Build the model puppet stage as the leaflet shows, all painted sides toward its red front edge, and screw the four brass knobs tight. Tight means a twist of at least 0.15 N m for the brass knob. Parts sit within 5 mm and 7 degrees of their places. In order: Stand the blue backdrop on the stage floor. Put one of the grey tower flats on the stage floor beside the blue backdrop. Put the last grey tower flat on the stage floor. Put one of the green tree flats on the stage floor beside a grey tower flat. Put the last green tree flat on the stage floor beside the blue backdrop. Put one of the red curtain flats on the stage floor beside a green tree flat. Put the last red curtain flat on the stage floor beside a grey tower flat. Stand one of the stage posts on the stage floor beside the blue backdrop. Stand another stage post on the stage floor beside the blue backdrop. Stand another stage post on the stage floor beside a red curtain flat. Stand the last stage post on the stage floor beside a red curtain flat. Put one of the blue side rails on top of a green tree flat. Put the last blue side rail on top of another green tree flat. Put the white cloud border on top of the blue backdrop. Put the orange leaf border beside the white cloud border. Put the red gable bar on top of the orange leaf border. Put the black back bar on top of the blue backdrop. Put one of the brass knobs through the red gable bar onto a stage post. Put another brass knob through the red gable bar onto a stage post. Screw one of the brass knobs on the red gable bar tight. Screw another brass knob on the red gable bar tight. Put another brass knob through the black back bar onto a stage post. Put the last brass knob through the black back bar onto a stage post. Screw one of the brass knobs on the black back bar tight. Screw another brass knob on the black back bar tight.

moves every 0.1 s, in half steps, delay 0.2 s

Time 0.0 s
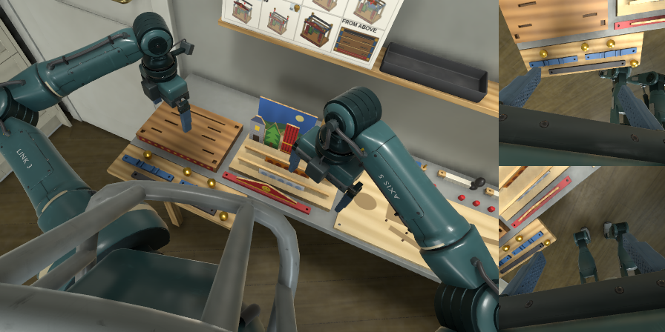C557 R539638322501600500569499428110e577606261 L460649376500600499569500428110e395612343

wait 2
R496500500500500504500
R490500500502502508500
R486500499503504512500e508496492
R480498499503504516500e509492488
R472496499503506522500e511494487
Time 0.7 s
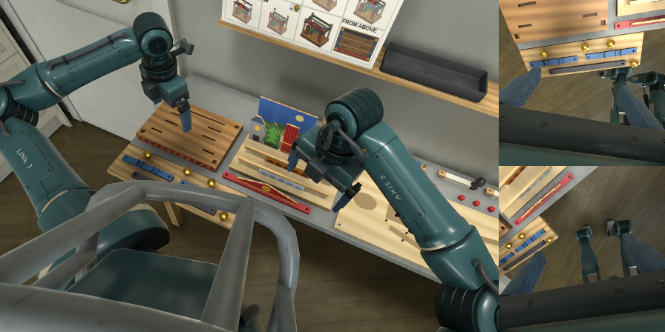C557 R537638322497600501568503427110e578606261 L460649376500600499569500428110e395612343

R466494498503510528500e515498485
R460490496504512534500e519500481
R456484496504514540500e521498477
R452474496502518546500e523494473
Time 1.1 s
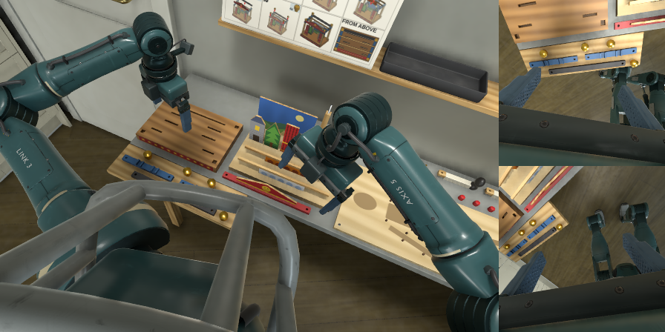C557 R531637321480598503563515423110e580605259 L460649376500600499569500428110e395612343

R450464496500522550500e525494471
R448454497499524554500e526496467
R450442496497528558500e526496465
R456430500493534562500e528498461
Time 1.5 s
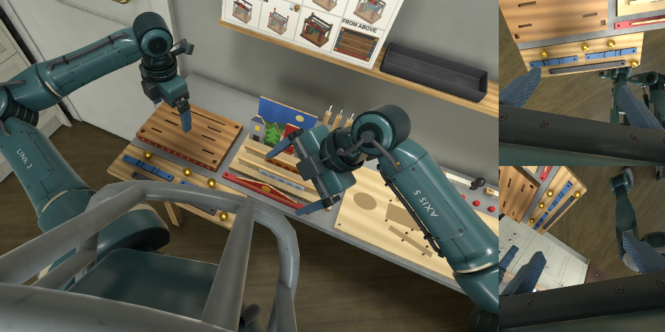C557 R521631321449586509543534416110e585604253 L460649376500600499569500428110e395612343

R466418504487538567500e528498459
R478410509484540573500e528498455
R495402514480544575500e528498451
R515398521476548577500e527502449
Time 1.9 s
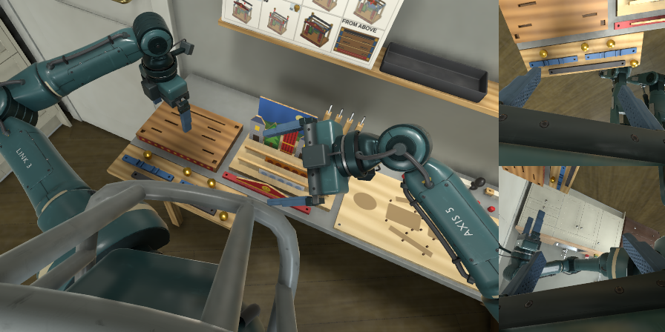C557 R512616321420556521502538408110e590603245 L460649376500600499569500428110e395612343

R535398528470552582500e525500447
R560406535466554584500e523500445
R586420538462556584500e521502445
R608438539456556586500e521504441
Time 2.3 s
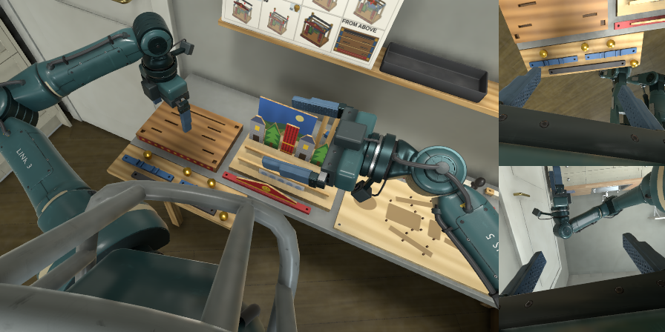C557 R516595326412513547454506411110e596602235 L460649376500600499569500428110e395612343

R628462534454558586500e519504437
R644490529452562584500e515502437
R655520516450564583500
R660548502450564577500
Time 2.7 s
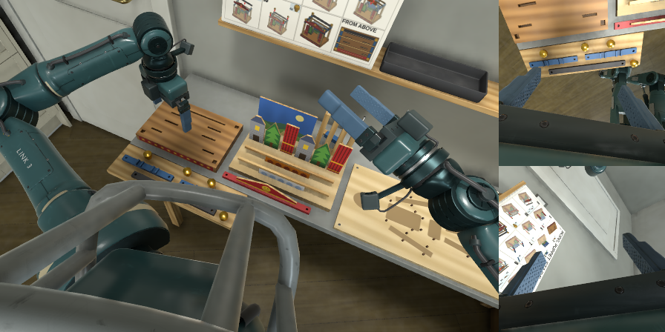C557 R540584334441487580437445445110e600602222 L460649376500600499569500428110e395612343

R661570480449566569500e505496432
R658586458449568563500e503498432
R645602435447566557500e499496432
R630608411446564551500
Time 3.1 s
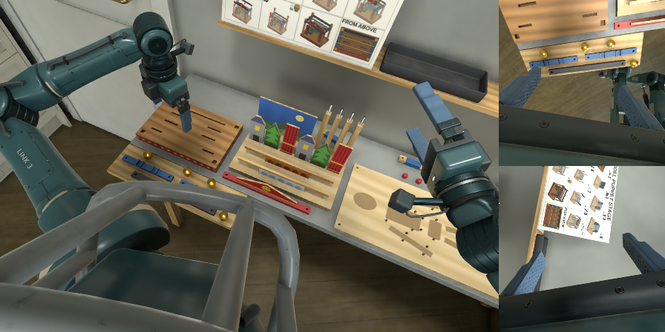C557 R573595333489503599466406499110e602602208 L460649376500600499569500428110e395612343

R611612390446560545500
R590608375448556539500
R569602364448550537500e485496437
R549592359448544533500e483494439
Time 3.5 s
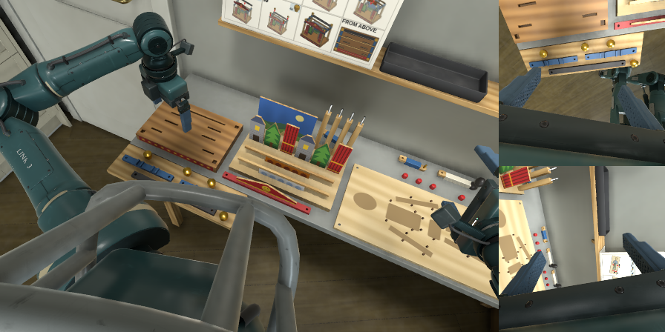C557 R600618313525543587510410542110e601602194 L460649376500600499569500428110e395612343

R529580358449538531500e483500445
R513570359451532530500e483508449
R497560366453526530500e484508453
R484550375457522528500e484510459
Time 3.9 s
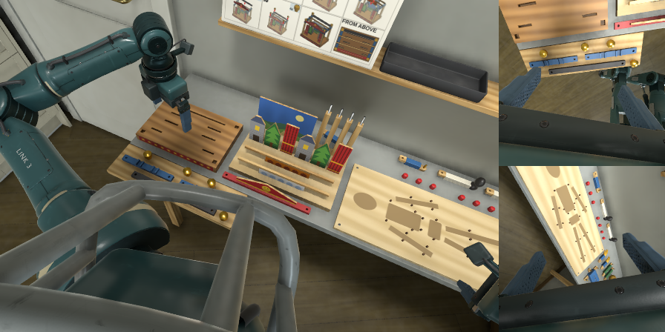C557 R609636283533577555546436562110e598602180 L460649376500600499569500428110e395612343

R474540387461516528500e484508463
R469532399465512528500e484508465
R468524411469508526500
R468518423473506521500
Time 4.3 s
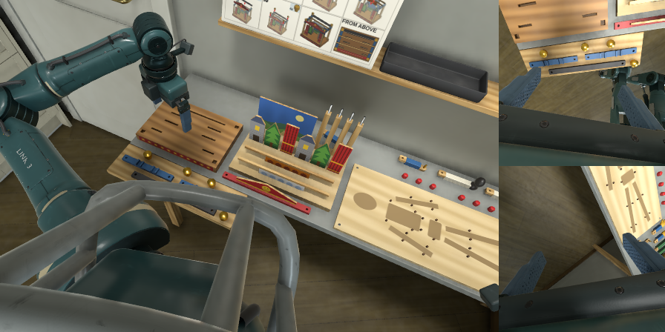C557 R605647258521594525566467568110e594605170 L460649376500600499569500428110e395612343

R471512435477504519500
R473508447481502517500
R480506461487500513500e494504490
R485504473490500508500e494498490
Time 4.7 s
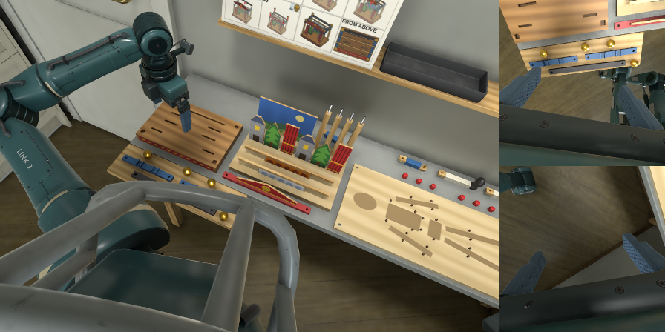C557 R599650242506600507572491568110e592608164 L460649376500600499569500428110e395613343

R489502483494500506500
hold
R500500498
hold
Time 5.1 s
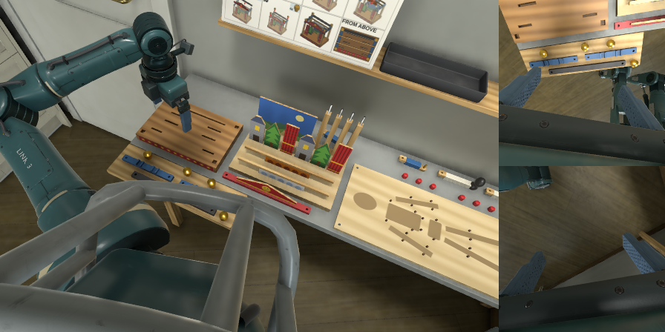C557 R595651236500600501573500569110e591609162 L460649376500600499569500428110e395612343

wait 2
L502502502
L504504504502502500500
L510510509506506498500e502510504
L517514513510508496500e502520506
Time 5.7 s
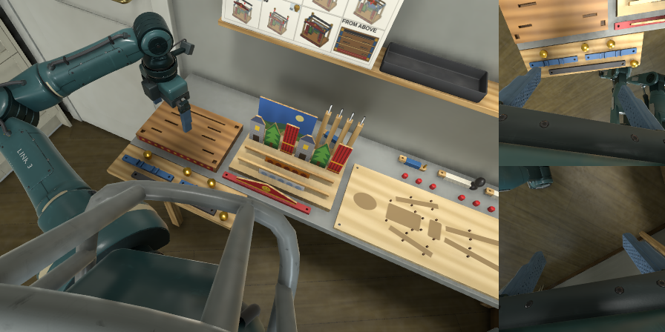C557 R596651236500600500573500569110e591609162 L460649377500600500569500428110e395613343

L523518517512510495500
L531520520516514495500
L541522524518516493500
L551522527522518491500e521548521
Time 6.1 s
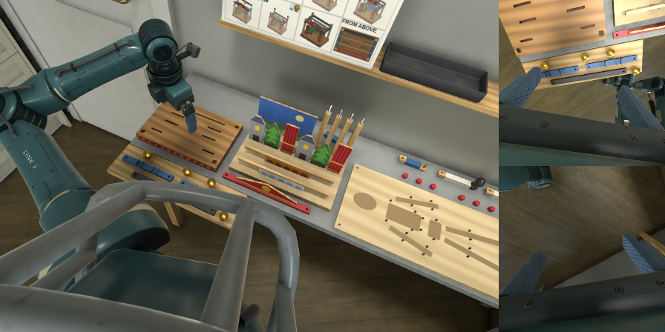C557 R596651236500600500573500569110e591609162 L464652380503600507564503423110e396617345

L562520529526522491500e529550525
L575512528530526491500e533550524
L591502526535530488500e547550528
L605492521539532486500e551546527
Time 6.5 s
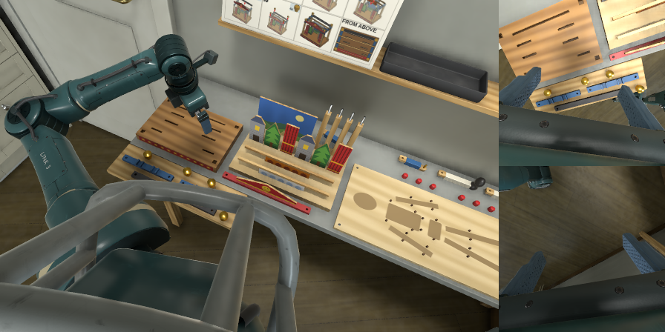C557 R596651236500600500573500569110e591609162 L476657385511597522552513416110e401626349

L617478514543534484500
L630460504549538482500
L642442491555540481500
L651420475559542479500e593530525
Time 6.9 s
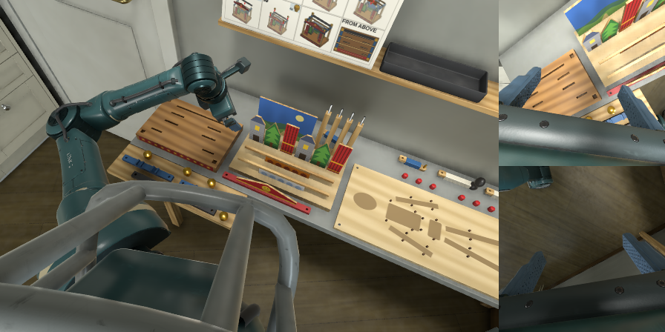C557 R596651236500600500573500569110e591609162 L499654389529585545534535412110e413637355

L654402458563542475500e597518521
L655386440569544473500e603506517
L654380420575546474500e603498513
L653382404581548478500e601488509
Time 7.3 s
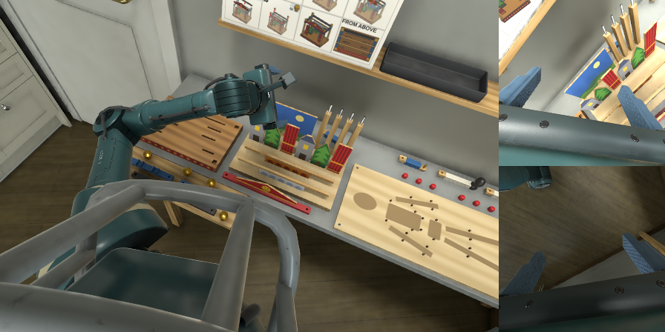C557 R596651236500600500573500569110e591609162 L531636383556554563517567428110e433643361

L649400391585550482500e588482504
L640428381590550490500e576476500
L628462376592550495500e562476497
L614498370592550503500e554474495
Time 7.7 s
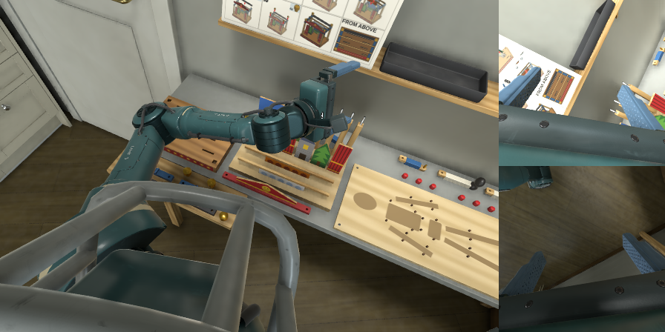C557 R596651236500600500573500569110e591609162 L563613362583507556510596473110e454641363

L597532365592550507500e544474496
L581560362595552511500e540476494
L561582363597552513500e536470494
L540596372595552513500e532464494
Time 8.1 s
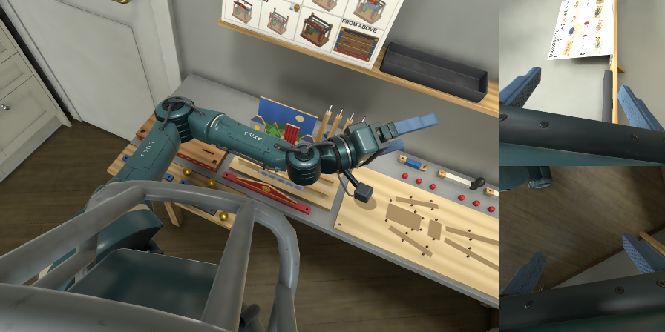C557 R596651236500600500573500569110e591609162 L585614334597483518509593537110e467636362

L519602391589552514500
L500594414579550514500
L485580439567546513500
L474558459557542511500
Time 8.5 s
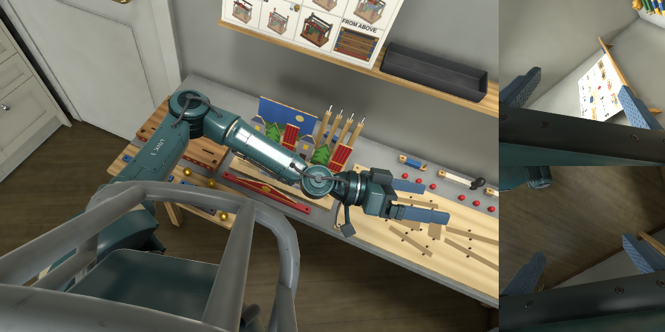C557 R596651236500600500573500569110e591609162 L593633308596496472526552581110e474629361

L469542474549538510500
L465526484543534510500
L465514490534530508500
L466502494528528507500
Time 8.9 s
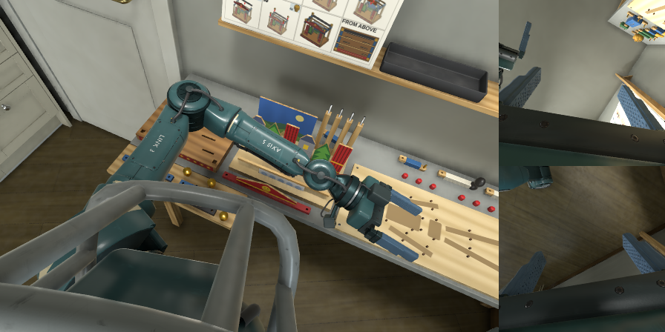C557 R596651236500600500573500569110e591609162 L587645300583519448549521585110e474623361

L466498498524524505500
L468494500520522503500
L470494499516518503500
L476494501514514503500
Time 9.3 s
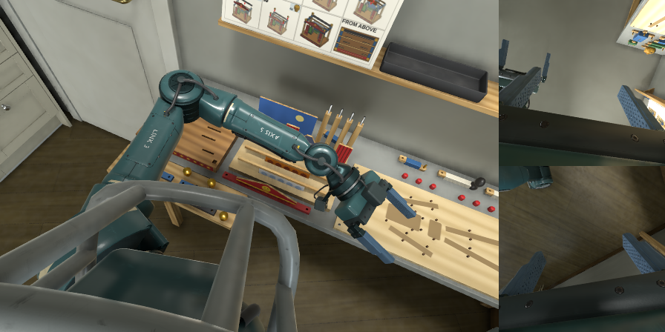C557 R596651236500600500573500569110e591609162 L580646299571534438564506577110e472617361

L480496503510512502500
L486498503506510502500
L490498500504506502500
hold
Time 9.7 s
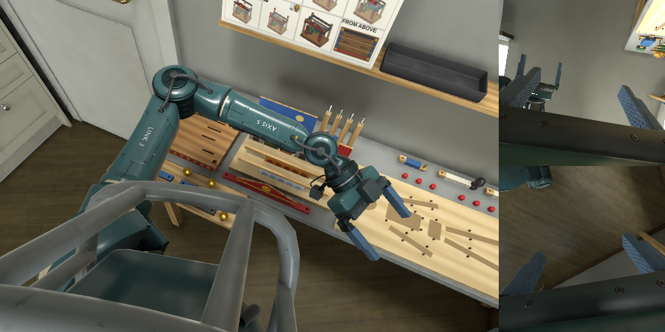C557 R596651236500600501573500569110e591609162 L575645299564541435571501570110e470615362

hold
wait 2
B501502501
B501505503
L500500502 B502509505
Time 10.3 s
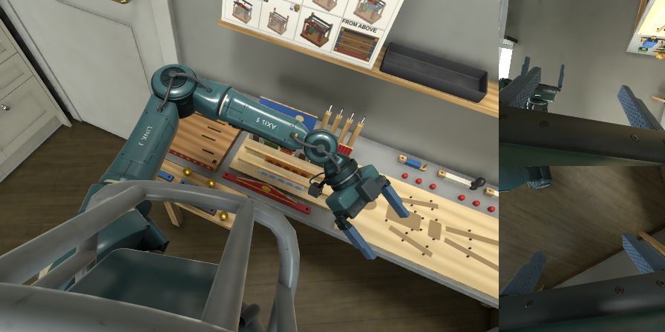C557 R596651236500600500573500569110e591609162 L574644299562542434573500569110e469614362

B503512506
B505515508
B506518510
B506522511
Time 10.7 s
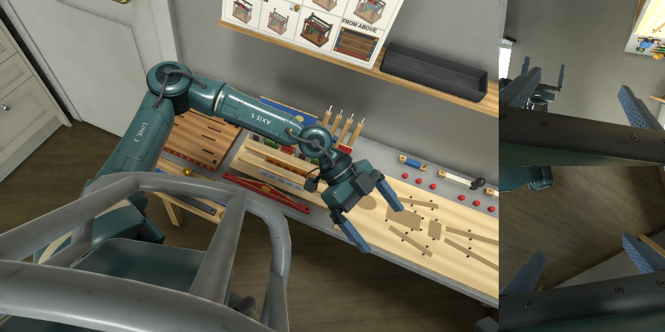C557 R594651241500600501572500570110e590609166 L571644303563542435572500570110e466614365

B507525513
B507527514
B508529516
B509532517
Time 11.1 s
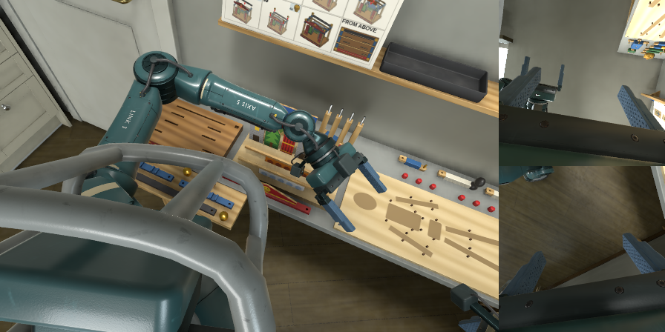C557 R590651252500600501569500572110e588609178 L565644314565542437569500572110e458614372

B510534518
B510536519
B510537520
B510538521
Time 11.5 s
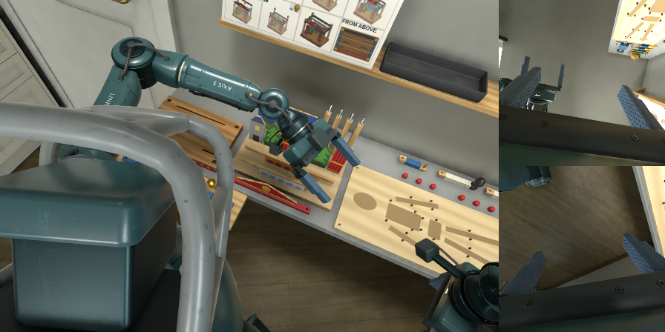C557 R582651270500600500566500575110e584609196 L554644331568542440566500575110e444614383

B510539521
B511540521
B511541521
B511541522
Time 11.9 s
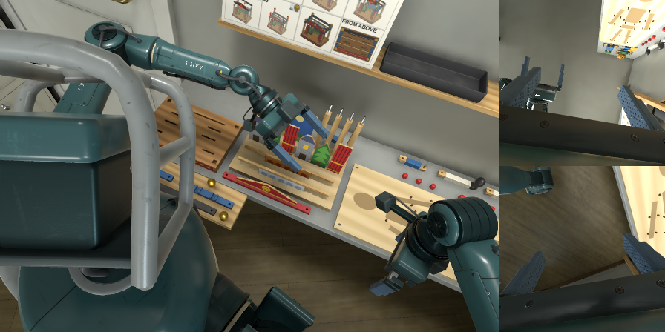C557 R572651291500600500561500579110e579609217 L541644350572542445561500579110e428614396

B511540522
B511540521
B511539520
B510538520
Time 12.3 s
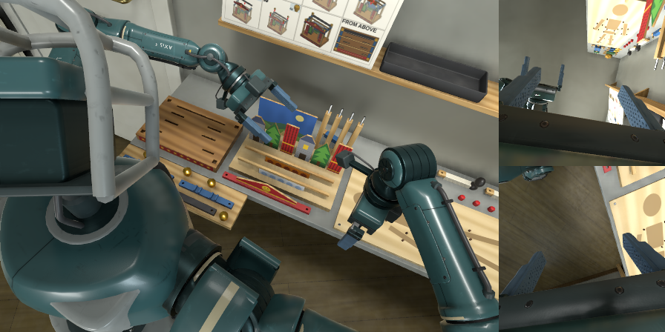C557 R559651312500600500556500583110e571609239 L524644369575542449556500583110e409614408

B510536520
B510535519
B509533517
B508531516
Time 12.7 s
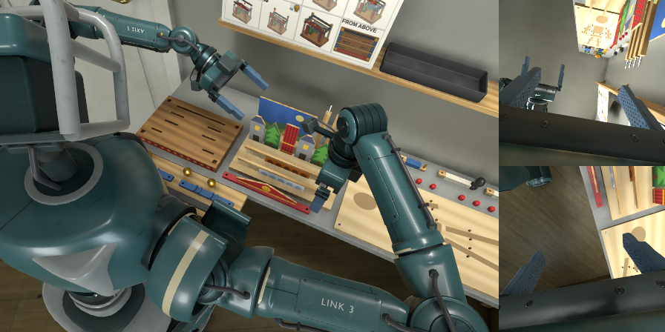C557 R547651332500600500551500586110e563609259 L508644386578542454551500586110e391614418

B508528515
B507525514
B506522512
B506520511
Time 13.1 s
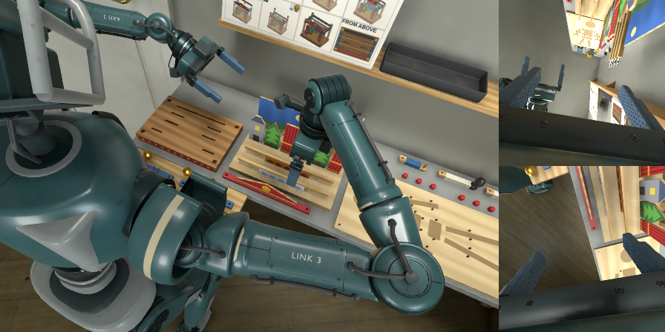C557 R535651347500600500547500588110e555609275 L495644399580542458547500588110e376614425

B505517509
B504514507
B503510505
B502507504
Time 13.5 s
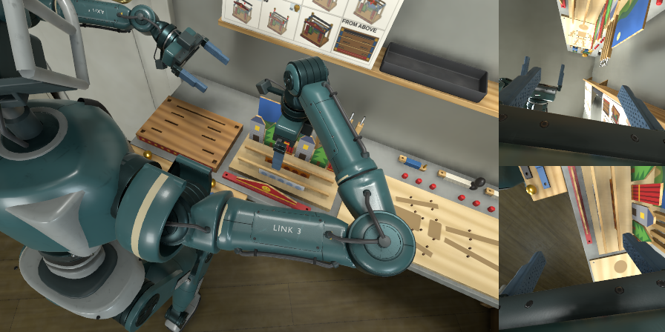C557 R528651357500600500544500590110e550609285 L485644408581542460544500590110e365614430

hold
hold
hold
L512518507500500500460
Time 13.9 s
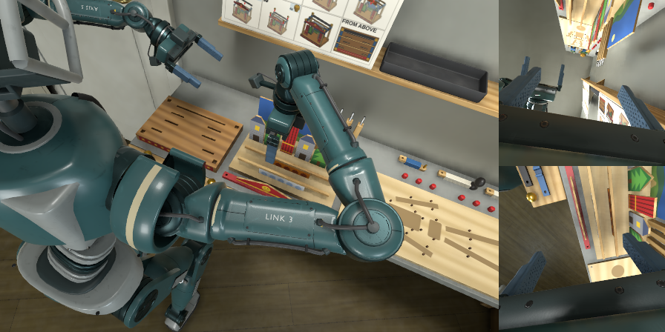C557 R525651360500600500543500590110e547609289 L482644411582542461543500590110e361614431

L525540519500500500460
L540564530500500500460
L550578540500500500460
L556588543500500500460
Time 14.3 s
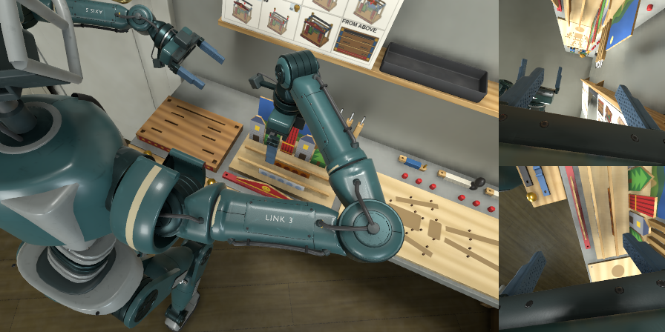C557 R525651360500600500543500590110e547609289 L484648412582542461543500590098e364617432

L556590543500500500460
L556592543500500502460
L558590541500498502464
L563580527
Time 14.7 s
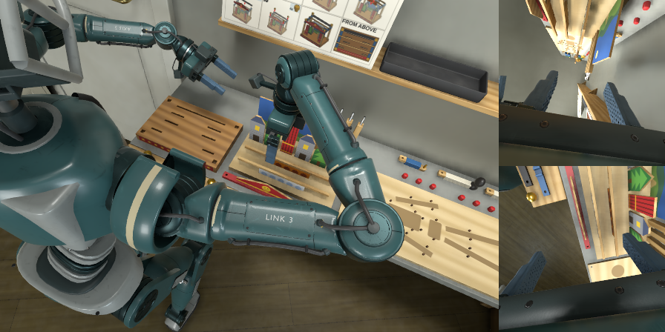C557 R525651360500600500543500590110e547609289 L495666421581542460544501590062e377632431

L567568511
L558544497
L542524490
L522508493
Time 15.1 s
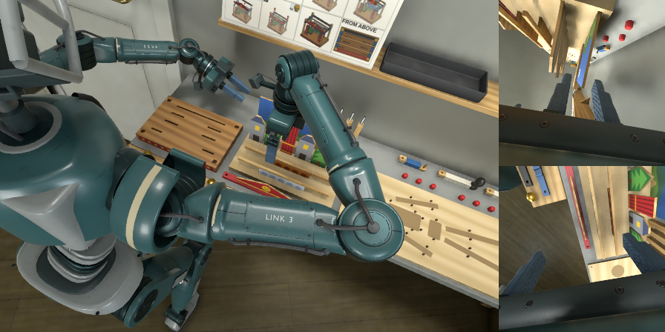C557 R525651360500600500543500590110e547609289 L508682426581543460544501590026e393644425

hold
hold
hold
hold
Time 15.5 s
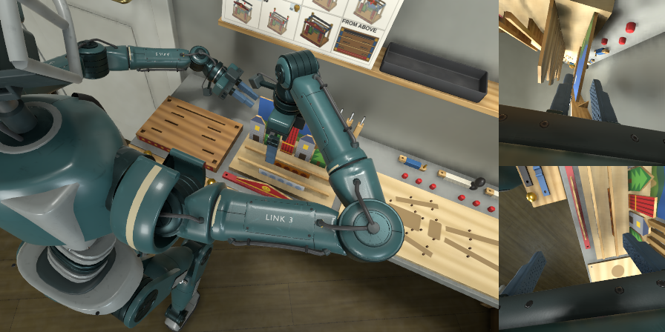C557 R525651360500600500543500590110e547609289 L514686425581543461543501590026e400646422

hold
L500500502
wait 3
L514502493
L531502484
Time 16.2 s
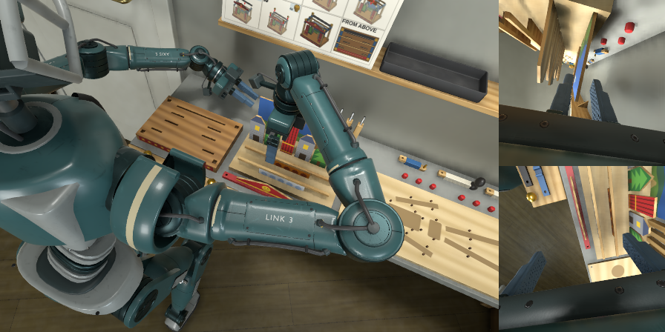C557 R525651360500600500543500590110e547609289 L514686425581543461543501590026e400646422

L545504478
L547506478
L541506480502500500500
L531502484
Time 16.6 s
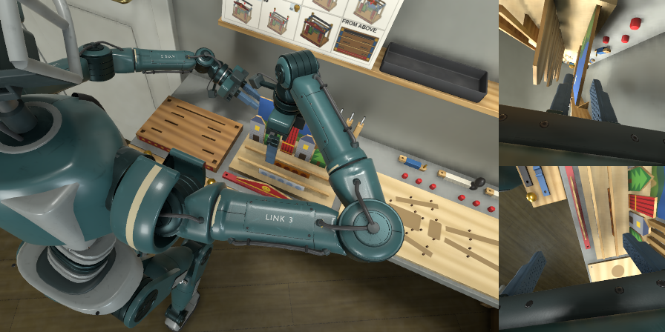C557 R525651360500600500543500590110e547609289 L519686423581543461543501590026e405647419

L516500493
L506500498500500500500
hold
L500500500500500500474
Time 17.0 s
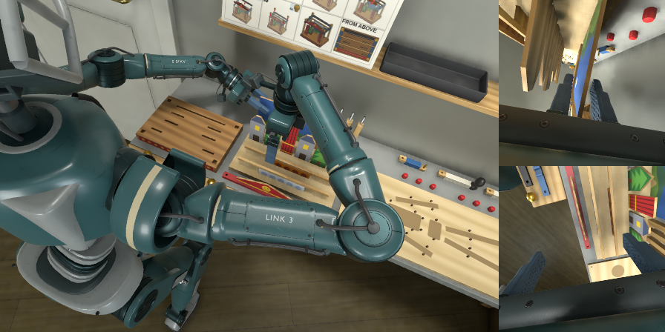C557 R525651360500600500543500590110e547609289 L526687419581543461543500590026e413647414

hold
hold
hold
hold
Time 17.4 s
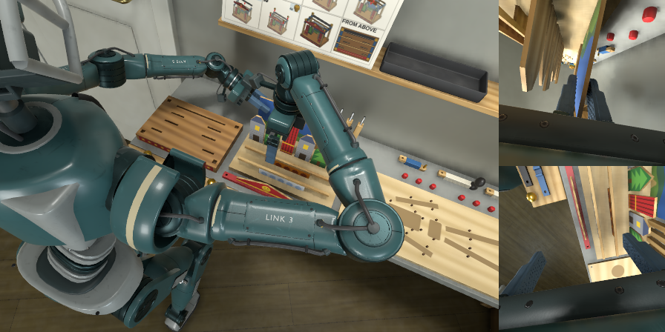C557 R525651360500600500543500590110e547609289 L526687419581543461543500590012e413647414

hold
L500498500
L500484500
L496468500
L480460505
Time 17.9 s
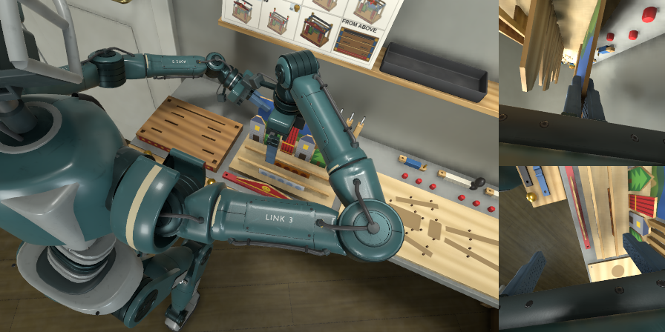C557 R525651360500600500543500590110e547609289 L526687419581543461543500590005e413647414

L460462510e450472541
L431474517e420480548
L409486523e404486549
L397492527
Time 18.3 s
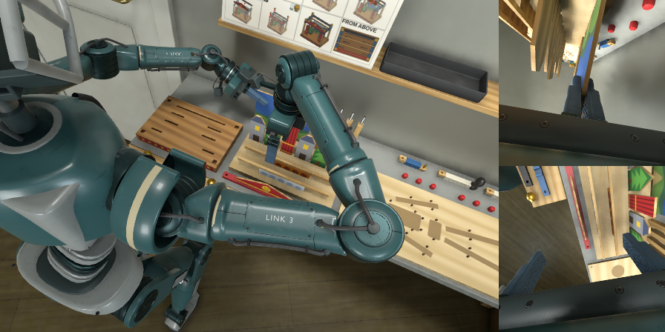C557 R525651360500600500543500590110e547609289 L522680420581544461543500590005e407642420

L395492525
L395494525
L395494525
L395496525
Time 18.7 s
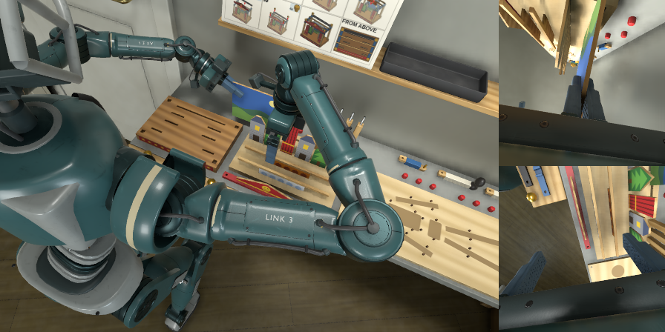C557 R525651360500600500543500590110e547609289 L502678425581544461543500590005e385640429

L395496525
L395494525
L397494525e409490488
L403496525
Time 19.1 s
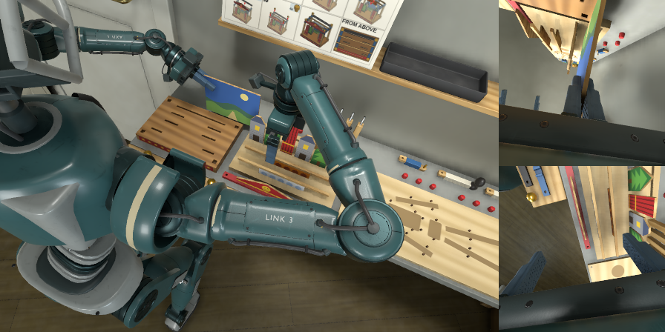C557 R525651360500600500543500590110e547609289 L480677431581543461543500590005e364639430

L415500522
L443512515
L470522507
L490518504
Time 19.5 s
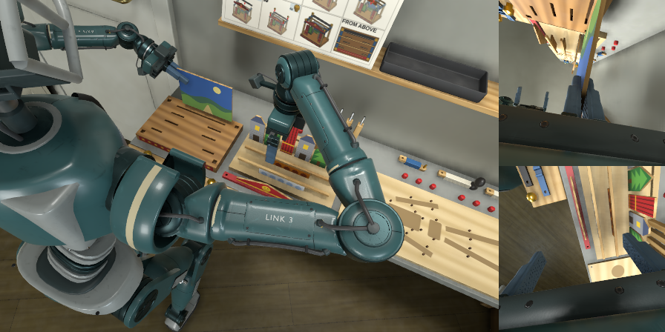C557 R525651360500600500543500590110e547609289 L459676436581543461543500590005e347638427

hold
L500500500
hold
L500500498
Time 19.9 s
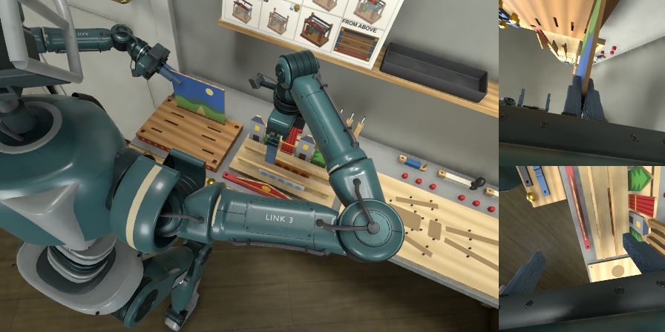C557 R525651360500600500543500590110e547609289 L455679437581543461543501590005e344639426

L500508498
L498516498
L500520500
L500520500
L500520500
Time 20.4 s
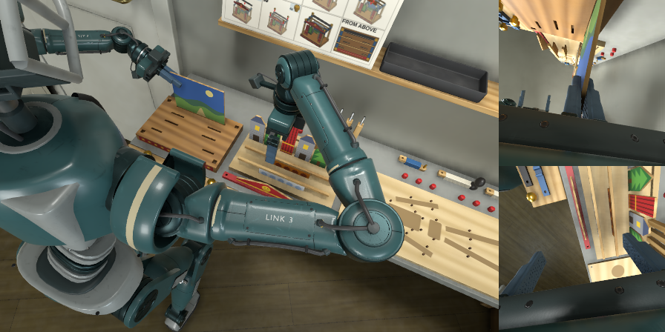C557 R525651360500600500543500590110e547609289 L455681436581543461543501590005e344640426

L500516500
hold
hold
hold
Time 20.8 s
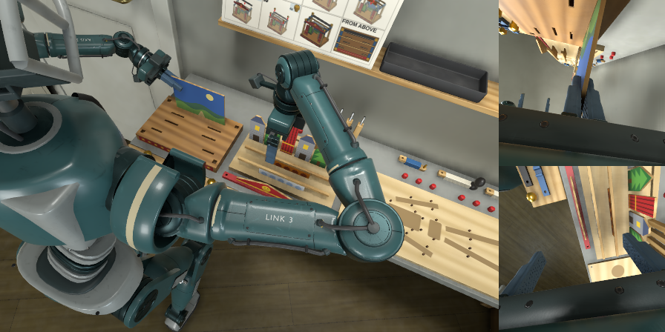C557 R525651360500600500543500590110e547609289 L455684436581543461543501590005e345642426

L498502500500500500521
hold
hold
hold
hold
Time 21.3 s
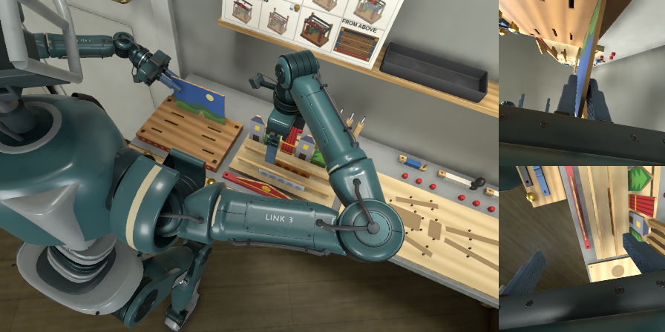C557 R525651360500600500543500590110e547609289 L455685436581543461543500590019e345642426

hold
R498506510500500500460 L492494504
R495516528500500500460 L477484513
R490528551500500500460 L461476520
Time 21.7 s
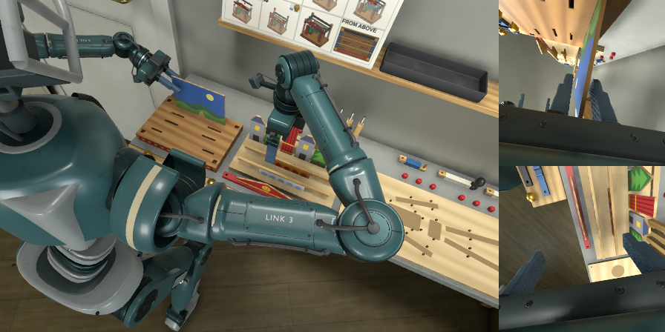C557 R525651360500600501543500590110e547609289 L455685436581543461543500590026e345642426

R486542575500500500460 L453474522
R482550589500500500460 L457470518500500502505
R483554595500500500460 L468466508502500504500
R483554595502500500460e489480603 L466464496507500512500e470458495
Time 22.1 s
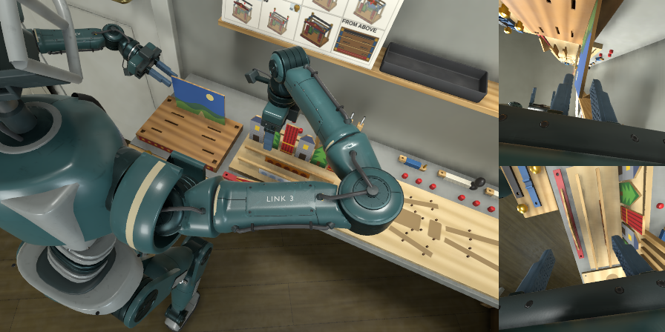C557 R523658372500600500543500590077e548605299 L447680440581543461543501590027e340640424

R483554595502500500460e483486601 L447468487511500523500
R483550593 L429470483513500529500
R484548587 L423474482514502531500
R486540573 L421474482516502533500
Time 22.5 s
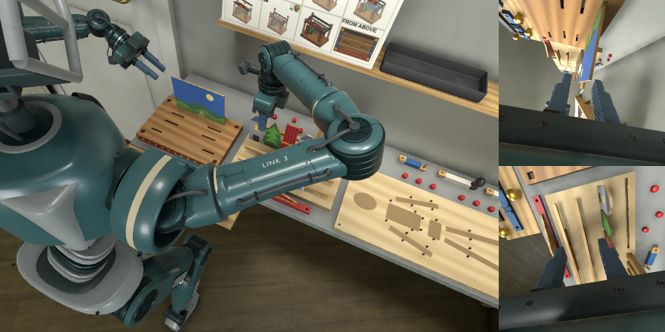C557 R519669392500600500543501590041e546600320 L437673439576555464543500590031e333632422

R491530553 L421472482516500535500
R495516530 L419472482516500535500
R499506512 L419472482516500533500
L419472482516500533500
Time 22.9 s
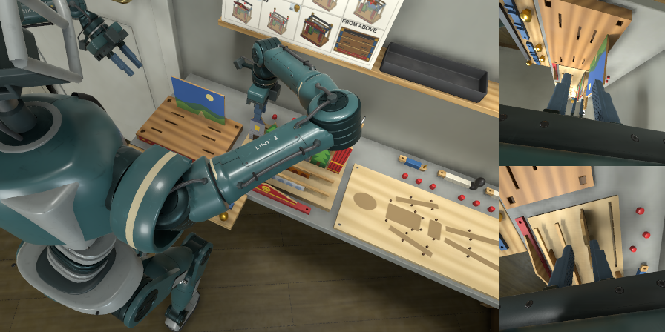C557 R516677406500600500543500590024e541603336 L420667435560575471543500590031e322623416

L419472482516502535500
L417470482514502535500
L417470484514500533500
L417470484516500533500
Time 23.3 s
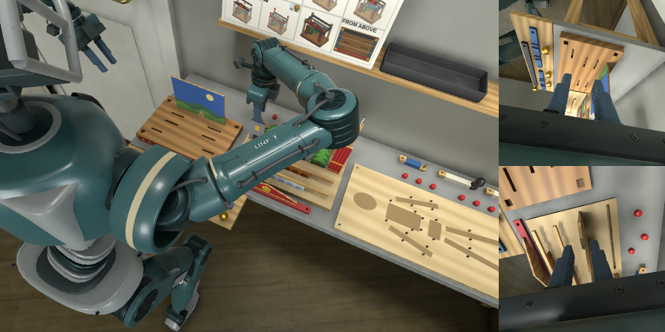C557 R516677406500600500543500590024e541603338 L403661432540590481543500590031e315618410

L417468482516502535500
L421468482514502533500
L425470486514500531500
L437476487511500527500
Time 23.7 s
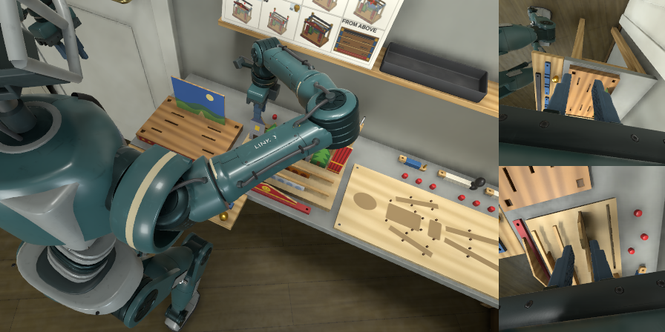C557 R516677406500600500543500590024e541603338 L386654428517598492543500590031e310617404

L456482492507500520500
L474488495503502512500
hold
hold
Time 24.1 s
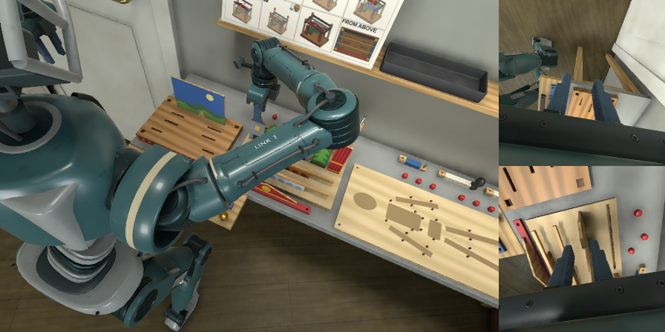C557 R516677406500600500543500590024e541603338 L374649426501600499542500591031e307617400

hold
hold
R500514502
R500528502
R500540500
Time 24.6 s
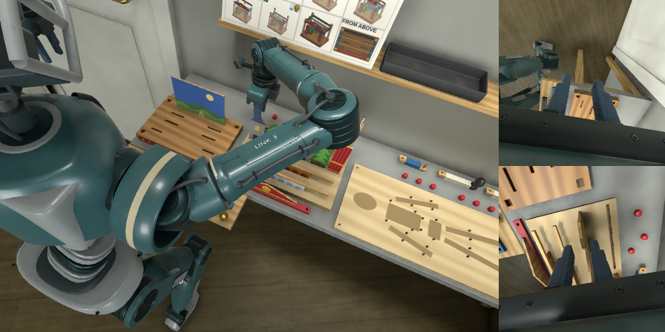C557 R516677406500600500543500590024e541603338 L373649426499600499543501590031e307617400

R500544500e497512512
R500538500500498500500
R500526500
R500514500
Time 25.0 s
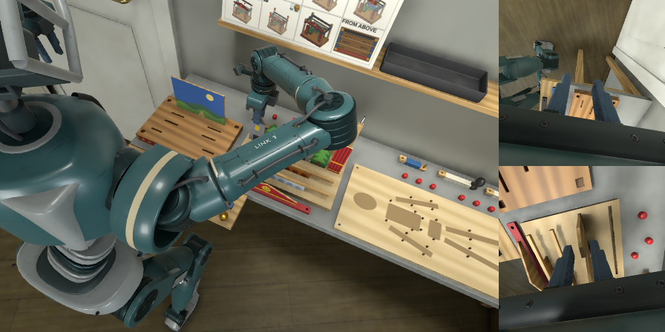C557 R516685407500600500543500590024e541606339 L373649426499600499543501590031e307617400

hold
hold
R500500500500500500476
hold
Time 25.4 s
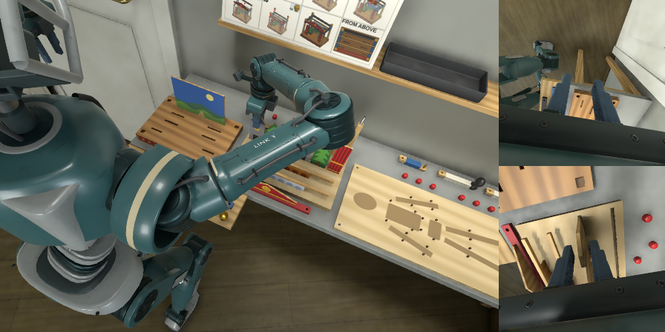C557 R516688407500600500542500591024e541608340 L373649426499600499543501590031e307617400

hold
hold
hold
hold
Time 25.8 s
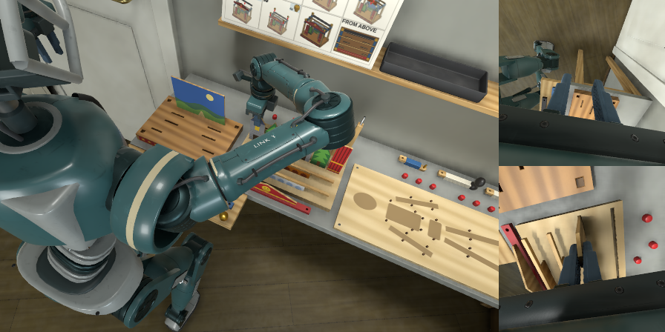C557 R516688407500600500542500591005e541608340 L373649426499600499543501590031e307617400

R500496500
R500482500
R500462500
R500438500
R500420500
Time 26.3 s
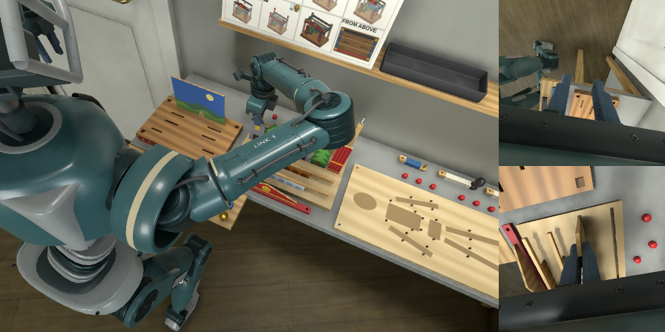C557 R516687407499600500542500591004e541607340 L373649426499600499543501590031e307617400

R498402500e493456486
R494394502e488452491
R478394509e482454501 Le498494498
R461402514e475458515
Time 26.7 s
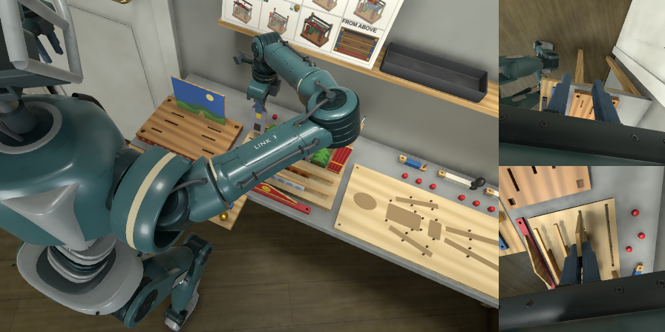C557 R516671407500600500542500591004e540601337 L374649426499600499543501590031e307617400

R437420521e465458530 L500500500
R419440528
R404462535
R398480537
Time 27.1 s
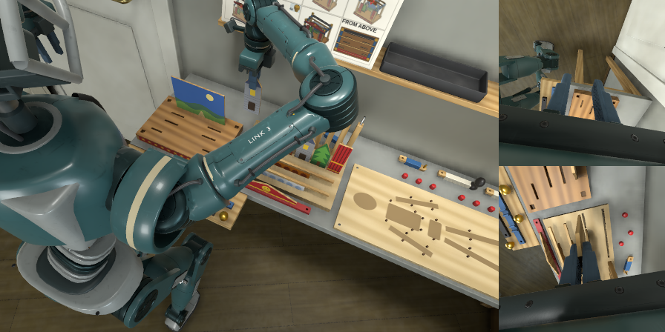C557 R508651409500600500542500591004e535591339 L374649426499600499543501590031e307616400

R396492537e441484561
R396494537e435484559
R396494537e431488557
R394496537e429496558
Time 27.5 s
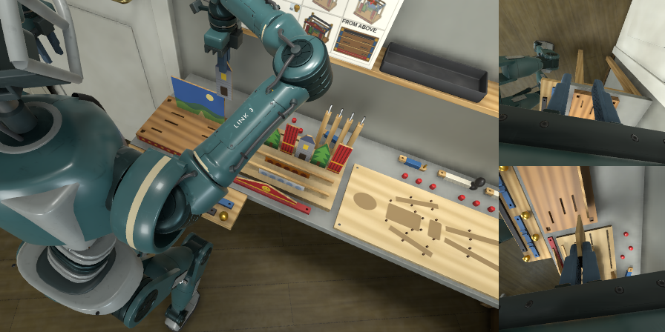C557 R487645417500600500542500591004e524587351 L373649426499600499543501590031e307617400

R396504537e425502556
R400518537e425510554
R411544532e434522549
R427570526e446534545
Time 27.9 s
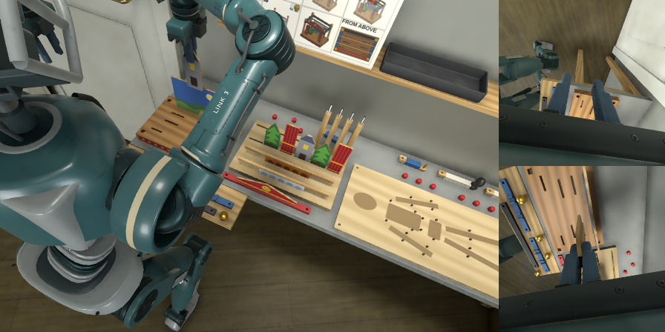C557 R465645424500600500542500591004e509586363 L373649426499600499543501590031e307616400

R453592516e470544534
R474602509e483548529
R490602502e497546520
R498594500e499542516
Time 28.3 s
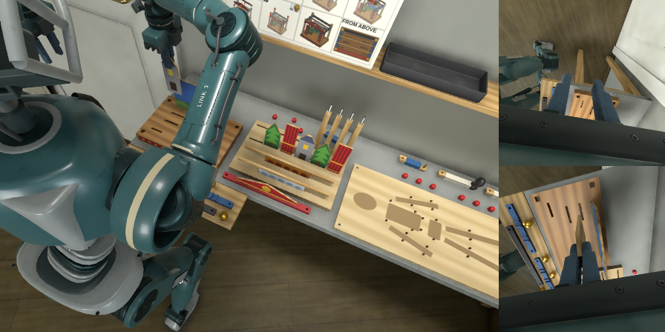C557 R449658430500600500542500591004e497592373 L373649426499600499543501590031e307616400

R500572500
R500548500
R500524500
hold
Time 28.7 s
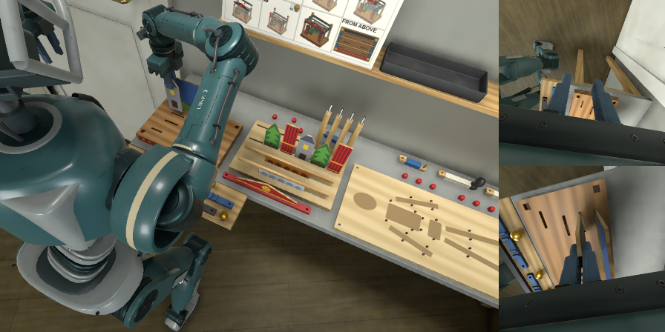C557 R448677430500600500542500591004e496601376 L373649426499600499543501590031e307617400

hold
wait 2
R502510500500500500508
R502518500
R502522500
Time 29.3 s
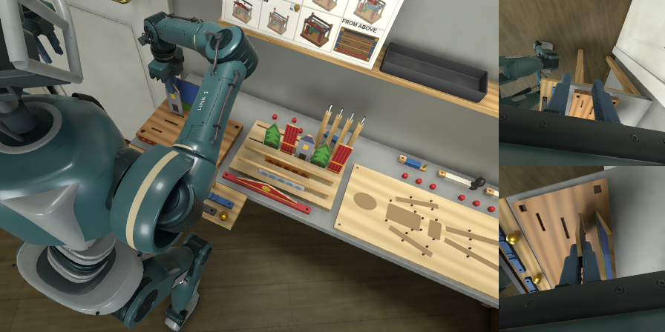C557 R448680430500600500542500591004e496603377 L373649426499600499543501590031e307617400

R500520500
R500520498
R500520500500500500508
R500510500
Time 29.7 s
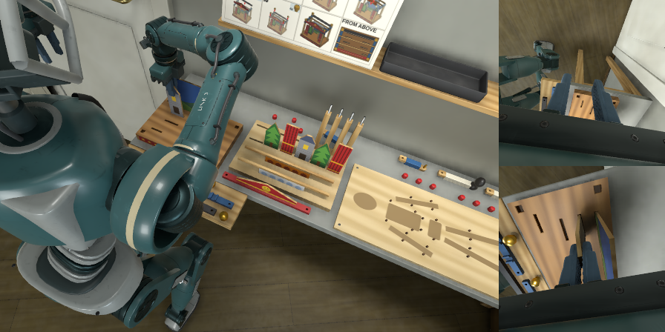C557 R448684430500600500542500591005e496605377 L373649426500600499543501590031e307617400

hold
hold
R500500500500500500519
hold
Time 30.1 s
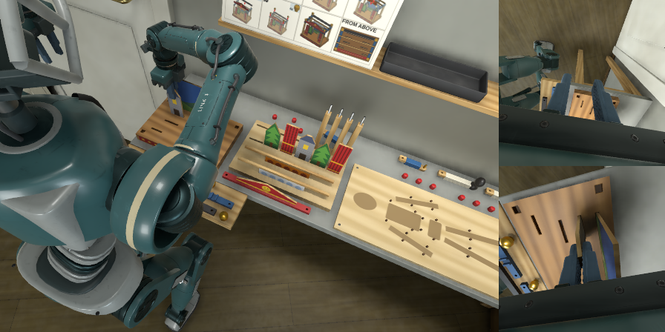C557 R448686430500600500542500591005e496607378 L373649426499600499543501590031e307617400

hold
hold
R500488500
R500466500e500476494
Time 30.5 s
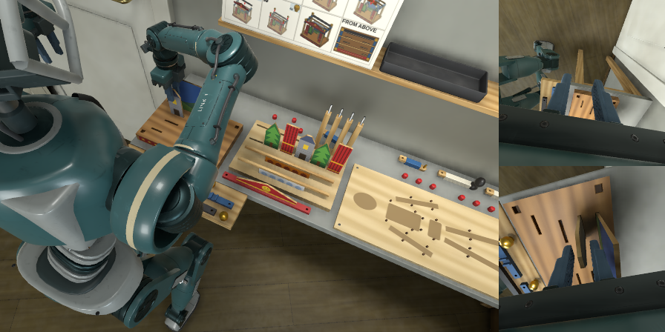C557 R448686430500600500542500591024e496607378 L373649426499600499543501590031e307617400

R506440498e505462488
R516422493e515456481
R537430484e537460472
R571456472e562468461
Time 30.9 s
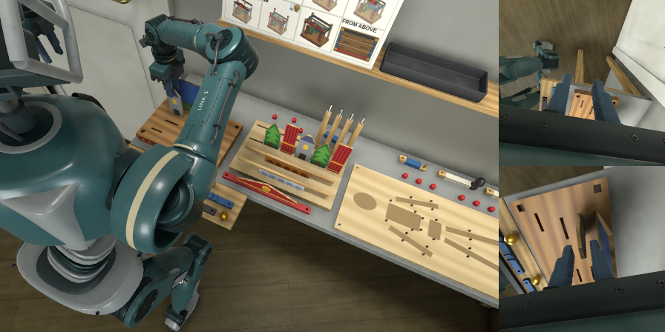C557 R448680430500600500542500591024e497602377 L373649426500600499543501590031e307616400

R596482463e578478452
R606496459e583488446
R606504457e581496442
R606506457e575498438
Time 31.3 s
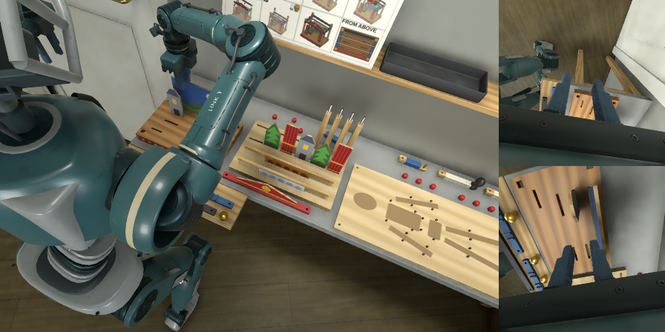C557 R461670425500600501542500591024e509595369 L373649426500600499543501590031e307616400

R608506457e569502437
R608504457e565504433
R608506457e559506431
R606506457
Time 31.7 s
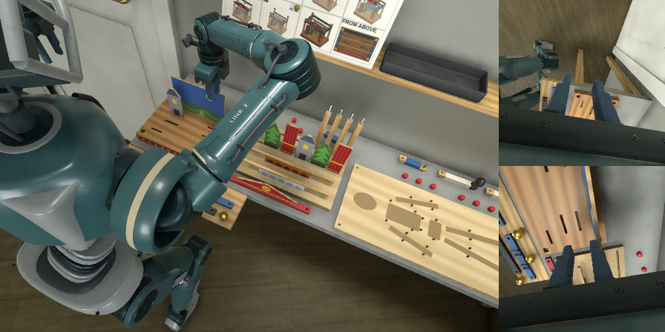C557 R484670416499600501542500591024e525595356 L373649426500600499543501590031e307617400

R608506457
R608504459
R608506459e535514434
R608506459e529512436
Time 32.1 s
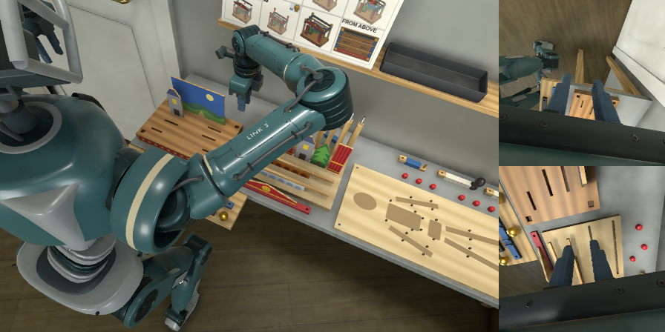C557 R507671407499600501542500591024e537597340 L373649426500600499543501590031e307617400

R606504457
R606504457e527534439
R604508459
R598510461498502498500
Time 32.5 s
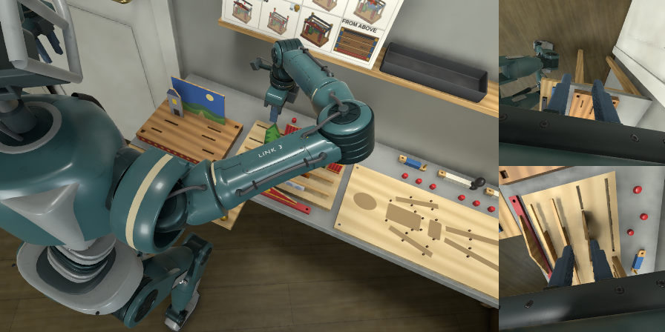C557 R530672398499600501542500591024e544601326 L373649426500600499543501590031e307616400

R579514468
R551522479
R526522491
hold
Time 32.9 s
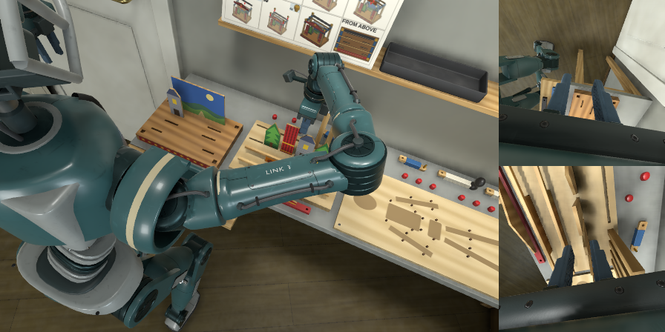C557 R550674391500600500543500590024e548607316 L373649426500600499543501590031e307616400

hold
hold
R500500500
R500502500
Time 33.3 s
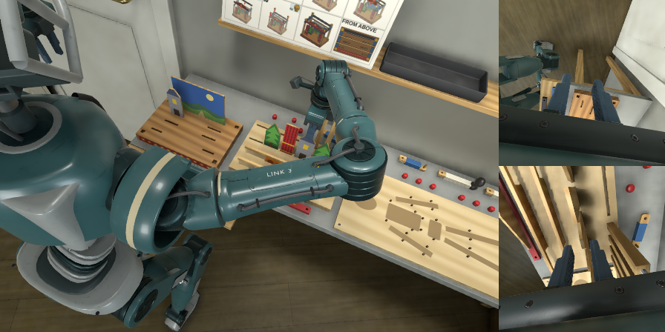C557 R553677389500600500543500590024e549608315 L373649426499600499543501590031e307616400

R500514500
R500528500
R500538500
R500542502
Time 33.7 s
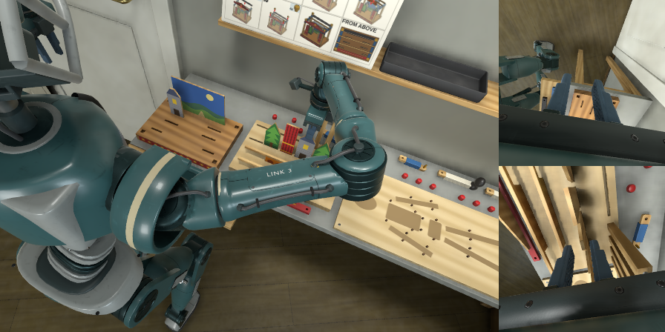C557 R553679389500600500543500590024e549609316 L373649426499600499543501590031e307616400

R500538500
R500528500
R500514500
Re498492500
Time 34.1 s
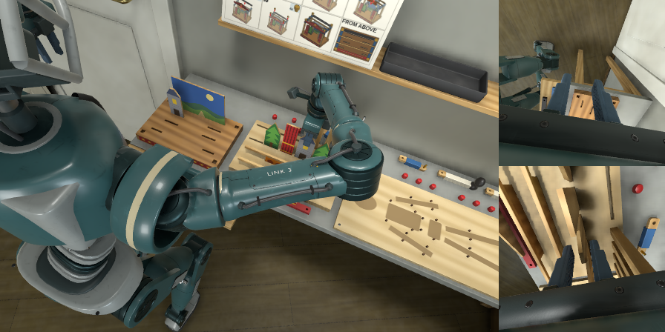C557 R553687390500600500543500590024e549612317 L373649426499600499543501590031e307616400

hold
R500498500502498500476
hold
R500500500500500500500
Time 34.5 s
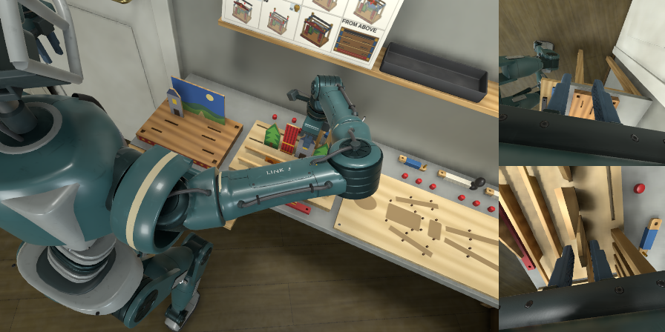C557 R553688389500600500543500590024e549611317 L373649426499600499543501590031e307617400

hold
hold
hold
hold
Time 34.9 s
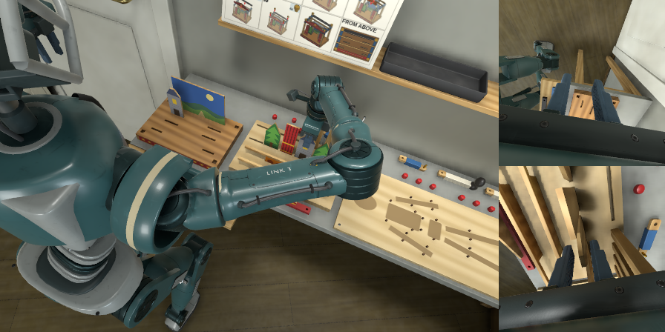C557 R553688389500600500542500591023e549611317 L373649426499600499543501590031e307617400

hold
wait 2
R500498500
R500484500
R500464500
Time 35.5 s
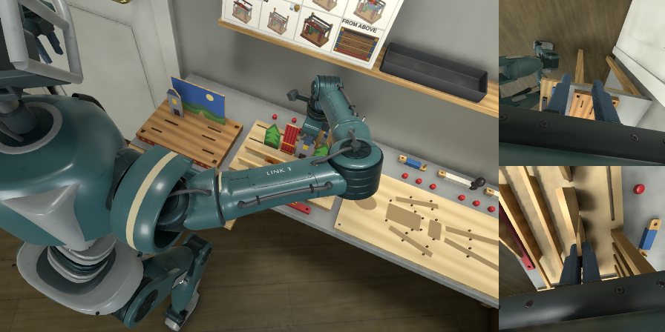C557 R553688389500600500542500591004e549611317 L373649426499600499543501590031e307617400

R500442500
R500426500
R500408500
R498398500e494466494
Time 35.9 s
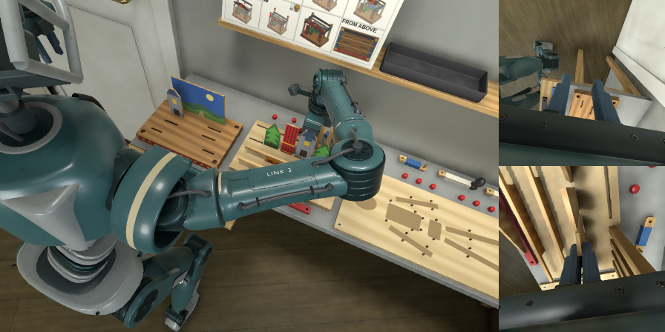C557 R553681389500600500542499591004e549610316 L373649426499600499543501590031e307617400

R496394502e490458498
R488398505
R466410508
R441428513
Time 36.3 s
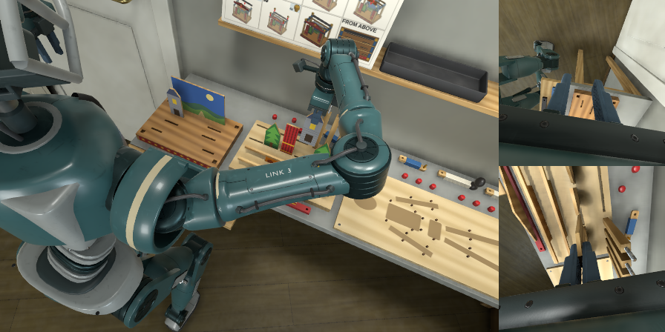C557 R553661390500600501542499591004e547603314 L373649426499600499543501590031e307616400

R419464518
R405500523e489482527
R401526523e489486531
R401536523e490490535
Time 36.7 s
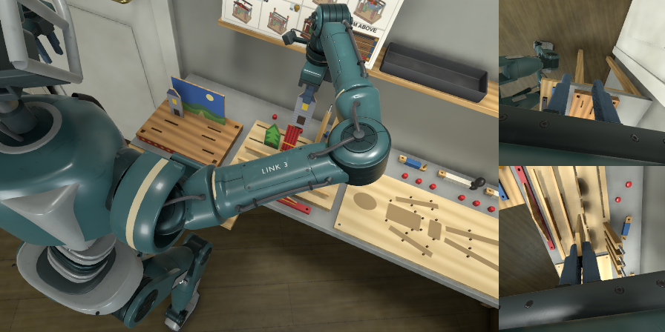C557 R542646392501600500542499591004e545597317 L373649426499600499543501590031e307616400

R403540521e488494541
R403542523e484494547
R403542523e481494553
R403540523e477496559
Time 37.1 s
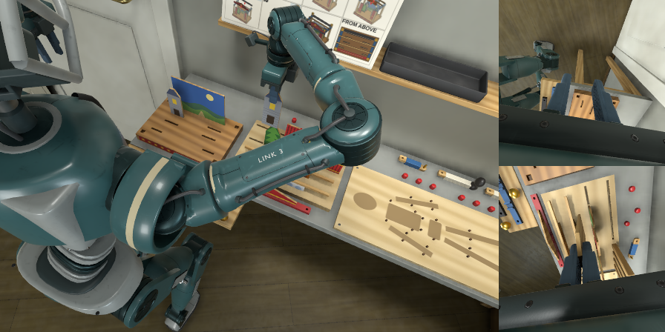C557 R521653396501600500542500591004e543594324 L373649426499600499543501590031e307616400

R403540521e473498561
R405540521e469500564
R407544521e465504566
R409550523e461508568
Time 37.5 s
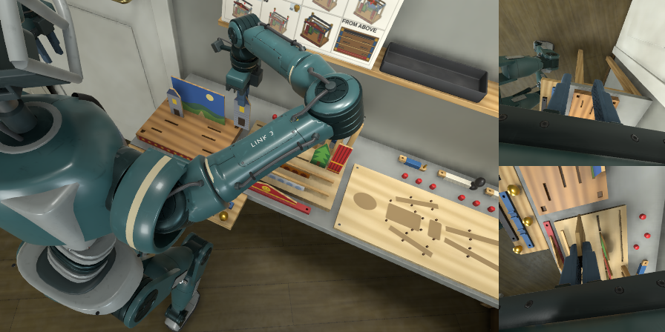C557 R500661401501600500542500591004e537593337 L373649426499600499543501590031e307616400

R421556518e463514562
R437558513e469518552
R462550508e480520535
R482538505e489516521
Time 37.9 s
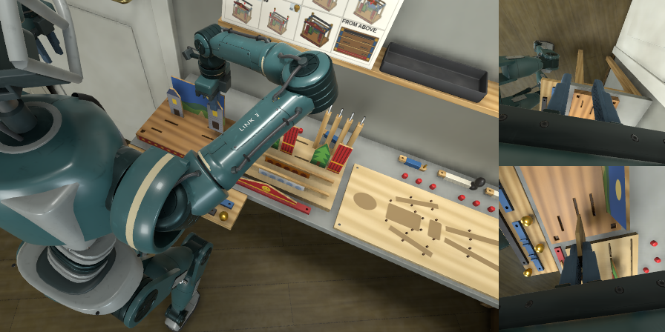C557 R481672405501600500542500591004e529595351 L373649426499600499543501590031e307616400

R496520502
hold
R500500500
hold
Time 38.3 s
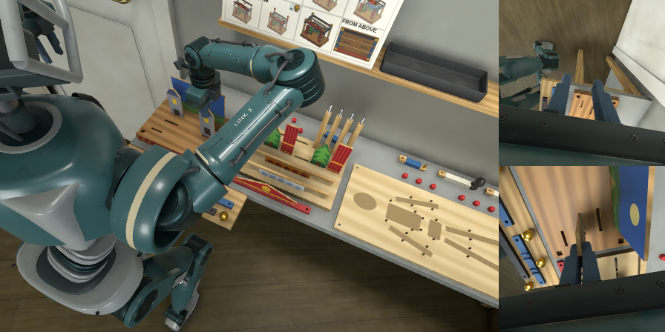C557 R476680406500600500542500591004e526598356 L373649426499600499543501590031e307616400

R500502500500500500508
R502510500
R502518498
R502520498
R500518500
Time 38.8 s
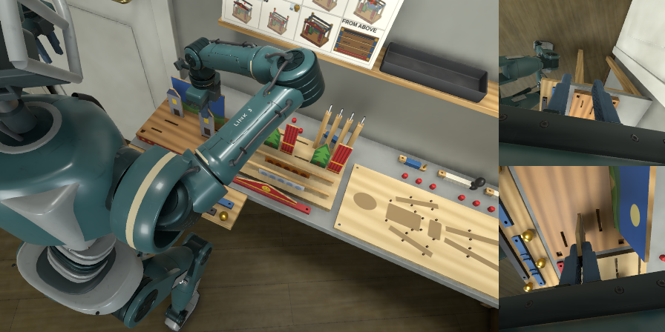C557 R476681406500600500542500591005e526599357 L373649426499600499543501590031e307616400

R500520500500500500508
R500520500
R500510500
R500502500
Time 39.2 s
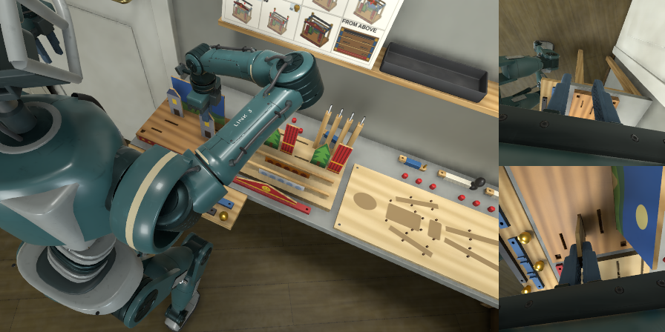C557 R476685406500600500542500591005e526601357 L373649426500600499543501590031e307616400

hold
hold
R500500500500500500519
hold
hold
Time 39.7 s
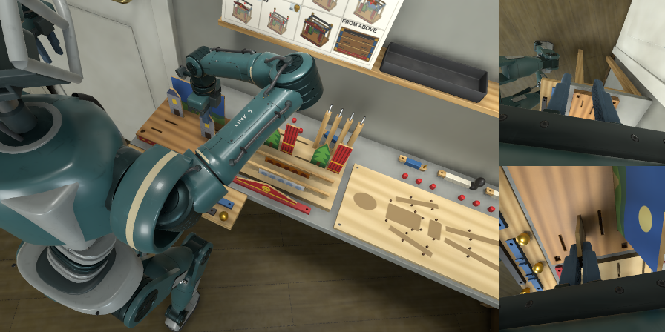C557 R476686406500600500542500591005e526602358 L373649426499600499543501590031e307616400

hold
hold
hold
R500490500
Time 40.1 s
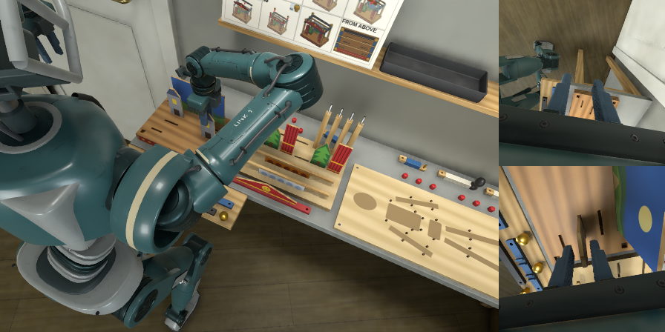C557 R476686406500600500542500591024e526602358 L373649426499600499543501590031e307616400

R500472500
R504452500
R508442498e503468480
R526450497
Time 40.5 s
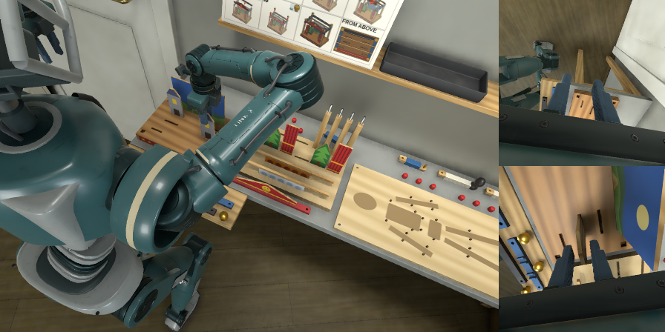C557 R476684406500600500542500591024e527600357 L373649426499600499543501590031e307616400

R554470495
R580488492
R596498489e541508446
R602500489e539510446
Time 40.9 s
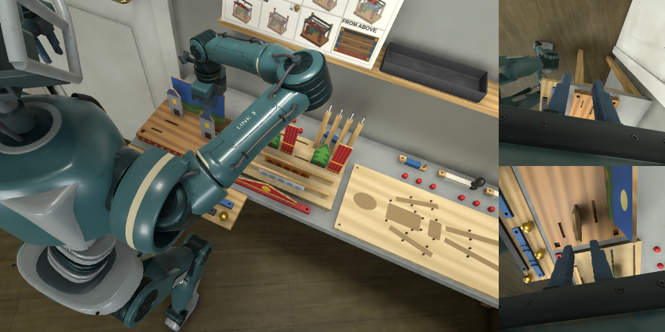C557 R482674405500600500542500591024e530596351 L373649426500600499543501590031e307617400

R602500491e535512448
R602502491e531514448
R602502489e526516455
R596500489e522516459
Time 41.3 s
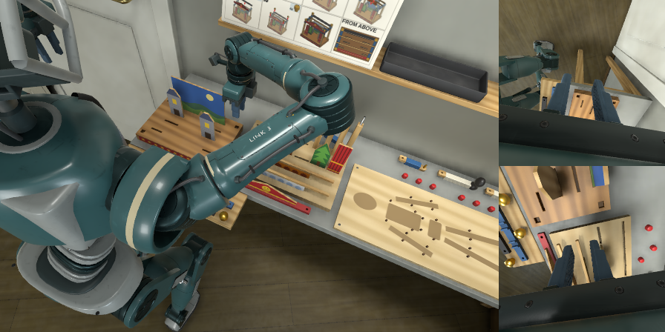C557 R503673403500600500542500591024e538598340 L373649426500600499543501590031e307616400

R588504492e516512467
R568512493
R538520496
R516520499
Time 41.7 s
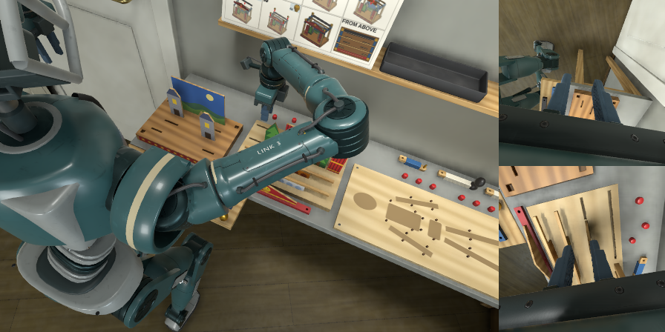C557 R523674401500600500542500591024e543602331 L373649426500600499543501590031e307617400

hold
hold
hold
hold
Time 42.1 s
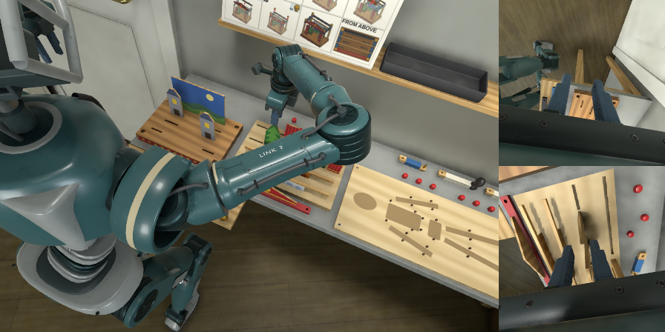C557 R528677401500600500542500591024e544604330 L373649426499600499543501590031e307616400

hold
hold
R498500502
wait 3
R500514498
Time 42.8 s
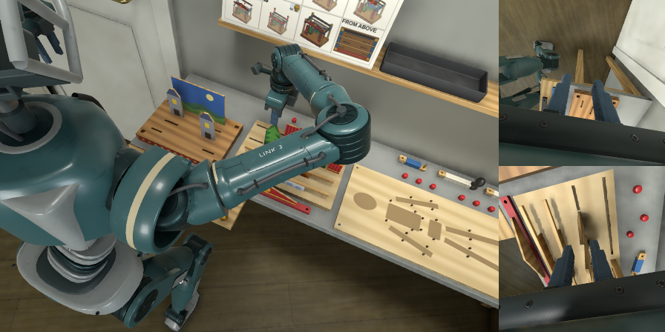C557 R528677401500600500542500591024e544604330 L373649426499600499543501590031e307616400

R500528500
R500540500
R500542500
R500538500
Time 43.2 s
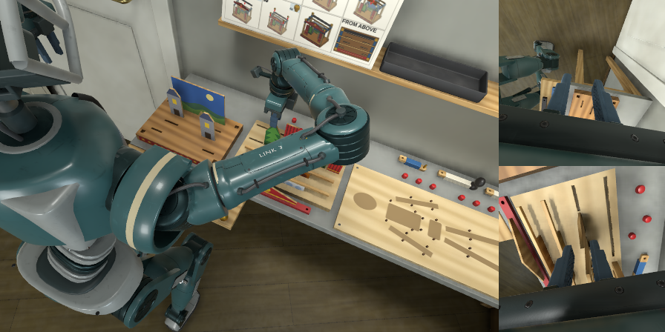C557 R528681401500600500542500591024e544605330 L373649426499600499543501590031e307616400

R500528500
R500514500
hold
R500500500
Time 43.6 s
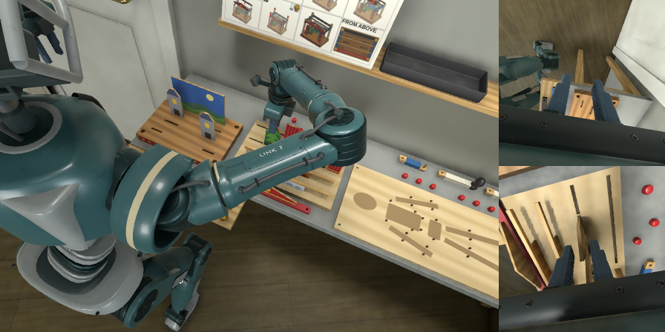C557 R528688401500600500542500591024e544608332 L373649426499600499543501590031e307616400

R500500500500500500476
hold
hold
hold
hold
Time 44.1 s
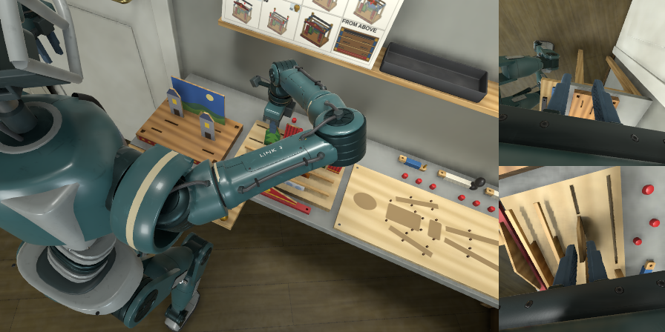C557 R528688401500600500542500591011e545609332 L373649426499600499543501590031e307616400

hold
R500498500
R500482500
R496466500e498480494
R474458507
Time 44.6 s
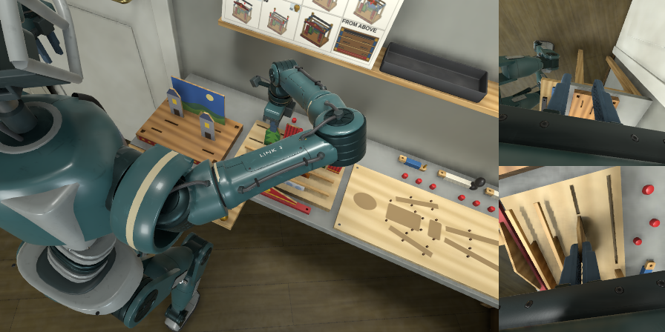C557 R528688401500600500542500591004e545608332 L373649426499600499543501590031e307616400

R445462515
R417472520
R401482525e471478552
R393488527e463478560
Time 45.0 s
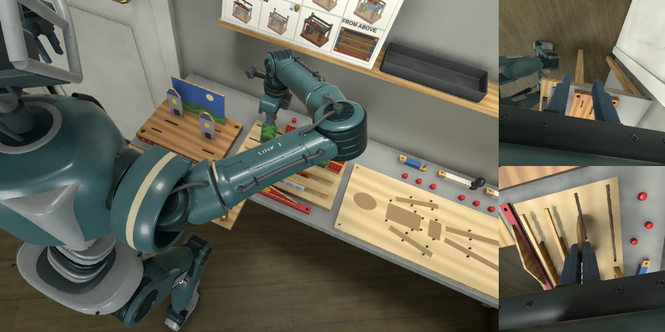C557 R522681403500600500542500591004e543604333 L373649426499600499543501590031e307616400

R391488527e459482562
R391488527500500502500e455486562
R391488525e451486562
R391490527e445490563
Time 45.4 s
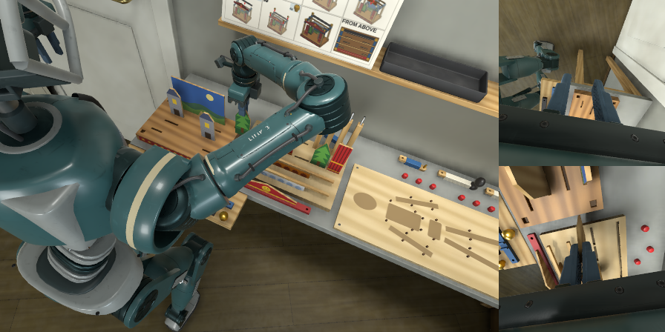C557 R501677408501600500542500591004e536600345 L373649426499600499543501590031e307617400

R391490527e439490561
R391490527e435494559
R393486527e431494555
R391488525e427498554
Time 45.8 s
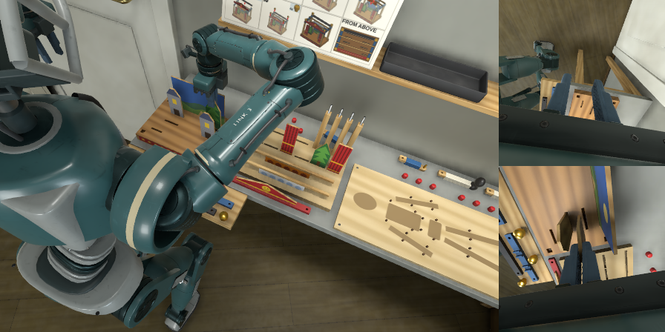C557 R478675413500600500543500591004e524598358 L373649426499600499543501590031e307617400

R393492525e422500550
R405508525e428510544
R421526520e438520537
R451536512e459524526
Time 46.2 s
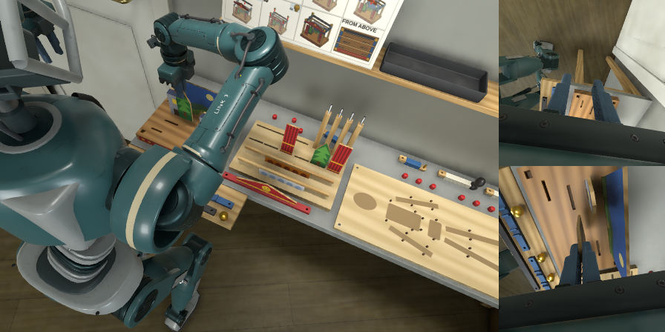C557 R455673418500600499543500591004e508597370 L373649426499600499543501590031e307616400

R478536505e481520515
R496522502
hold
R502500500
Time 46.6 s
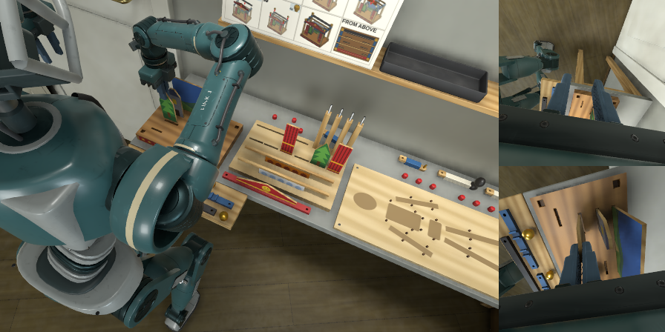C557 R443679421500600500542500591004e499601376 L373649426499600499543501590031e307616400

hold
R502502500500500500508
R500508500
R500516502
R500520502
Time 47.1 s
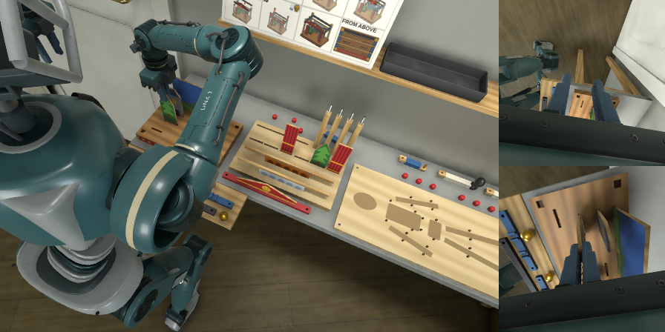C557 R443680421500600500542500591004e499602376 L373649426499600499543501590031e307616400

R500520500
R500520498500500500508
R500516500
R500508500
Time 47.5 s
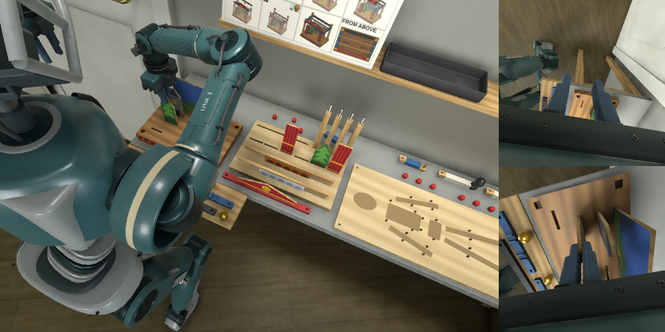C557 R443684421500600500543500591005e499604376 L373649426499600499543501590031e307616400

R500504500
hold
hold
R500502500500500500519
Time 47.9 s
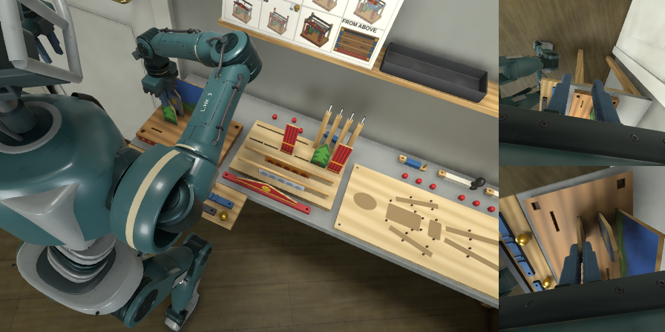C557 R443686421500600500542500591005e499605377 L373649426499600499543501590031e307616400

hold
R500500500
hold
hold
hold
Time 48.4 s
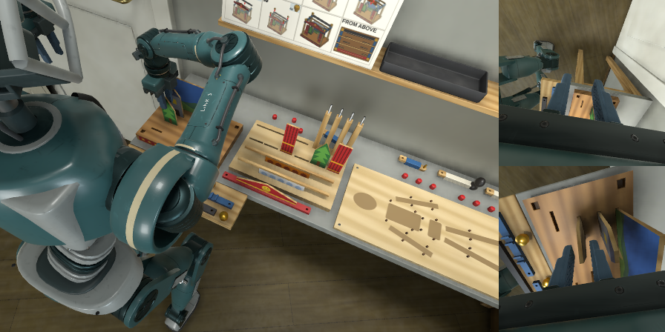C557 R443686421500600500542500591024e499605377 L373649426499600499543501590031e307616400

R500488500
R500468500
R504450500e504470490
R512442497e509464486
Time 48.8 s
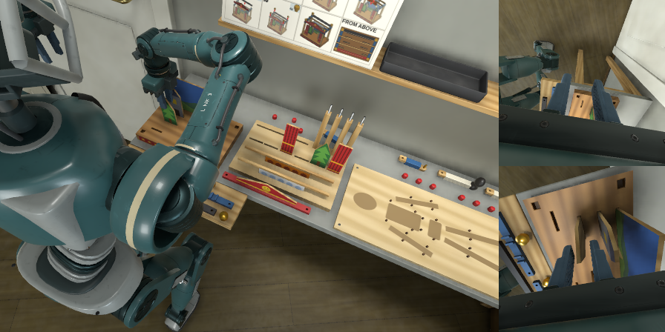C557 R443685421500600500543500591024e499605377 L373649426499600499543501590031e307616400

R533452488
R567470479
R593484471
R604492467e579488446
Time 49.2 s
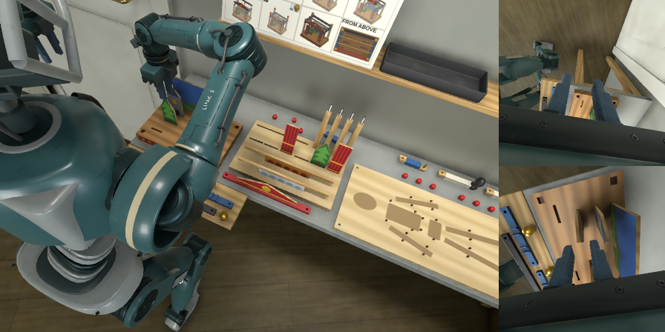C557 R446675420500600500542500591024e502598373 L373649426500600499543501590031e307616400

R604496467e575488440
R604496467e571494438
R606496467e569500435
R608496465e565504431
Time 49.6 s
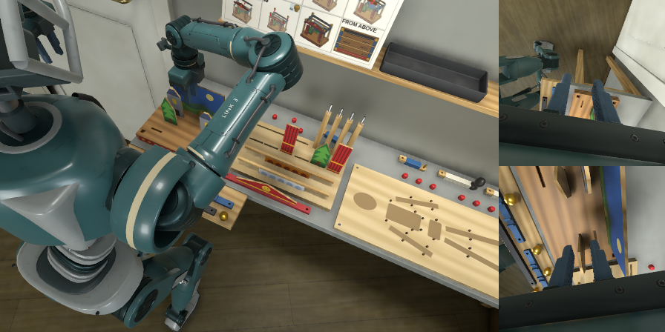C557 R467672414499600500542500591024e518596362 L373649426500600499543501590031e307616400

R606496465e559506429
R606496467e553508429
R606496467e547510430
R606496465e541512430
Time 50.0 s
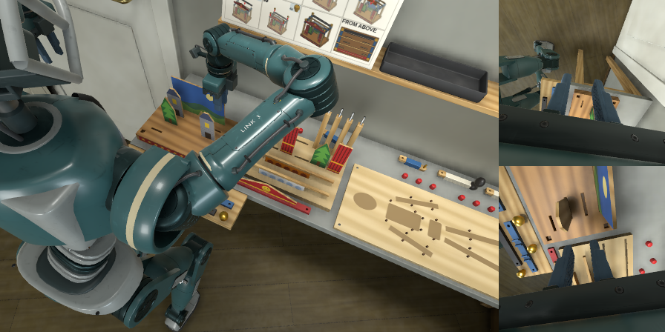C557 R490672407499600500542500591024e533597348 L373649426500600499543501590031e307617400

R604496467e535514432
R606496467e531516432
R606496467e525516437
R606496465e521516441
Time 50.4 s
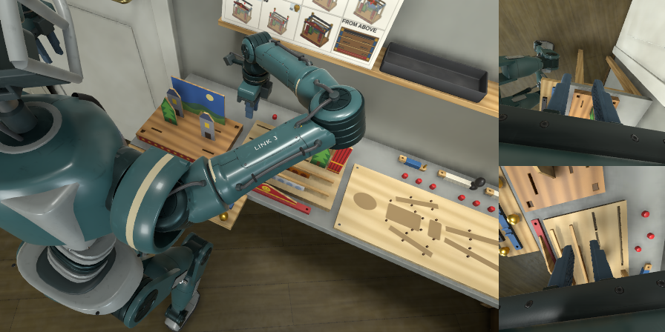C557 R512671400499600500542500591024e542599332 L373649426500600499543501590031e307616400

R604496467e517518447
R606496467e514518453
R606496467e510516457
R606496467e506512466
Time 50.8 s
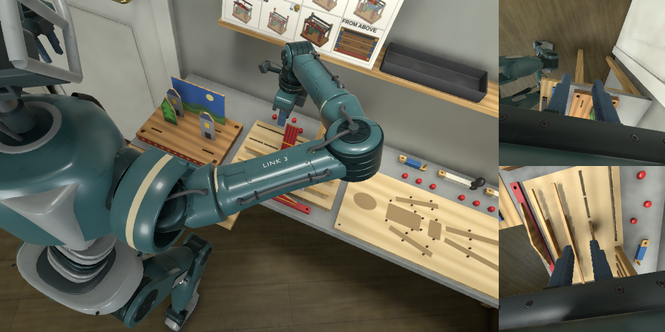C557 R535670393499600500542500591024e547603320 L373649426500600499543501590031e307616400

R599506469e505512474
R587524472
R563536479
R532540490e506528498
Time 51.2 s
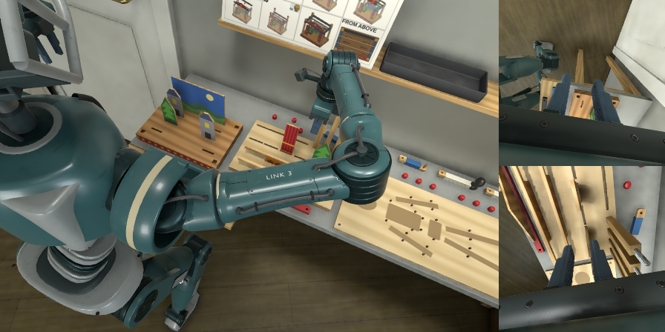C557 R557669387499600500542500591024e548606312 L373649426499600499543501590031e307617400

R510530498
hold
R500502500
R500500500
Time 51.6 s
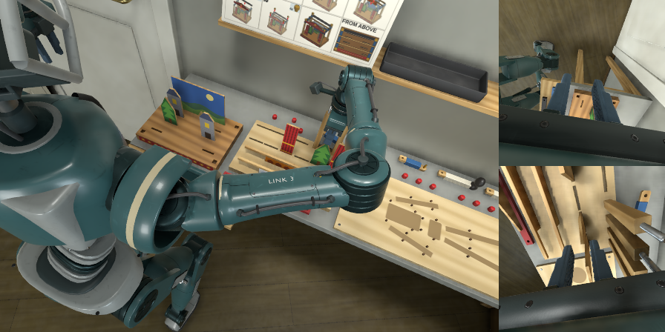C557 R565677384499600500542500591024e549611311 L373649426500600499543501590031e307616400

hold
R500508500
R500520500
R500534500
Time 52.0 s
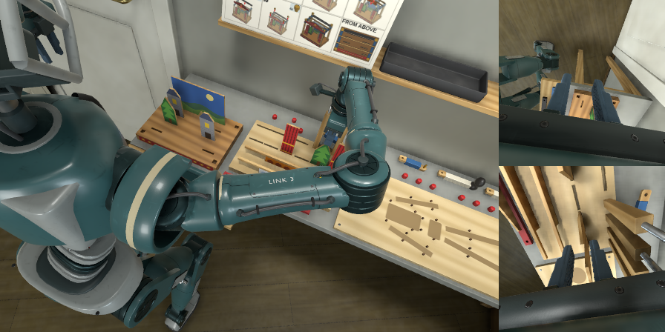C557 R566677384500600500542500591024e549611311 L373649426499600499543501590031e307616400

R500542502
R500540500
R500532500
R500520500
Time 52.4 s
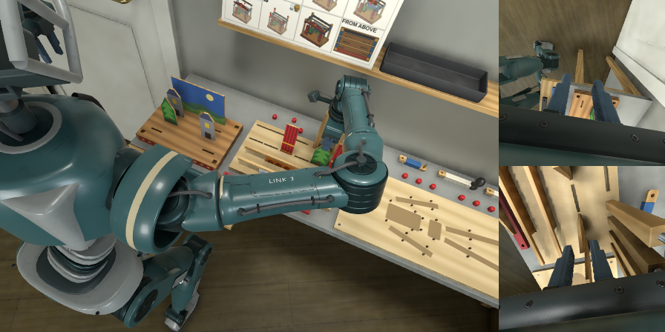C557 R566684384500600500542500591024e550613312 L373649426499600499543501590031e307616400

R500510500
hold
hold
R500500500500500498476
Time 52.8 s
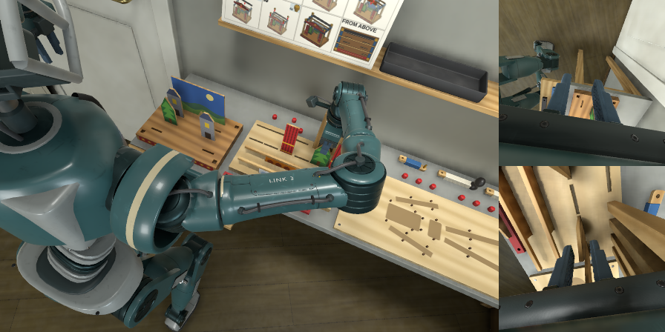C557 R566688384500600500542500591024e550615313 L373649426499600499543501590031e307616400

hold
R500500500500500500500
hold
hold
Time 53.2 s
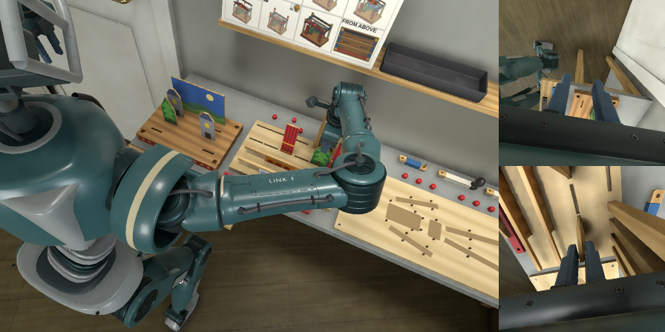C557 R566688384500600500542500591007e550615312 L373649426499600499543501590031e307616400

hold
R500490500
R500472500
R500448500
R500428502
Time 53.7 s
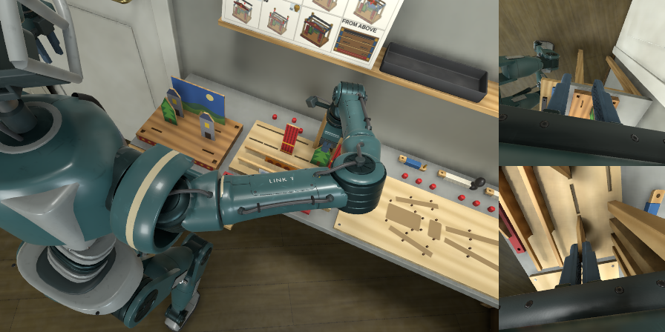C557 R566688384500600500542500591004e550615312 L373649426499600499543501590031e307616400

R500410502e496470494
R500396500e494462496
R494390502e492462500
R488390505e492466508
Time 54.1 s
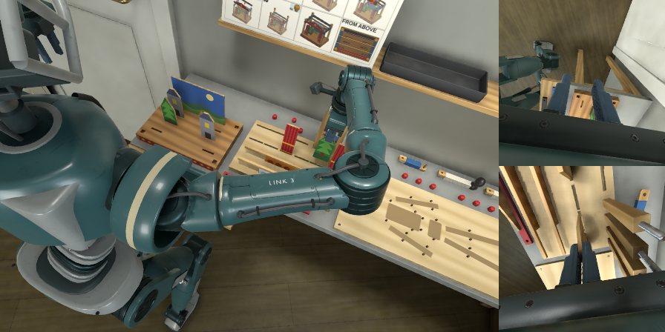C557 R566673384500600500542499591004e549611310 L373649426499600499543501590031e307616400

R471400511e491466510
R447414521e489464517
R421442530e489470523
R406476537e489478529
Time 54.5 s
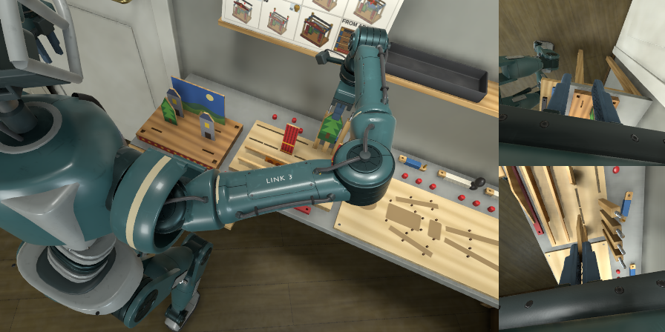C557 R563651385500600500543499591004e548603311 L373649426499600499543501590031e307616400

R398504537e490484533
R396516539e490486537
R396520539e488488543
R396524539e484488549
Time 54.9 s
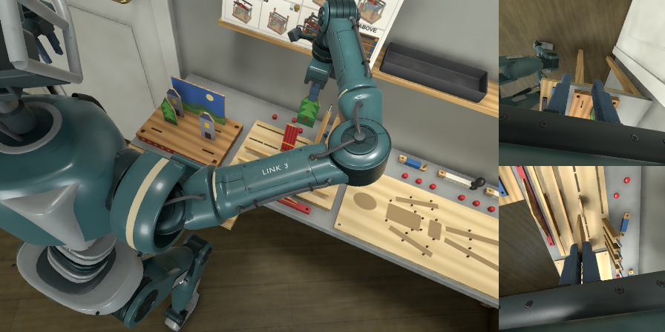C557 R544644392501600500542500591004e545598317 L373649426499600499543501590031e307617400

R398524539e481488555
R398522539e477488559
R398522539e471490564
R396522539e465490568
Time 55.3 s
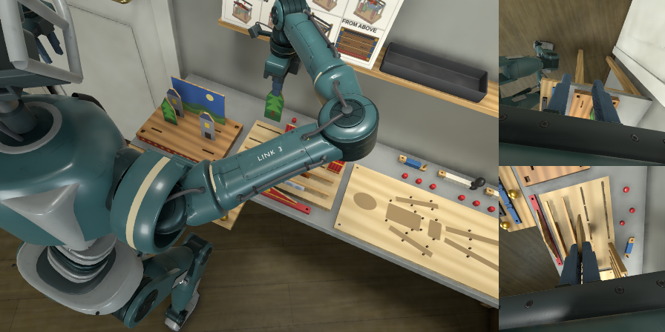C557 R522649400501600500543500591004e542595327 L373649426499600499543501590031e307616400

R398526539e463494568
R402534539e459498570
R410548535e459508566
R419566530e463518562
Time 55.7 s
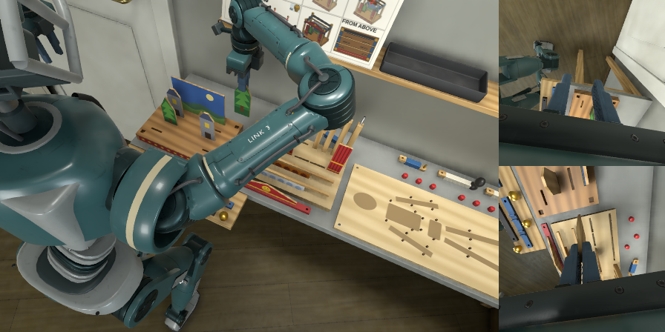C557 R500654408501600500543500591004e535593341 L373649426499600499543501590031e307616400

R437580523e471530554
R459586516e480536543
R478580509e489534529
R490560504
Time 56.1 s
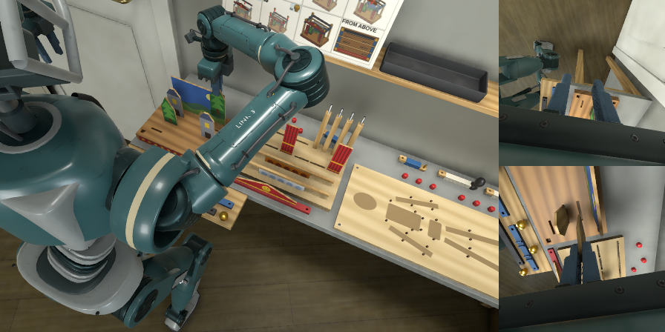C557 R483667414500600499543500591004e527596355 L373649426499600499543501590031e307616400

R498536500
R500514500
hold
hold
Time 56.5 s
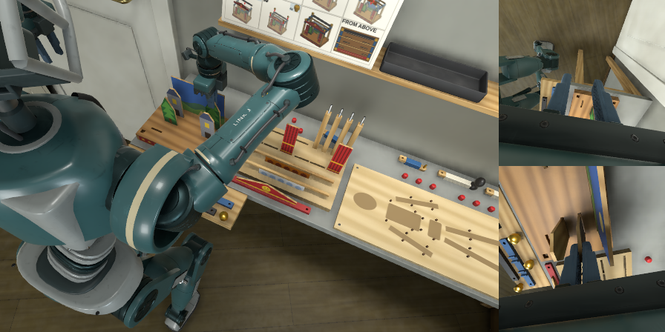C557 R480680415500600500543500590004e525602359 L373649426499600499543501590031e307616400

R502508500500500500508
R502516500
R502520498
R500518500
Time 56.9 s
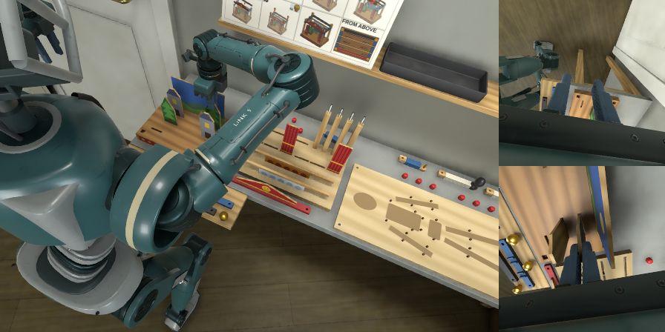C557 R480681415500600500542500591005e525603359 L373649426499600499543501590031e307616400

R500518500
R500516500500500500508
R500510500
R500504500
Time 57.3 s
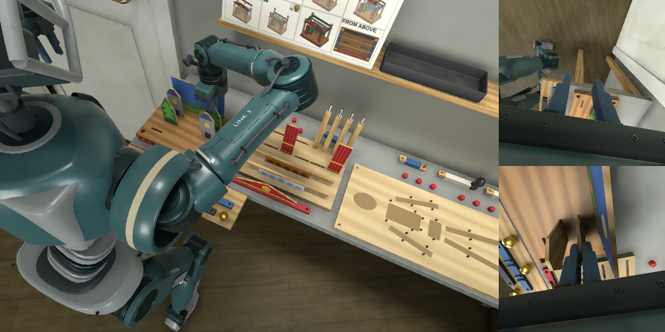C557 R480685415500600500543500591005e525605360 L373649426499600499543501590031e307616400

hold
hold
R500502500500500500519
hold
hold
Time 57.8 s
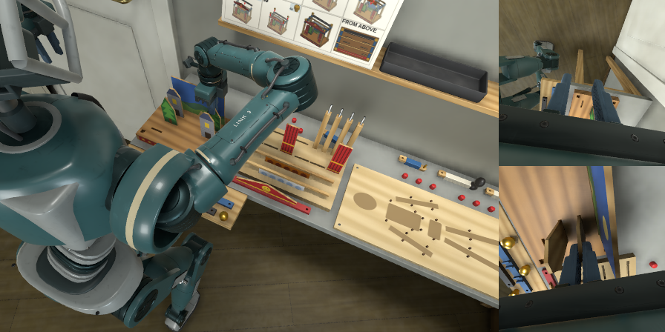C557 R480686415500600500543500591005e525605360 L373649426500600499543501590031e307616400

R500498500
R500486500
R500466500
R504442500e501468486
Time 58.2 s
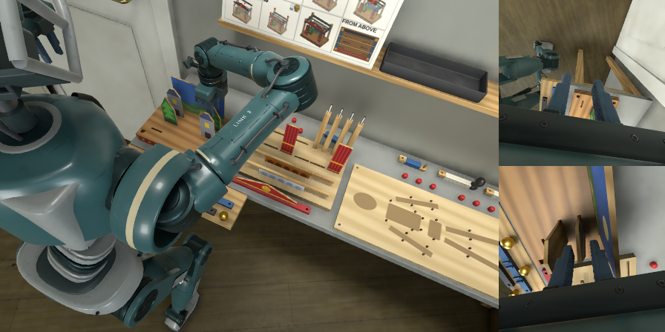C557 R480686415500600500543500591024e525606360 L373649426499600499543501590031e307616400

R512424495e505460478
R535430488e518466465
R569456477e537484448
R595484469e549500438
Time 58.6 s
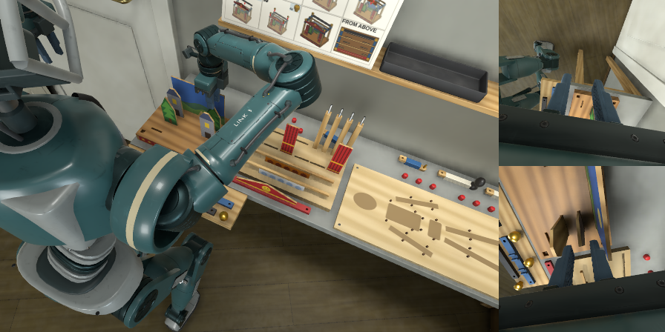C557 R481675415500600500543500590024e526600357 L373649426499600499543501590031e307617400

R604502465e551510433
R606508465e547514434
R606510463e543518432
R608510463e537520434
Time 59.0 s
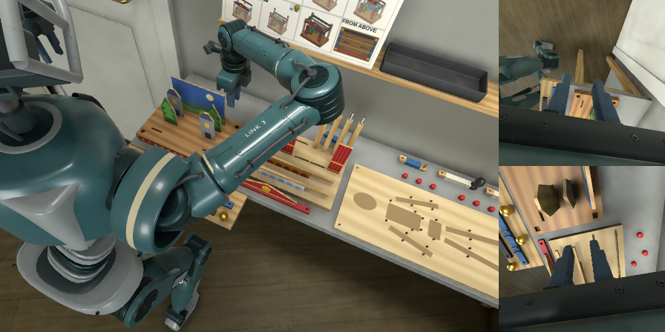C557 R499670409500600500542500591024e535599345 L373649426500600499543501590031e307616400

R608510463e531518436
R604510465e525516441
R596510467e520516449
R581508474
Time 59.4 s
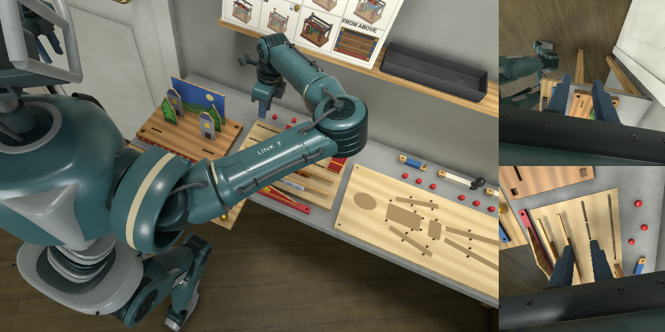C557 R522672401500600500542500591024e544602331 L373649426500600499543501590031e307616400

R559504481
R533502488
R514502495
hold
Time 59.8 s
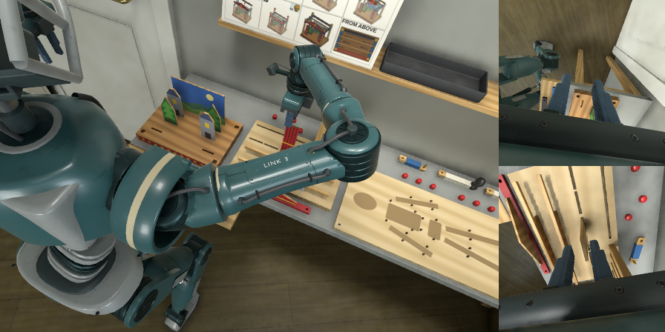C557 R539673396500600500542500591024e547606322 L373649426500600499543501590031e307616400

hold
hold
R500512500
R500528500
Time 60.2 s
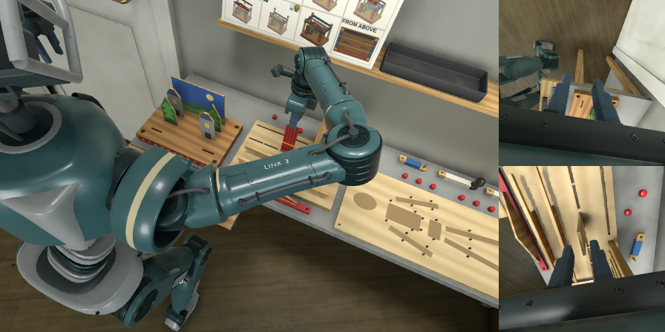C557 R541674395500600500542500591024e547606321 L373649426499600499543501590031e307616400

R500540500
R500542500
R500536500
R500528500
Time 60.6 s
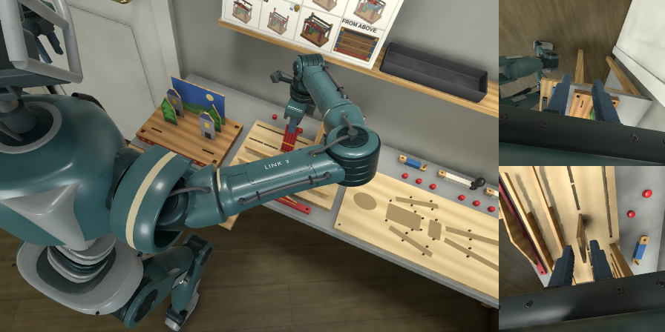C557 R541680395500600500542500591024e547608322 L373649426499600499543501590031e307616400

hold
R500504500
hold
R498500500500500500476
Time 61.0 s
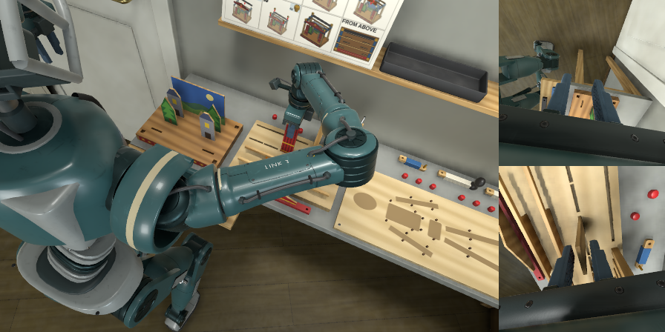C557 R541684395500600500543500591024e548610323 L373649426499600499543501590031e307616400

hold
R500500500
hold
hold
hold
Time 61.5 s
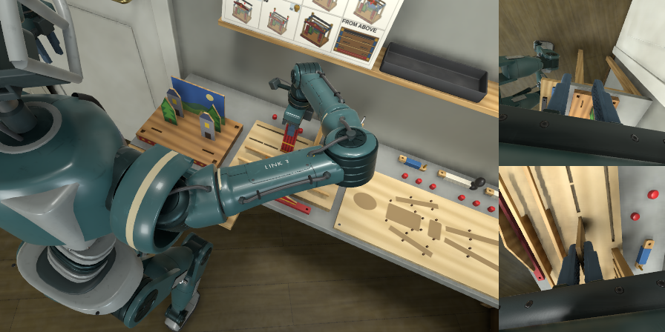C557 R540684395500600500543500591005e548610323 L373649426499600499543501590031e307616400

R500492500e498490500
R500476500
R500452500
R500430500
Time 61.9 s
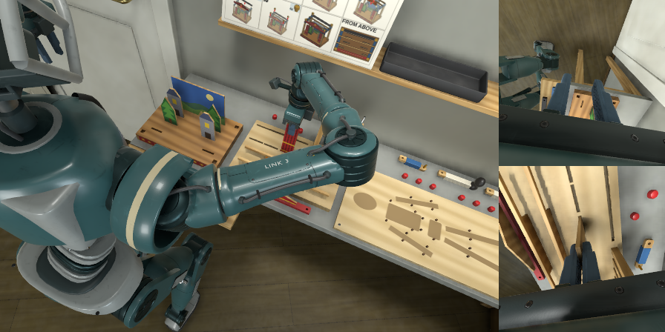C557 R541683395500600500543500591004e547610323 L373649426499600499543501590031e307616400

R494414502
R486402503e492464496
R468402506e488458503
R446410509e485458511
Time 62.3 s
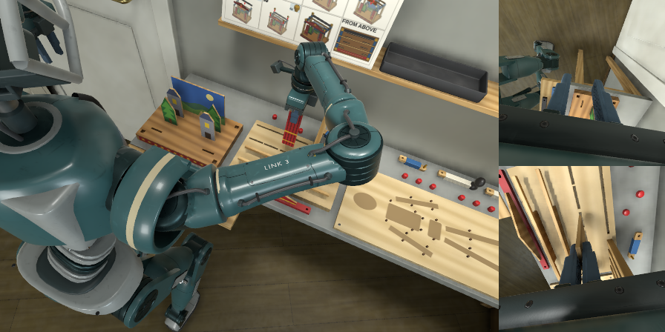C557 R540668396500600500542500591004e547605321 L373649426499600499543501590031e307616400

R426430512e483464521
R411450516e479466529
R401468519e478470537
R395482517e476472541
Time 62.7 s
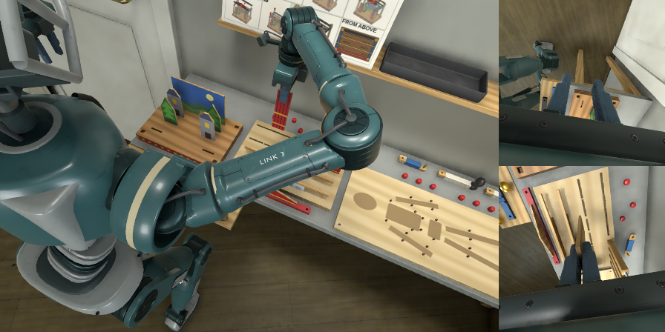C557 R528651397501600500543500590004e544597323 L373649426499600499543501590031e307616400

R393486517e472474545
R393490519e466474550
R393490519e463474552
R393488519e457474554
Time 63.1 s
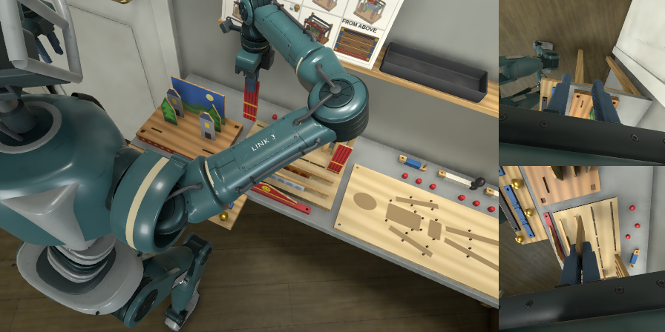C557 R505647401501600500543500590004e539591332 L373649426499600499543501590031e307616400

R393488517e453476554
R393490517e449478555
R393488519e443480555
R395488519e437480553
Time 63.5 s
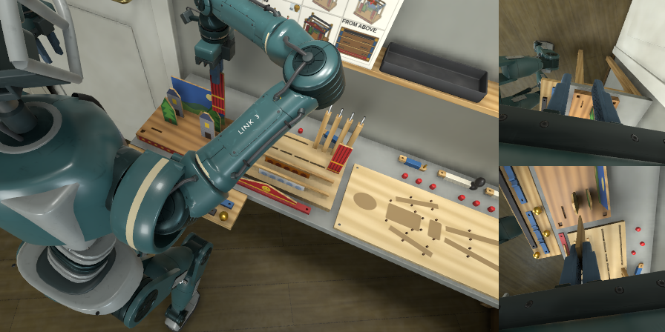C557 R483644404501600500543500590004e529585343 L373649426499600499543501590031e307616400

R395488517e432482551
R395490517e428486550
R393496519e424492548
R393506519e422498548
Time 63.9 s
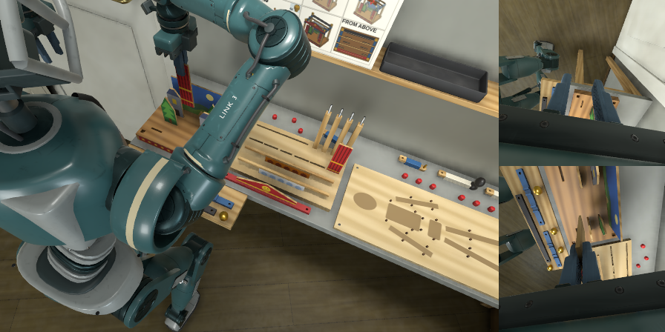C557 R460642408501600499543500590004e516581355 L373649426499600499543501590031e307616400

R403528517e428508546
R419556514e440520543
R442582511e456532538
R466598506e474540533
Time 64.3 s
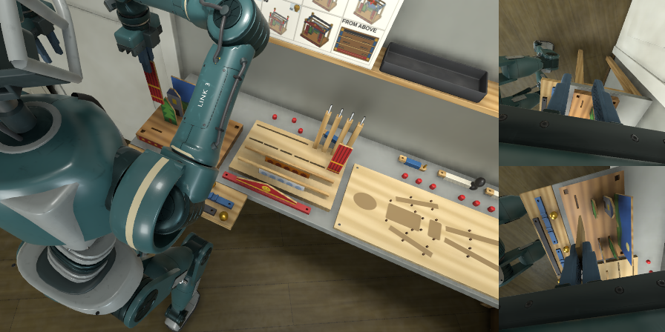C557 R439646411501600499543500590004e499580365 L373649426499600499543501590031e307616400

R486602503e487542527
R494596500e495540522
R498580498e497534518
R500558500e497524512
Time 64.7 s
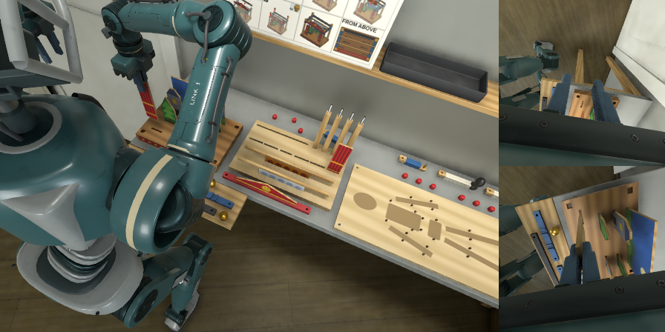C557 R432666413501600499543500590004e492588372 L373649426499600499543501590031e307617400

R502534500
hold
R500502500
hold
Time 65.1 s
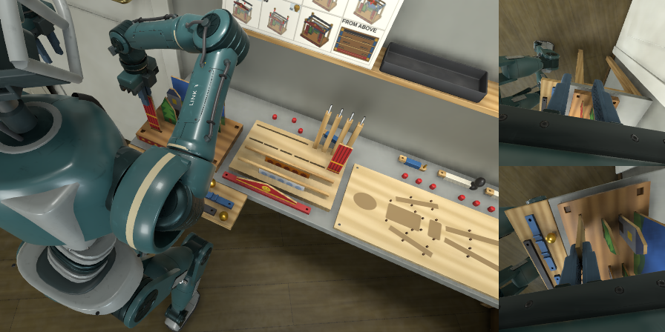C557 R432677412500600500543500590004e491594375 L373649426499600499543501590031e307616400

hold
R500508500500500500508
R500516500
R500520500
R500520500
R502520500500500500508
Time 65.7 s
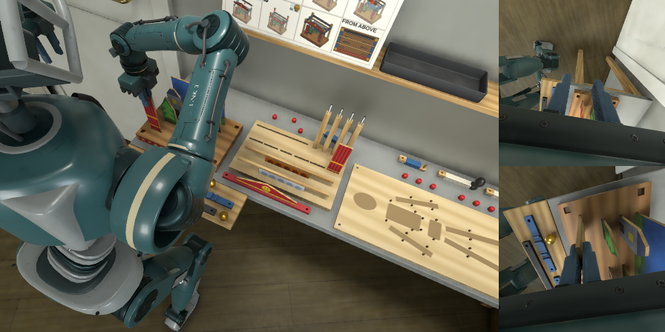C557 R432678413500600500543500590005e491595376 L373649426499600499543501590031e307616400

R502522500
R500510500
hold
hold
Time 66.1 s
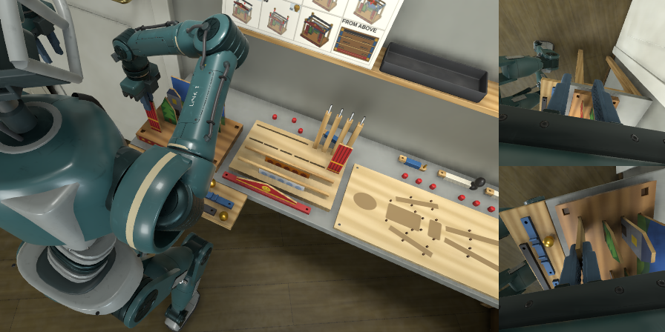C557 R432682413500600500543500590005e491597376 L373649426499600499543501590031e307616400

R500500500500500500519
hold
hold
hold
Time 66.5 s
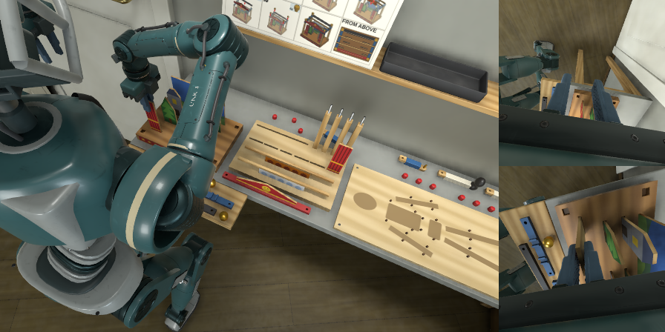C557 R432683413500600500543500590014e491597377 L373649426499600499543501590031e307616400

R500488500
R500466500
R506448500e507470486
R516440497
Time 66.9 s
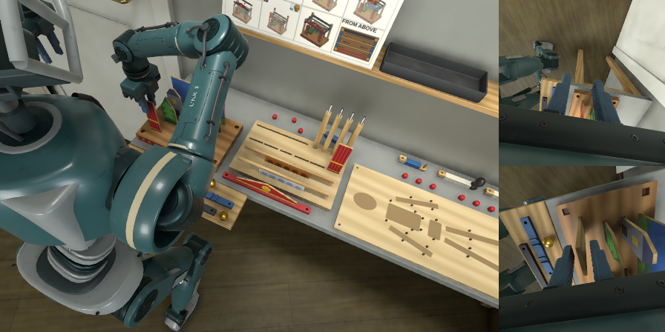C557 R432682413500600500543500590024e491597376 L373649426499600499543501590031e307616400

R538452490
R573476482
R597496477e580486458
R609504475e584490452
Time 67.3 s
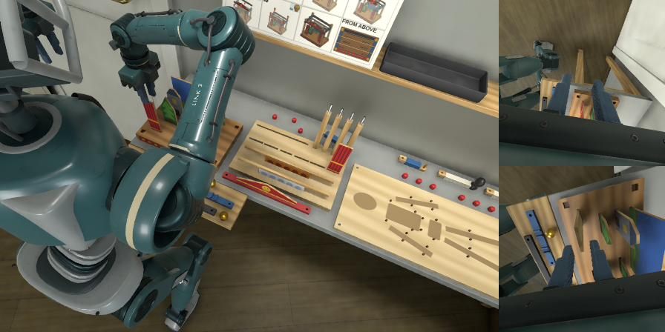C557 R436671412500600500543500590024e496591373 L373649426500600499543501590031e307617400

R609504473e583496446
R611504471e581500440
R611502472e577504436
R611502472e571506434
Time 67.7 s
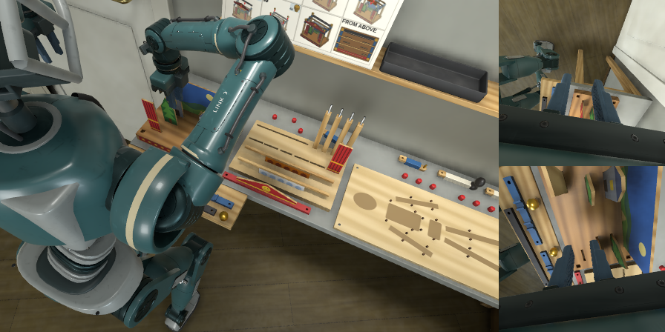C557 R458671407500600500543500590024e513589363 L373649426500600499543501590031e307616400

R611504472e567510431
R611504472e560512427
R611504472e554516425
R611502472e548518426
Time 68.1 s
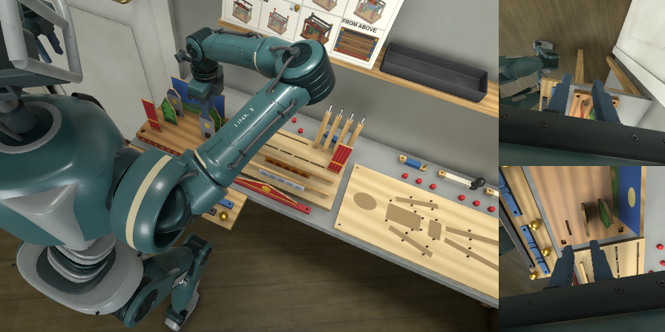C557 R481671401500600500543500590024e529590348 L373649426500600499543501590031e307616400

R611502472e542520428
R611502472e542534428
R611504472e539542430
R611504472
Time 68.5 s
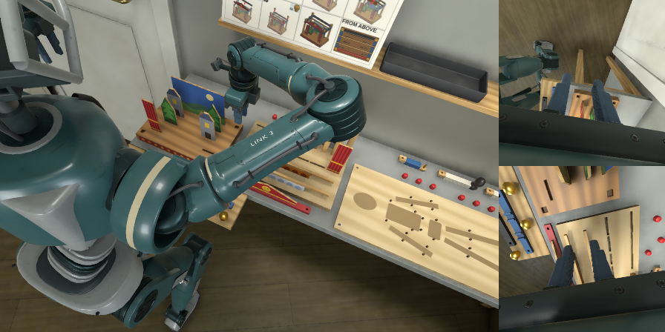C557 R505672395500600500543500590024e540594332 L373649426500600499543501590031e307617400

R611504472
R611502472e519538445
R611504472
R611504472
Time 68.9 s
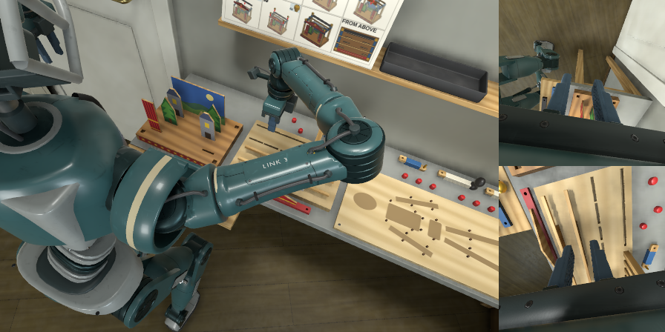C557 R528672390500600500543500591024e547602318 L373649426500600499543501590031e307617400

R611502472
R611502472
R607504475e502506490
R601504475e500500496
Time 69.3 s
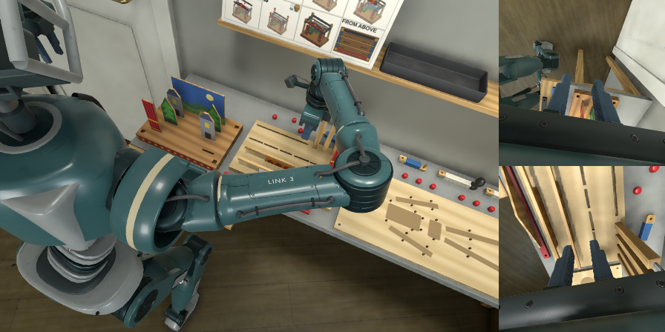C557 R552673384500600500542500591024e549609309 L373649426500600499543501590031e307616400

R583502480
R559502485
R536500492
hold
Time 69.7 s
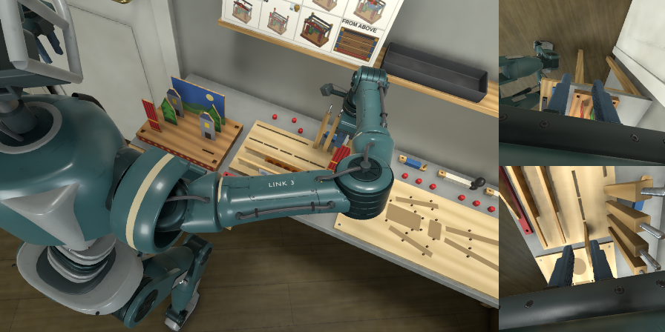C557 R573673379500600500543500591024e549610308 L373649426499600499543501590031e307617400

hold
hold
R500514502
R500528502
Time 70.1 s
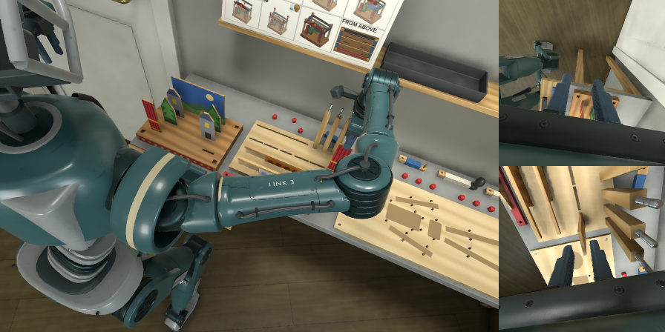C557 R577673378500600500542500591024e549610309 L373649426499600499543501590031e307617400

R500540500
R500542500
R500538500
R502528500
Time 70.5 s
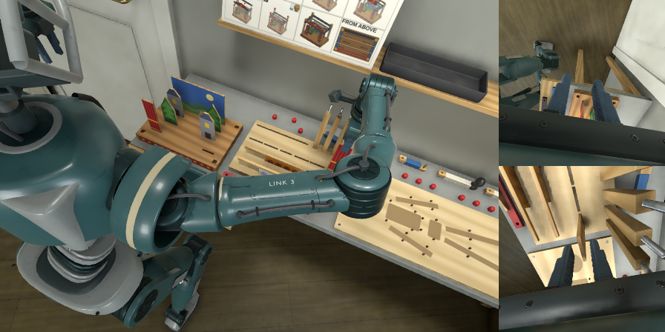C557 R577678379500600500542500591024e550612309 L373649426499600499543501590031e307617400

R500514500
R500504500
hold
R500500500500500500476
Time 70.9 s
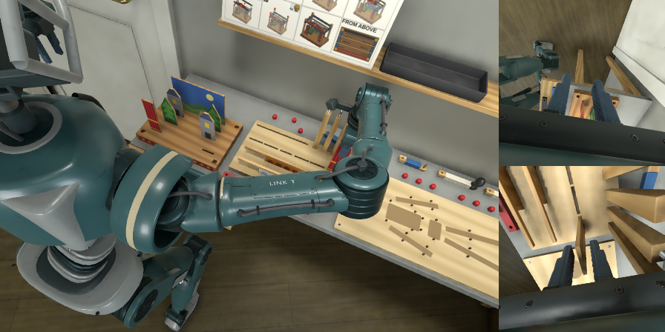C557 R577684379500600500543500591024e550614310 L373649426499600499543501590031e307617400

hold
hold
hold
hold
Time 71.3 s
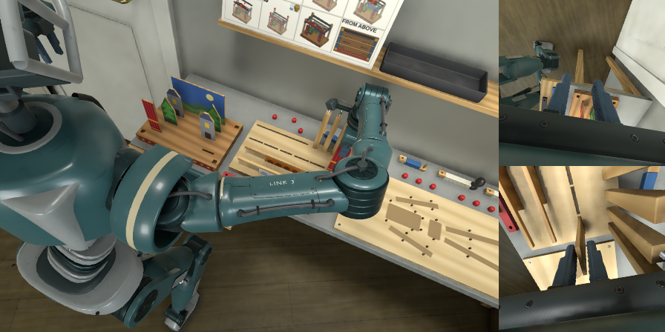C557 R577684379500600500543500591012e550614310 L373649426499600499543501590031e307617400

hold
R500498500
R500484500
R498464500
R490444500
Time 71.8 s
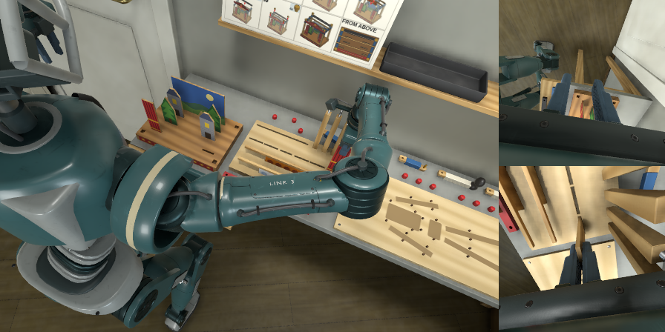C557 R577684379500600500543500591004e550614310 L373649426499600499543501590031e307617400

R478430503e495472488
R450434508
R420446512
R403468513
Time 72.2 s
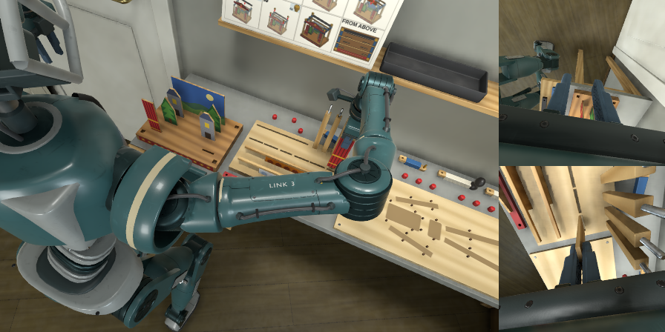C557 R575674379500600501543499590004e549611308 L373649426499600499543501590031e307617400

R397484515
R393496515e496484510
R393500517
R393502517
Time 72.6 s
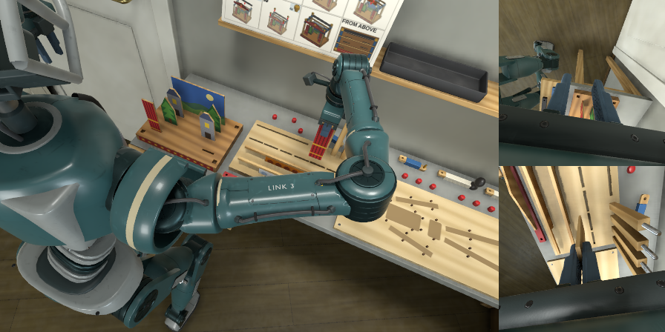C557 R556666381501600500543499591004e549608306 L373649426499600499543501590031e307617400

R393504515
R393504515
R393502515e490478545
R393502515e486474551
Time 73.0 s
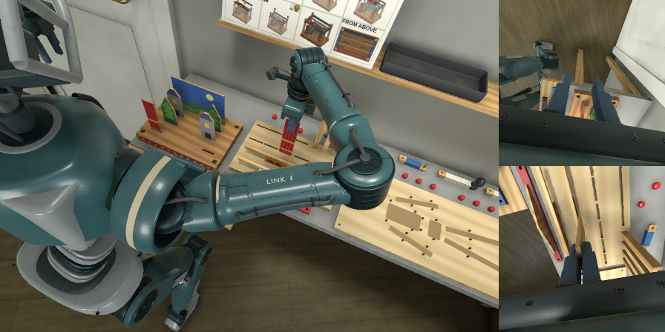C557 R534666384501600500543500590004e548605311 L373649426499600499543501590031e307617400

R393502515e483476557
R393504515e477478565
R393504517e471474569
R393506517
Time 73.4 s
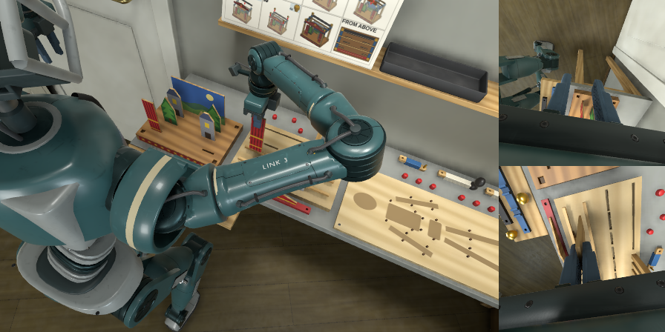C557 R511667387501600500543500590004e545600321 L373649426499600499543501590031e307616400

R397510515
R407522513
R420534512
R448538509e474506547
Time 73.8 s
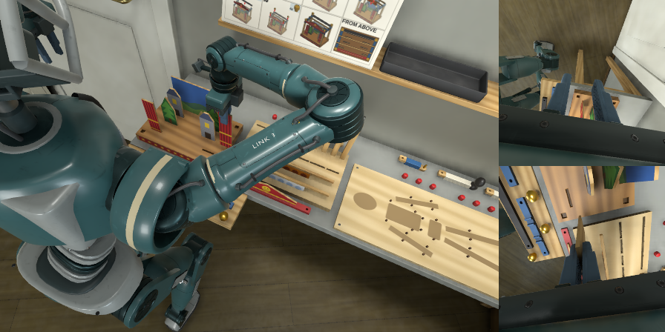C557 R489668390501600500543500590004e538595337 L373649426499600499543501590031e307616400

R476534505e485506527
R492520500
hold
hold
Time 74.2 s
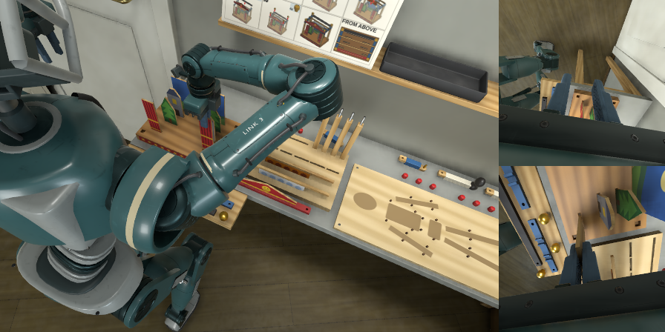C557 R477676392500600500543500590004e532596348 L373649426499600499543501590031e307616400

hold
R502500500
hold
R504500500
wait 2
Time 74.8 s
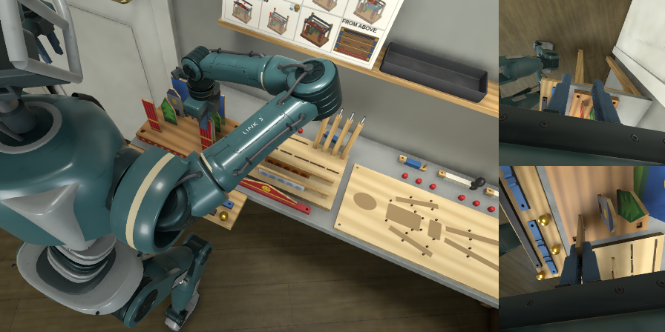C557 R477676392500600500543500590004e532597348 L373649426499600499543501590031e307616400

hold
R500510500500500500508
R500518500
R500522500
R500518500
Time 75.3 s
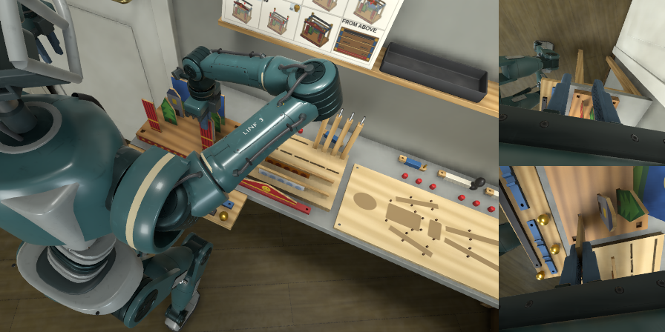C557 R477677392500600500543500590005e533597348 L373649426499600499543501590031e307616400

R500520500500500500508
R500522500
R500514500
hold
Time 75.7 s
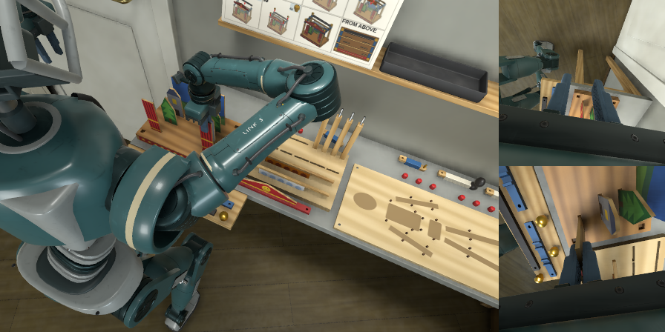C557 R477681392500600500543500590005e533599349 L373649426500600499543501590031e307616400

hold
R500500500
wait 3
R498500500
hold
hold
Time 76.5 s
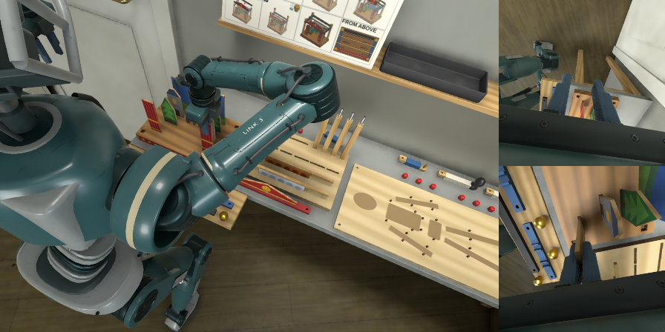C557 R477682392500600500543500590005e533600349 L373649426499600499543501590031e307616400

hold
R500492500500500500490
R500484500
R500482500
R500486500
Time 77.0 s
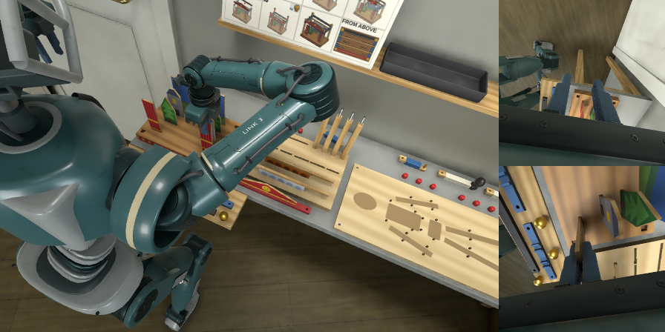C557 R477682392500600500543500590005e533600349 L373649426499600499543501590031e307616400

R502492500
hold
hold
hold
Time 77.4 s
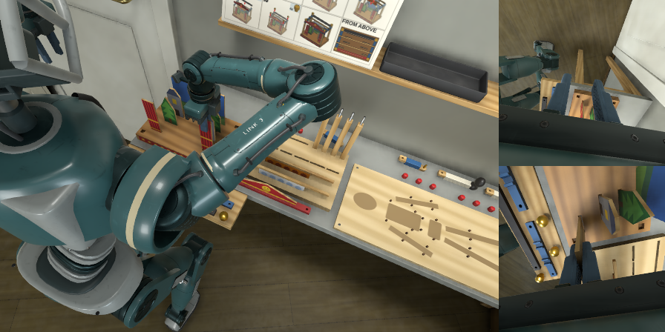C557 R477679392500600500543500590004e533598348 L373649426499600499543501590031e307616400

R498508500500500500508
R498518500
R500522500
R500520500
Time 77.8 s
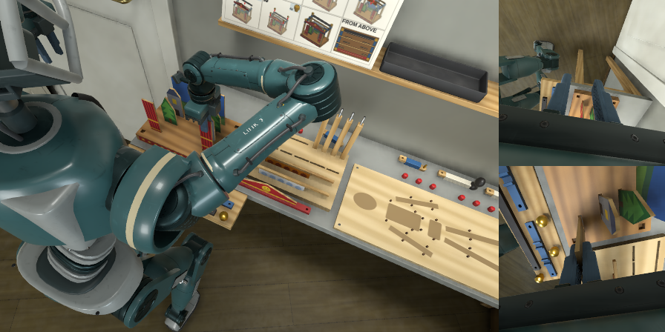C557 R477680392500600500543500590005e533599349 L373649426499600499543501590031e307616400

R500518500
R500518500e492500508
R500512500500500500508e494498506
Re498500502
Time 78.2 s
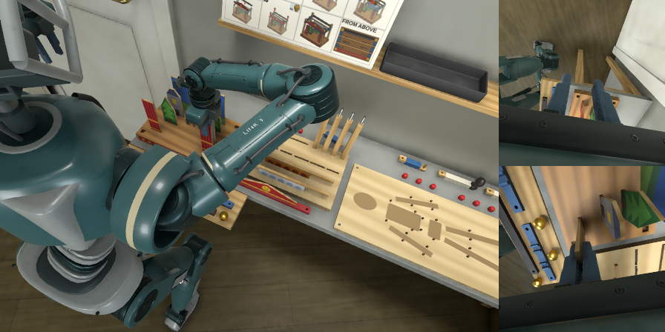C557 R477684392500600500543500590005e533601350 L373649426499600499543501590031e307616400

R500502500500500500500
hold
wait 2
R500502500500500500519
hold
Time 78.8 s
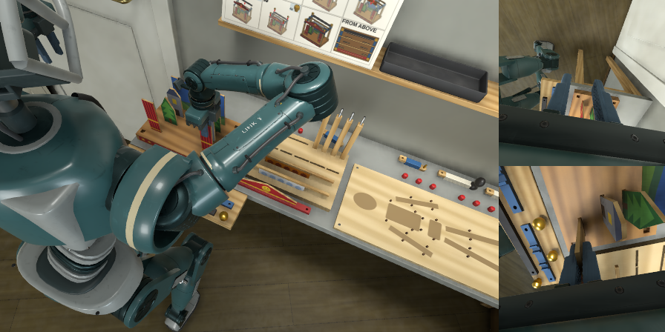C557 R477685392500600500542500591005e532601351 L373649426499600499543501590031e307616400

hold
hold
hold
hold
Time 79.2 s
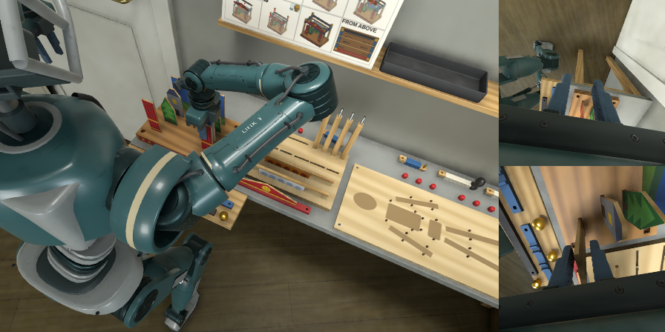C557 R477685392500600500542500591024e532601351 L373649426499600499543501590031e307616400

R500488500
R500466500
R504442500500502500500
R512424499500506500500
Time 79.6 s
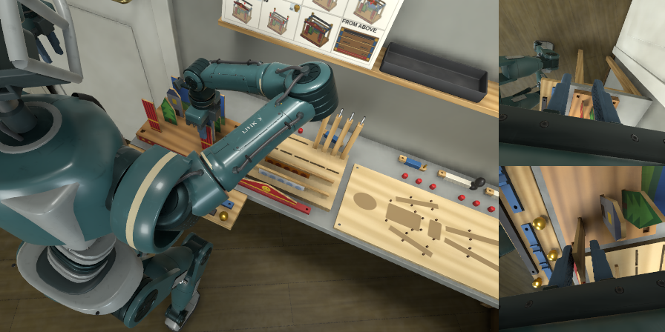C557 R477684392500600500542500591024e532600350 L373649426499600499543501590031e307616400

R528428501502514500500
R548450504504526502500
R564476503506534502503e527494445
R570492503506536502500e527502447
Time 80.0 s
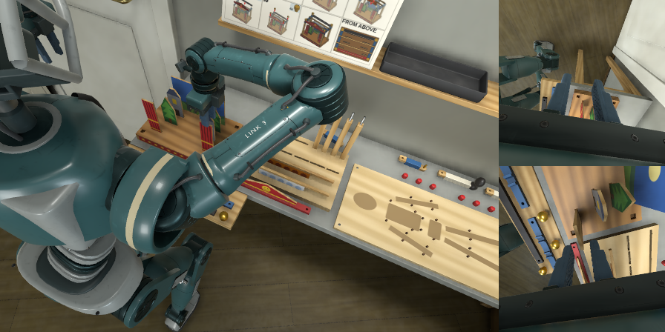C557 R481669392500600501549499587024e534595344 L373649426500600499543501590031e307616400

R570498503506536502497e525508449
R570502503506538502500e524510451
R570502505506538502500
R570500505506536502500
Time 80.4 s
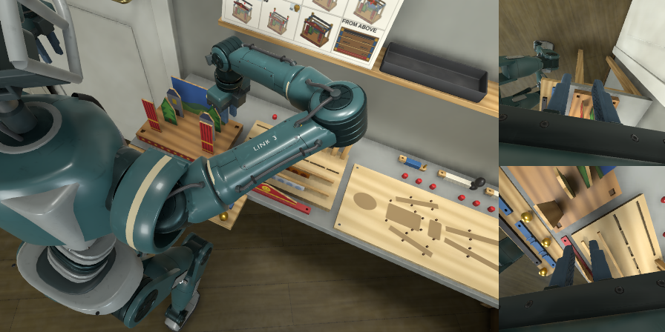C557 R495667393499600506570497571022e540595333 L373649426500600499543501590031e307616400

R572500502506536502500
R572500502508538502500
R572500502508538502500
R570500503506536502500e508508466
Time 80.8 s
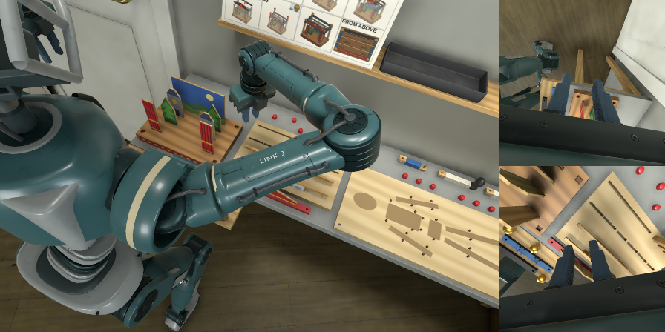C557 R510668394500599511587495549022e544598323 L373649426500600499543501590031e307616400

R570502503506536502500e507506470
R570500505506538502500
R572500502506538502500
R572500502506536502500
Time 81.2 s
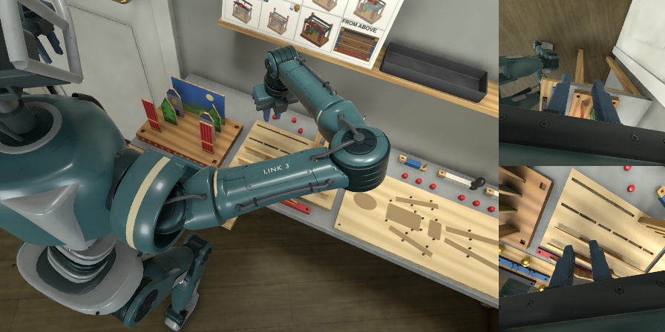C557 R525667395501599516597495524022e547601315 L373649426500600499543501590031e307617400

R572500502508536502500
R572500502508538502500
R572500502506538502500e505520488
R572500502506536502500e504516494
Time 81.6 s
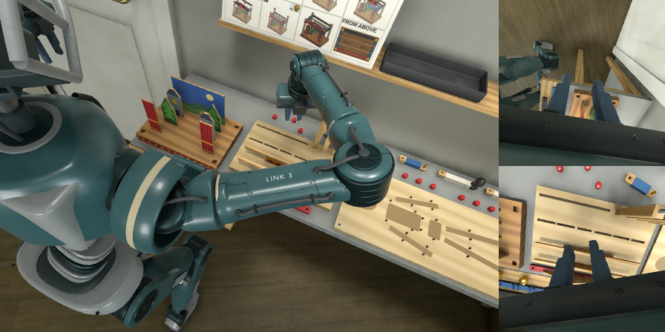C557 R540667395504598520600496496022e548604311 L373649426500600499543501590031e307616400

R570502501506534502500
R566500503506534502500
R554500501506528502500
R538500502504520500500
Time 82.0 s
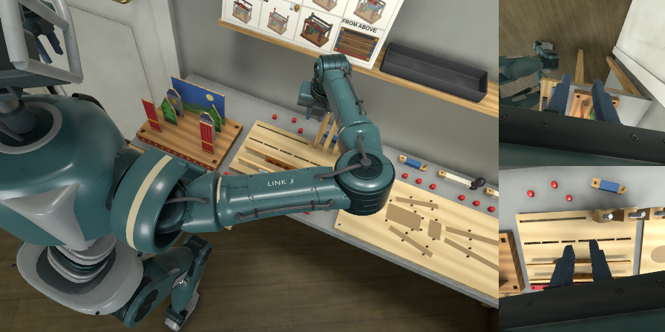C557 R556668396508597523595499470022e549607308 L373649426499600499543501590031e307617400

R524500501502512500500
hold
hold
hold
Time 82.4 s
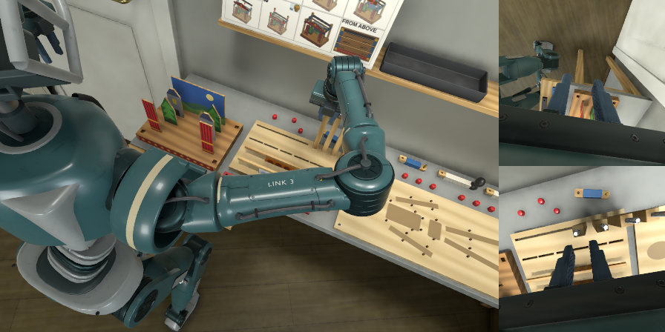C557 R563668396510597524591501458022e549608309 L373649426499600499543501590031e307617400

R507514514
R511526527
R514532531
R511526527
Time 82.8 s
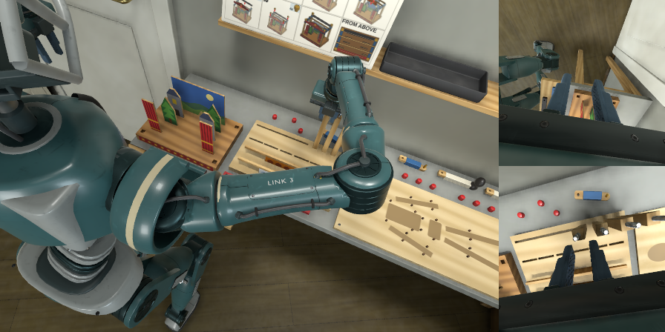C557 R564669398510597524591501458022e549608310 L373649426500600499543501590031e307617400

R507516516
hold
hold
R500500498500500500478
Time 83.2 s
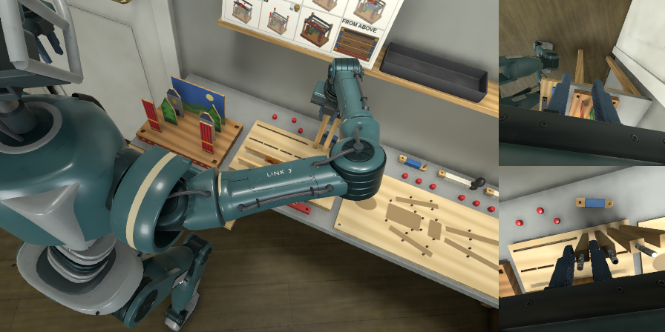C557 R566674403510597524591501458022e549609316 L373649426499600499543501590031e307617400

hold
hold
R500500500
R500496500
R500482500
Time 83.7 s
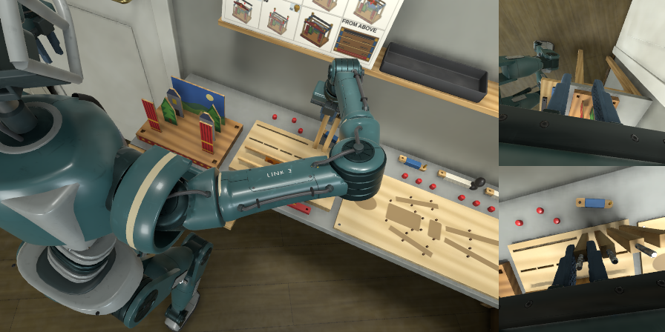C557 R566674403510597524591501458016e549609316 L373649426499600499543501590031e307617400

R496464500
R476458499e498482492
R450464500e496476492
R420476512
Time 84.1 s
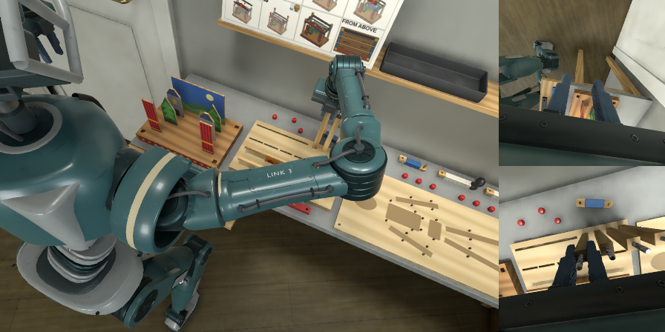C557 R566670403511597524591500458015e548609315 L373649426499600499543501590031e307617400

R401486525
R392492537500500500500
R394496545e483476557
R394498549e477474565
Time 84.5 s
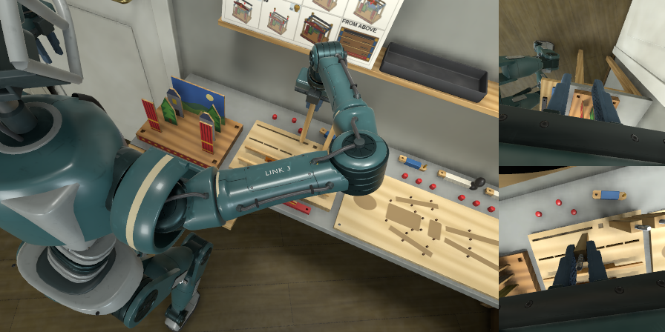C557 R550665405511597524591500458015e547604317 L373649426499600499543501590031e307617400

R394498549e471476569
R394498549e467480572
R396498549e462482574
R396498549e456484576
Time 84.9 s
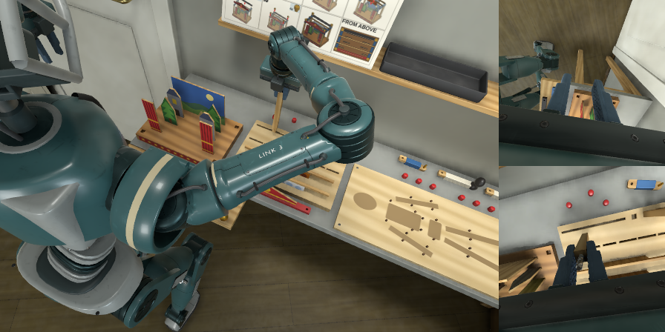C557 R528664414511597523591500458015e543599330 L373649426499600499543501590031e307616400

R394498549e452488574
R394496549e446490575
R396496549e440492573
R396498549e433496571
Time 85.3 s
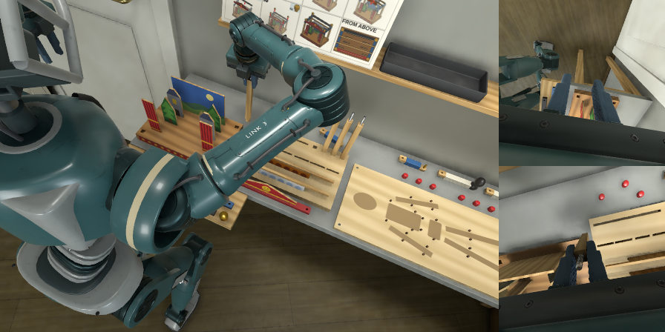C557 R506664424511597523591500458015e533596346 L373649426499600499543501590031e307616400

R396498549e429500568
R396496549e423502564
R396496549e419506560
R394498549e413510556
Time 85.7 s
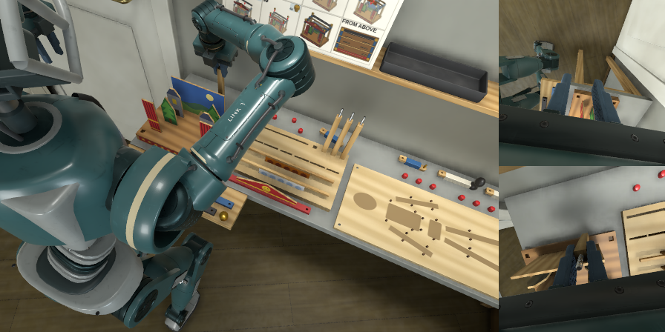C557 R484663435511597523591500458015e519595361 L373649426499600499543501590031e307616400

R394498547e408512551
R394498541e406516545
R393498531e408518537
R407498517e421512524
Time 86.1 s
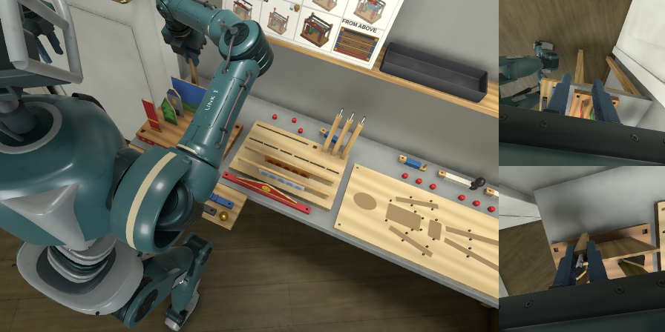C557 R461663445511597523591500458015e501597373 L373649426499600499543501590031e307616400

R422500502e443506513
R452512496e466506508
R478524495
R494520498
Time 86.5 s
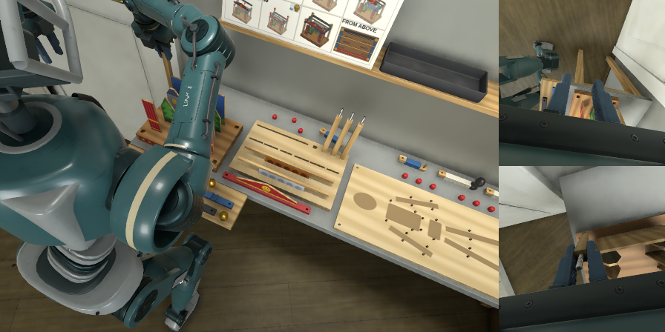C557 R441663449511597523591500458015e484599379 L373649426499600499543501590031e307617400

R498508500
hold
hold
R500508498
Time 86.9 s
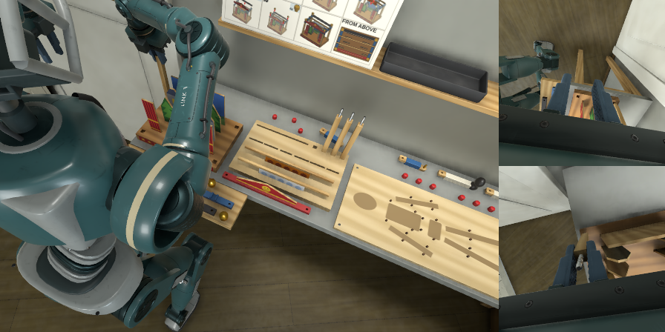C557 R438666448511597524591500458015e482601380 L373649426499600499543501590031e307616400

R500518498
R500522498
R500520500
R500518500
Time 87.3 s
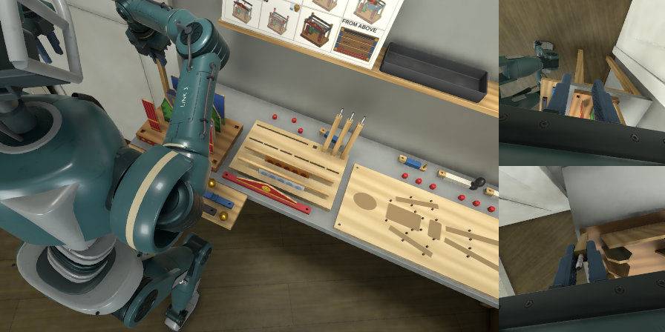C557 R438669448511597524591500458015e482602380 L373649426499600499543501590031e307616400

R500516500
R500510500
hold
hold
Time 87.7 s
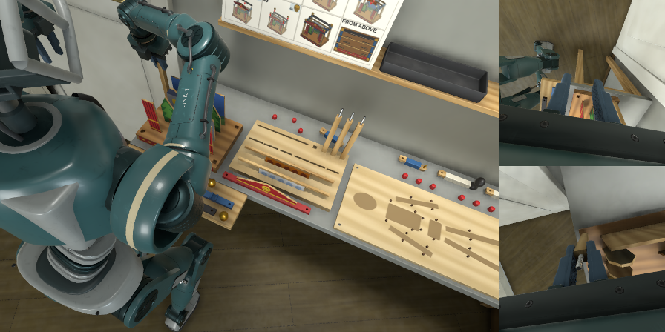C557 R438672448511597524591500458015e482604380 L373649426499600499543501590031e307616400

hold
hold
R500504500500500500515
hold
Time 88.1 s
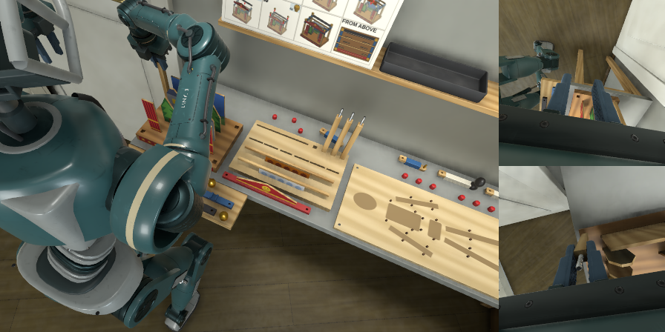C557 R438672448511597524591500458015e482604380 L373649426499600499543501590031e307616400

hold
hold
R500486500
R500466500
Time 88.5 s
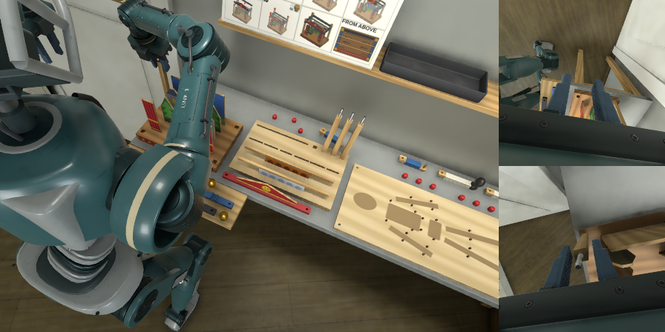C557 R438672448511597524591500458030e482604380 L373649426499600499543501590031e307616400

R502438500
R504412500e497456486
R518410493
R543428480
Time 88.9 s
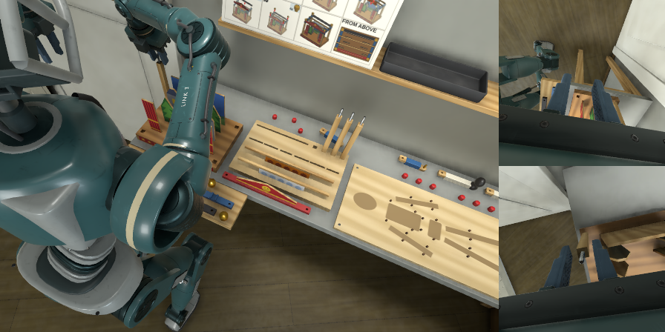C557 R438663448511597524591500458030e482601380 L373649426499600499543501590031e307616400

R571462468500500500492
R592492461e590476463
R602510457e594484459
R604514455e594490453
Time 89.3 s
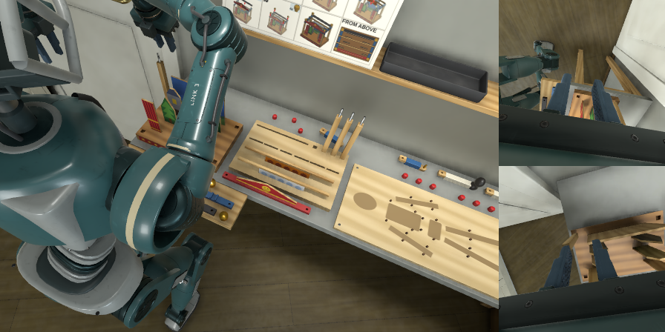C557 R449651443511596524591500458026e491592375 L373649426500600499543501590031e307617400

R604514455e590496450
R604516455e583502446
R606516455e579506442
R604516455e575510438
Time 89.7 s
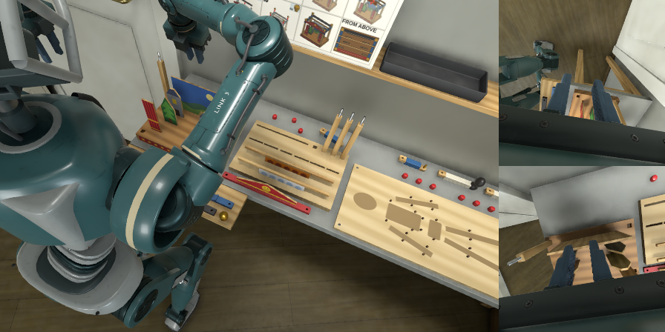C557 R471653434511596524591501458022e511590365 L373649426500600499543501590031e307616400

R604514457e569512435
R604516457e563516433
R606514455e559518429
R604514455e553520429
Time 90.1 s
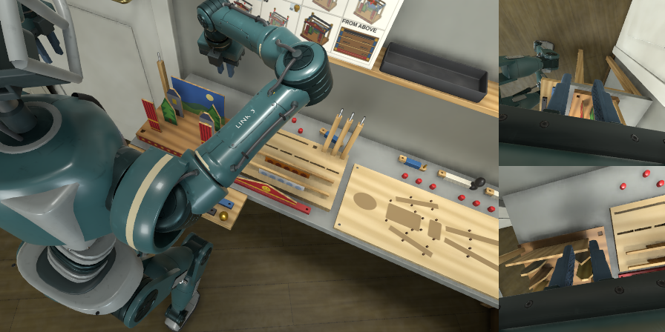C557 R493657425510596524591501458022e527591351 L373649426500600499543501590031e307616400

R604514455e547522430
R604516457e541524430
R604516455e535524430
R604516455e531526430
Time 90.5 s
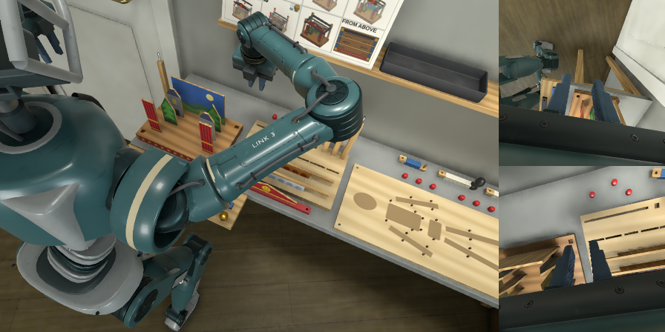C557 R515660415510596524591501458022e539596336 L373649426500600499543501590031e307616400

R604514455e525526437
R606516455
R606514457
R604516455
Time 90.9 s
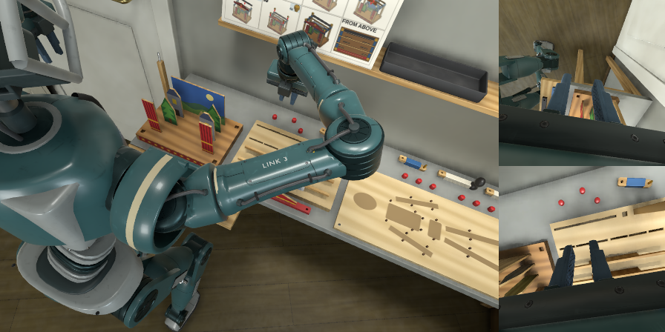C557 R538663406510596524591501458022e546601321 L373649426500600499543501590031e307616400

R600514457
R594514459e504514466
R578510466
R557506475
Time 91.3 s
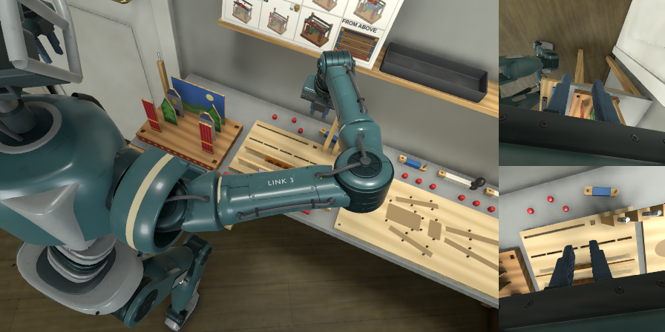C557 R559666397510596524591501458022e549608310 L373649426500600499543501590031e307616400

R535504486
hold
hold
hold
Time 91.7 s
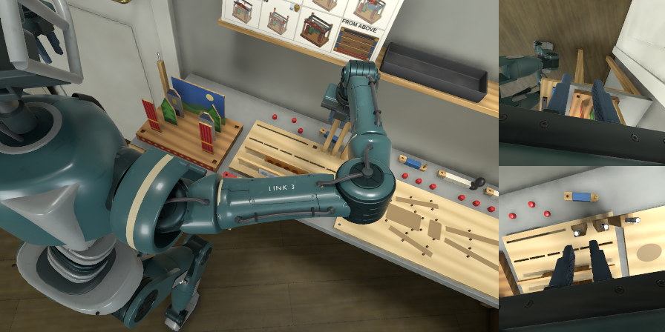C557 R570667393510596524591501458022e549610306 L373649426499600499543501590031e307617400

R500500500
R502502502
R507514514
R511528525498502500500
R514532531
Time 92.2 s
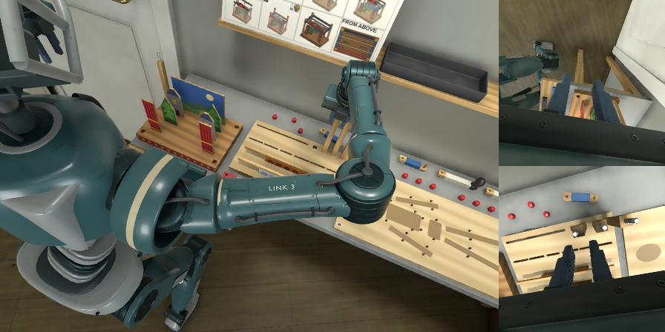C557 R570667393511596524591501458022e549610306 L373649426499600499543501590031e307617400

R511526527500502500500
R507514516
hold
hold
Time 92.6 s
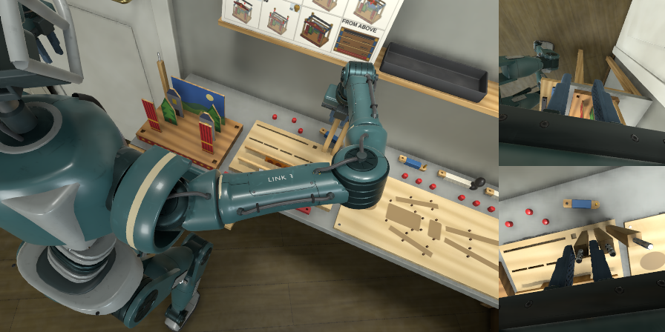C557 R573673399511597523590500457022e549610313 L373649426499600499543501590031e307617400

R500500500500500500478
hold
hold
hold
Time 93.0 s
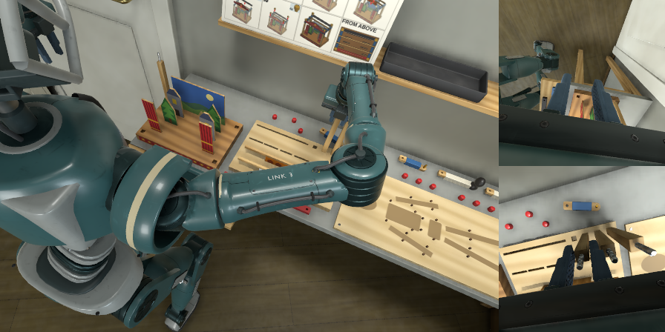C557 R573674399511597523590500457019e549611314 L373649426499600499543501590031e307617400

R500498500
R500482500
R498466500
R480460499
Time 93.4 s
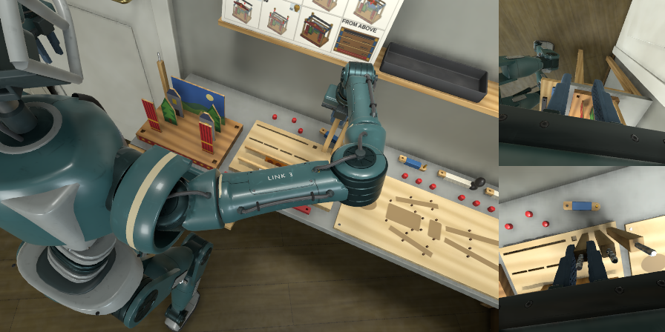C557 R573674399511597523590500457015e549611314 L373649426499600499543501590031e307617400

R454464498
R424474506e496476492
R403484515
R393490525
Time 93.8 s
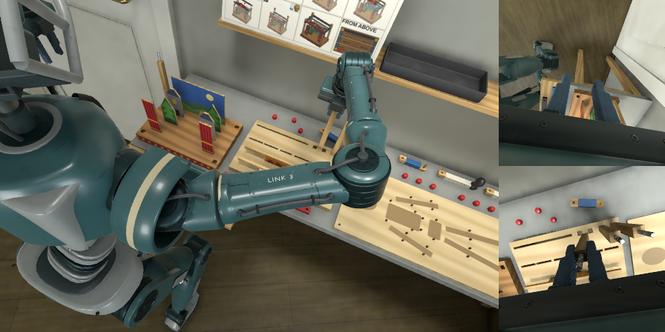C557 R567666399511597524590500457015e549609312 L373649426499600499543501590031e307617400

R394494533
R394496537500498500500
R394496537e484476551
R394496537e479472557
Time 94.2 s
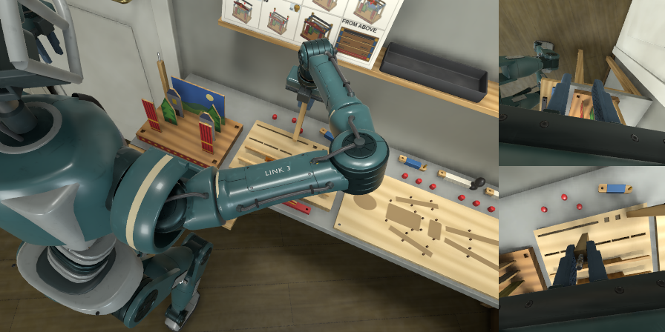C557 R544664405511597523590500457015e547604316 L373649426499600499543501590031e307617400

R394494537e475474561
R394496537e473480563
R394496535e467478566
R400498533e463480564
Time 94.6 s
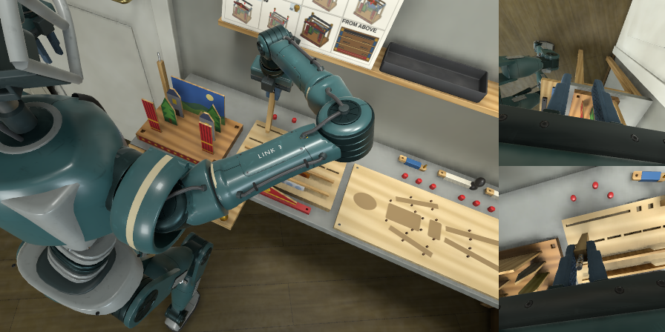C557 R522663412511597523590500457015e543599328 L373649426499600499543501590031e307617400

R411500530e465486558
R439512521e476496541
R469522512
R490518504
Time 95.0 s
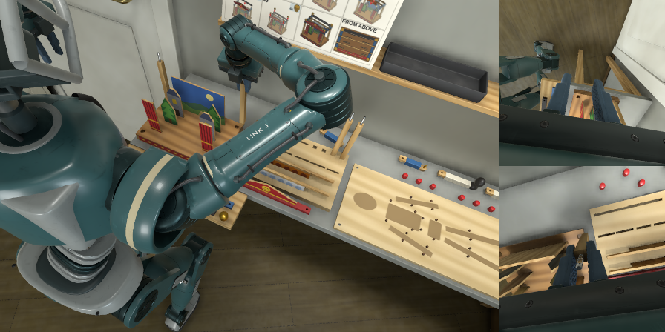C557 R502663418511597523590500457015e536595342 L373649426499600499543501590031e307617400

R498506502
R500500500
hold
R500502500
R500510500
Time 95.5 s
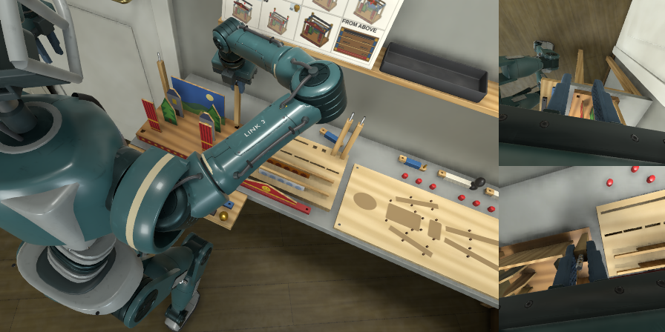C557 R499666419511597523590500457015e534596345 L373649426499600499543501590031e307616400

R498518500
R498520500
R500518500
R500518500
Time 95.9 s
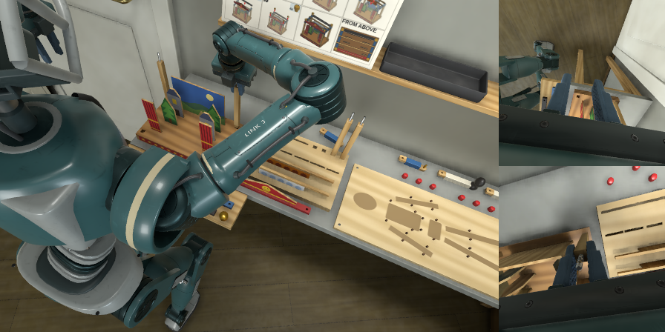C557 R499668419511597523590500457015e534597346 L373649426499600499543501590031e307616400

R500516500
R500510500
hold
hold
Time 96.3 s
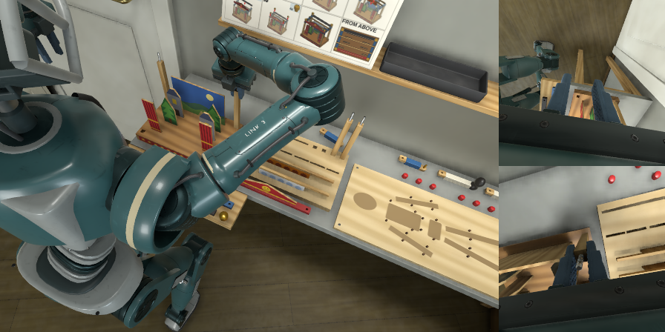C557 R499672419511597523590500457015e534598347 L373649426499600499543501590031e307616400

R500504500500500500515
hold
hold
hold
R500488500
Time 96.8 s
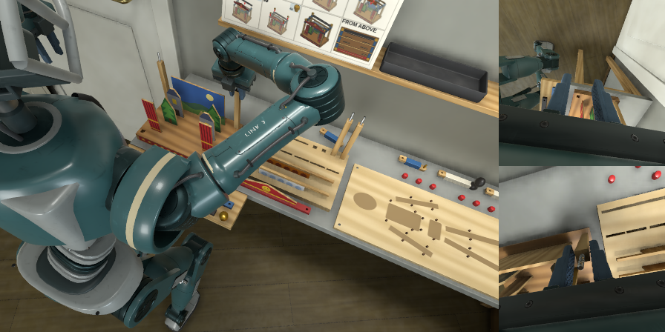C557 R499672419511597523590500457028e534599347 L373649426499600499543501590031e307616400

R500470500
R500444500e495472488
R502422500e493464484
R512416495e499468478
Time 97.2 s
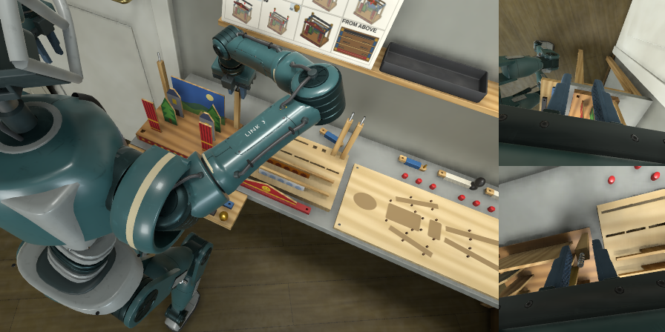C557 R499669419511597523590500457030e534598346 L373649426499600499543501590031e307616400

R529428489e508478468
R555456479500500500492e520492455
R579488470
R592512463
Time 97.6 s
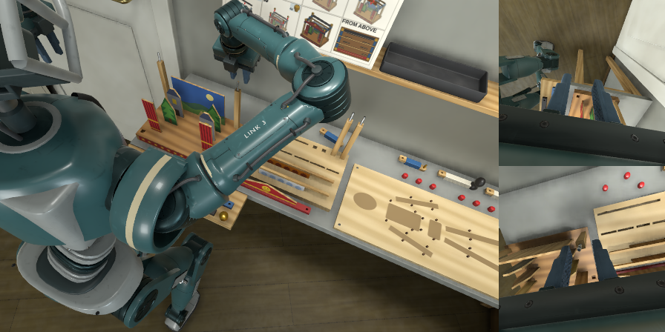C557 R502654418511597523590500457030e534591341 L373649426500600499543501590031e307616400

R596522461
R596524461e531526438
R596524461
R596524461
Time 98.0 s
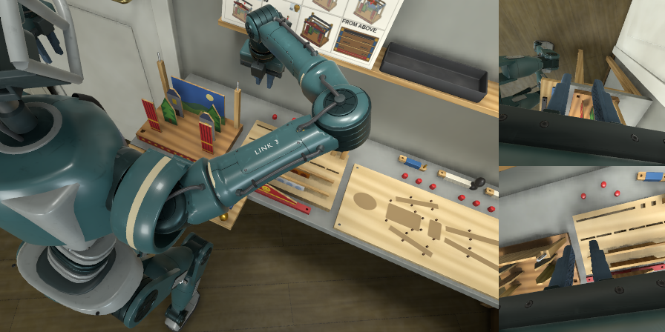C557 R520654412511597524590500457022e542596329 L373649426499600499543501590031e307617400

R596524461
R596524461
R596524461e510520455
R596524463
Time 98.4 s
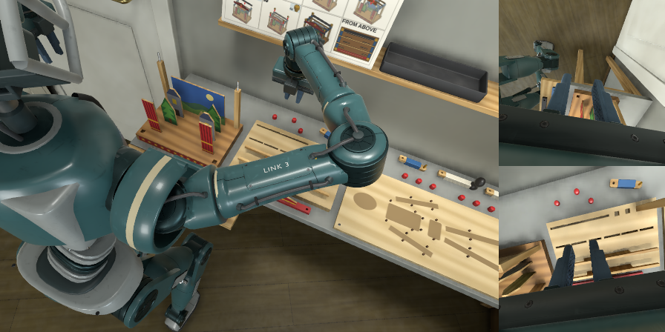C557 R540659404511597524591500458022e547602316 L373649426500600499543501590031e307616400

R596522463500500500500
R592522463
R584520466
R569516473
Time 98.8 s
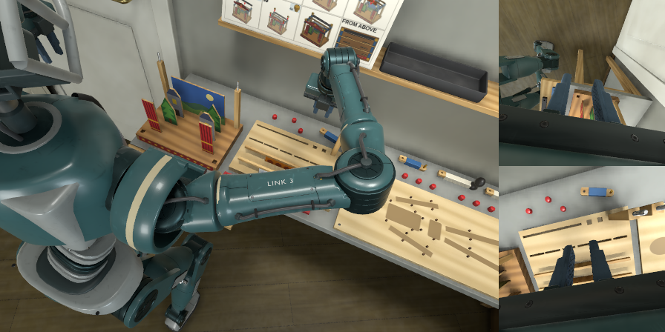C557 R561664396511597524591500458022e549607308 L373649426500600499543501590031e307616400

R551512479
R529506489
R512502495
hold
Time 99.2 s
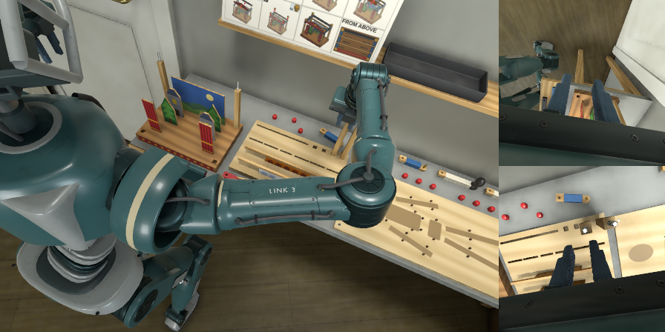C557 R576667390511597524591500458022e550611305 L373649426500600499543501590031e307616400

hold
R507514514
R513528527
R514534531500502500500e498496538
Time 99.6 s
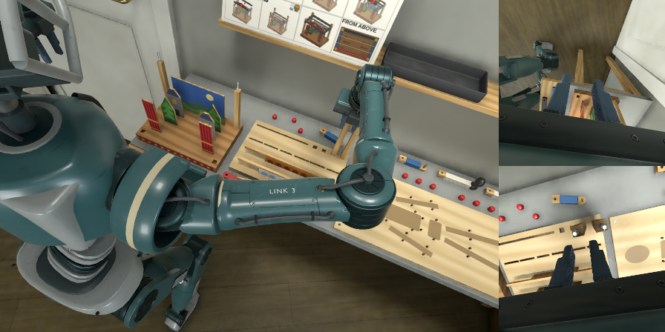C557 R577667390511597524591500458022e550611304 L373649426499600499543501590031e307616400

R511526527
R507514516
R502506506
hold
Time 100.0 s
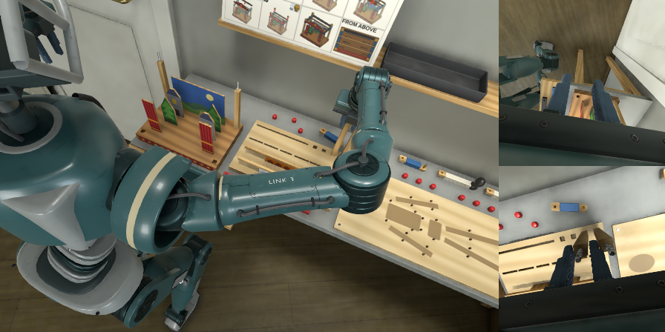C557 R580673395511597524590500457022e549611311 L373649426499600499543501590031e307617400

R500500500500500500478
hold
hold
hold
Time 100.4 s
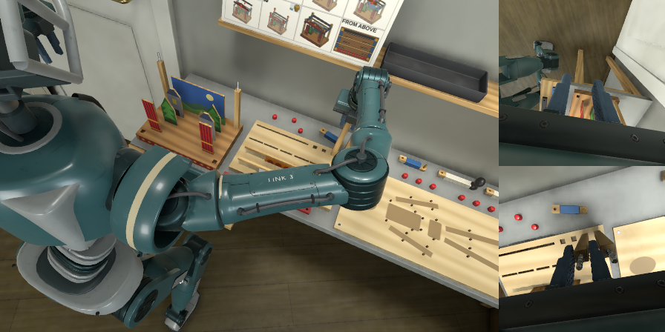C557 R580674396511596524590500457016e549611312 L373649426499600499543501590031e307617400

R500496500
R500482500
R498464498
R483452487
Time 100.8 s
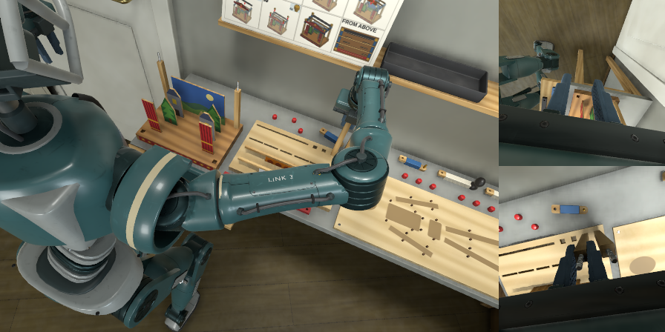C557 R580673396511597524590500457015e549611312 L373649426499600499543501590031e307617400

R465448476
R454450466
R450456466
R455464476
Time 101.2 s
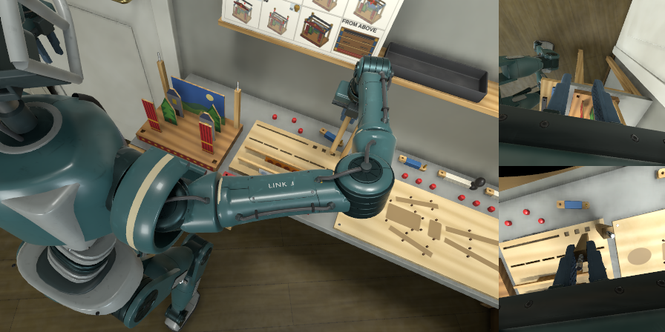C557 R576663392511596524590500457015e549609308 L373649426499600499543501590031e307617400

R457472488
R438484493
R412494492e497492484
R395498489
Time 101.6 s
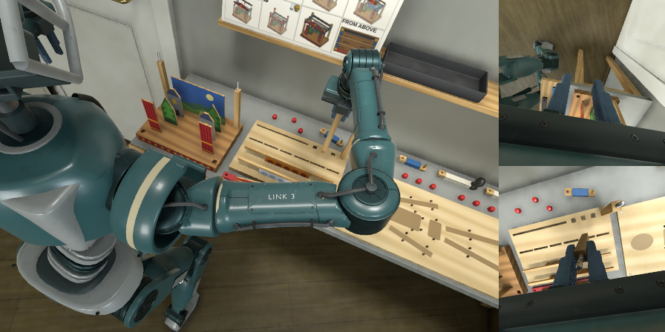C557 R566656388511596524590500457015e549609301 L373649426499600499543501590031e307617400

R389500489
R389502489
R389502491
R387500492e497480522
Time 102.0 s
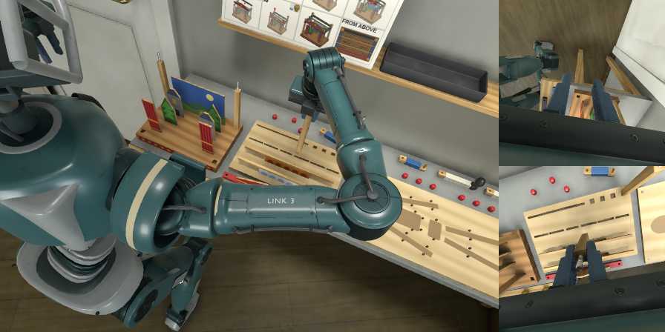C557 R544656385512596524590500457015e549608298 L373649426499600499543501590031e307617400

R387502490e495472528
R387500490e494468536
R387502490e490466549
R389502491e487462557
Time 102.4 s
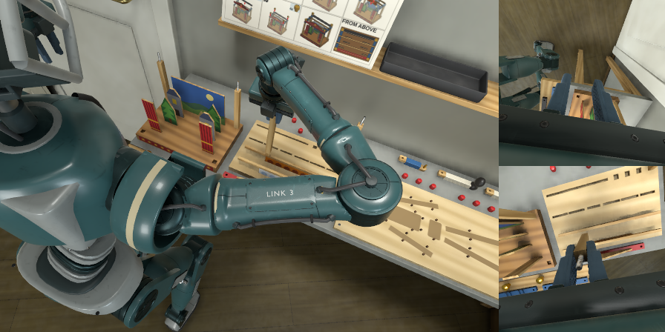C557 R520656383512597523590500457015e548604302 L373649426499600499543501590031e307616400

R389500491500498502500e481456563
R387500492
R388500494
R388502500
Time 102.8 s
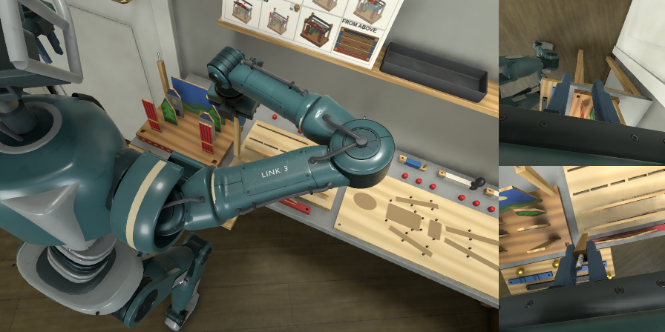C557 R497657380511597523590500457015e545596313 L373649426499600499543501590031e307617400

R388500508e437450599
R389500518e423452602
R391500527e415462600
R392502537e411476595
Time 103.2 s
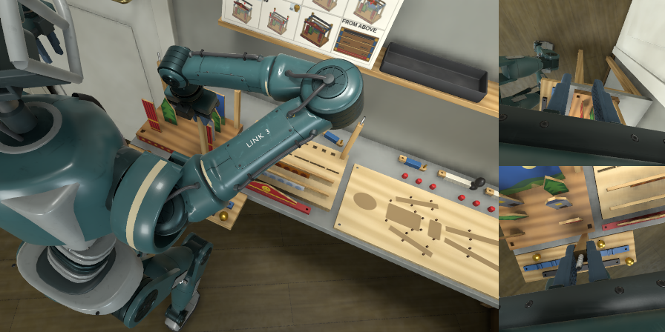C557 R474657380512597523590499457015e535585333 L373649426499600499543501590031e307616400

R396502545e408486585
R398500549
R398498551
R398500553
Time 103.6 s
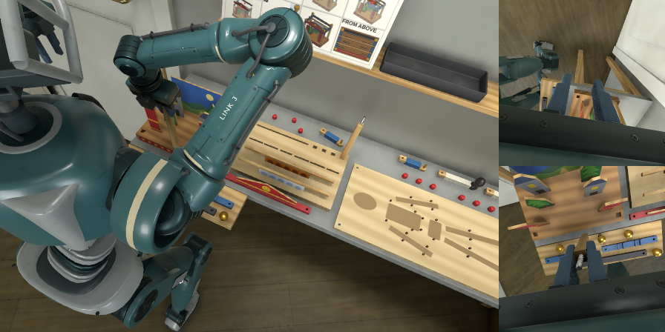C557 R452658388512597523590499457015e516579353 L373649426499600499543501590031e307617400

R403500557
R415500566e416514542
R429502572e426518536
R451518564
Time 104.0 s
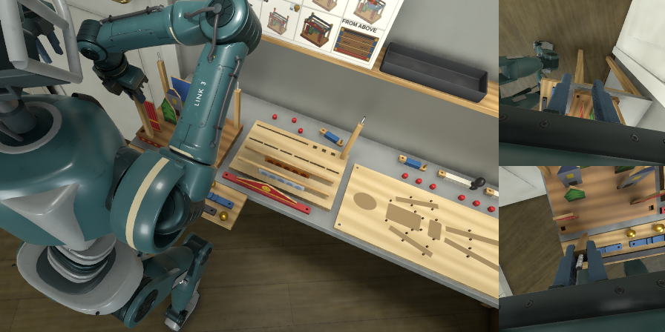C557 R431658399512597522590499457015e496580366 L373649426499600499543501590031e307616400

R472534549
R489540531
R499536514
R500522504
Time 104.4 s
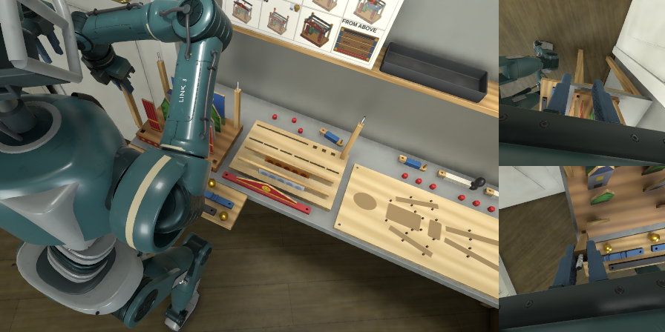C557 R422662411511597523590500457015e484585373 L373649426499600499543501590031e307616400

R500508500
hold
hold
R502508500
R502518500
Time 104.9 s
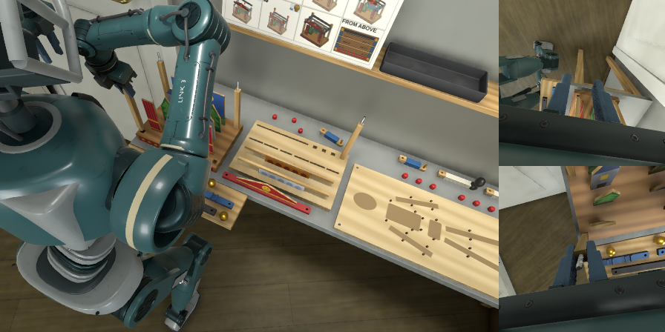C557 R422666411511597523590500457015e483588374 L373649426499600499543501590031e307616400

R500522500
R500520500
R500518500
R500516500
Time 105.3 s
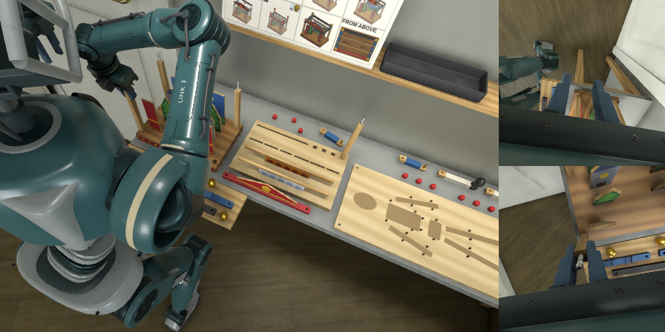C557 R422669411511597523590500457015e483590375 L373649426499600499543501590031e307616400

R500510500
hold
hold
R500504500500498500515
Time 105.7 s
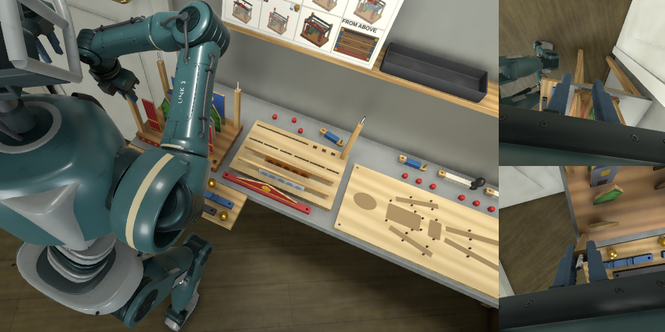C557 R422672411511597523590500457015e482591376 L373649426499600499543501590031e307616400

hold
R500504500500500500500
hold
R500498500
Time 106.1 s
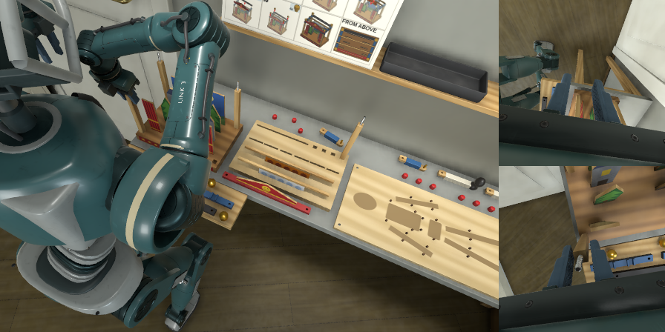C557 R422673411511597523591500458029e482591376 L373649426499600499543501590031e307616400

hold
R500486500
R500466500e502480490
R502438502e505468482
R504414500e511462477
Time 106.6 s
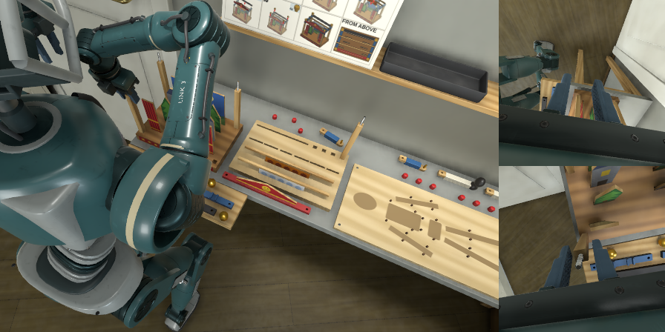C557 R422671411511597523591500458030e482591376 L373649426499600499543501590031e307616400

R520412497e527464475
R548428492e549468472
R578458488500500500492e570478466
R597486485
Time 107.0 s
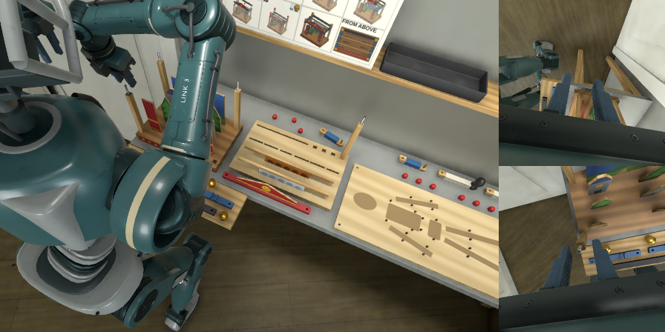C557 R425654411511597524591500458030e485583371 L373649426500600499543501590031e307616400

R609506483
R611510480
R611512480e590508448
R611512480e585512442
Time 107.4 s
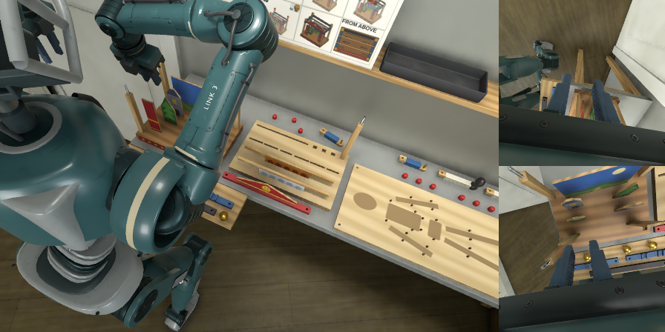C557 R445651408510597524591501458022e503581363 L373649426500600499543501590031e307617400

R613510480e581516436
R613510480e577522432
R611510482e571524428
R611510480
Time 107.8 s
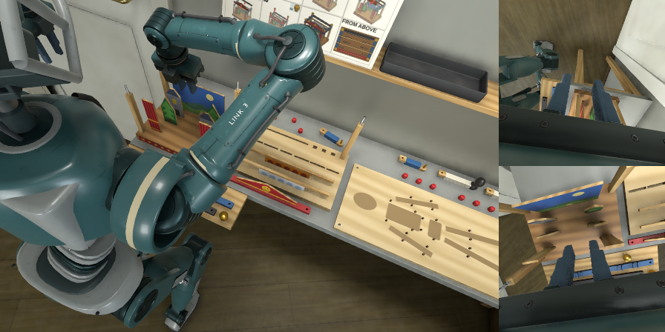C557 R469653404510597524591501458022e522584351 L373649426500600499543501590031e307616400

R611510480
R611510480
R613512482e542532424
R613510482
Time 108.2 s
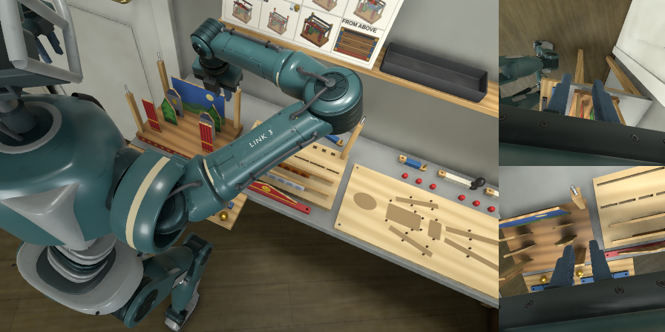C557 R493655400510597524591501458022e537590335 L373649426500600499543501590031e307616400

R611510482
R611510480
R611510480
R613510480e511526445
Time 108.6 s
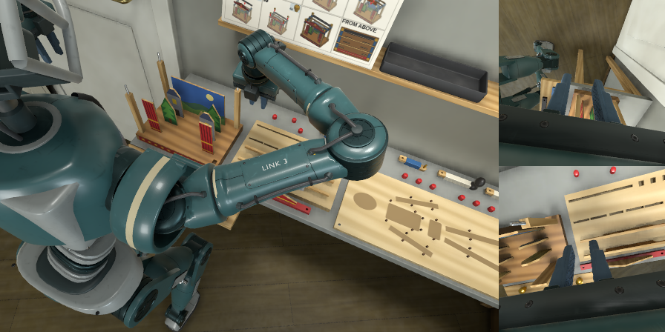C557 R516658397510597524591501458022e545598319 L373649426500600499543501590031e307616400

R611510482
R611510482
R611512480
R611510480
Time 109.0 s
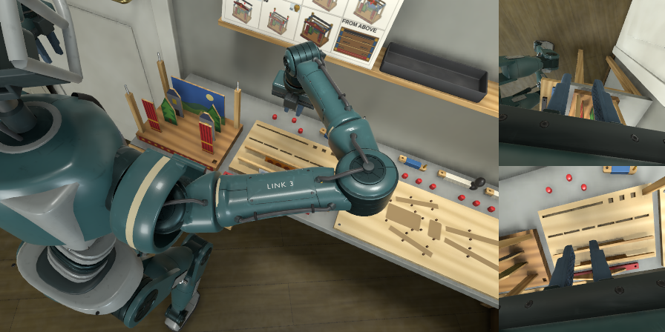C557 R540660393510597524591501458022e548605307 L373649426500600499543501590031e307616400

R611510480
R611510482e500504492
R609512483
R601512485500500498500
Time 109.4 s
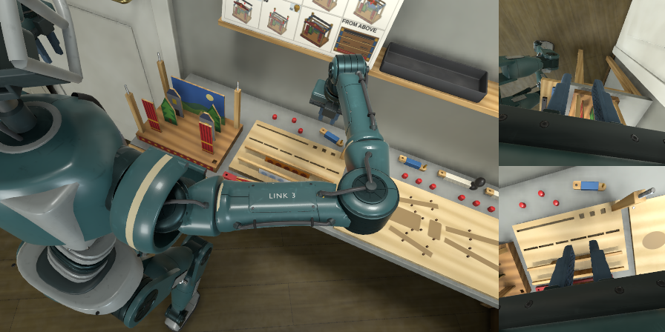C557 R564662389510597524591501458022e549610301 L373649426500600499543501590031e307616400

R579518486
R550524492
R526522497
hold
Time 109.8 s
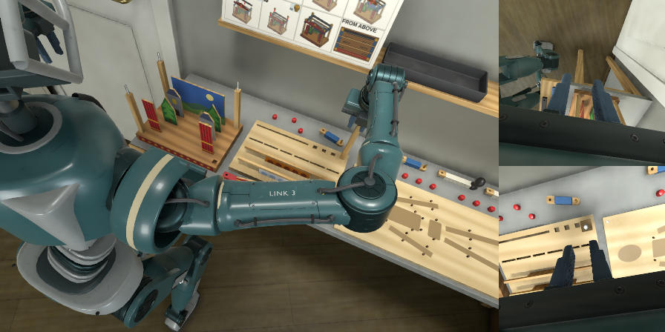C557 R583665386510597524591501458022e549611303 L373649426499600499543501590031e307617400

hold
hold
hold
R507514514
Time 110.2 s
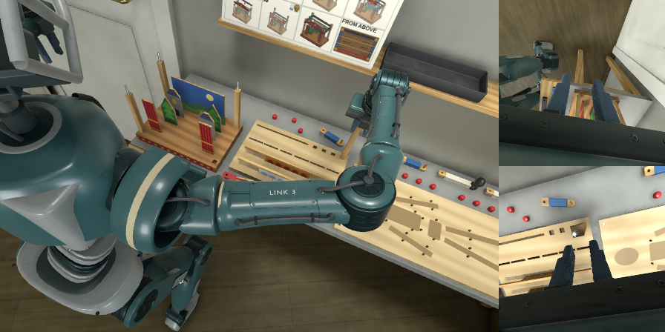C557 R585667386511596524591501458022e550612304 L373649426499600499543501590031e307617400

R513528527500502500500
R514534531
R511528527
R507514516
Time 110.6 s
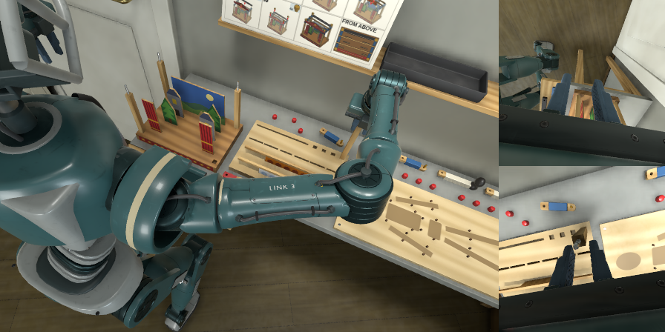C557 R586671390511597524590501457022e550612307 L373649426499600499543501590031e307617400

R502504506
hold
R500500500500500498478
hold
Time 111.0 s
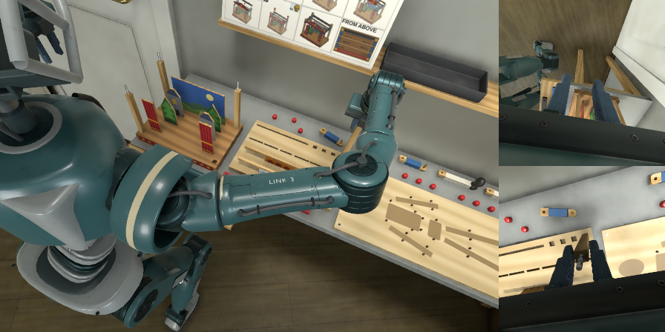C557 R588674393511596524590501457022e550613312 L373649426499600499543501590031e307617400

hold
hold
R500496500
R500482500
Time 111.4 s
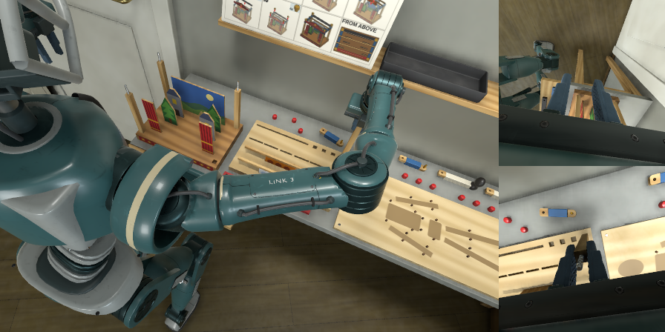C557 R588674393512596524590500457016e550613312 L373649426499600499543501590031e307617400

R498466498
R481452487
R465448474e498480458
R454450466
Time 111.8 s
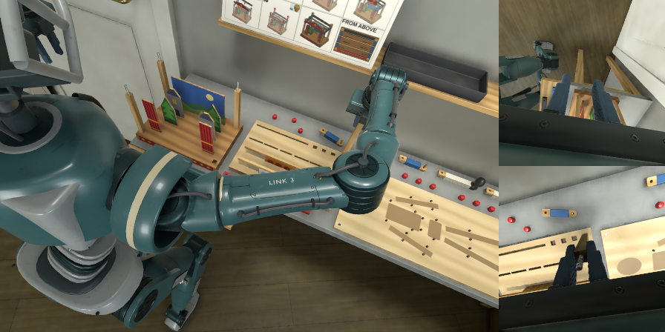C557 R587669392512596524590500457015e550612311 L373649426499600499543501590031e307617400

R450456466
R455464478
R455472490
R436484497498500502500
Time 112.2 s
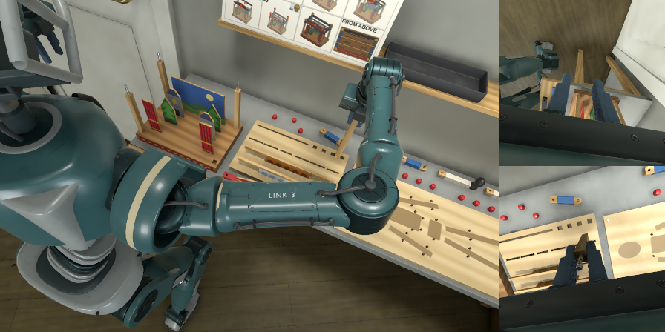C557 R578659386512596524590500457015e549609301 L373649426499600499543501590031e307617400

R410494500
R394498501
R388500500e498492492
R388502500
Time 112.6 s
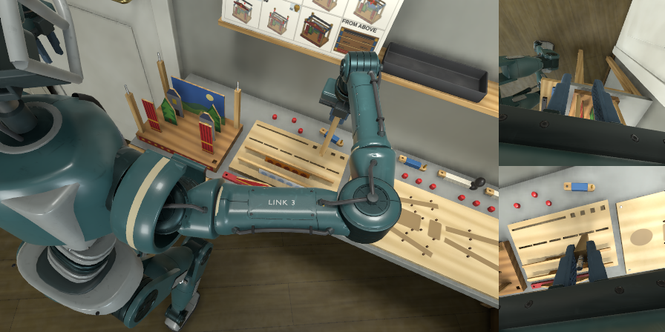C557 R562656385512597523590500457015e549610297 L373649426499600499543501590031e307617400

R388502500
R388502500
R386502500
R386502500e496470536
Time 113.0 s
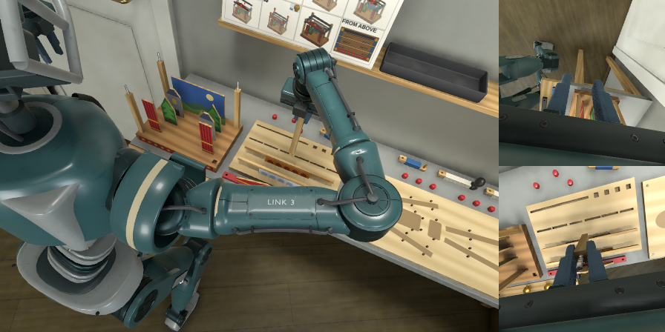C557 R539656384512597523590500457015e549608297 L373649426499600499543501590031e307617400

R388502500e492464546
R388502500500498502500e491462553
R388502500e485462563
R388502500e478458573
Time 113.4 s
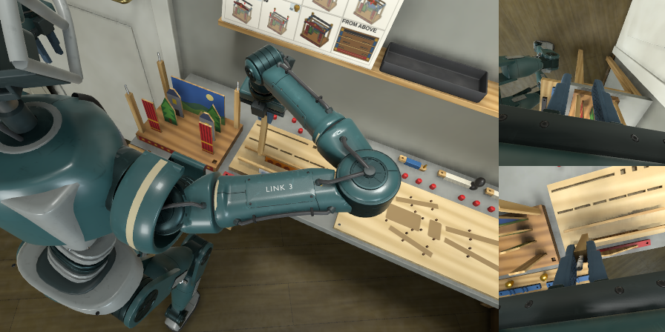C557 R515657384512597523590499457015e548602305 L373649426499600499543501590031e307616400

R390504499e472456579
R402518501
R418534500
R450542500
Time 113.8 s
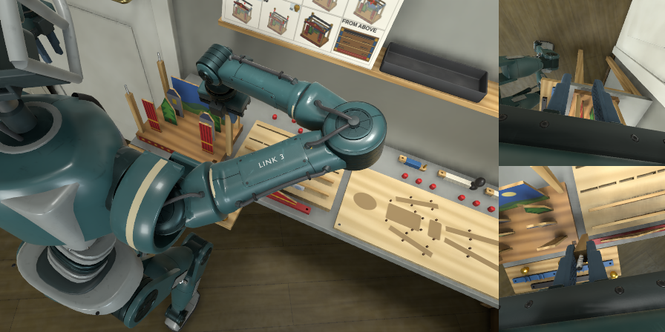C557 R492658383511597523590500457015e543593320 L373649426499600499543501590031e307616400

R478538499
R496524500
R500508500
hold
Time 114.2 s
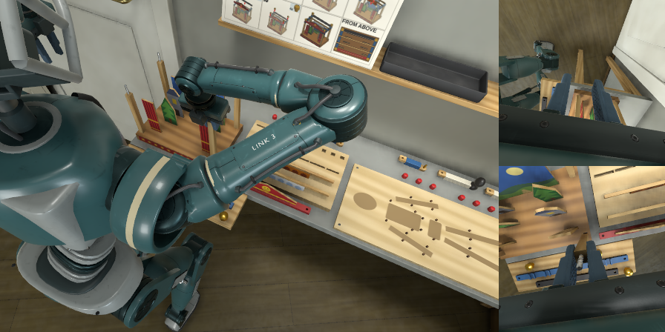C557 R483666383511597523591500457015e539592332 L373649426499600499543501590031e307616400

hold
R502508502
R504516502
R502520502
R500520500
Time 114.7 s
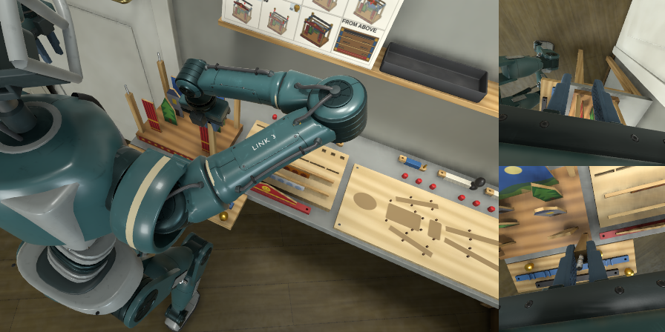C557 R483667383511597523591500458015e539593333 L373649426499600499543501590031e307616400

R500520500
R500516500
R500510500
hold
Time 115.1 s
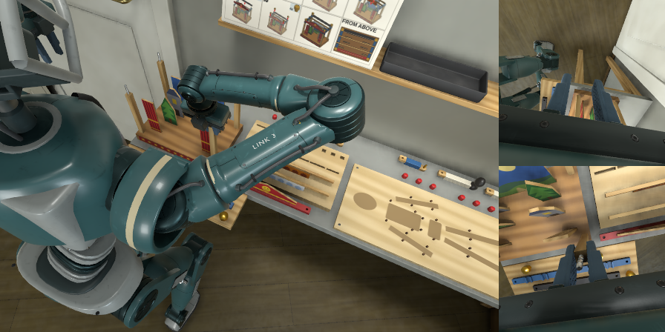C557 R483671383511597523591500458015e539595334 L373649426499600499543501590031e307616400

hold
R500502500500500500515
hold
hold
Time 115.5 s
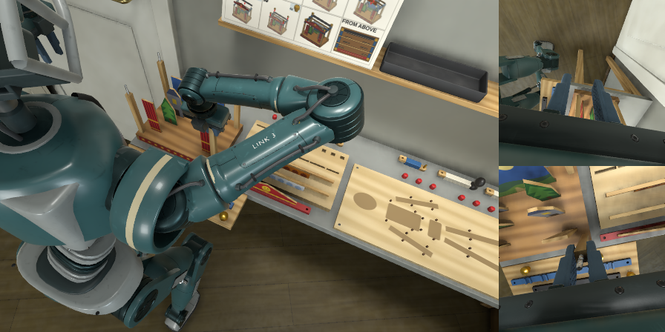C557 R483672383511597523591500458015e539595335 L373649426500600499543501590031e307616400

hold
R500492500
R500478500e498484490
R500462500e495476484
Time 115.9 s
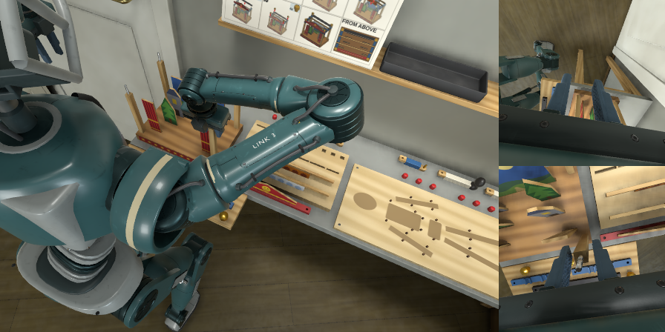C557 R483672383511597523591500458030e539596335 L373649426499600499543501590031e307616400

R500450500
R500450500
R502462500
R502476500
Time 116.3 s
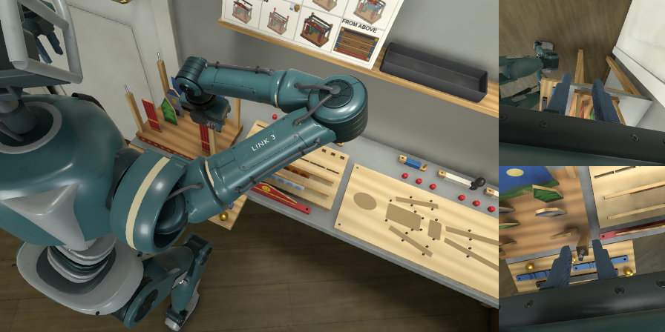C557 R483664383511597523591500458030e539592332 L373649426499600499543501590031e307617400

hold
hold
hold
B496500500
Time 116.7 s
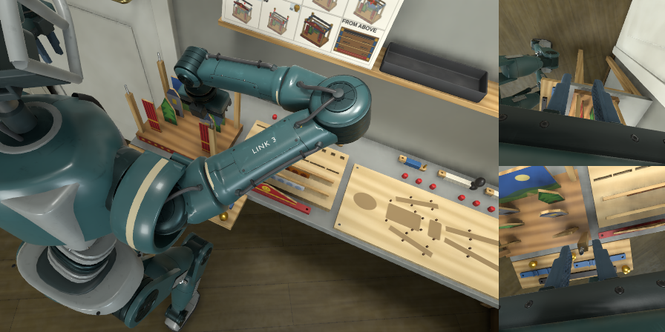C557 R483659383511597523591500457030e539590330 L373649426499600499543501590031e307616400

B484498500
B469495500
B461493500
B465494500
R500500502 B479497500
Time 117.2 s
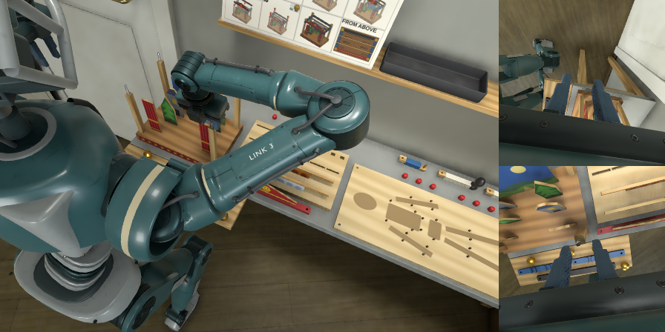C557 R481660378511597523591500457030e537590324 L372649420499600499543501590031e305616394

R500502506
hold
hold
hold
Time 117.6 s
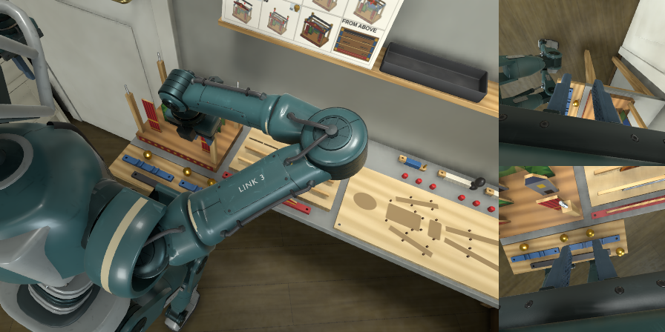C557 R478659367511597523591500458030e534590314 L369649409500600499543501590031e302617384

hold
hold
L502502500500500500495
R500504498498492500500 L516512491
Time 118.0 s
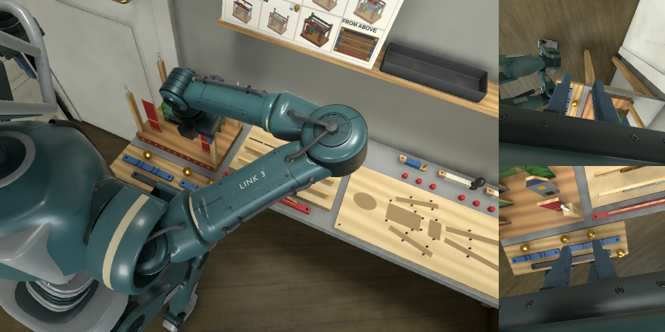C557 R479659368511597523591500458030e534590315 L369649410499600499543501590031e302617385

R502506496498484498500 L535528480
R504510492496476498500 L557544471
R504514490494470498500 L572556464
R503518488494464498500 L580562458
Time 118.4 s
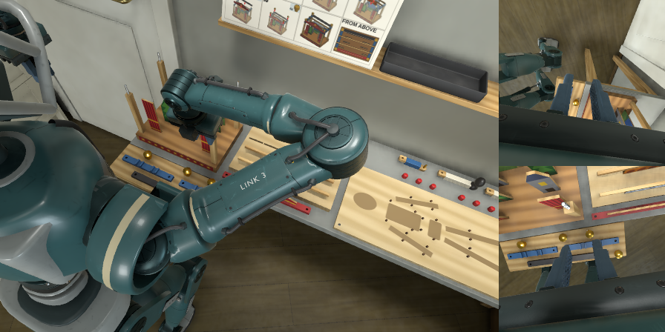C557 R479660367510597523594499465030e535591314 L374653408499600499543501590026e303616386

R503518488494464498500 L582564456
R501518488494464498500 L584564456e573488560
R501518488494462498500 L584564458
R503518488494462498500 L584564458
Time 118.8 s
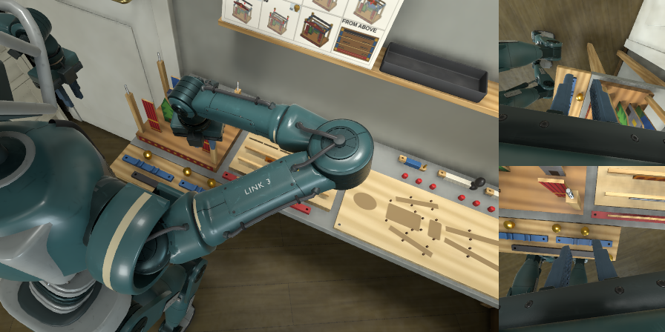C557 R479664365505598520599497489030e537594312 L390666399499600499543501590026e314614397

R505520488494462496500 L584564456
R503522488492462496500e504508498 L584564458
R503522488492462498500 L584564458
R503522488494464498500 L584566458
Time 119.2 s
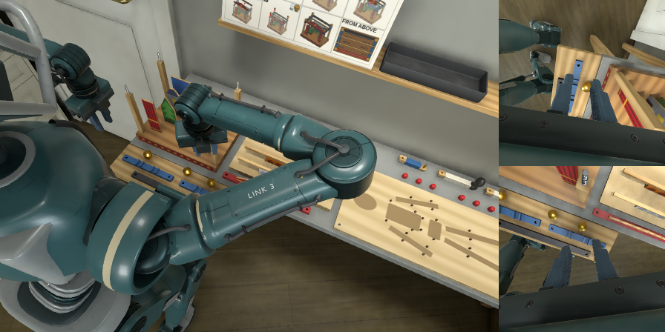C557 R480668362502599517598495518030e539598310 L408680390499600500543501590026e334615410

R505524488494464498500 L584564458
R505524488494462496500 L580560460e613532508
R503526488494462496500 L572554464
R503528488494462498500 L557542473
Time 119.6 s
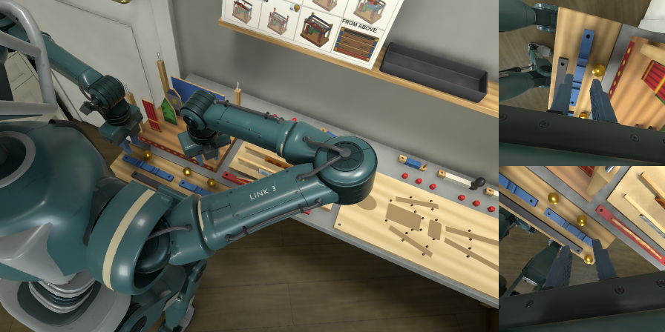C557 R481673360500599512590495544030e540601310 L425693381499600500543501590026e358622417

R503530488494464498500 L537528482
R505534488494464498500e502512504 L520514493
R503538486494462496500e500510510
R505544488494462496500e501516512
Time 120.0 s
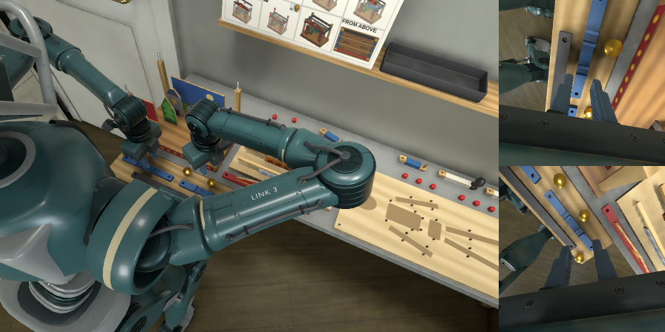C557 R482679357499600507574496567030e541604310 L436701376499600500543500590026e375627416

R503550488492464498500e501522514
R505562488494466498500e499526518
R504568490496470498500
R502560494498480498500
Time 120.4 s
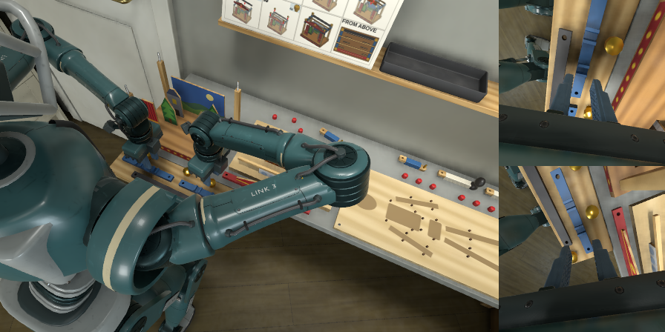C557 R483689355499600502553499585030e541608312 L436702376499600500543500590026e375628416

R502546498
R502526500500498500500
hold
hold
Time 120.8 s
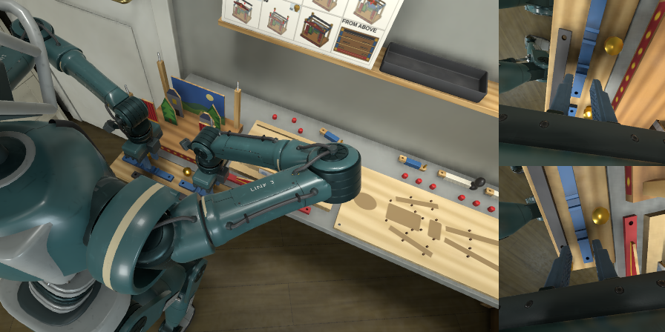C557 R483701353500600500543500590030e541613316 L436702376499600500543500590026e375628416

hold
hold
R500514500 L500514500
R500528500 L500530500
R498540500 L500542500
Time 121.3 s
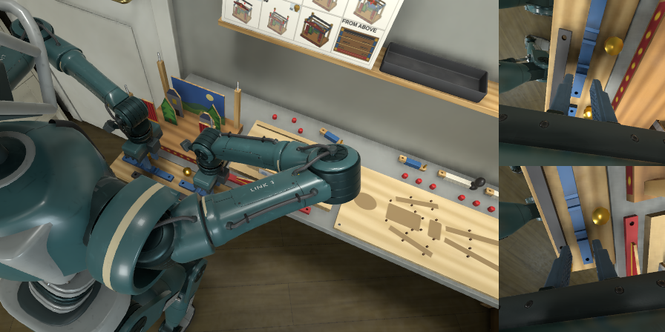C557 R483701353500600500542500591030e541614316 L436702376499600500543500590026e375628416

R500544500 L500544500
R500540498e498536506 L500538500
R500528498e504534496 L500528500
R502514500 L500516500
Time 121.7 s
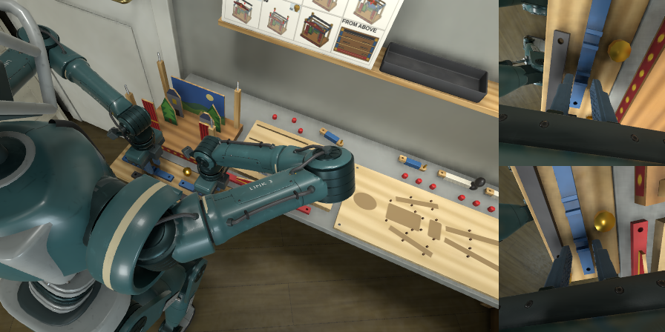C557 R483710353500600500542500591030e540619319 L436710376499600500543500590026e376632415

hold
hold
R498500500500500500470 L500498500500500500474
hold
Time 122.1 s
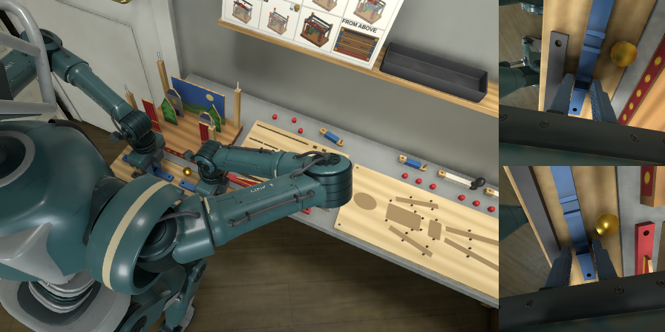C557 R483712353500600500543500590030e541623318 L436713376499600500543500590026e376635415

R500500500
hold
R500496500 L500498500
R500482500 L500482500
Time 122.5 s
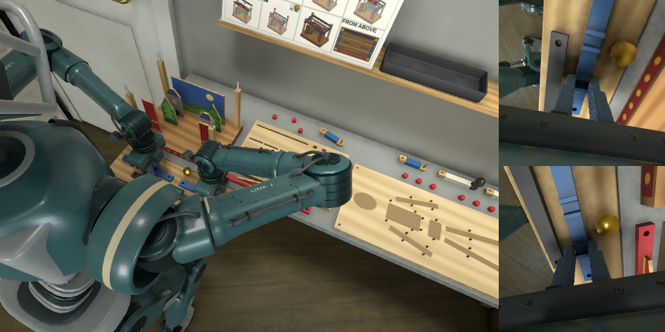C557 R483712353500600500543500590020e541623318 L436713376499600500543500590019e376634415

R500462500 L500462500
R500434500 L500438500
R500412500 L500418500
R500398500 L498404502500498502500
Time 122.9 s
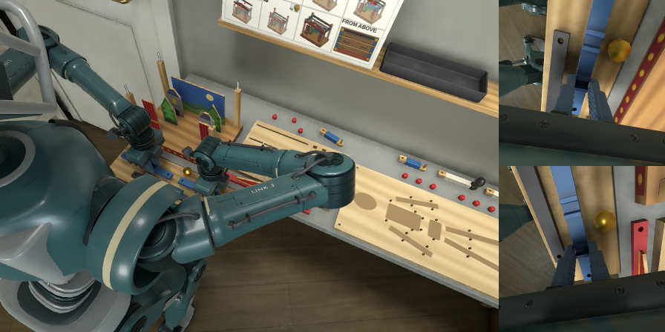C557 R483707353500600500543500590019e541621317 L436708376499600500543500590019e376632415

R500392500 L498396506500494502500
R500390500e495442474 L499394516500486500500
R500390500 L499398528500480500500
R498388502498502500500 L498412538500472500500e470448497
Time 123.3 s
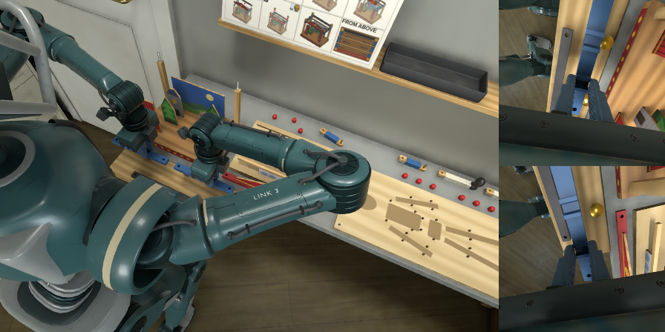C557 R483685353500600500543500590019e542611311 L436687377499600500540500592019e374622416

R500390506498506500500 L498426544500466502500e470454497
R503402518500518500500 L498440548500464502500
R503418528500530500500 L498452550500464500500
R504442534498538500500 L498462550500464500500
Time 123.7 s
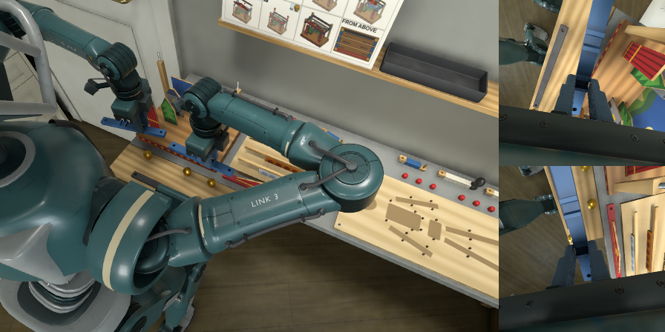C557 R484662354500600500545500589019e541600306 L435669385499600500520500598019e368611416

R504460536500538500500 L498466548500462500500
R504474536500538500500 L498470548500462500500
R504480536500538500500e487480517 L498472548500464500500
R504488534500538500500e487482517 L498472550500464500500
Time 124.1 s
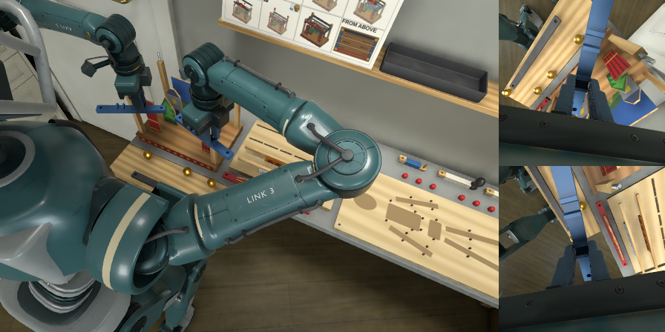C557 R484650361500600500567500574019e538594308 L435661395499600500492500600019e363607415

R504492534502538500500e487486519 L498472548500464500500
R504494534502536500500e487488521 L498474548502464500500
R504496534500536500500 L498474548502464500500
R504500534500538500500 L496472548500464500500
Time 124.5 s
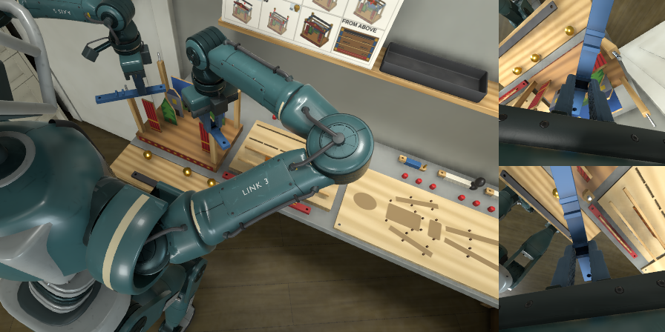C557 R485648368500600500585500552019e536591312 L435655406499600499466500594019e360605414

R504502534500538500500 L496472548500464500500
R504502534502538500500 L498474548500464500500
R504502534502536500500 L498476548500464500500
R506502534500536500500 L498478548500464500500
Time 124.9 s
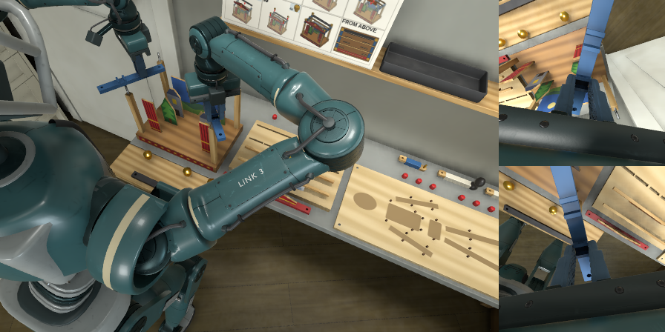C557 R486648376500600500596500527019e533589316 L434649416499600500443500582019e359602414

R504502536500538500500e483490523 L498482548502462500500
R504504534500538500500e483490521 L498490548502462502500
R504504534502538500500e485492521 L498498548500464502500
R504506534500538500500e487496523 L498514544500468500500
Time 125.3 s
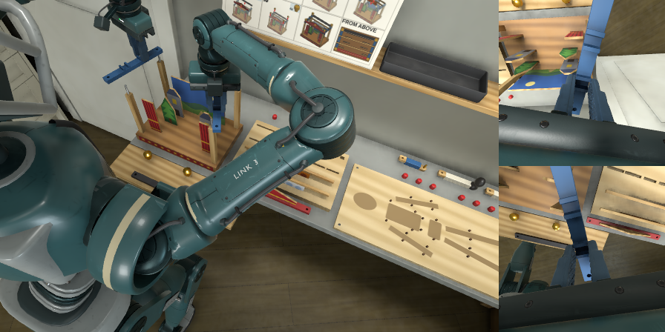C557 R486648383500600500600500500019e530588321 L434645426499600500423499563019e360601413

R504506534500536500500e485498523 L498532538500472500500
R502510532500534500500e487500521 L497540524500482500500
R503510528502532500500e489500519 L501536512500492500500
R503512522502524500500e493502514 L500522504
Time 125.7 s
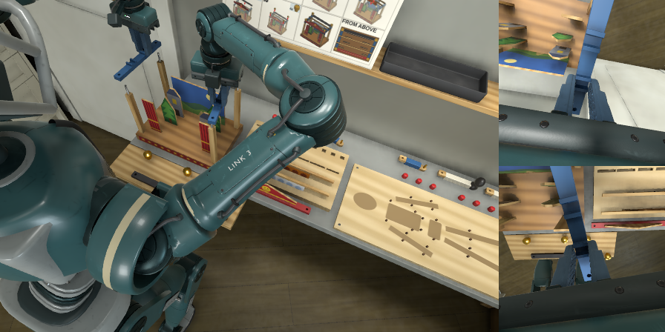C557 R487649390500600500596500473019e527587326 L433649435498600499410499544019e362602414

R503514514500516500500e495504510
hold
R500502502
hold
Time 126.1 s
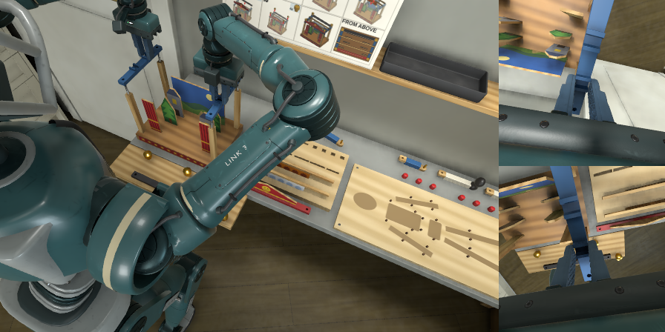C557 R488652394500600500591500458019e525587329 L433653436499600500410499543019e362604414

hold
R500512500 L500510500
R500522500 L500520500
R500528500 L500528502
R500526500 L500526502
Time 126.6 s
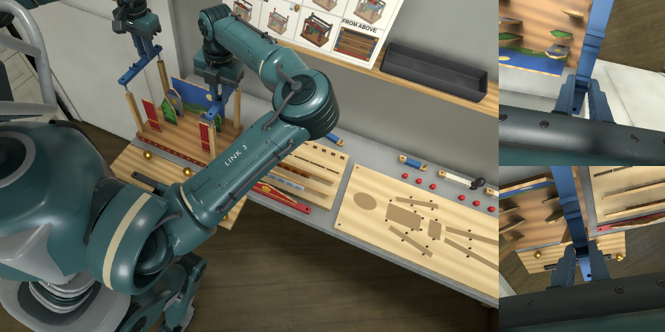C557 R488653394500600500591500458019e525588330 L433654436499600500410499543019e362604414

R500526500 L500526500
R500526498 L500526498
R500526498 L500526500e496504500
R500522500 L500522500
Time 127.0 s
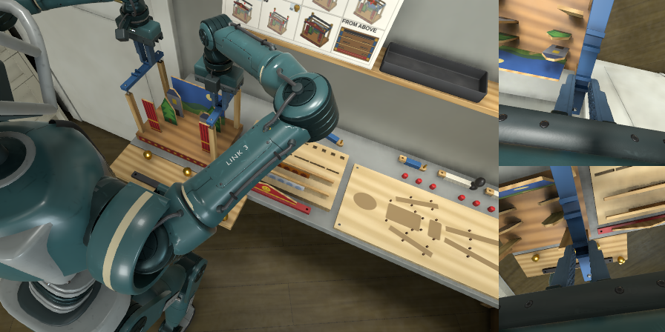C557 R488659394500600500591500458019e526590331 L433659436499600500410499543019e361607415

R500512500 L500512500
R500504500
L500504500500498500500
hold
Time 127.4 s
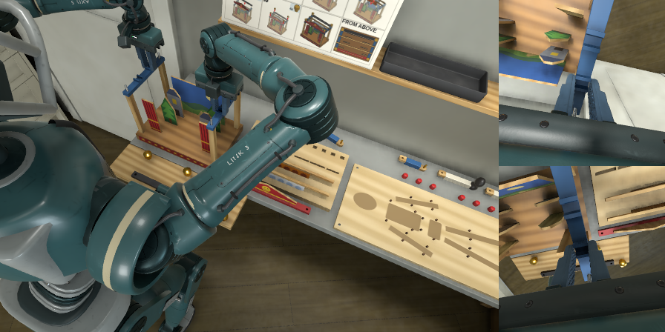C557 R488663394500600500591500458019e526592331 L433663436499600500410499543019e361608415

hold
R500504500500500500515 L500504502500500500514
R500504500500500500511 L500504502500500500507
hold
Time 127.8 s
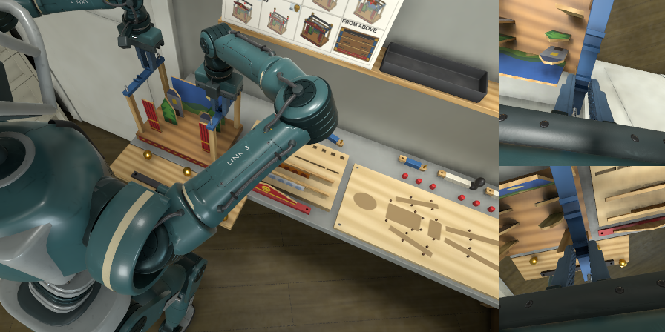C557 R488663394500600500591500458019e526592331 L433663436499600500409499542019e361608415

hold
R500496500 L500496500
R500480500 L500478498
R500462500e496480492 L498460498500502500504
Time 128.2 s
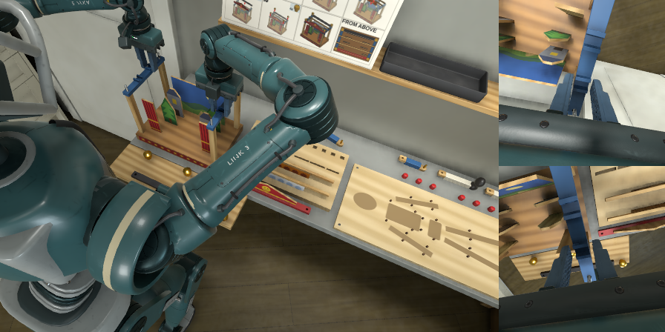C557 R488663394500600500591500458030e526592331 L433664436499600500409499542026e361608415

R506462496500494500500 L490452496500508500500
R516476491500484500500 L480460495500514500500
R527494485500474500500 L468474494500524500500
R535504480500466500500 L458488494500532500500
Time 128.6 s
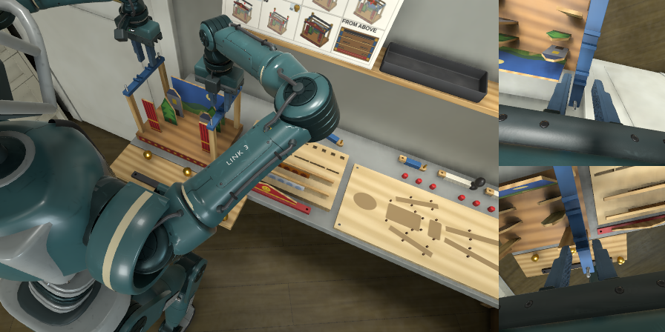C557 R488657394500600500591500459030e526589330 L432657435499600500410499544030e361605415

R539510478500462500500 L452494492500536500500
R539514478500462500494 L452496492500536500500
R541516476500462500500 L452496492500536500500
R541516476500462500500e520514469 L452496492500536500500
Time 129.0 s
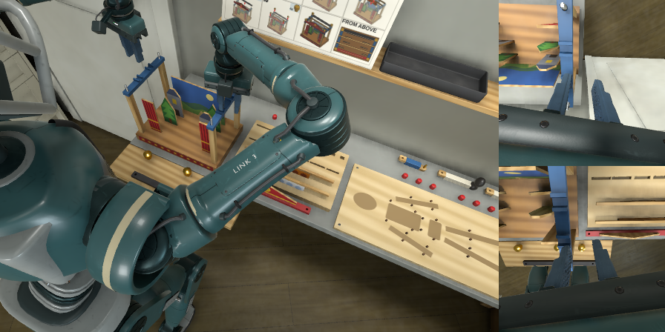C557 R495657390500600500598500481030e531592324 L424653434499600500422499562030e352605413

R541516476500462500500e518512467 L452496492500536500500
R541518478500462498500 L452496492498536500500
R541520476498462498500 L452496492498536500500
R539518476498462500500 L452496492500538500500
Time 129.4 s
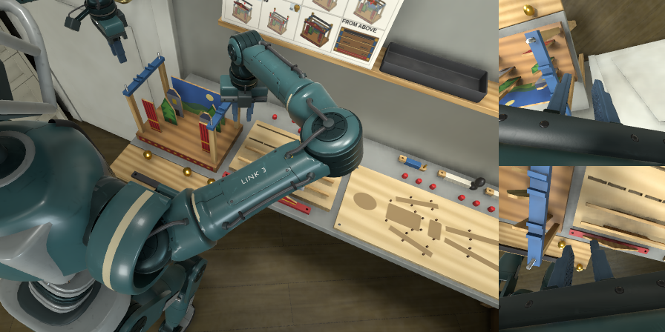C557 R503660385499600500600501509024e536595317 L414653432499600500441499581030e342606411

R539518476500462500500 L452496492500538502500
R541518478500460500500 L452496492500536502500
R541520478500460500500 L452496492500536500500
R541520478500462500500 L450496492500536500500
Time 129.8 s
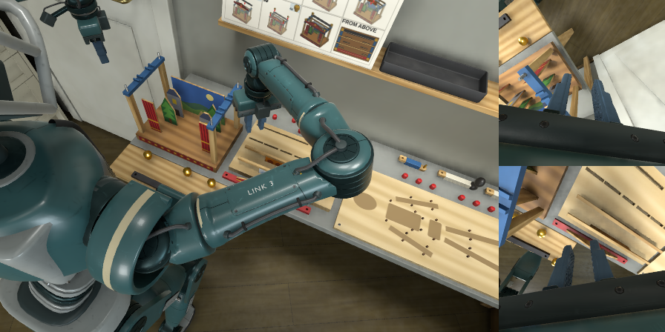C557 R512664380500600500593500537024e540600311 L403652431499600500465500594030e333608408

R539522476500462500500e510514467 L452496492500536500500
R541526476500462498500e509514470 L454496492500536500500
R541534476500462498500e509518472 L452496492500536500500
R539542476500462500500 L451496490500536502500
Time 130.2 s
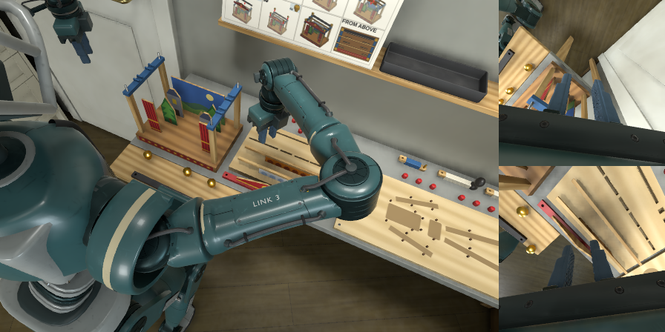C557 R520669376499600500579501561024e542604304 L393651429499600500491500600030e324610404

R541552478500460500500 L452496492500536502500
R539566478500462500500 L452498492498536500500
R533580482500470500500 L454498494498534500500
R523586487500478500500 L460498494500530500500
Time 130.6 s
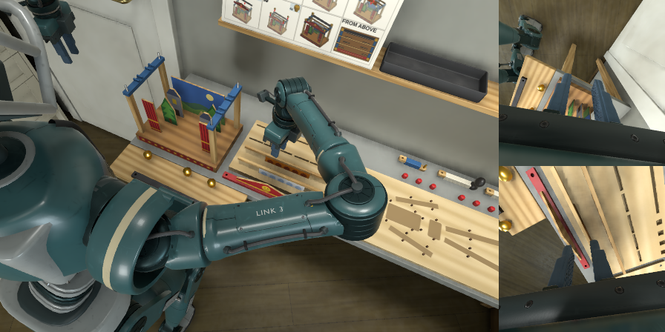C557 R529677371500600500558500581024e544609298 L383650427499600500518500598030e316612399

R514572491500486498500e502518504 L470498495500524500500
R506552496e500510508 L480498497500516500500
R502526500e500504504 L490498498
L496500498500502502500
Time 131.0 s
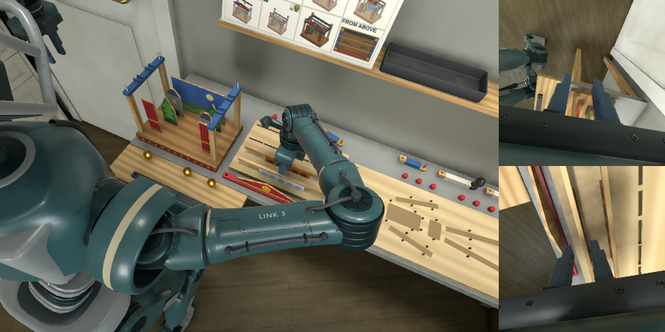C557 R534694368500600500543501590024e545615297 L375649426500600499539501592030e310615393

hold
hold
hold
hold
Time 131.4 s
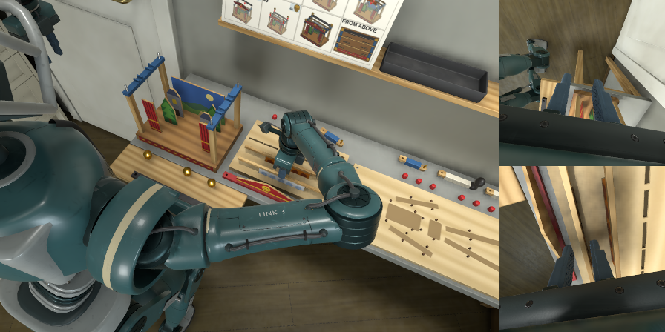C557 R535697368500600500543500590024e545616298 L373649425499600500543501590030e309615393

R500516500
R500534500
R500540500
R498532502
R498518502
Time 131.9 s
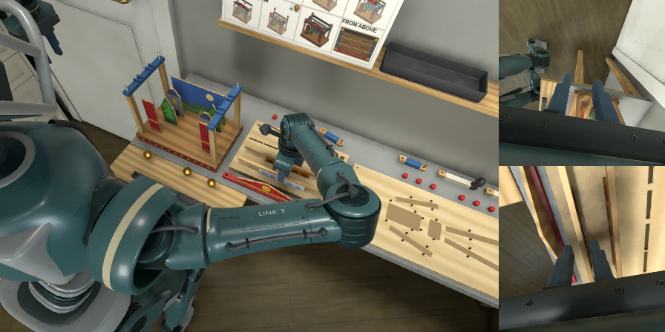C557 R535701368500600500543500590024e545617299 L373649425499600499542501591030e309615393

R500508500
hold
R500500500500500502476
hold
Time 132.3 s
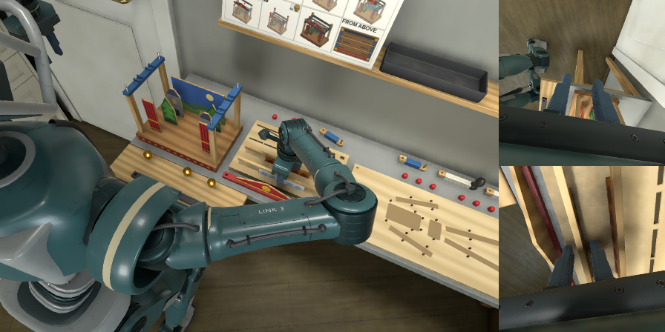C557 R534705368500600500543500590024e545619301 L373649425499600499542501591030e309615393

hold
hold
hold
hold
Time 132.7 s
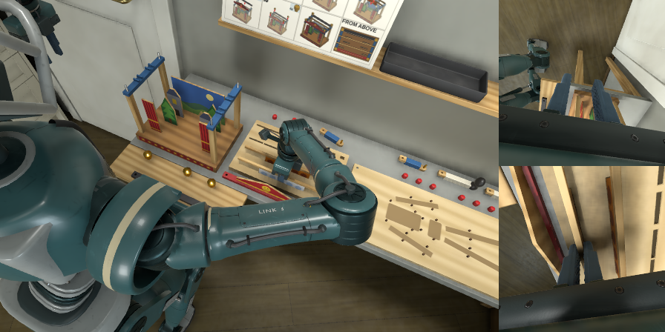C557 R534705368499600500543500590008e545619300 L373649425499600499542501591030e309615393

R500496500
R500482500
R500462500
R500438500
R500418500e499470480
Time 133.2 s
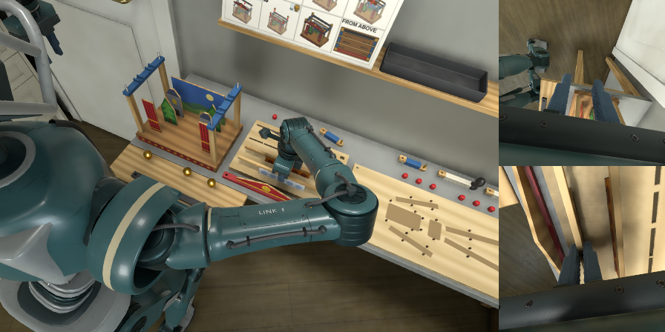C557 R534703368499600500543500590007e545618300 L373649425499600499542501591030e309615393

R500402500e497464480
R500394500500500500500 Le500492498
R500390500
R498388500
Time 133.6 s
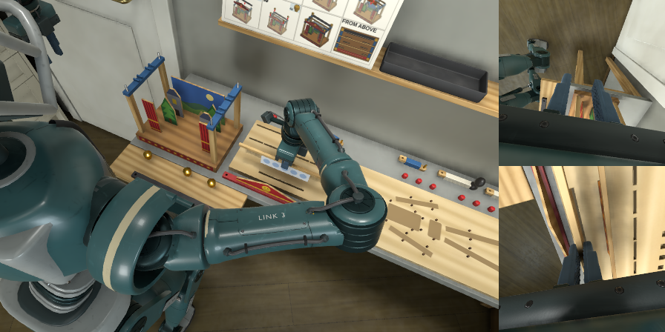C557 R534685368500600500543500590007e545613296 L373649425499600499542501591030e309615393

R490390506
R479394517
R460408532e486454539
R442426545e481450555
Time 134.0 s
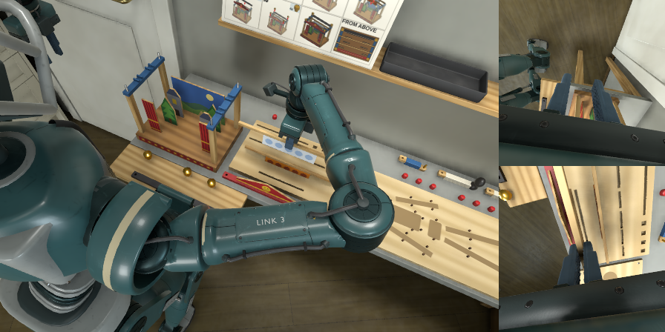C557 R533661369500600501543500590007e544607293 L373649425499600499542501591030e309614392

R425450558e475456569
R415472564e472466577
R411488568e468472582
R411496568e464478582
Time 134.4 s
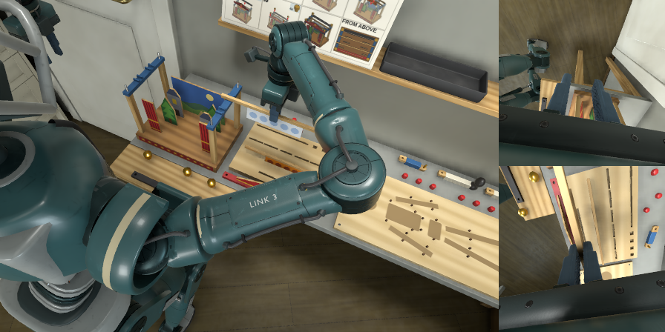C557 R520647379500600500543500590007e540597304 L373649425499600499542501591030e309614392

R411498566e458482582
R411496568e450484583
R409496569e444488583
R409498569e440492579
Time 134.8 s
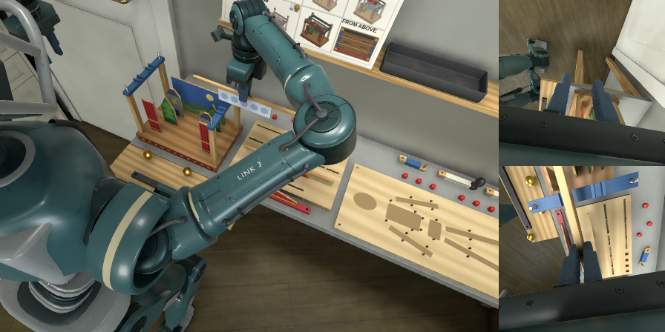C557 R501646393500600500543500590007e532592321 L373649425499600499542501591030e309614392

R411498568e434494577
R411500566e430500574
R411508566e425508572
R415522564e425516566
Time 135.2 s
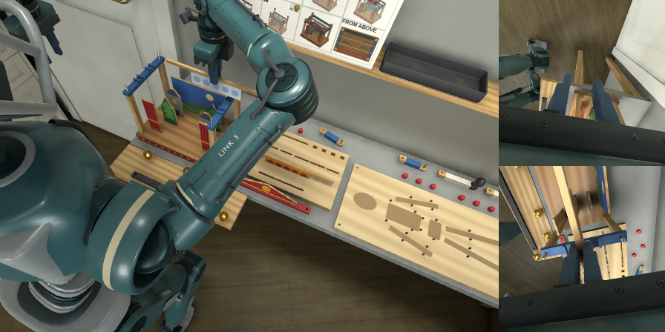C557 R482646407500600499543501590007e519590339 L373649425499600500542501591030e309614392

R433544553e437526555
R450560539
R473558523
R489544511
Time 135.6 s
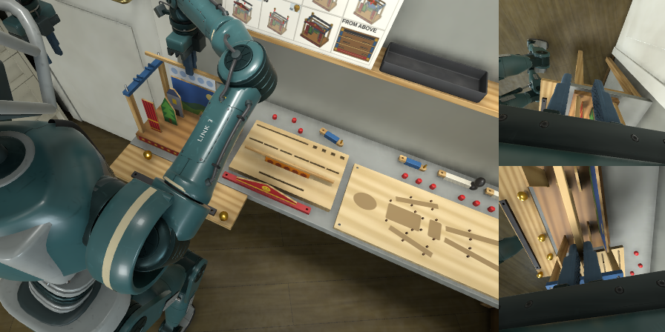C557 R465652419500600499543501590007e504593353 L373649425499600499542501591030e309614392

R498524502
hold
hold
hold
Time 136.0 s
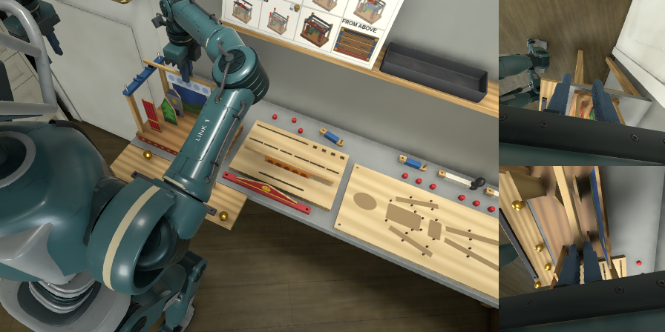C557 R463660421500600500543500590007e501599356 L373649425499600499542501591030e309614392

hold
hold
R502500500
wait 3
R500510500
R500520500
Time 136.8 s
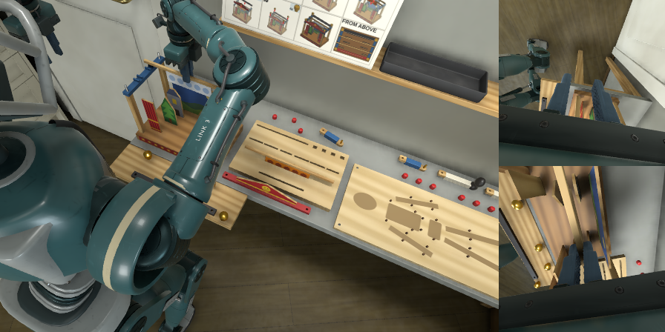C557 R463660421500600500543500590007e501599356 L373649425499600499542501591030e309614392

R500522500
R500518500
R500510500
R500504500
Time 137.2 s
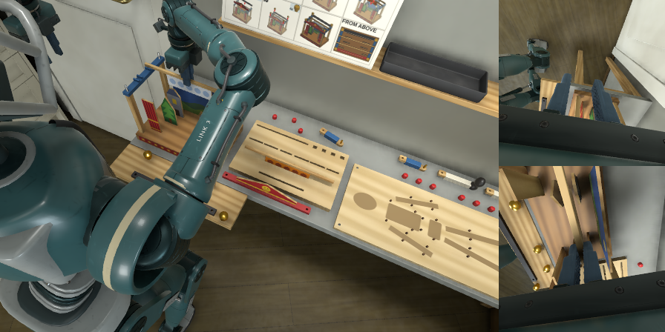C557 R463663421500600500543500590007e501600357 L373649425499600499542501591030e309614392

hold
hold
R500504500500500500517
hold
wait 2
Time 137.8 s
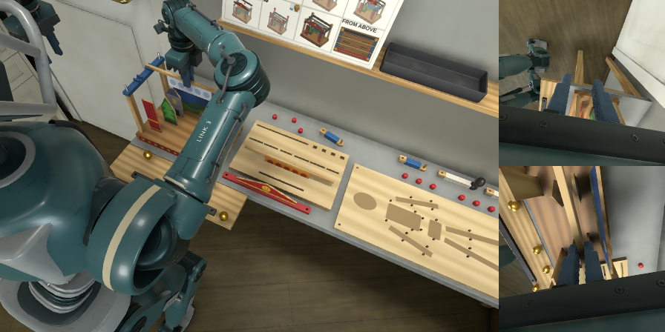C557 R463664421500600500543500590014e502601357 L373649425499600499542501591030e309614392

hold
hold
R500486500
R500466500e494480496
R510442496e499466488
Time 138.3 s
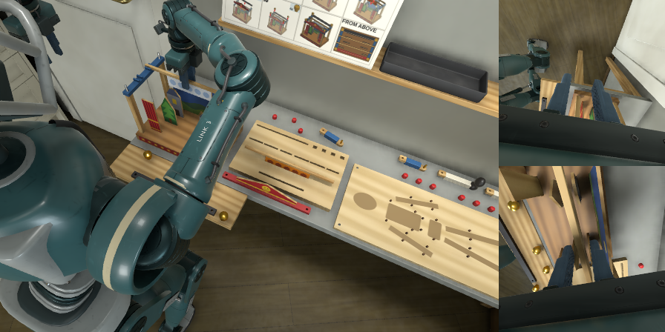C557 R463664421500600500543500590024e502601357 L373649425499600499542501591030e309614392

R523424487
R549432474
R574462458
R592494449e573490442
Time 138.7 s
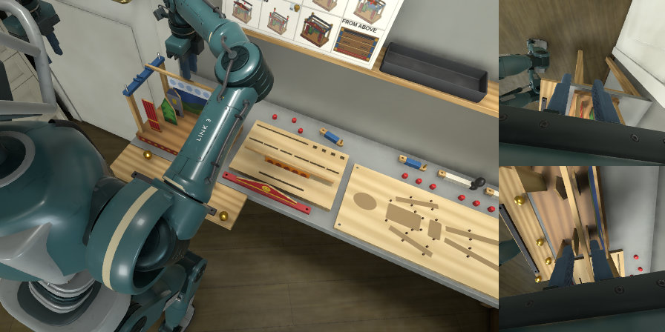C557 R466652419500600500543500590024e502595354 L373649425499600499542501591030e309614392

R597514445e575498438
R595524445e571506436
R596528447e565514437
R596528447e561518435
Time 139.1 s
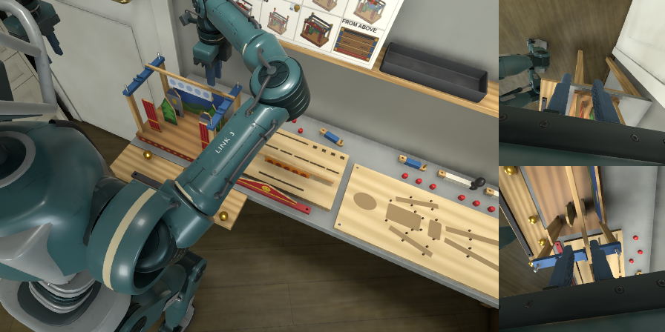C557 R485651409500600501543500590024e517592343 L373649425499600499542501591030e309614392

R594528447e555520435
R594530447e549520434
R594530447e543522434
R596530447e539524434
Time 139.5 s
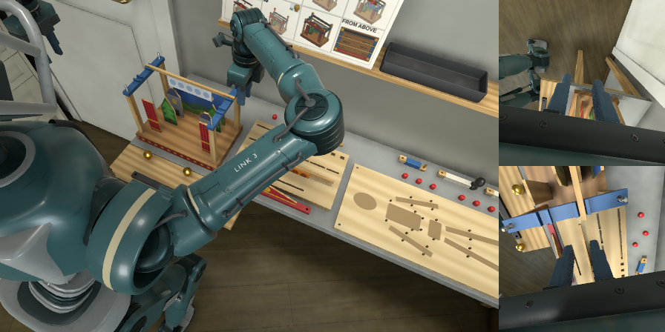C557 R506657398500600501543500590024e530596329 L373649425499600499542501591030e309614392

R594534447e535528436
R590544450e529530442
R580558454e524532451
R566576463e518536463
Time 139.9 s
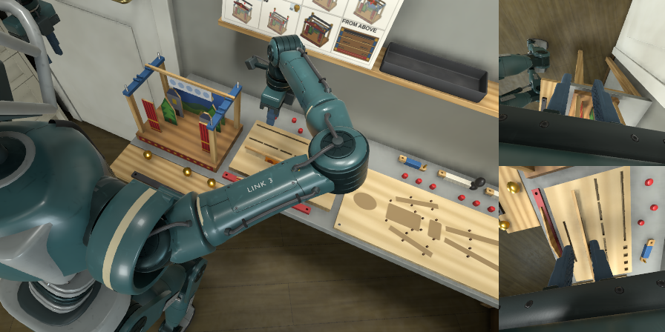C557 R526664387499600500543500590024e539601314 L373649425499600499542501591030e309614392

R551592471e513538479
R535598482e508534494
R518596491
R506582496
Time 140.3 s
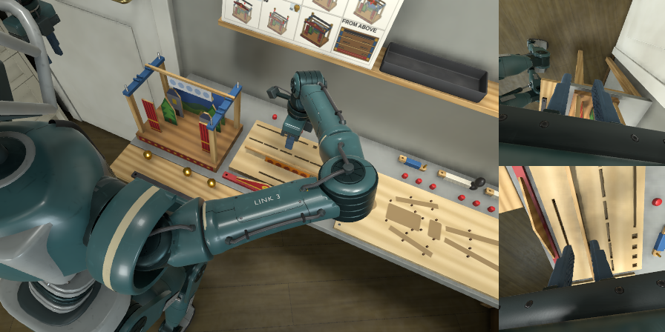C557 R538681380499600500543500591024e543609306 L373649425499600499542501591030e309614392

R500562498
R500536500
hold
hold
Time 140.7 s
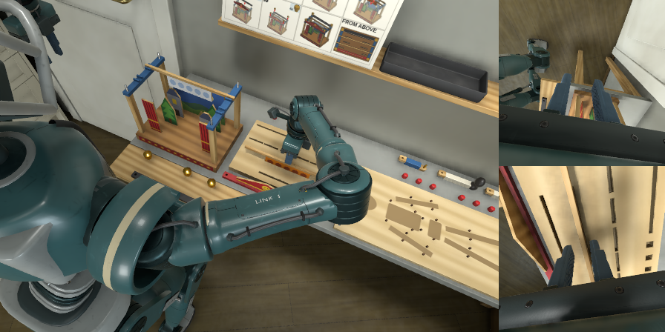C557 R540696379499600500543500590024e544615308 L373649425499600499542501591030e309614392

hold
R500500500
R500504500
R500518500
R500532500
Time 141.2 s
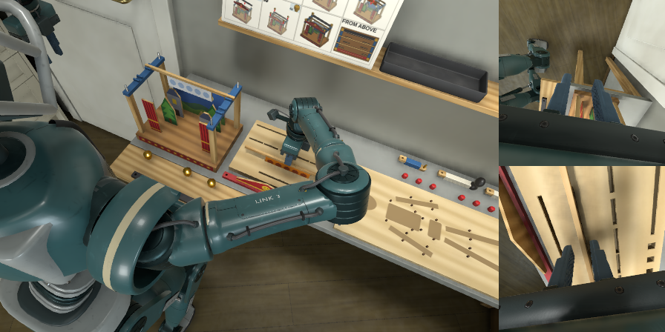C557 R540697379500600500543500590024e544616308 L373649425499600499542501591030e309614392

R500538500
R500534500
R500520500
R500506500
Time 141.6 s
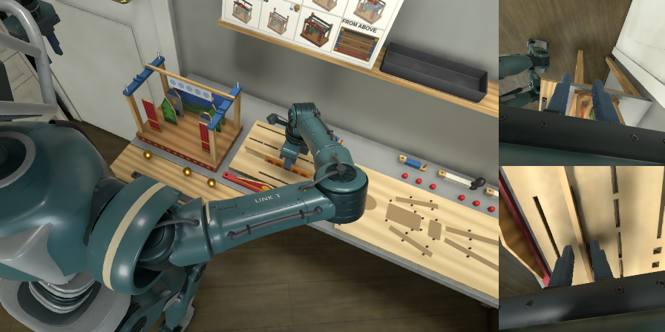C557 R540703379499600500543500590024e543618310 L373649425499600499542501591030e309614392

hold
R500500500500498500476
R500500500
R500500500500500500500
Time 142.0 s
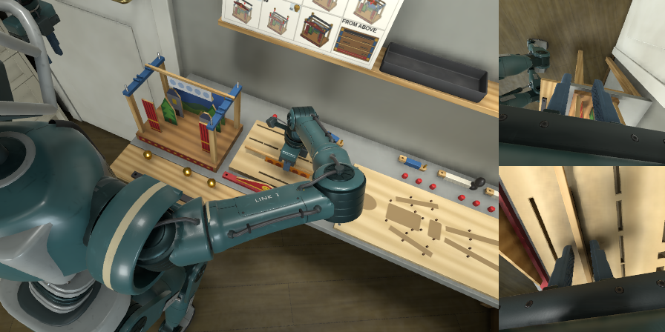C557 R540705379499600500543500590024e543619310 L373649425499600499542501591030e309614392

hold
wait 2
R500498500
R500482500
R500462500e500476494
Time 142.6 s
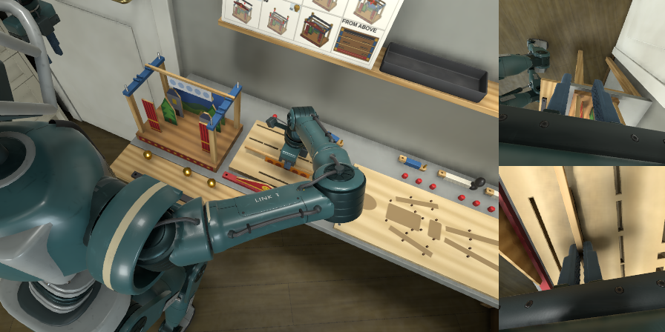C557 R540705379499600500542500591007e543619310 L373649425499600499542501591030e309614392

R500438500e501472486
R500420500e501470482 L500500500
R500404500e499464482
R500394500
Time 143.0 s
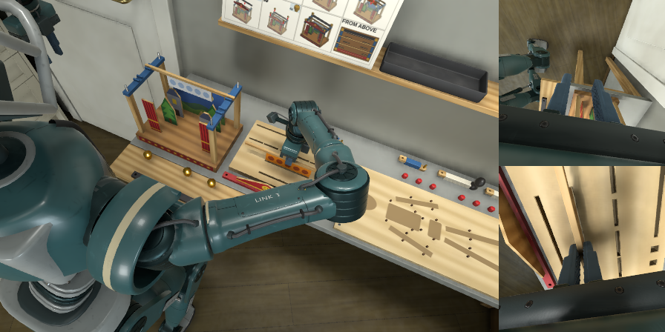C557 R540698379500600501542500591007e543616309 L373649425499600499542501591030e309614392

R498390500
R498390500
R490390504e492462498
R476394509e488458507
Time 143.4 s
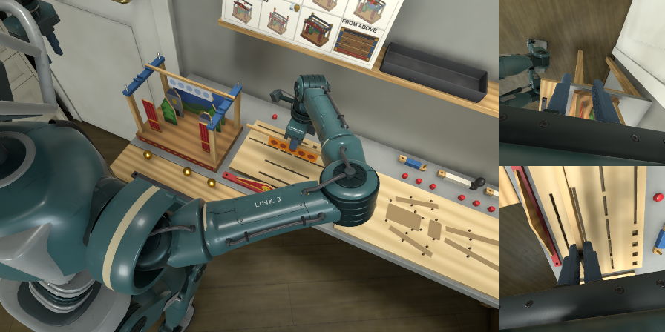C557 R540676379500600501542499591007e543609304 L373649425499600499542501591030e309614393

R455406518e483454519
R433424525
R413448532
R404470535
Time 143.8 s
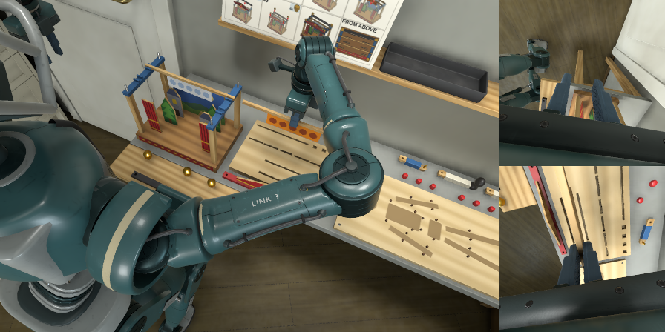C557 R535654381500600501542500591007e541600305 L373649425499600499542501591030e309614393

R398488537
R396496539e467474558
R394498539
R396496539
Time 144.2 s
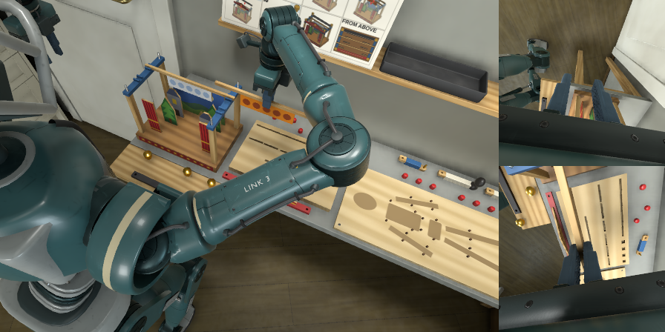C557 R515646388500600500542500591007e536595315 L373649425499600499542501591030e309614393

R396496537
R396498537e449482563
R396498539e441482563
R396498539e437488563
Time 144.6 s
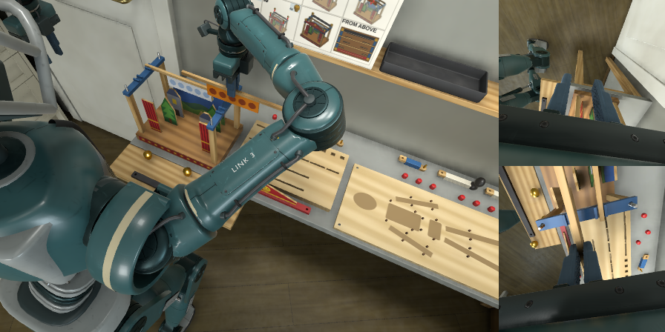C557 R493646396500600500542500591007e527590329 L373649425499600499542501591030e309614393

R398510537e437496561
R402522535e437504559
R419544530e448516551
R439560523e462524542
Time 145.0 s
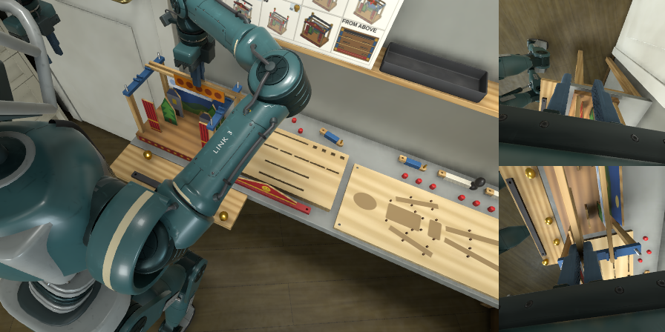C557 R471646404500600500542500591007e514588342 L373649425499600499542501591030e309614393

R469558514
R488542505
R498522500
R500508500
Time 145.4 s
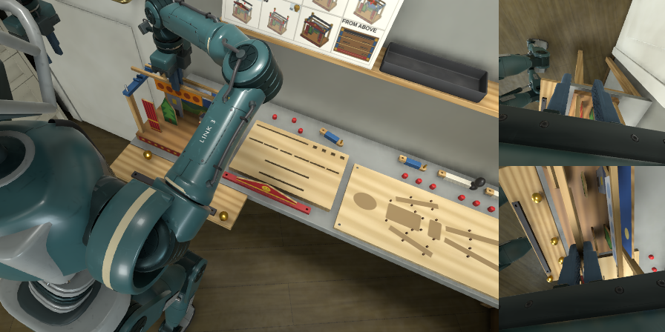C557 R458657408500600500542500591007e505592351 L373649426499600499542501591030e309614392

hold
hold
R500510500
R500518500
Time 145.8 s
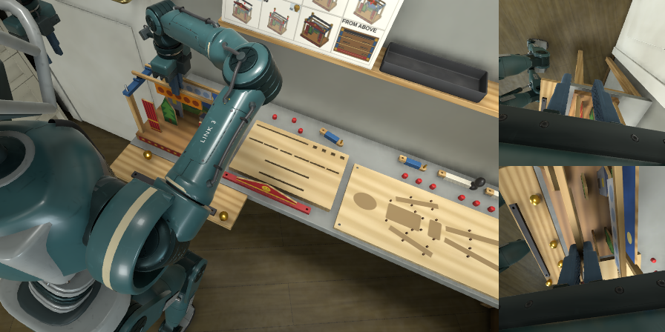C557 R457660408500600500542500591007e506593352 L373649425499600499542501591030e309614392

R500522500
R500518500
R500512500
hold
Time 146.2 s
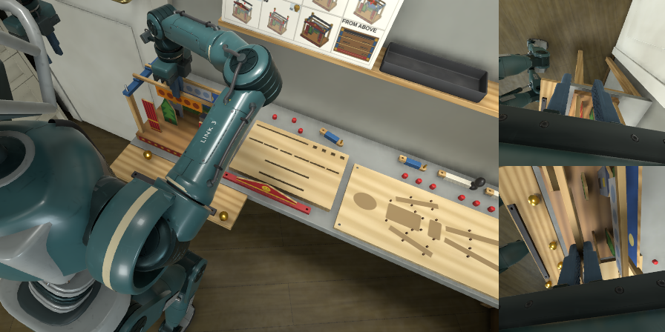C557 R457663408500600500542500591007e506595352 L373649425499600499542501591030e309614392

hold
R500504500500500500517
hold
R500502500
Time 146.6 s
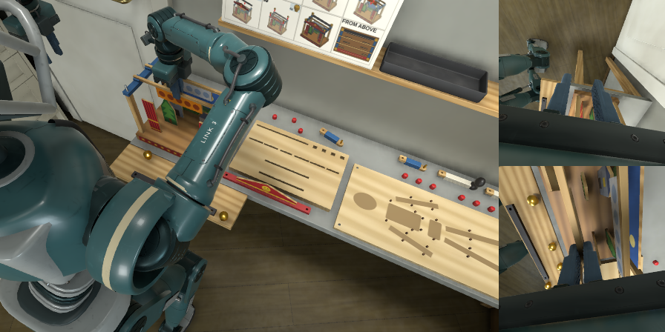C557 R457664408500600500542500591008e506595352 L373649425499600500542501591030e309614392

hold
R500496500
R500480500
R504462498
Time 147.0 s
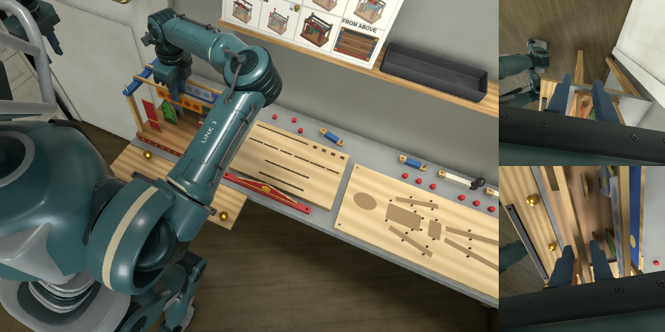C557 R457664408500600500542500591024e506596352 L373649425499600499542501591030e309614392

R517458487e511474479
R535464474
R558474455
R577484440
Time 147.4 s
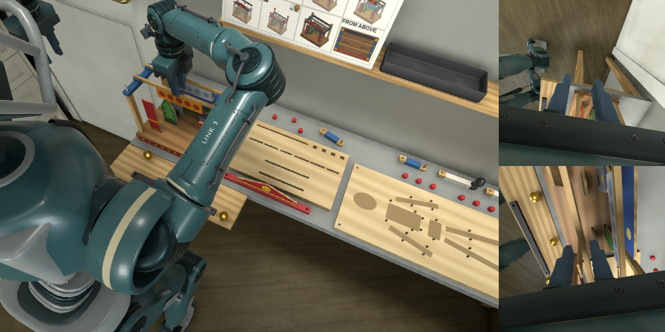C557 R460658407500600500542500591024e507592350 L373649425499600499542501591030e309614392

R589490432e574492422
R589492430e568494417
R587494430e564502415
R589496430e560510413
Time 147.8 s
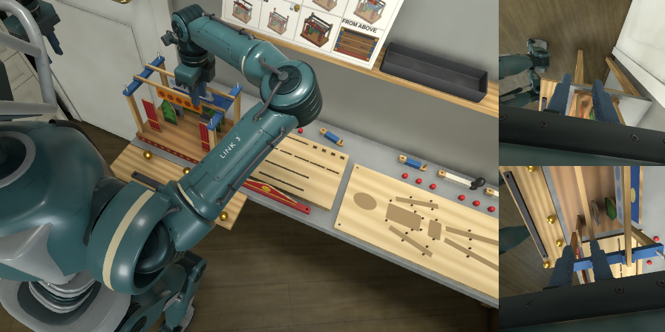C557 R476654394500600501542499591024e520590337 L373649425499600499542501591030e309614392

R589496432e554514409
R589496432e545518408
R589500432
R587506432
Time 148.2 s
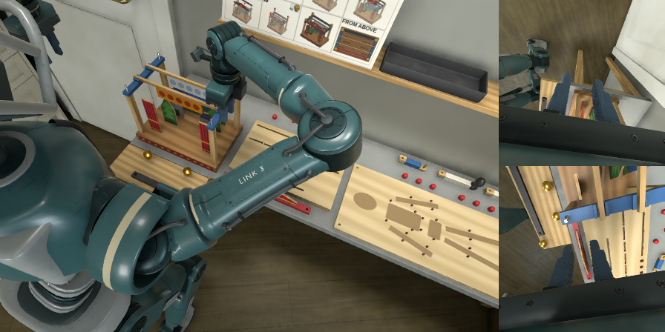C557 R494653380500600501542500591024e534592318 L373649425499600499542501591030e309614392

R583526436
R575550442
R556576455498500498500e515542447
R535596472e511536469
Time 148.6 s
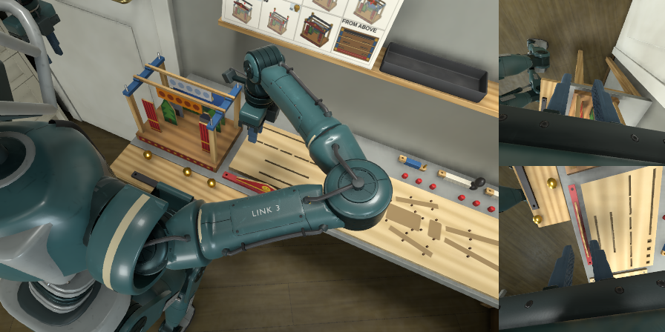C557 R512656366499600501542500591024e542599298 L373649425499600499542501591030e309614392

R517606487e508532494
R508610494e506532508
R502604500
R500594500e505538518
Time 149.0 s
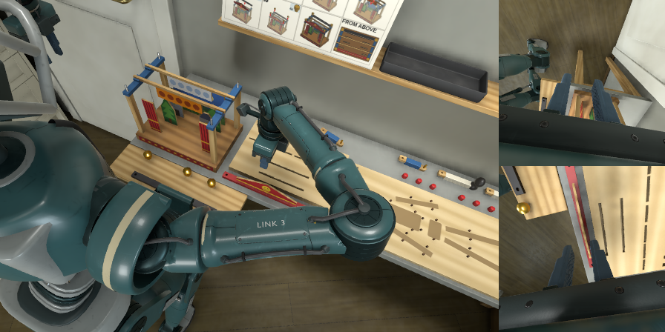C557 R519677361500600500542500591024e544608291 L373649425499600499542501591030e309614392

R500572500e505536512
R500548500e502522508
R500522500
hold
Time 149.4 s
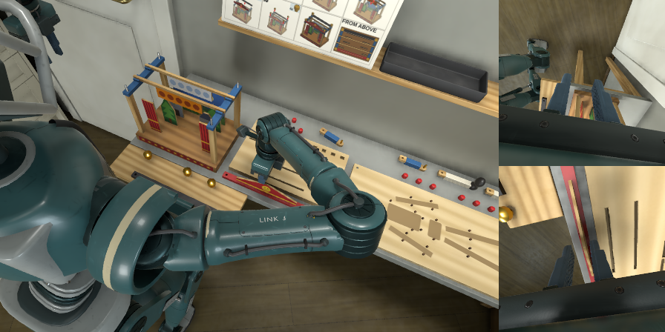C557 R519695361500600500542500591024e545615294 L373649425499600499542501591030e309614392

R500500500
hold
R500502502
R500514500
R500528500
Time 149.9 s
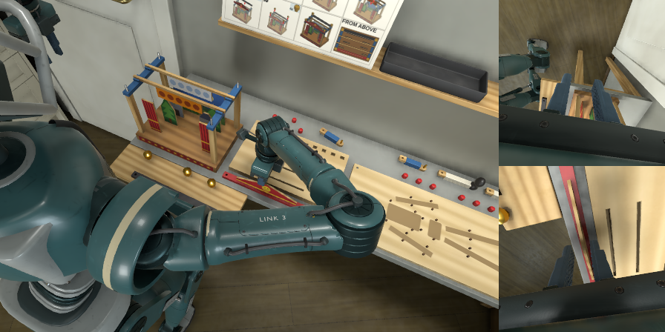C557 R519696361500600500542500591024e546616295 L373649425499600499542501591030e309614393

R500538500
R500542500
R500538500
R500528500
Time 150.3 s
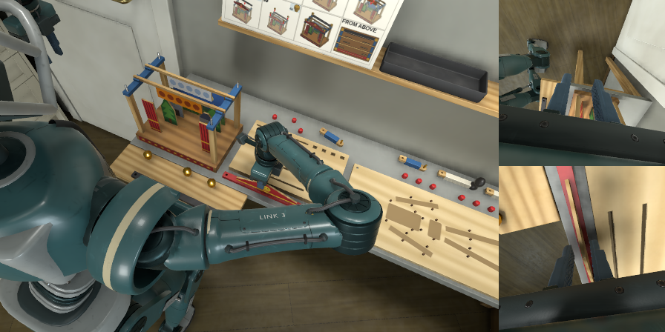C557 R519703361500600500542500591024e546618296 L373649425499600499542501591030e309614393

R500514500
R500504500
hold
R500500500500500500476
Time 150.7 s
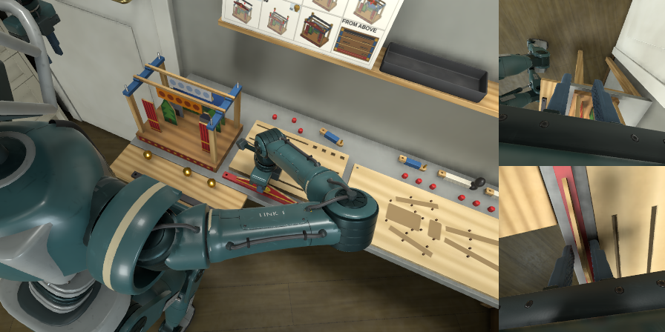C557 R519708361500600500542500591024e546620298 L373649425499600499542501591030e309614393

hold
hold
hold
hold
hold
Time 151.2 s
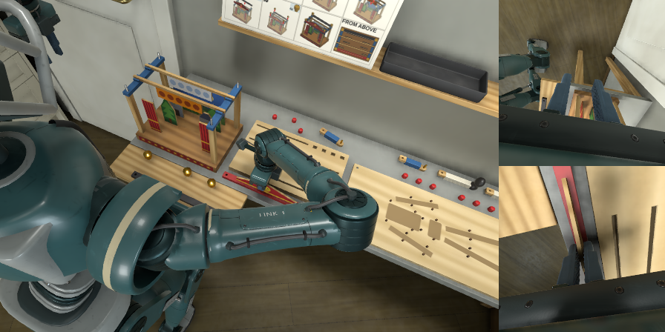C557 R519708361500600500542500591005e546620298 L373649425499600499542501591030e309614393

R500498500
R500482500
R500460500
R500432500
R500410500e499468476
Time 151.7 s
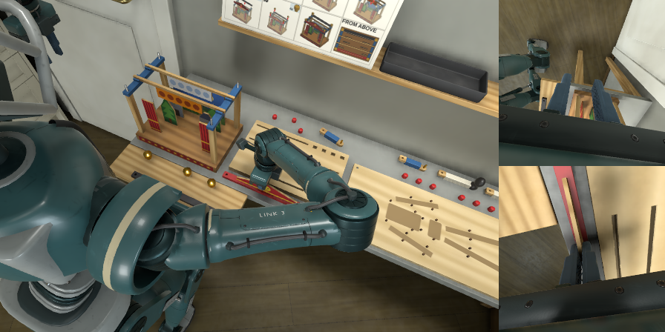C557 R519706361500600500542500591004e546619298 L373649425499600499542501591030e309614393

R500396500e497464478
R500388500e495466482
R498386500
R498386500
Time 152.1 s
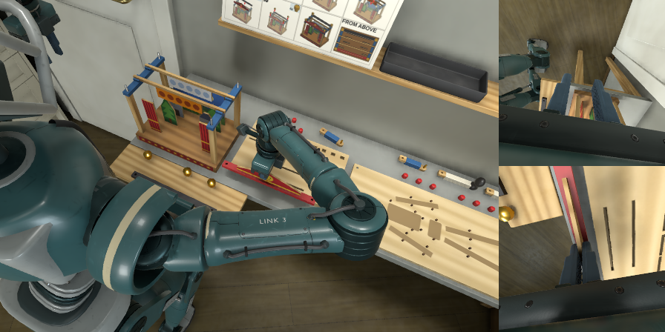C557 R519689361500600501542499591004e545614293 L373649425499600499542501591030e309614393

R496388502
R492388506
R475396515e489454523
R455406524e484446539
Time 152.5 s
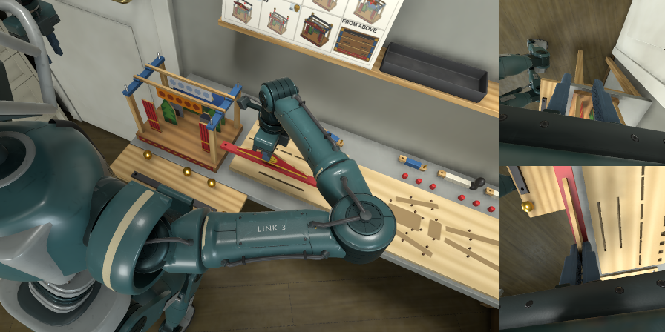C557 R519665361500600500542500591004e544608290 L373649425499600499542501591030e309614393

R432430537e479444559
R414454548e474450573
R402478553e468456584
R401494555e464464586
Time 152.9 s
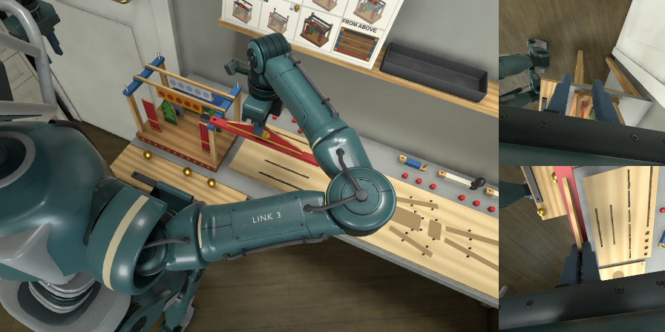C557 R510645366501600500542500591004e541597297 L373649425499600499542501591030e309614393

R398502553e458470586
R401504555e450474587
R399504555e444476585
R399502555e438480583
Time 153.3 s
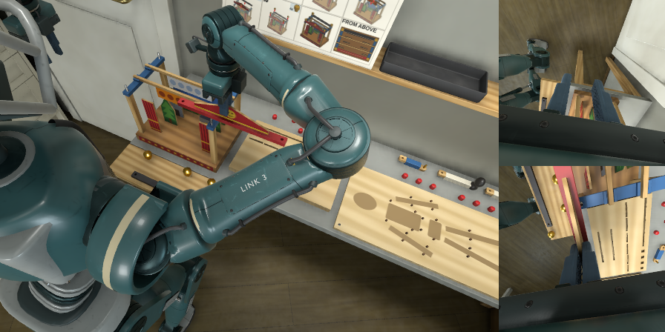C557 R489643377501600499542500591004e533589316 L373649425499600500542501591030e309614393

R400504553e434486579
R400506553e430492576
R406508551e427498570
R416512546e433502559
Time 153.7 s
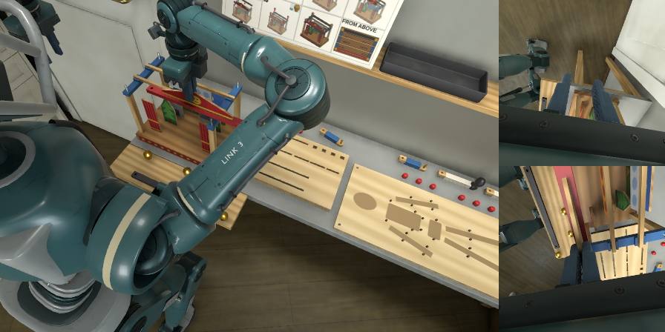C557 R468643388501600499542500591004e520585334 L373649425499600500542501591030e309614393

R440518535e450506543
R463520522
R484514509
hold
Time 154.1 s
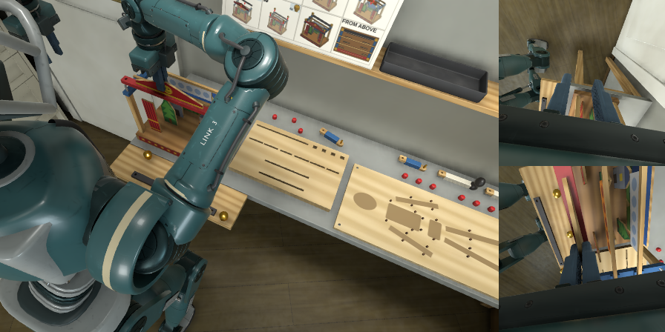C557 R450646397501600499542500591004e506585347 L373649426499600499542501591030e309614393

hold
hold
R502510500
R502520500
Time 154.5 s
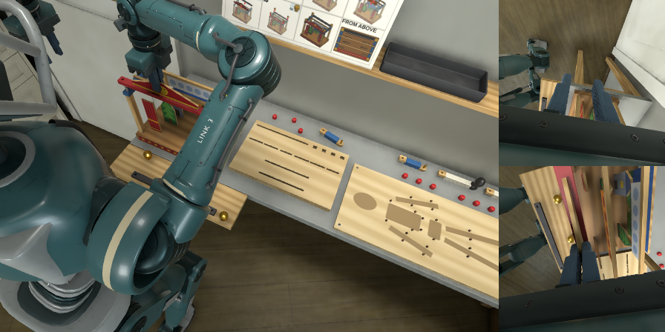C557 R448648398500600500542500591004e504586348 L373649425499600499542501591030e309614393

R502526500
R500526500
R500526500
R500522500
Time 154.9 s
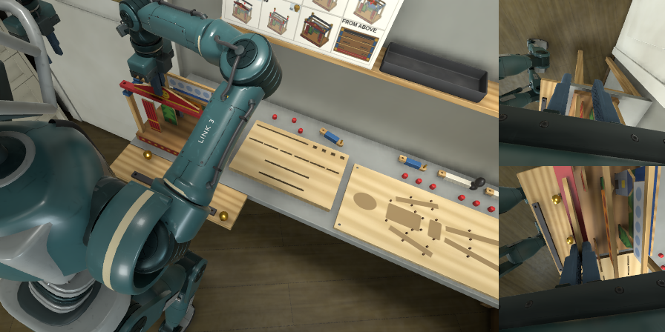C557 R449652398500600500542500591004e505587349 L373649425499600499542501591030e309614392

R500512498
hold
R500504500
hold
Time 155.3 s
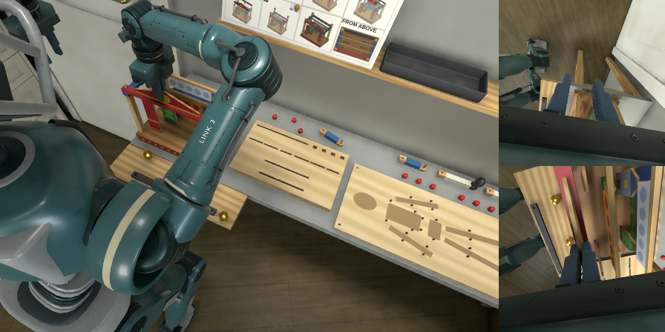C557 R448655398500600500542500591004e505589350 L373649425499600499542501591030e309614392

hold
R500504500500500500520
hold
hold
hold
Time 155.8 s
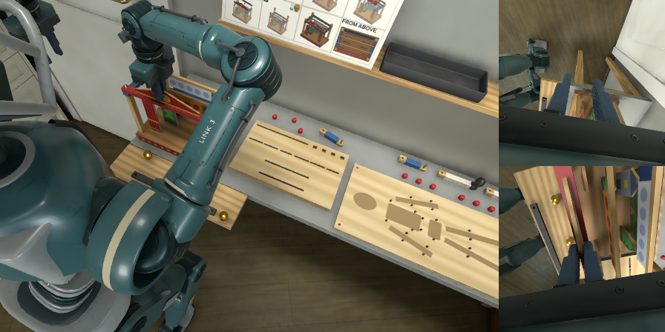C557 R448655398500600500542500591013e505589350 L373649425499600499542501591030e309614392

R500496500
R500480500
R500460498500500500510e497478488
R500446490e497472484
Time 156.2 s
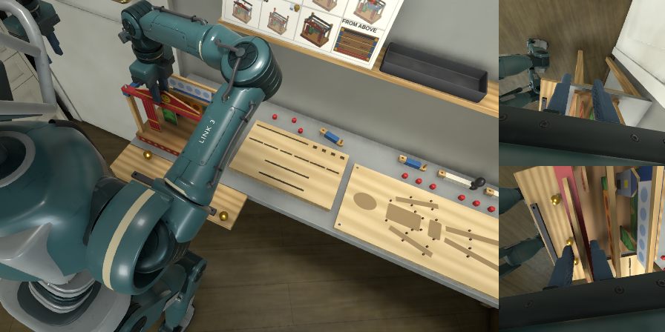C557 R448655398500600500542500591024e505589350 L373649425499600499542501591030e309614392

R499446480e503472480
R498476454e517480473
R496510428e529486471
R496536412e533494470
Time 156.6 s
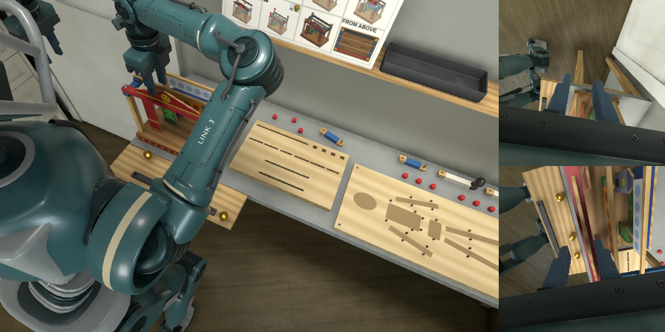C557 R448645395501600500542500591034e505584347 L373649425499600499542501591030e309614392

R496550410500502500500e531498474
R496564414e525506483
R496570420e518508491
R497580430e510514504
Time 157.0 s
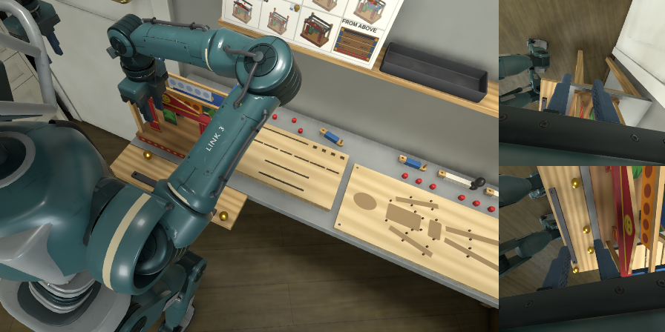C557 R448653377501600501543499590034e511583341 L373649425499600499542501591030e309614393

R497586440e503522514
R496596454498500502500e495530526
R496600468
R499596482
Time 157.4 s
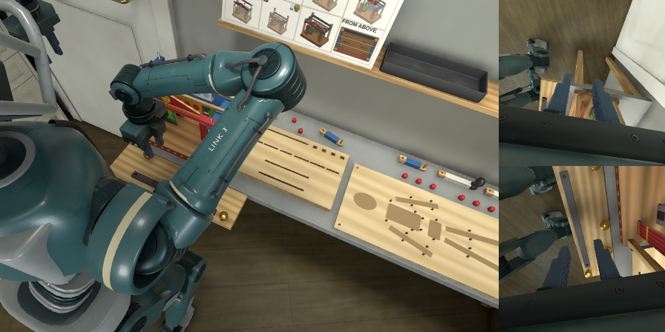C557 R447671363501600500543500590034e513585341 L373649425499600499542501591030e309614393

R500588492
R500566498
R500544500e487520519
R500522500e490506508
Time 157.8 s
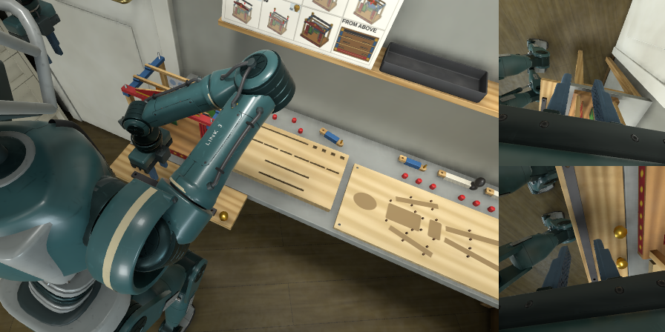C557 R447690359500600499543501590034e511595349 L373649425499600499542501591030e309614392

Re496502502 L500500500
hold
hold
R508514498
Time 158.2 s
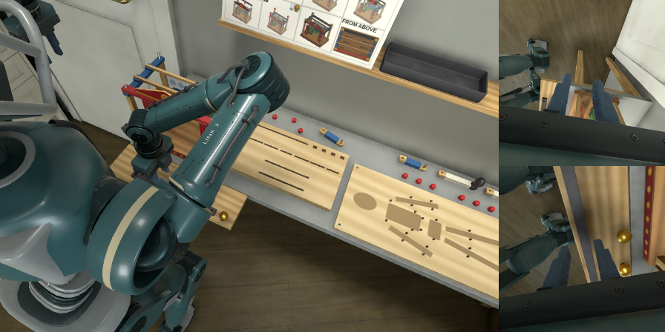C557 R447694359500600500543500590034e509597351 L373649425499600499542501591030e309614392

R516534493
R525554487
R527564487
R518566491
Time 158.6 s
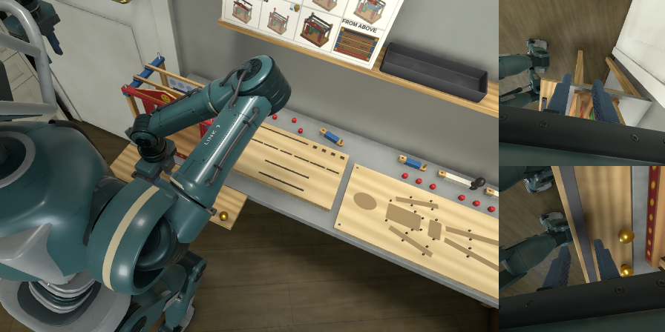C557 R449699358500600500543500590034e510599351 L373649425499600499542501591030e309614393

R508560496
R502546500
R500534500
R500518500e504522502
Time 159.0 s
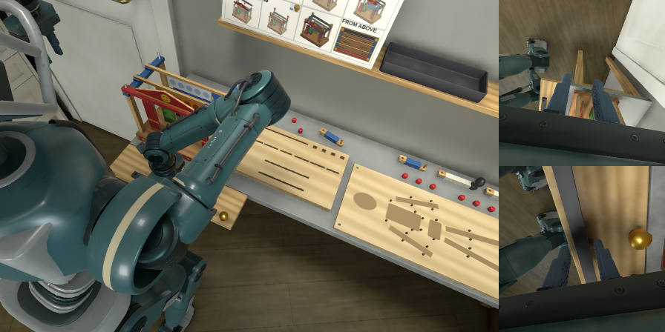C557 R452712357500600499543501590034e511609353 L373649426499600499542501591030e309614393

R500506500
hold
R500500500500500500466
hold
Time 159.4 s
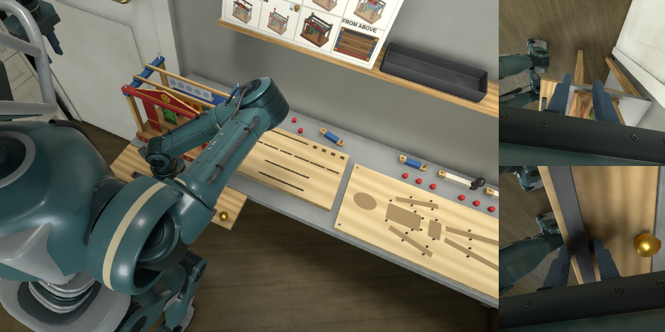C557 R452715357500600500543501590034e511614354 L373649425499600499542501591030e309614393

hold
hold
hold
hold
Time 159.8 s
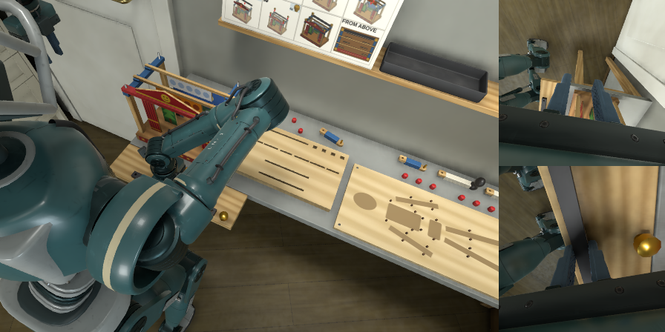C557 R452715357500600500543501590020e511614354 L373649425499600499542501591030e309614393

R500496500
R500482500
R500460500
R500434500
R500414502
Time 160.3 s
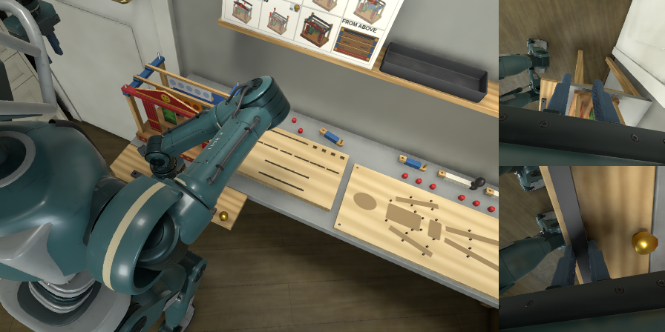C557 R452713357500600500543501590019e512613354 L373649426499600499542501591030e309614393

R500398500
R500390500e512424457
R500388500
R500388500
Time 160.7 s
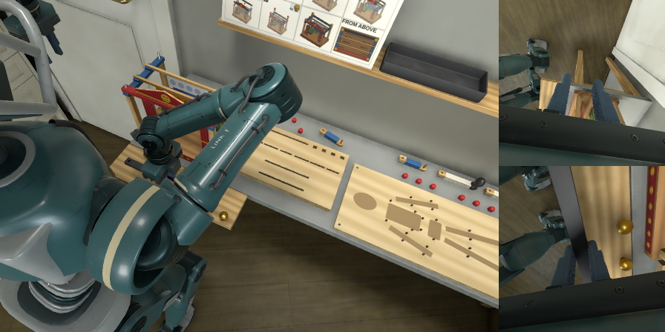C557 R452694357500600500543500590019e515600348 L373649426499600499542501591030e309614393

R500388500
R500388500
R500388506e506454452
R503390514
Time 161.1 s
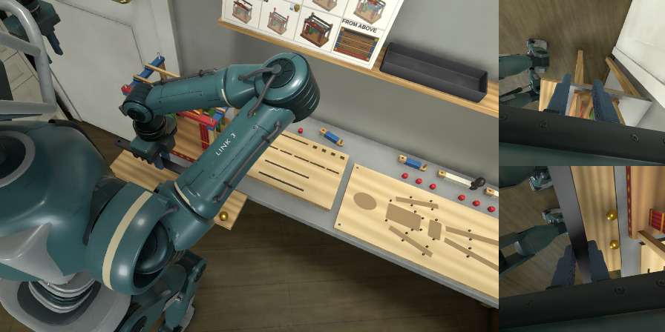C557 R452670357500600500543500590019e518587337 L373649425499600499542501591030e309614393

R508398536
R513414557
R518442583
R523468601e479504529
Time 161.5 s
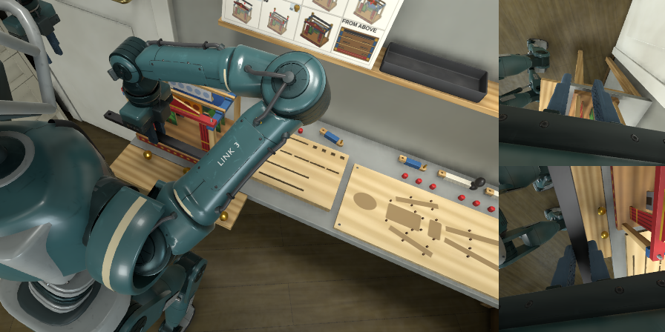C557 R453648362500600500543500590019e520579329 L373649425499600499542501591030e309614393

R525490609
R526504611502500498500
R526512613
R526514613e467526552
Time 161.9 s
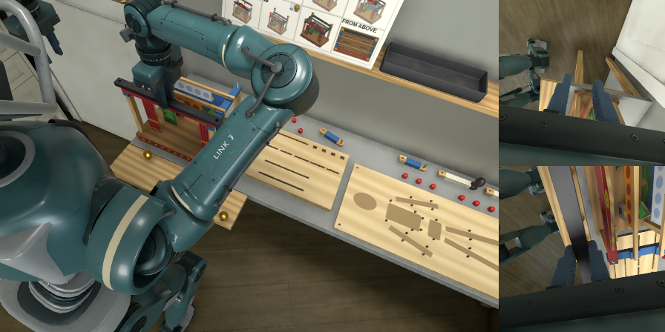C557 R458642382500600499543501590019e517580334 L373649425499600500542501591030e309614393

R526514611e460524550
R526512611e455530552
R526516613e447538557
R526522611e439542559
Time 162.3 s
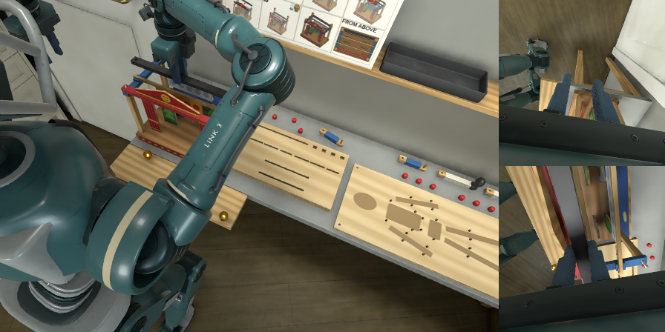C557 R463644406500600499543501590019e510586345 L373649425499600500542501591030e309614393

R523534599e437548555
R520542583e438550549
R515546555
R507538530
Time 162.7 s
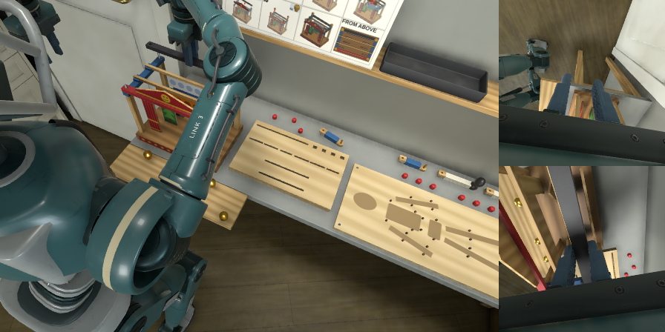C557 R467649427500600499543501590019e497595357 L373649425499600499542501591030e309614393

R503524512
R500510504
hold
hold
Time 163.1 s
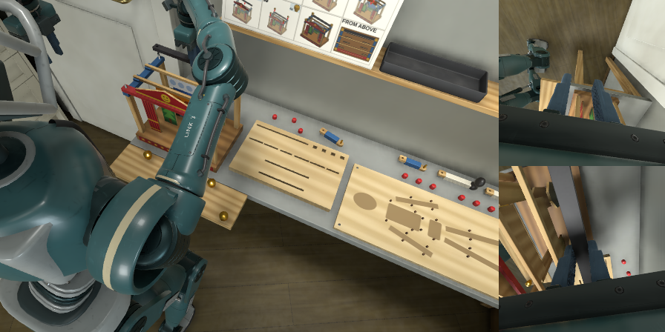C557 R469655433500600500543500590019e491602361 L373649425499600499542501591030e309614393

R500510500
R500520500500498500500
R500526500
R500526500
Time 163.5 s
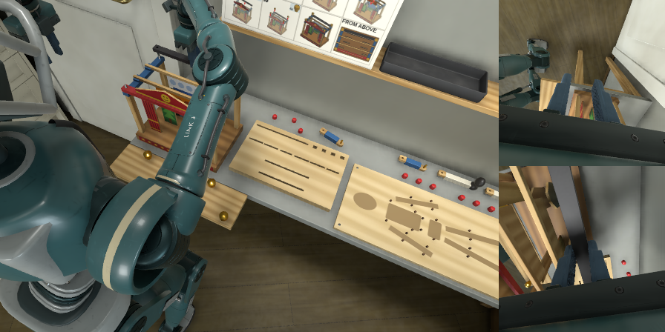C557 R468656433500600500543500590019e491602361 L373649425499600499542501591030e309614393

R500526500
R500522500
R500512500
hold
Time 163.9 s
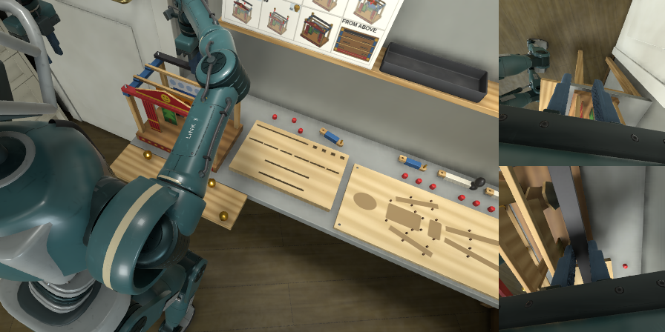C557 R468662433500600500542500591019e493605362 L373649425499600499542501591030e309614393

R500504500
hold
R500504500500500500515
hold
R500504500
hold
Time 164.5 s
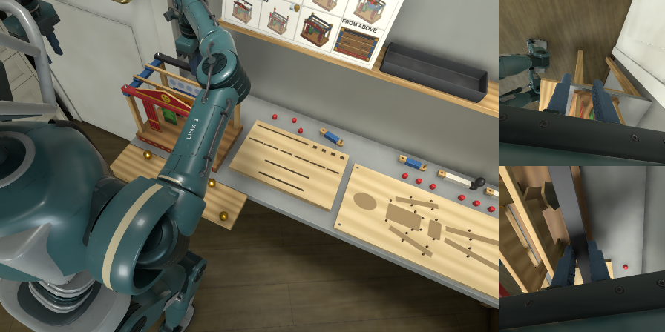C557 R468662433500600501542499591021e493605362 L373649425499600499542501591030e309614393

R500496500 L502500498500502500512
R500480500 L512504491500508500500
R500462498500500500508 L525508485502514500500
R503456480500506500500e515466485 L541512474502524502500
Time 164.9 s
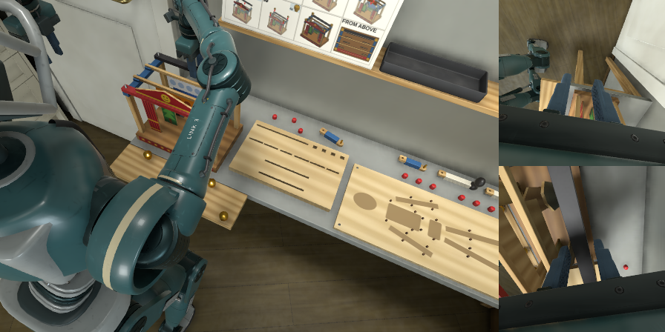C557 R468663433500600501542499591034e493605362 L373649425499600499543501590034e309614393

R508462458500514500500e541456470 L554516465502532502500
R514472427500526500500e570452451 L562518459504536502500
R517480405500534500500e583452436 L562518459504536502500
R519484393500536500500e581454428 L562516459504536502500
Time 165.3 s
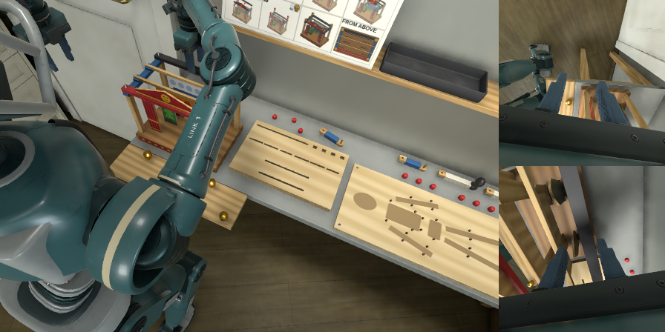C557 R469655429500600501546499589042e497599358 L381652420498600501557500582042e313613396

R519490389498538500500e572462424 L562518459502538502500
R519492389498538502500e564468423 L562518459502538502500
R519492389498538502500e558470419 L562518459502536502500
R521492389498538500500e552474417 L562518459504536502500
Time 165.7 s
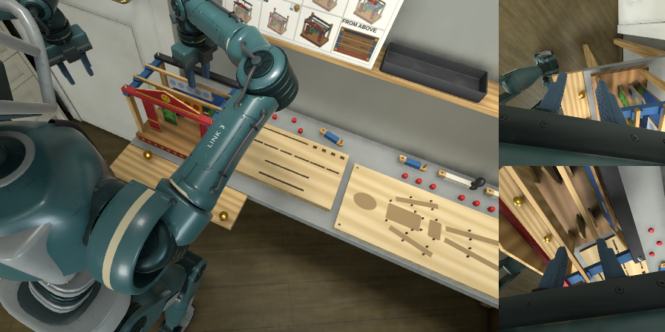C557 R473652408501600501567499574042e513589344 L394655412497600505577499564042e322611402

R519496389498538500500e546482418 L562518461504538500500
R519512393498536500500e544492420 L560520461502538502500
R517532399498534500500e540502428 L562524459502536502500
R514562419498530500500e534516452 L564534461504536502500
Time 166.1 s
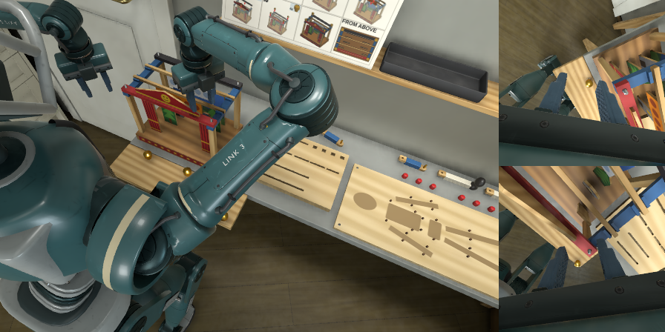C557 R477650384501600501585499553042e525584326 L408659403497600508591499541042e335609409

R511586441498522502500e525526477 L562548461504536502500
R506602466498512502500 L556568465502534500500
R503608484 L549584470502528500500
R500610496 L531598478502520500500
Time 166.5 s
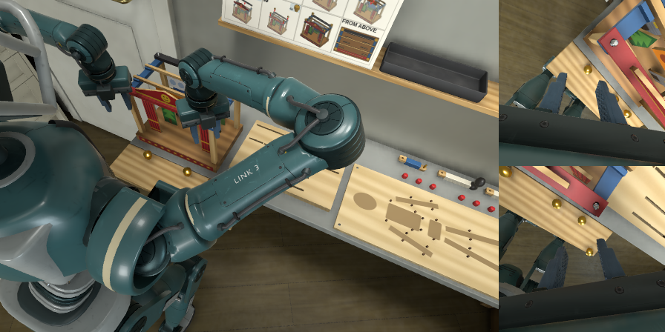C557 R481662367500600500594500533042e532587316 L421667395498599511599501515042e351609414

R500610500 L517604487500510500500
R500604500e506566538 L508602494500504500500
R500594500e511576527 L502592498
R500572500e509568518 L500570500
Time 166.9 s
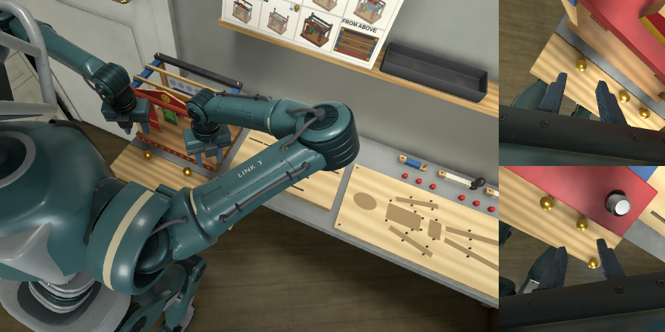C557 R481685365500600500595501532042e534597323 L428686390499599512600501499042e362620417

R500548500e504546510 L500548500
R500524500 L500524500
hold
hold
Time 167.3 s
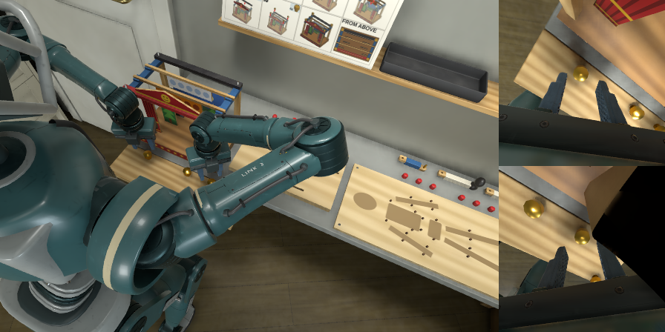C557 R481701365499600500595501532042e535610327 L428702390499599512600501499042e364628417

hold
R500512500500504500500 L500514500
R500528500500506500500 L500528500
R502540500500508500500 L498540500
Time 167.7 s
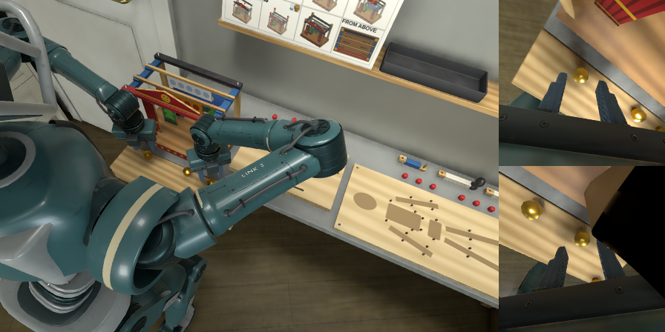C557 R481702365499600500595501532042e535611327 L428703390499599512600501499042e364629417

R502544500500508498500e500538508 L498542502
R500538500500506500500e502538504 L498538500
R500528498500504500500e502534500 L500526500
R500514498 L500514500
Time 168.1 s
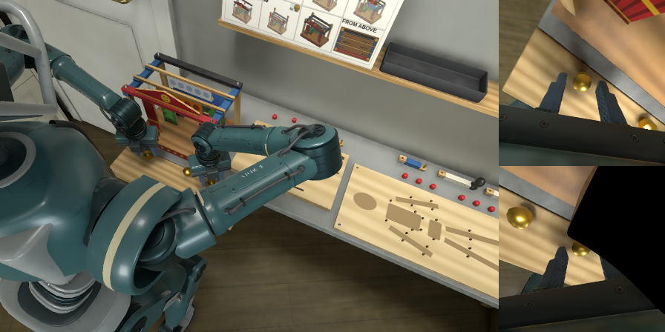C557 R481711365500600500597500526042e535616329 L428711390499599512600501499042e365633416

R500506500
hold
R500500500500500500460 L500500500500502500460
R500500500500500500460 L500500500500502500460
R500500500500500500462 L500500500500500500461
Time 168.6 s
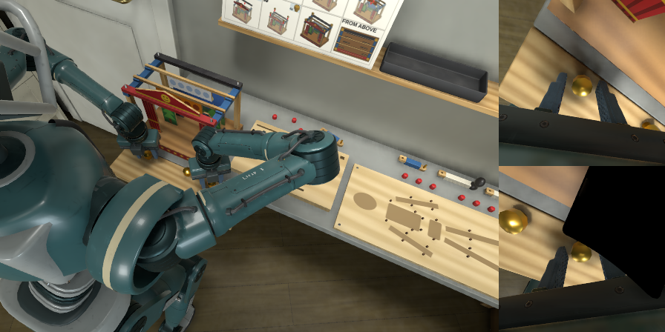C557 R481713365500600500597500525042e536621329 L428714390499599512600501499042e365635416

hold
hold
hold
R500496500 L500496500
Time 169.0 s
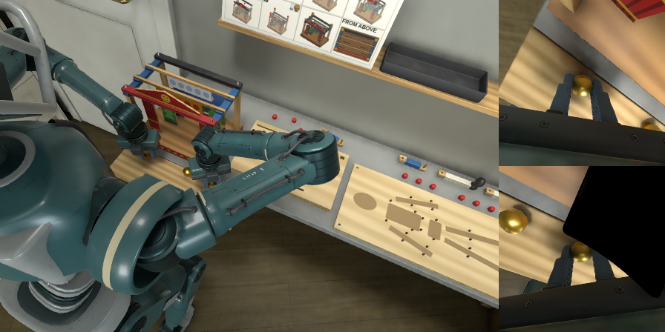C557 R481713365500600500597500525026e536621329 L428714390499599512600501498026e365635416

R500482500 L500480500
R500464500 L500460500
R500440500 L500432500
R500420500 L500410500
R500404500 L500396500
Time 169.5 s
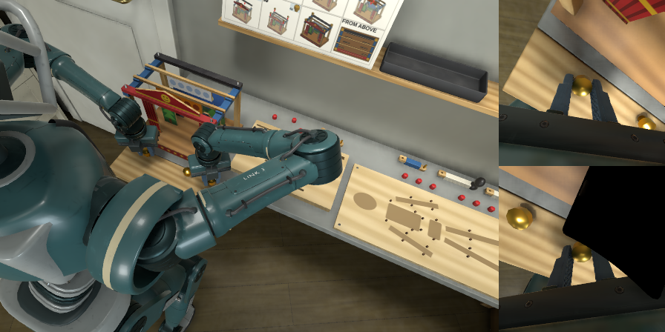C557 R481708365500600500597500525026e536619328 L428708390499599512600501498026e365633416

R500398500e503446474 L500390500
R498394502e499440474 L498386500
R498394506500496500500 L498386504500498500500e486432495
R499396514500490500500 L496388510500494500500
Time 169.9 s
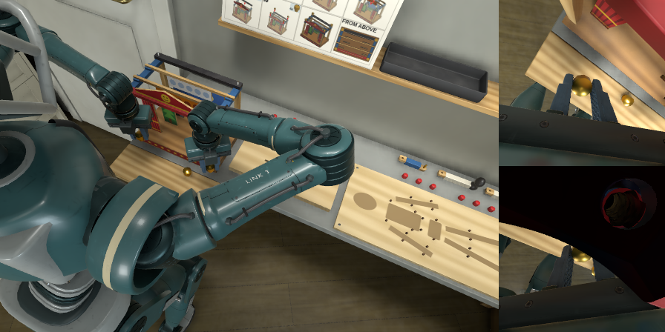C557 R481688365500600500597500525026e538609322 L428686390499599512600501498026e363622417

R499400526500484500500 L493390522500488500500
R498410538498476500500 L486404541500478500500
R496420548498468500500 L481420557500470500500
R495438552500466500500 L477446567500464500500
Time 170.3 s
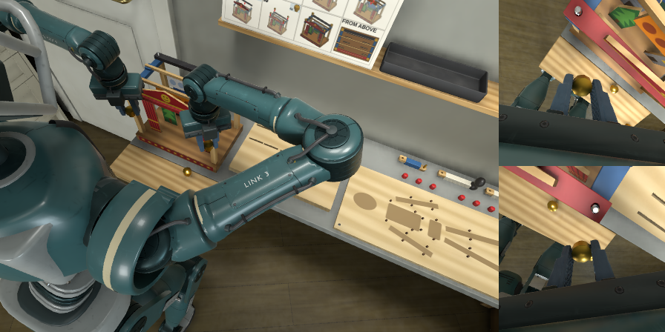C557 R481666368500600500594500533026e536599318 L427662393499599512600501505026e359608415

R497454554500466500500 L477466569500462500500
R496466550500466500500e478486531 L477484565500464502500
R496476544502470500500 L479492561500468502500
R498490532502478498500 L484502545500474500500
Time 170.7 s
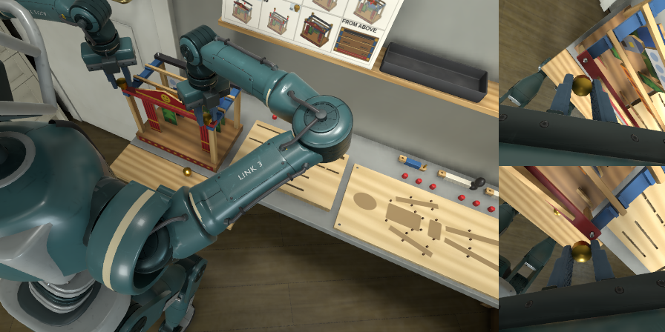C557 R480654379500600499583501556026e532595324 L422652407496599511595501530026e351604413

R499502522500486500500 L489512529502484500500
R501506512500494500500 L495512514502492500500
hold
hold
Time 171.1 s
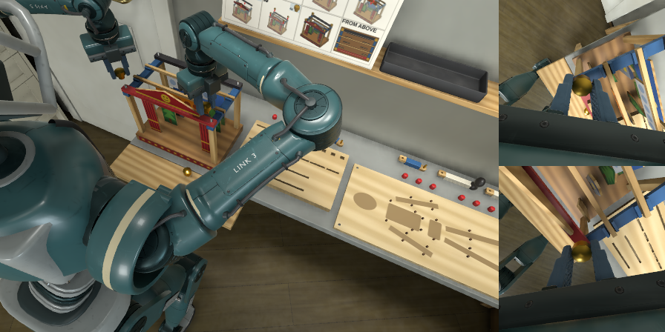C557 R479652386500600499574500567026e529594329 L419653415493599511589501545026e348605413

hold
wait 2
L502498500
hold
L502500498
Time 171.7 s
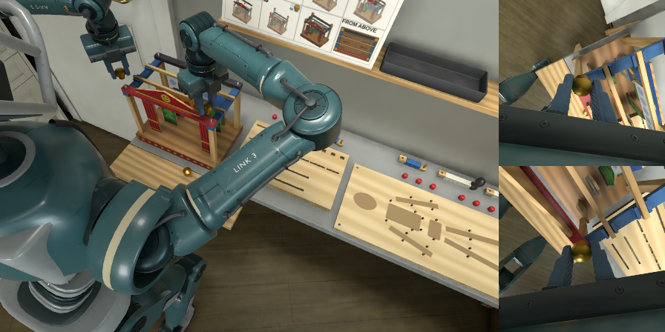C557 R479652386500600500574500567026e529594329 L419653415493599511589501546026e348606413

hold
hold
hold
R507504490 L505504490
R515508481 L511508479
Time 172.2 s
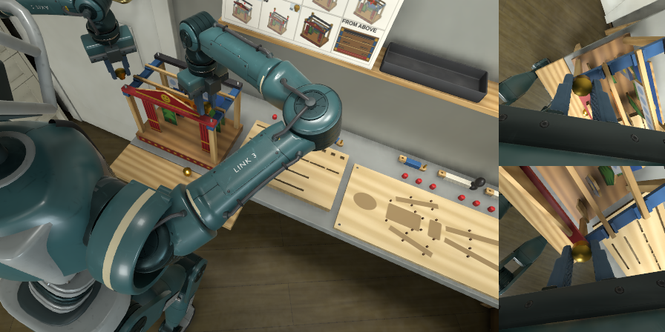C557 R479652386500600500574500567026e529594329 L420653415493599511589501546026e348606413

R515514481 L511512479
R511518489 L507516486e508500502
R506518496 L504518492e502498500
R502516498 L502514498
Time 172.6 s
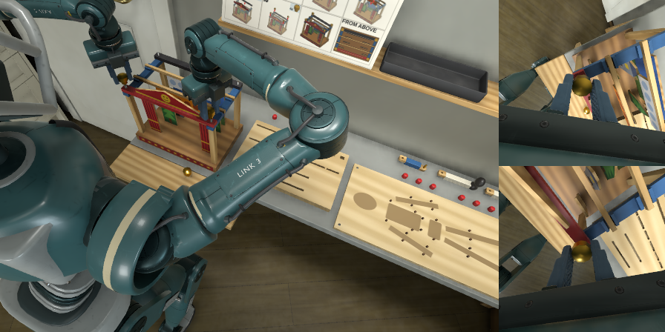C557 R482654383500600500574500567026e531595326 L421655412493599511589501546026e350606413

L500508500
L500504500
hold
hold
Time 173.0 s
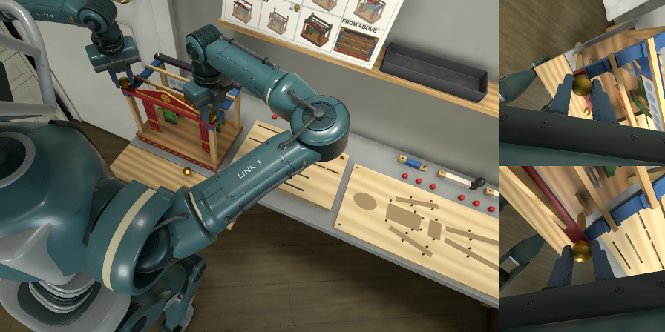C557 R482657382500600500574500567026e532597326 L422657411493599511589501546026e350606413

R500504500500500500515 L500504500500500500515
R500504500500500500507 L500504500500500500507
hold
hold
R500498500500484500500 L500498500498474498500
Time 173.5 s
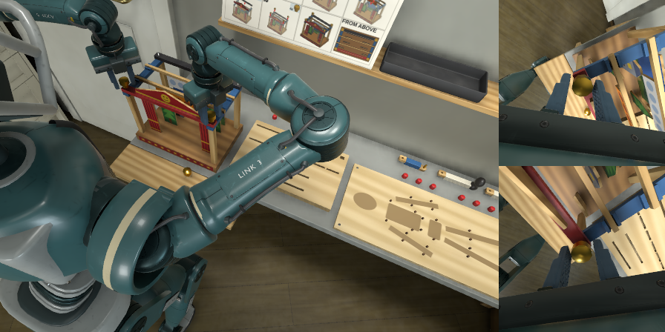C557 R482657382500600500574500567033e532597326 L422658411493599511589501546033e350606413

R500496502500454500500 L500498502496428498500
R500496502500432500500e502504502 L500498502496396496500
R500496500500426500500 L500498500498384496500
R500498500500426500500 L500498498498382496500
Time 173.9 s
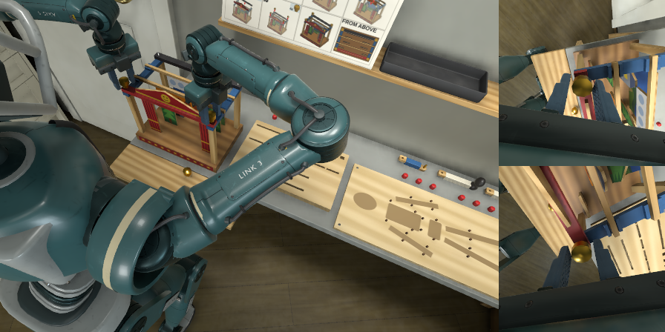C557 R482657382500600500558500581033e532598326 L422657411491599507569501572033e351606413

R500500500500426500500 L500500498498382494500
R500502500500426500500e502508502 L500500500502382494500e488490495
R500500500500424500500 L500500500502382494500
R500500500500424500500 L500500500504382494500
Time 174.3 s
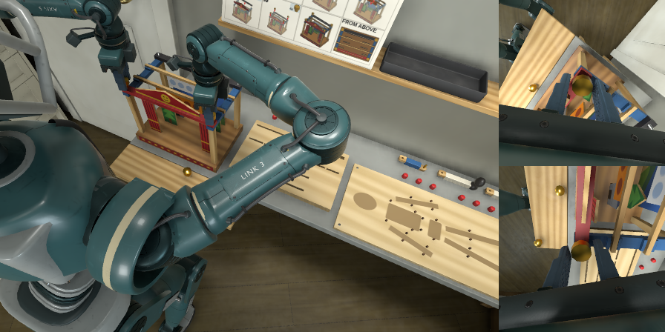C557 R482656383500600500508500600033e533600326 L422657411493600499490500600033e351605413

R500500500500426500500 L500500500504382496500e488486493
R500500500500426500500 L502500500504382498500
R500500498500426500500e500506502 L502500500504382498500
R500500500500442500491 L500500500504408498491
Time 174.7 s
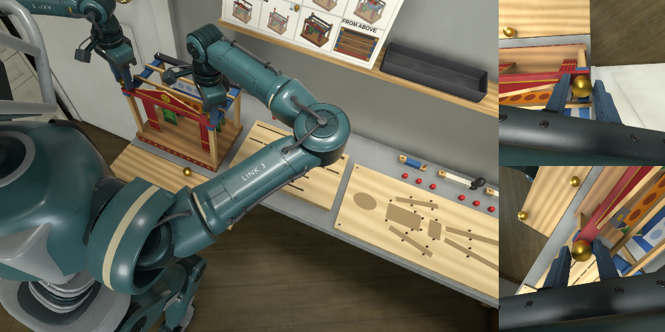C557 R482656383500600500454500589033e533602327 L422657411497600498418499558033e348602412

R500500500500470500500 L498500500502452498500
hold
hold
R500500500500528500500 L502500500500528500500
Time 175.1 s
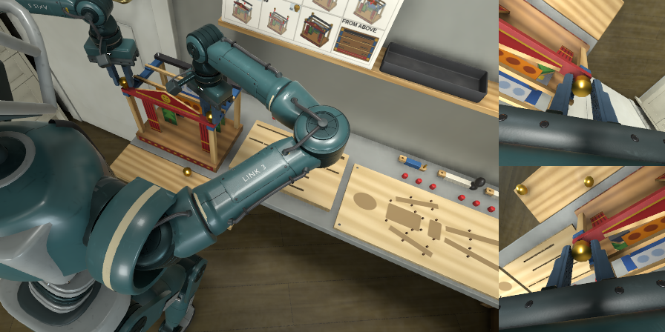C557 R482656382500600500427500569027e534603327 L421657411499600500400499508027e347600411

R500500500500574500497 L502500500500574500497
R498502500500608500500e496482498 L500502500500608500500e502508502
R498502500500620500500 L500502500500620500500
R500502500500620500500 L500502500500620500500
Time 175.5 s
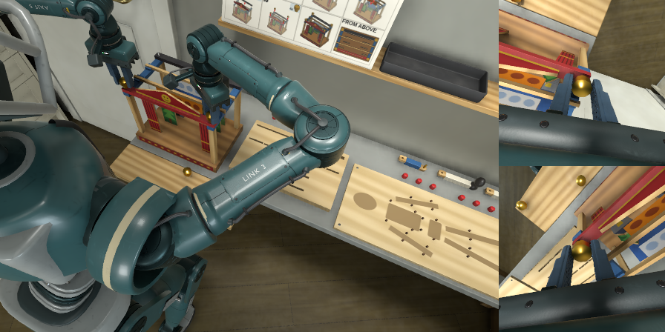C557 R482656382500600500455500589026e534603327 L422657411499600500409499541026e347601411

R500502502500620500500e496482496 L500502502500620500500
R500502500500622500500 L500502500500622498500
R500502500500622500500e494478496 L500502500500622498500
R500502500500620500500 L500502500500622500500
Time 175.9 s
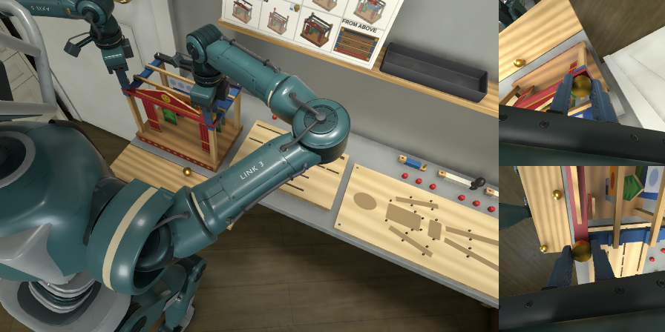C557 R482656382500600500540500592026e533599326 L422657411499600500473500596026e347604412

R500502500500620500500e492480496 L500502500500622500500e502510504
R500502500500622500500 L500502500500622500500
R500502502500622500500e492478496 L500502500500620500500
R500502502500622500500 L500502502500620500500
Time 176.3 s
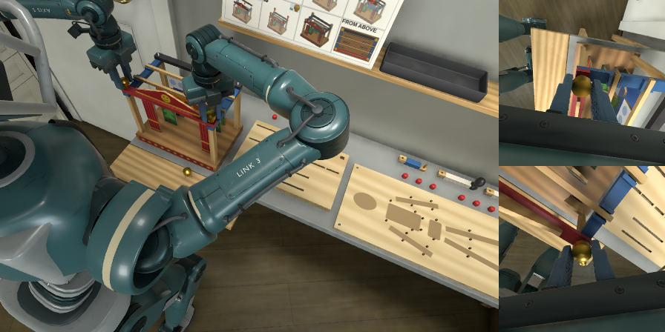C557 R482656382500600500596500528026e531595326 L422657411499600499558501582026e347607413

R500502500500622500500e490476496 L500502502500622498500
R500502500500620500500 L500502500500622498500
R500502500500620500500e488476495 L500502500500622500500e502506502
R500502500500622500500 L502502500500620500500
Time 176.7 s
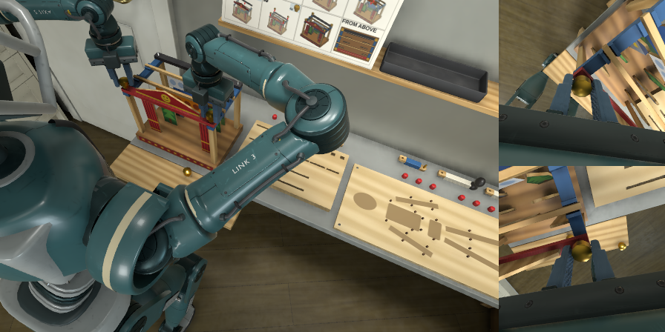C557 R482656382501600500582499443026e529590325 L422657411499600499600501508026e347610414

R500502500500622500500e486472495 L502502500500620500500
R500502500500620500500 L500502500500622500500
R500502500500620500500e482470495 L500502500500622500500
R500502500500594500500 L500502500500594500500
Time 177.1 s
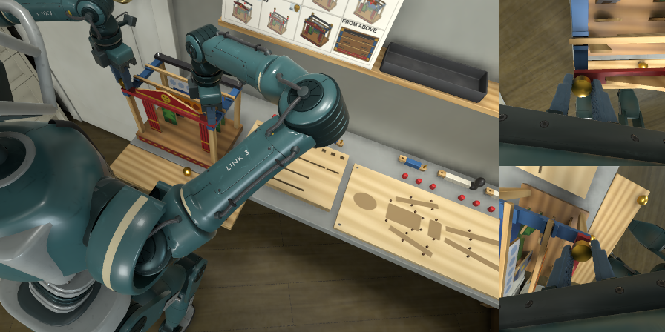C557 R482657382500600500508500400026e527585324 L422657411499600500570501428026e348612414

R500502502500548500500 L500502500500548500500
hold
R500502500
hold
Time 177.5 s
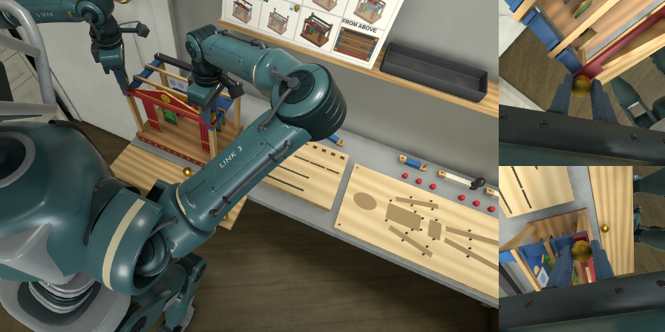C557 R482657382500600499456500410026e524580324 L422657411498600500522500402026e348614414

R500502500500500500507 L500502502500500500507
hold
hold
hold
R500498500502474500500 L500498500500474500500
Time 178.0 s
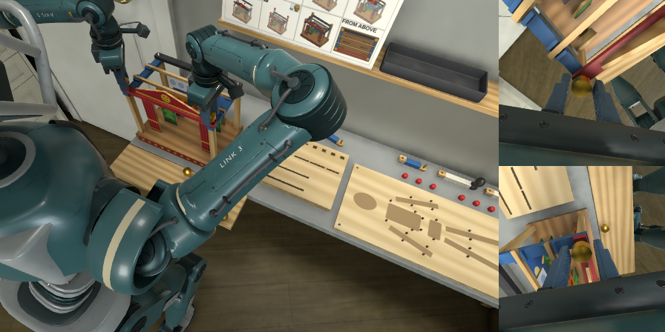C557 R482657382500600499455499411033e524580324 L422658411498600500521500402033e348614414

R502498500500434500500 L500498500500432500500e498488498
R502500500500402500500 L500498498500402500500
R502500500500392500500e514524503 L500500498500392500500
R500500500500390500500 L500500500500390500500
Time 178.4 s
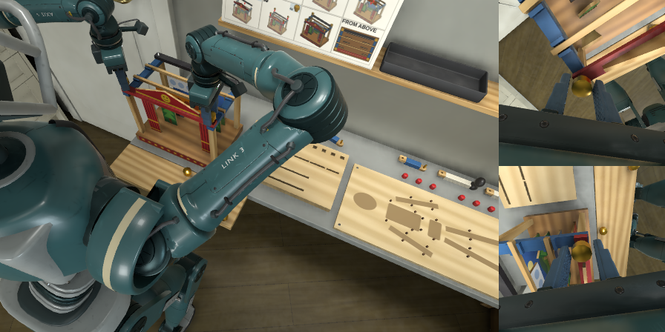C557 R482657382500600500476500403033e525582324 L422658411498600500542500409033e348613414

R500500500500390500500 L500500500500390500500
R500500500500390500500e512522503 L500500500500390500500e498486498
R500500500500390500500 L502500500500390500500
R500500500500390500500 L500500500500390500500
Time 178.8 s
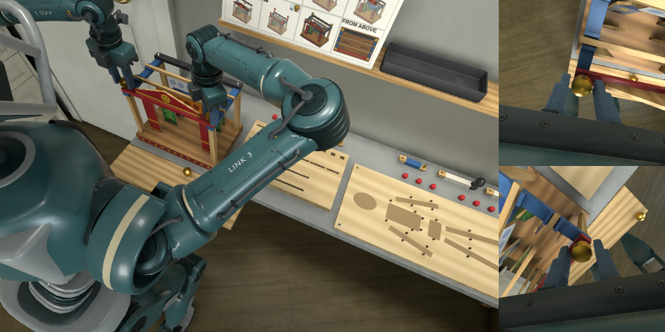C557 R482657382500600500553500415033e528588324 L422657411499600500594501467033e347611414

R500502500498390500500e508520504 L500500500500390500500
R500500500500390500500 L500500500500390500500
R500500500500390500500 L500500500500390500500e498484496
R500500500500392500500 L500500500500390500500
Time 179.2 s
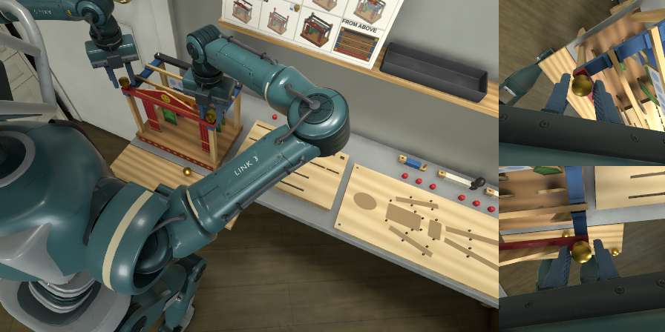C557 R482657382500600500598500479033e530592325 L422657411499600500589501545033e347609413

R500500500500392500500e504514504 L500500500500390500500
R500500500500390500500 L502500500500390500500
R500500500500390500500 L500500500500390500500
R500502500500390500500e504516504 L500500500500390500500
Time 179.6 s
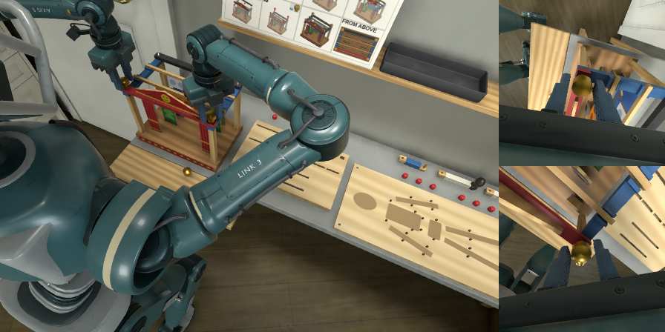C557 R482657382500600500584500555033e532596326 L422657411499600500530501595033e347606413

R502502500500390500500 L500500500500390500500
R500500500500390500500 L500500500500390500500e498480494
R500500500500390500500 L500500500500390500500
R500500500500390500500e502510502 L500500500500392500500
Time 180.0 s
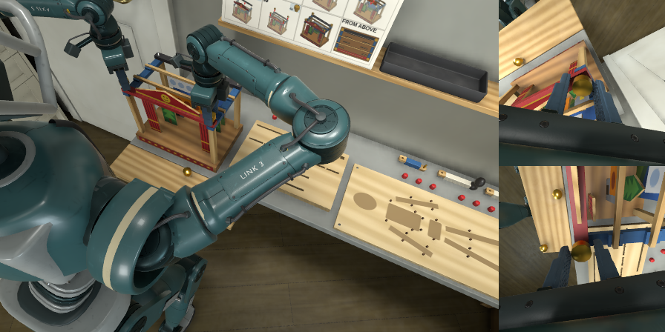C557 R482657382500600500518500598033e533600326 L422657411499600500452500588033e347604412

R500500500500390500500 L500500500500392500500
R500500500500414500490 L500500500500414500490
R500500500500456500500 L500500500500456500500
hold
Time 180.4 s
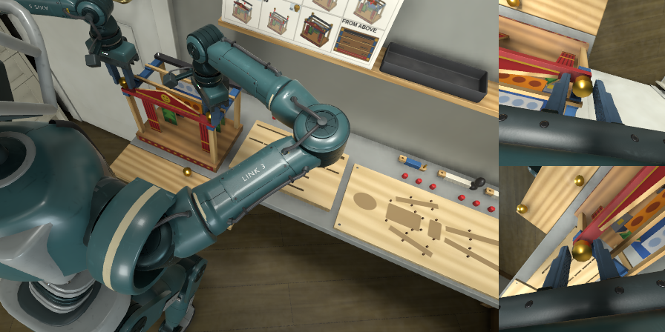C557 R482657382500600500442500582033e534603327 L422658411499600500404499528033e347601411

hold
R500500500500528500500 L500500500500526500500
R500500500500574500500e498484496 L500500500500572500500
R500502500500608500500 L500500500500608500500
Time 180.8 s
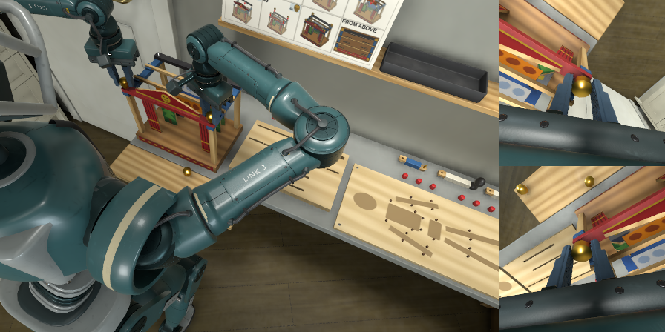C557 R482657382500600500427500569026e534604327 L422658411499600500400499508026e347600411

R500502500500620500500 L500500500500620500500e500512504
R500502500500620500500 L500502500500622500500
R500502500500620498500e494480498 L500502500502622500500
R500502500500622498500 L500502500500620500500
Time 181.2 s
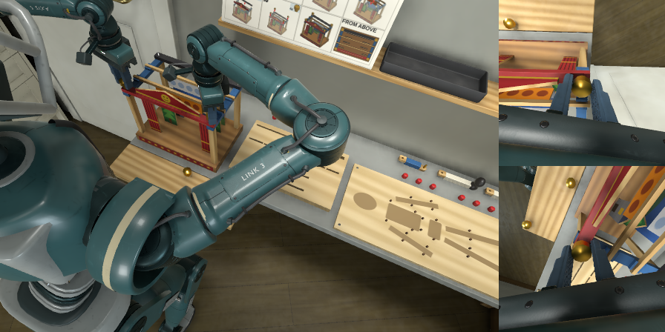C557 R482657382500600500486500599026e533601327 L422658411499600500427500568026e347603412

R500502500500622500500e494480496 L500502500500620500500
R500502500502622500500 L500502500500622500500
R500502500500620500500e494480496 L500502500500622500500e500510502
R500502502500620500500 L500502502500620500500
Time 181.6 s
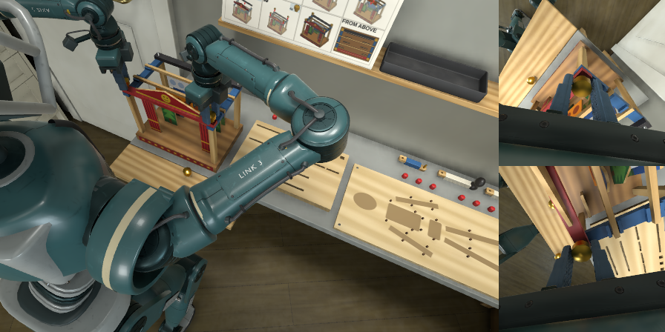C557 R482657382500600500568500574026e532597326 L422658411499600500506500600026e347606413

R500502502500622500500e492478496 L500502502500620500500
R500502500500622500500 L500502500500622500500
R500502500500620500500e490476495 L500502500500622500500
R500502500500620500500 L500502500500622500500e502510502
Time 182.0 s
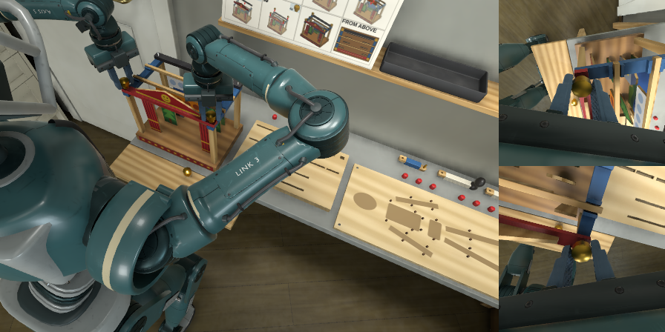C557 R482657382500600500600500495026e531593325 L422658411499600500581501559026e347608413

R500502500500622500500 L500502500500622500500
R500502500500622500500 L500502500500622500500
R500502500500620500500e486474497 L502502500500620500500e502508502
R500502500500620500500 L502502500500620500500
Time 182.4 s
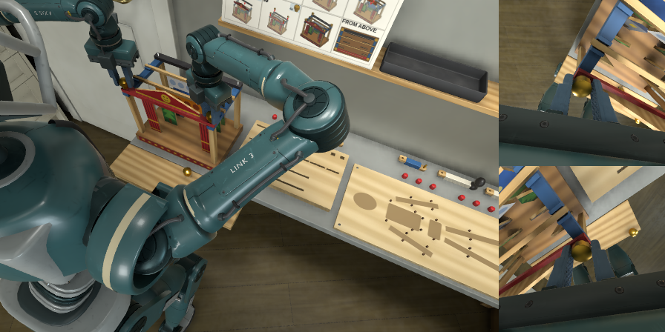C557 R482657382500600500559500420026e528588325 L421658411499600500597501475026e347611414

R500502500500622500500e482470497 L500502500500622500500
R500502500500596500500 L500502500500596500500
R500502500500548500500 L500502500500548500500
hold
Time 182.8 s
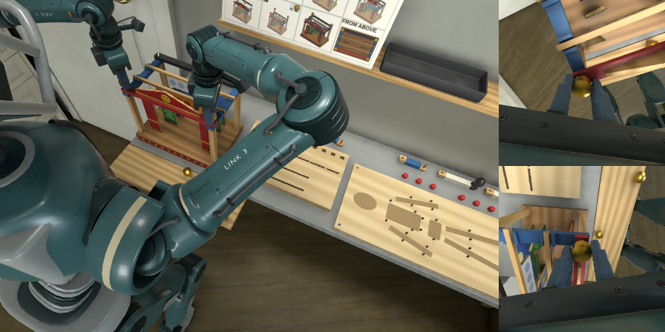C557 R482657382500600500476500403026e525582324 L422658411499600500542501409026e348613414

hold
R500502500500500500515 L500502500500500500507
R500502500500500500507
R500502500500498500500
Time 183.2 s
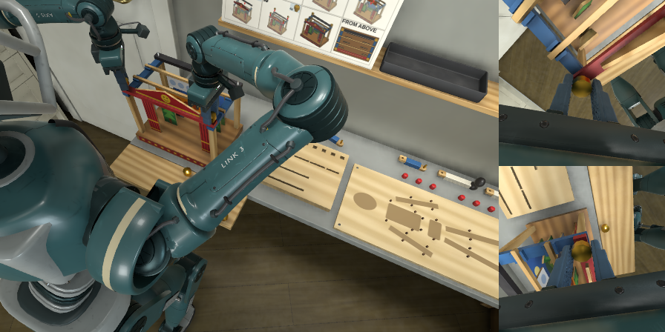C557 R482657382500600500455500410026e524581324 L422658411499600500522501402026e348614414

hold
R500498500500492500500 L500498502500492500500
R502498502500456500500 L500498502500454500500
R502498502500416500500 L500498500500414500500e500488498
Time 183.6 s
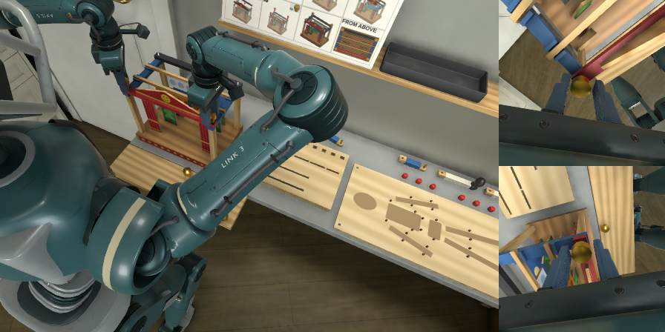C557 R482657382500600500456500410033e524581324 L422658411499600500521501402033e348614414

R500500500500394500500e512522503 L502500500500394500500
R500500500500390500500 L500500500500390500500
R500500500500390500500 L500500500498390500500
R500500500500390500500e512522503 L500500500500390500500
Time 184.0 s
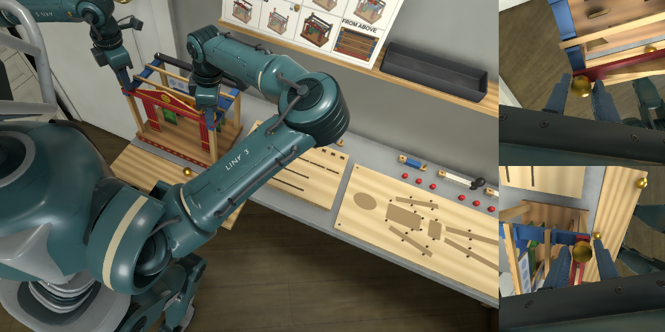C557 R482657382500600500505500400033e527584324 L422658411498600500567501425033e348612414

R500500500500390500500 L500500500500390500500
R500500500500390500500 L500500498500390500500e494484496
R500502500500390500500 L500500500500390500500
R500500500500390500500e506516504 L500498500500390500500
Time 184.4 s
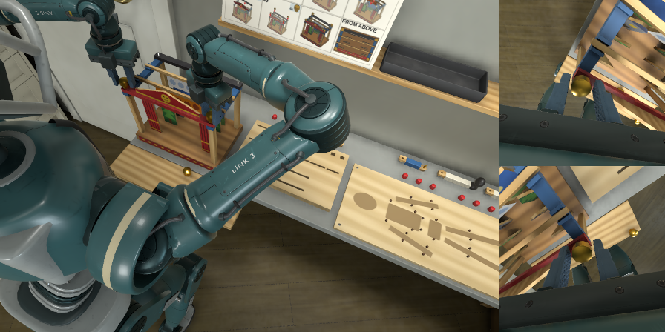C557 R482657382500600500575500434033e529589325 L422658411498600500600502496033e348610414

R500500500500390500500 L500500500500390500500
R500500500500390500500 L500500500500390500500
R502502500500390500500e506518502 L500502500500390500500
R500500500500390500500 L502500500500390500500
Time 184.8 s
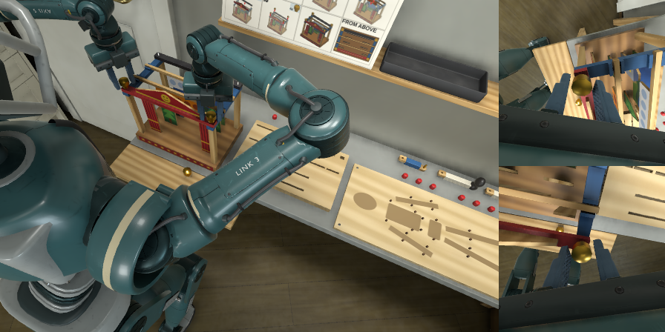C557 R482657382500600500600500508033e531594325 L422658411499600499572501569033e347608413

R500500500500390500500 L500498500500390500500e498484496
R500500500500392500500 L500500500500390500500
R502500500500392498500e504514502 L500500500500390500500
R500500500500390500500 L500500500500390500500
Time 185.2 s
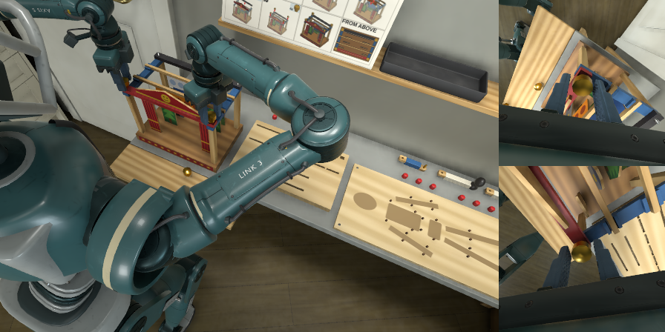C557 R482657382500600500563500578033e532598326 L422658411499600499501501600033e347606413

R498500500500390500500e502514502 L500500500500390500500e502486498
R500500500500390500500 L500500500500392500500
R500500500500390500500 L500500500500392500500
R500502500500398500490e502512502 L500500500500398500490e502482496
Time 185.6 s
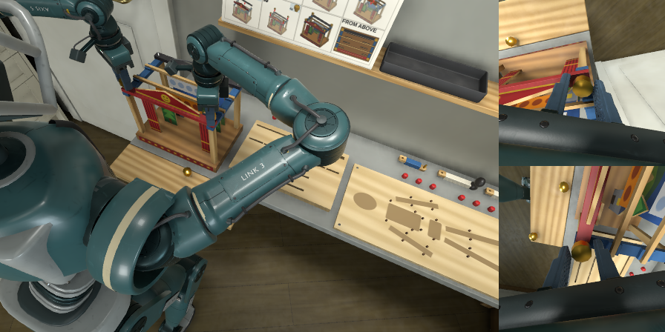C557 R482657382500600500489500599033e533601327 L422658411499600500428500570033e347603412

R500500500500434500500 L500500500500434502500
R500500500500474500500 L500500498500474500500
R500500500
R500500500500508500500 L500500500500508500500
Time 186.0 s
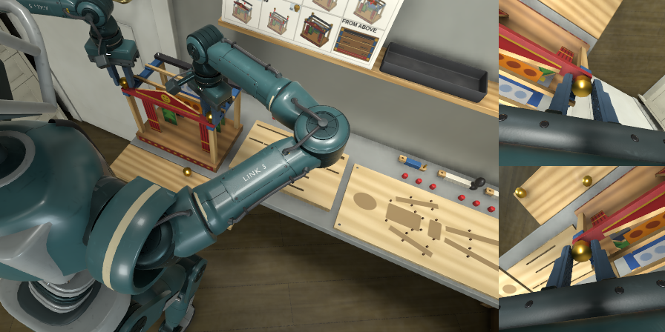C557 R482657382500600500429500570027e534604327 L422658411499600500401499510027e347600411

R500500500500550500500 L500500500500550500500
R500500500500594500500e498486496 L500502500500594500500
R500502500500616500500 L500502500500616500500
R500502500500620500500 L500502500500620500500
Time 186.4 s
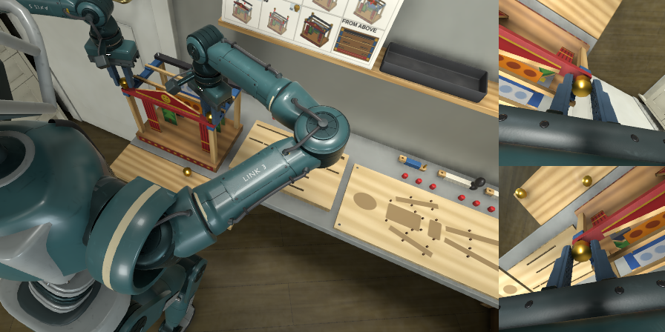C557 R482657382500600500438500578026e534604327 L422658411499600500402499522026e347601411

R500502500500622500500e494480496 L500502502500622500500e500512504
R500502500500622500500 L500502502500622500500
R500502500500622500500 L500502500500620500500
R500502500500620500500e494482498 L500502500500620500500
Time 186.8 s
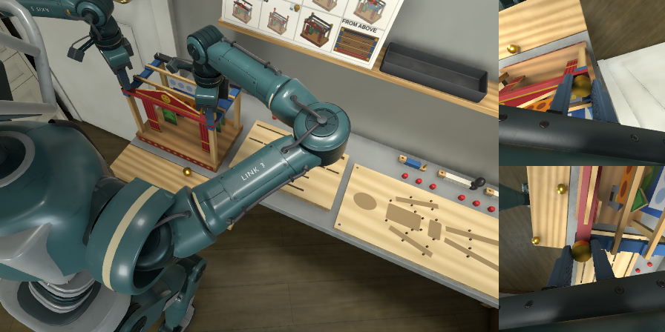C557 R482657382500600500519500598026e533600326 L422658411499600500453499588026e347604412

R500502500500620500500 L500502500500622500500
R500502500500622500500e492478498 L500502500500622500500e500510500
R500502500500622500500 L500502500500622500500
R500502500500622500500e490478498 L500502500500622500500
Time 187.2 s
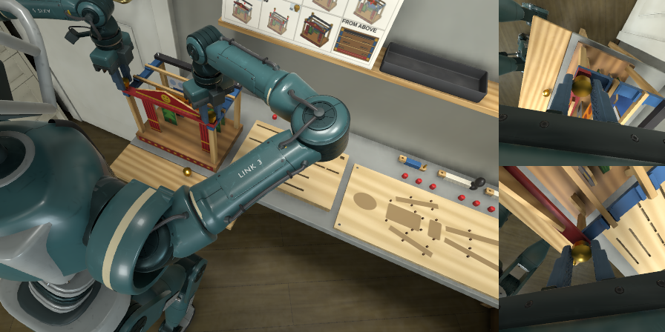C557 R482657382500600500588500548026e532596326 L422658411499600500538501592026e347607413

R500502502500620500500 L500502502500620500500
R500502502500620500500e488476499 L500502502500620500500
R500502500500622500500 L502502500500622500500
R500502500500622500500e488476497 L500502500500622500500e500508502
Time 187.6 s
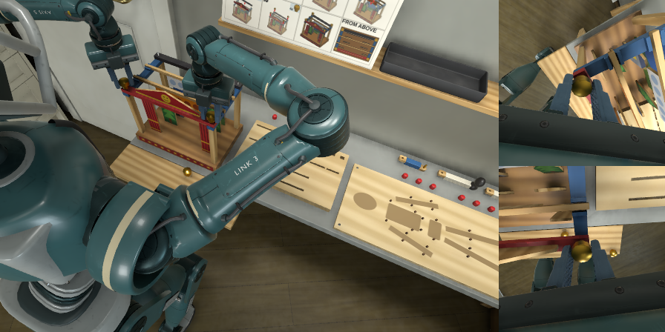C557 R482657382500600500593500463026e530592325 L421658411499600500596501529026e347609414

R500502500500620500500 L500502500500622500500
R500502500500620500500e486472495 L500502500498622500500
R500502500500622500500 L502502500498620500500
R500502500500614500500 L500502500500612500500
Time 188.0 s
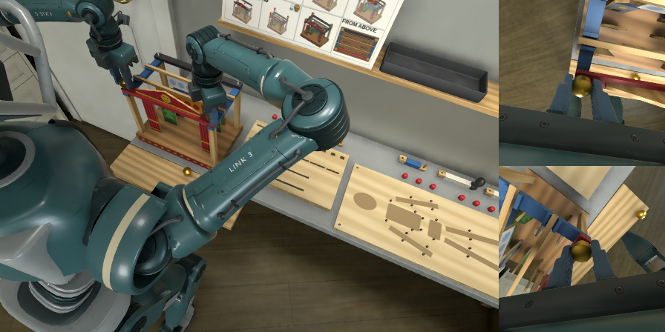C557 R482657382500600500530500405026e528587324 L421658411499600500583501445026e347612414

R500502500500572500500 L500502500500572500500
R500502500500528500500 L500502500500528500500
hold
L500502500500500500500
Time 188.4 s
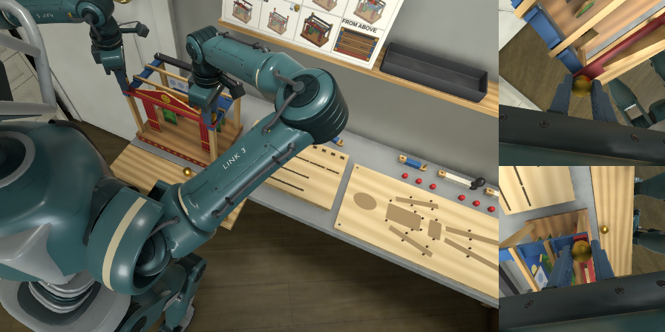C557 R482657382500600500458500409026e525582324 L421658411498600500524500403026e348614414

R500502500500498500507 L500502500500500500507
hold
hold
hold
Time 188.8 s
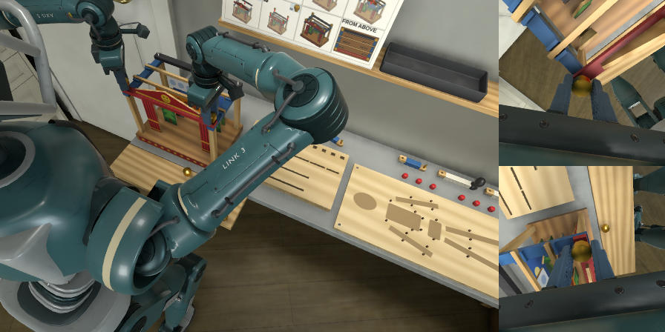C557 R482657382500600500455500411027e525582324 L421658411498600500521500402028e348614414

R500498502500492500500e498496500 L500500500500492500500e498492498
R500498502500456500500e502504500 L500500500500454500500e498488498
R500498500500414500500 L502498502500414500500
R500498498500394500500 L502498500500394500500
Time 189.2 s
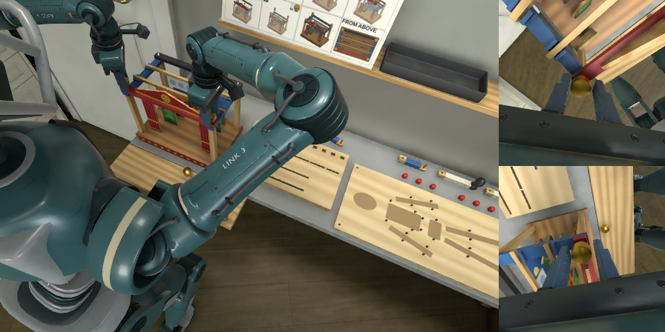C557 R482657382500600500457500410033e525582324 L421658411498600500523500403033e348614414

R502500500500390500500e514522503 L500498500500392500500
R500500500500390500500 L498500500500390500500
R500500500500390500500 L500500500500390500500
R500502500500390500500e510522504 L502500500500390500500e498488498
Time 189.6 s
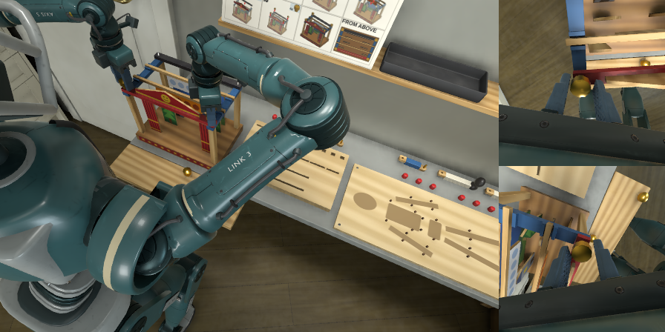C557 R482657382500600500525500403033e528586324 L422658411498600500580501440033e348612414

R502502500500390500500 L502500500500390500500
R500500500500390500500 L500500500500390500500
R500500500500392500500e506518504 L500500500500390500500
R500500500500392500500 L500500500500390500500
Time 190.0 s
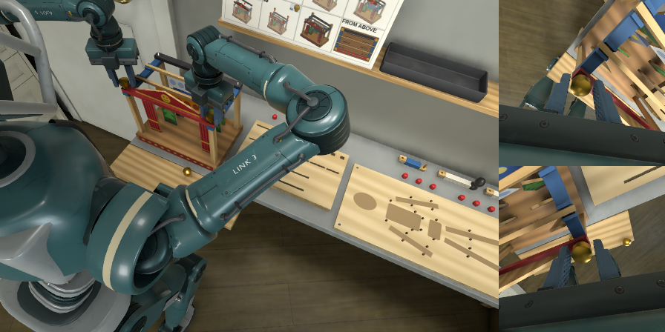C557 R482657382500600500587500451033e530591325 L422658411499600500599502516033e347610414

R500500500500390498500 L500500500500390500500e496484496
R500500500500390498500 L500500500500390500500
R500500500500390500500 L500500500500390500500
R500500500500390500500e504514502 L500500500500390500500
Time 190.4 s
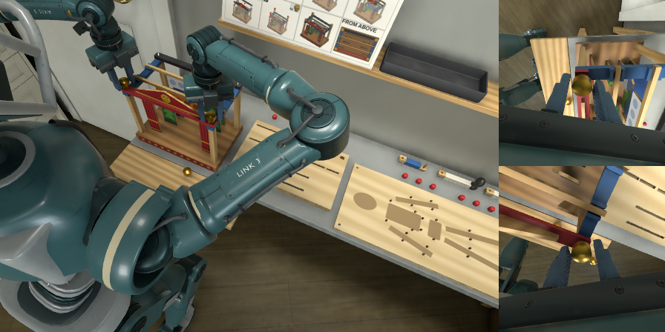C557 R482657382500600500596500528033e532595326 L422658411499600499557501582033e347608413

R500500500500390500500 L500500500500390500500
R500500500500390500500 L500500498500390500500e500484496
R500502500500390500500 L500500500500390500500
R500500500500390500500e502514504 L500500500500392500500
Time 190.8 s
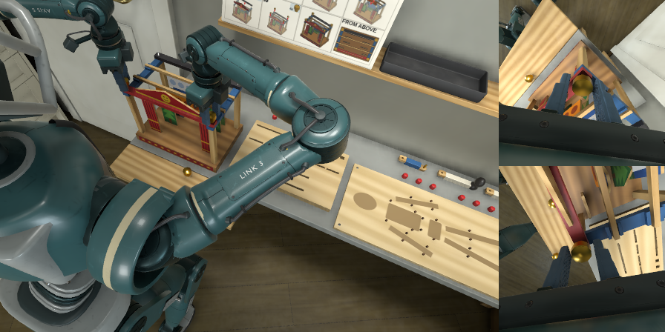C557 R482657382500600500547500588033e533599326 L422658411499600500481500598033e347605413

R500500500500390500500 L500500500500392500500
R500500500500390500500 L500500500500390500500e502480494
R502502500500398500490 L500500500500396500490
R500500500500434500500 L500500500500434502500
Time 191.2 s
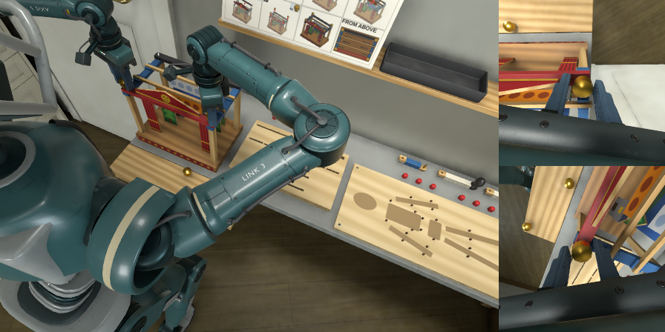C557 R482657382500600500469500595033e534602327 L422658411499600500416499555033e347603412

hold
L500500500500496500500
R500500500500508500500e498490498 L500500500500508500500
R500500500500548500500e498484496 L500500500500550500500
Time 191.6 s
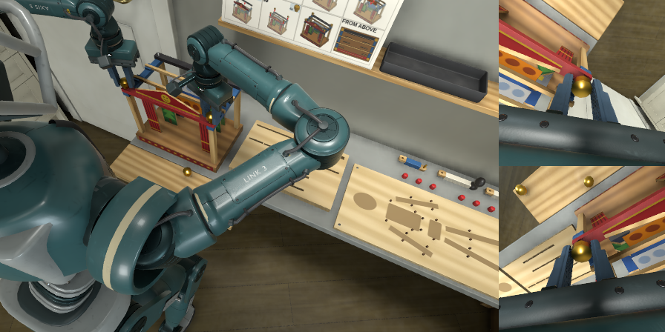C557 R482657382500600500428500569027e534605327 L422658411499600500400499509026e347600411

R500500500500594500500 L500500500500594500500
R500500500500618500500 L500502500500616500500
R500500500500620500500e496484498 L500502500500620500500
R500502500500620500500 L500502500500622500500
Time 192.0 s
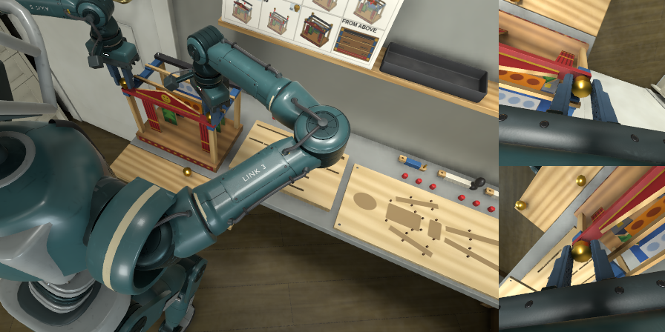C557 R482657382500600500455500589026e534603327 L422658411499600500409499541026e347601411

R500502500500622500500e492478498 L500502500500622500500
R500502500500622500500 L500502500500622500500
R500502500500622500500 L500502500500620500500e498510502
R500502500500620500500 L500502500498620500500
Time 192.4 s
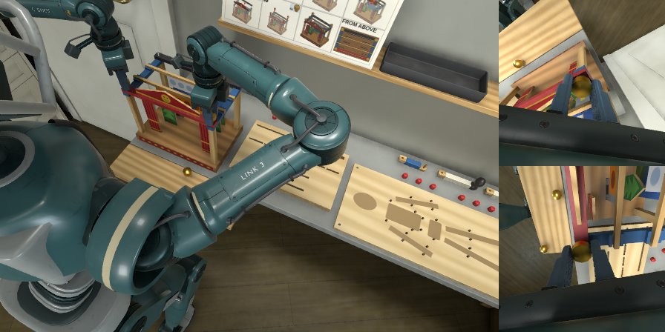C557 R482657382500600500540500592026e533599326 L422658411499600500474499597026e347605413

R500502500500620500500e492480498 L500502500498622500500
R500502502500622500500 L500502500500622500500
R500502500500622500500 L500502500500622498500
R500502500500620500500e490478496 L500502500500620500500e500508502
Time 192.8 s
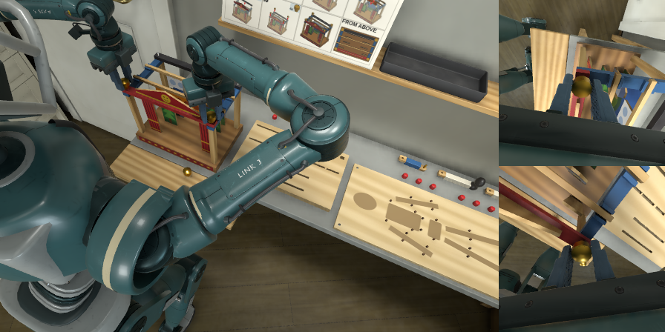C557 R482657382500600500596500528026e532595326 L422658411499600500558501582026e347608413

R500502500500620500500 L500502502500620500500
R500502500500622500500e488474497 L500502500500622500500
R500502500500622500500 L500502500500622500500
R500502500500622500500 L500502500500622500500
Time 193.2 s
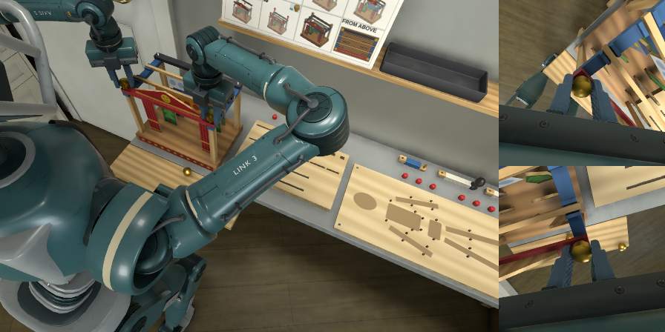C557 R482657382500600500583500444026e530591325 L422658411499600500600501508026e347610414

R500502500500620500500e486474497 L500502500500620500500e502508502
R500502500500620500500 L502502500500620500500
R500502502500614500500 L500502500500614500500
R500502502500572500500e488482499 L500502502500574500500
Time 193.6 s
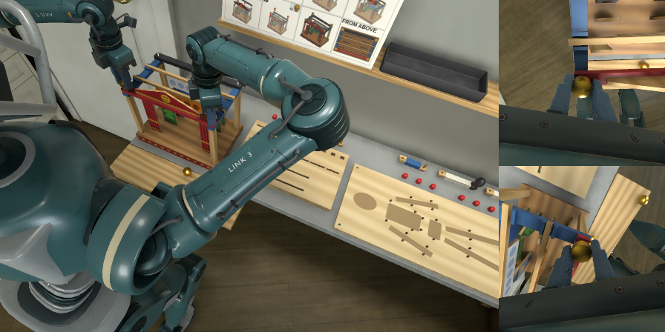C557 R482657382500600500509500400026e527586324 L421658411499600500569501428026e347613414

R500500500500528500500
hold
hold
R500500500500498500507 L500502500500500500507
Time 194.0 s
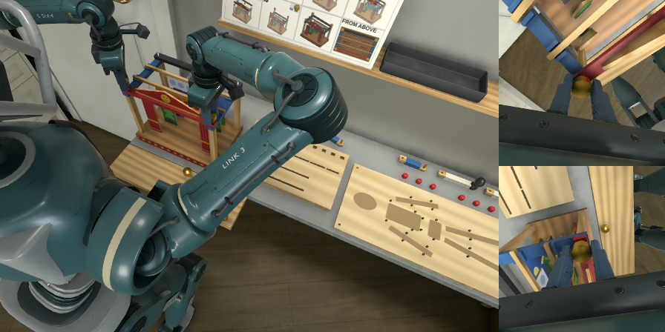C557 R482658382500600500456500410026e525582324 L421658411498600500521500402026e348614414

hold
R500500502500500500500
hold
R500500500500492500500 L500500500500492500500
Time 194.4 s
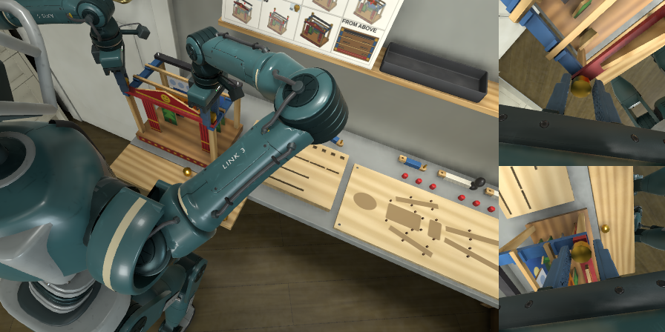C557 R482658382500600500456500410033e525582324 L421659411498600500521500402033e348614414

R500500500500456500500 L500498500500454500500
R500500500500416500500 L502498500500414500500e498486498
R502500500500394500500 L502498500500394500500
R502500500500390500500e512522503 L500498500500390500500
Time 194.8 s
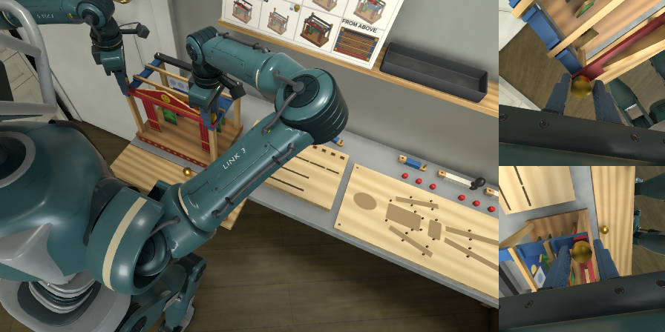C557 R482657382500600500468500405033e526583324 L421658411498600500534500406033e348614414

R500500500500390500500 L500500500500390500500
R500498500500390500500 L500500500500390500500
R500500500500390500500e508520504 L500500500500390500500
R500502500500390500500 L500500500500390500500e494484496
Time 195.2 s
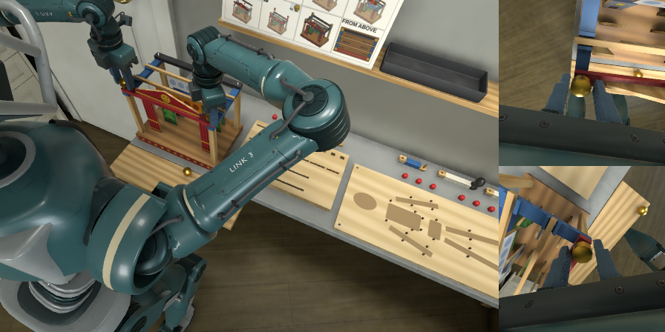C557 R482657382500600500544500410033e529588325 L422658411498600500590501457033e348611414

R500500500500392500500 L500500500500390500500
R500500500500392500500 L500500500500390500500
R500500500500390498500e506518504 L500500500500390500500
R500502500500390498500 L500500500500390500500
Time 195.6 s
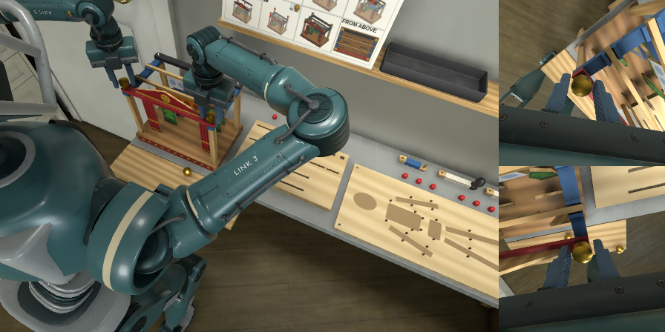C557 R482657382500600500595500469033e531593325 L422658411499600500594501535033e347609413

R500500500500390500500 L500500500500390500500
R502500500498390500500e506516502 L500500500500390500500e498486498
R502500500500390500500 L502500500500390500500
R500500500500390500500 L500500500500390500500
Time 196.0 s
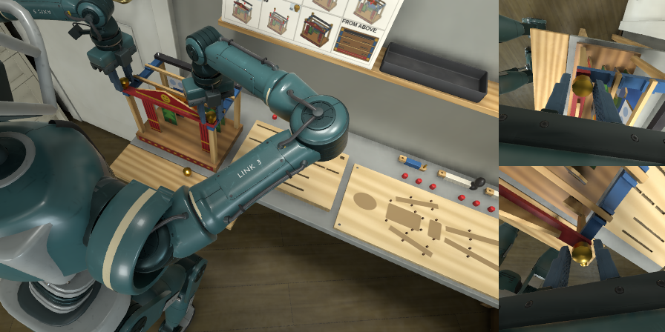C557 R482657382500600500589500546033e532597326 L422658411499600500540501592033e347607413

R500502498500390500500e504514502 L500500500500390500500
R500500500500390500500 L500500500500390500500
R498500500500390500500 L500500498500392500500e498480494
R500500500500390500500 L500500498500392500500
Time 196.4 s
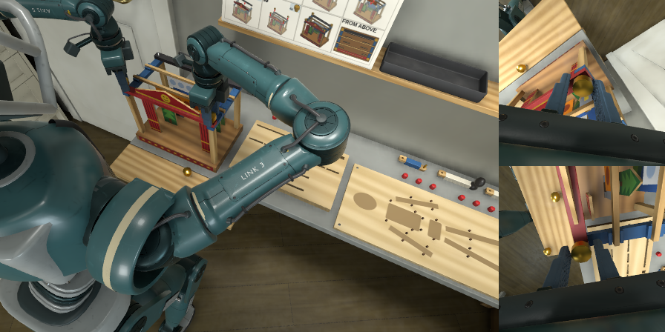C557 R482657382500600500528500596033e533600326 L422658411499600500462500592033e347605412

R500500500500390500500e502510502 L500500500500390500500
R500500500500398500490 L500500500500396500490
R500500500500434500500 L500500500500434500500
R500502500
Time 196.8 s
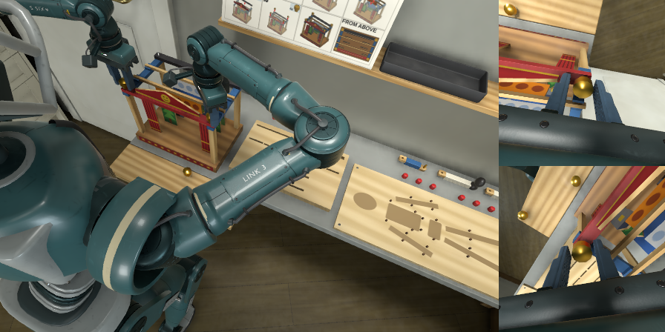C557 R482657382500600500451500587033e534604327 L422658411499600500407499537033e347601411

hold
R500502500500508500500 L500500500500508500500
R500502500500548500500 L500500500500548500500
R500502500500594500500e498484496 L500502502500594500500
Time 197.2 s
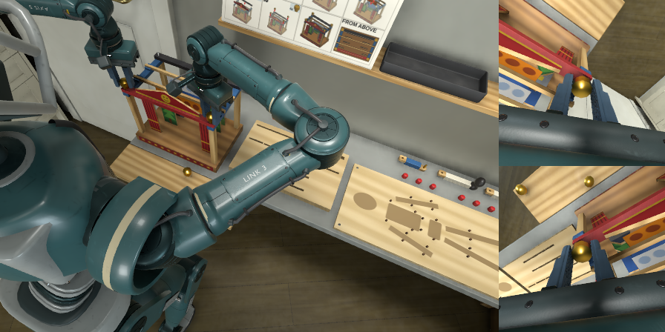C557 R482657382500600500428500569026e534605327 L422658411499600500400499509026e347600411

R500502500500618500500 L500502502500616500500
R500502500500622500500 L500502500500620500500
R500502500500620500500e496482498 L500502500500620500500e500512502
R500504500500620500500 L500502500500622500500
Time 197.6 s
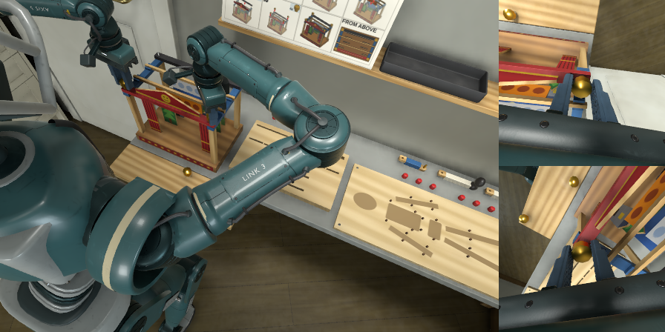C557 R482657382500600500475500597026e534602327 L422658411499600500420499560026e347603412

R500504500500622500500 L500502500500622500500
R500504502500622500500e494482498 L500502500500622500500
R500504502500622500500 L500502502500622500500
R500504500500622500500e492478496 L500502502500620498500e500510502
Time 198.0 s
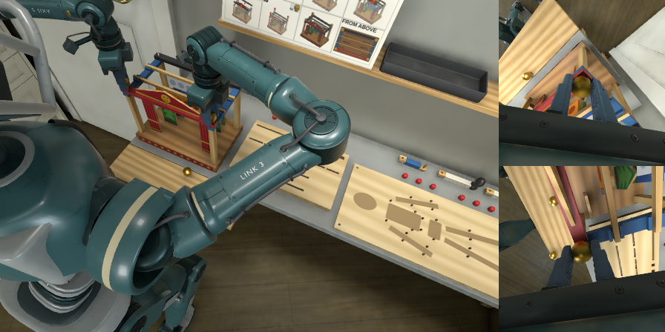C557 R482657382500600500559500581026e533599326 L421658411499600500496500600026e347606413

R500504500500620500500 L502502502500620498500
R500502500500620500500 L500502500500622500500
R500502500500622500500e492478496 L500502500500622500500
R500502500500622500500 L500502500500620500500
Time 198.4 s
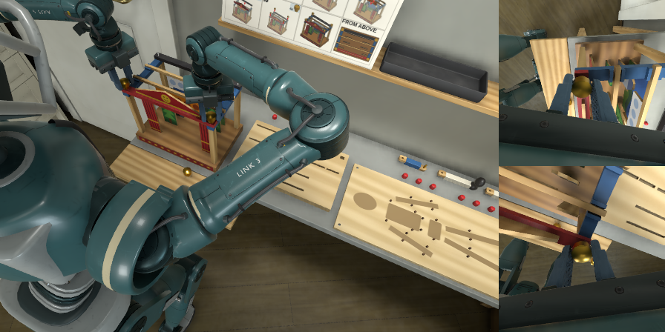C557 R482657382500600500600500506026e531595326 L422658411499600500574501567026e347608413

R500502500500620500500e490476496 L500502500500620500500e502506502
R500502500500620500500 L500502500500622500500
R500502500500622502500e488476497 L500502500500622500500
R500502500500622500500 L500502500500622500500
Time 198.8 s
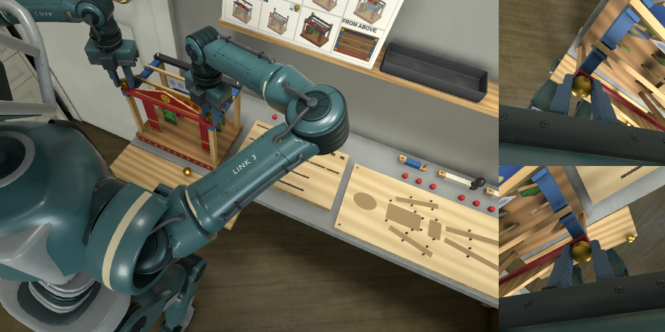C557 R482657382501600500568499427026e529590325 L421658411499600500599501486026e347611414

R500502500500620500500e484472497 L502502500500622500500
R500502500500612500500 L502502500500612500500
R500502500500572500500 L500502500500572500500
R500502500500528500500
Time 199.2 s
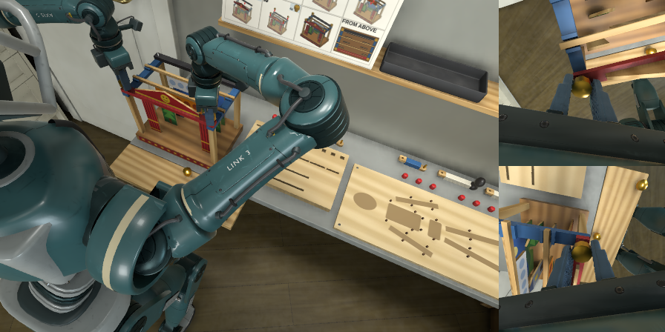C557 R482658382500600500487500401026e527585324 L421658411498600500551501414026e348613414

hold
L500502500500500500500
R500502500500500500515 L500502500500500500507
R500502500500500500507
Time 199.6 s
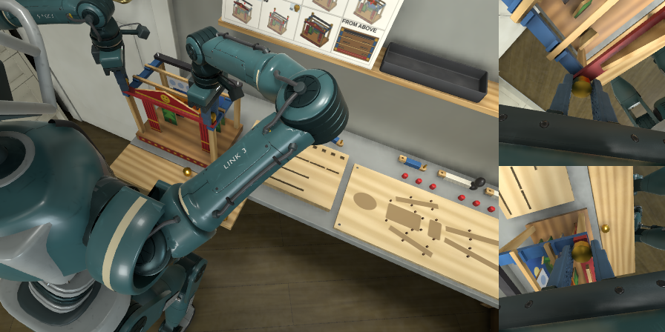C557 R482658382500600500456500410026e526583324 L421658411498600500522500402026e348614414

hold
hold
R500500500500492500500 L500500500500492500500
R502500502500454500500 L500500502500456500500e498490498
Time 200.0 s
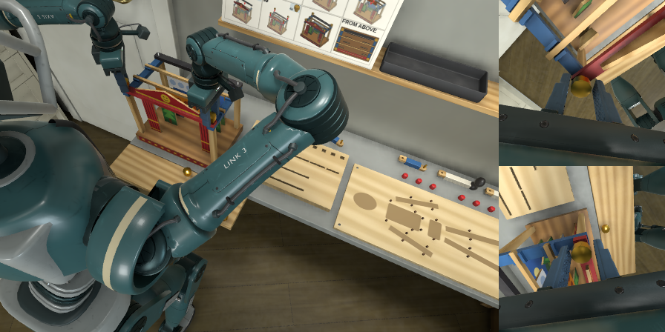C557 R482658382500600500455500411033e526583324 L421659411498600500522500402033e348614414

R502498502500414500500e510516502 L502498502500416500500
R500498500500394500500 L502498500500394500500
R500498500500392500500 L500500498500390500500
R500502500500390500500e512524503 L500500500500390500500
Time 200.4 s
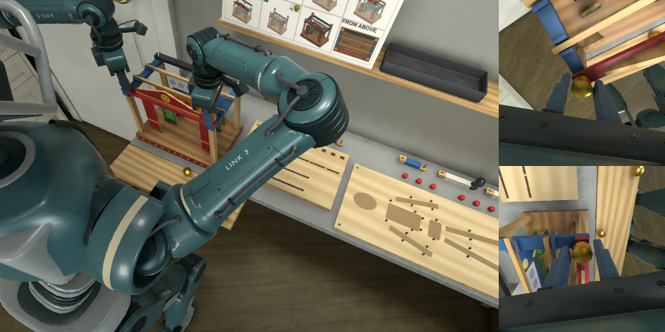C557 R482658382500600500486500401033e527585324 L422659411498600500550501414033e348613414

R500502500500390500500 L500500500500390500500
R500500500500390500500 L500500500500390500500e496490498
R500500500500390500500 L500500500500390500500
R500500500500390500500e506516502 L500500500500390500500
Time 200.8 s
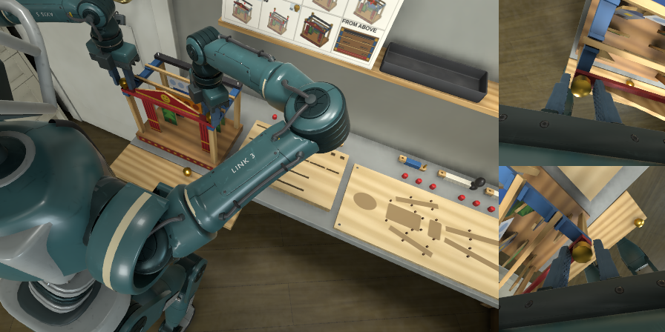C557 R482658382500600500561500421033e529590325 L422658411498600500597502476033e348611414

R500500498500390500500 L500500500500390500500e496486496
R500500500500390500500 L500500500500390500500
R500500500500390500500 L500498500500390500500
R502502500500392500500e504518504 L500500500500390500500
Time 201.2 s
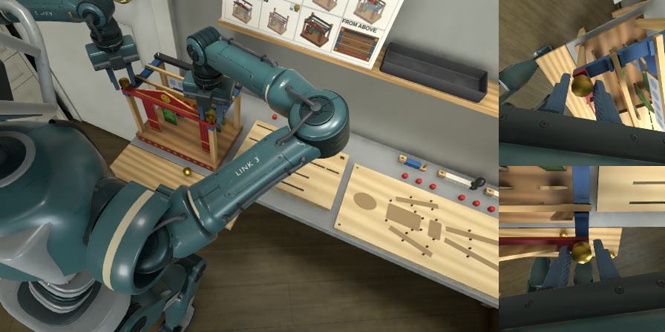C557 R482658382500600500599500488033e531594325 L422659411499600499585501553033e347609413

R500500500500390498500 L500500500500390500500
R500500500500390498500 L500500500500392500500e500484496
R500500500500390500500 L500500500500390500500
R502500500500390500500e504514502 L500500500500390500500
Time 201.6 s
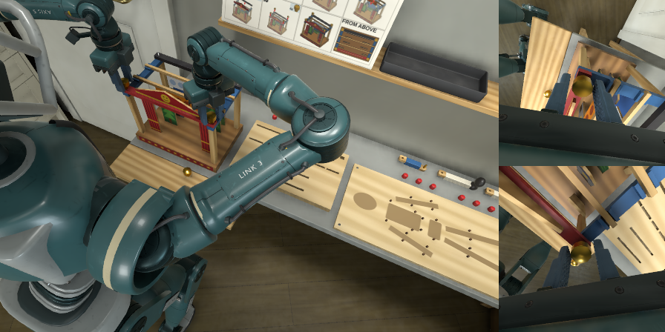C557 R482658382500600500578500563033e532598326 L422658411499600499521501598033e347607413

R500500500500390500500 L500500500500390500500
R498500500500390500500 L500500500500390500500
R500502500500390500500e502514504 L500500500500390502500
R500502500500390500500 L502500500500390502500
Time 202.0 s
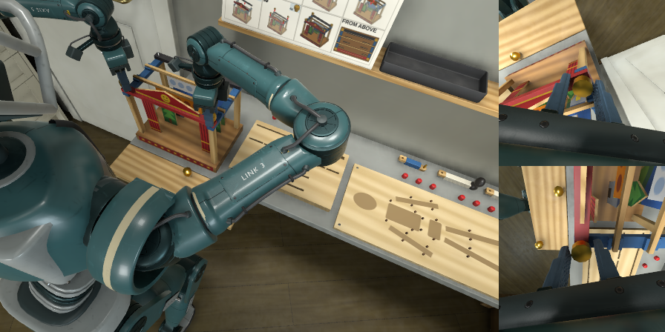C557 R482657382500600500508500600033e533601327 L422658411499600500444500583033e346604412

R500500500500398500467 L502500500500398500467e502484496
R500500500500436500500 L500502500500436500500
R500500500500476500500 L498500500500476500500
hold
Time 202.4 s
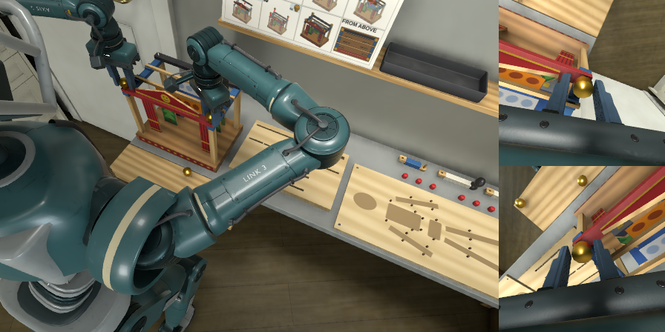C557 R482658382500600500436500577031e534605327 L422659411499600500402499519028e347601411

R500500500500508500500 L500500500500508500500
R500500500500548500500 L500500500500548500500
R500500500500594500500e496484498 L500500500500594500500
R500500500500616500500 L500500500500616500500
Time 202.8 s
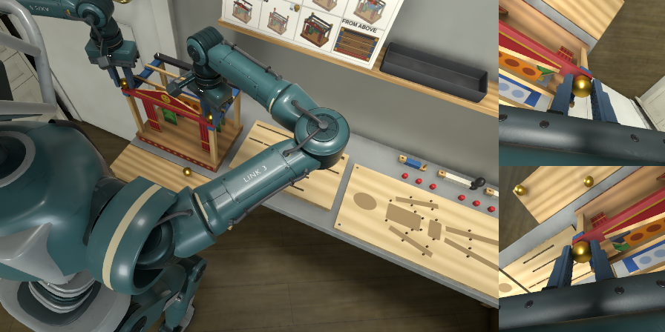C557 R482658382500600500429500571026e534605327 L422659411499600500401499511026e347601411

R500500500500620500500e496480498 L500500500500620500500e500510502
R500500500500622500500 L500502500500622500500
R500502500500622500500e494482498 L500502500500622498500
R500502500500620500500 L500502500500620498500
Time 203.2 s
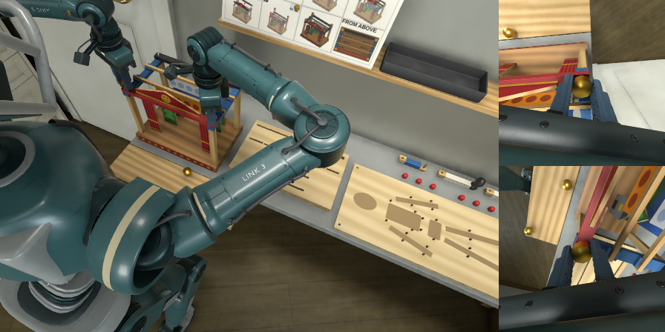C557 R482658382500600500497500600026e534602327 L422659411499600500435499576026e347604412

R500502500500620500500 L500502500500620498500
R500502500500622500500e494480498 L502502500500622500500e500510502
R500502500500622500500 L502502500500622500500
R500502500500620500500e492480498 L500502500500622498500
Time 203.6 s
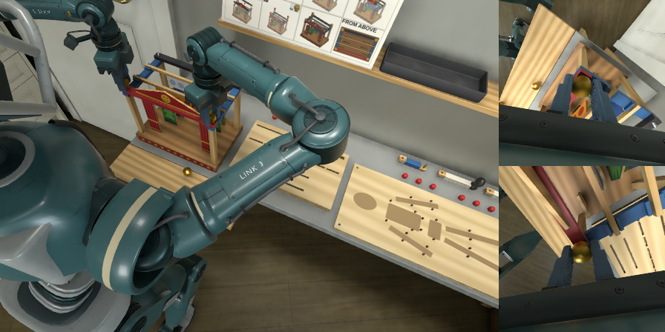C557 R482658382500600500575500566026e533599326 L421659411499600500517501599026e347607413

R500502502500620500500 L500502500500620498500
R500502502500622500500e490476498 L500502500500620498500
R502502500500622500500 L502502500500622500500
R500502500500620500500 L502502500500622500500e502508502
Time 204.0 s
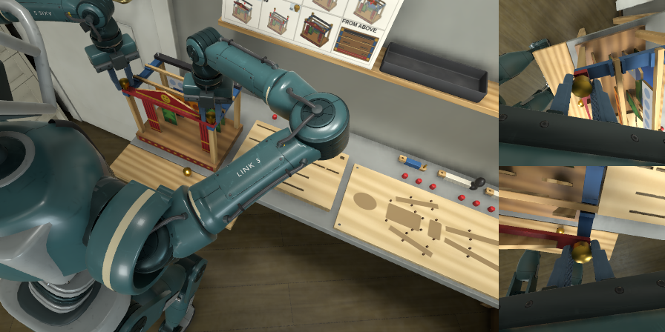C557 R482658382500600500599500484026e531594326 L421659411499600500587501549026e347609413

R500502500500620500500e488476497 L500502500500622498500
R500500500500622500500 L500502500500622498500
R500500500500622500500e486474497 L500502500500622500500
R502500500500622500500 L500502500500622500500
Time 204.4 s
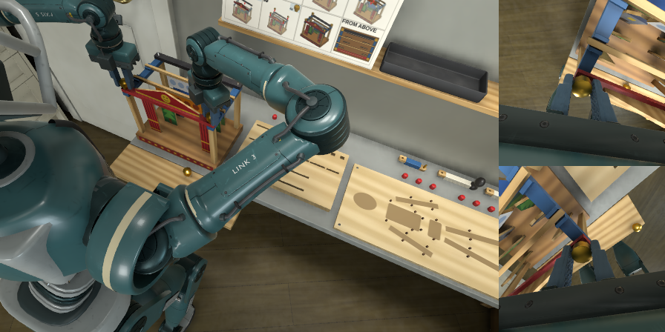C557 R482658382500600500551500414026e529589325 L421659411498600500593502464026e347611414

R502500500500614500500e484474499 L500502500500614500500e500506500
R502500500500574500500 L500502498500574500500
R500500500500530500500 L500502498500530500500
hold
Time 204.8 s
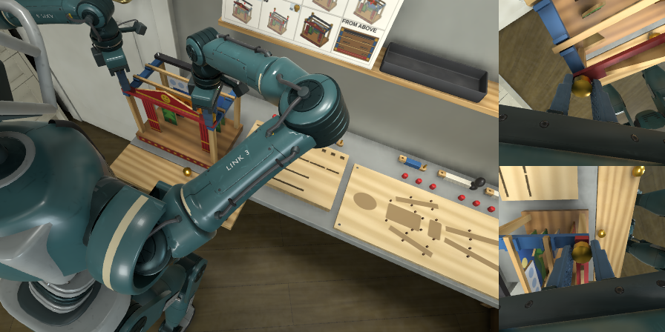C557 R482658382500600500468500405026e526584324 L421659411499600500534501406027e347614414

hold
R500500502500502500515 L502500500498502500514
R500500502500502500514
hold
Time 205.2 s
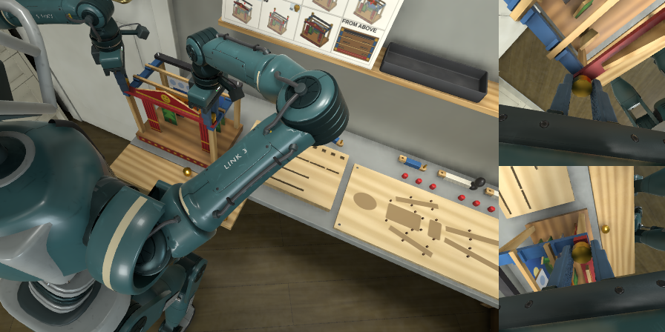C557 R482658382500600500456500410026e526583324 L421659411499600500522501403026e347614414

L500500500
R500496498
R500478498
R502458496500496500500 L500496500
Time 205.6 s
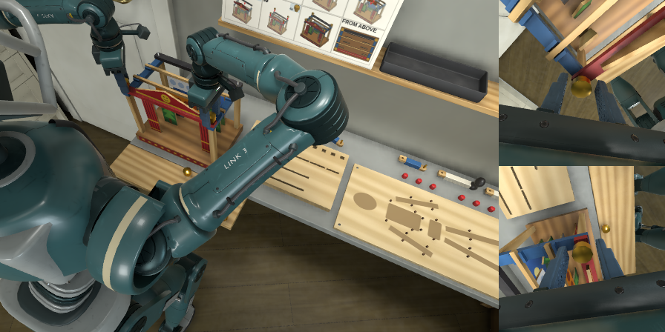C557 R482658382500600500456500410040e526583324 L422659411499600499522500402040e348614414

R503452486500490500505 L500480498502500500500
R507458472500482500500 L502462496502498500505
R510478455500472500500 L513458485502492500500
R511500443500466500497 L529466475502484498500
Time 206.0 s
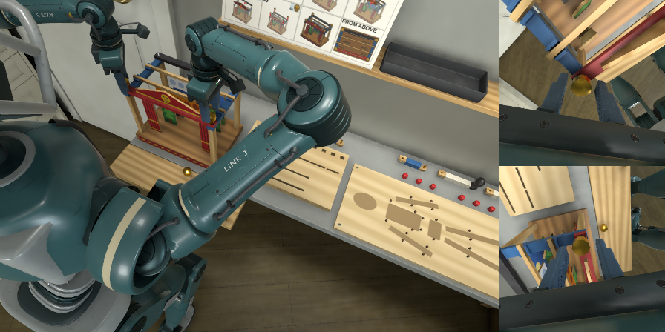C557 R483651381500600500459500409043e526581321 L422657411499600500522500402040e348613414

R515518437498462500500e528514451 L550478455502476496497
R515524437498462500500 L567488441502468496500
R513528437500462500500 L575494432504462494500
R513530437500462500500 L577498430504462494500e580474496
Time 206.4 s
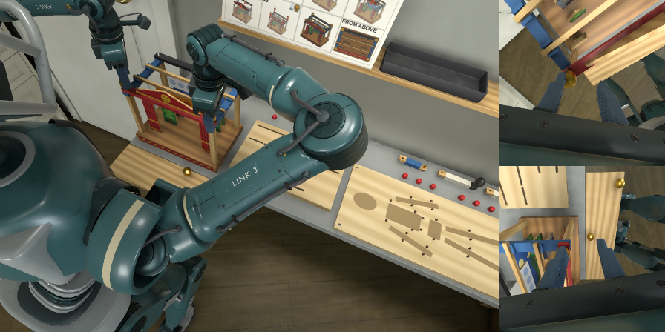C557 R485650370500600500481500402042e531583312 L427650406500600501532501405044e354609415

R513534437500462500500 L575502430504462494500e584472490
R515538437498462500500 L575506432502462494500e585478486
R515548437498462500500 L575520432502462494500e587488482
R515560441500464500500 L573536434504464494500
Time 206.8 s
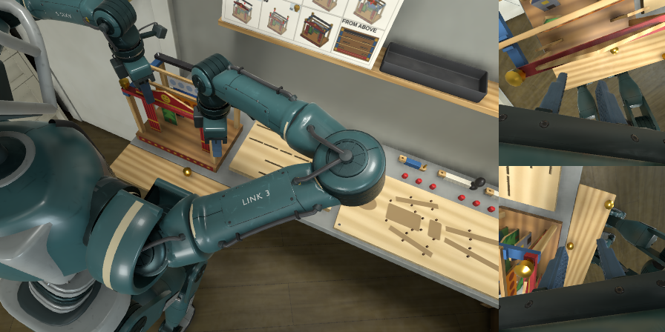C557 R488656357500600500509500400042e537589301 L443649391503600505557503418042e371603414

R518578457500466500500 L561562445504470494500
R521592475500470500500e519564483 L546586458502476494500
R517602485498478500500e518570497 L527604477500486496500
R509608488500488500500e514568503 L511612489500494498500
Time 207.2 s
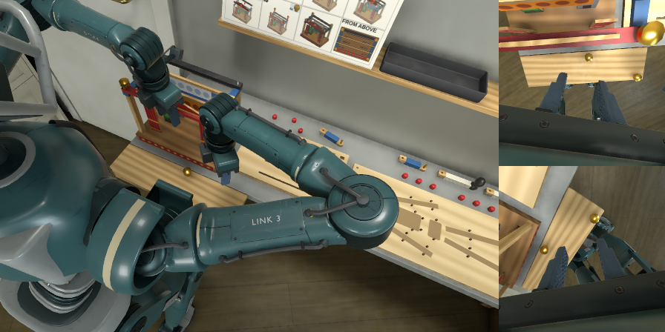C557 R492669345500600500535500406042e542600291 L458657378505599510576503435042e390603410

R501604484e508566508 L504614496
R493594480e505556512 L500612498
R491572482500500500500e504544508 L500606500
R491548484e502538502 L498598500
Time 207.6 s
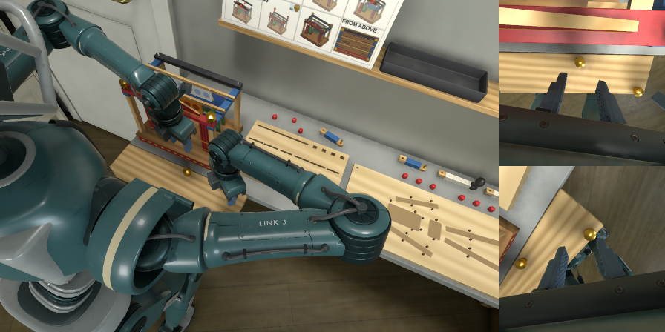C557 R494691342500600500545500411042e545614292 L462680375506599511580502440042e396613409

R496524492e500522500 L500576500
L500550500
R500500500 L500524500
hold
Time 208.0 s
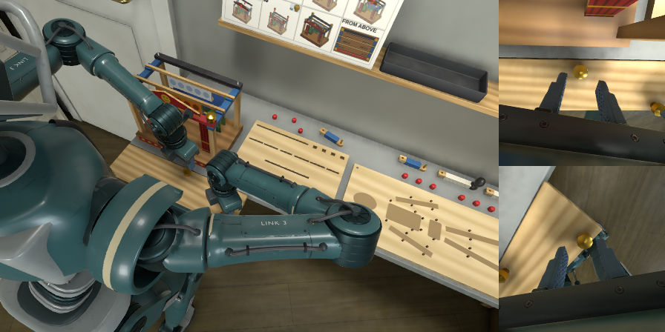C557 R492702339499600500545500411042e546622293 L462700375506599510580501440042e398624409

hold
hold
R498512496 L500512502
R496528492500502500500 L500528502500498500500
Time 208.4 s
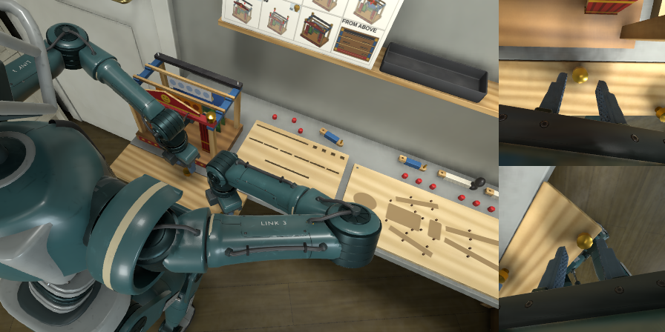C557 R492702339499600500545500411042e546622293 L462703375506599510580501440042e399626409

R496540492 L498540500
R498544496 L498542500500498500500
R500540498e498526506 L500538500
R500530498e498526500 L500528500
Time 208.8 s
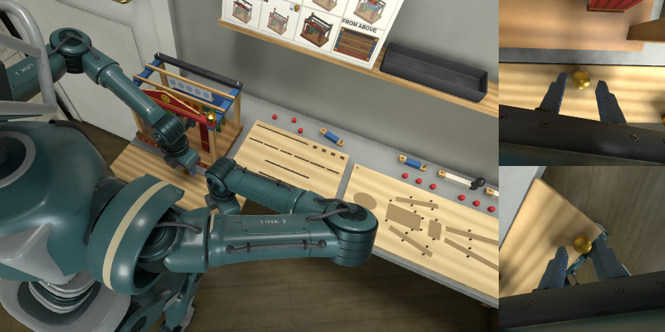C557 R491708338499600500545500410042e546624294 L462709375506599510580501440042e399629409

R500516498 L500514500
hold
L500500500
R500500500500500500460 L500500500500500500460
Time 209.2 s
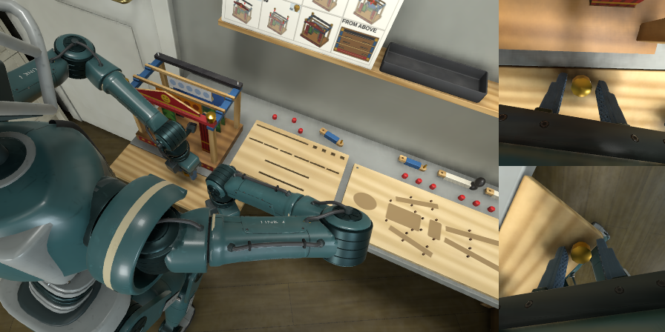C557 R491714337499600500544500410042e546629295 L461714375506599511580501441042e400633408

R500500500500500500460 L500500500500500500460
R500500500500500500460 L500500500500500500460
hold
hold
hold
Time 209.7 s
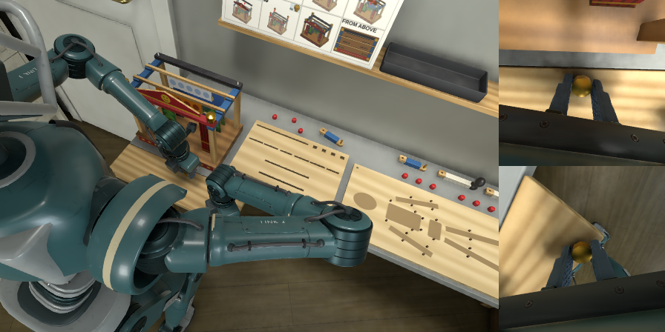C557 R491714337499600500544500410027e546629295 L461714375506599511580501441027e399633408

L500498500
L500482500
R500496500 L500460500
R500480500 L500434500
R500460502 L500414500
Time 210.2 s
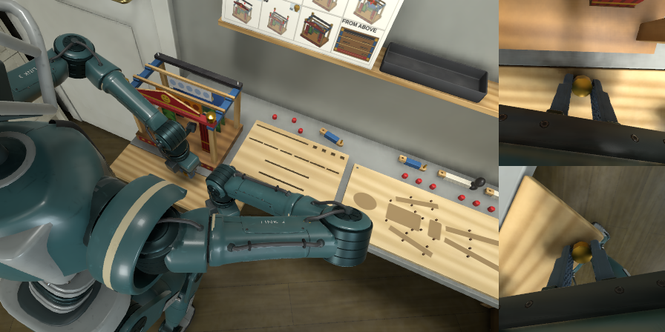C557 R491714337499600500544500410026e546629295 L461713375506599511580501441026e399632408

R505432512 L500398500
R511410523 L500390500
R513394527 L500388500
R509390526500498500500e496454496 L500390500
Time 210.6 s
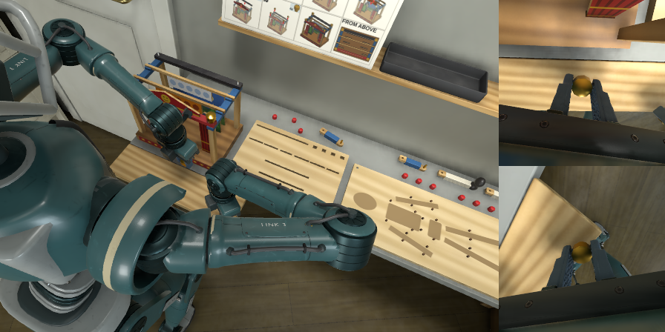C557 R492706338499600500544500410026e546626292 L462696375506599511581501441026e397622410

R499390520500492500500 L500388500
R493396520500488498500 L500388500
R496410542498482500500 L498390504500498500500
R503426570498478500500 L497392512500496500500
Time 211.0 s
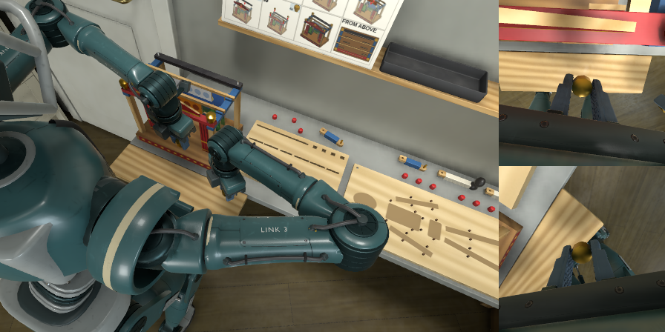C557 R493683343500600501547501412026e546617290 L462672375506599511581501441026e395610409

R509442594500474500500 L492402534500490500500
R511454604500474500500e482468579 L483416559500484502500
R511460608500472500500e478470579 L476446583500476500500
R511462610502472500500e474476577 L471476600500472500500
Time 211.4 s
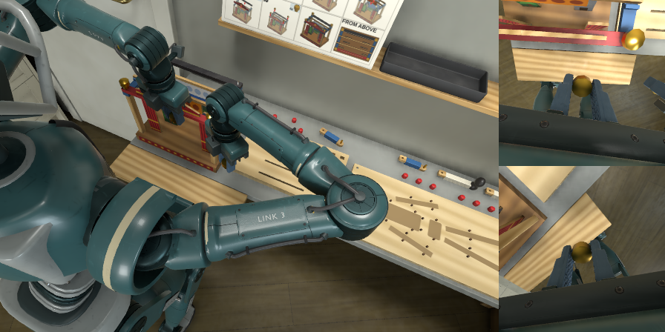C557 R494667356500600500560500420026e544609301 L461650378506599511583501444026e391599408

R512464612502472500500e470482578 L467502606500468500500
R513464609502472500500 L467516606500468500500
R513464609502470500500 L467520606500470500500
R513464609502470498500 L467520606500470500500e462512510
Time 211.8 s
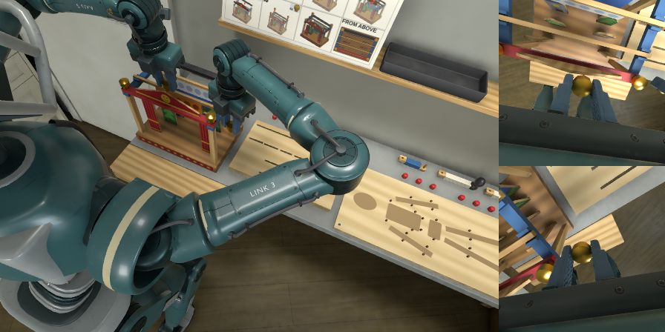C557 R496658379500600499575500433026e538604317 L455643397504599511592501461026e381598411

R513466609500472498500 L469520606502468500500
R513470609502472498500 L469520608502468500500
R513484605502472500500 L467520606500470500500
R513500595502474500500e433506571 L467520604500470500500
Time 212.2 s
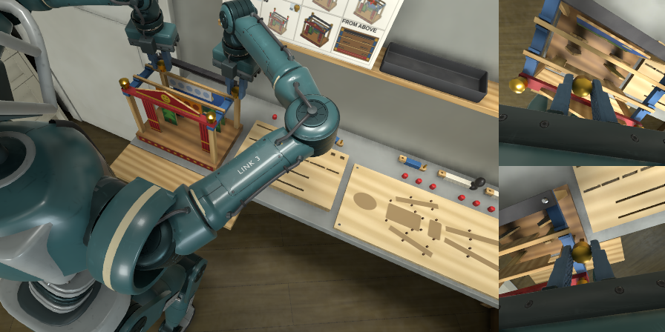C557 R498650403500600499587500451026e529602334 L448647420501599512599501483026e372601413

R509516566502484498500 L471520598502472500500
R506528534502492498500 L474516589502474500500
R505524512 L479512567502480500500
L486508545500486500500
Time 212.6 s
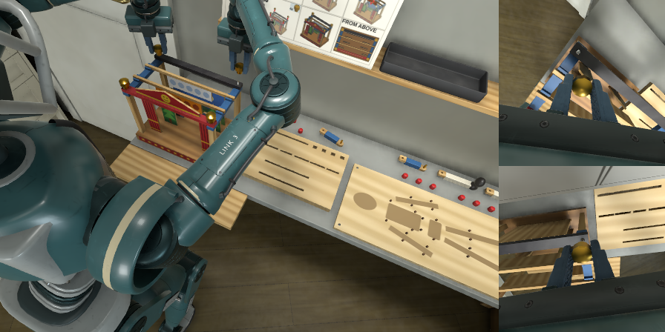C557 R500649422500600500594500467026e516603348 L441651441498599511600501505026e370605414

L493504522
hold
hold
hold
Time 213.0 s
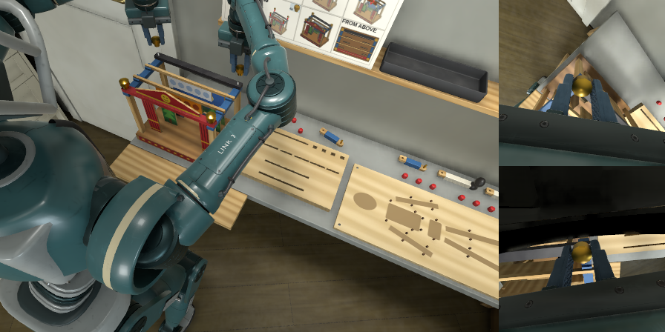C557 R500652423500600500595500468026e515605349 L438653452497599511599501516026e371607415

R497504488 L503502488
R493510478 L505508478
R493514478 L503514476
R495518484 L501518482
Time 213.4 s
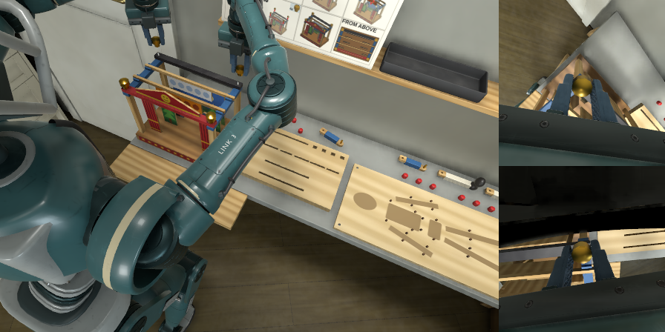C557 R500653422500600500595500468026e516605349 L438654451497599511599501516026e371607415

R498518492 L500518492
R500516498 L500516498
R500510500
L500506500
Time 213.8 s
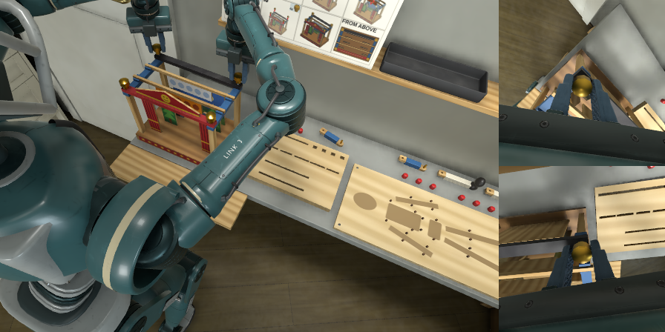C557 R499656419500600500595500468026e520606346 L438657448497599511599501515026e369608415

hold
hold
R500506500500500500515 L502506500500500502515
R500506500500500500507 L502506500500500502507
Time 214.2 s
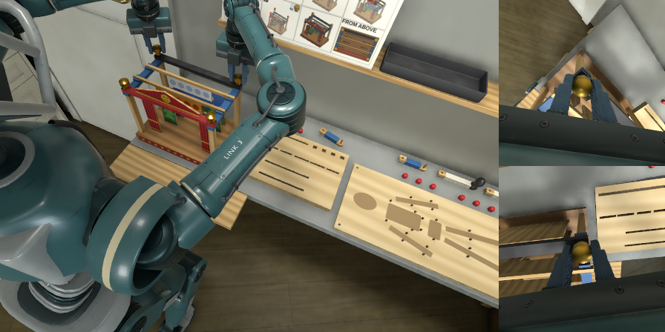C557 R499657419500600500595500468026e520607346 L438657448497599512599501515026e369608415

L500506500500500500500
hold
R500496500500482500500 L500496500500474498500
R500494502500454500500 L500494500498430498500
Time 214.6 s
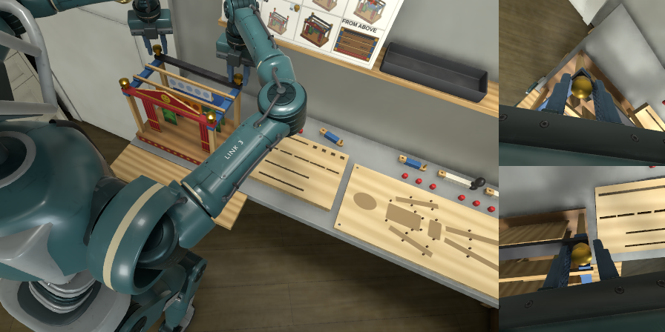C557 R499658419500600500595500468033e520607346 L438658448497599512599501515033e370609415

R500494502500432500500e498496500 L500494500496398498500
R500496500500424500500 L500498500496386498500
R500498500500424500500 L500500498496384498500
R502500500500426500500 L500502498498384496500
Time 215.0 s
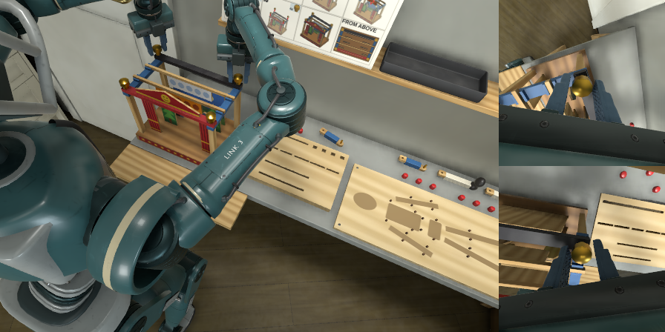C557 R499657419500600501600500503033e520607346 L438657448493599508577501564033e372608415

R502500500500424500500 L500500500500384496500e506494498
R500500500500424500500 L500500500500384496500
R498500500500424500500e500498498 L500498500500384496500
R500500500500424498500 L500502498500386496500
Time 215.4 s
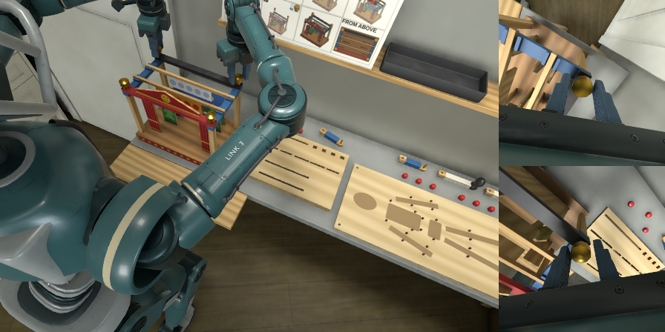C557 R499656419500600500583500555033e520608346 L438657447492600501503500600033e375608414

R500500500500424498500 L500500500502384496500
R498500500500424500500 L500500500504384498500
R500500500500426500500 L500500500504384498500
R502500500500426500500e500500500 L502500500504386498500
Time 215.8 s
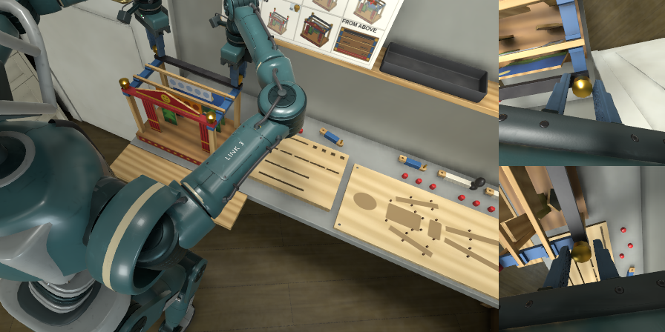C557 R499656419500600500542500591033e520609347 L438657447496600497428499569033e374607415

R500500500500424500500 L500500500504384500500e492486496
R500500500500424500500 L500500500504384500500
R500500498500440500491 L500500500502410500491
R500500500500470500500 L500500502500454500500
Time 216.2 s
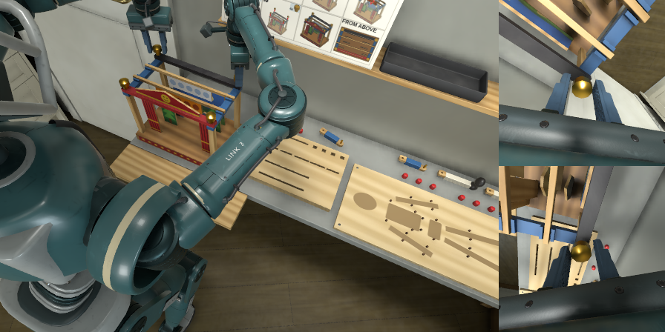C557 R499656419500600500488500599033e520609347 L438658447499600499400499492033e372605414

hold
hold
R500502500500528500500 L500500500500528500497
R500502500500574500497 L500500500502574500500
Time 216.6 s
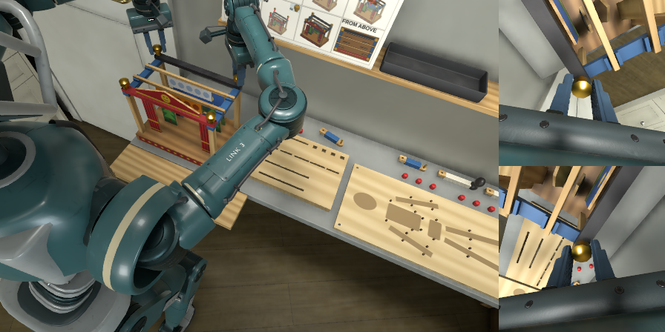C557 R499656419500600500468500595027e520610347 L438658447499600500408499462026e372604414

R500502500500608500500e500492498 L500500500502608500500
R500502500500620500500 L500500500500620500500
R500502500500620500500 L500502500500620500500
R500502500500620500500e498492500 L500502500500620500500
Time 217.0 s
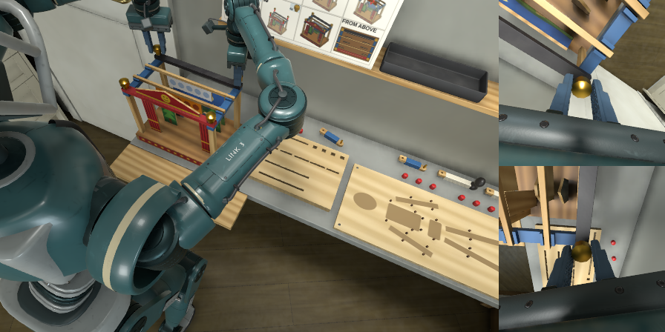C557 R499656419500600500524500597026e520609347 L438658447499600500402499517026e371605414

R500504500500622500500 L500502500500622500500
R500504500500622500500 L500502500500622500500
R500504500500622500500e498490500 L500502500500622500500
R500504500500620500500 L502502500500622500500
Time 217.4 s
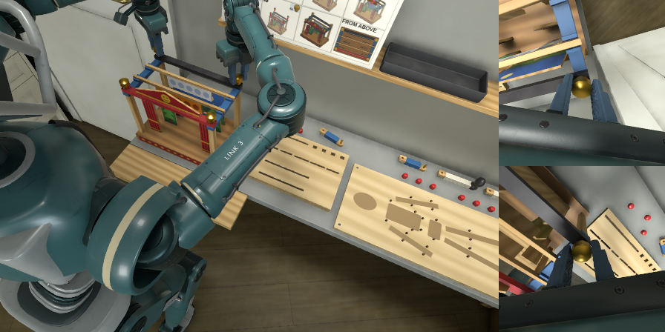C557 R499656419500600500590500543026e520608346 L438658447499600500451499587026e371607415

R500504502500620500500 L500502500500620500500
R502504500500622500500 L502502500500620500500
R502504500500622500500e498490498 L500502500498622500500e502500500
R502504500500620500500 L500502500500622500500
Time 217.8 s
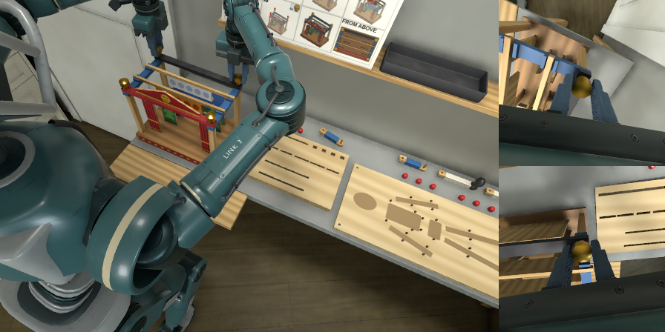C557 R499656419500600500591500459026e519606346 L438658447499600500535500594026e371609415

R500504502500620500500 L500502500500622500500
R500504502500622500500e498494500 L500502500500622500500
R500504500500622500500 L500502500500620500500
R500502500500622500500e498488498 L500502500500620500500
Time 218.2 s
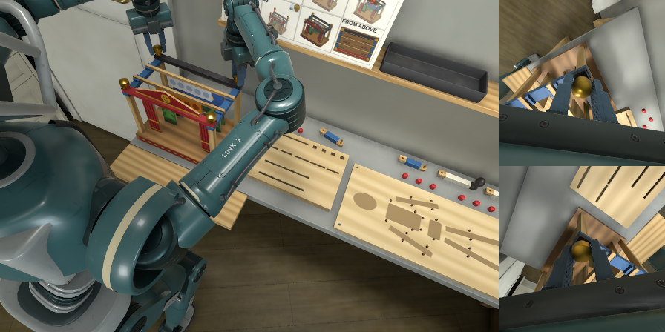C557 R499657419500600500526500403026e519605346 L439658447499600500595501532026e371610415

R500502500500622500500 L500502500500622502500
R500502502500620500500 L500502500500622502500
R500502500500594500500e498492498 L500502500500594500500
R500502500500548500500 L500502500500548500500
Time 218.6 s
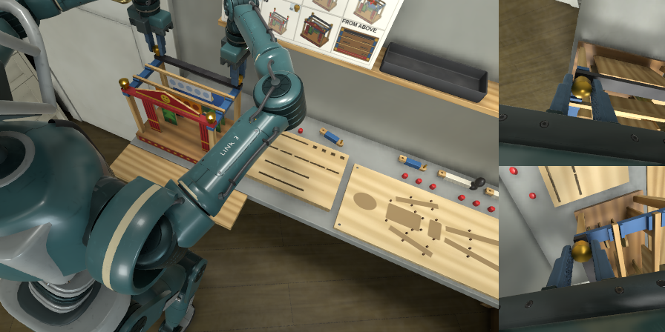C557 R499657419500600500442500419026e518603346 L439658447498600500585502447026e371611415

hold
R500502500500502500500
hold
hold
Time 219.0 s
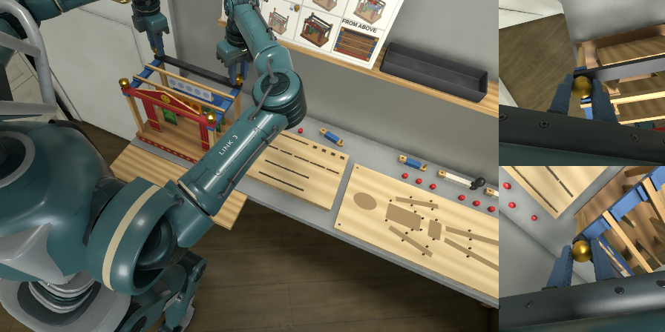C557 R499657419500600500419500441026e518601346 L439658447498600500564501423026e372611416

R502502502500498500507 L500502500500500500507
hold
R500502500
hold
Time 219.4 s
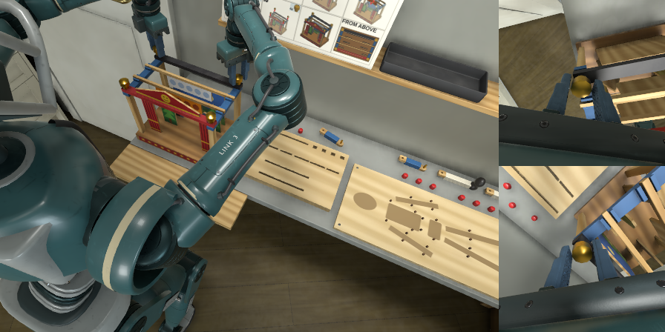C557 R499657419500600500419500441034e518602346 L439658447498600500564501423033e372611416

R500498500500476500500 L500498500500476500500
R500498500500434500500 L500498500500434500500
R500500500500402500500e502504500 L500498500500402500500
R500500500500392500500 L500498500500392500500
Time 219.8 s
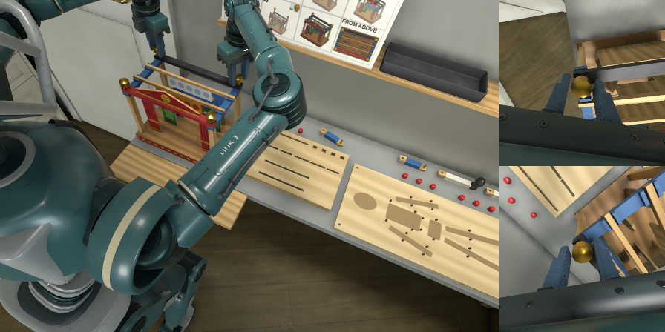C557 R499657419500600500427500432033e518602346 L439658447498600500573501432033e371611416

R500498500500390500500 L500498500500390500500
R500500500500390500500 L500500500500390500500
R502502500500390500500e502506500 L500500500500390498500
R500500500500390500500 L500500500500390498500e496488498
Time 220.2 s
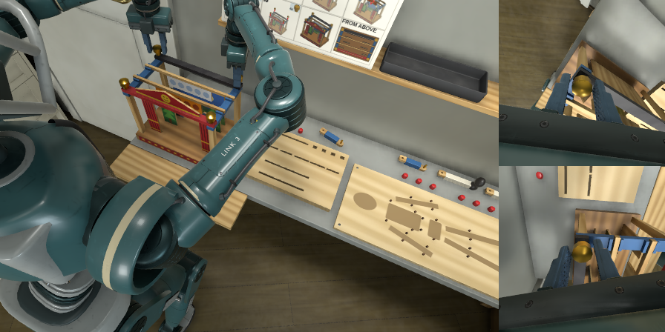C557 R499657419500600500497500400033e519604346 L438658447498600500600502503033e372611415

R500500500500390500500 L500500500500390500500
R500500500500390500500 L502500500500390500500
R502500500500390500500e502506500 L502500500500390500500
R500500500500390500500 L500500500500390500500
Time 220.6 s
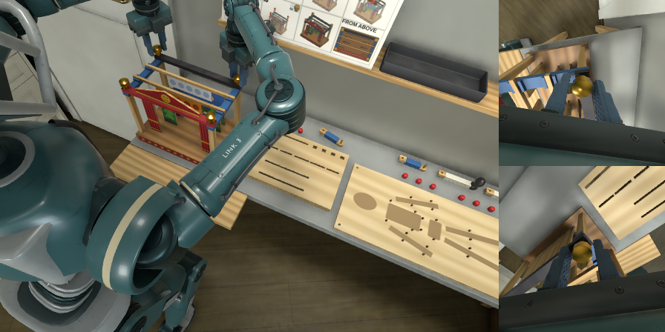C557 R499657419500600500569500428033e519605346 L438658447499600500567501574033e371609415

R500500500500390500500 L500500500500390500500
R500500500500390500500e500504502 L500500500500390500500
R500500500500390500500 L500500500500390500500
R500500500500390500500 L500500498500390500500
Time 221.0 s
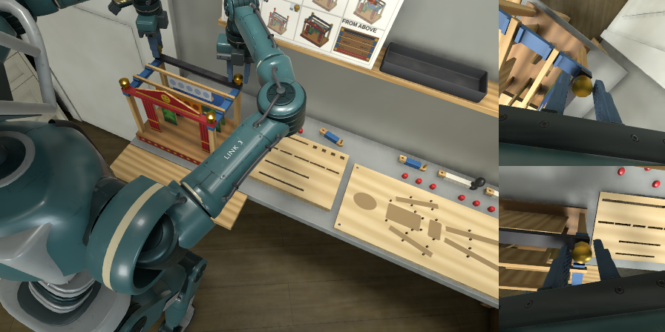C557 R499657419500600500600500500033e520607346 L439658447499600500494500600033e371608415

R500502498500390500500 L500500500500390500500
R500500500500392500500e500502500 L500500500500390500500
R500500500500390500500 L500500500500390500500
R500500500500390500500 L500500500500390500500
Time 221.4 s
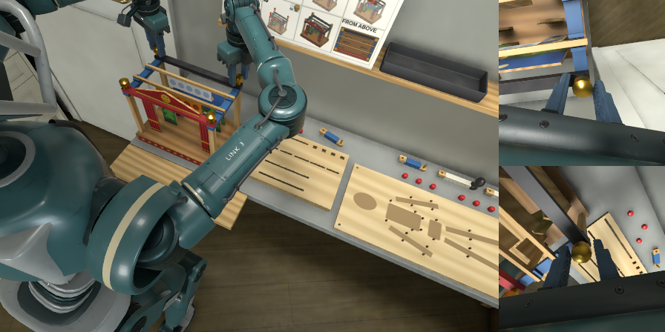C557 R499657419500600500570500572033e520609346 L439658447499600500424499565033e371607415

R500500500500390500500e500504500 L500500500500390500500e500486498
R500500500500390500500 L500500500500390500500
R500500500500414500490 L500500500500414500490
R500502500500456500500 L500500500500458500500
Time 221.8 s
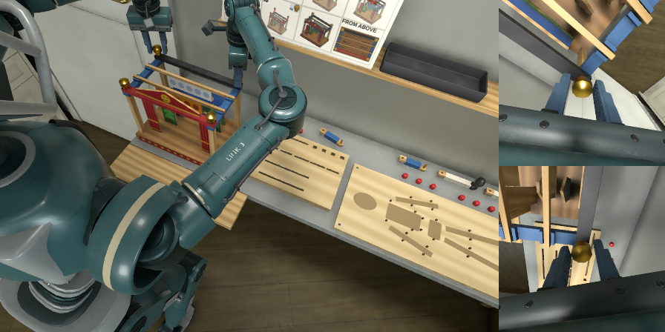C557 R499657419500600500497500600033e520610347 L439658447499600500400499490033e371605414

L500500500500488500500
hold
R500500500500528500500 L500500500500528500500
R500500500500574500500e500494498 L500500500500574500500
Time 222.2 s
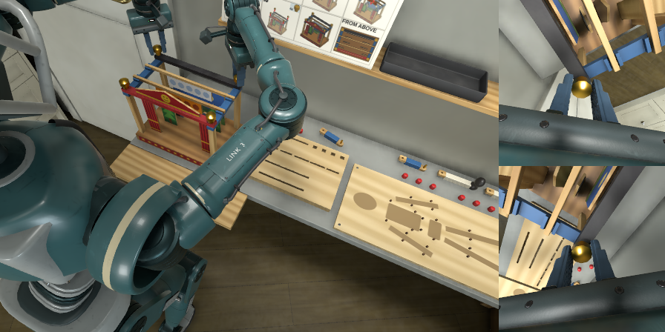C557 R499657419500600500468500595027e520610347 L439658447499600500408499462026e371604414

R500500500500608498500 L500500500500608500500
R500502500500620498500e498488498 L500500500500620500500
R500502500502622500500 L500500500500622500500
R500502500502622500500 L500502500500622500500
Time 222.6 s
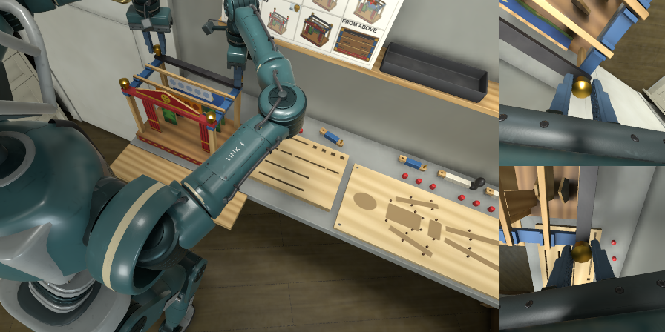C557 R499657419500600500523500597026e520610347 L438658447499600500401499517026e371605414

R500502500500620500500 L500502500500620500500
R500502502500620500500e498492498 L500502500500620500500
R500502500500622500500 L500502500500622500500
R500502500500622500500 L500502500500622500500
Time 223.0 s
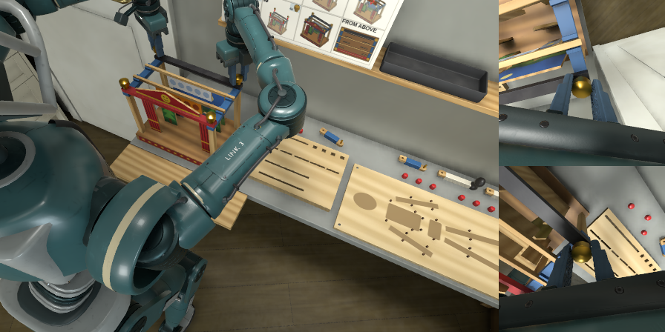C557 R499657419500600500590500544026e520609346 L438658447499600500450499587026e371608415

R500502500500622500500e498492500 L500502500500622500500
R500502500500620500500 L500502500498622500500
R500502500500620500500 L500502500498622500500
R502502500500622500500e498490498 L502502500500620500500e500500500
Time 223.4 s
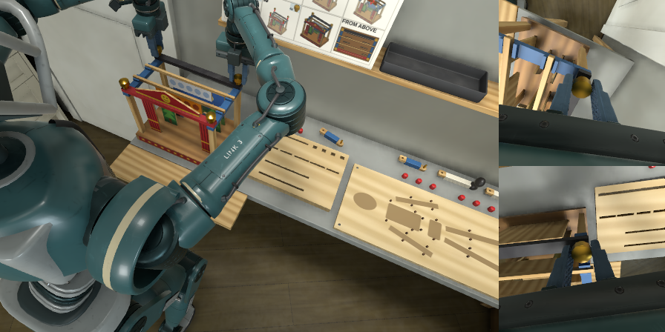C557 R499657419500600500591500458026e519607346 L438658447499600500536500593026e371609415

R502502500500622500500 L500502500500620500500
R500502500500622500500 L500502500500622500500
R500502502500622500500e496490500 L500502500500622500500
R500502502500620500500 L500502500500622500500
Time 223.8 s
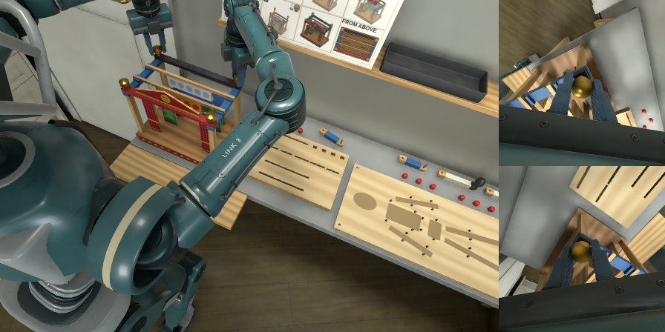C557 R499657419500600500526500403026e519605346 L438658447499600500595501532026e371610415

R500502500500620500500 L500502500500622500500
R500502500500622500500e496486500 L500502500500620500500
R500502500500596500500 L500502500500594500500
R500502500500548498500 L500502500500548500500
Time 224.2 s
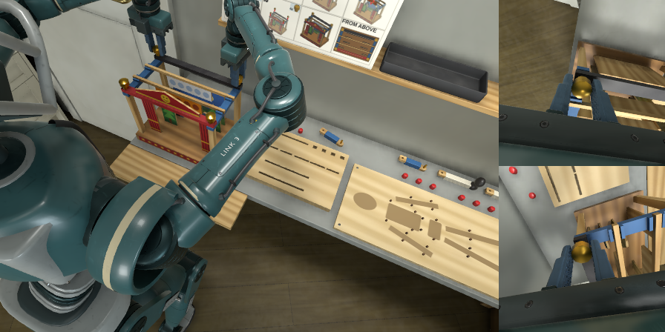C557 R499657419500600500442500419026e519603346 L439658447499600500585501447026e371611416

hold
hold
R500502500500500500507 L500502500500500500507
hold
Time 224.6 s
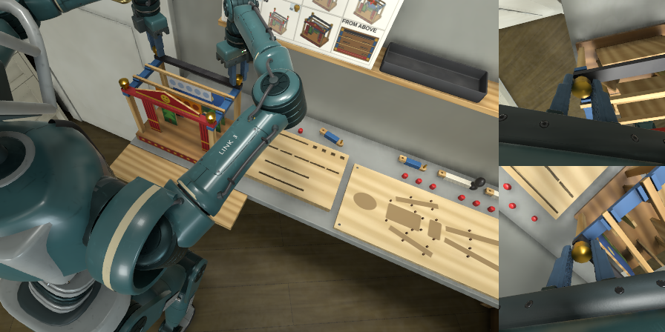C557 R499657419500600500419500442026e518601346 L439658447499600500564501423026e371612416

hold
hold
R500498500500492500500 L500498500500492500500
R500498502500454500500 L500498500500456500500
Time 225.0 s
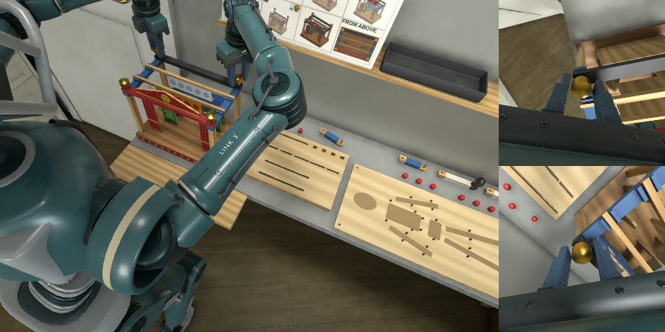C557 R499657419500600500419500442033e518602346 L439658447499600500564501423033e371612416

R500498500500414500500 L500498500500416500500
R502500500500394500500 L500498500500394500500
R502500500500392500500e502506500 L500498500500390500500
R500500500500390500500 L500500500500390500500e500490498
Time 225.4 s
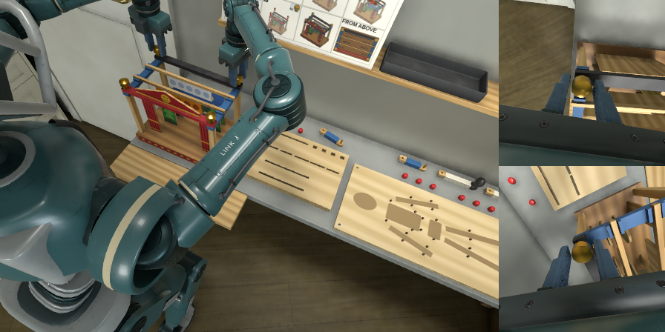C557 R499657419500600500449500414033e518603346 L438658447499600500589501454033e371611416

R498498500500390500500 L500500500500390500500
R500500500500390500500 L502500500500390498500
R502502500500390500500e502508502 L502500500500390498500
R502502500498390500500 L500500500498390500500
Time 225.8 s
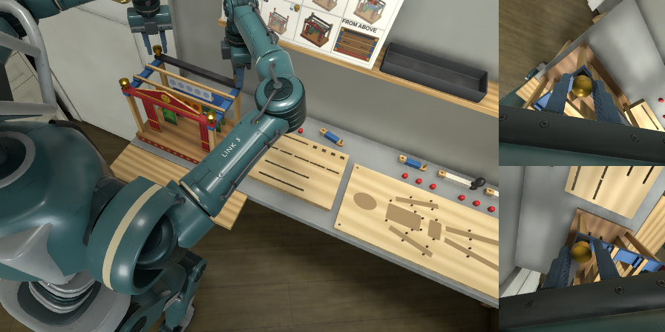C557 R499657419500600500526500403033e519604346 L438658447498600500595501532033e371610415

R500500500498390500500 L498500500498390500500
R500500500500390500500e502506502 L500500500500390500500
R500500500500390500500 L500500500500390500500
R500500498500390500500 L500500500500390500500
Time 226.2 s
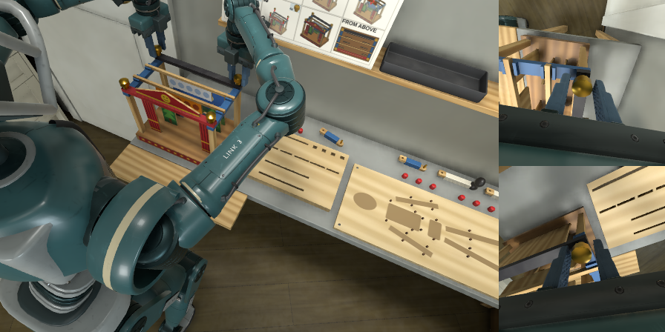C557 R499657419500600500588500452033e519607346 L438658447499600499543501590033e371609415

R500500500500390500500e500504502 L500502500500390500500
R500500500500390500500 L500500500500390500500
R500500500500390500500 L500498500500390500500
R500500500500390500500e500504502 L500498500500390500500e502488498
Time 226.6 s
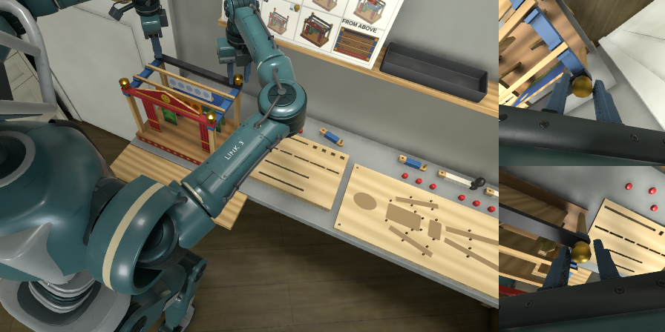C557 R499657419500600500596500529033e520608346 L439658447499600500465500594033e371608415

R500500502500390500500 L500500500500390500500
R500500500500390500500 L500500500500390500500
R500500500500390500500 L500500500500390500500
R500500500500390500500e500500500 L500500500500390500500
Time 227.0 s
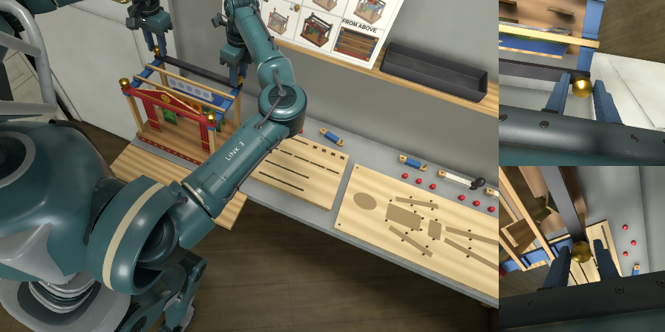C557 R499657419500600500545500589033e520609347 L438658447499600500408499540033e371606415

R500500500500398500490 L500500500500398500490
R500500500500436500500 L500500500498434500500
R500502500500476500500
hold
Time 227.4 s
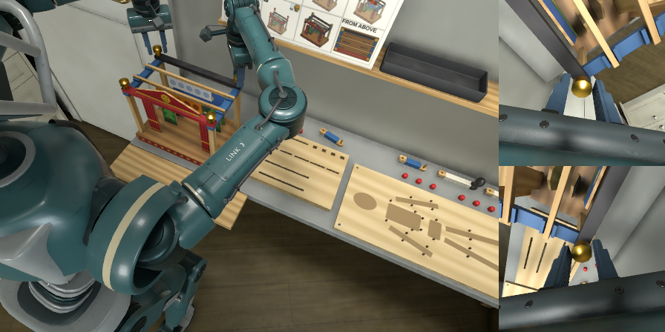C557 R499657419500600500473500596027e520610347 L438658447499600501406499467028e371605414

R500502500500508500500 L500502500500508500500
R500502500500548500500 L500502500500550500500
R500502500500594500500e500494498 L500502500500594500500
R500502500500616500500 L500502500500616500500
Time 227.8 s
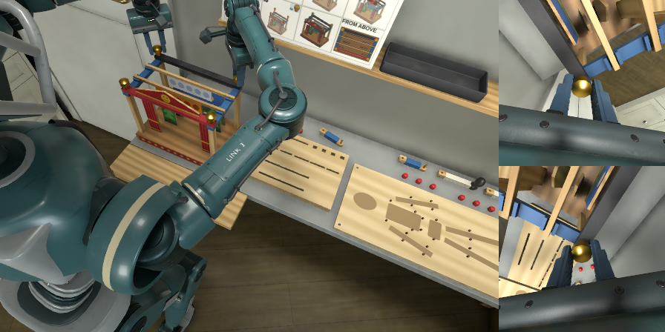C557 R499657419500600500474500597026e520610347 L438658447499600500405499468026e371605414

R500502500500620500500 L500502500500620500500e500502500
R500502500500622500500 L500504500500622500500
R500504500500622500500e500492498 L500504500500622500500
R500504500500622500500 L500504500500620500500
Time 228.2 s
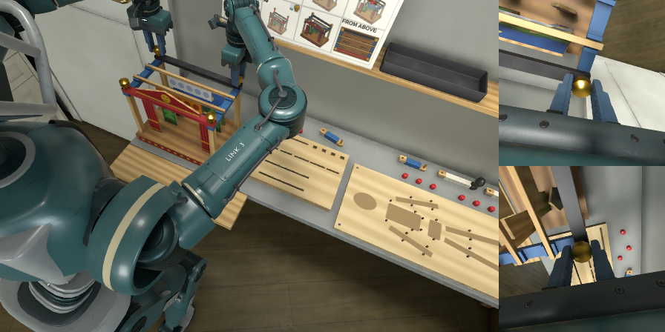C557 R499657419500600500553500585026e520609346 L438658447499600500412499548026e371606415

R502504500500622500500 L500504500500620500500
R502504502500622500500e498494500 L500504500500622500500
R500504502500620500500 L500504500500622500500
R500504500500620500500e498490500 L500504500500622500500
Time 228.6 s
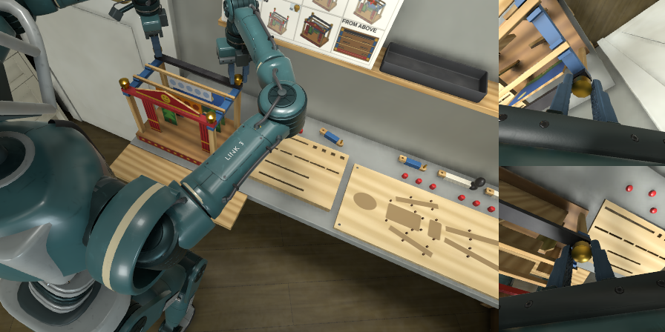C557 R499657419500600501599500512026e520608346 L438658447499600500481500598026e371608415

R500504500500622500500 L500504500500622500500
R500502500500622500500 L500504500498620500500
R500502502500622500500e496490500 L500504500498620500500
R500502502500620500500 L500504500500622500500
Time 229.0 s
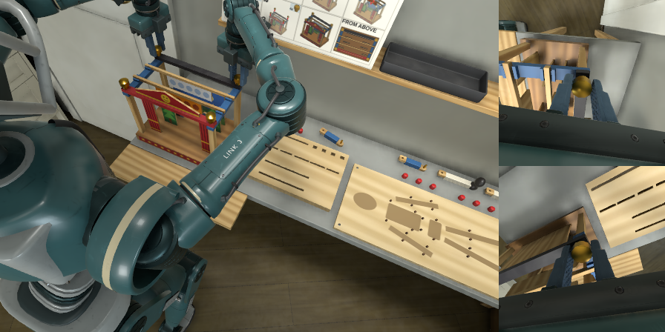C557 R499657419500600500572500431026e520606346 L438658447499600500564500577026e371609415

R500502500500620500500 L500504500500622500500
R500502500500622500500e498490498 L500504500500622500500
R500502500500622500500 L500504500500620500500
R500502500500622500500 L500504500500620500500
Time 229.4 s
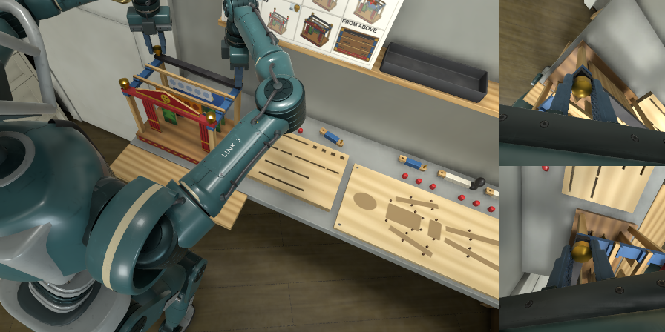C557 R499657419500600500493500400026e519605346 L439658447499600500600501499026e371611415

R500502500500612500500e496488498 L500504500500614500500
R500502502500572500500 L500504500500574500500
R500502502500528500500
hold
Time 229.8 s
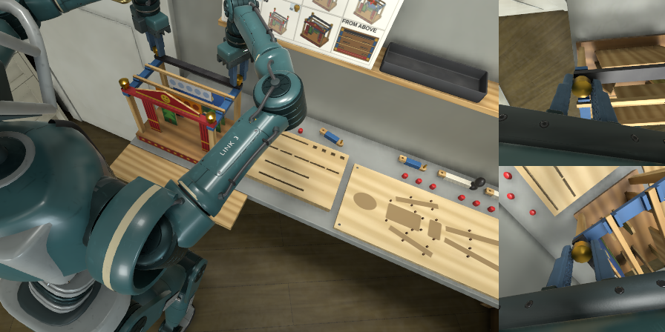C557 R499657419500600500422500437026e518602346 L439658447499600500567501426026e371612416

hold
R500502500500500500507 L500504500500500500507
hold
hold
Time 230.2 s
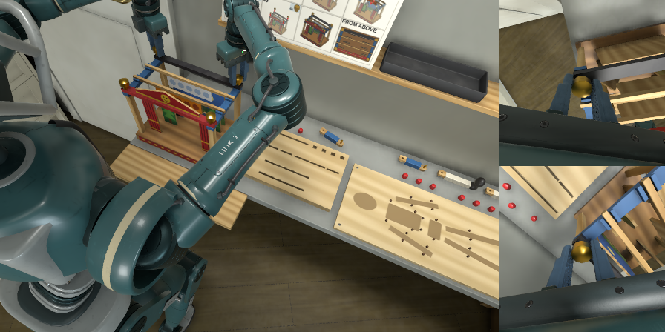C557 R499657419500600500419500442027e518602346 L438658447499600500564501423027e371612416

hold
R500500500500492500500 L500498500500492500500
R500500500500454500500 L500498500500454500500
R500498500500414500500 L500498500500414500500e498488498
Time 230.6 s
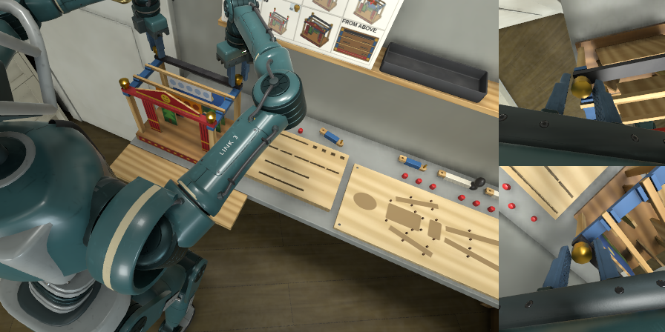C557 R499657419500600500419500441033e518602346 L438659447499600500564501423033e371612416

R500498500500394500500 L500498500500394500500
R500500500500392500500 L500498500500392500500
R502500500500390500500e502506500 L500500500500390500500
R500500500500390500500 L500500500500390500500
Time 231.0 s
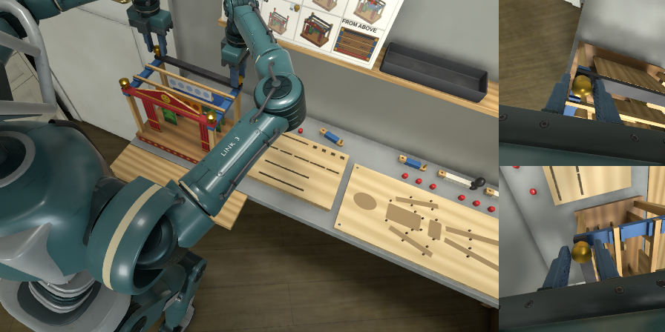C557 R499657419500600500467500406033e519603346 L438658447499600500596501473033e371611415

R500500500500390500500 L500500500500390500500
R500500500500390500500e502506500 L502500500500390500500
R502500500500390500500 L502502500500390500500
R500500500500390500500 L500500500500390500500
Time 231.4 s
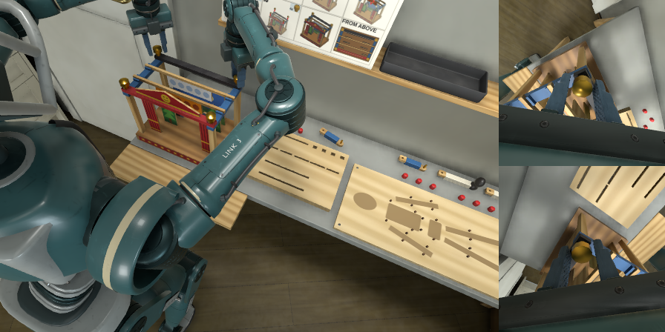C557 R499657419500600500545500411033e519605346 L438658447499600500586501551033e371610415

R500502498498390500500e500506502 L500500500500390500500
R500500500498390500500 L500500500500390500500
R500500500500390500500 L500500500500390500500
R500500500500390500500 L500500500500390498500e496488498
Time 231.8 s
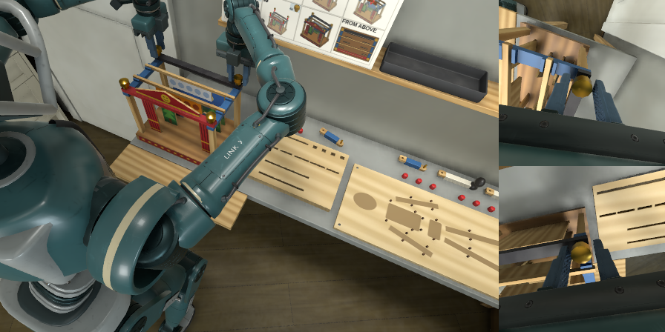C557 R499657419500600500595500470033e520607346 L439658447498600500524500597033e371609415

R500500500500390500500 L500500500500390500500
R500500500500390500500e500502502 L500500500500390500500
R500500500500390500500 L500502500500392500500
R502500500500390500500 L500500500500390500500
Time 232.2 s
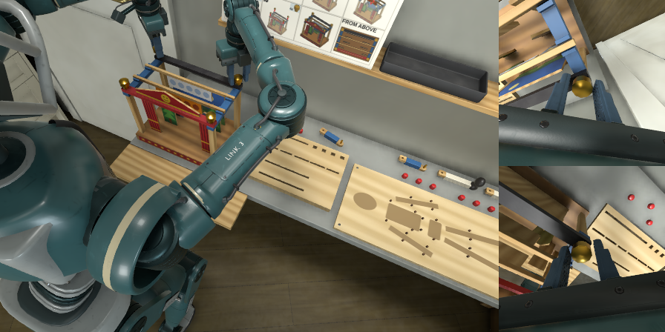C557 R499657419500600500588500548033e520609347 L439658447499600500447499585033e371607415

R500500500500390500500e502504498 L500498500500390500500
R500502500500392500500 L500500500500390500500
R500500500500390500500 L500500500500390500500
R500500500500398500490e500502502 L500500500500398500490
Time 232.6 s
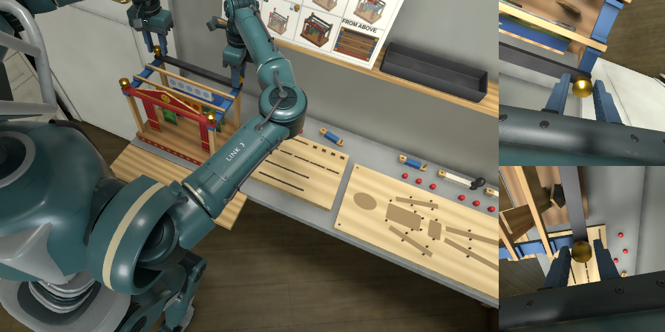C557 R499657419500600500527500596033e520610347 L439658447499600500402499521033e371606415

R500500500500434500500 L500500500500434500500
hold
hold
R500500500500508500500 L500500500500508500500
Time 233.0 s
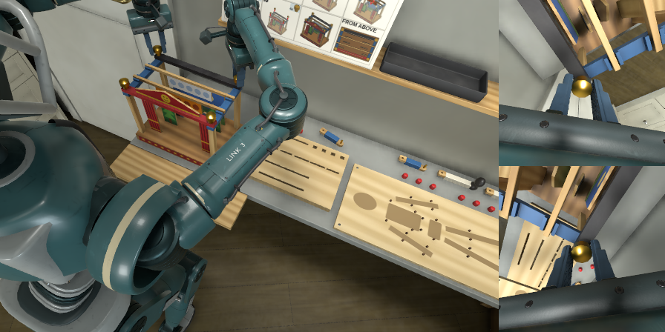C557 R499657419500600500469500595027e520610347 L438658447499600501407499463026e371605414

R500500500500550500500 L500502500500550500500
R500502500500594500500 L500502500500594500500
R500502500500616500500e498492500 L500502500500616500500
R500502500500620500500 L500502500500620500500
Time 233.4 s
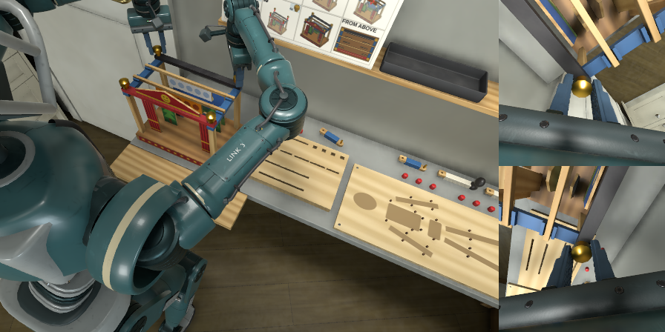C557 R499657419500600500492500600026e520610347 L438658447499600501401499485026e371605414

R500502500500622500500 L500502500500622500500
R500502500500622500500e500494498 L500502500500620500500
R502502500500620500500 L500502500500620500500
R500502502500620500500 L500502500500622500500
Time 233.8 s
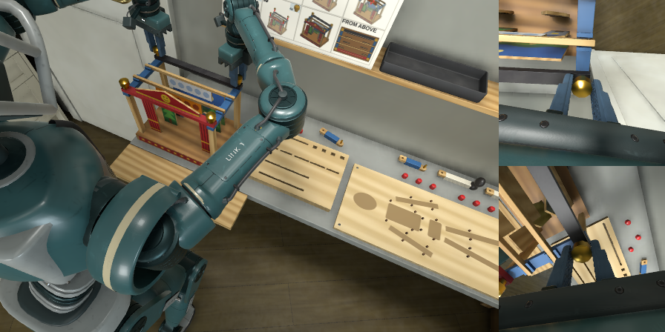C557 R499657419500600500571500570026e520609346 L439658447499600500425499566026e371607415

R500502502500622500500e498492498 L500502500500622500500
R500502500500622500500 L500502500500622500500
R500502500500622500500 L500502500500622500500e500500500
R500502500500620500500 L500502500500620500500
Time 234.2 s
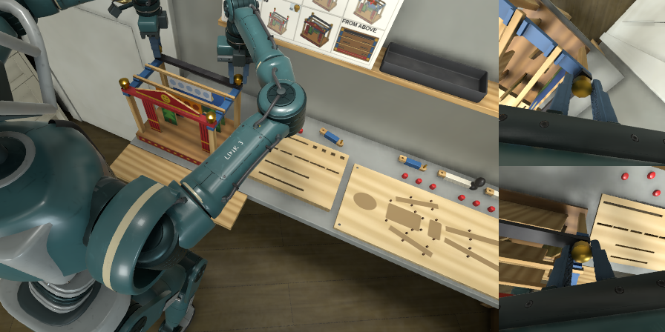C557 R499657419500600500599500490026e520608346 L439658447499600500504500600026e371609415

R500502500500620500500e498490500 L500504500500620500500
R500502500500622500500 L500504500500622500500
R500502502500622500500 L500502500500622500500
R500502502500620500500e496490500 L500502500500622500500
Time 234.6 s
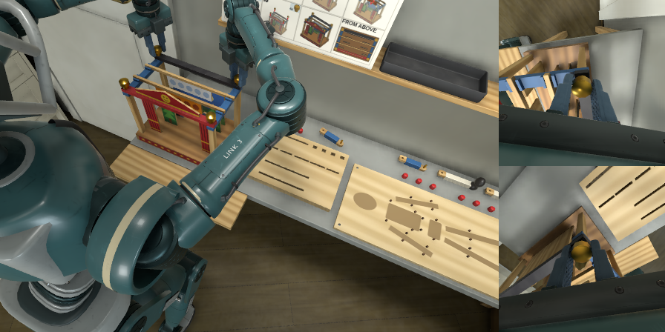C557 R499657419500600500556500417026e520606346 L438658447499600500579501561026e371610415

R500502500500620500500 L500502500500620500500
R500502500500622500500 L500502500500620500500
R502502500500622500500e496486500 L500504500500622500500
R502502500500614500500 L500504500500614500500
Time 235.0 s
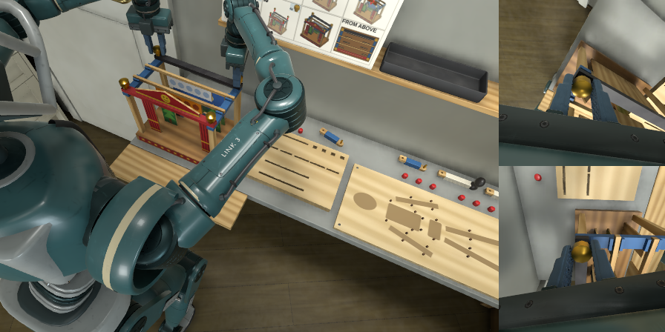C557 R499657419500600500472500404026e519604346 L438658447499600500597501478026e371611416

R500502500500572500500 L500502500500572500500
R500502500500528500500 L500502500498528500500
hold
L502502500500500500500
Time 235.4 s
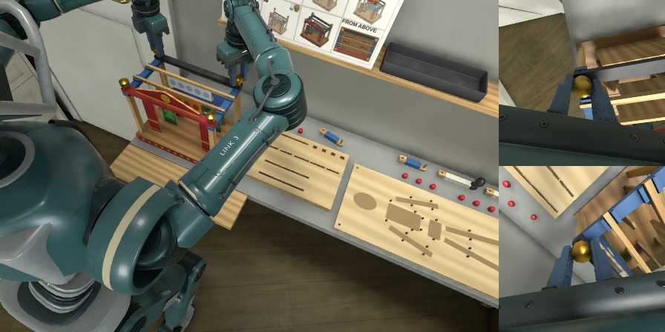C557 R499657419500600500419500441026e519602346 L438658447499600500564501423026e371612416

R500502500500498500507 L502502500500500500514
L500502500500500500507
L500502500
hold
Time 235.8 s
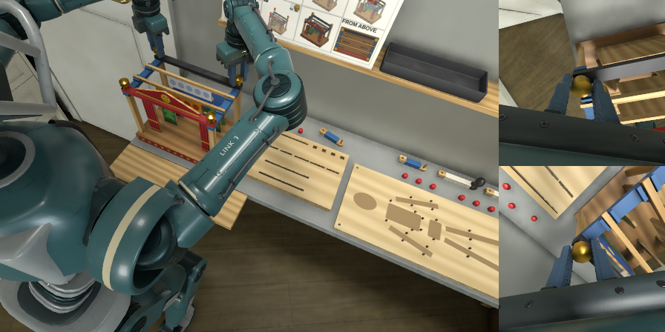C557 R499658419500600500419500442032e519602346 L439659447499600500563501422034e371612416

R500498500500492500500 L500500500500492500500
R500498500500456500500 L500498500500454500500
R500498502500416500500 L500498500500414500500
R500500500500394500500e500506504 L500498500500394500500
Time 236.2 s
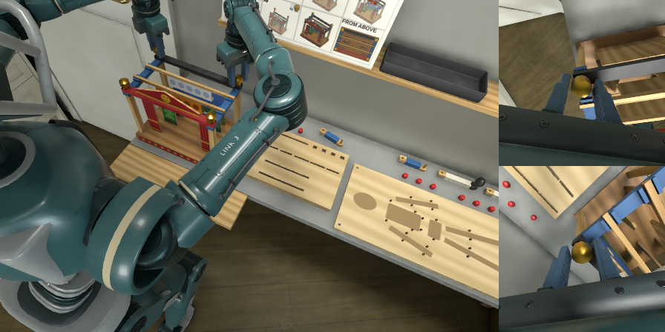C557 R499658419500600500422500437033e519602346 L438659447499600500568501426033e371612416

R500500500500390500500 L500500500500392500500e498488498
R500500500500390500500 L500500502500390500500
R502500500500390500500 L500500500500390500500
R502502500500390500500 L502500500500390500500
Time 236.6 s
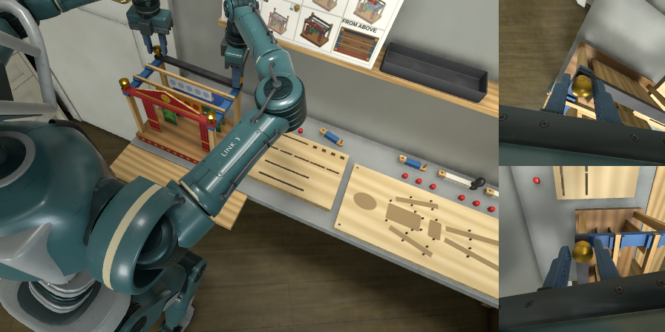C557 R499657419500600500486500401033e519604346 L438659447499600500600501492033e371611416

R500500500500390500500e500504502 L500500500500390500500
R500500498500390500500 L500500500500390500500
R500500500500390498500 L500500500500390500500
R500502500500390498500 L502500500500390500500
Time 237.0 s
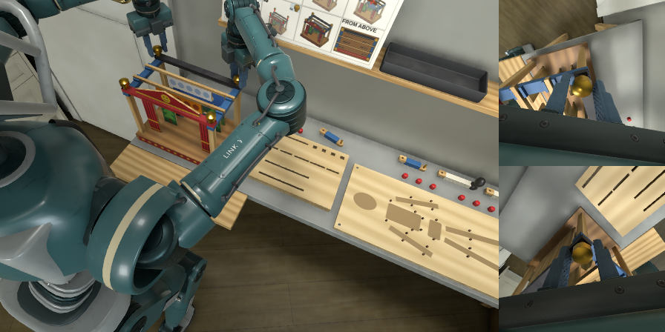C557 R499657419500600500562500421033e520606346 L438659447499600500575501567033e371610415

R500500500500390500500e500502502 L500500500500390500500
R500500500498390500500 L500500500500390500500
R500498500500390500500 L500500500500390500500
R500502500500390500500 L500500500500390500500
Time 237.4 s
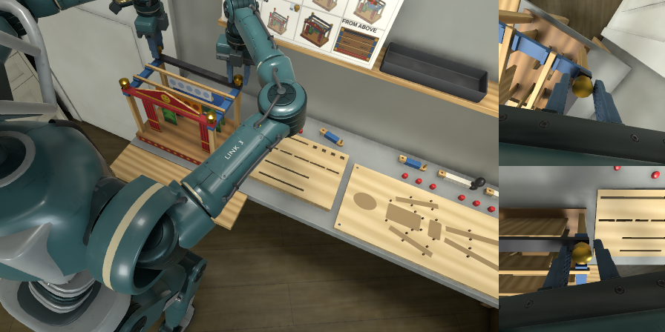C557 R499658419500600500599500490033e520607346 L439659447499600500504500600033e371609415

R502502500500390500500e500502502 L500500500500390500500
R500500500500390500500 L500500500500390500500e498486496
R498498500500390500500 L500500500500390500500
R500500500500390500500 L500500500500390500500
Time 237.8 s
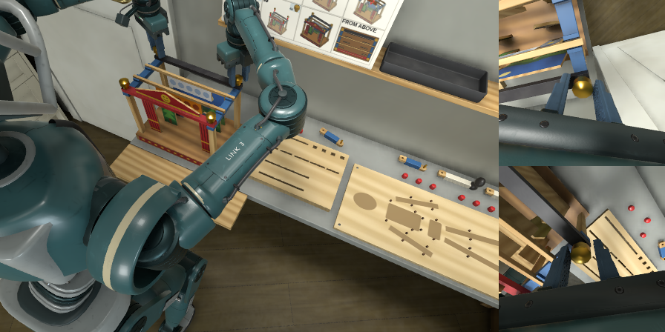C557 R499658419500600500577500564033e520609346 L439659447499600500431499572033e371608415

R500500500500390500500 L500500500500390500500
R500500500500390500500e500504502 L500500500500390500500
R500500500500398500490 L500500500500398500490
R500500500500436500500 L500500498500436500500
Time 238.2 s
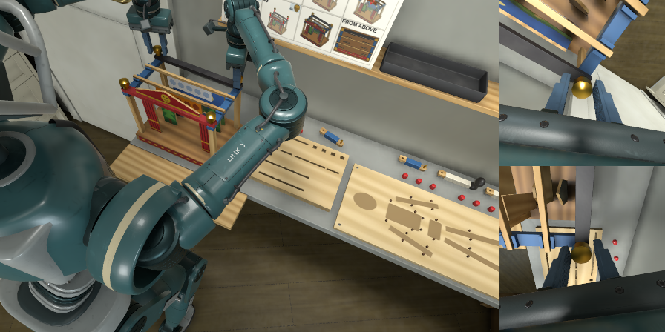C557 R499657419500600500507500600033e520610347 L438659447499600500400499500033e371606415

R500500500500474500500 L500500500500476500500
hold
R500500500500508500500 L500500500500508500500
R500502500500550500500e498492502 L500500500500548500500
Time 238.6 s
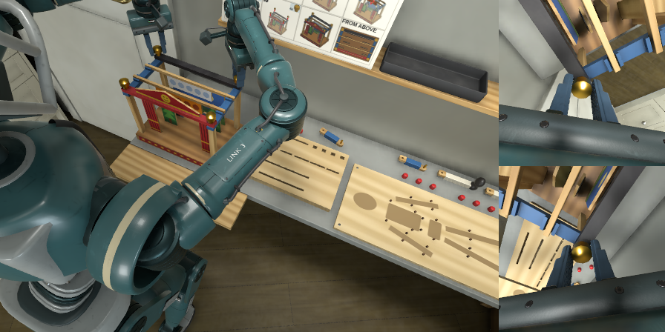C557 R499657419500600500468500595026e520611347 L438659447499600500407499463026e371605414

R500502500500594500500 L500500500500594500500
R500502500500616500500 L500500500500616500500
R500502500500620500500e500494498 L500502500500620500500
R500502500500622498500 L500502500500622500500
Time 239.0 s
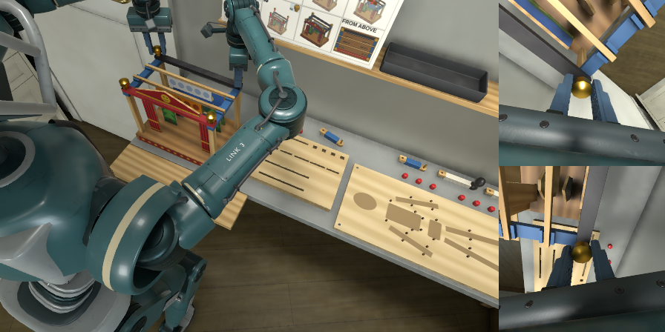C557 R499657419500600500513500599026e520610347 L438659447499600500400499507026e371606415

R500502500500622498500 L500502500500622500500
R500502500500622500500e500494498 L500502500500620500500
R502502500500622500500 L502502500500620500500
R502502500500622500500 L502502500500622500500
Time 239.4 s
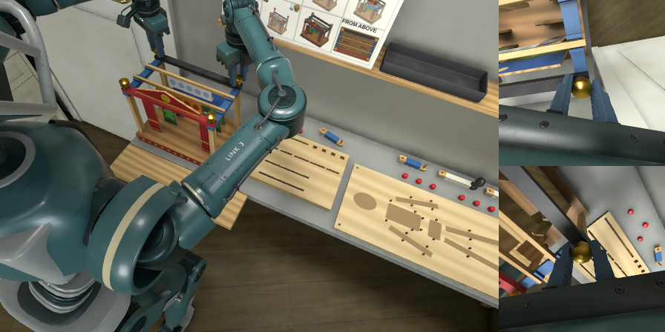C557 R499657419501600500585499553026e520609347 L438659447499600500442499581026e371608415

R500502500500620500500e500492496 L500502500500622500500
R500502500500620500500 L500502500500622500500
R500502500500622500500 L500502500500622500500
R500502502500622500500e498490500 L500502500500620500500e500500500
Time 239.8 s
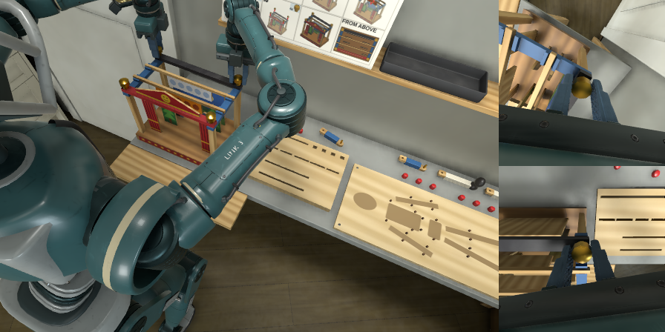C557 R499658419500600500595500469026e520608346 L438659447499600500525500597026e371609415

R500502500500622500500 L500502500500620500500
R500502500500620498500 L500502500500622500500
R500502500500620500500e498490498 L500502500498622500500
R500502500500622500500 L500502500498622500500
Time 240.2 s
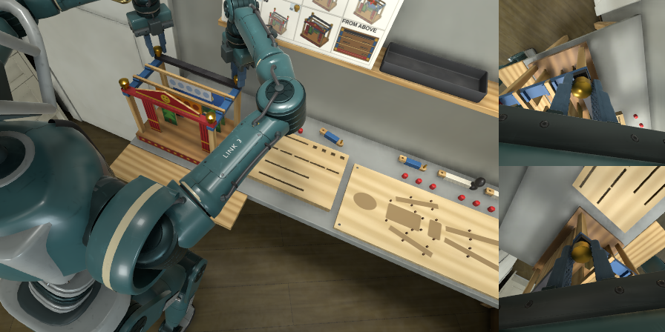C557 R499658419500600500536500407026e519606346 L438659447499600500591501542026e371610415

R500502500500622500500 L500502500500622500500
R500502502500622500500e496488500 L500502500500620500500
R500502502500612500500 L500502500500612500500
R500502500500572500500 L500502500500572500500
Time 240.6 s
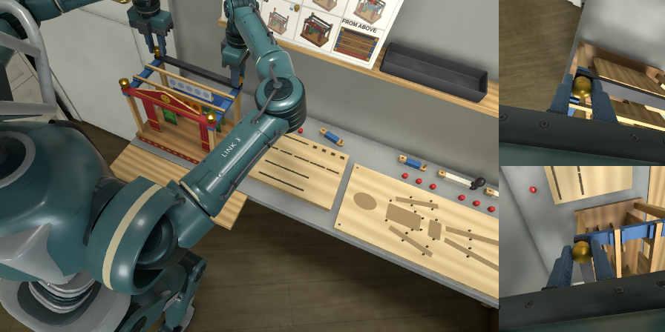C557 R499658419500600500451500413026e519604346 L439659447499600500590501456026e371612416

L500502500500528500500
R500502500500504500500
hold
R500502500500500500507 L500502500500500500515
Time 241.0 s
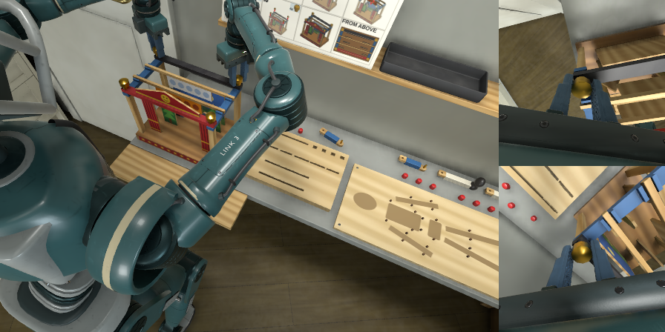C557 R499658419500600500419500442026e519603346 L439659447499600500563501423026e371612416

L500502500500500500507
hold
hold
R500498500500492500500 L500498500500492500500
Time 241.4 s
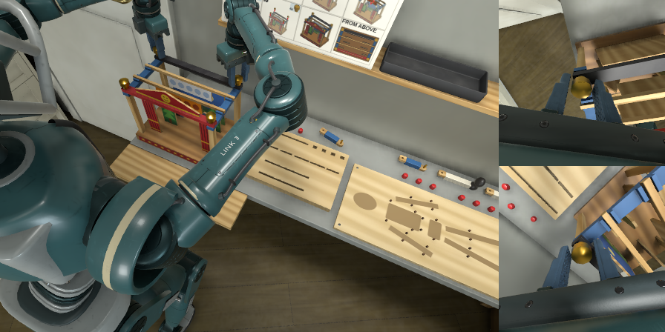C557 R499658419500600500419500442033e519603346 L439659447498600500563501423033e371612416

R500498500500454500500 L500498500500454500500
R500498500500414500500 L500498500500414500500
R500500500500394500500e500506502 L500498500500396500500
R500500500500390500500 L500500500500392500500e498490498
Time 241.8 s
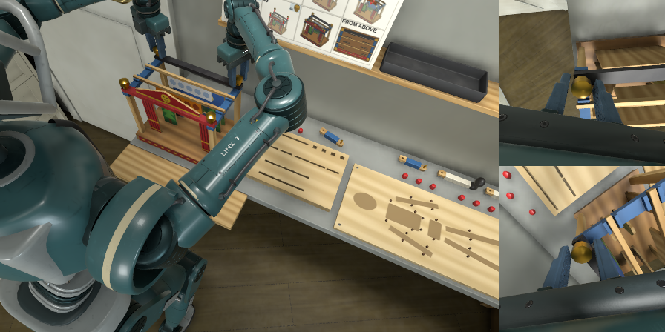C557 R499658419500600500433500425033e519603346 L439659447499600500579501438033e371612416

R500500500500390500500 L500500500500390500500
R500500500500390500500 L500500500500390500500
R500500500500390500500 L500500500500390500500
R502500500500390500500e502504498 L500500500500390500500
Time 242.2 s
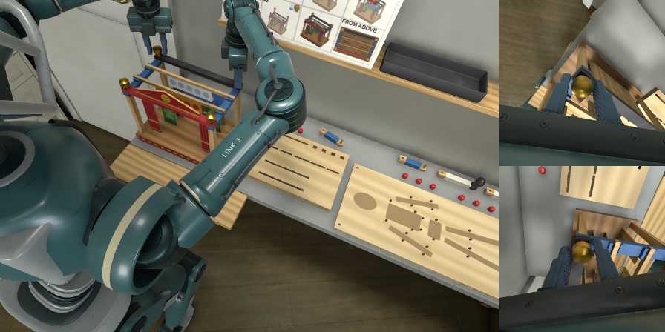C557 R499658419500600500507500400033e519605346 L438659447499600500599501513033e371611415

R502500500500390500500 L500500500500390500500
R500500500500390500500 L500500500500390500500
R500502500500390500500e500504502 L500500500500390500500
R500500500500390500500 L500500500500390500500
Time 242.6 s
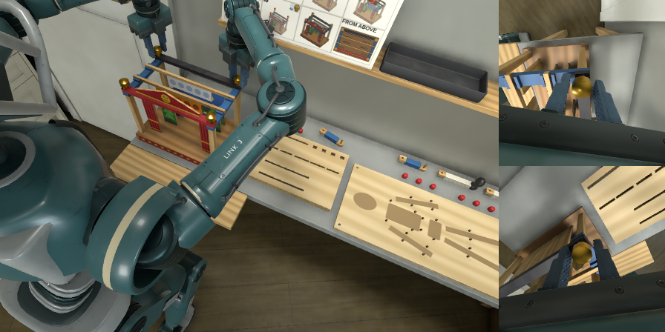C557 R499658419500600500576500435033e520606346 L438659447499600500560501580033e371610415

R500500500500390500500 L500500500500390500500
R500500500500390500500 L500500500500390500500
R500500500500392500500e500504500 L500500500500390500500e502488500
R500500500500390500500 L500500500500390500500
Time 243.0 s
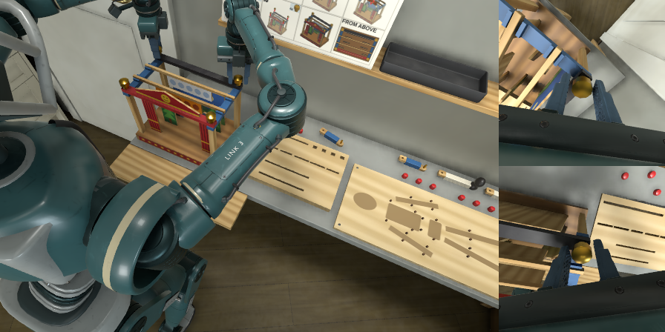C557 R499658419500600500599500510033e520608346 L438659447499600500484500599033e371609415

R500500500500390500500 L500500500500390500500
R500502500500390500500e500504502 L500502500500390500500
R500502500500390500500 L502500500500390500500
R500500500500390500500 L500498498500390500500
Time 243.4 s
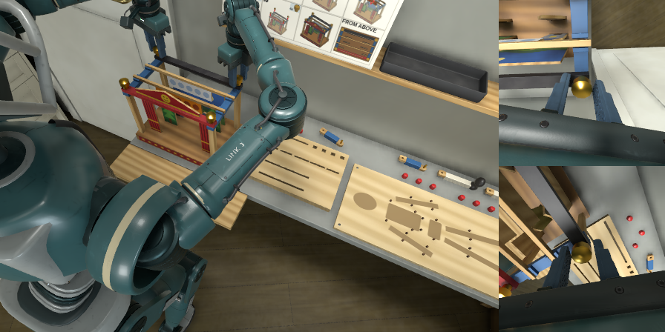C557 R499658419500600500562500578033e520610347 L438659447499600500418499557033e371607415

R500500500500390500500 L500500500500390502500
R500500500500398500467e500500500 L500500500500398502467
R500500500500434500500 L500500500500434500500
hold
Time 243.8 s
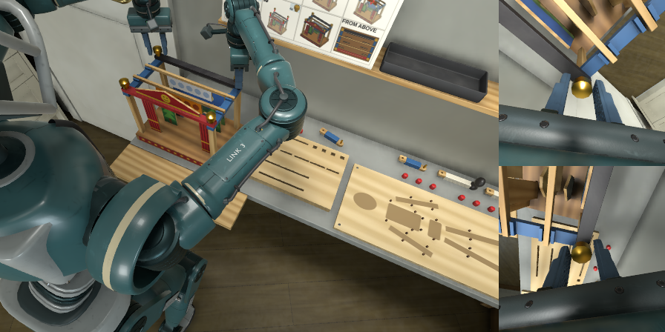C557 R499658419500600500488500599033e520611347 L438659447498600500402498481033e371606415

hold
R500498500500508500500 L500500500500508500500
R500500500500550500500 L500500500500550500500
R500500500500594500500 L500502500500594500500
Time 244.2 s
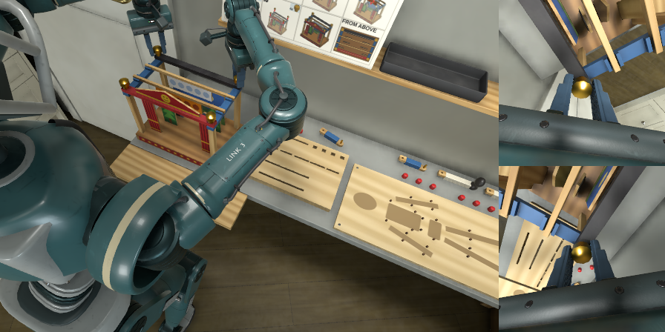C557 R499658419500600500469500595026e520611347 L438659447499600500407499463026e371606414

R500500500500616498500e498490498 L500502500500616500500
R500500500500620498500 L500502500500620500500
R500500500500622498500 L500502500500622500500
R500500500500622500500 L500502500500622500500e498502500
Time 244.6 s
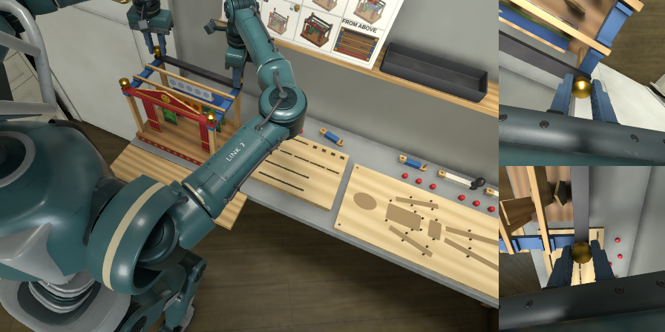C557 R499658419500600500534500594026e520610347 L438659447498600500404498528026e371607415

R500500500500620500500e500492498 L500502500500620500500
R500502500500620498500 L500502500500620498500
R500502500500622498500 L502502500500622498500
R502502500500622498500e498490498 L502502500500622500500
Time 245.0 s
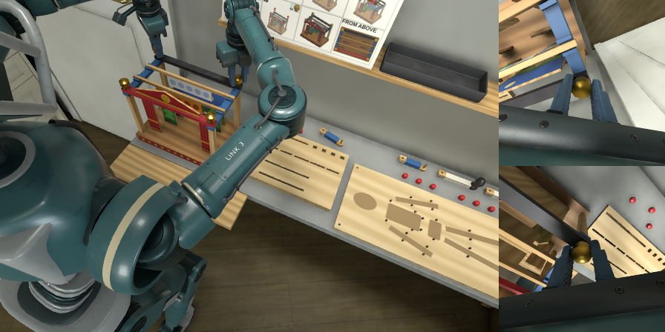C557 R499658419500600500594500534026e520609346 L438659447498600501461499592026e371608415

R502502500500622498500 L502502500500622500500
R502502500500622498500 L500502500500620500500
R500500500500620498500e498492500 L500502500500620500500
R502500500500620500500 L500502500500622500500
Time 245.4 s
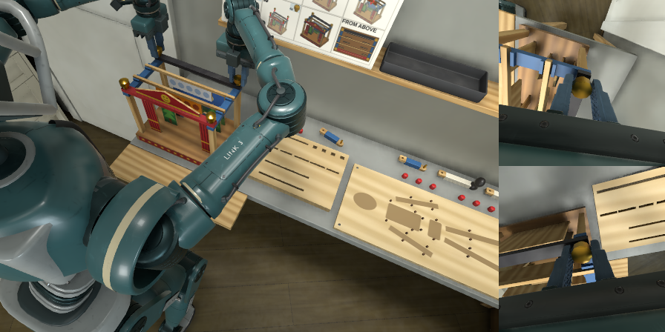C557 R499658419500600500586500448026e520607346 L439659447499600500546500589026e371610415

R500500500500622500500e496488502 L500502500500622500500
R502500500500622500500 L500502500500622500500
R502500500500622500500 L500502498500622500500
R502500500500622500500e496486500 L500502498500622500500
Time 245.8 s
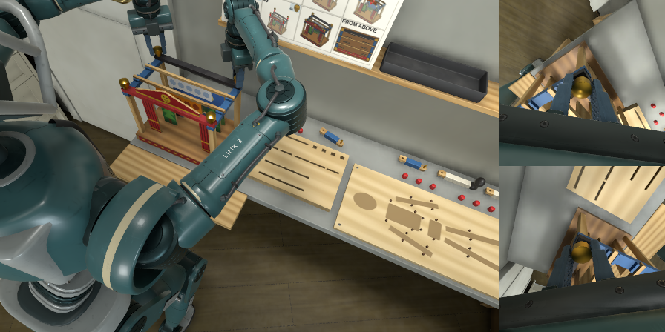C557 R499658419500600500515500401026e520606346 L439659447499600500598501521026e371611416

R502500500500622500500 L498502498500622500500
R502500500500614500500 L498502500500614500500
R500500498500574500500 L498502500500574500500
R498500500500530500500 L500502500500530500500
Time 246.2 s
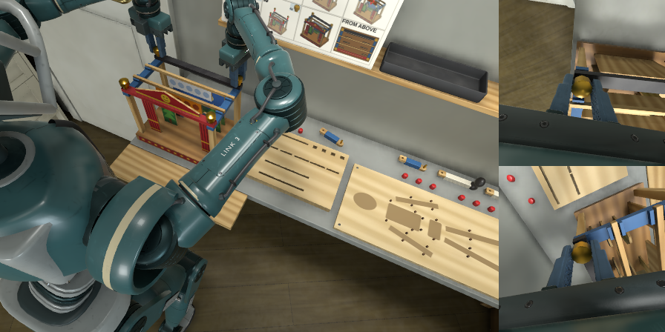C557 R499658419500600500434500425026e519604346 L439659447499600500579501439026e371612416

hold
hold
R500500500500502500515 L500502500500502500515
R500500500500502500514 L500502500500502500514
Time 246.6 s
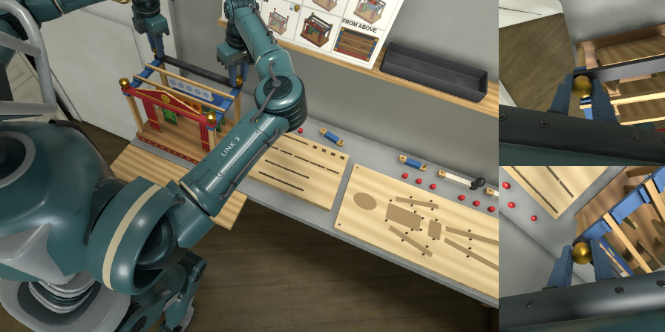C557 R499658419500600500419500441026e519603346 L439659447499600500564501423026e371613416

hold
hold
R500496500 L500496500
R500480500500498500500 L500480500
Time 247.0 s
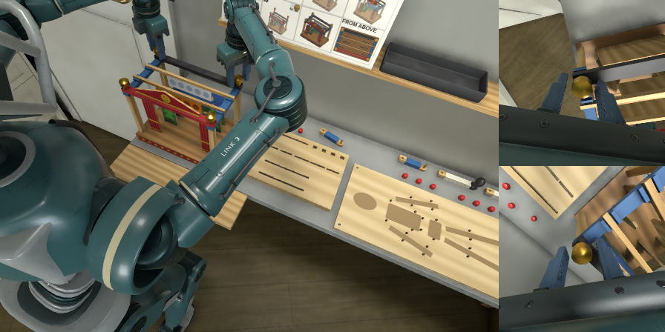C557 R499658419500600500419500442040e519603346 L438659447499600500563501423040e371613416

R500462498500498500510 L498460498500498500510
R505452484e505472484 L486450493
R512454465e518470469 L467454488500500500500
R523466439e541476444 L439466481e434482497
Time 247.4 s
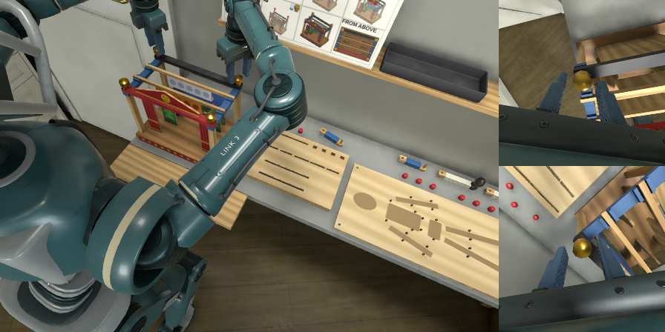C557 R499653418500600500419500441047e519602345 L438654447499600500564501423047e371611415

R530480416 L417480472e408490495
R535486404 L402488469
R537488400 L400490467
R537488402 L400488467
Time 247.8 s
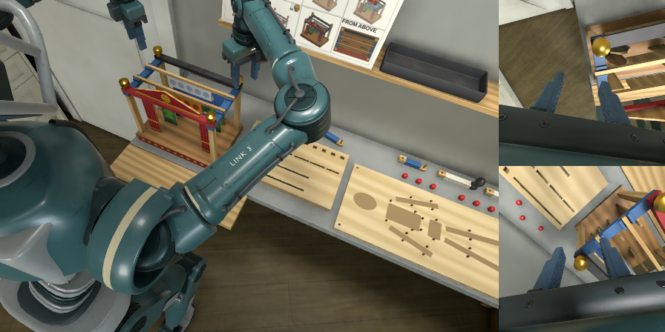C557 R504647404500600501419501441050e526597335 L424648442499600500564501423050e359607415

R537490402 L400488465
R537488400 L398488465
R535488402e529510404 L400488467
R534488408e522510411 L408488470
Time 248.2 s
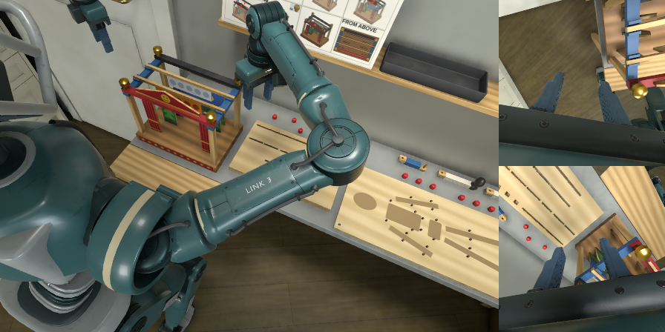C557 R512644384500600501419501441050e537597315 L403645435499600500564500423050e338609410

R530490418 L419490474
R523494439 L437494481
R516496459 L457496486
R509498480 L480498493
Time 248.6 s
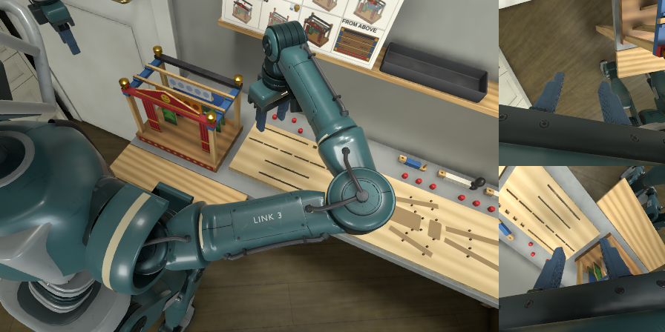C557 R519642365500600501419501441050e542600296 L385643429499600500564500423050e321611402

hold
L500500500
hold
hold
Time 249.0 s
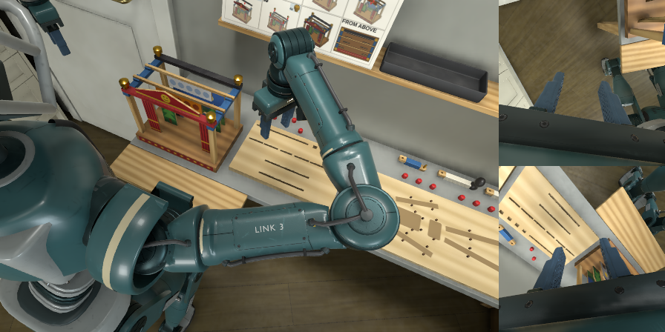C557 R521641362500600501419500441050e543602291 L381642427499600499564500423050e316612399

hold
hold
hold
hold
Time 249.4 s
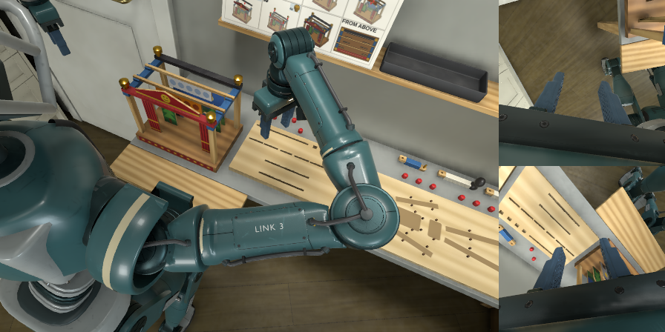C557 R521641362500600500419500441050e543602291 L381642427499600499564500423050e316612399

hold
hold
hold
hold
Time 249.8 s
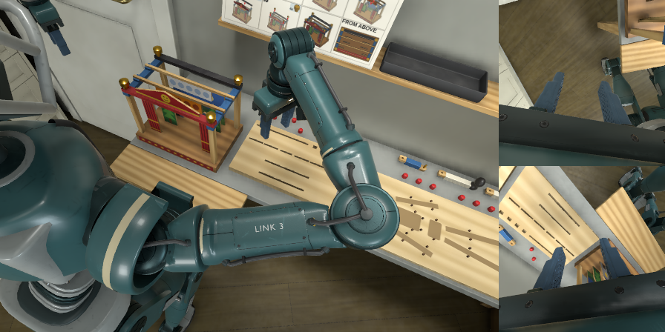C557 R521641362500600500419500441050e543602291 L381642427499600499564500423050e316612399

done
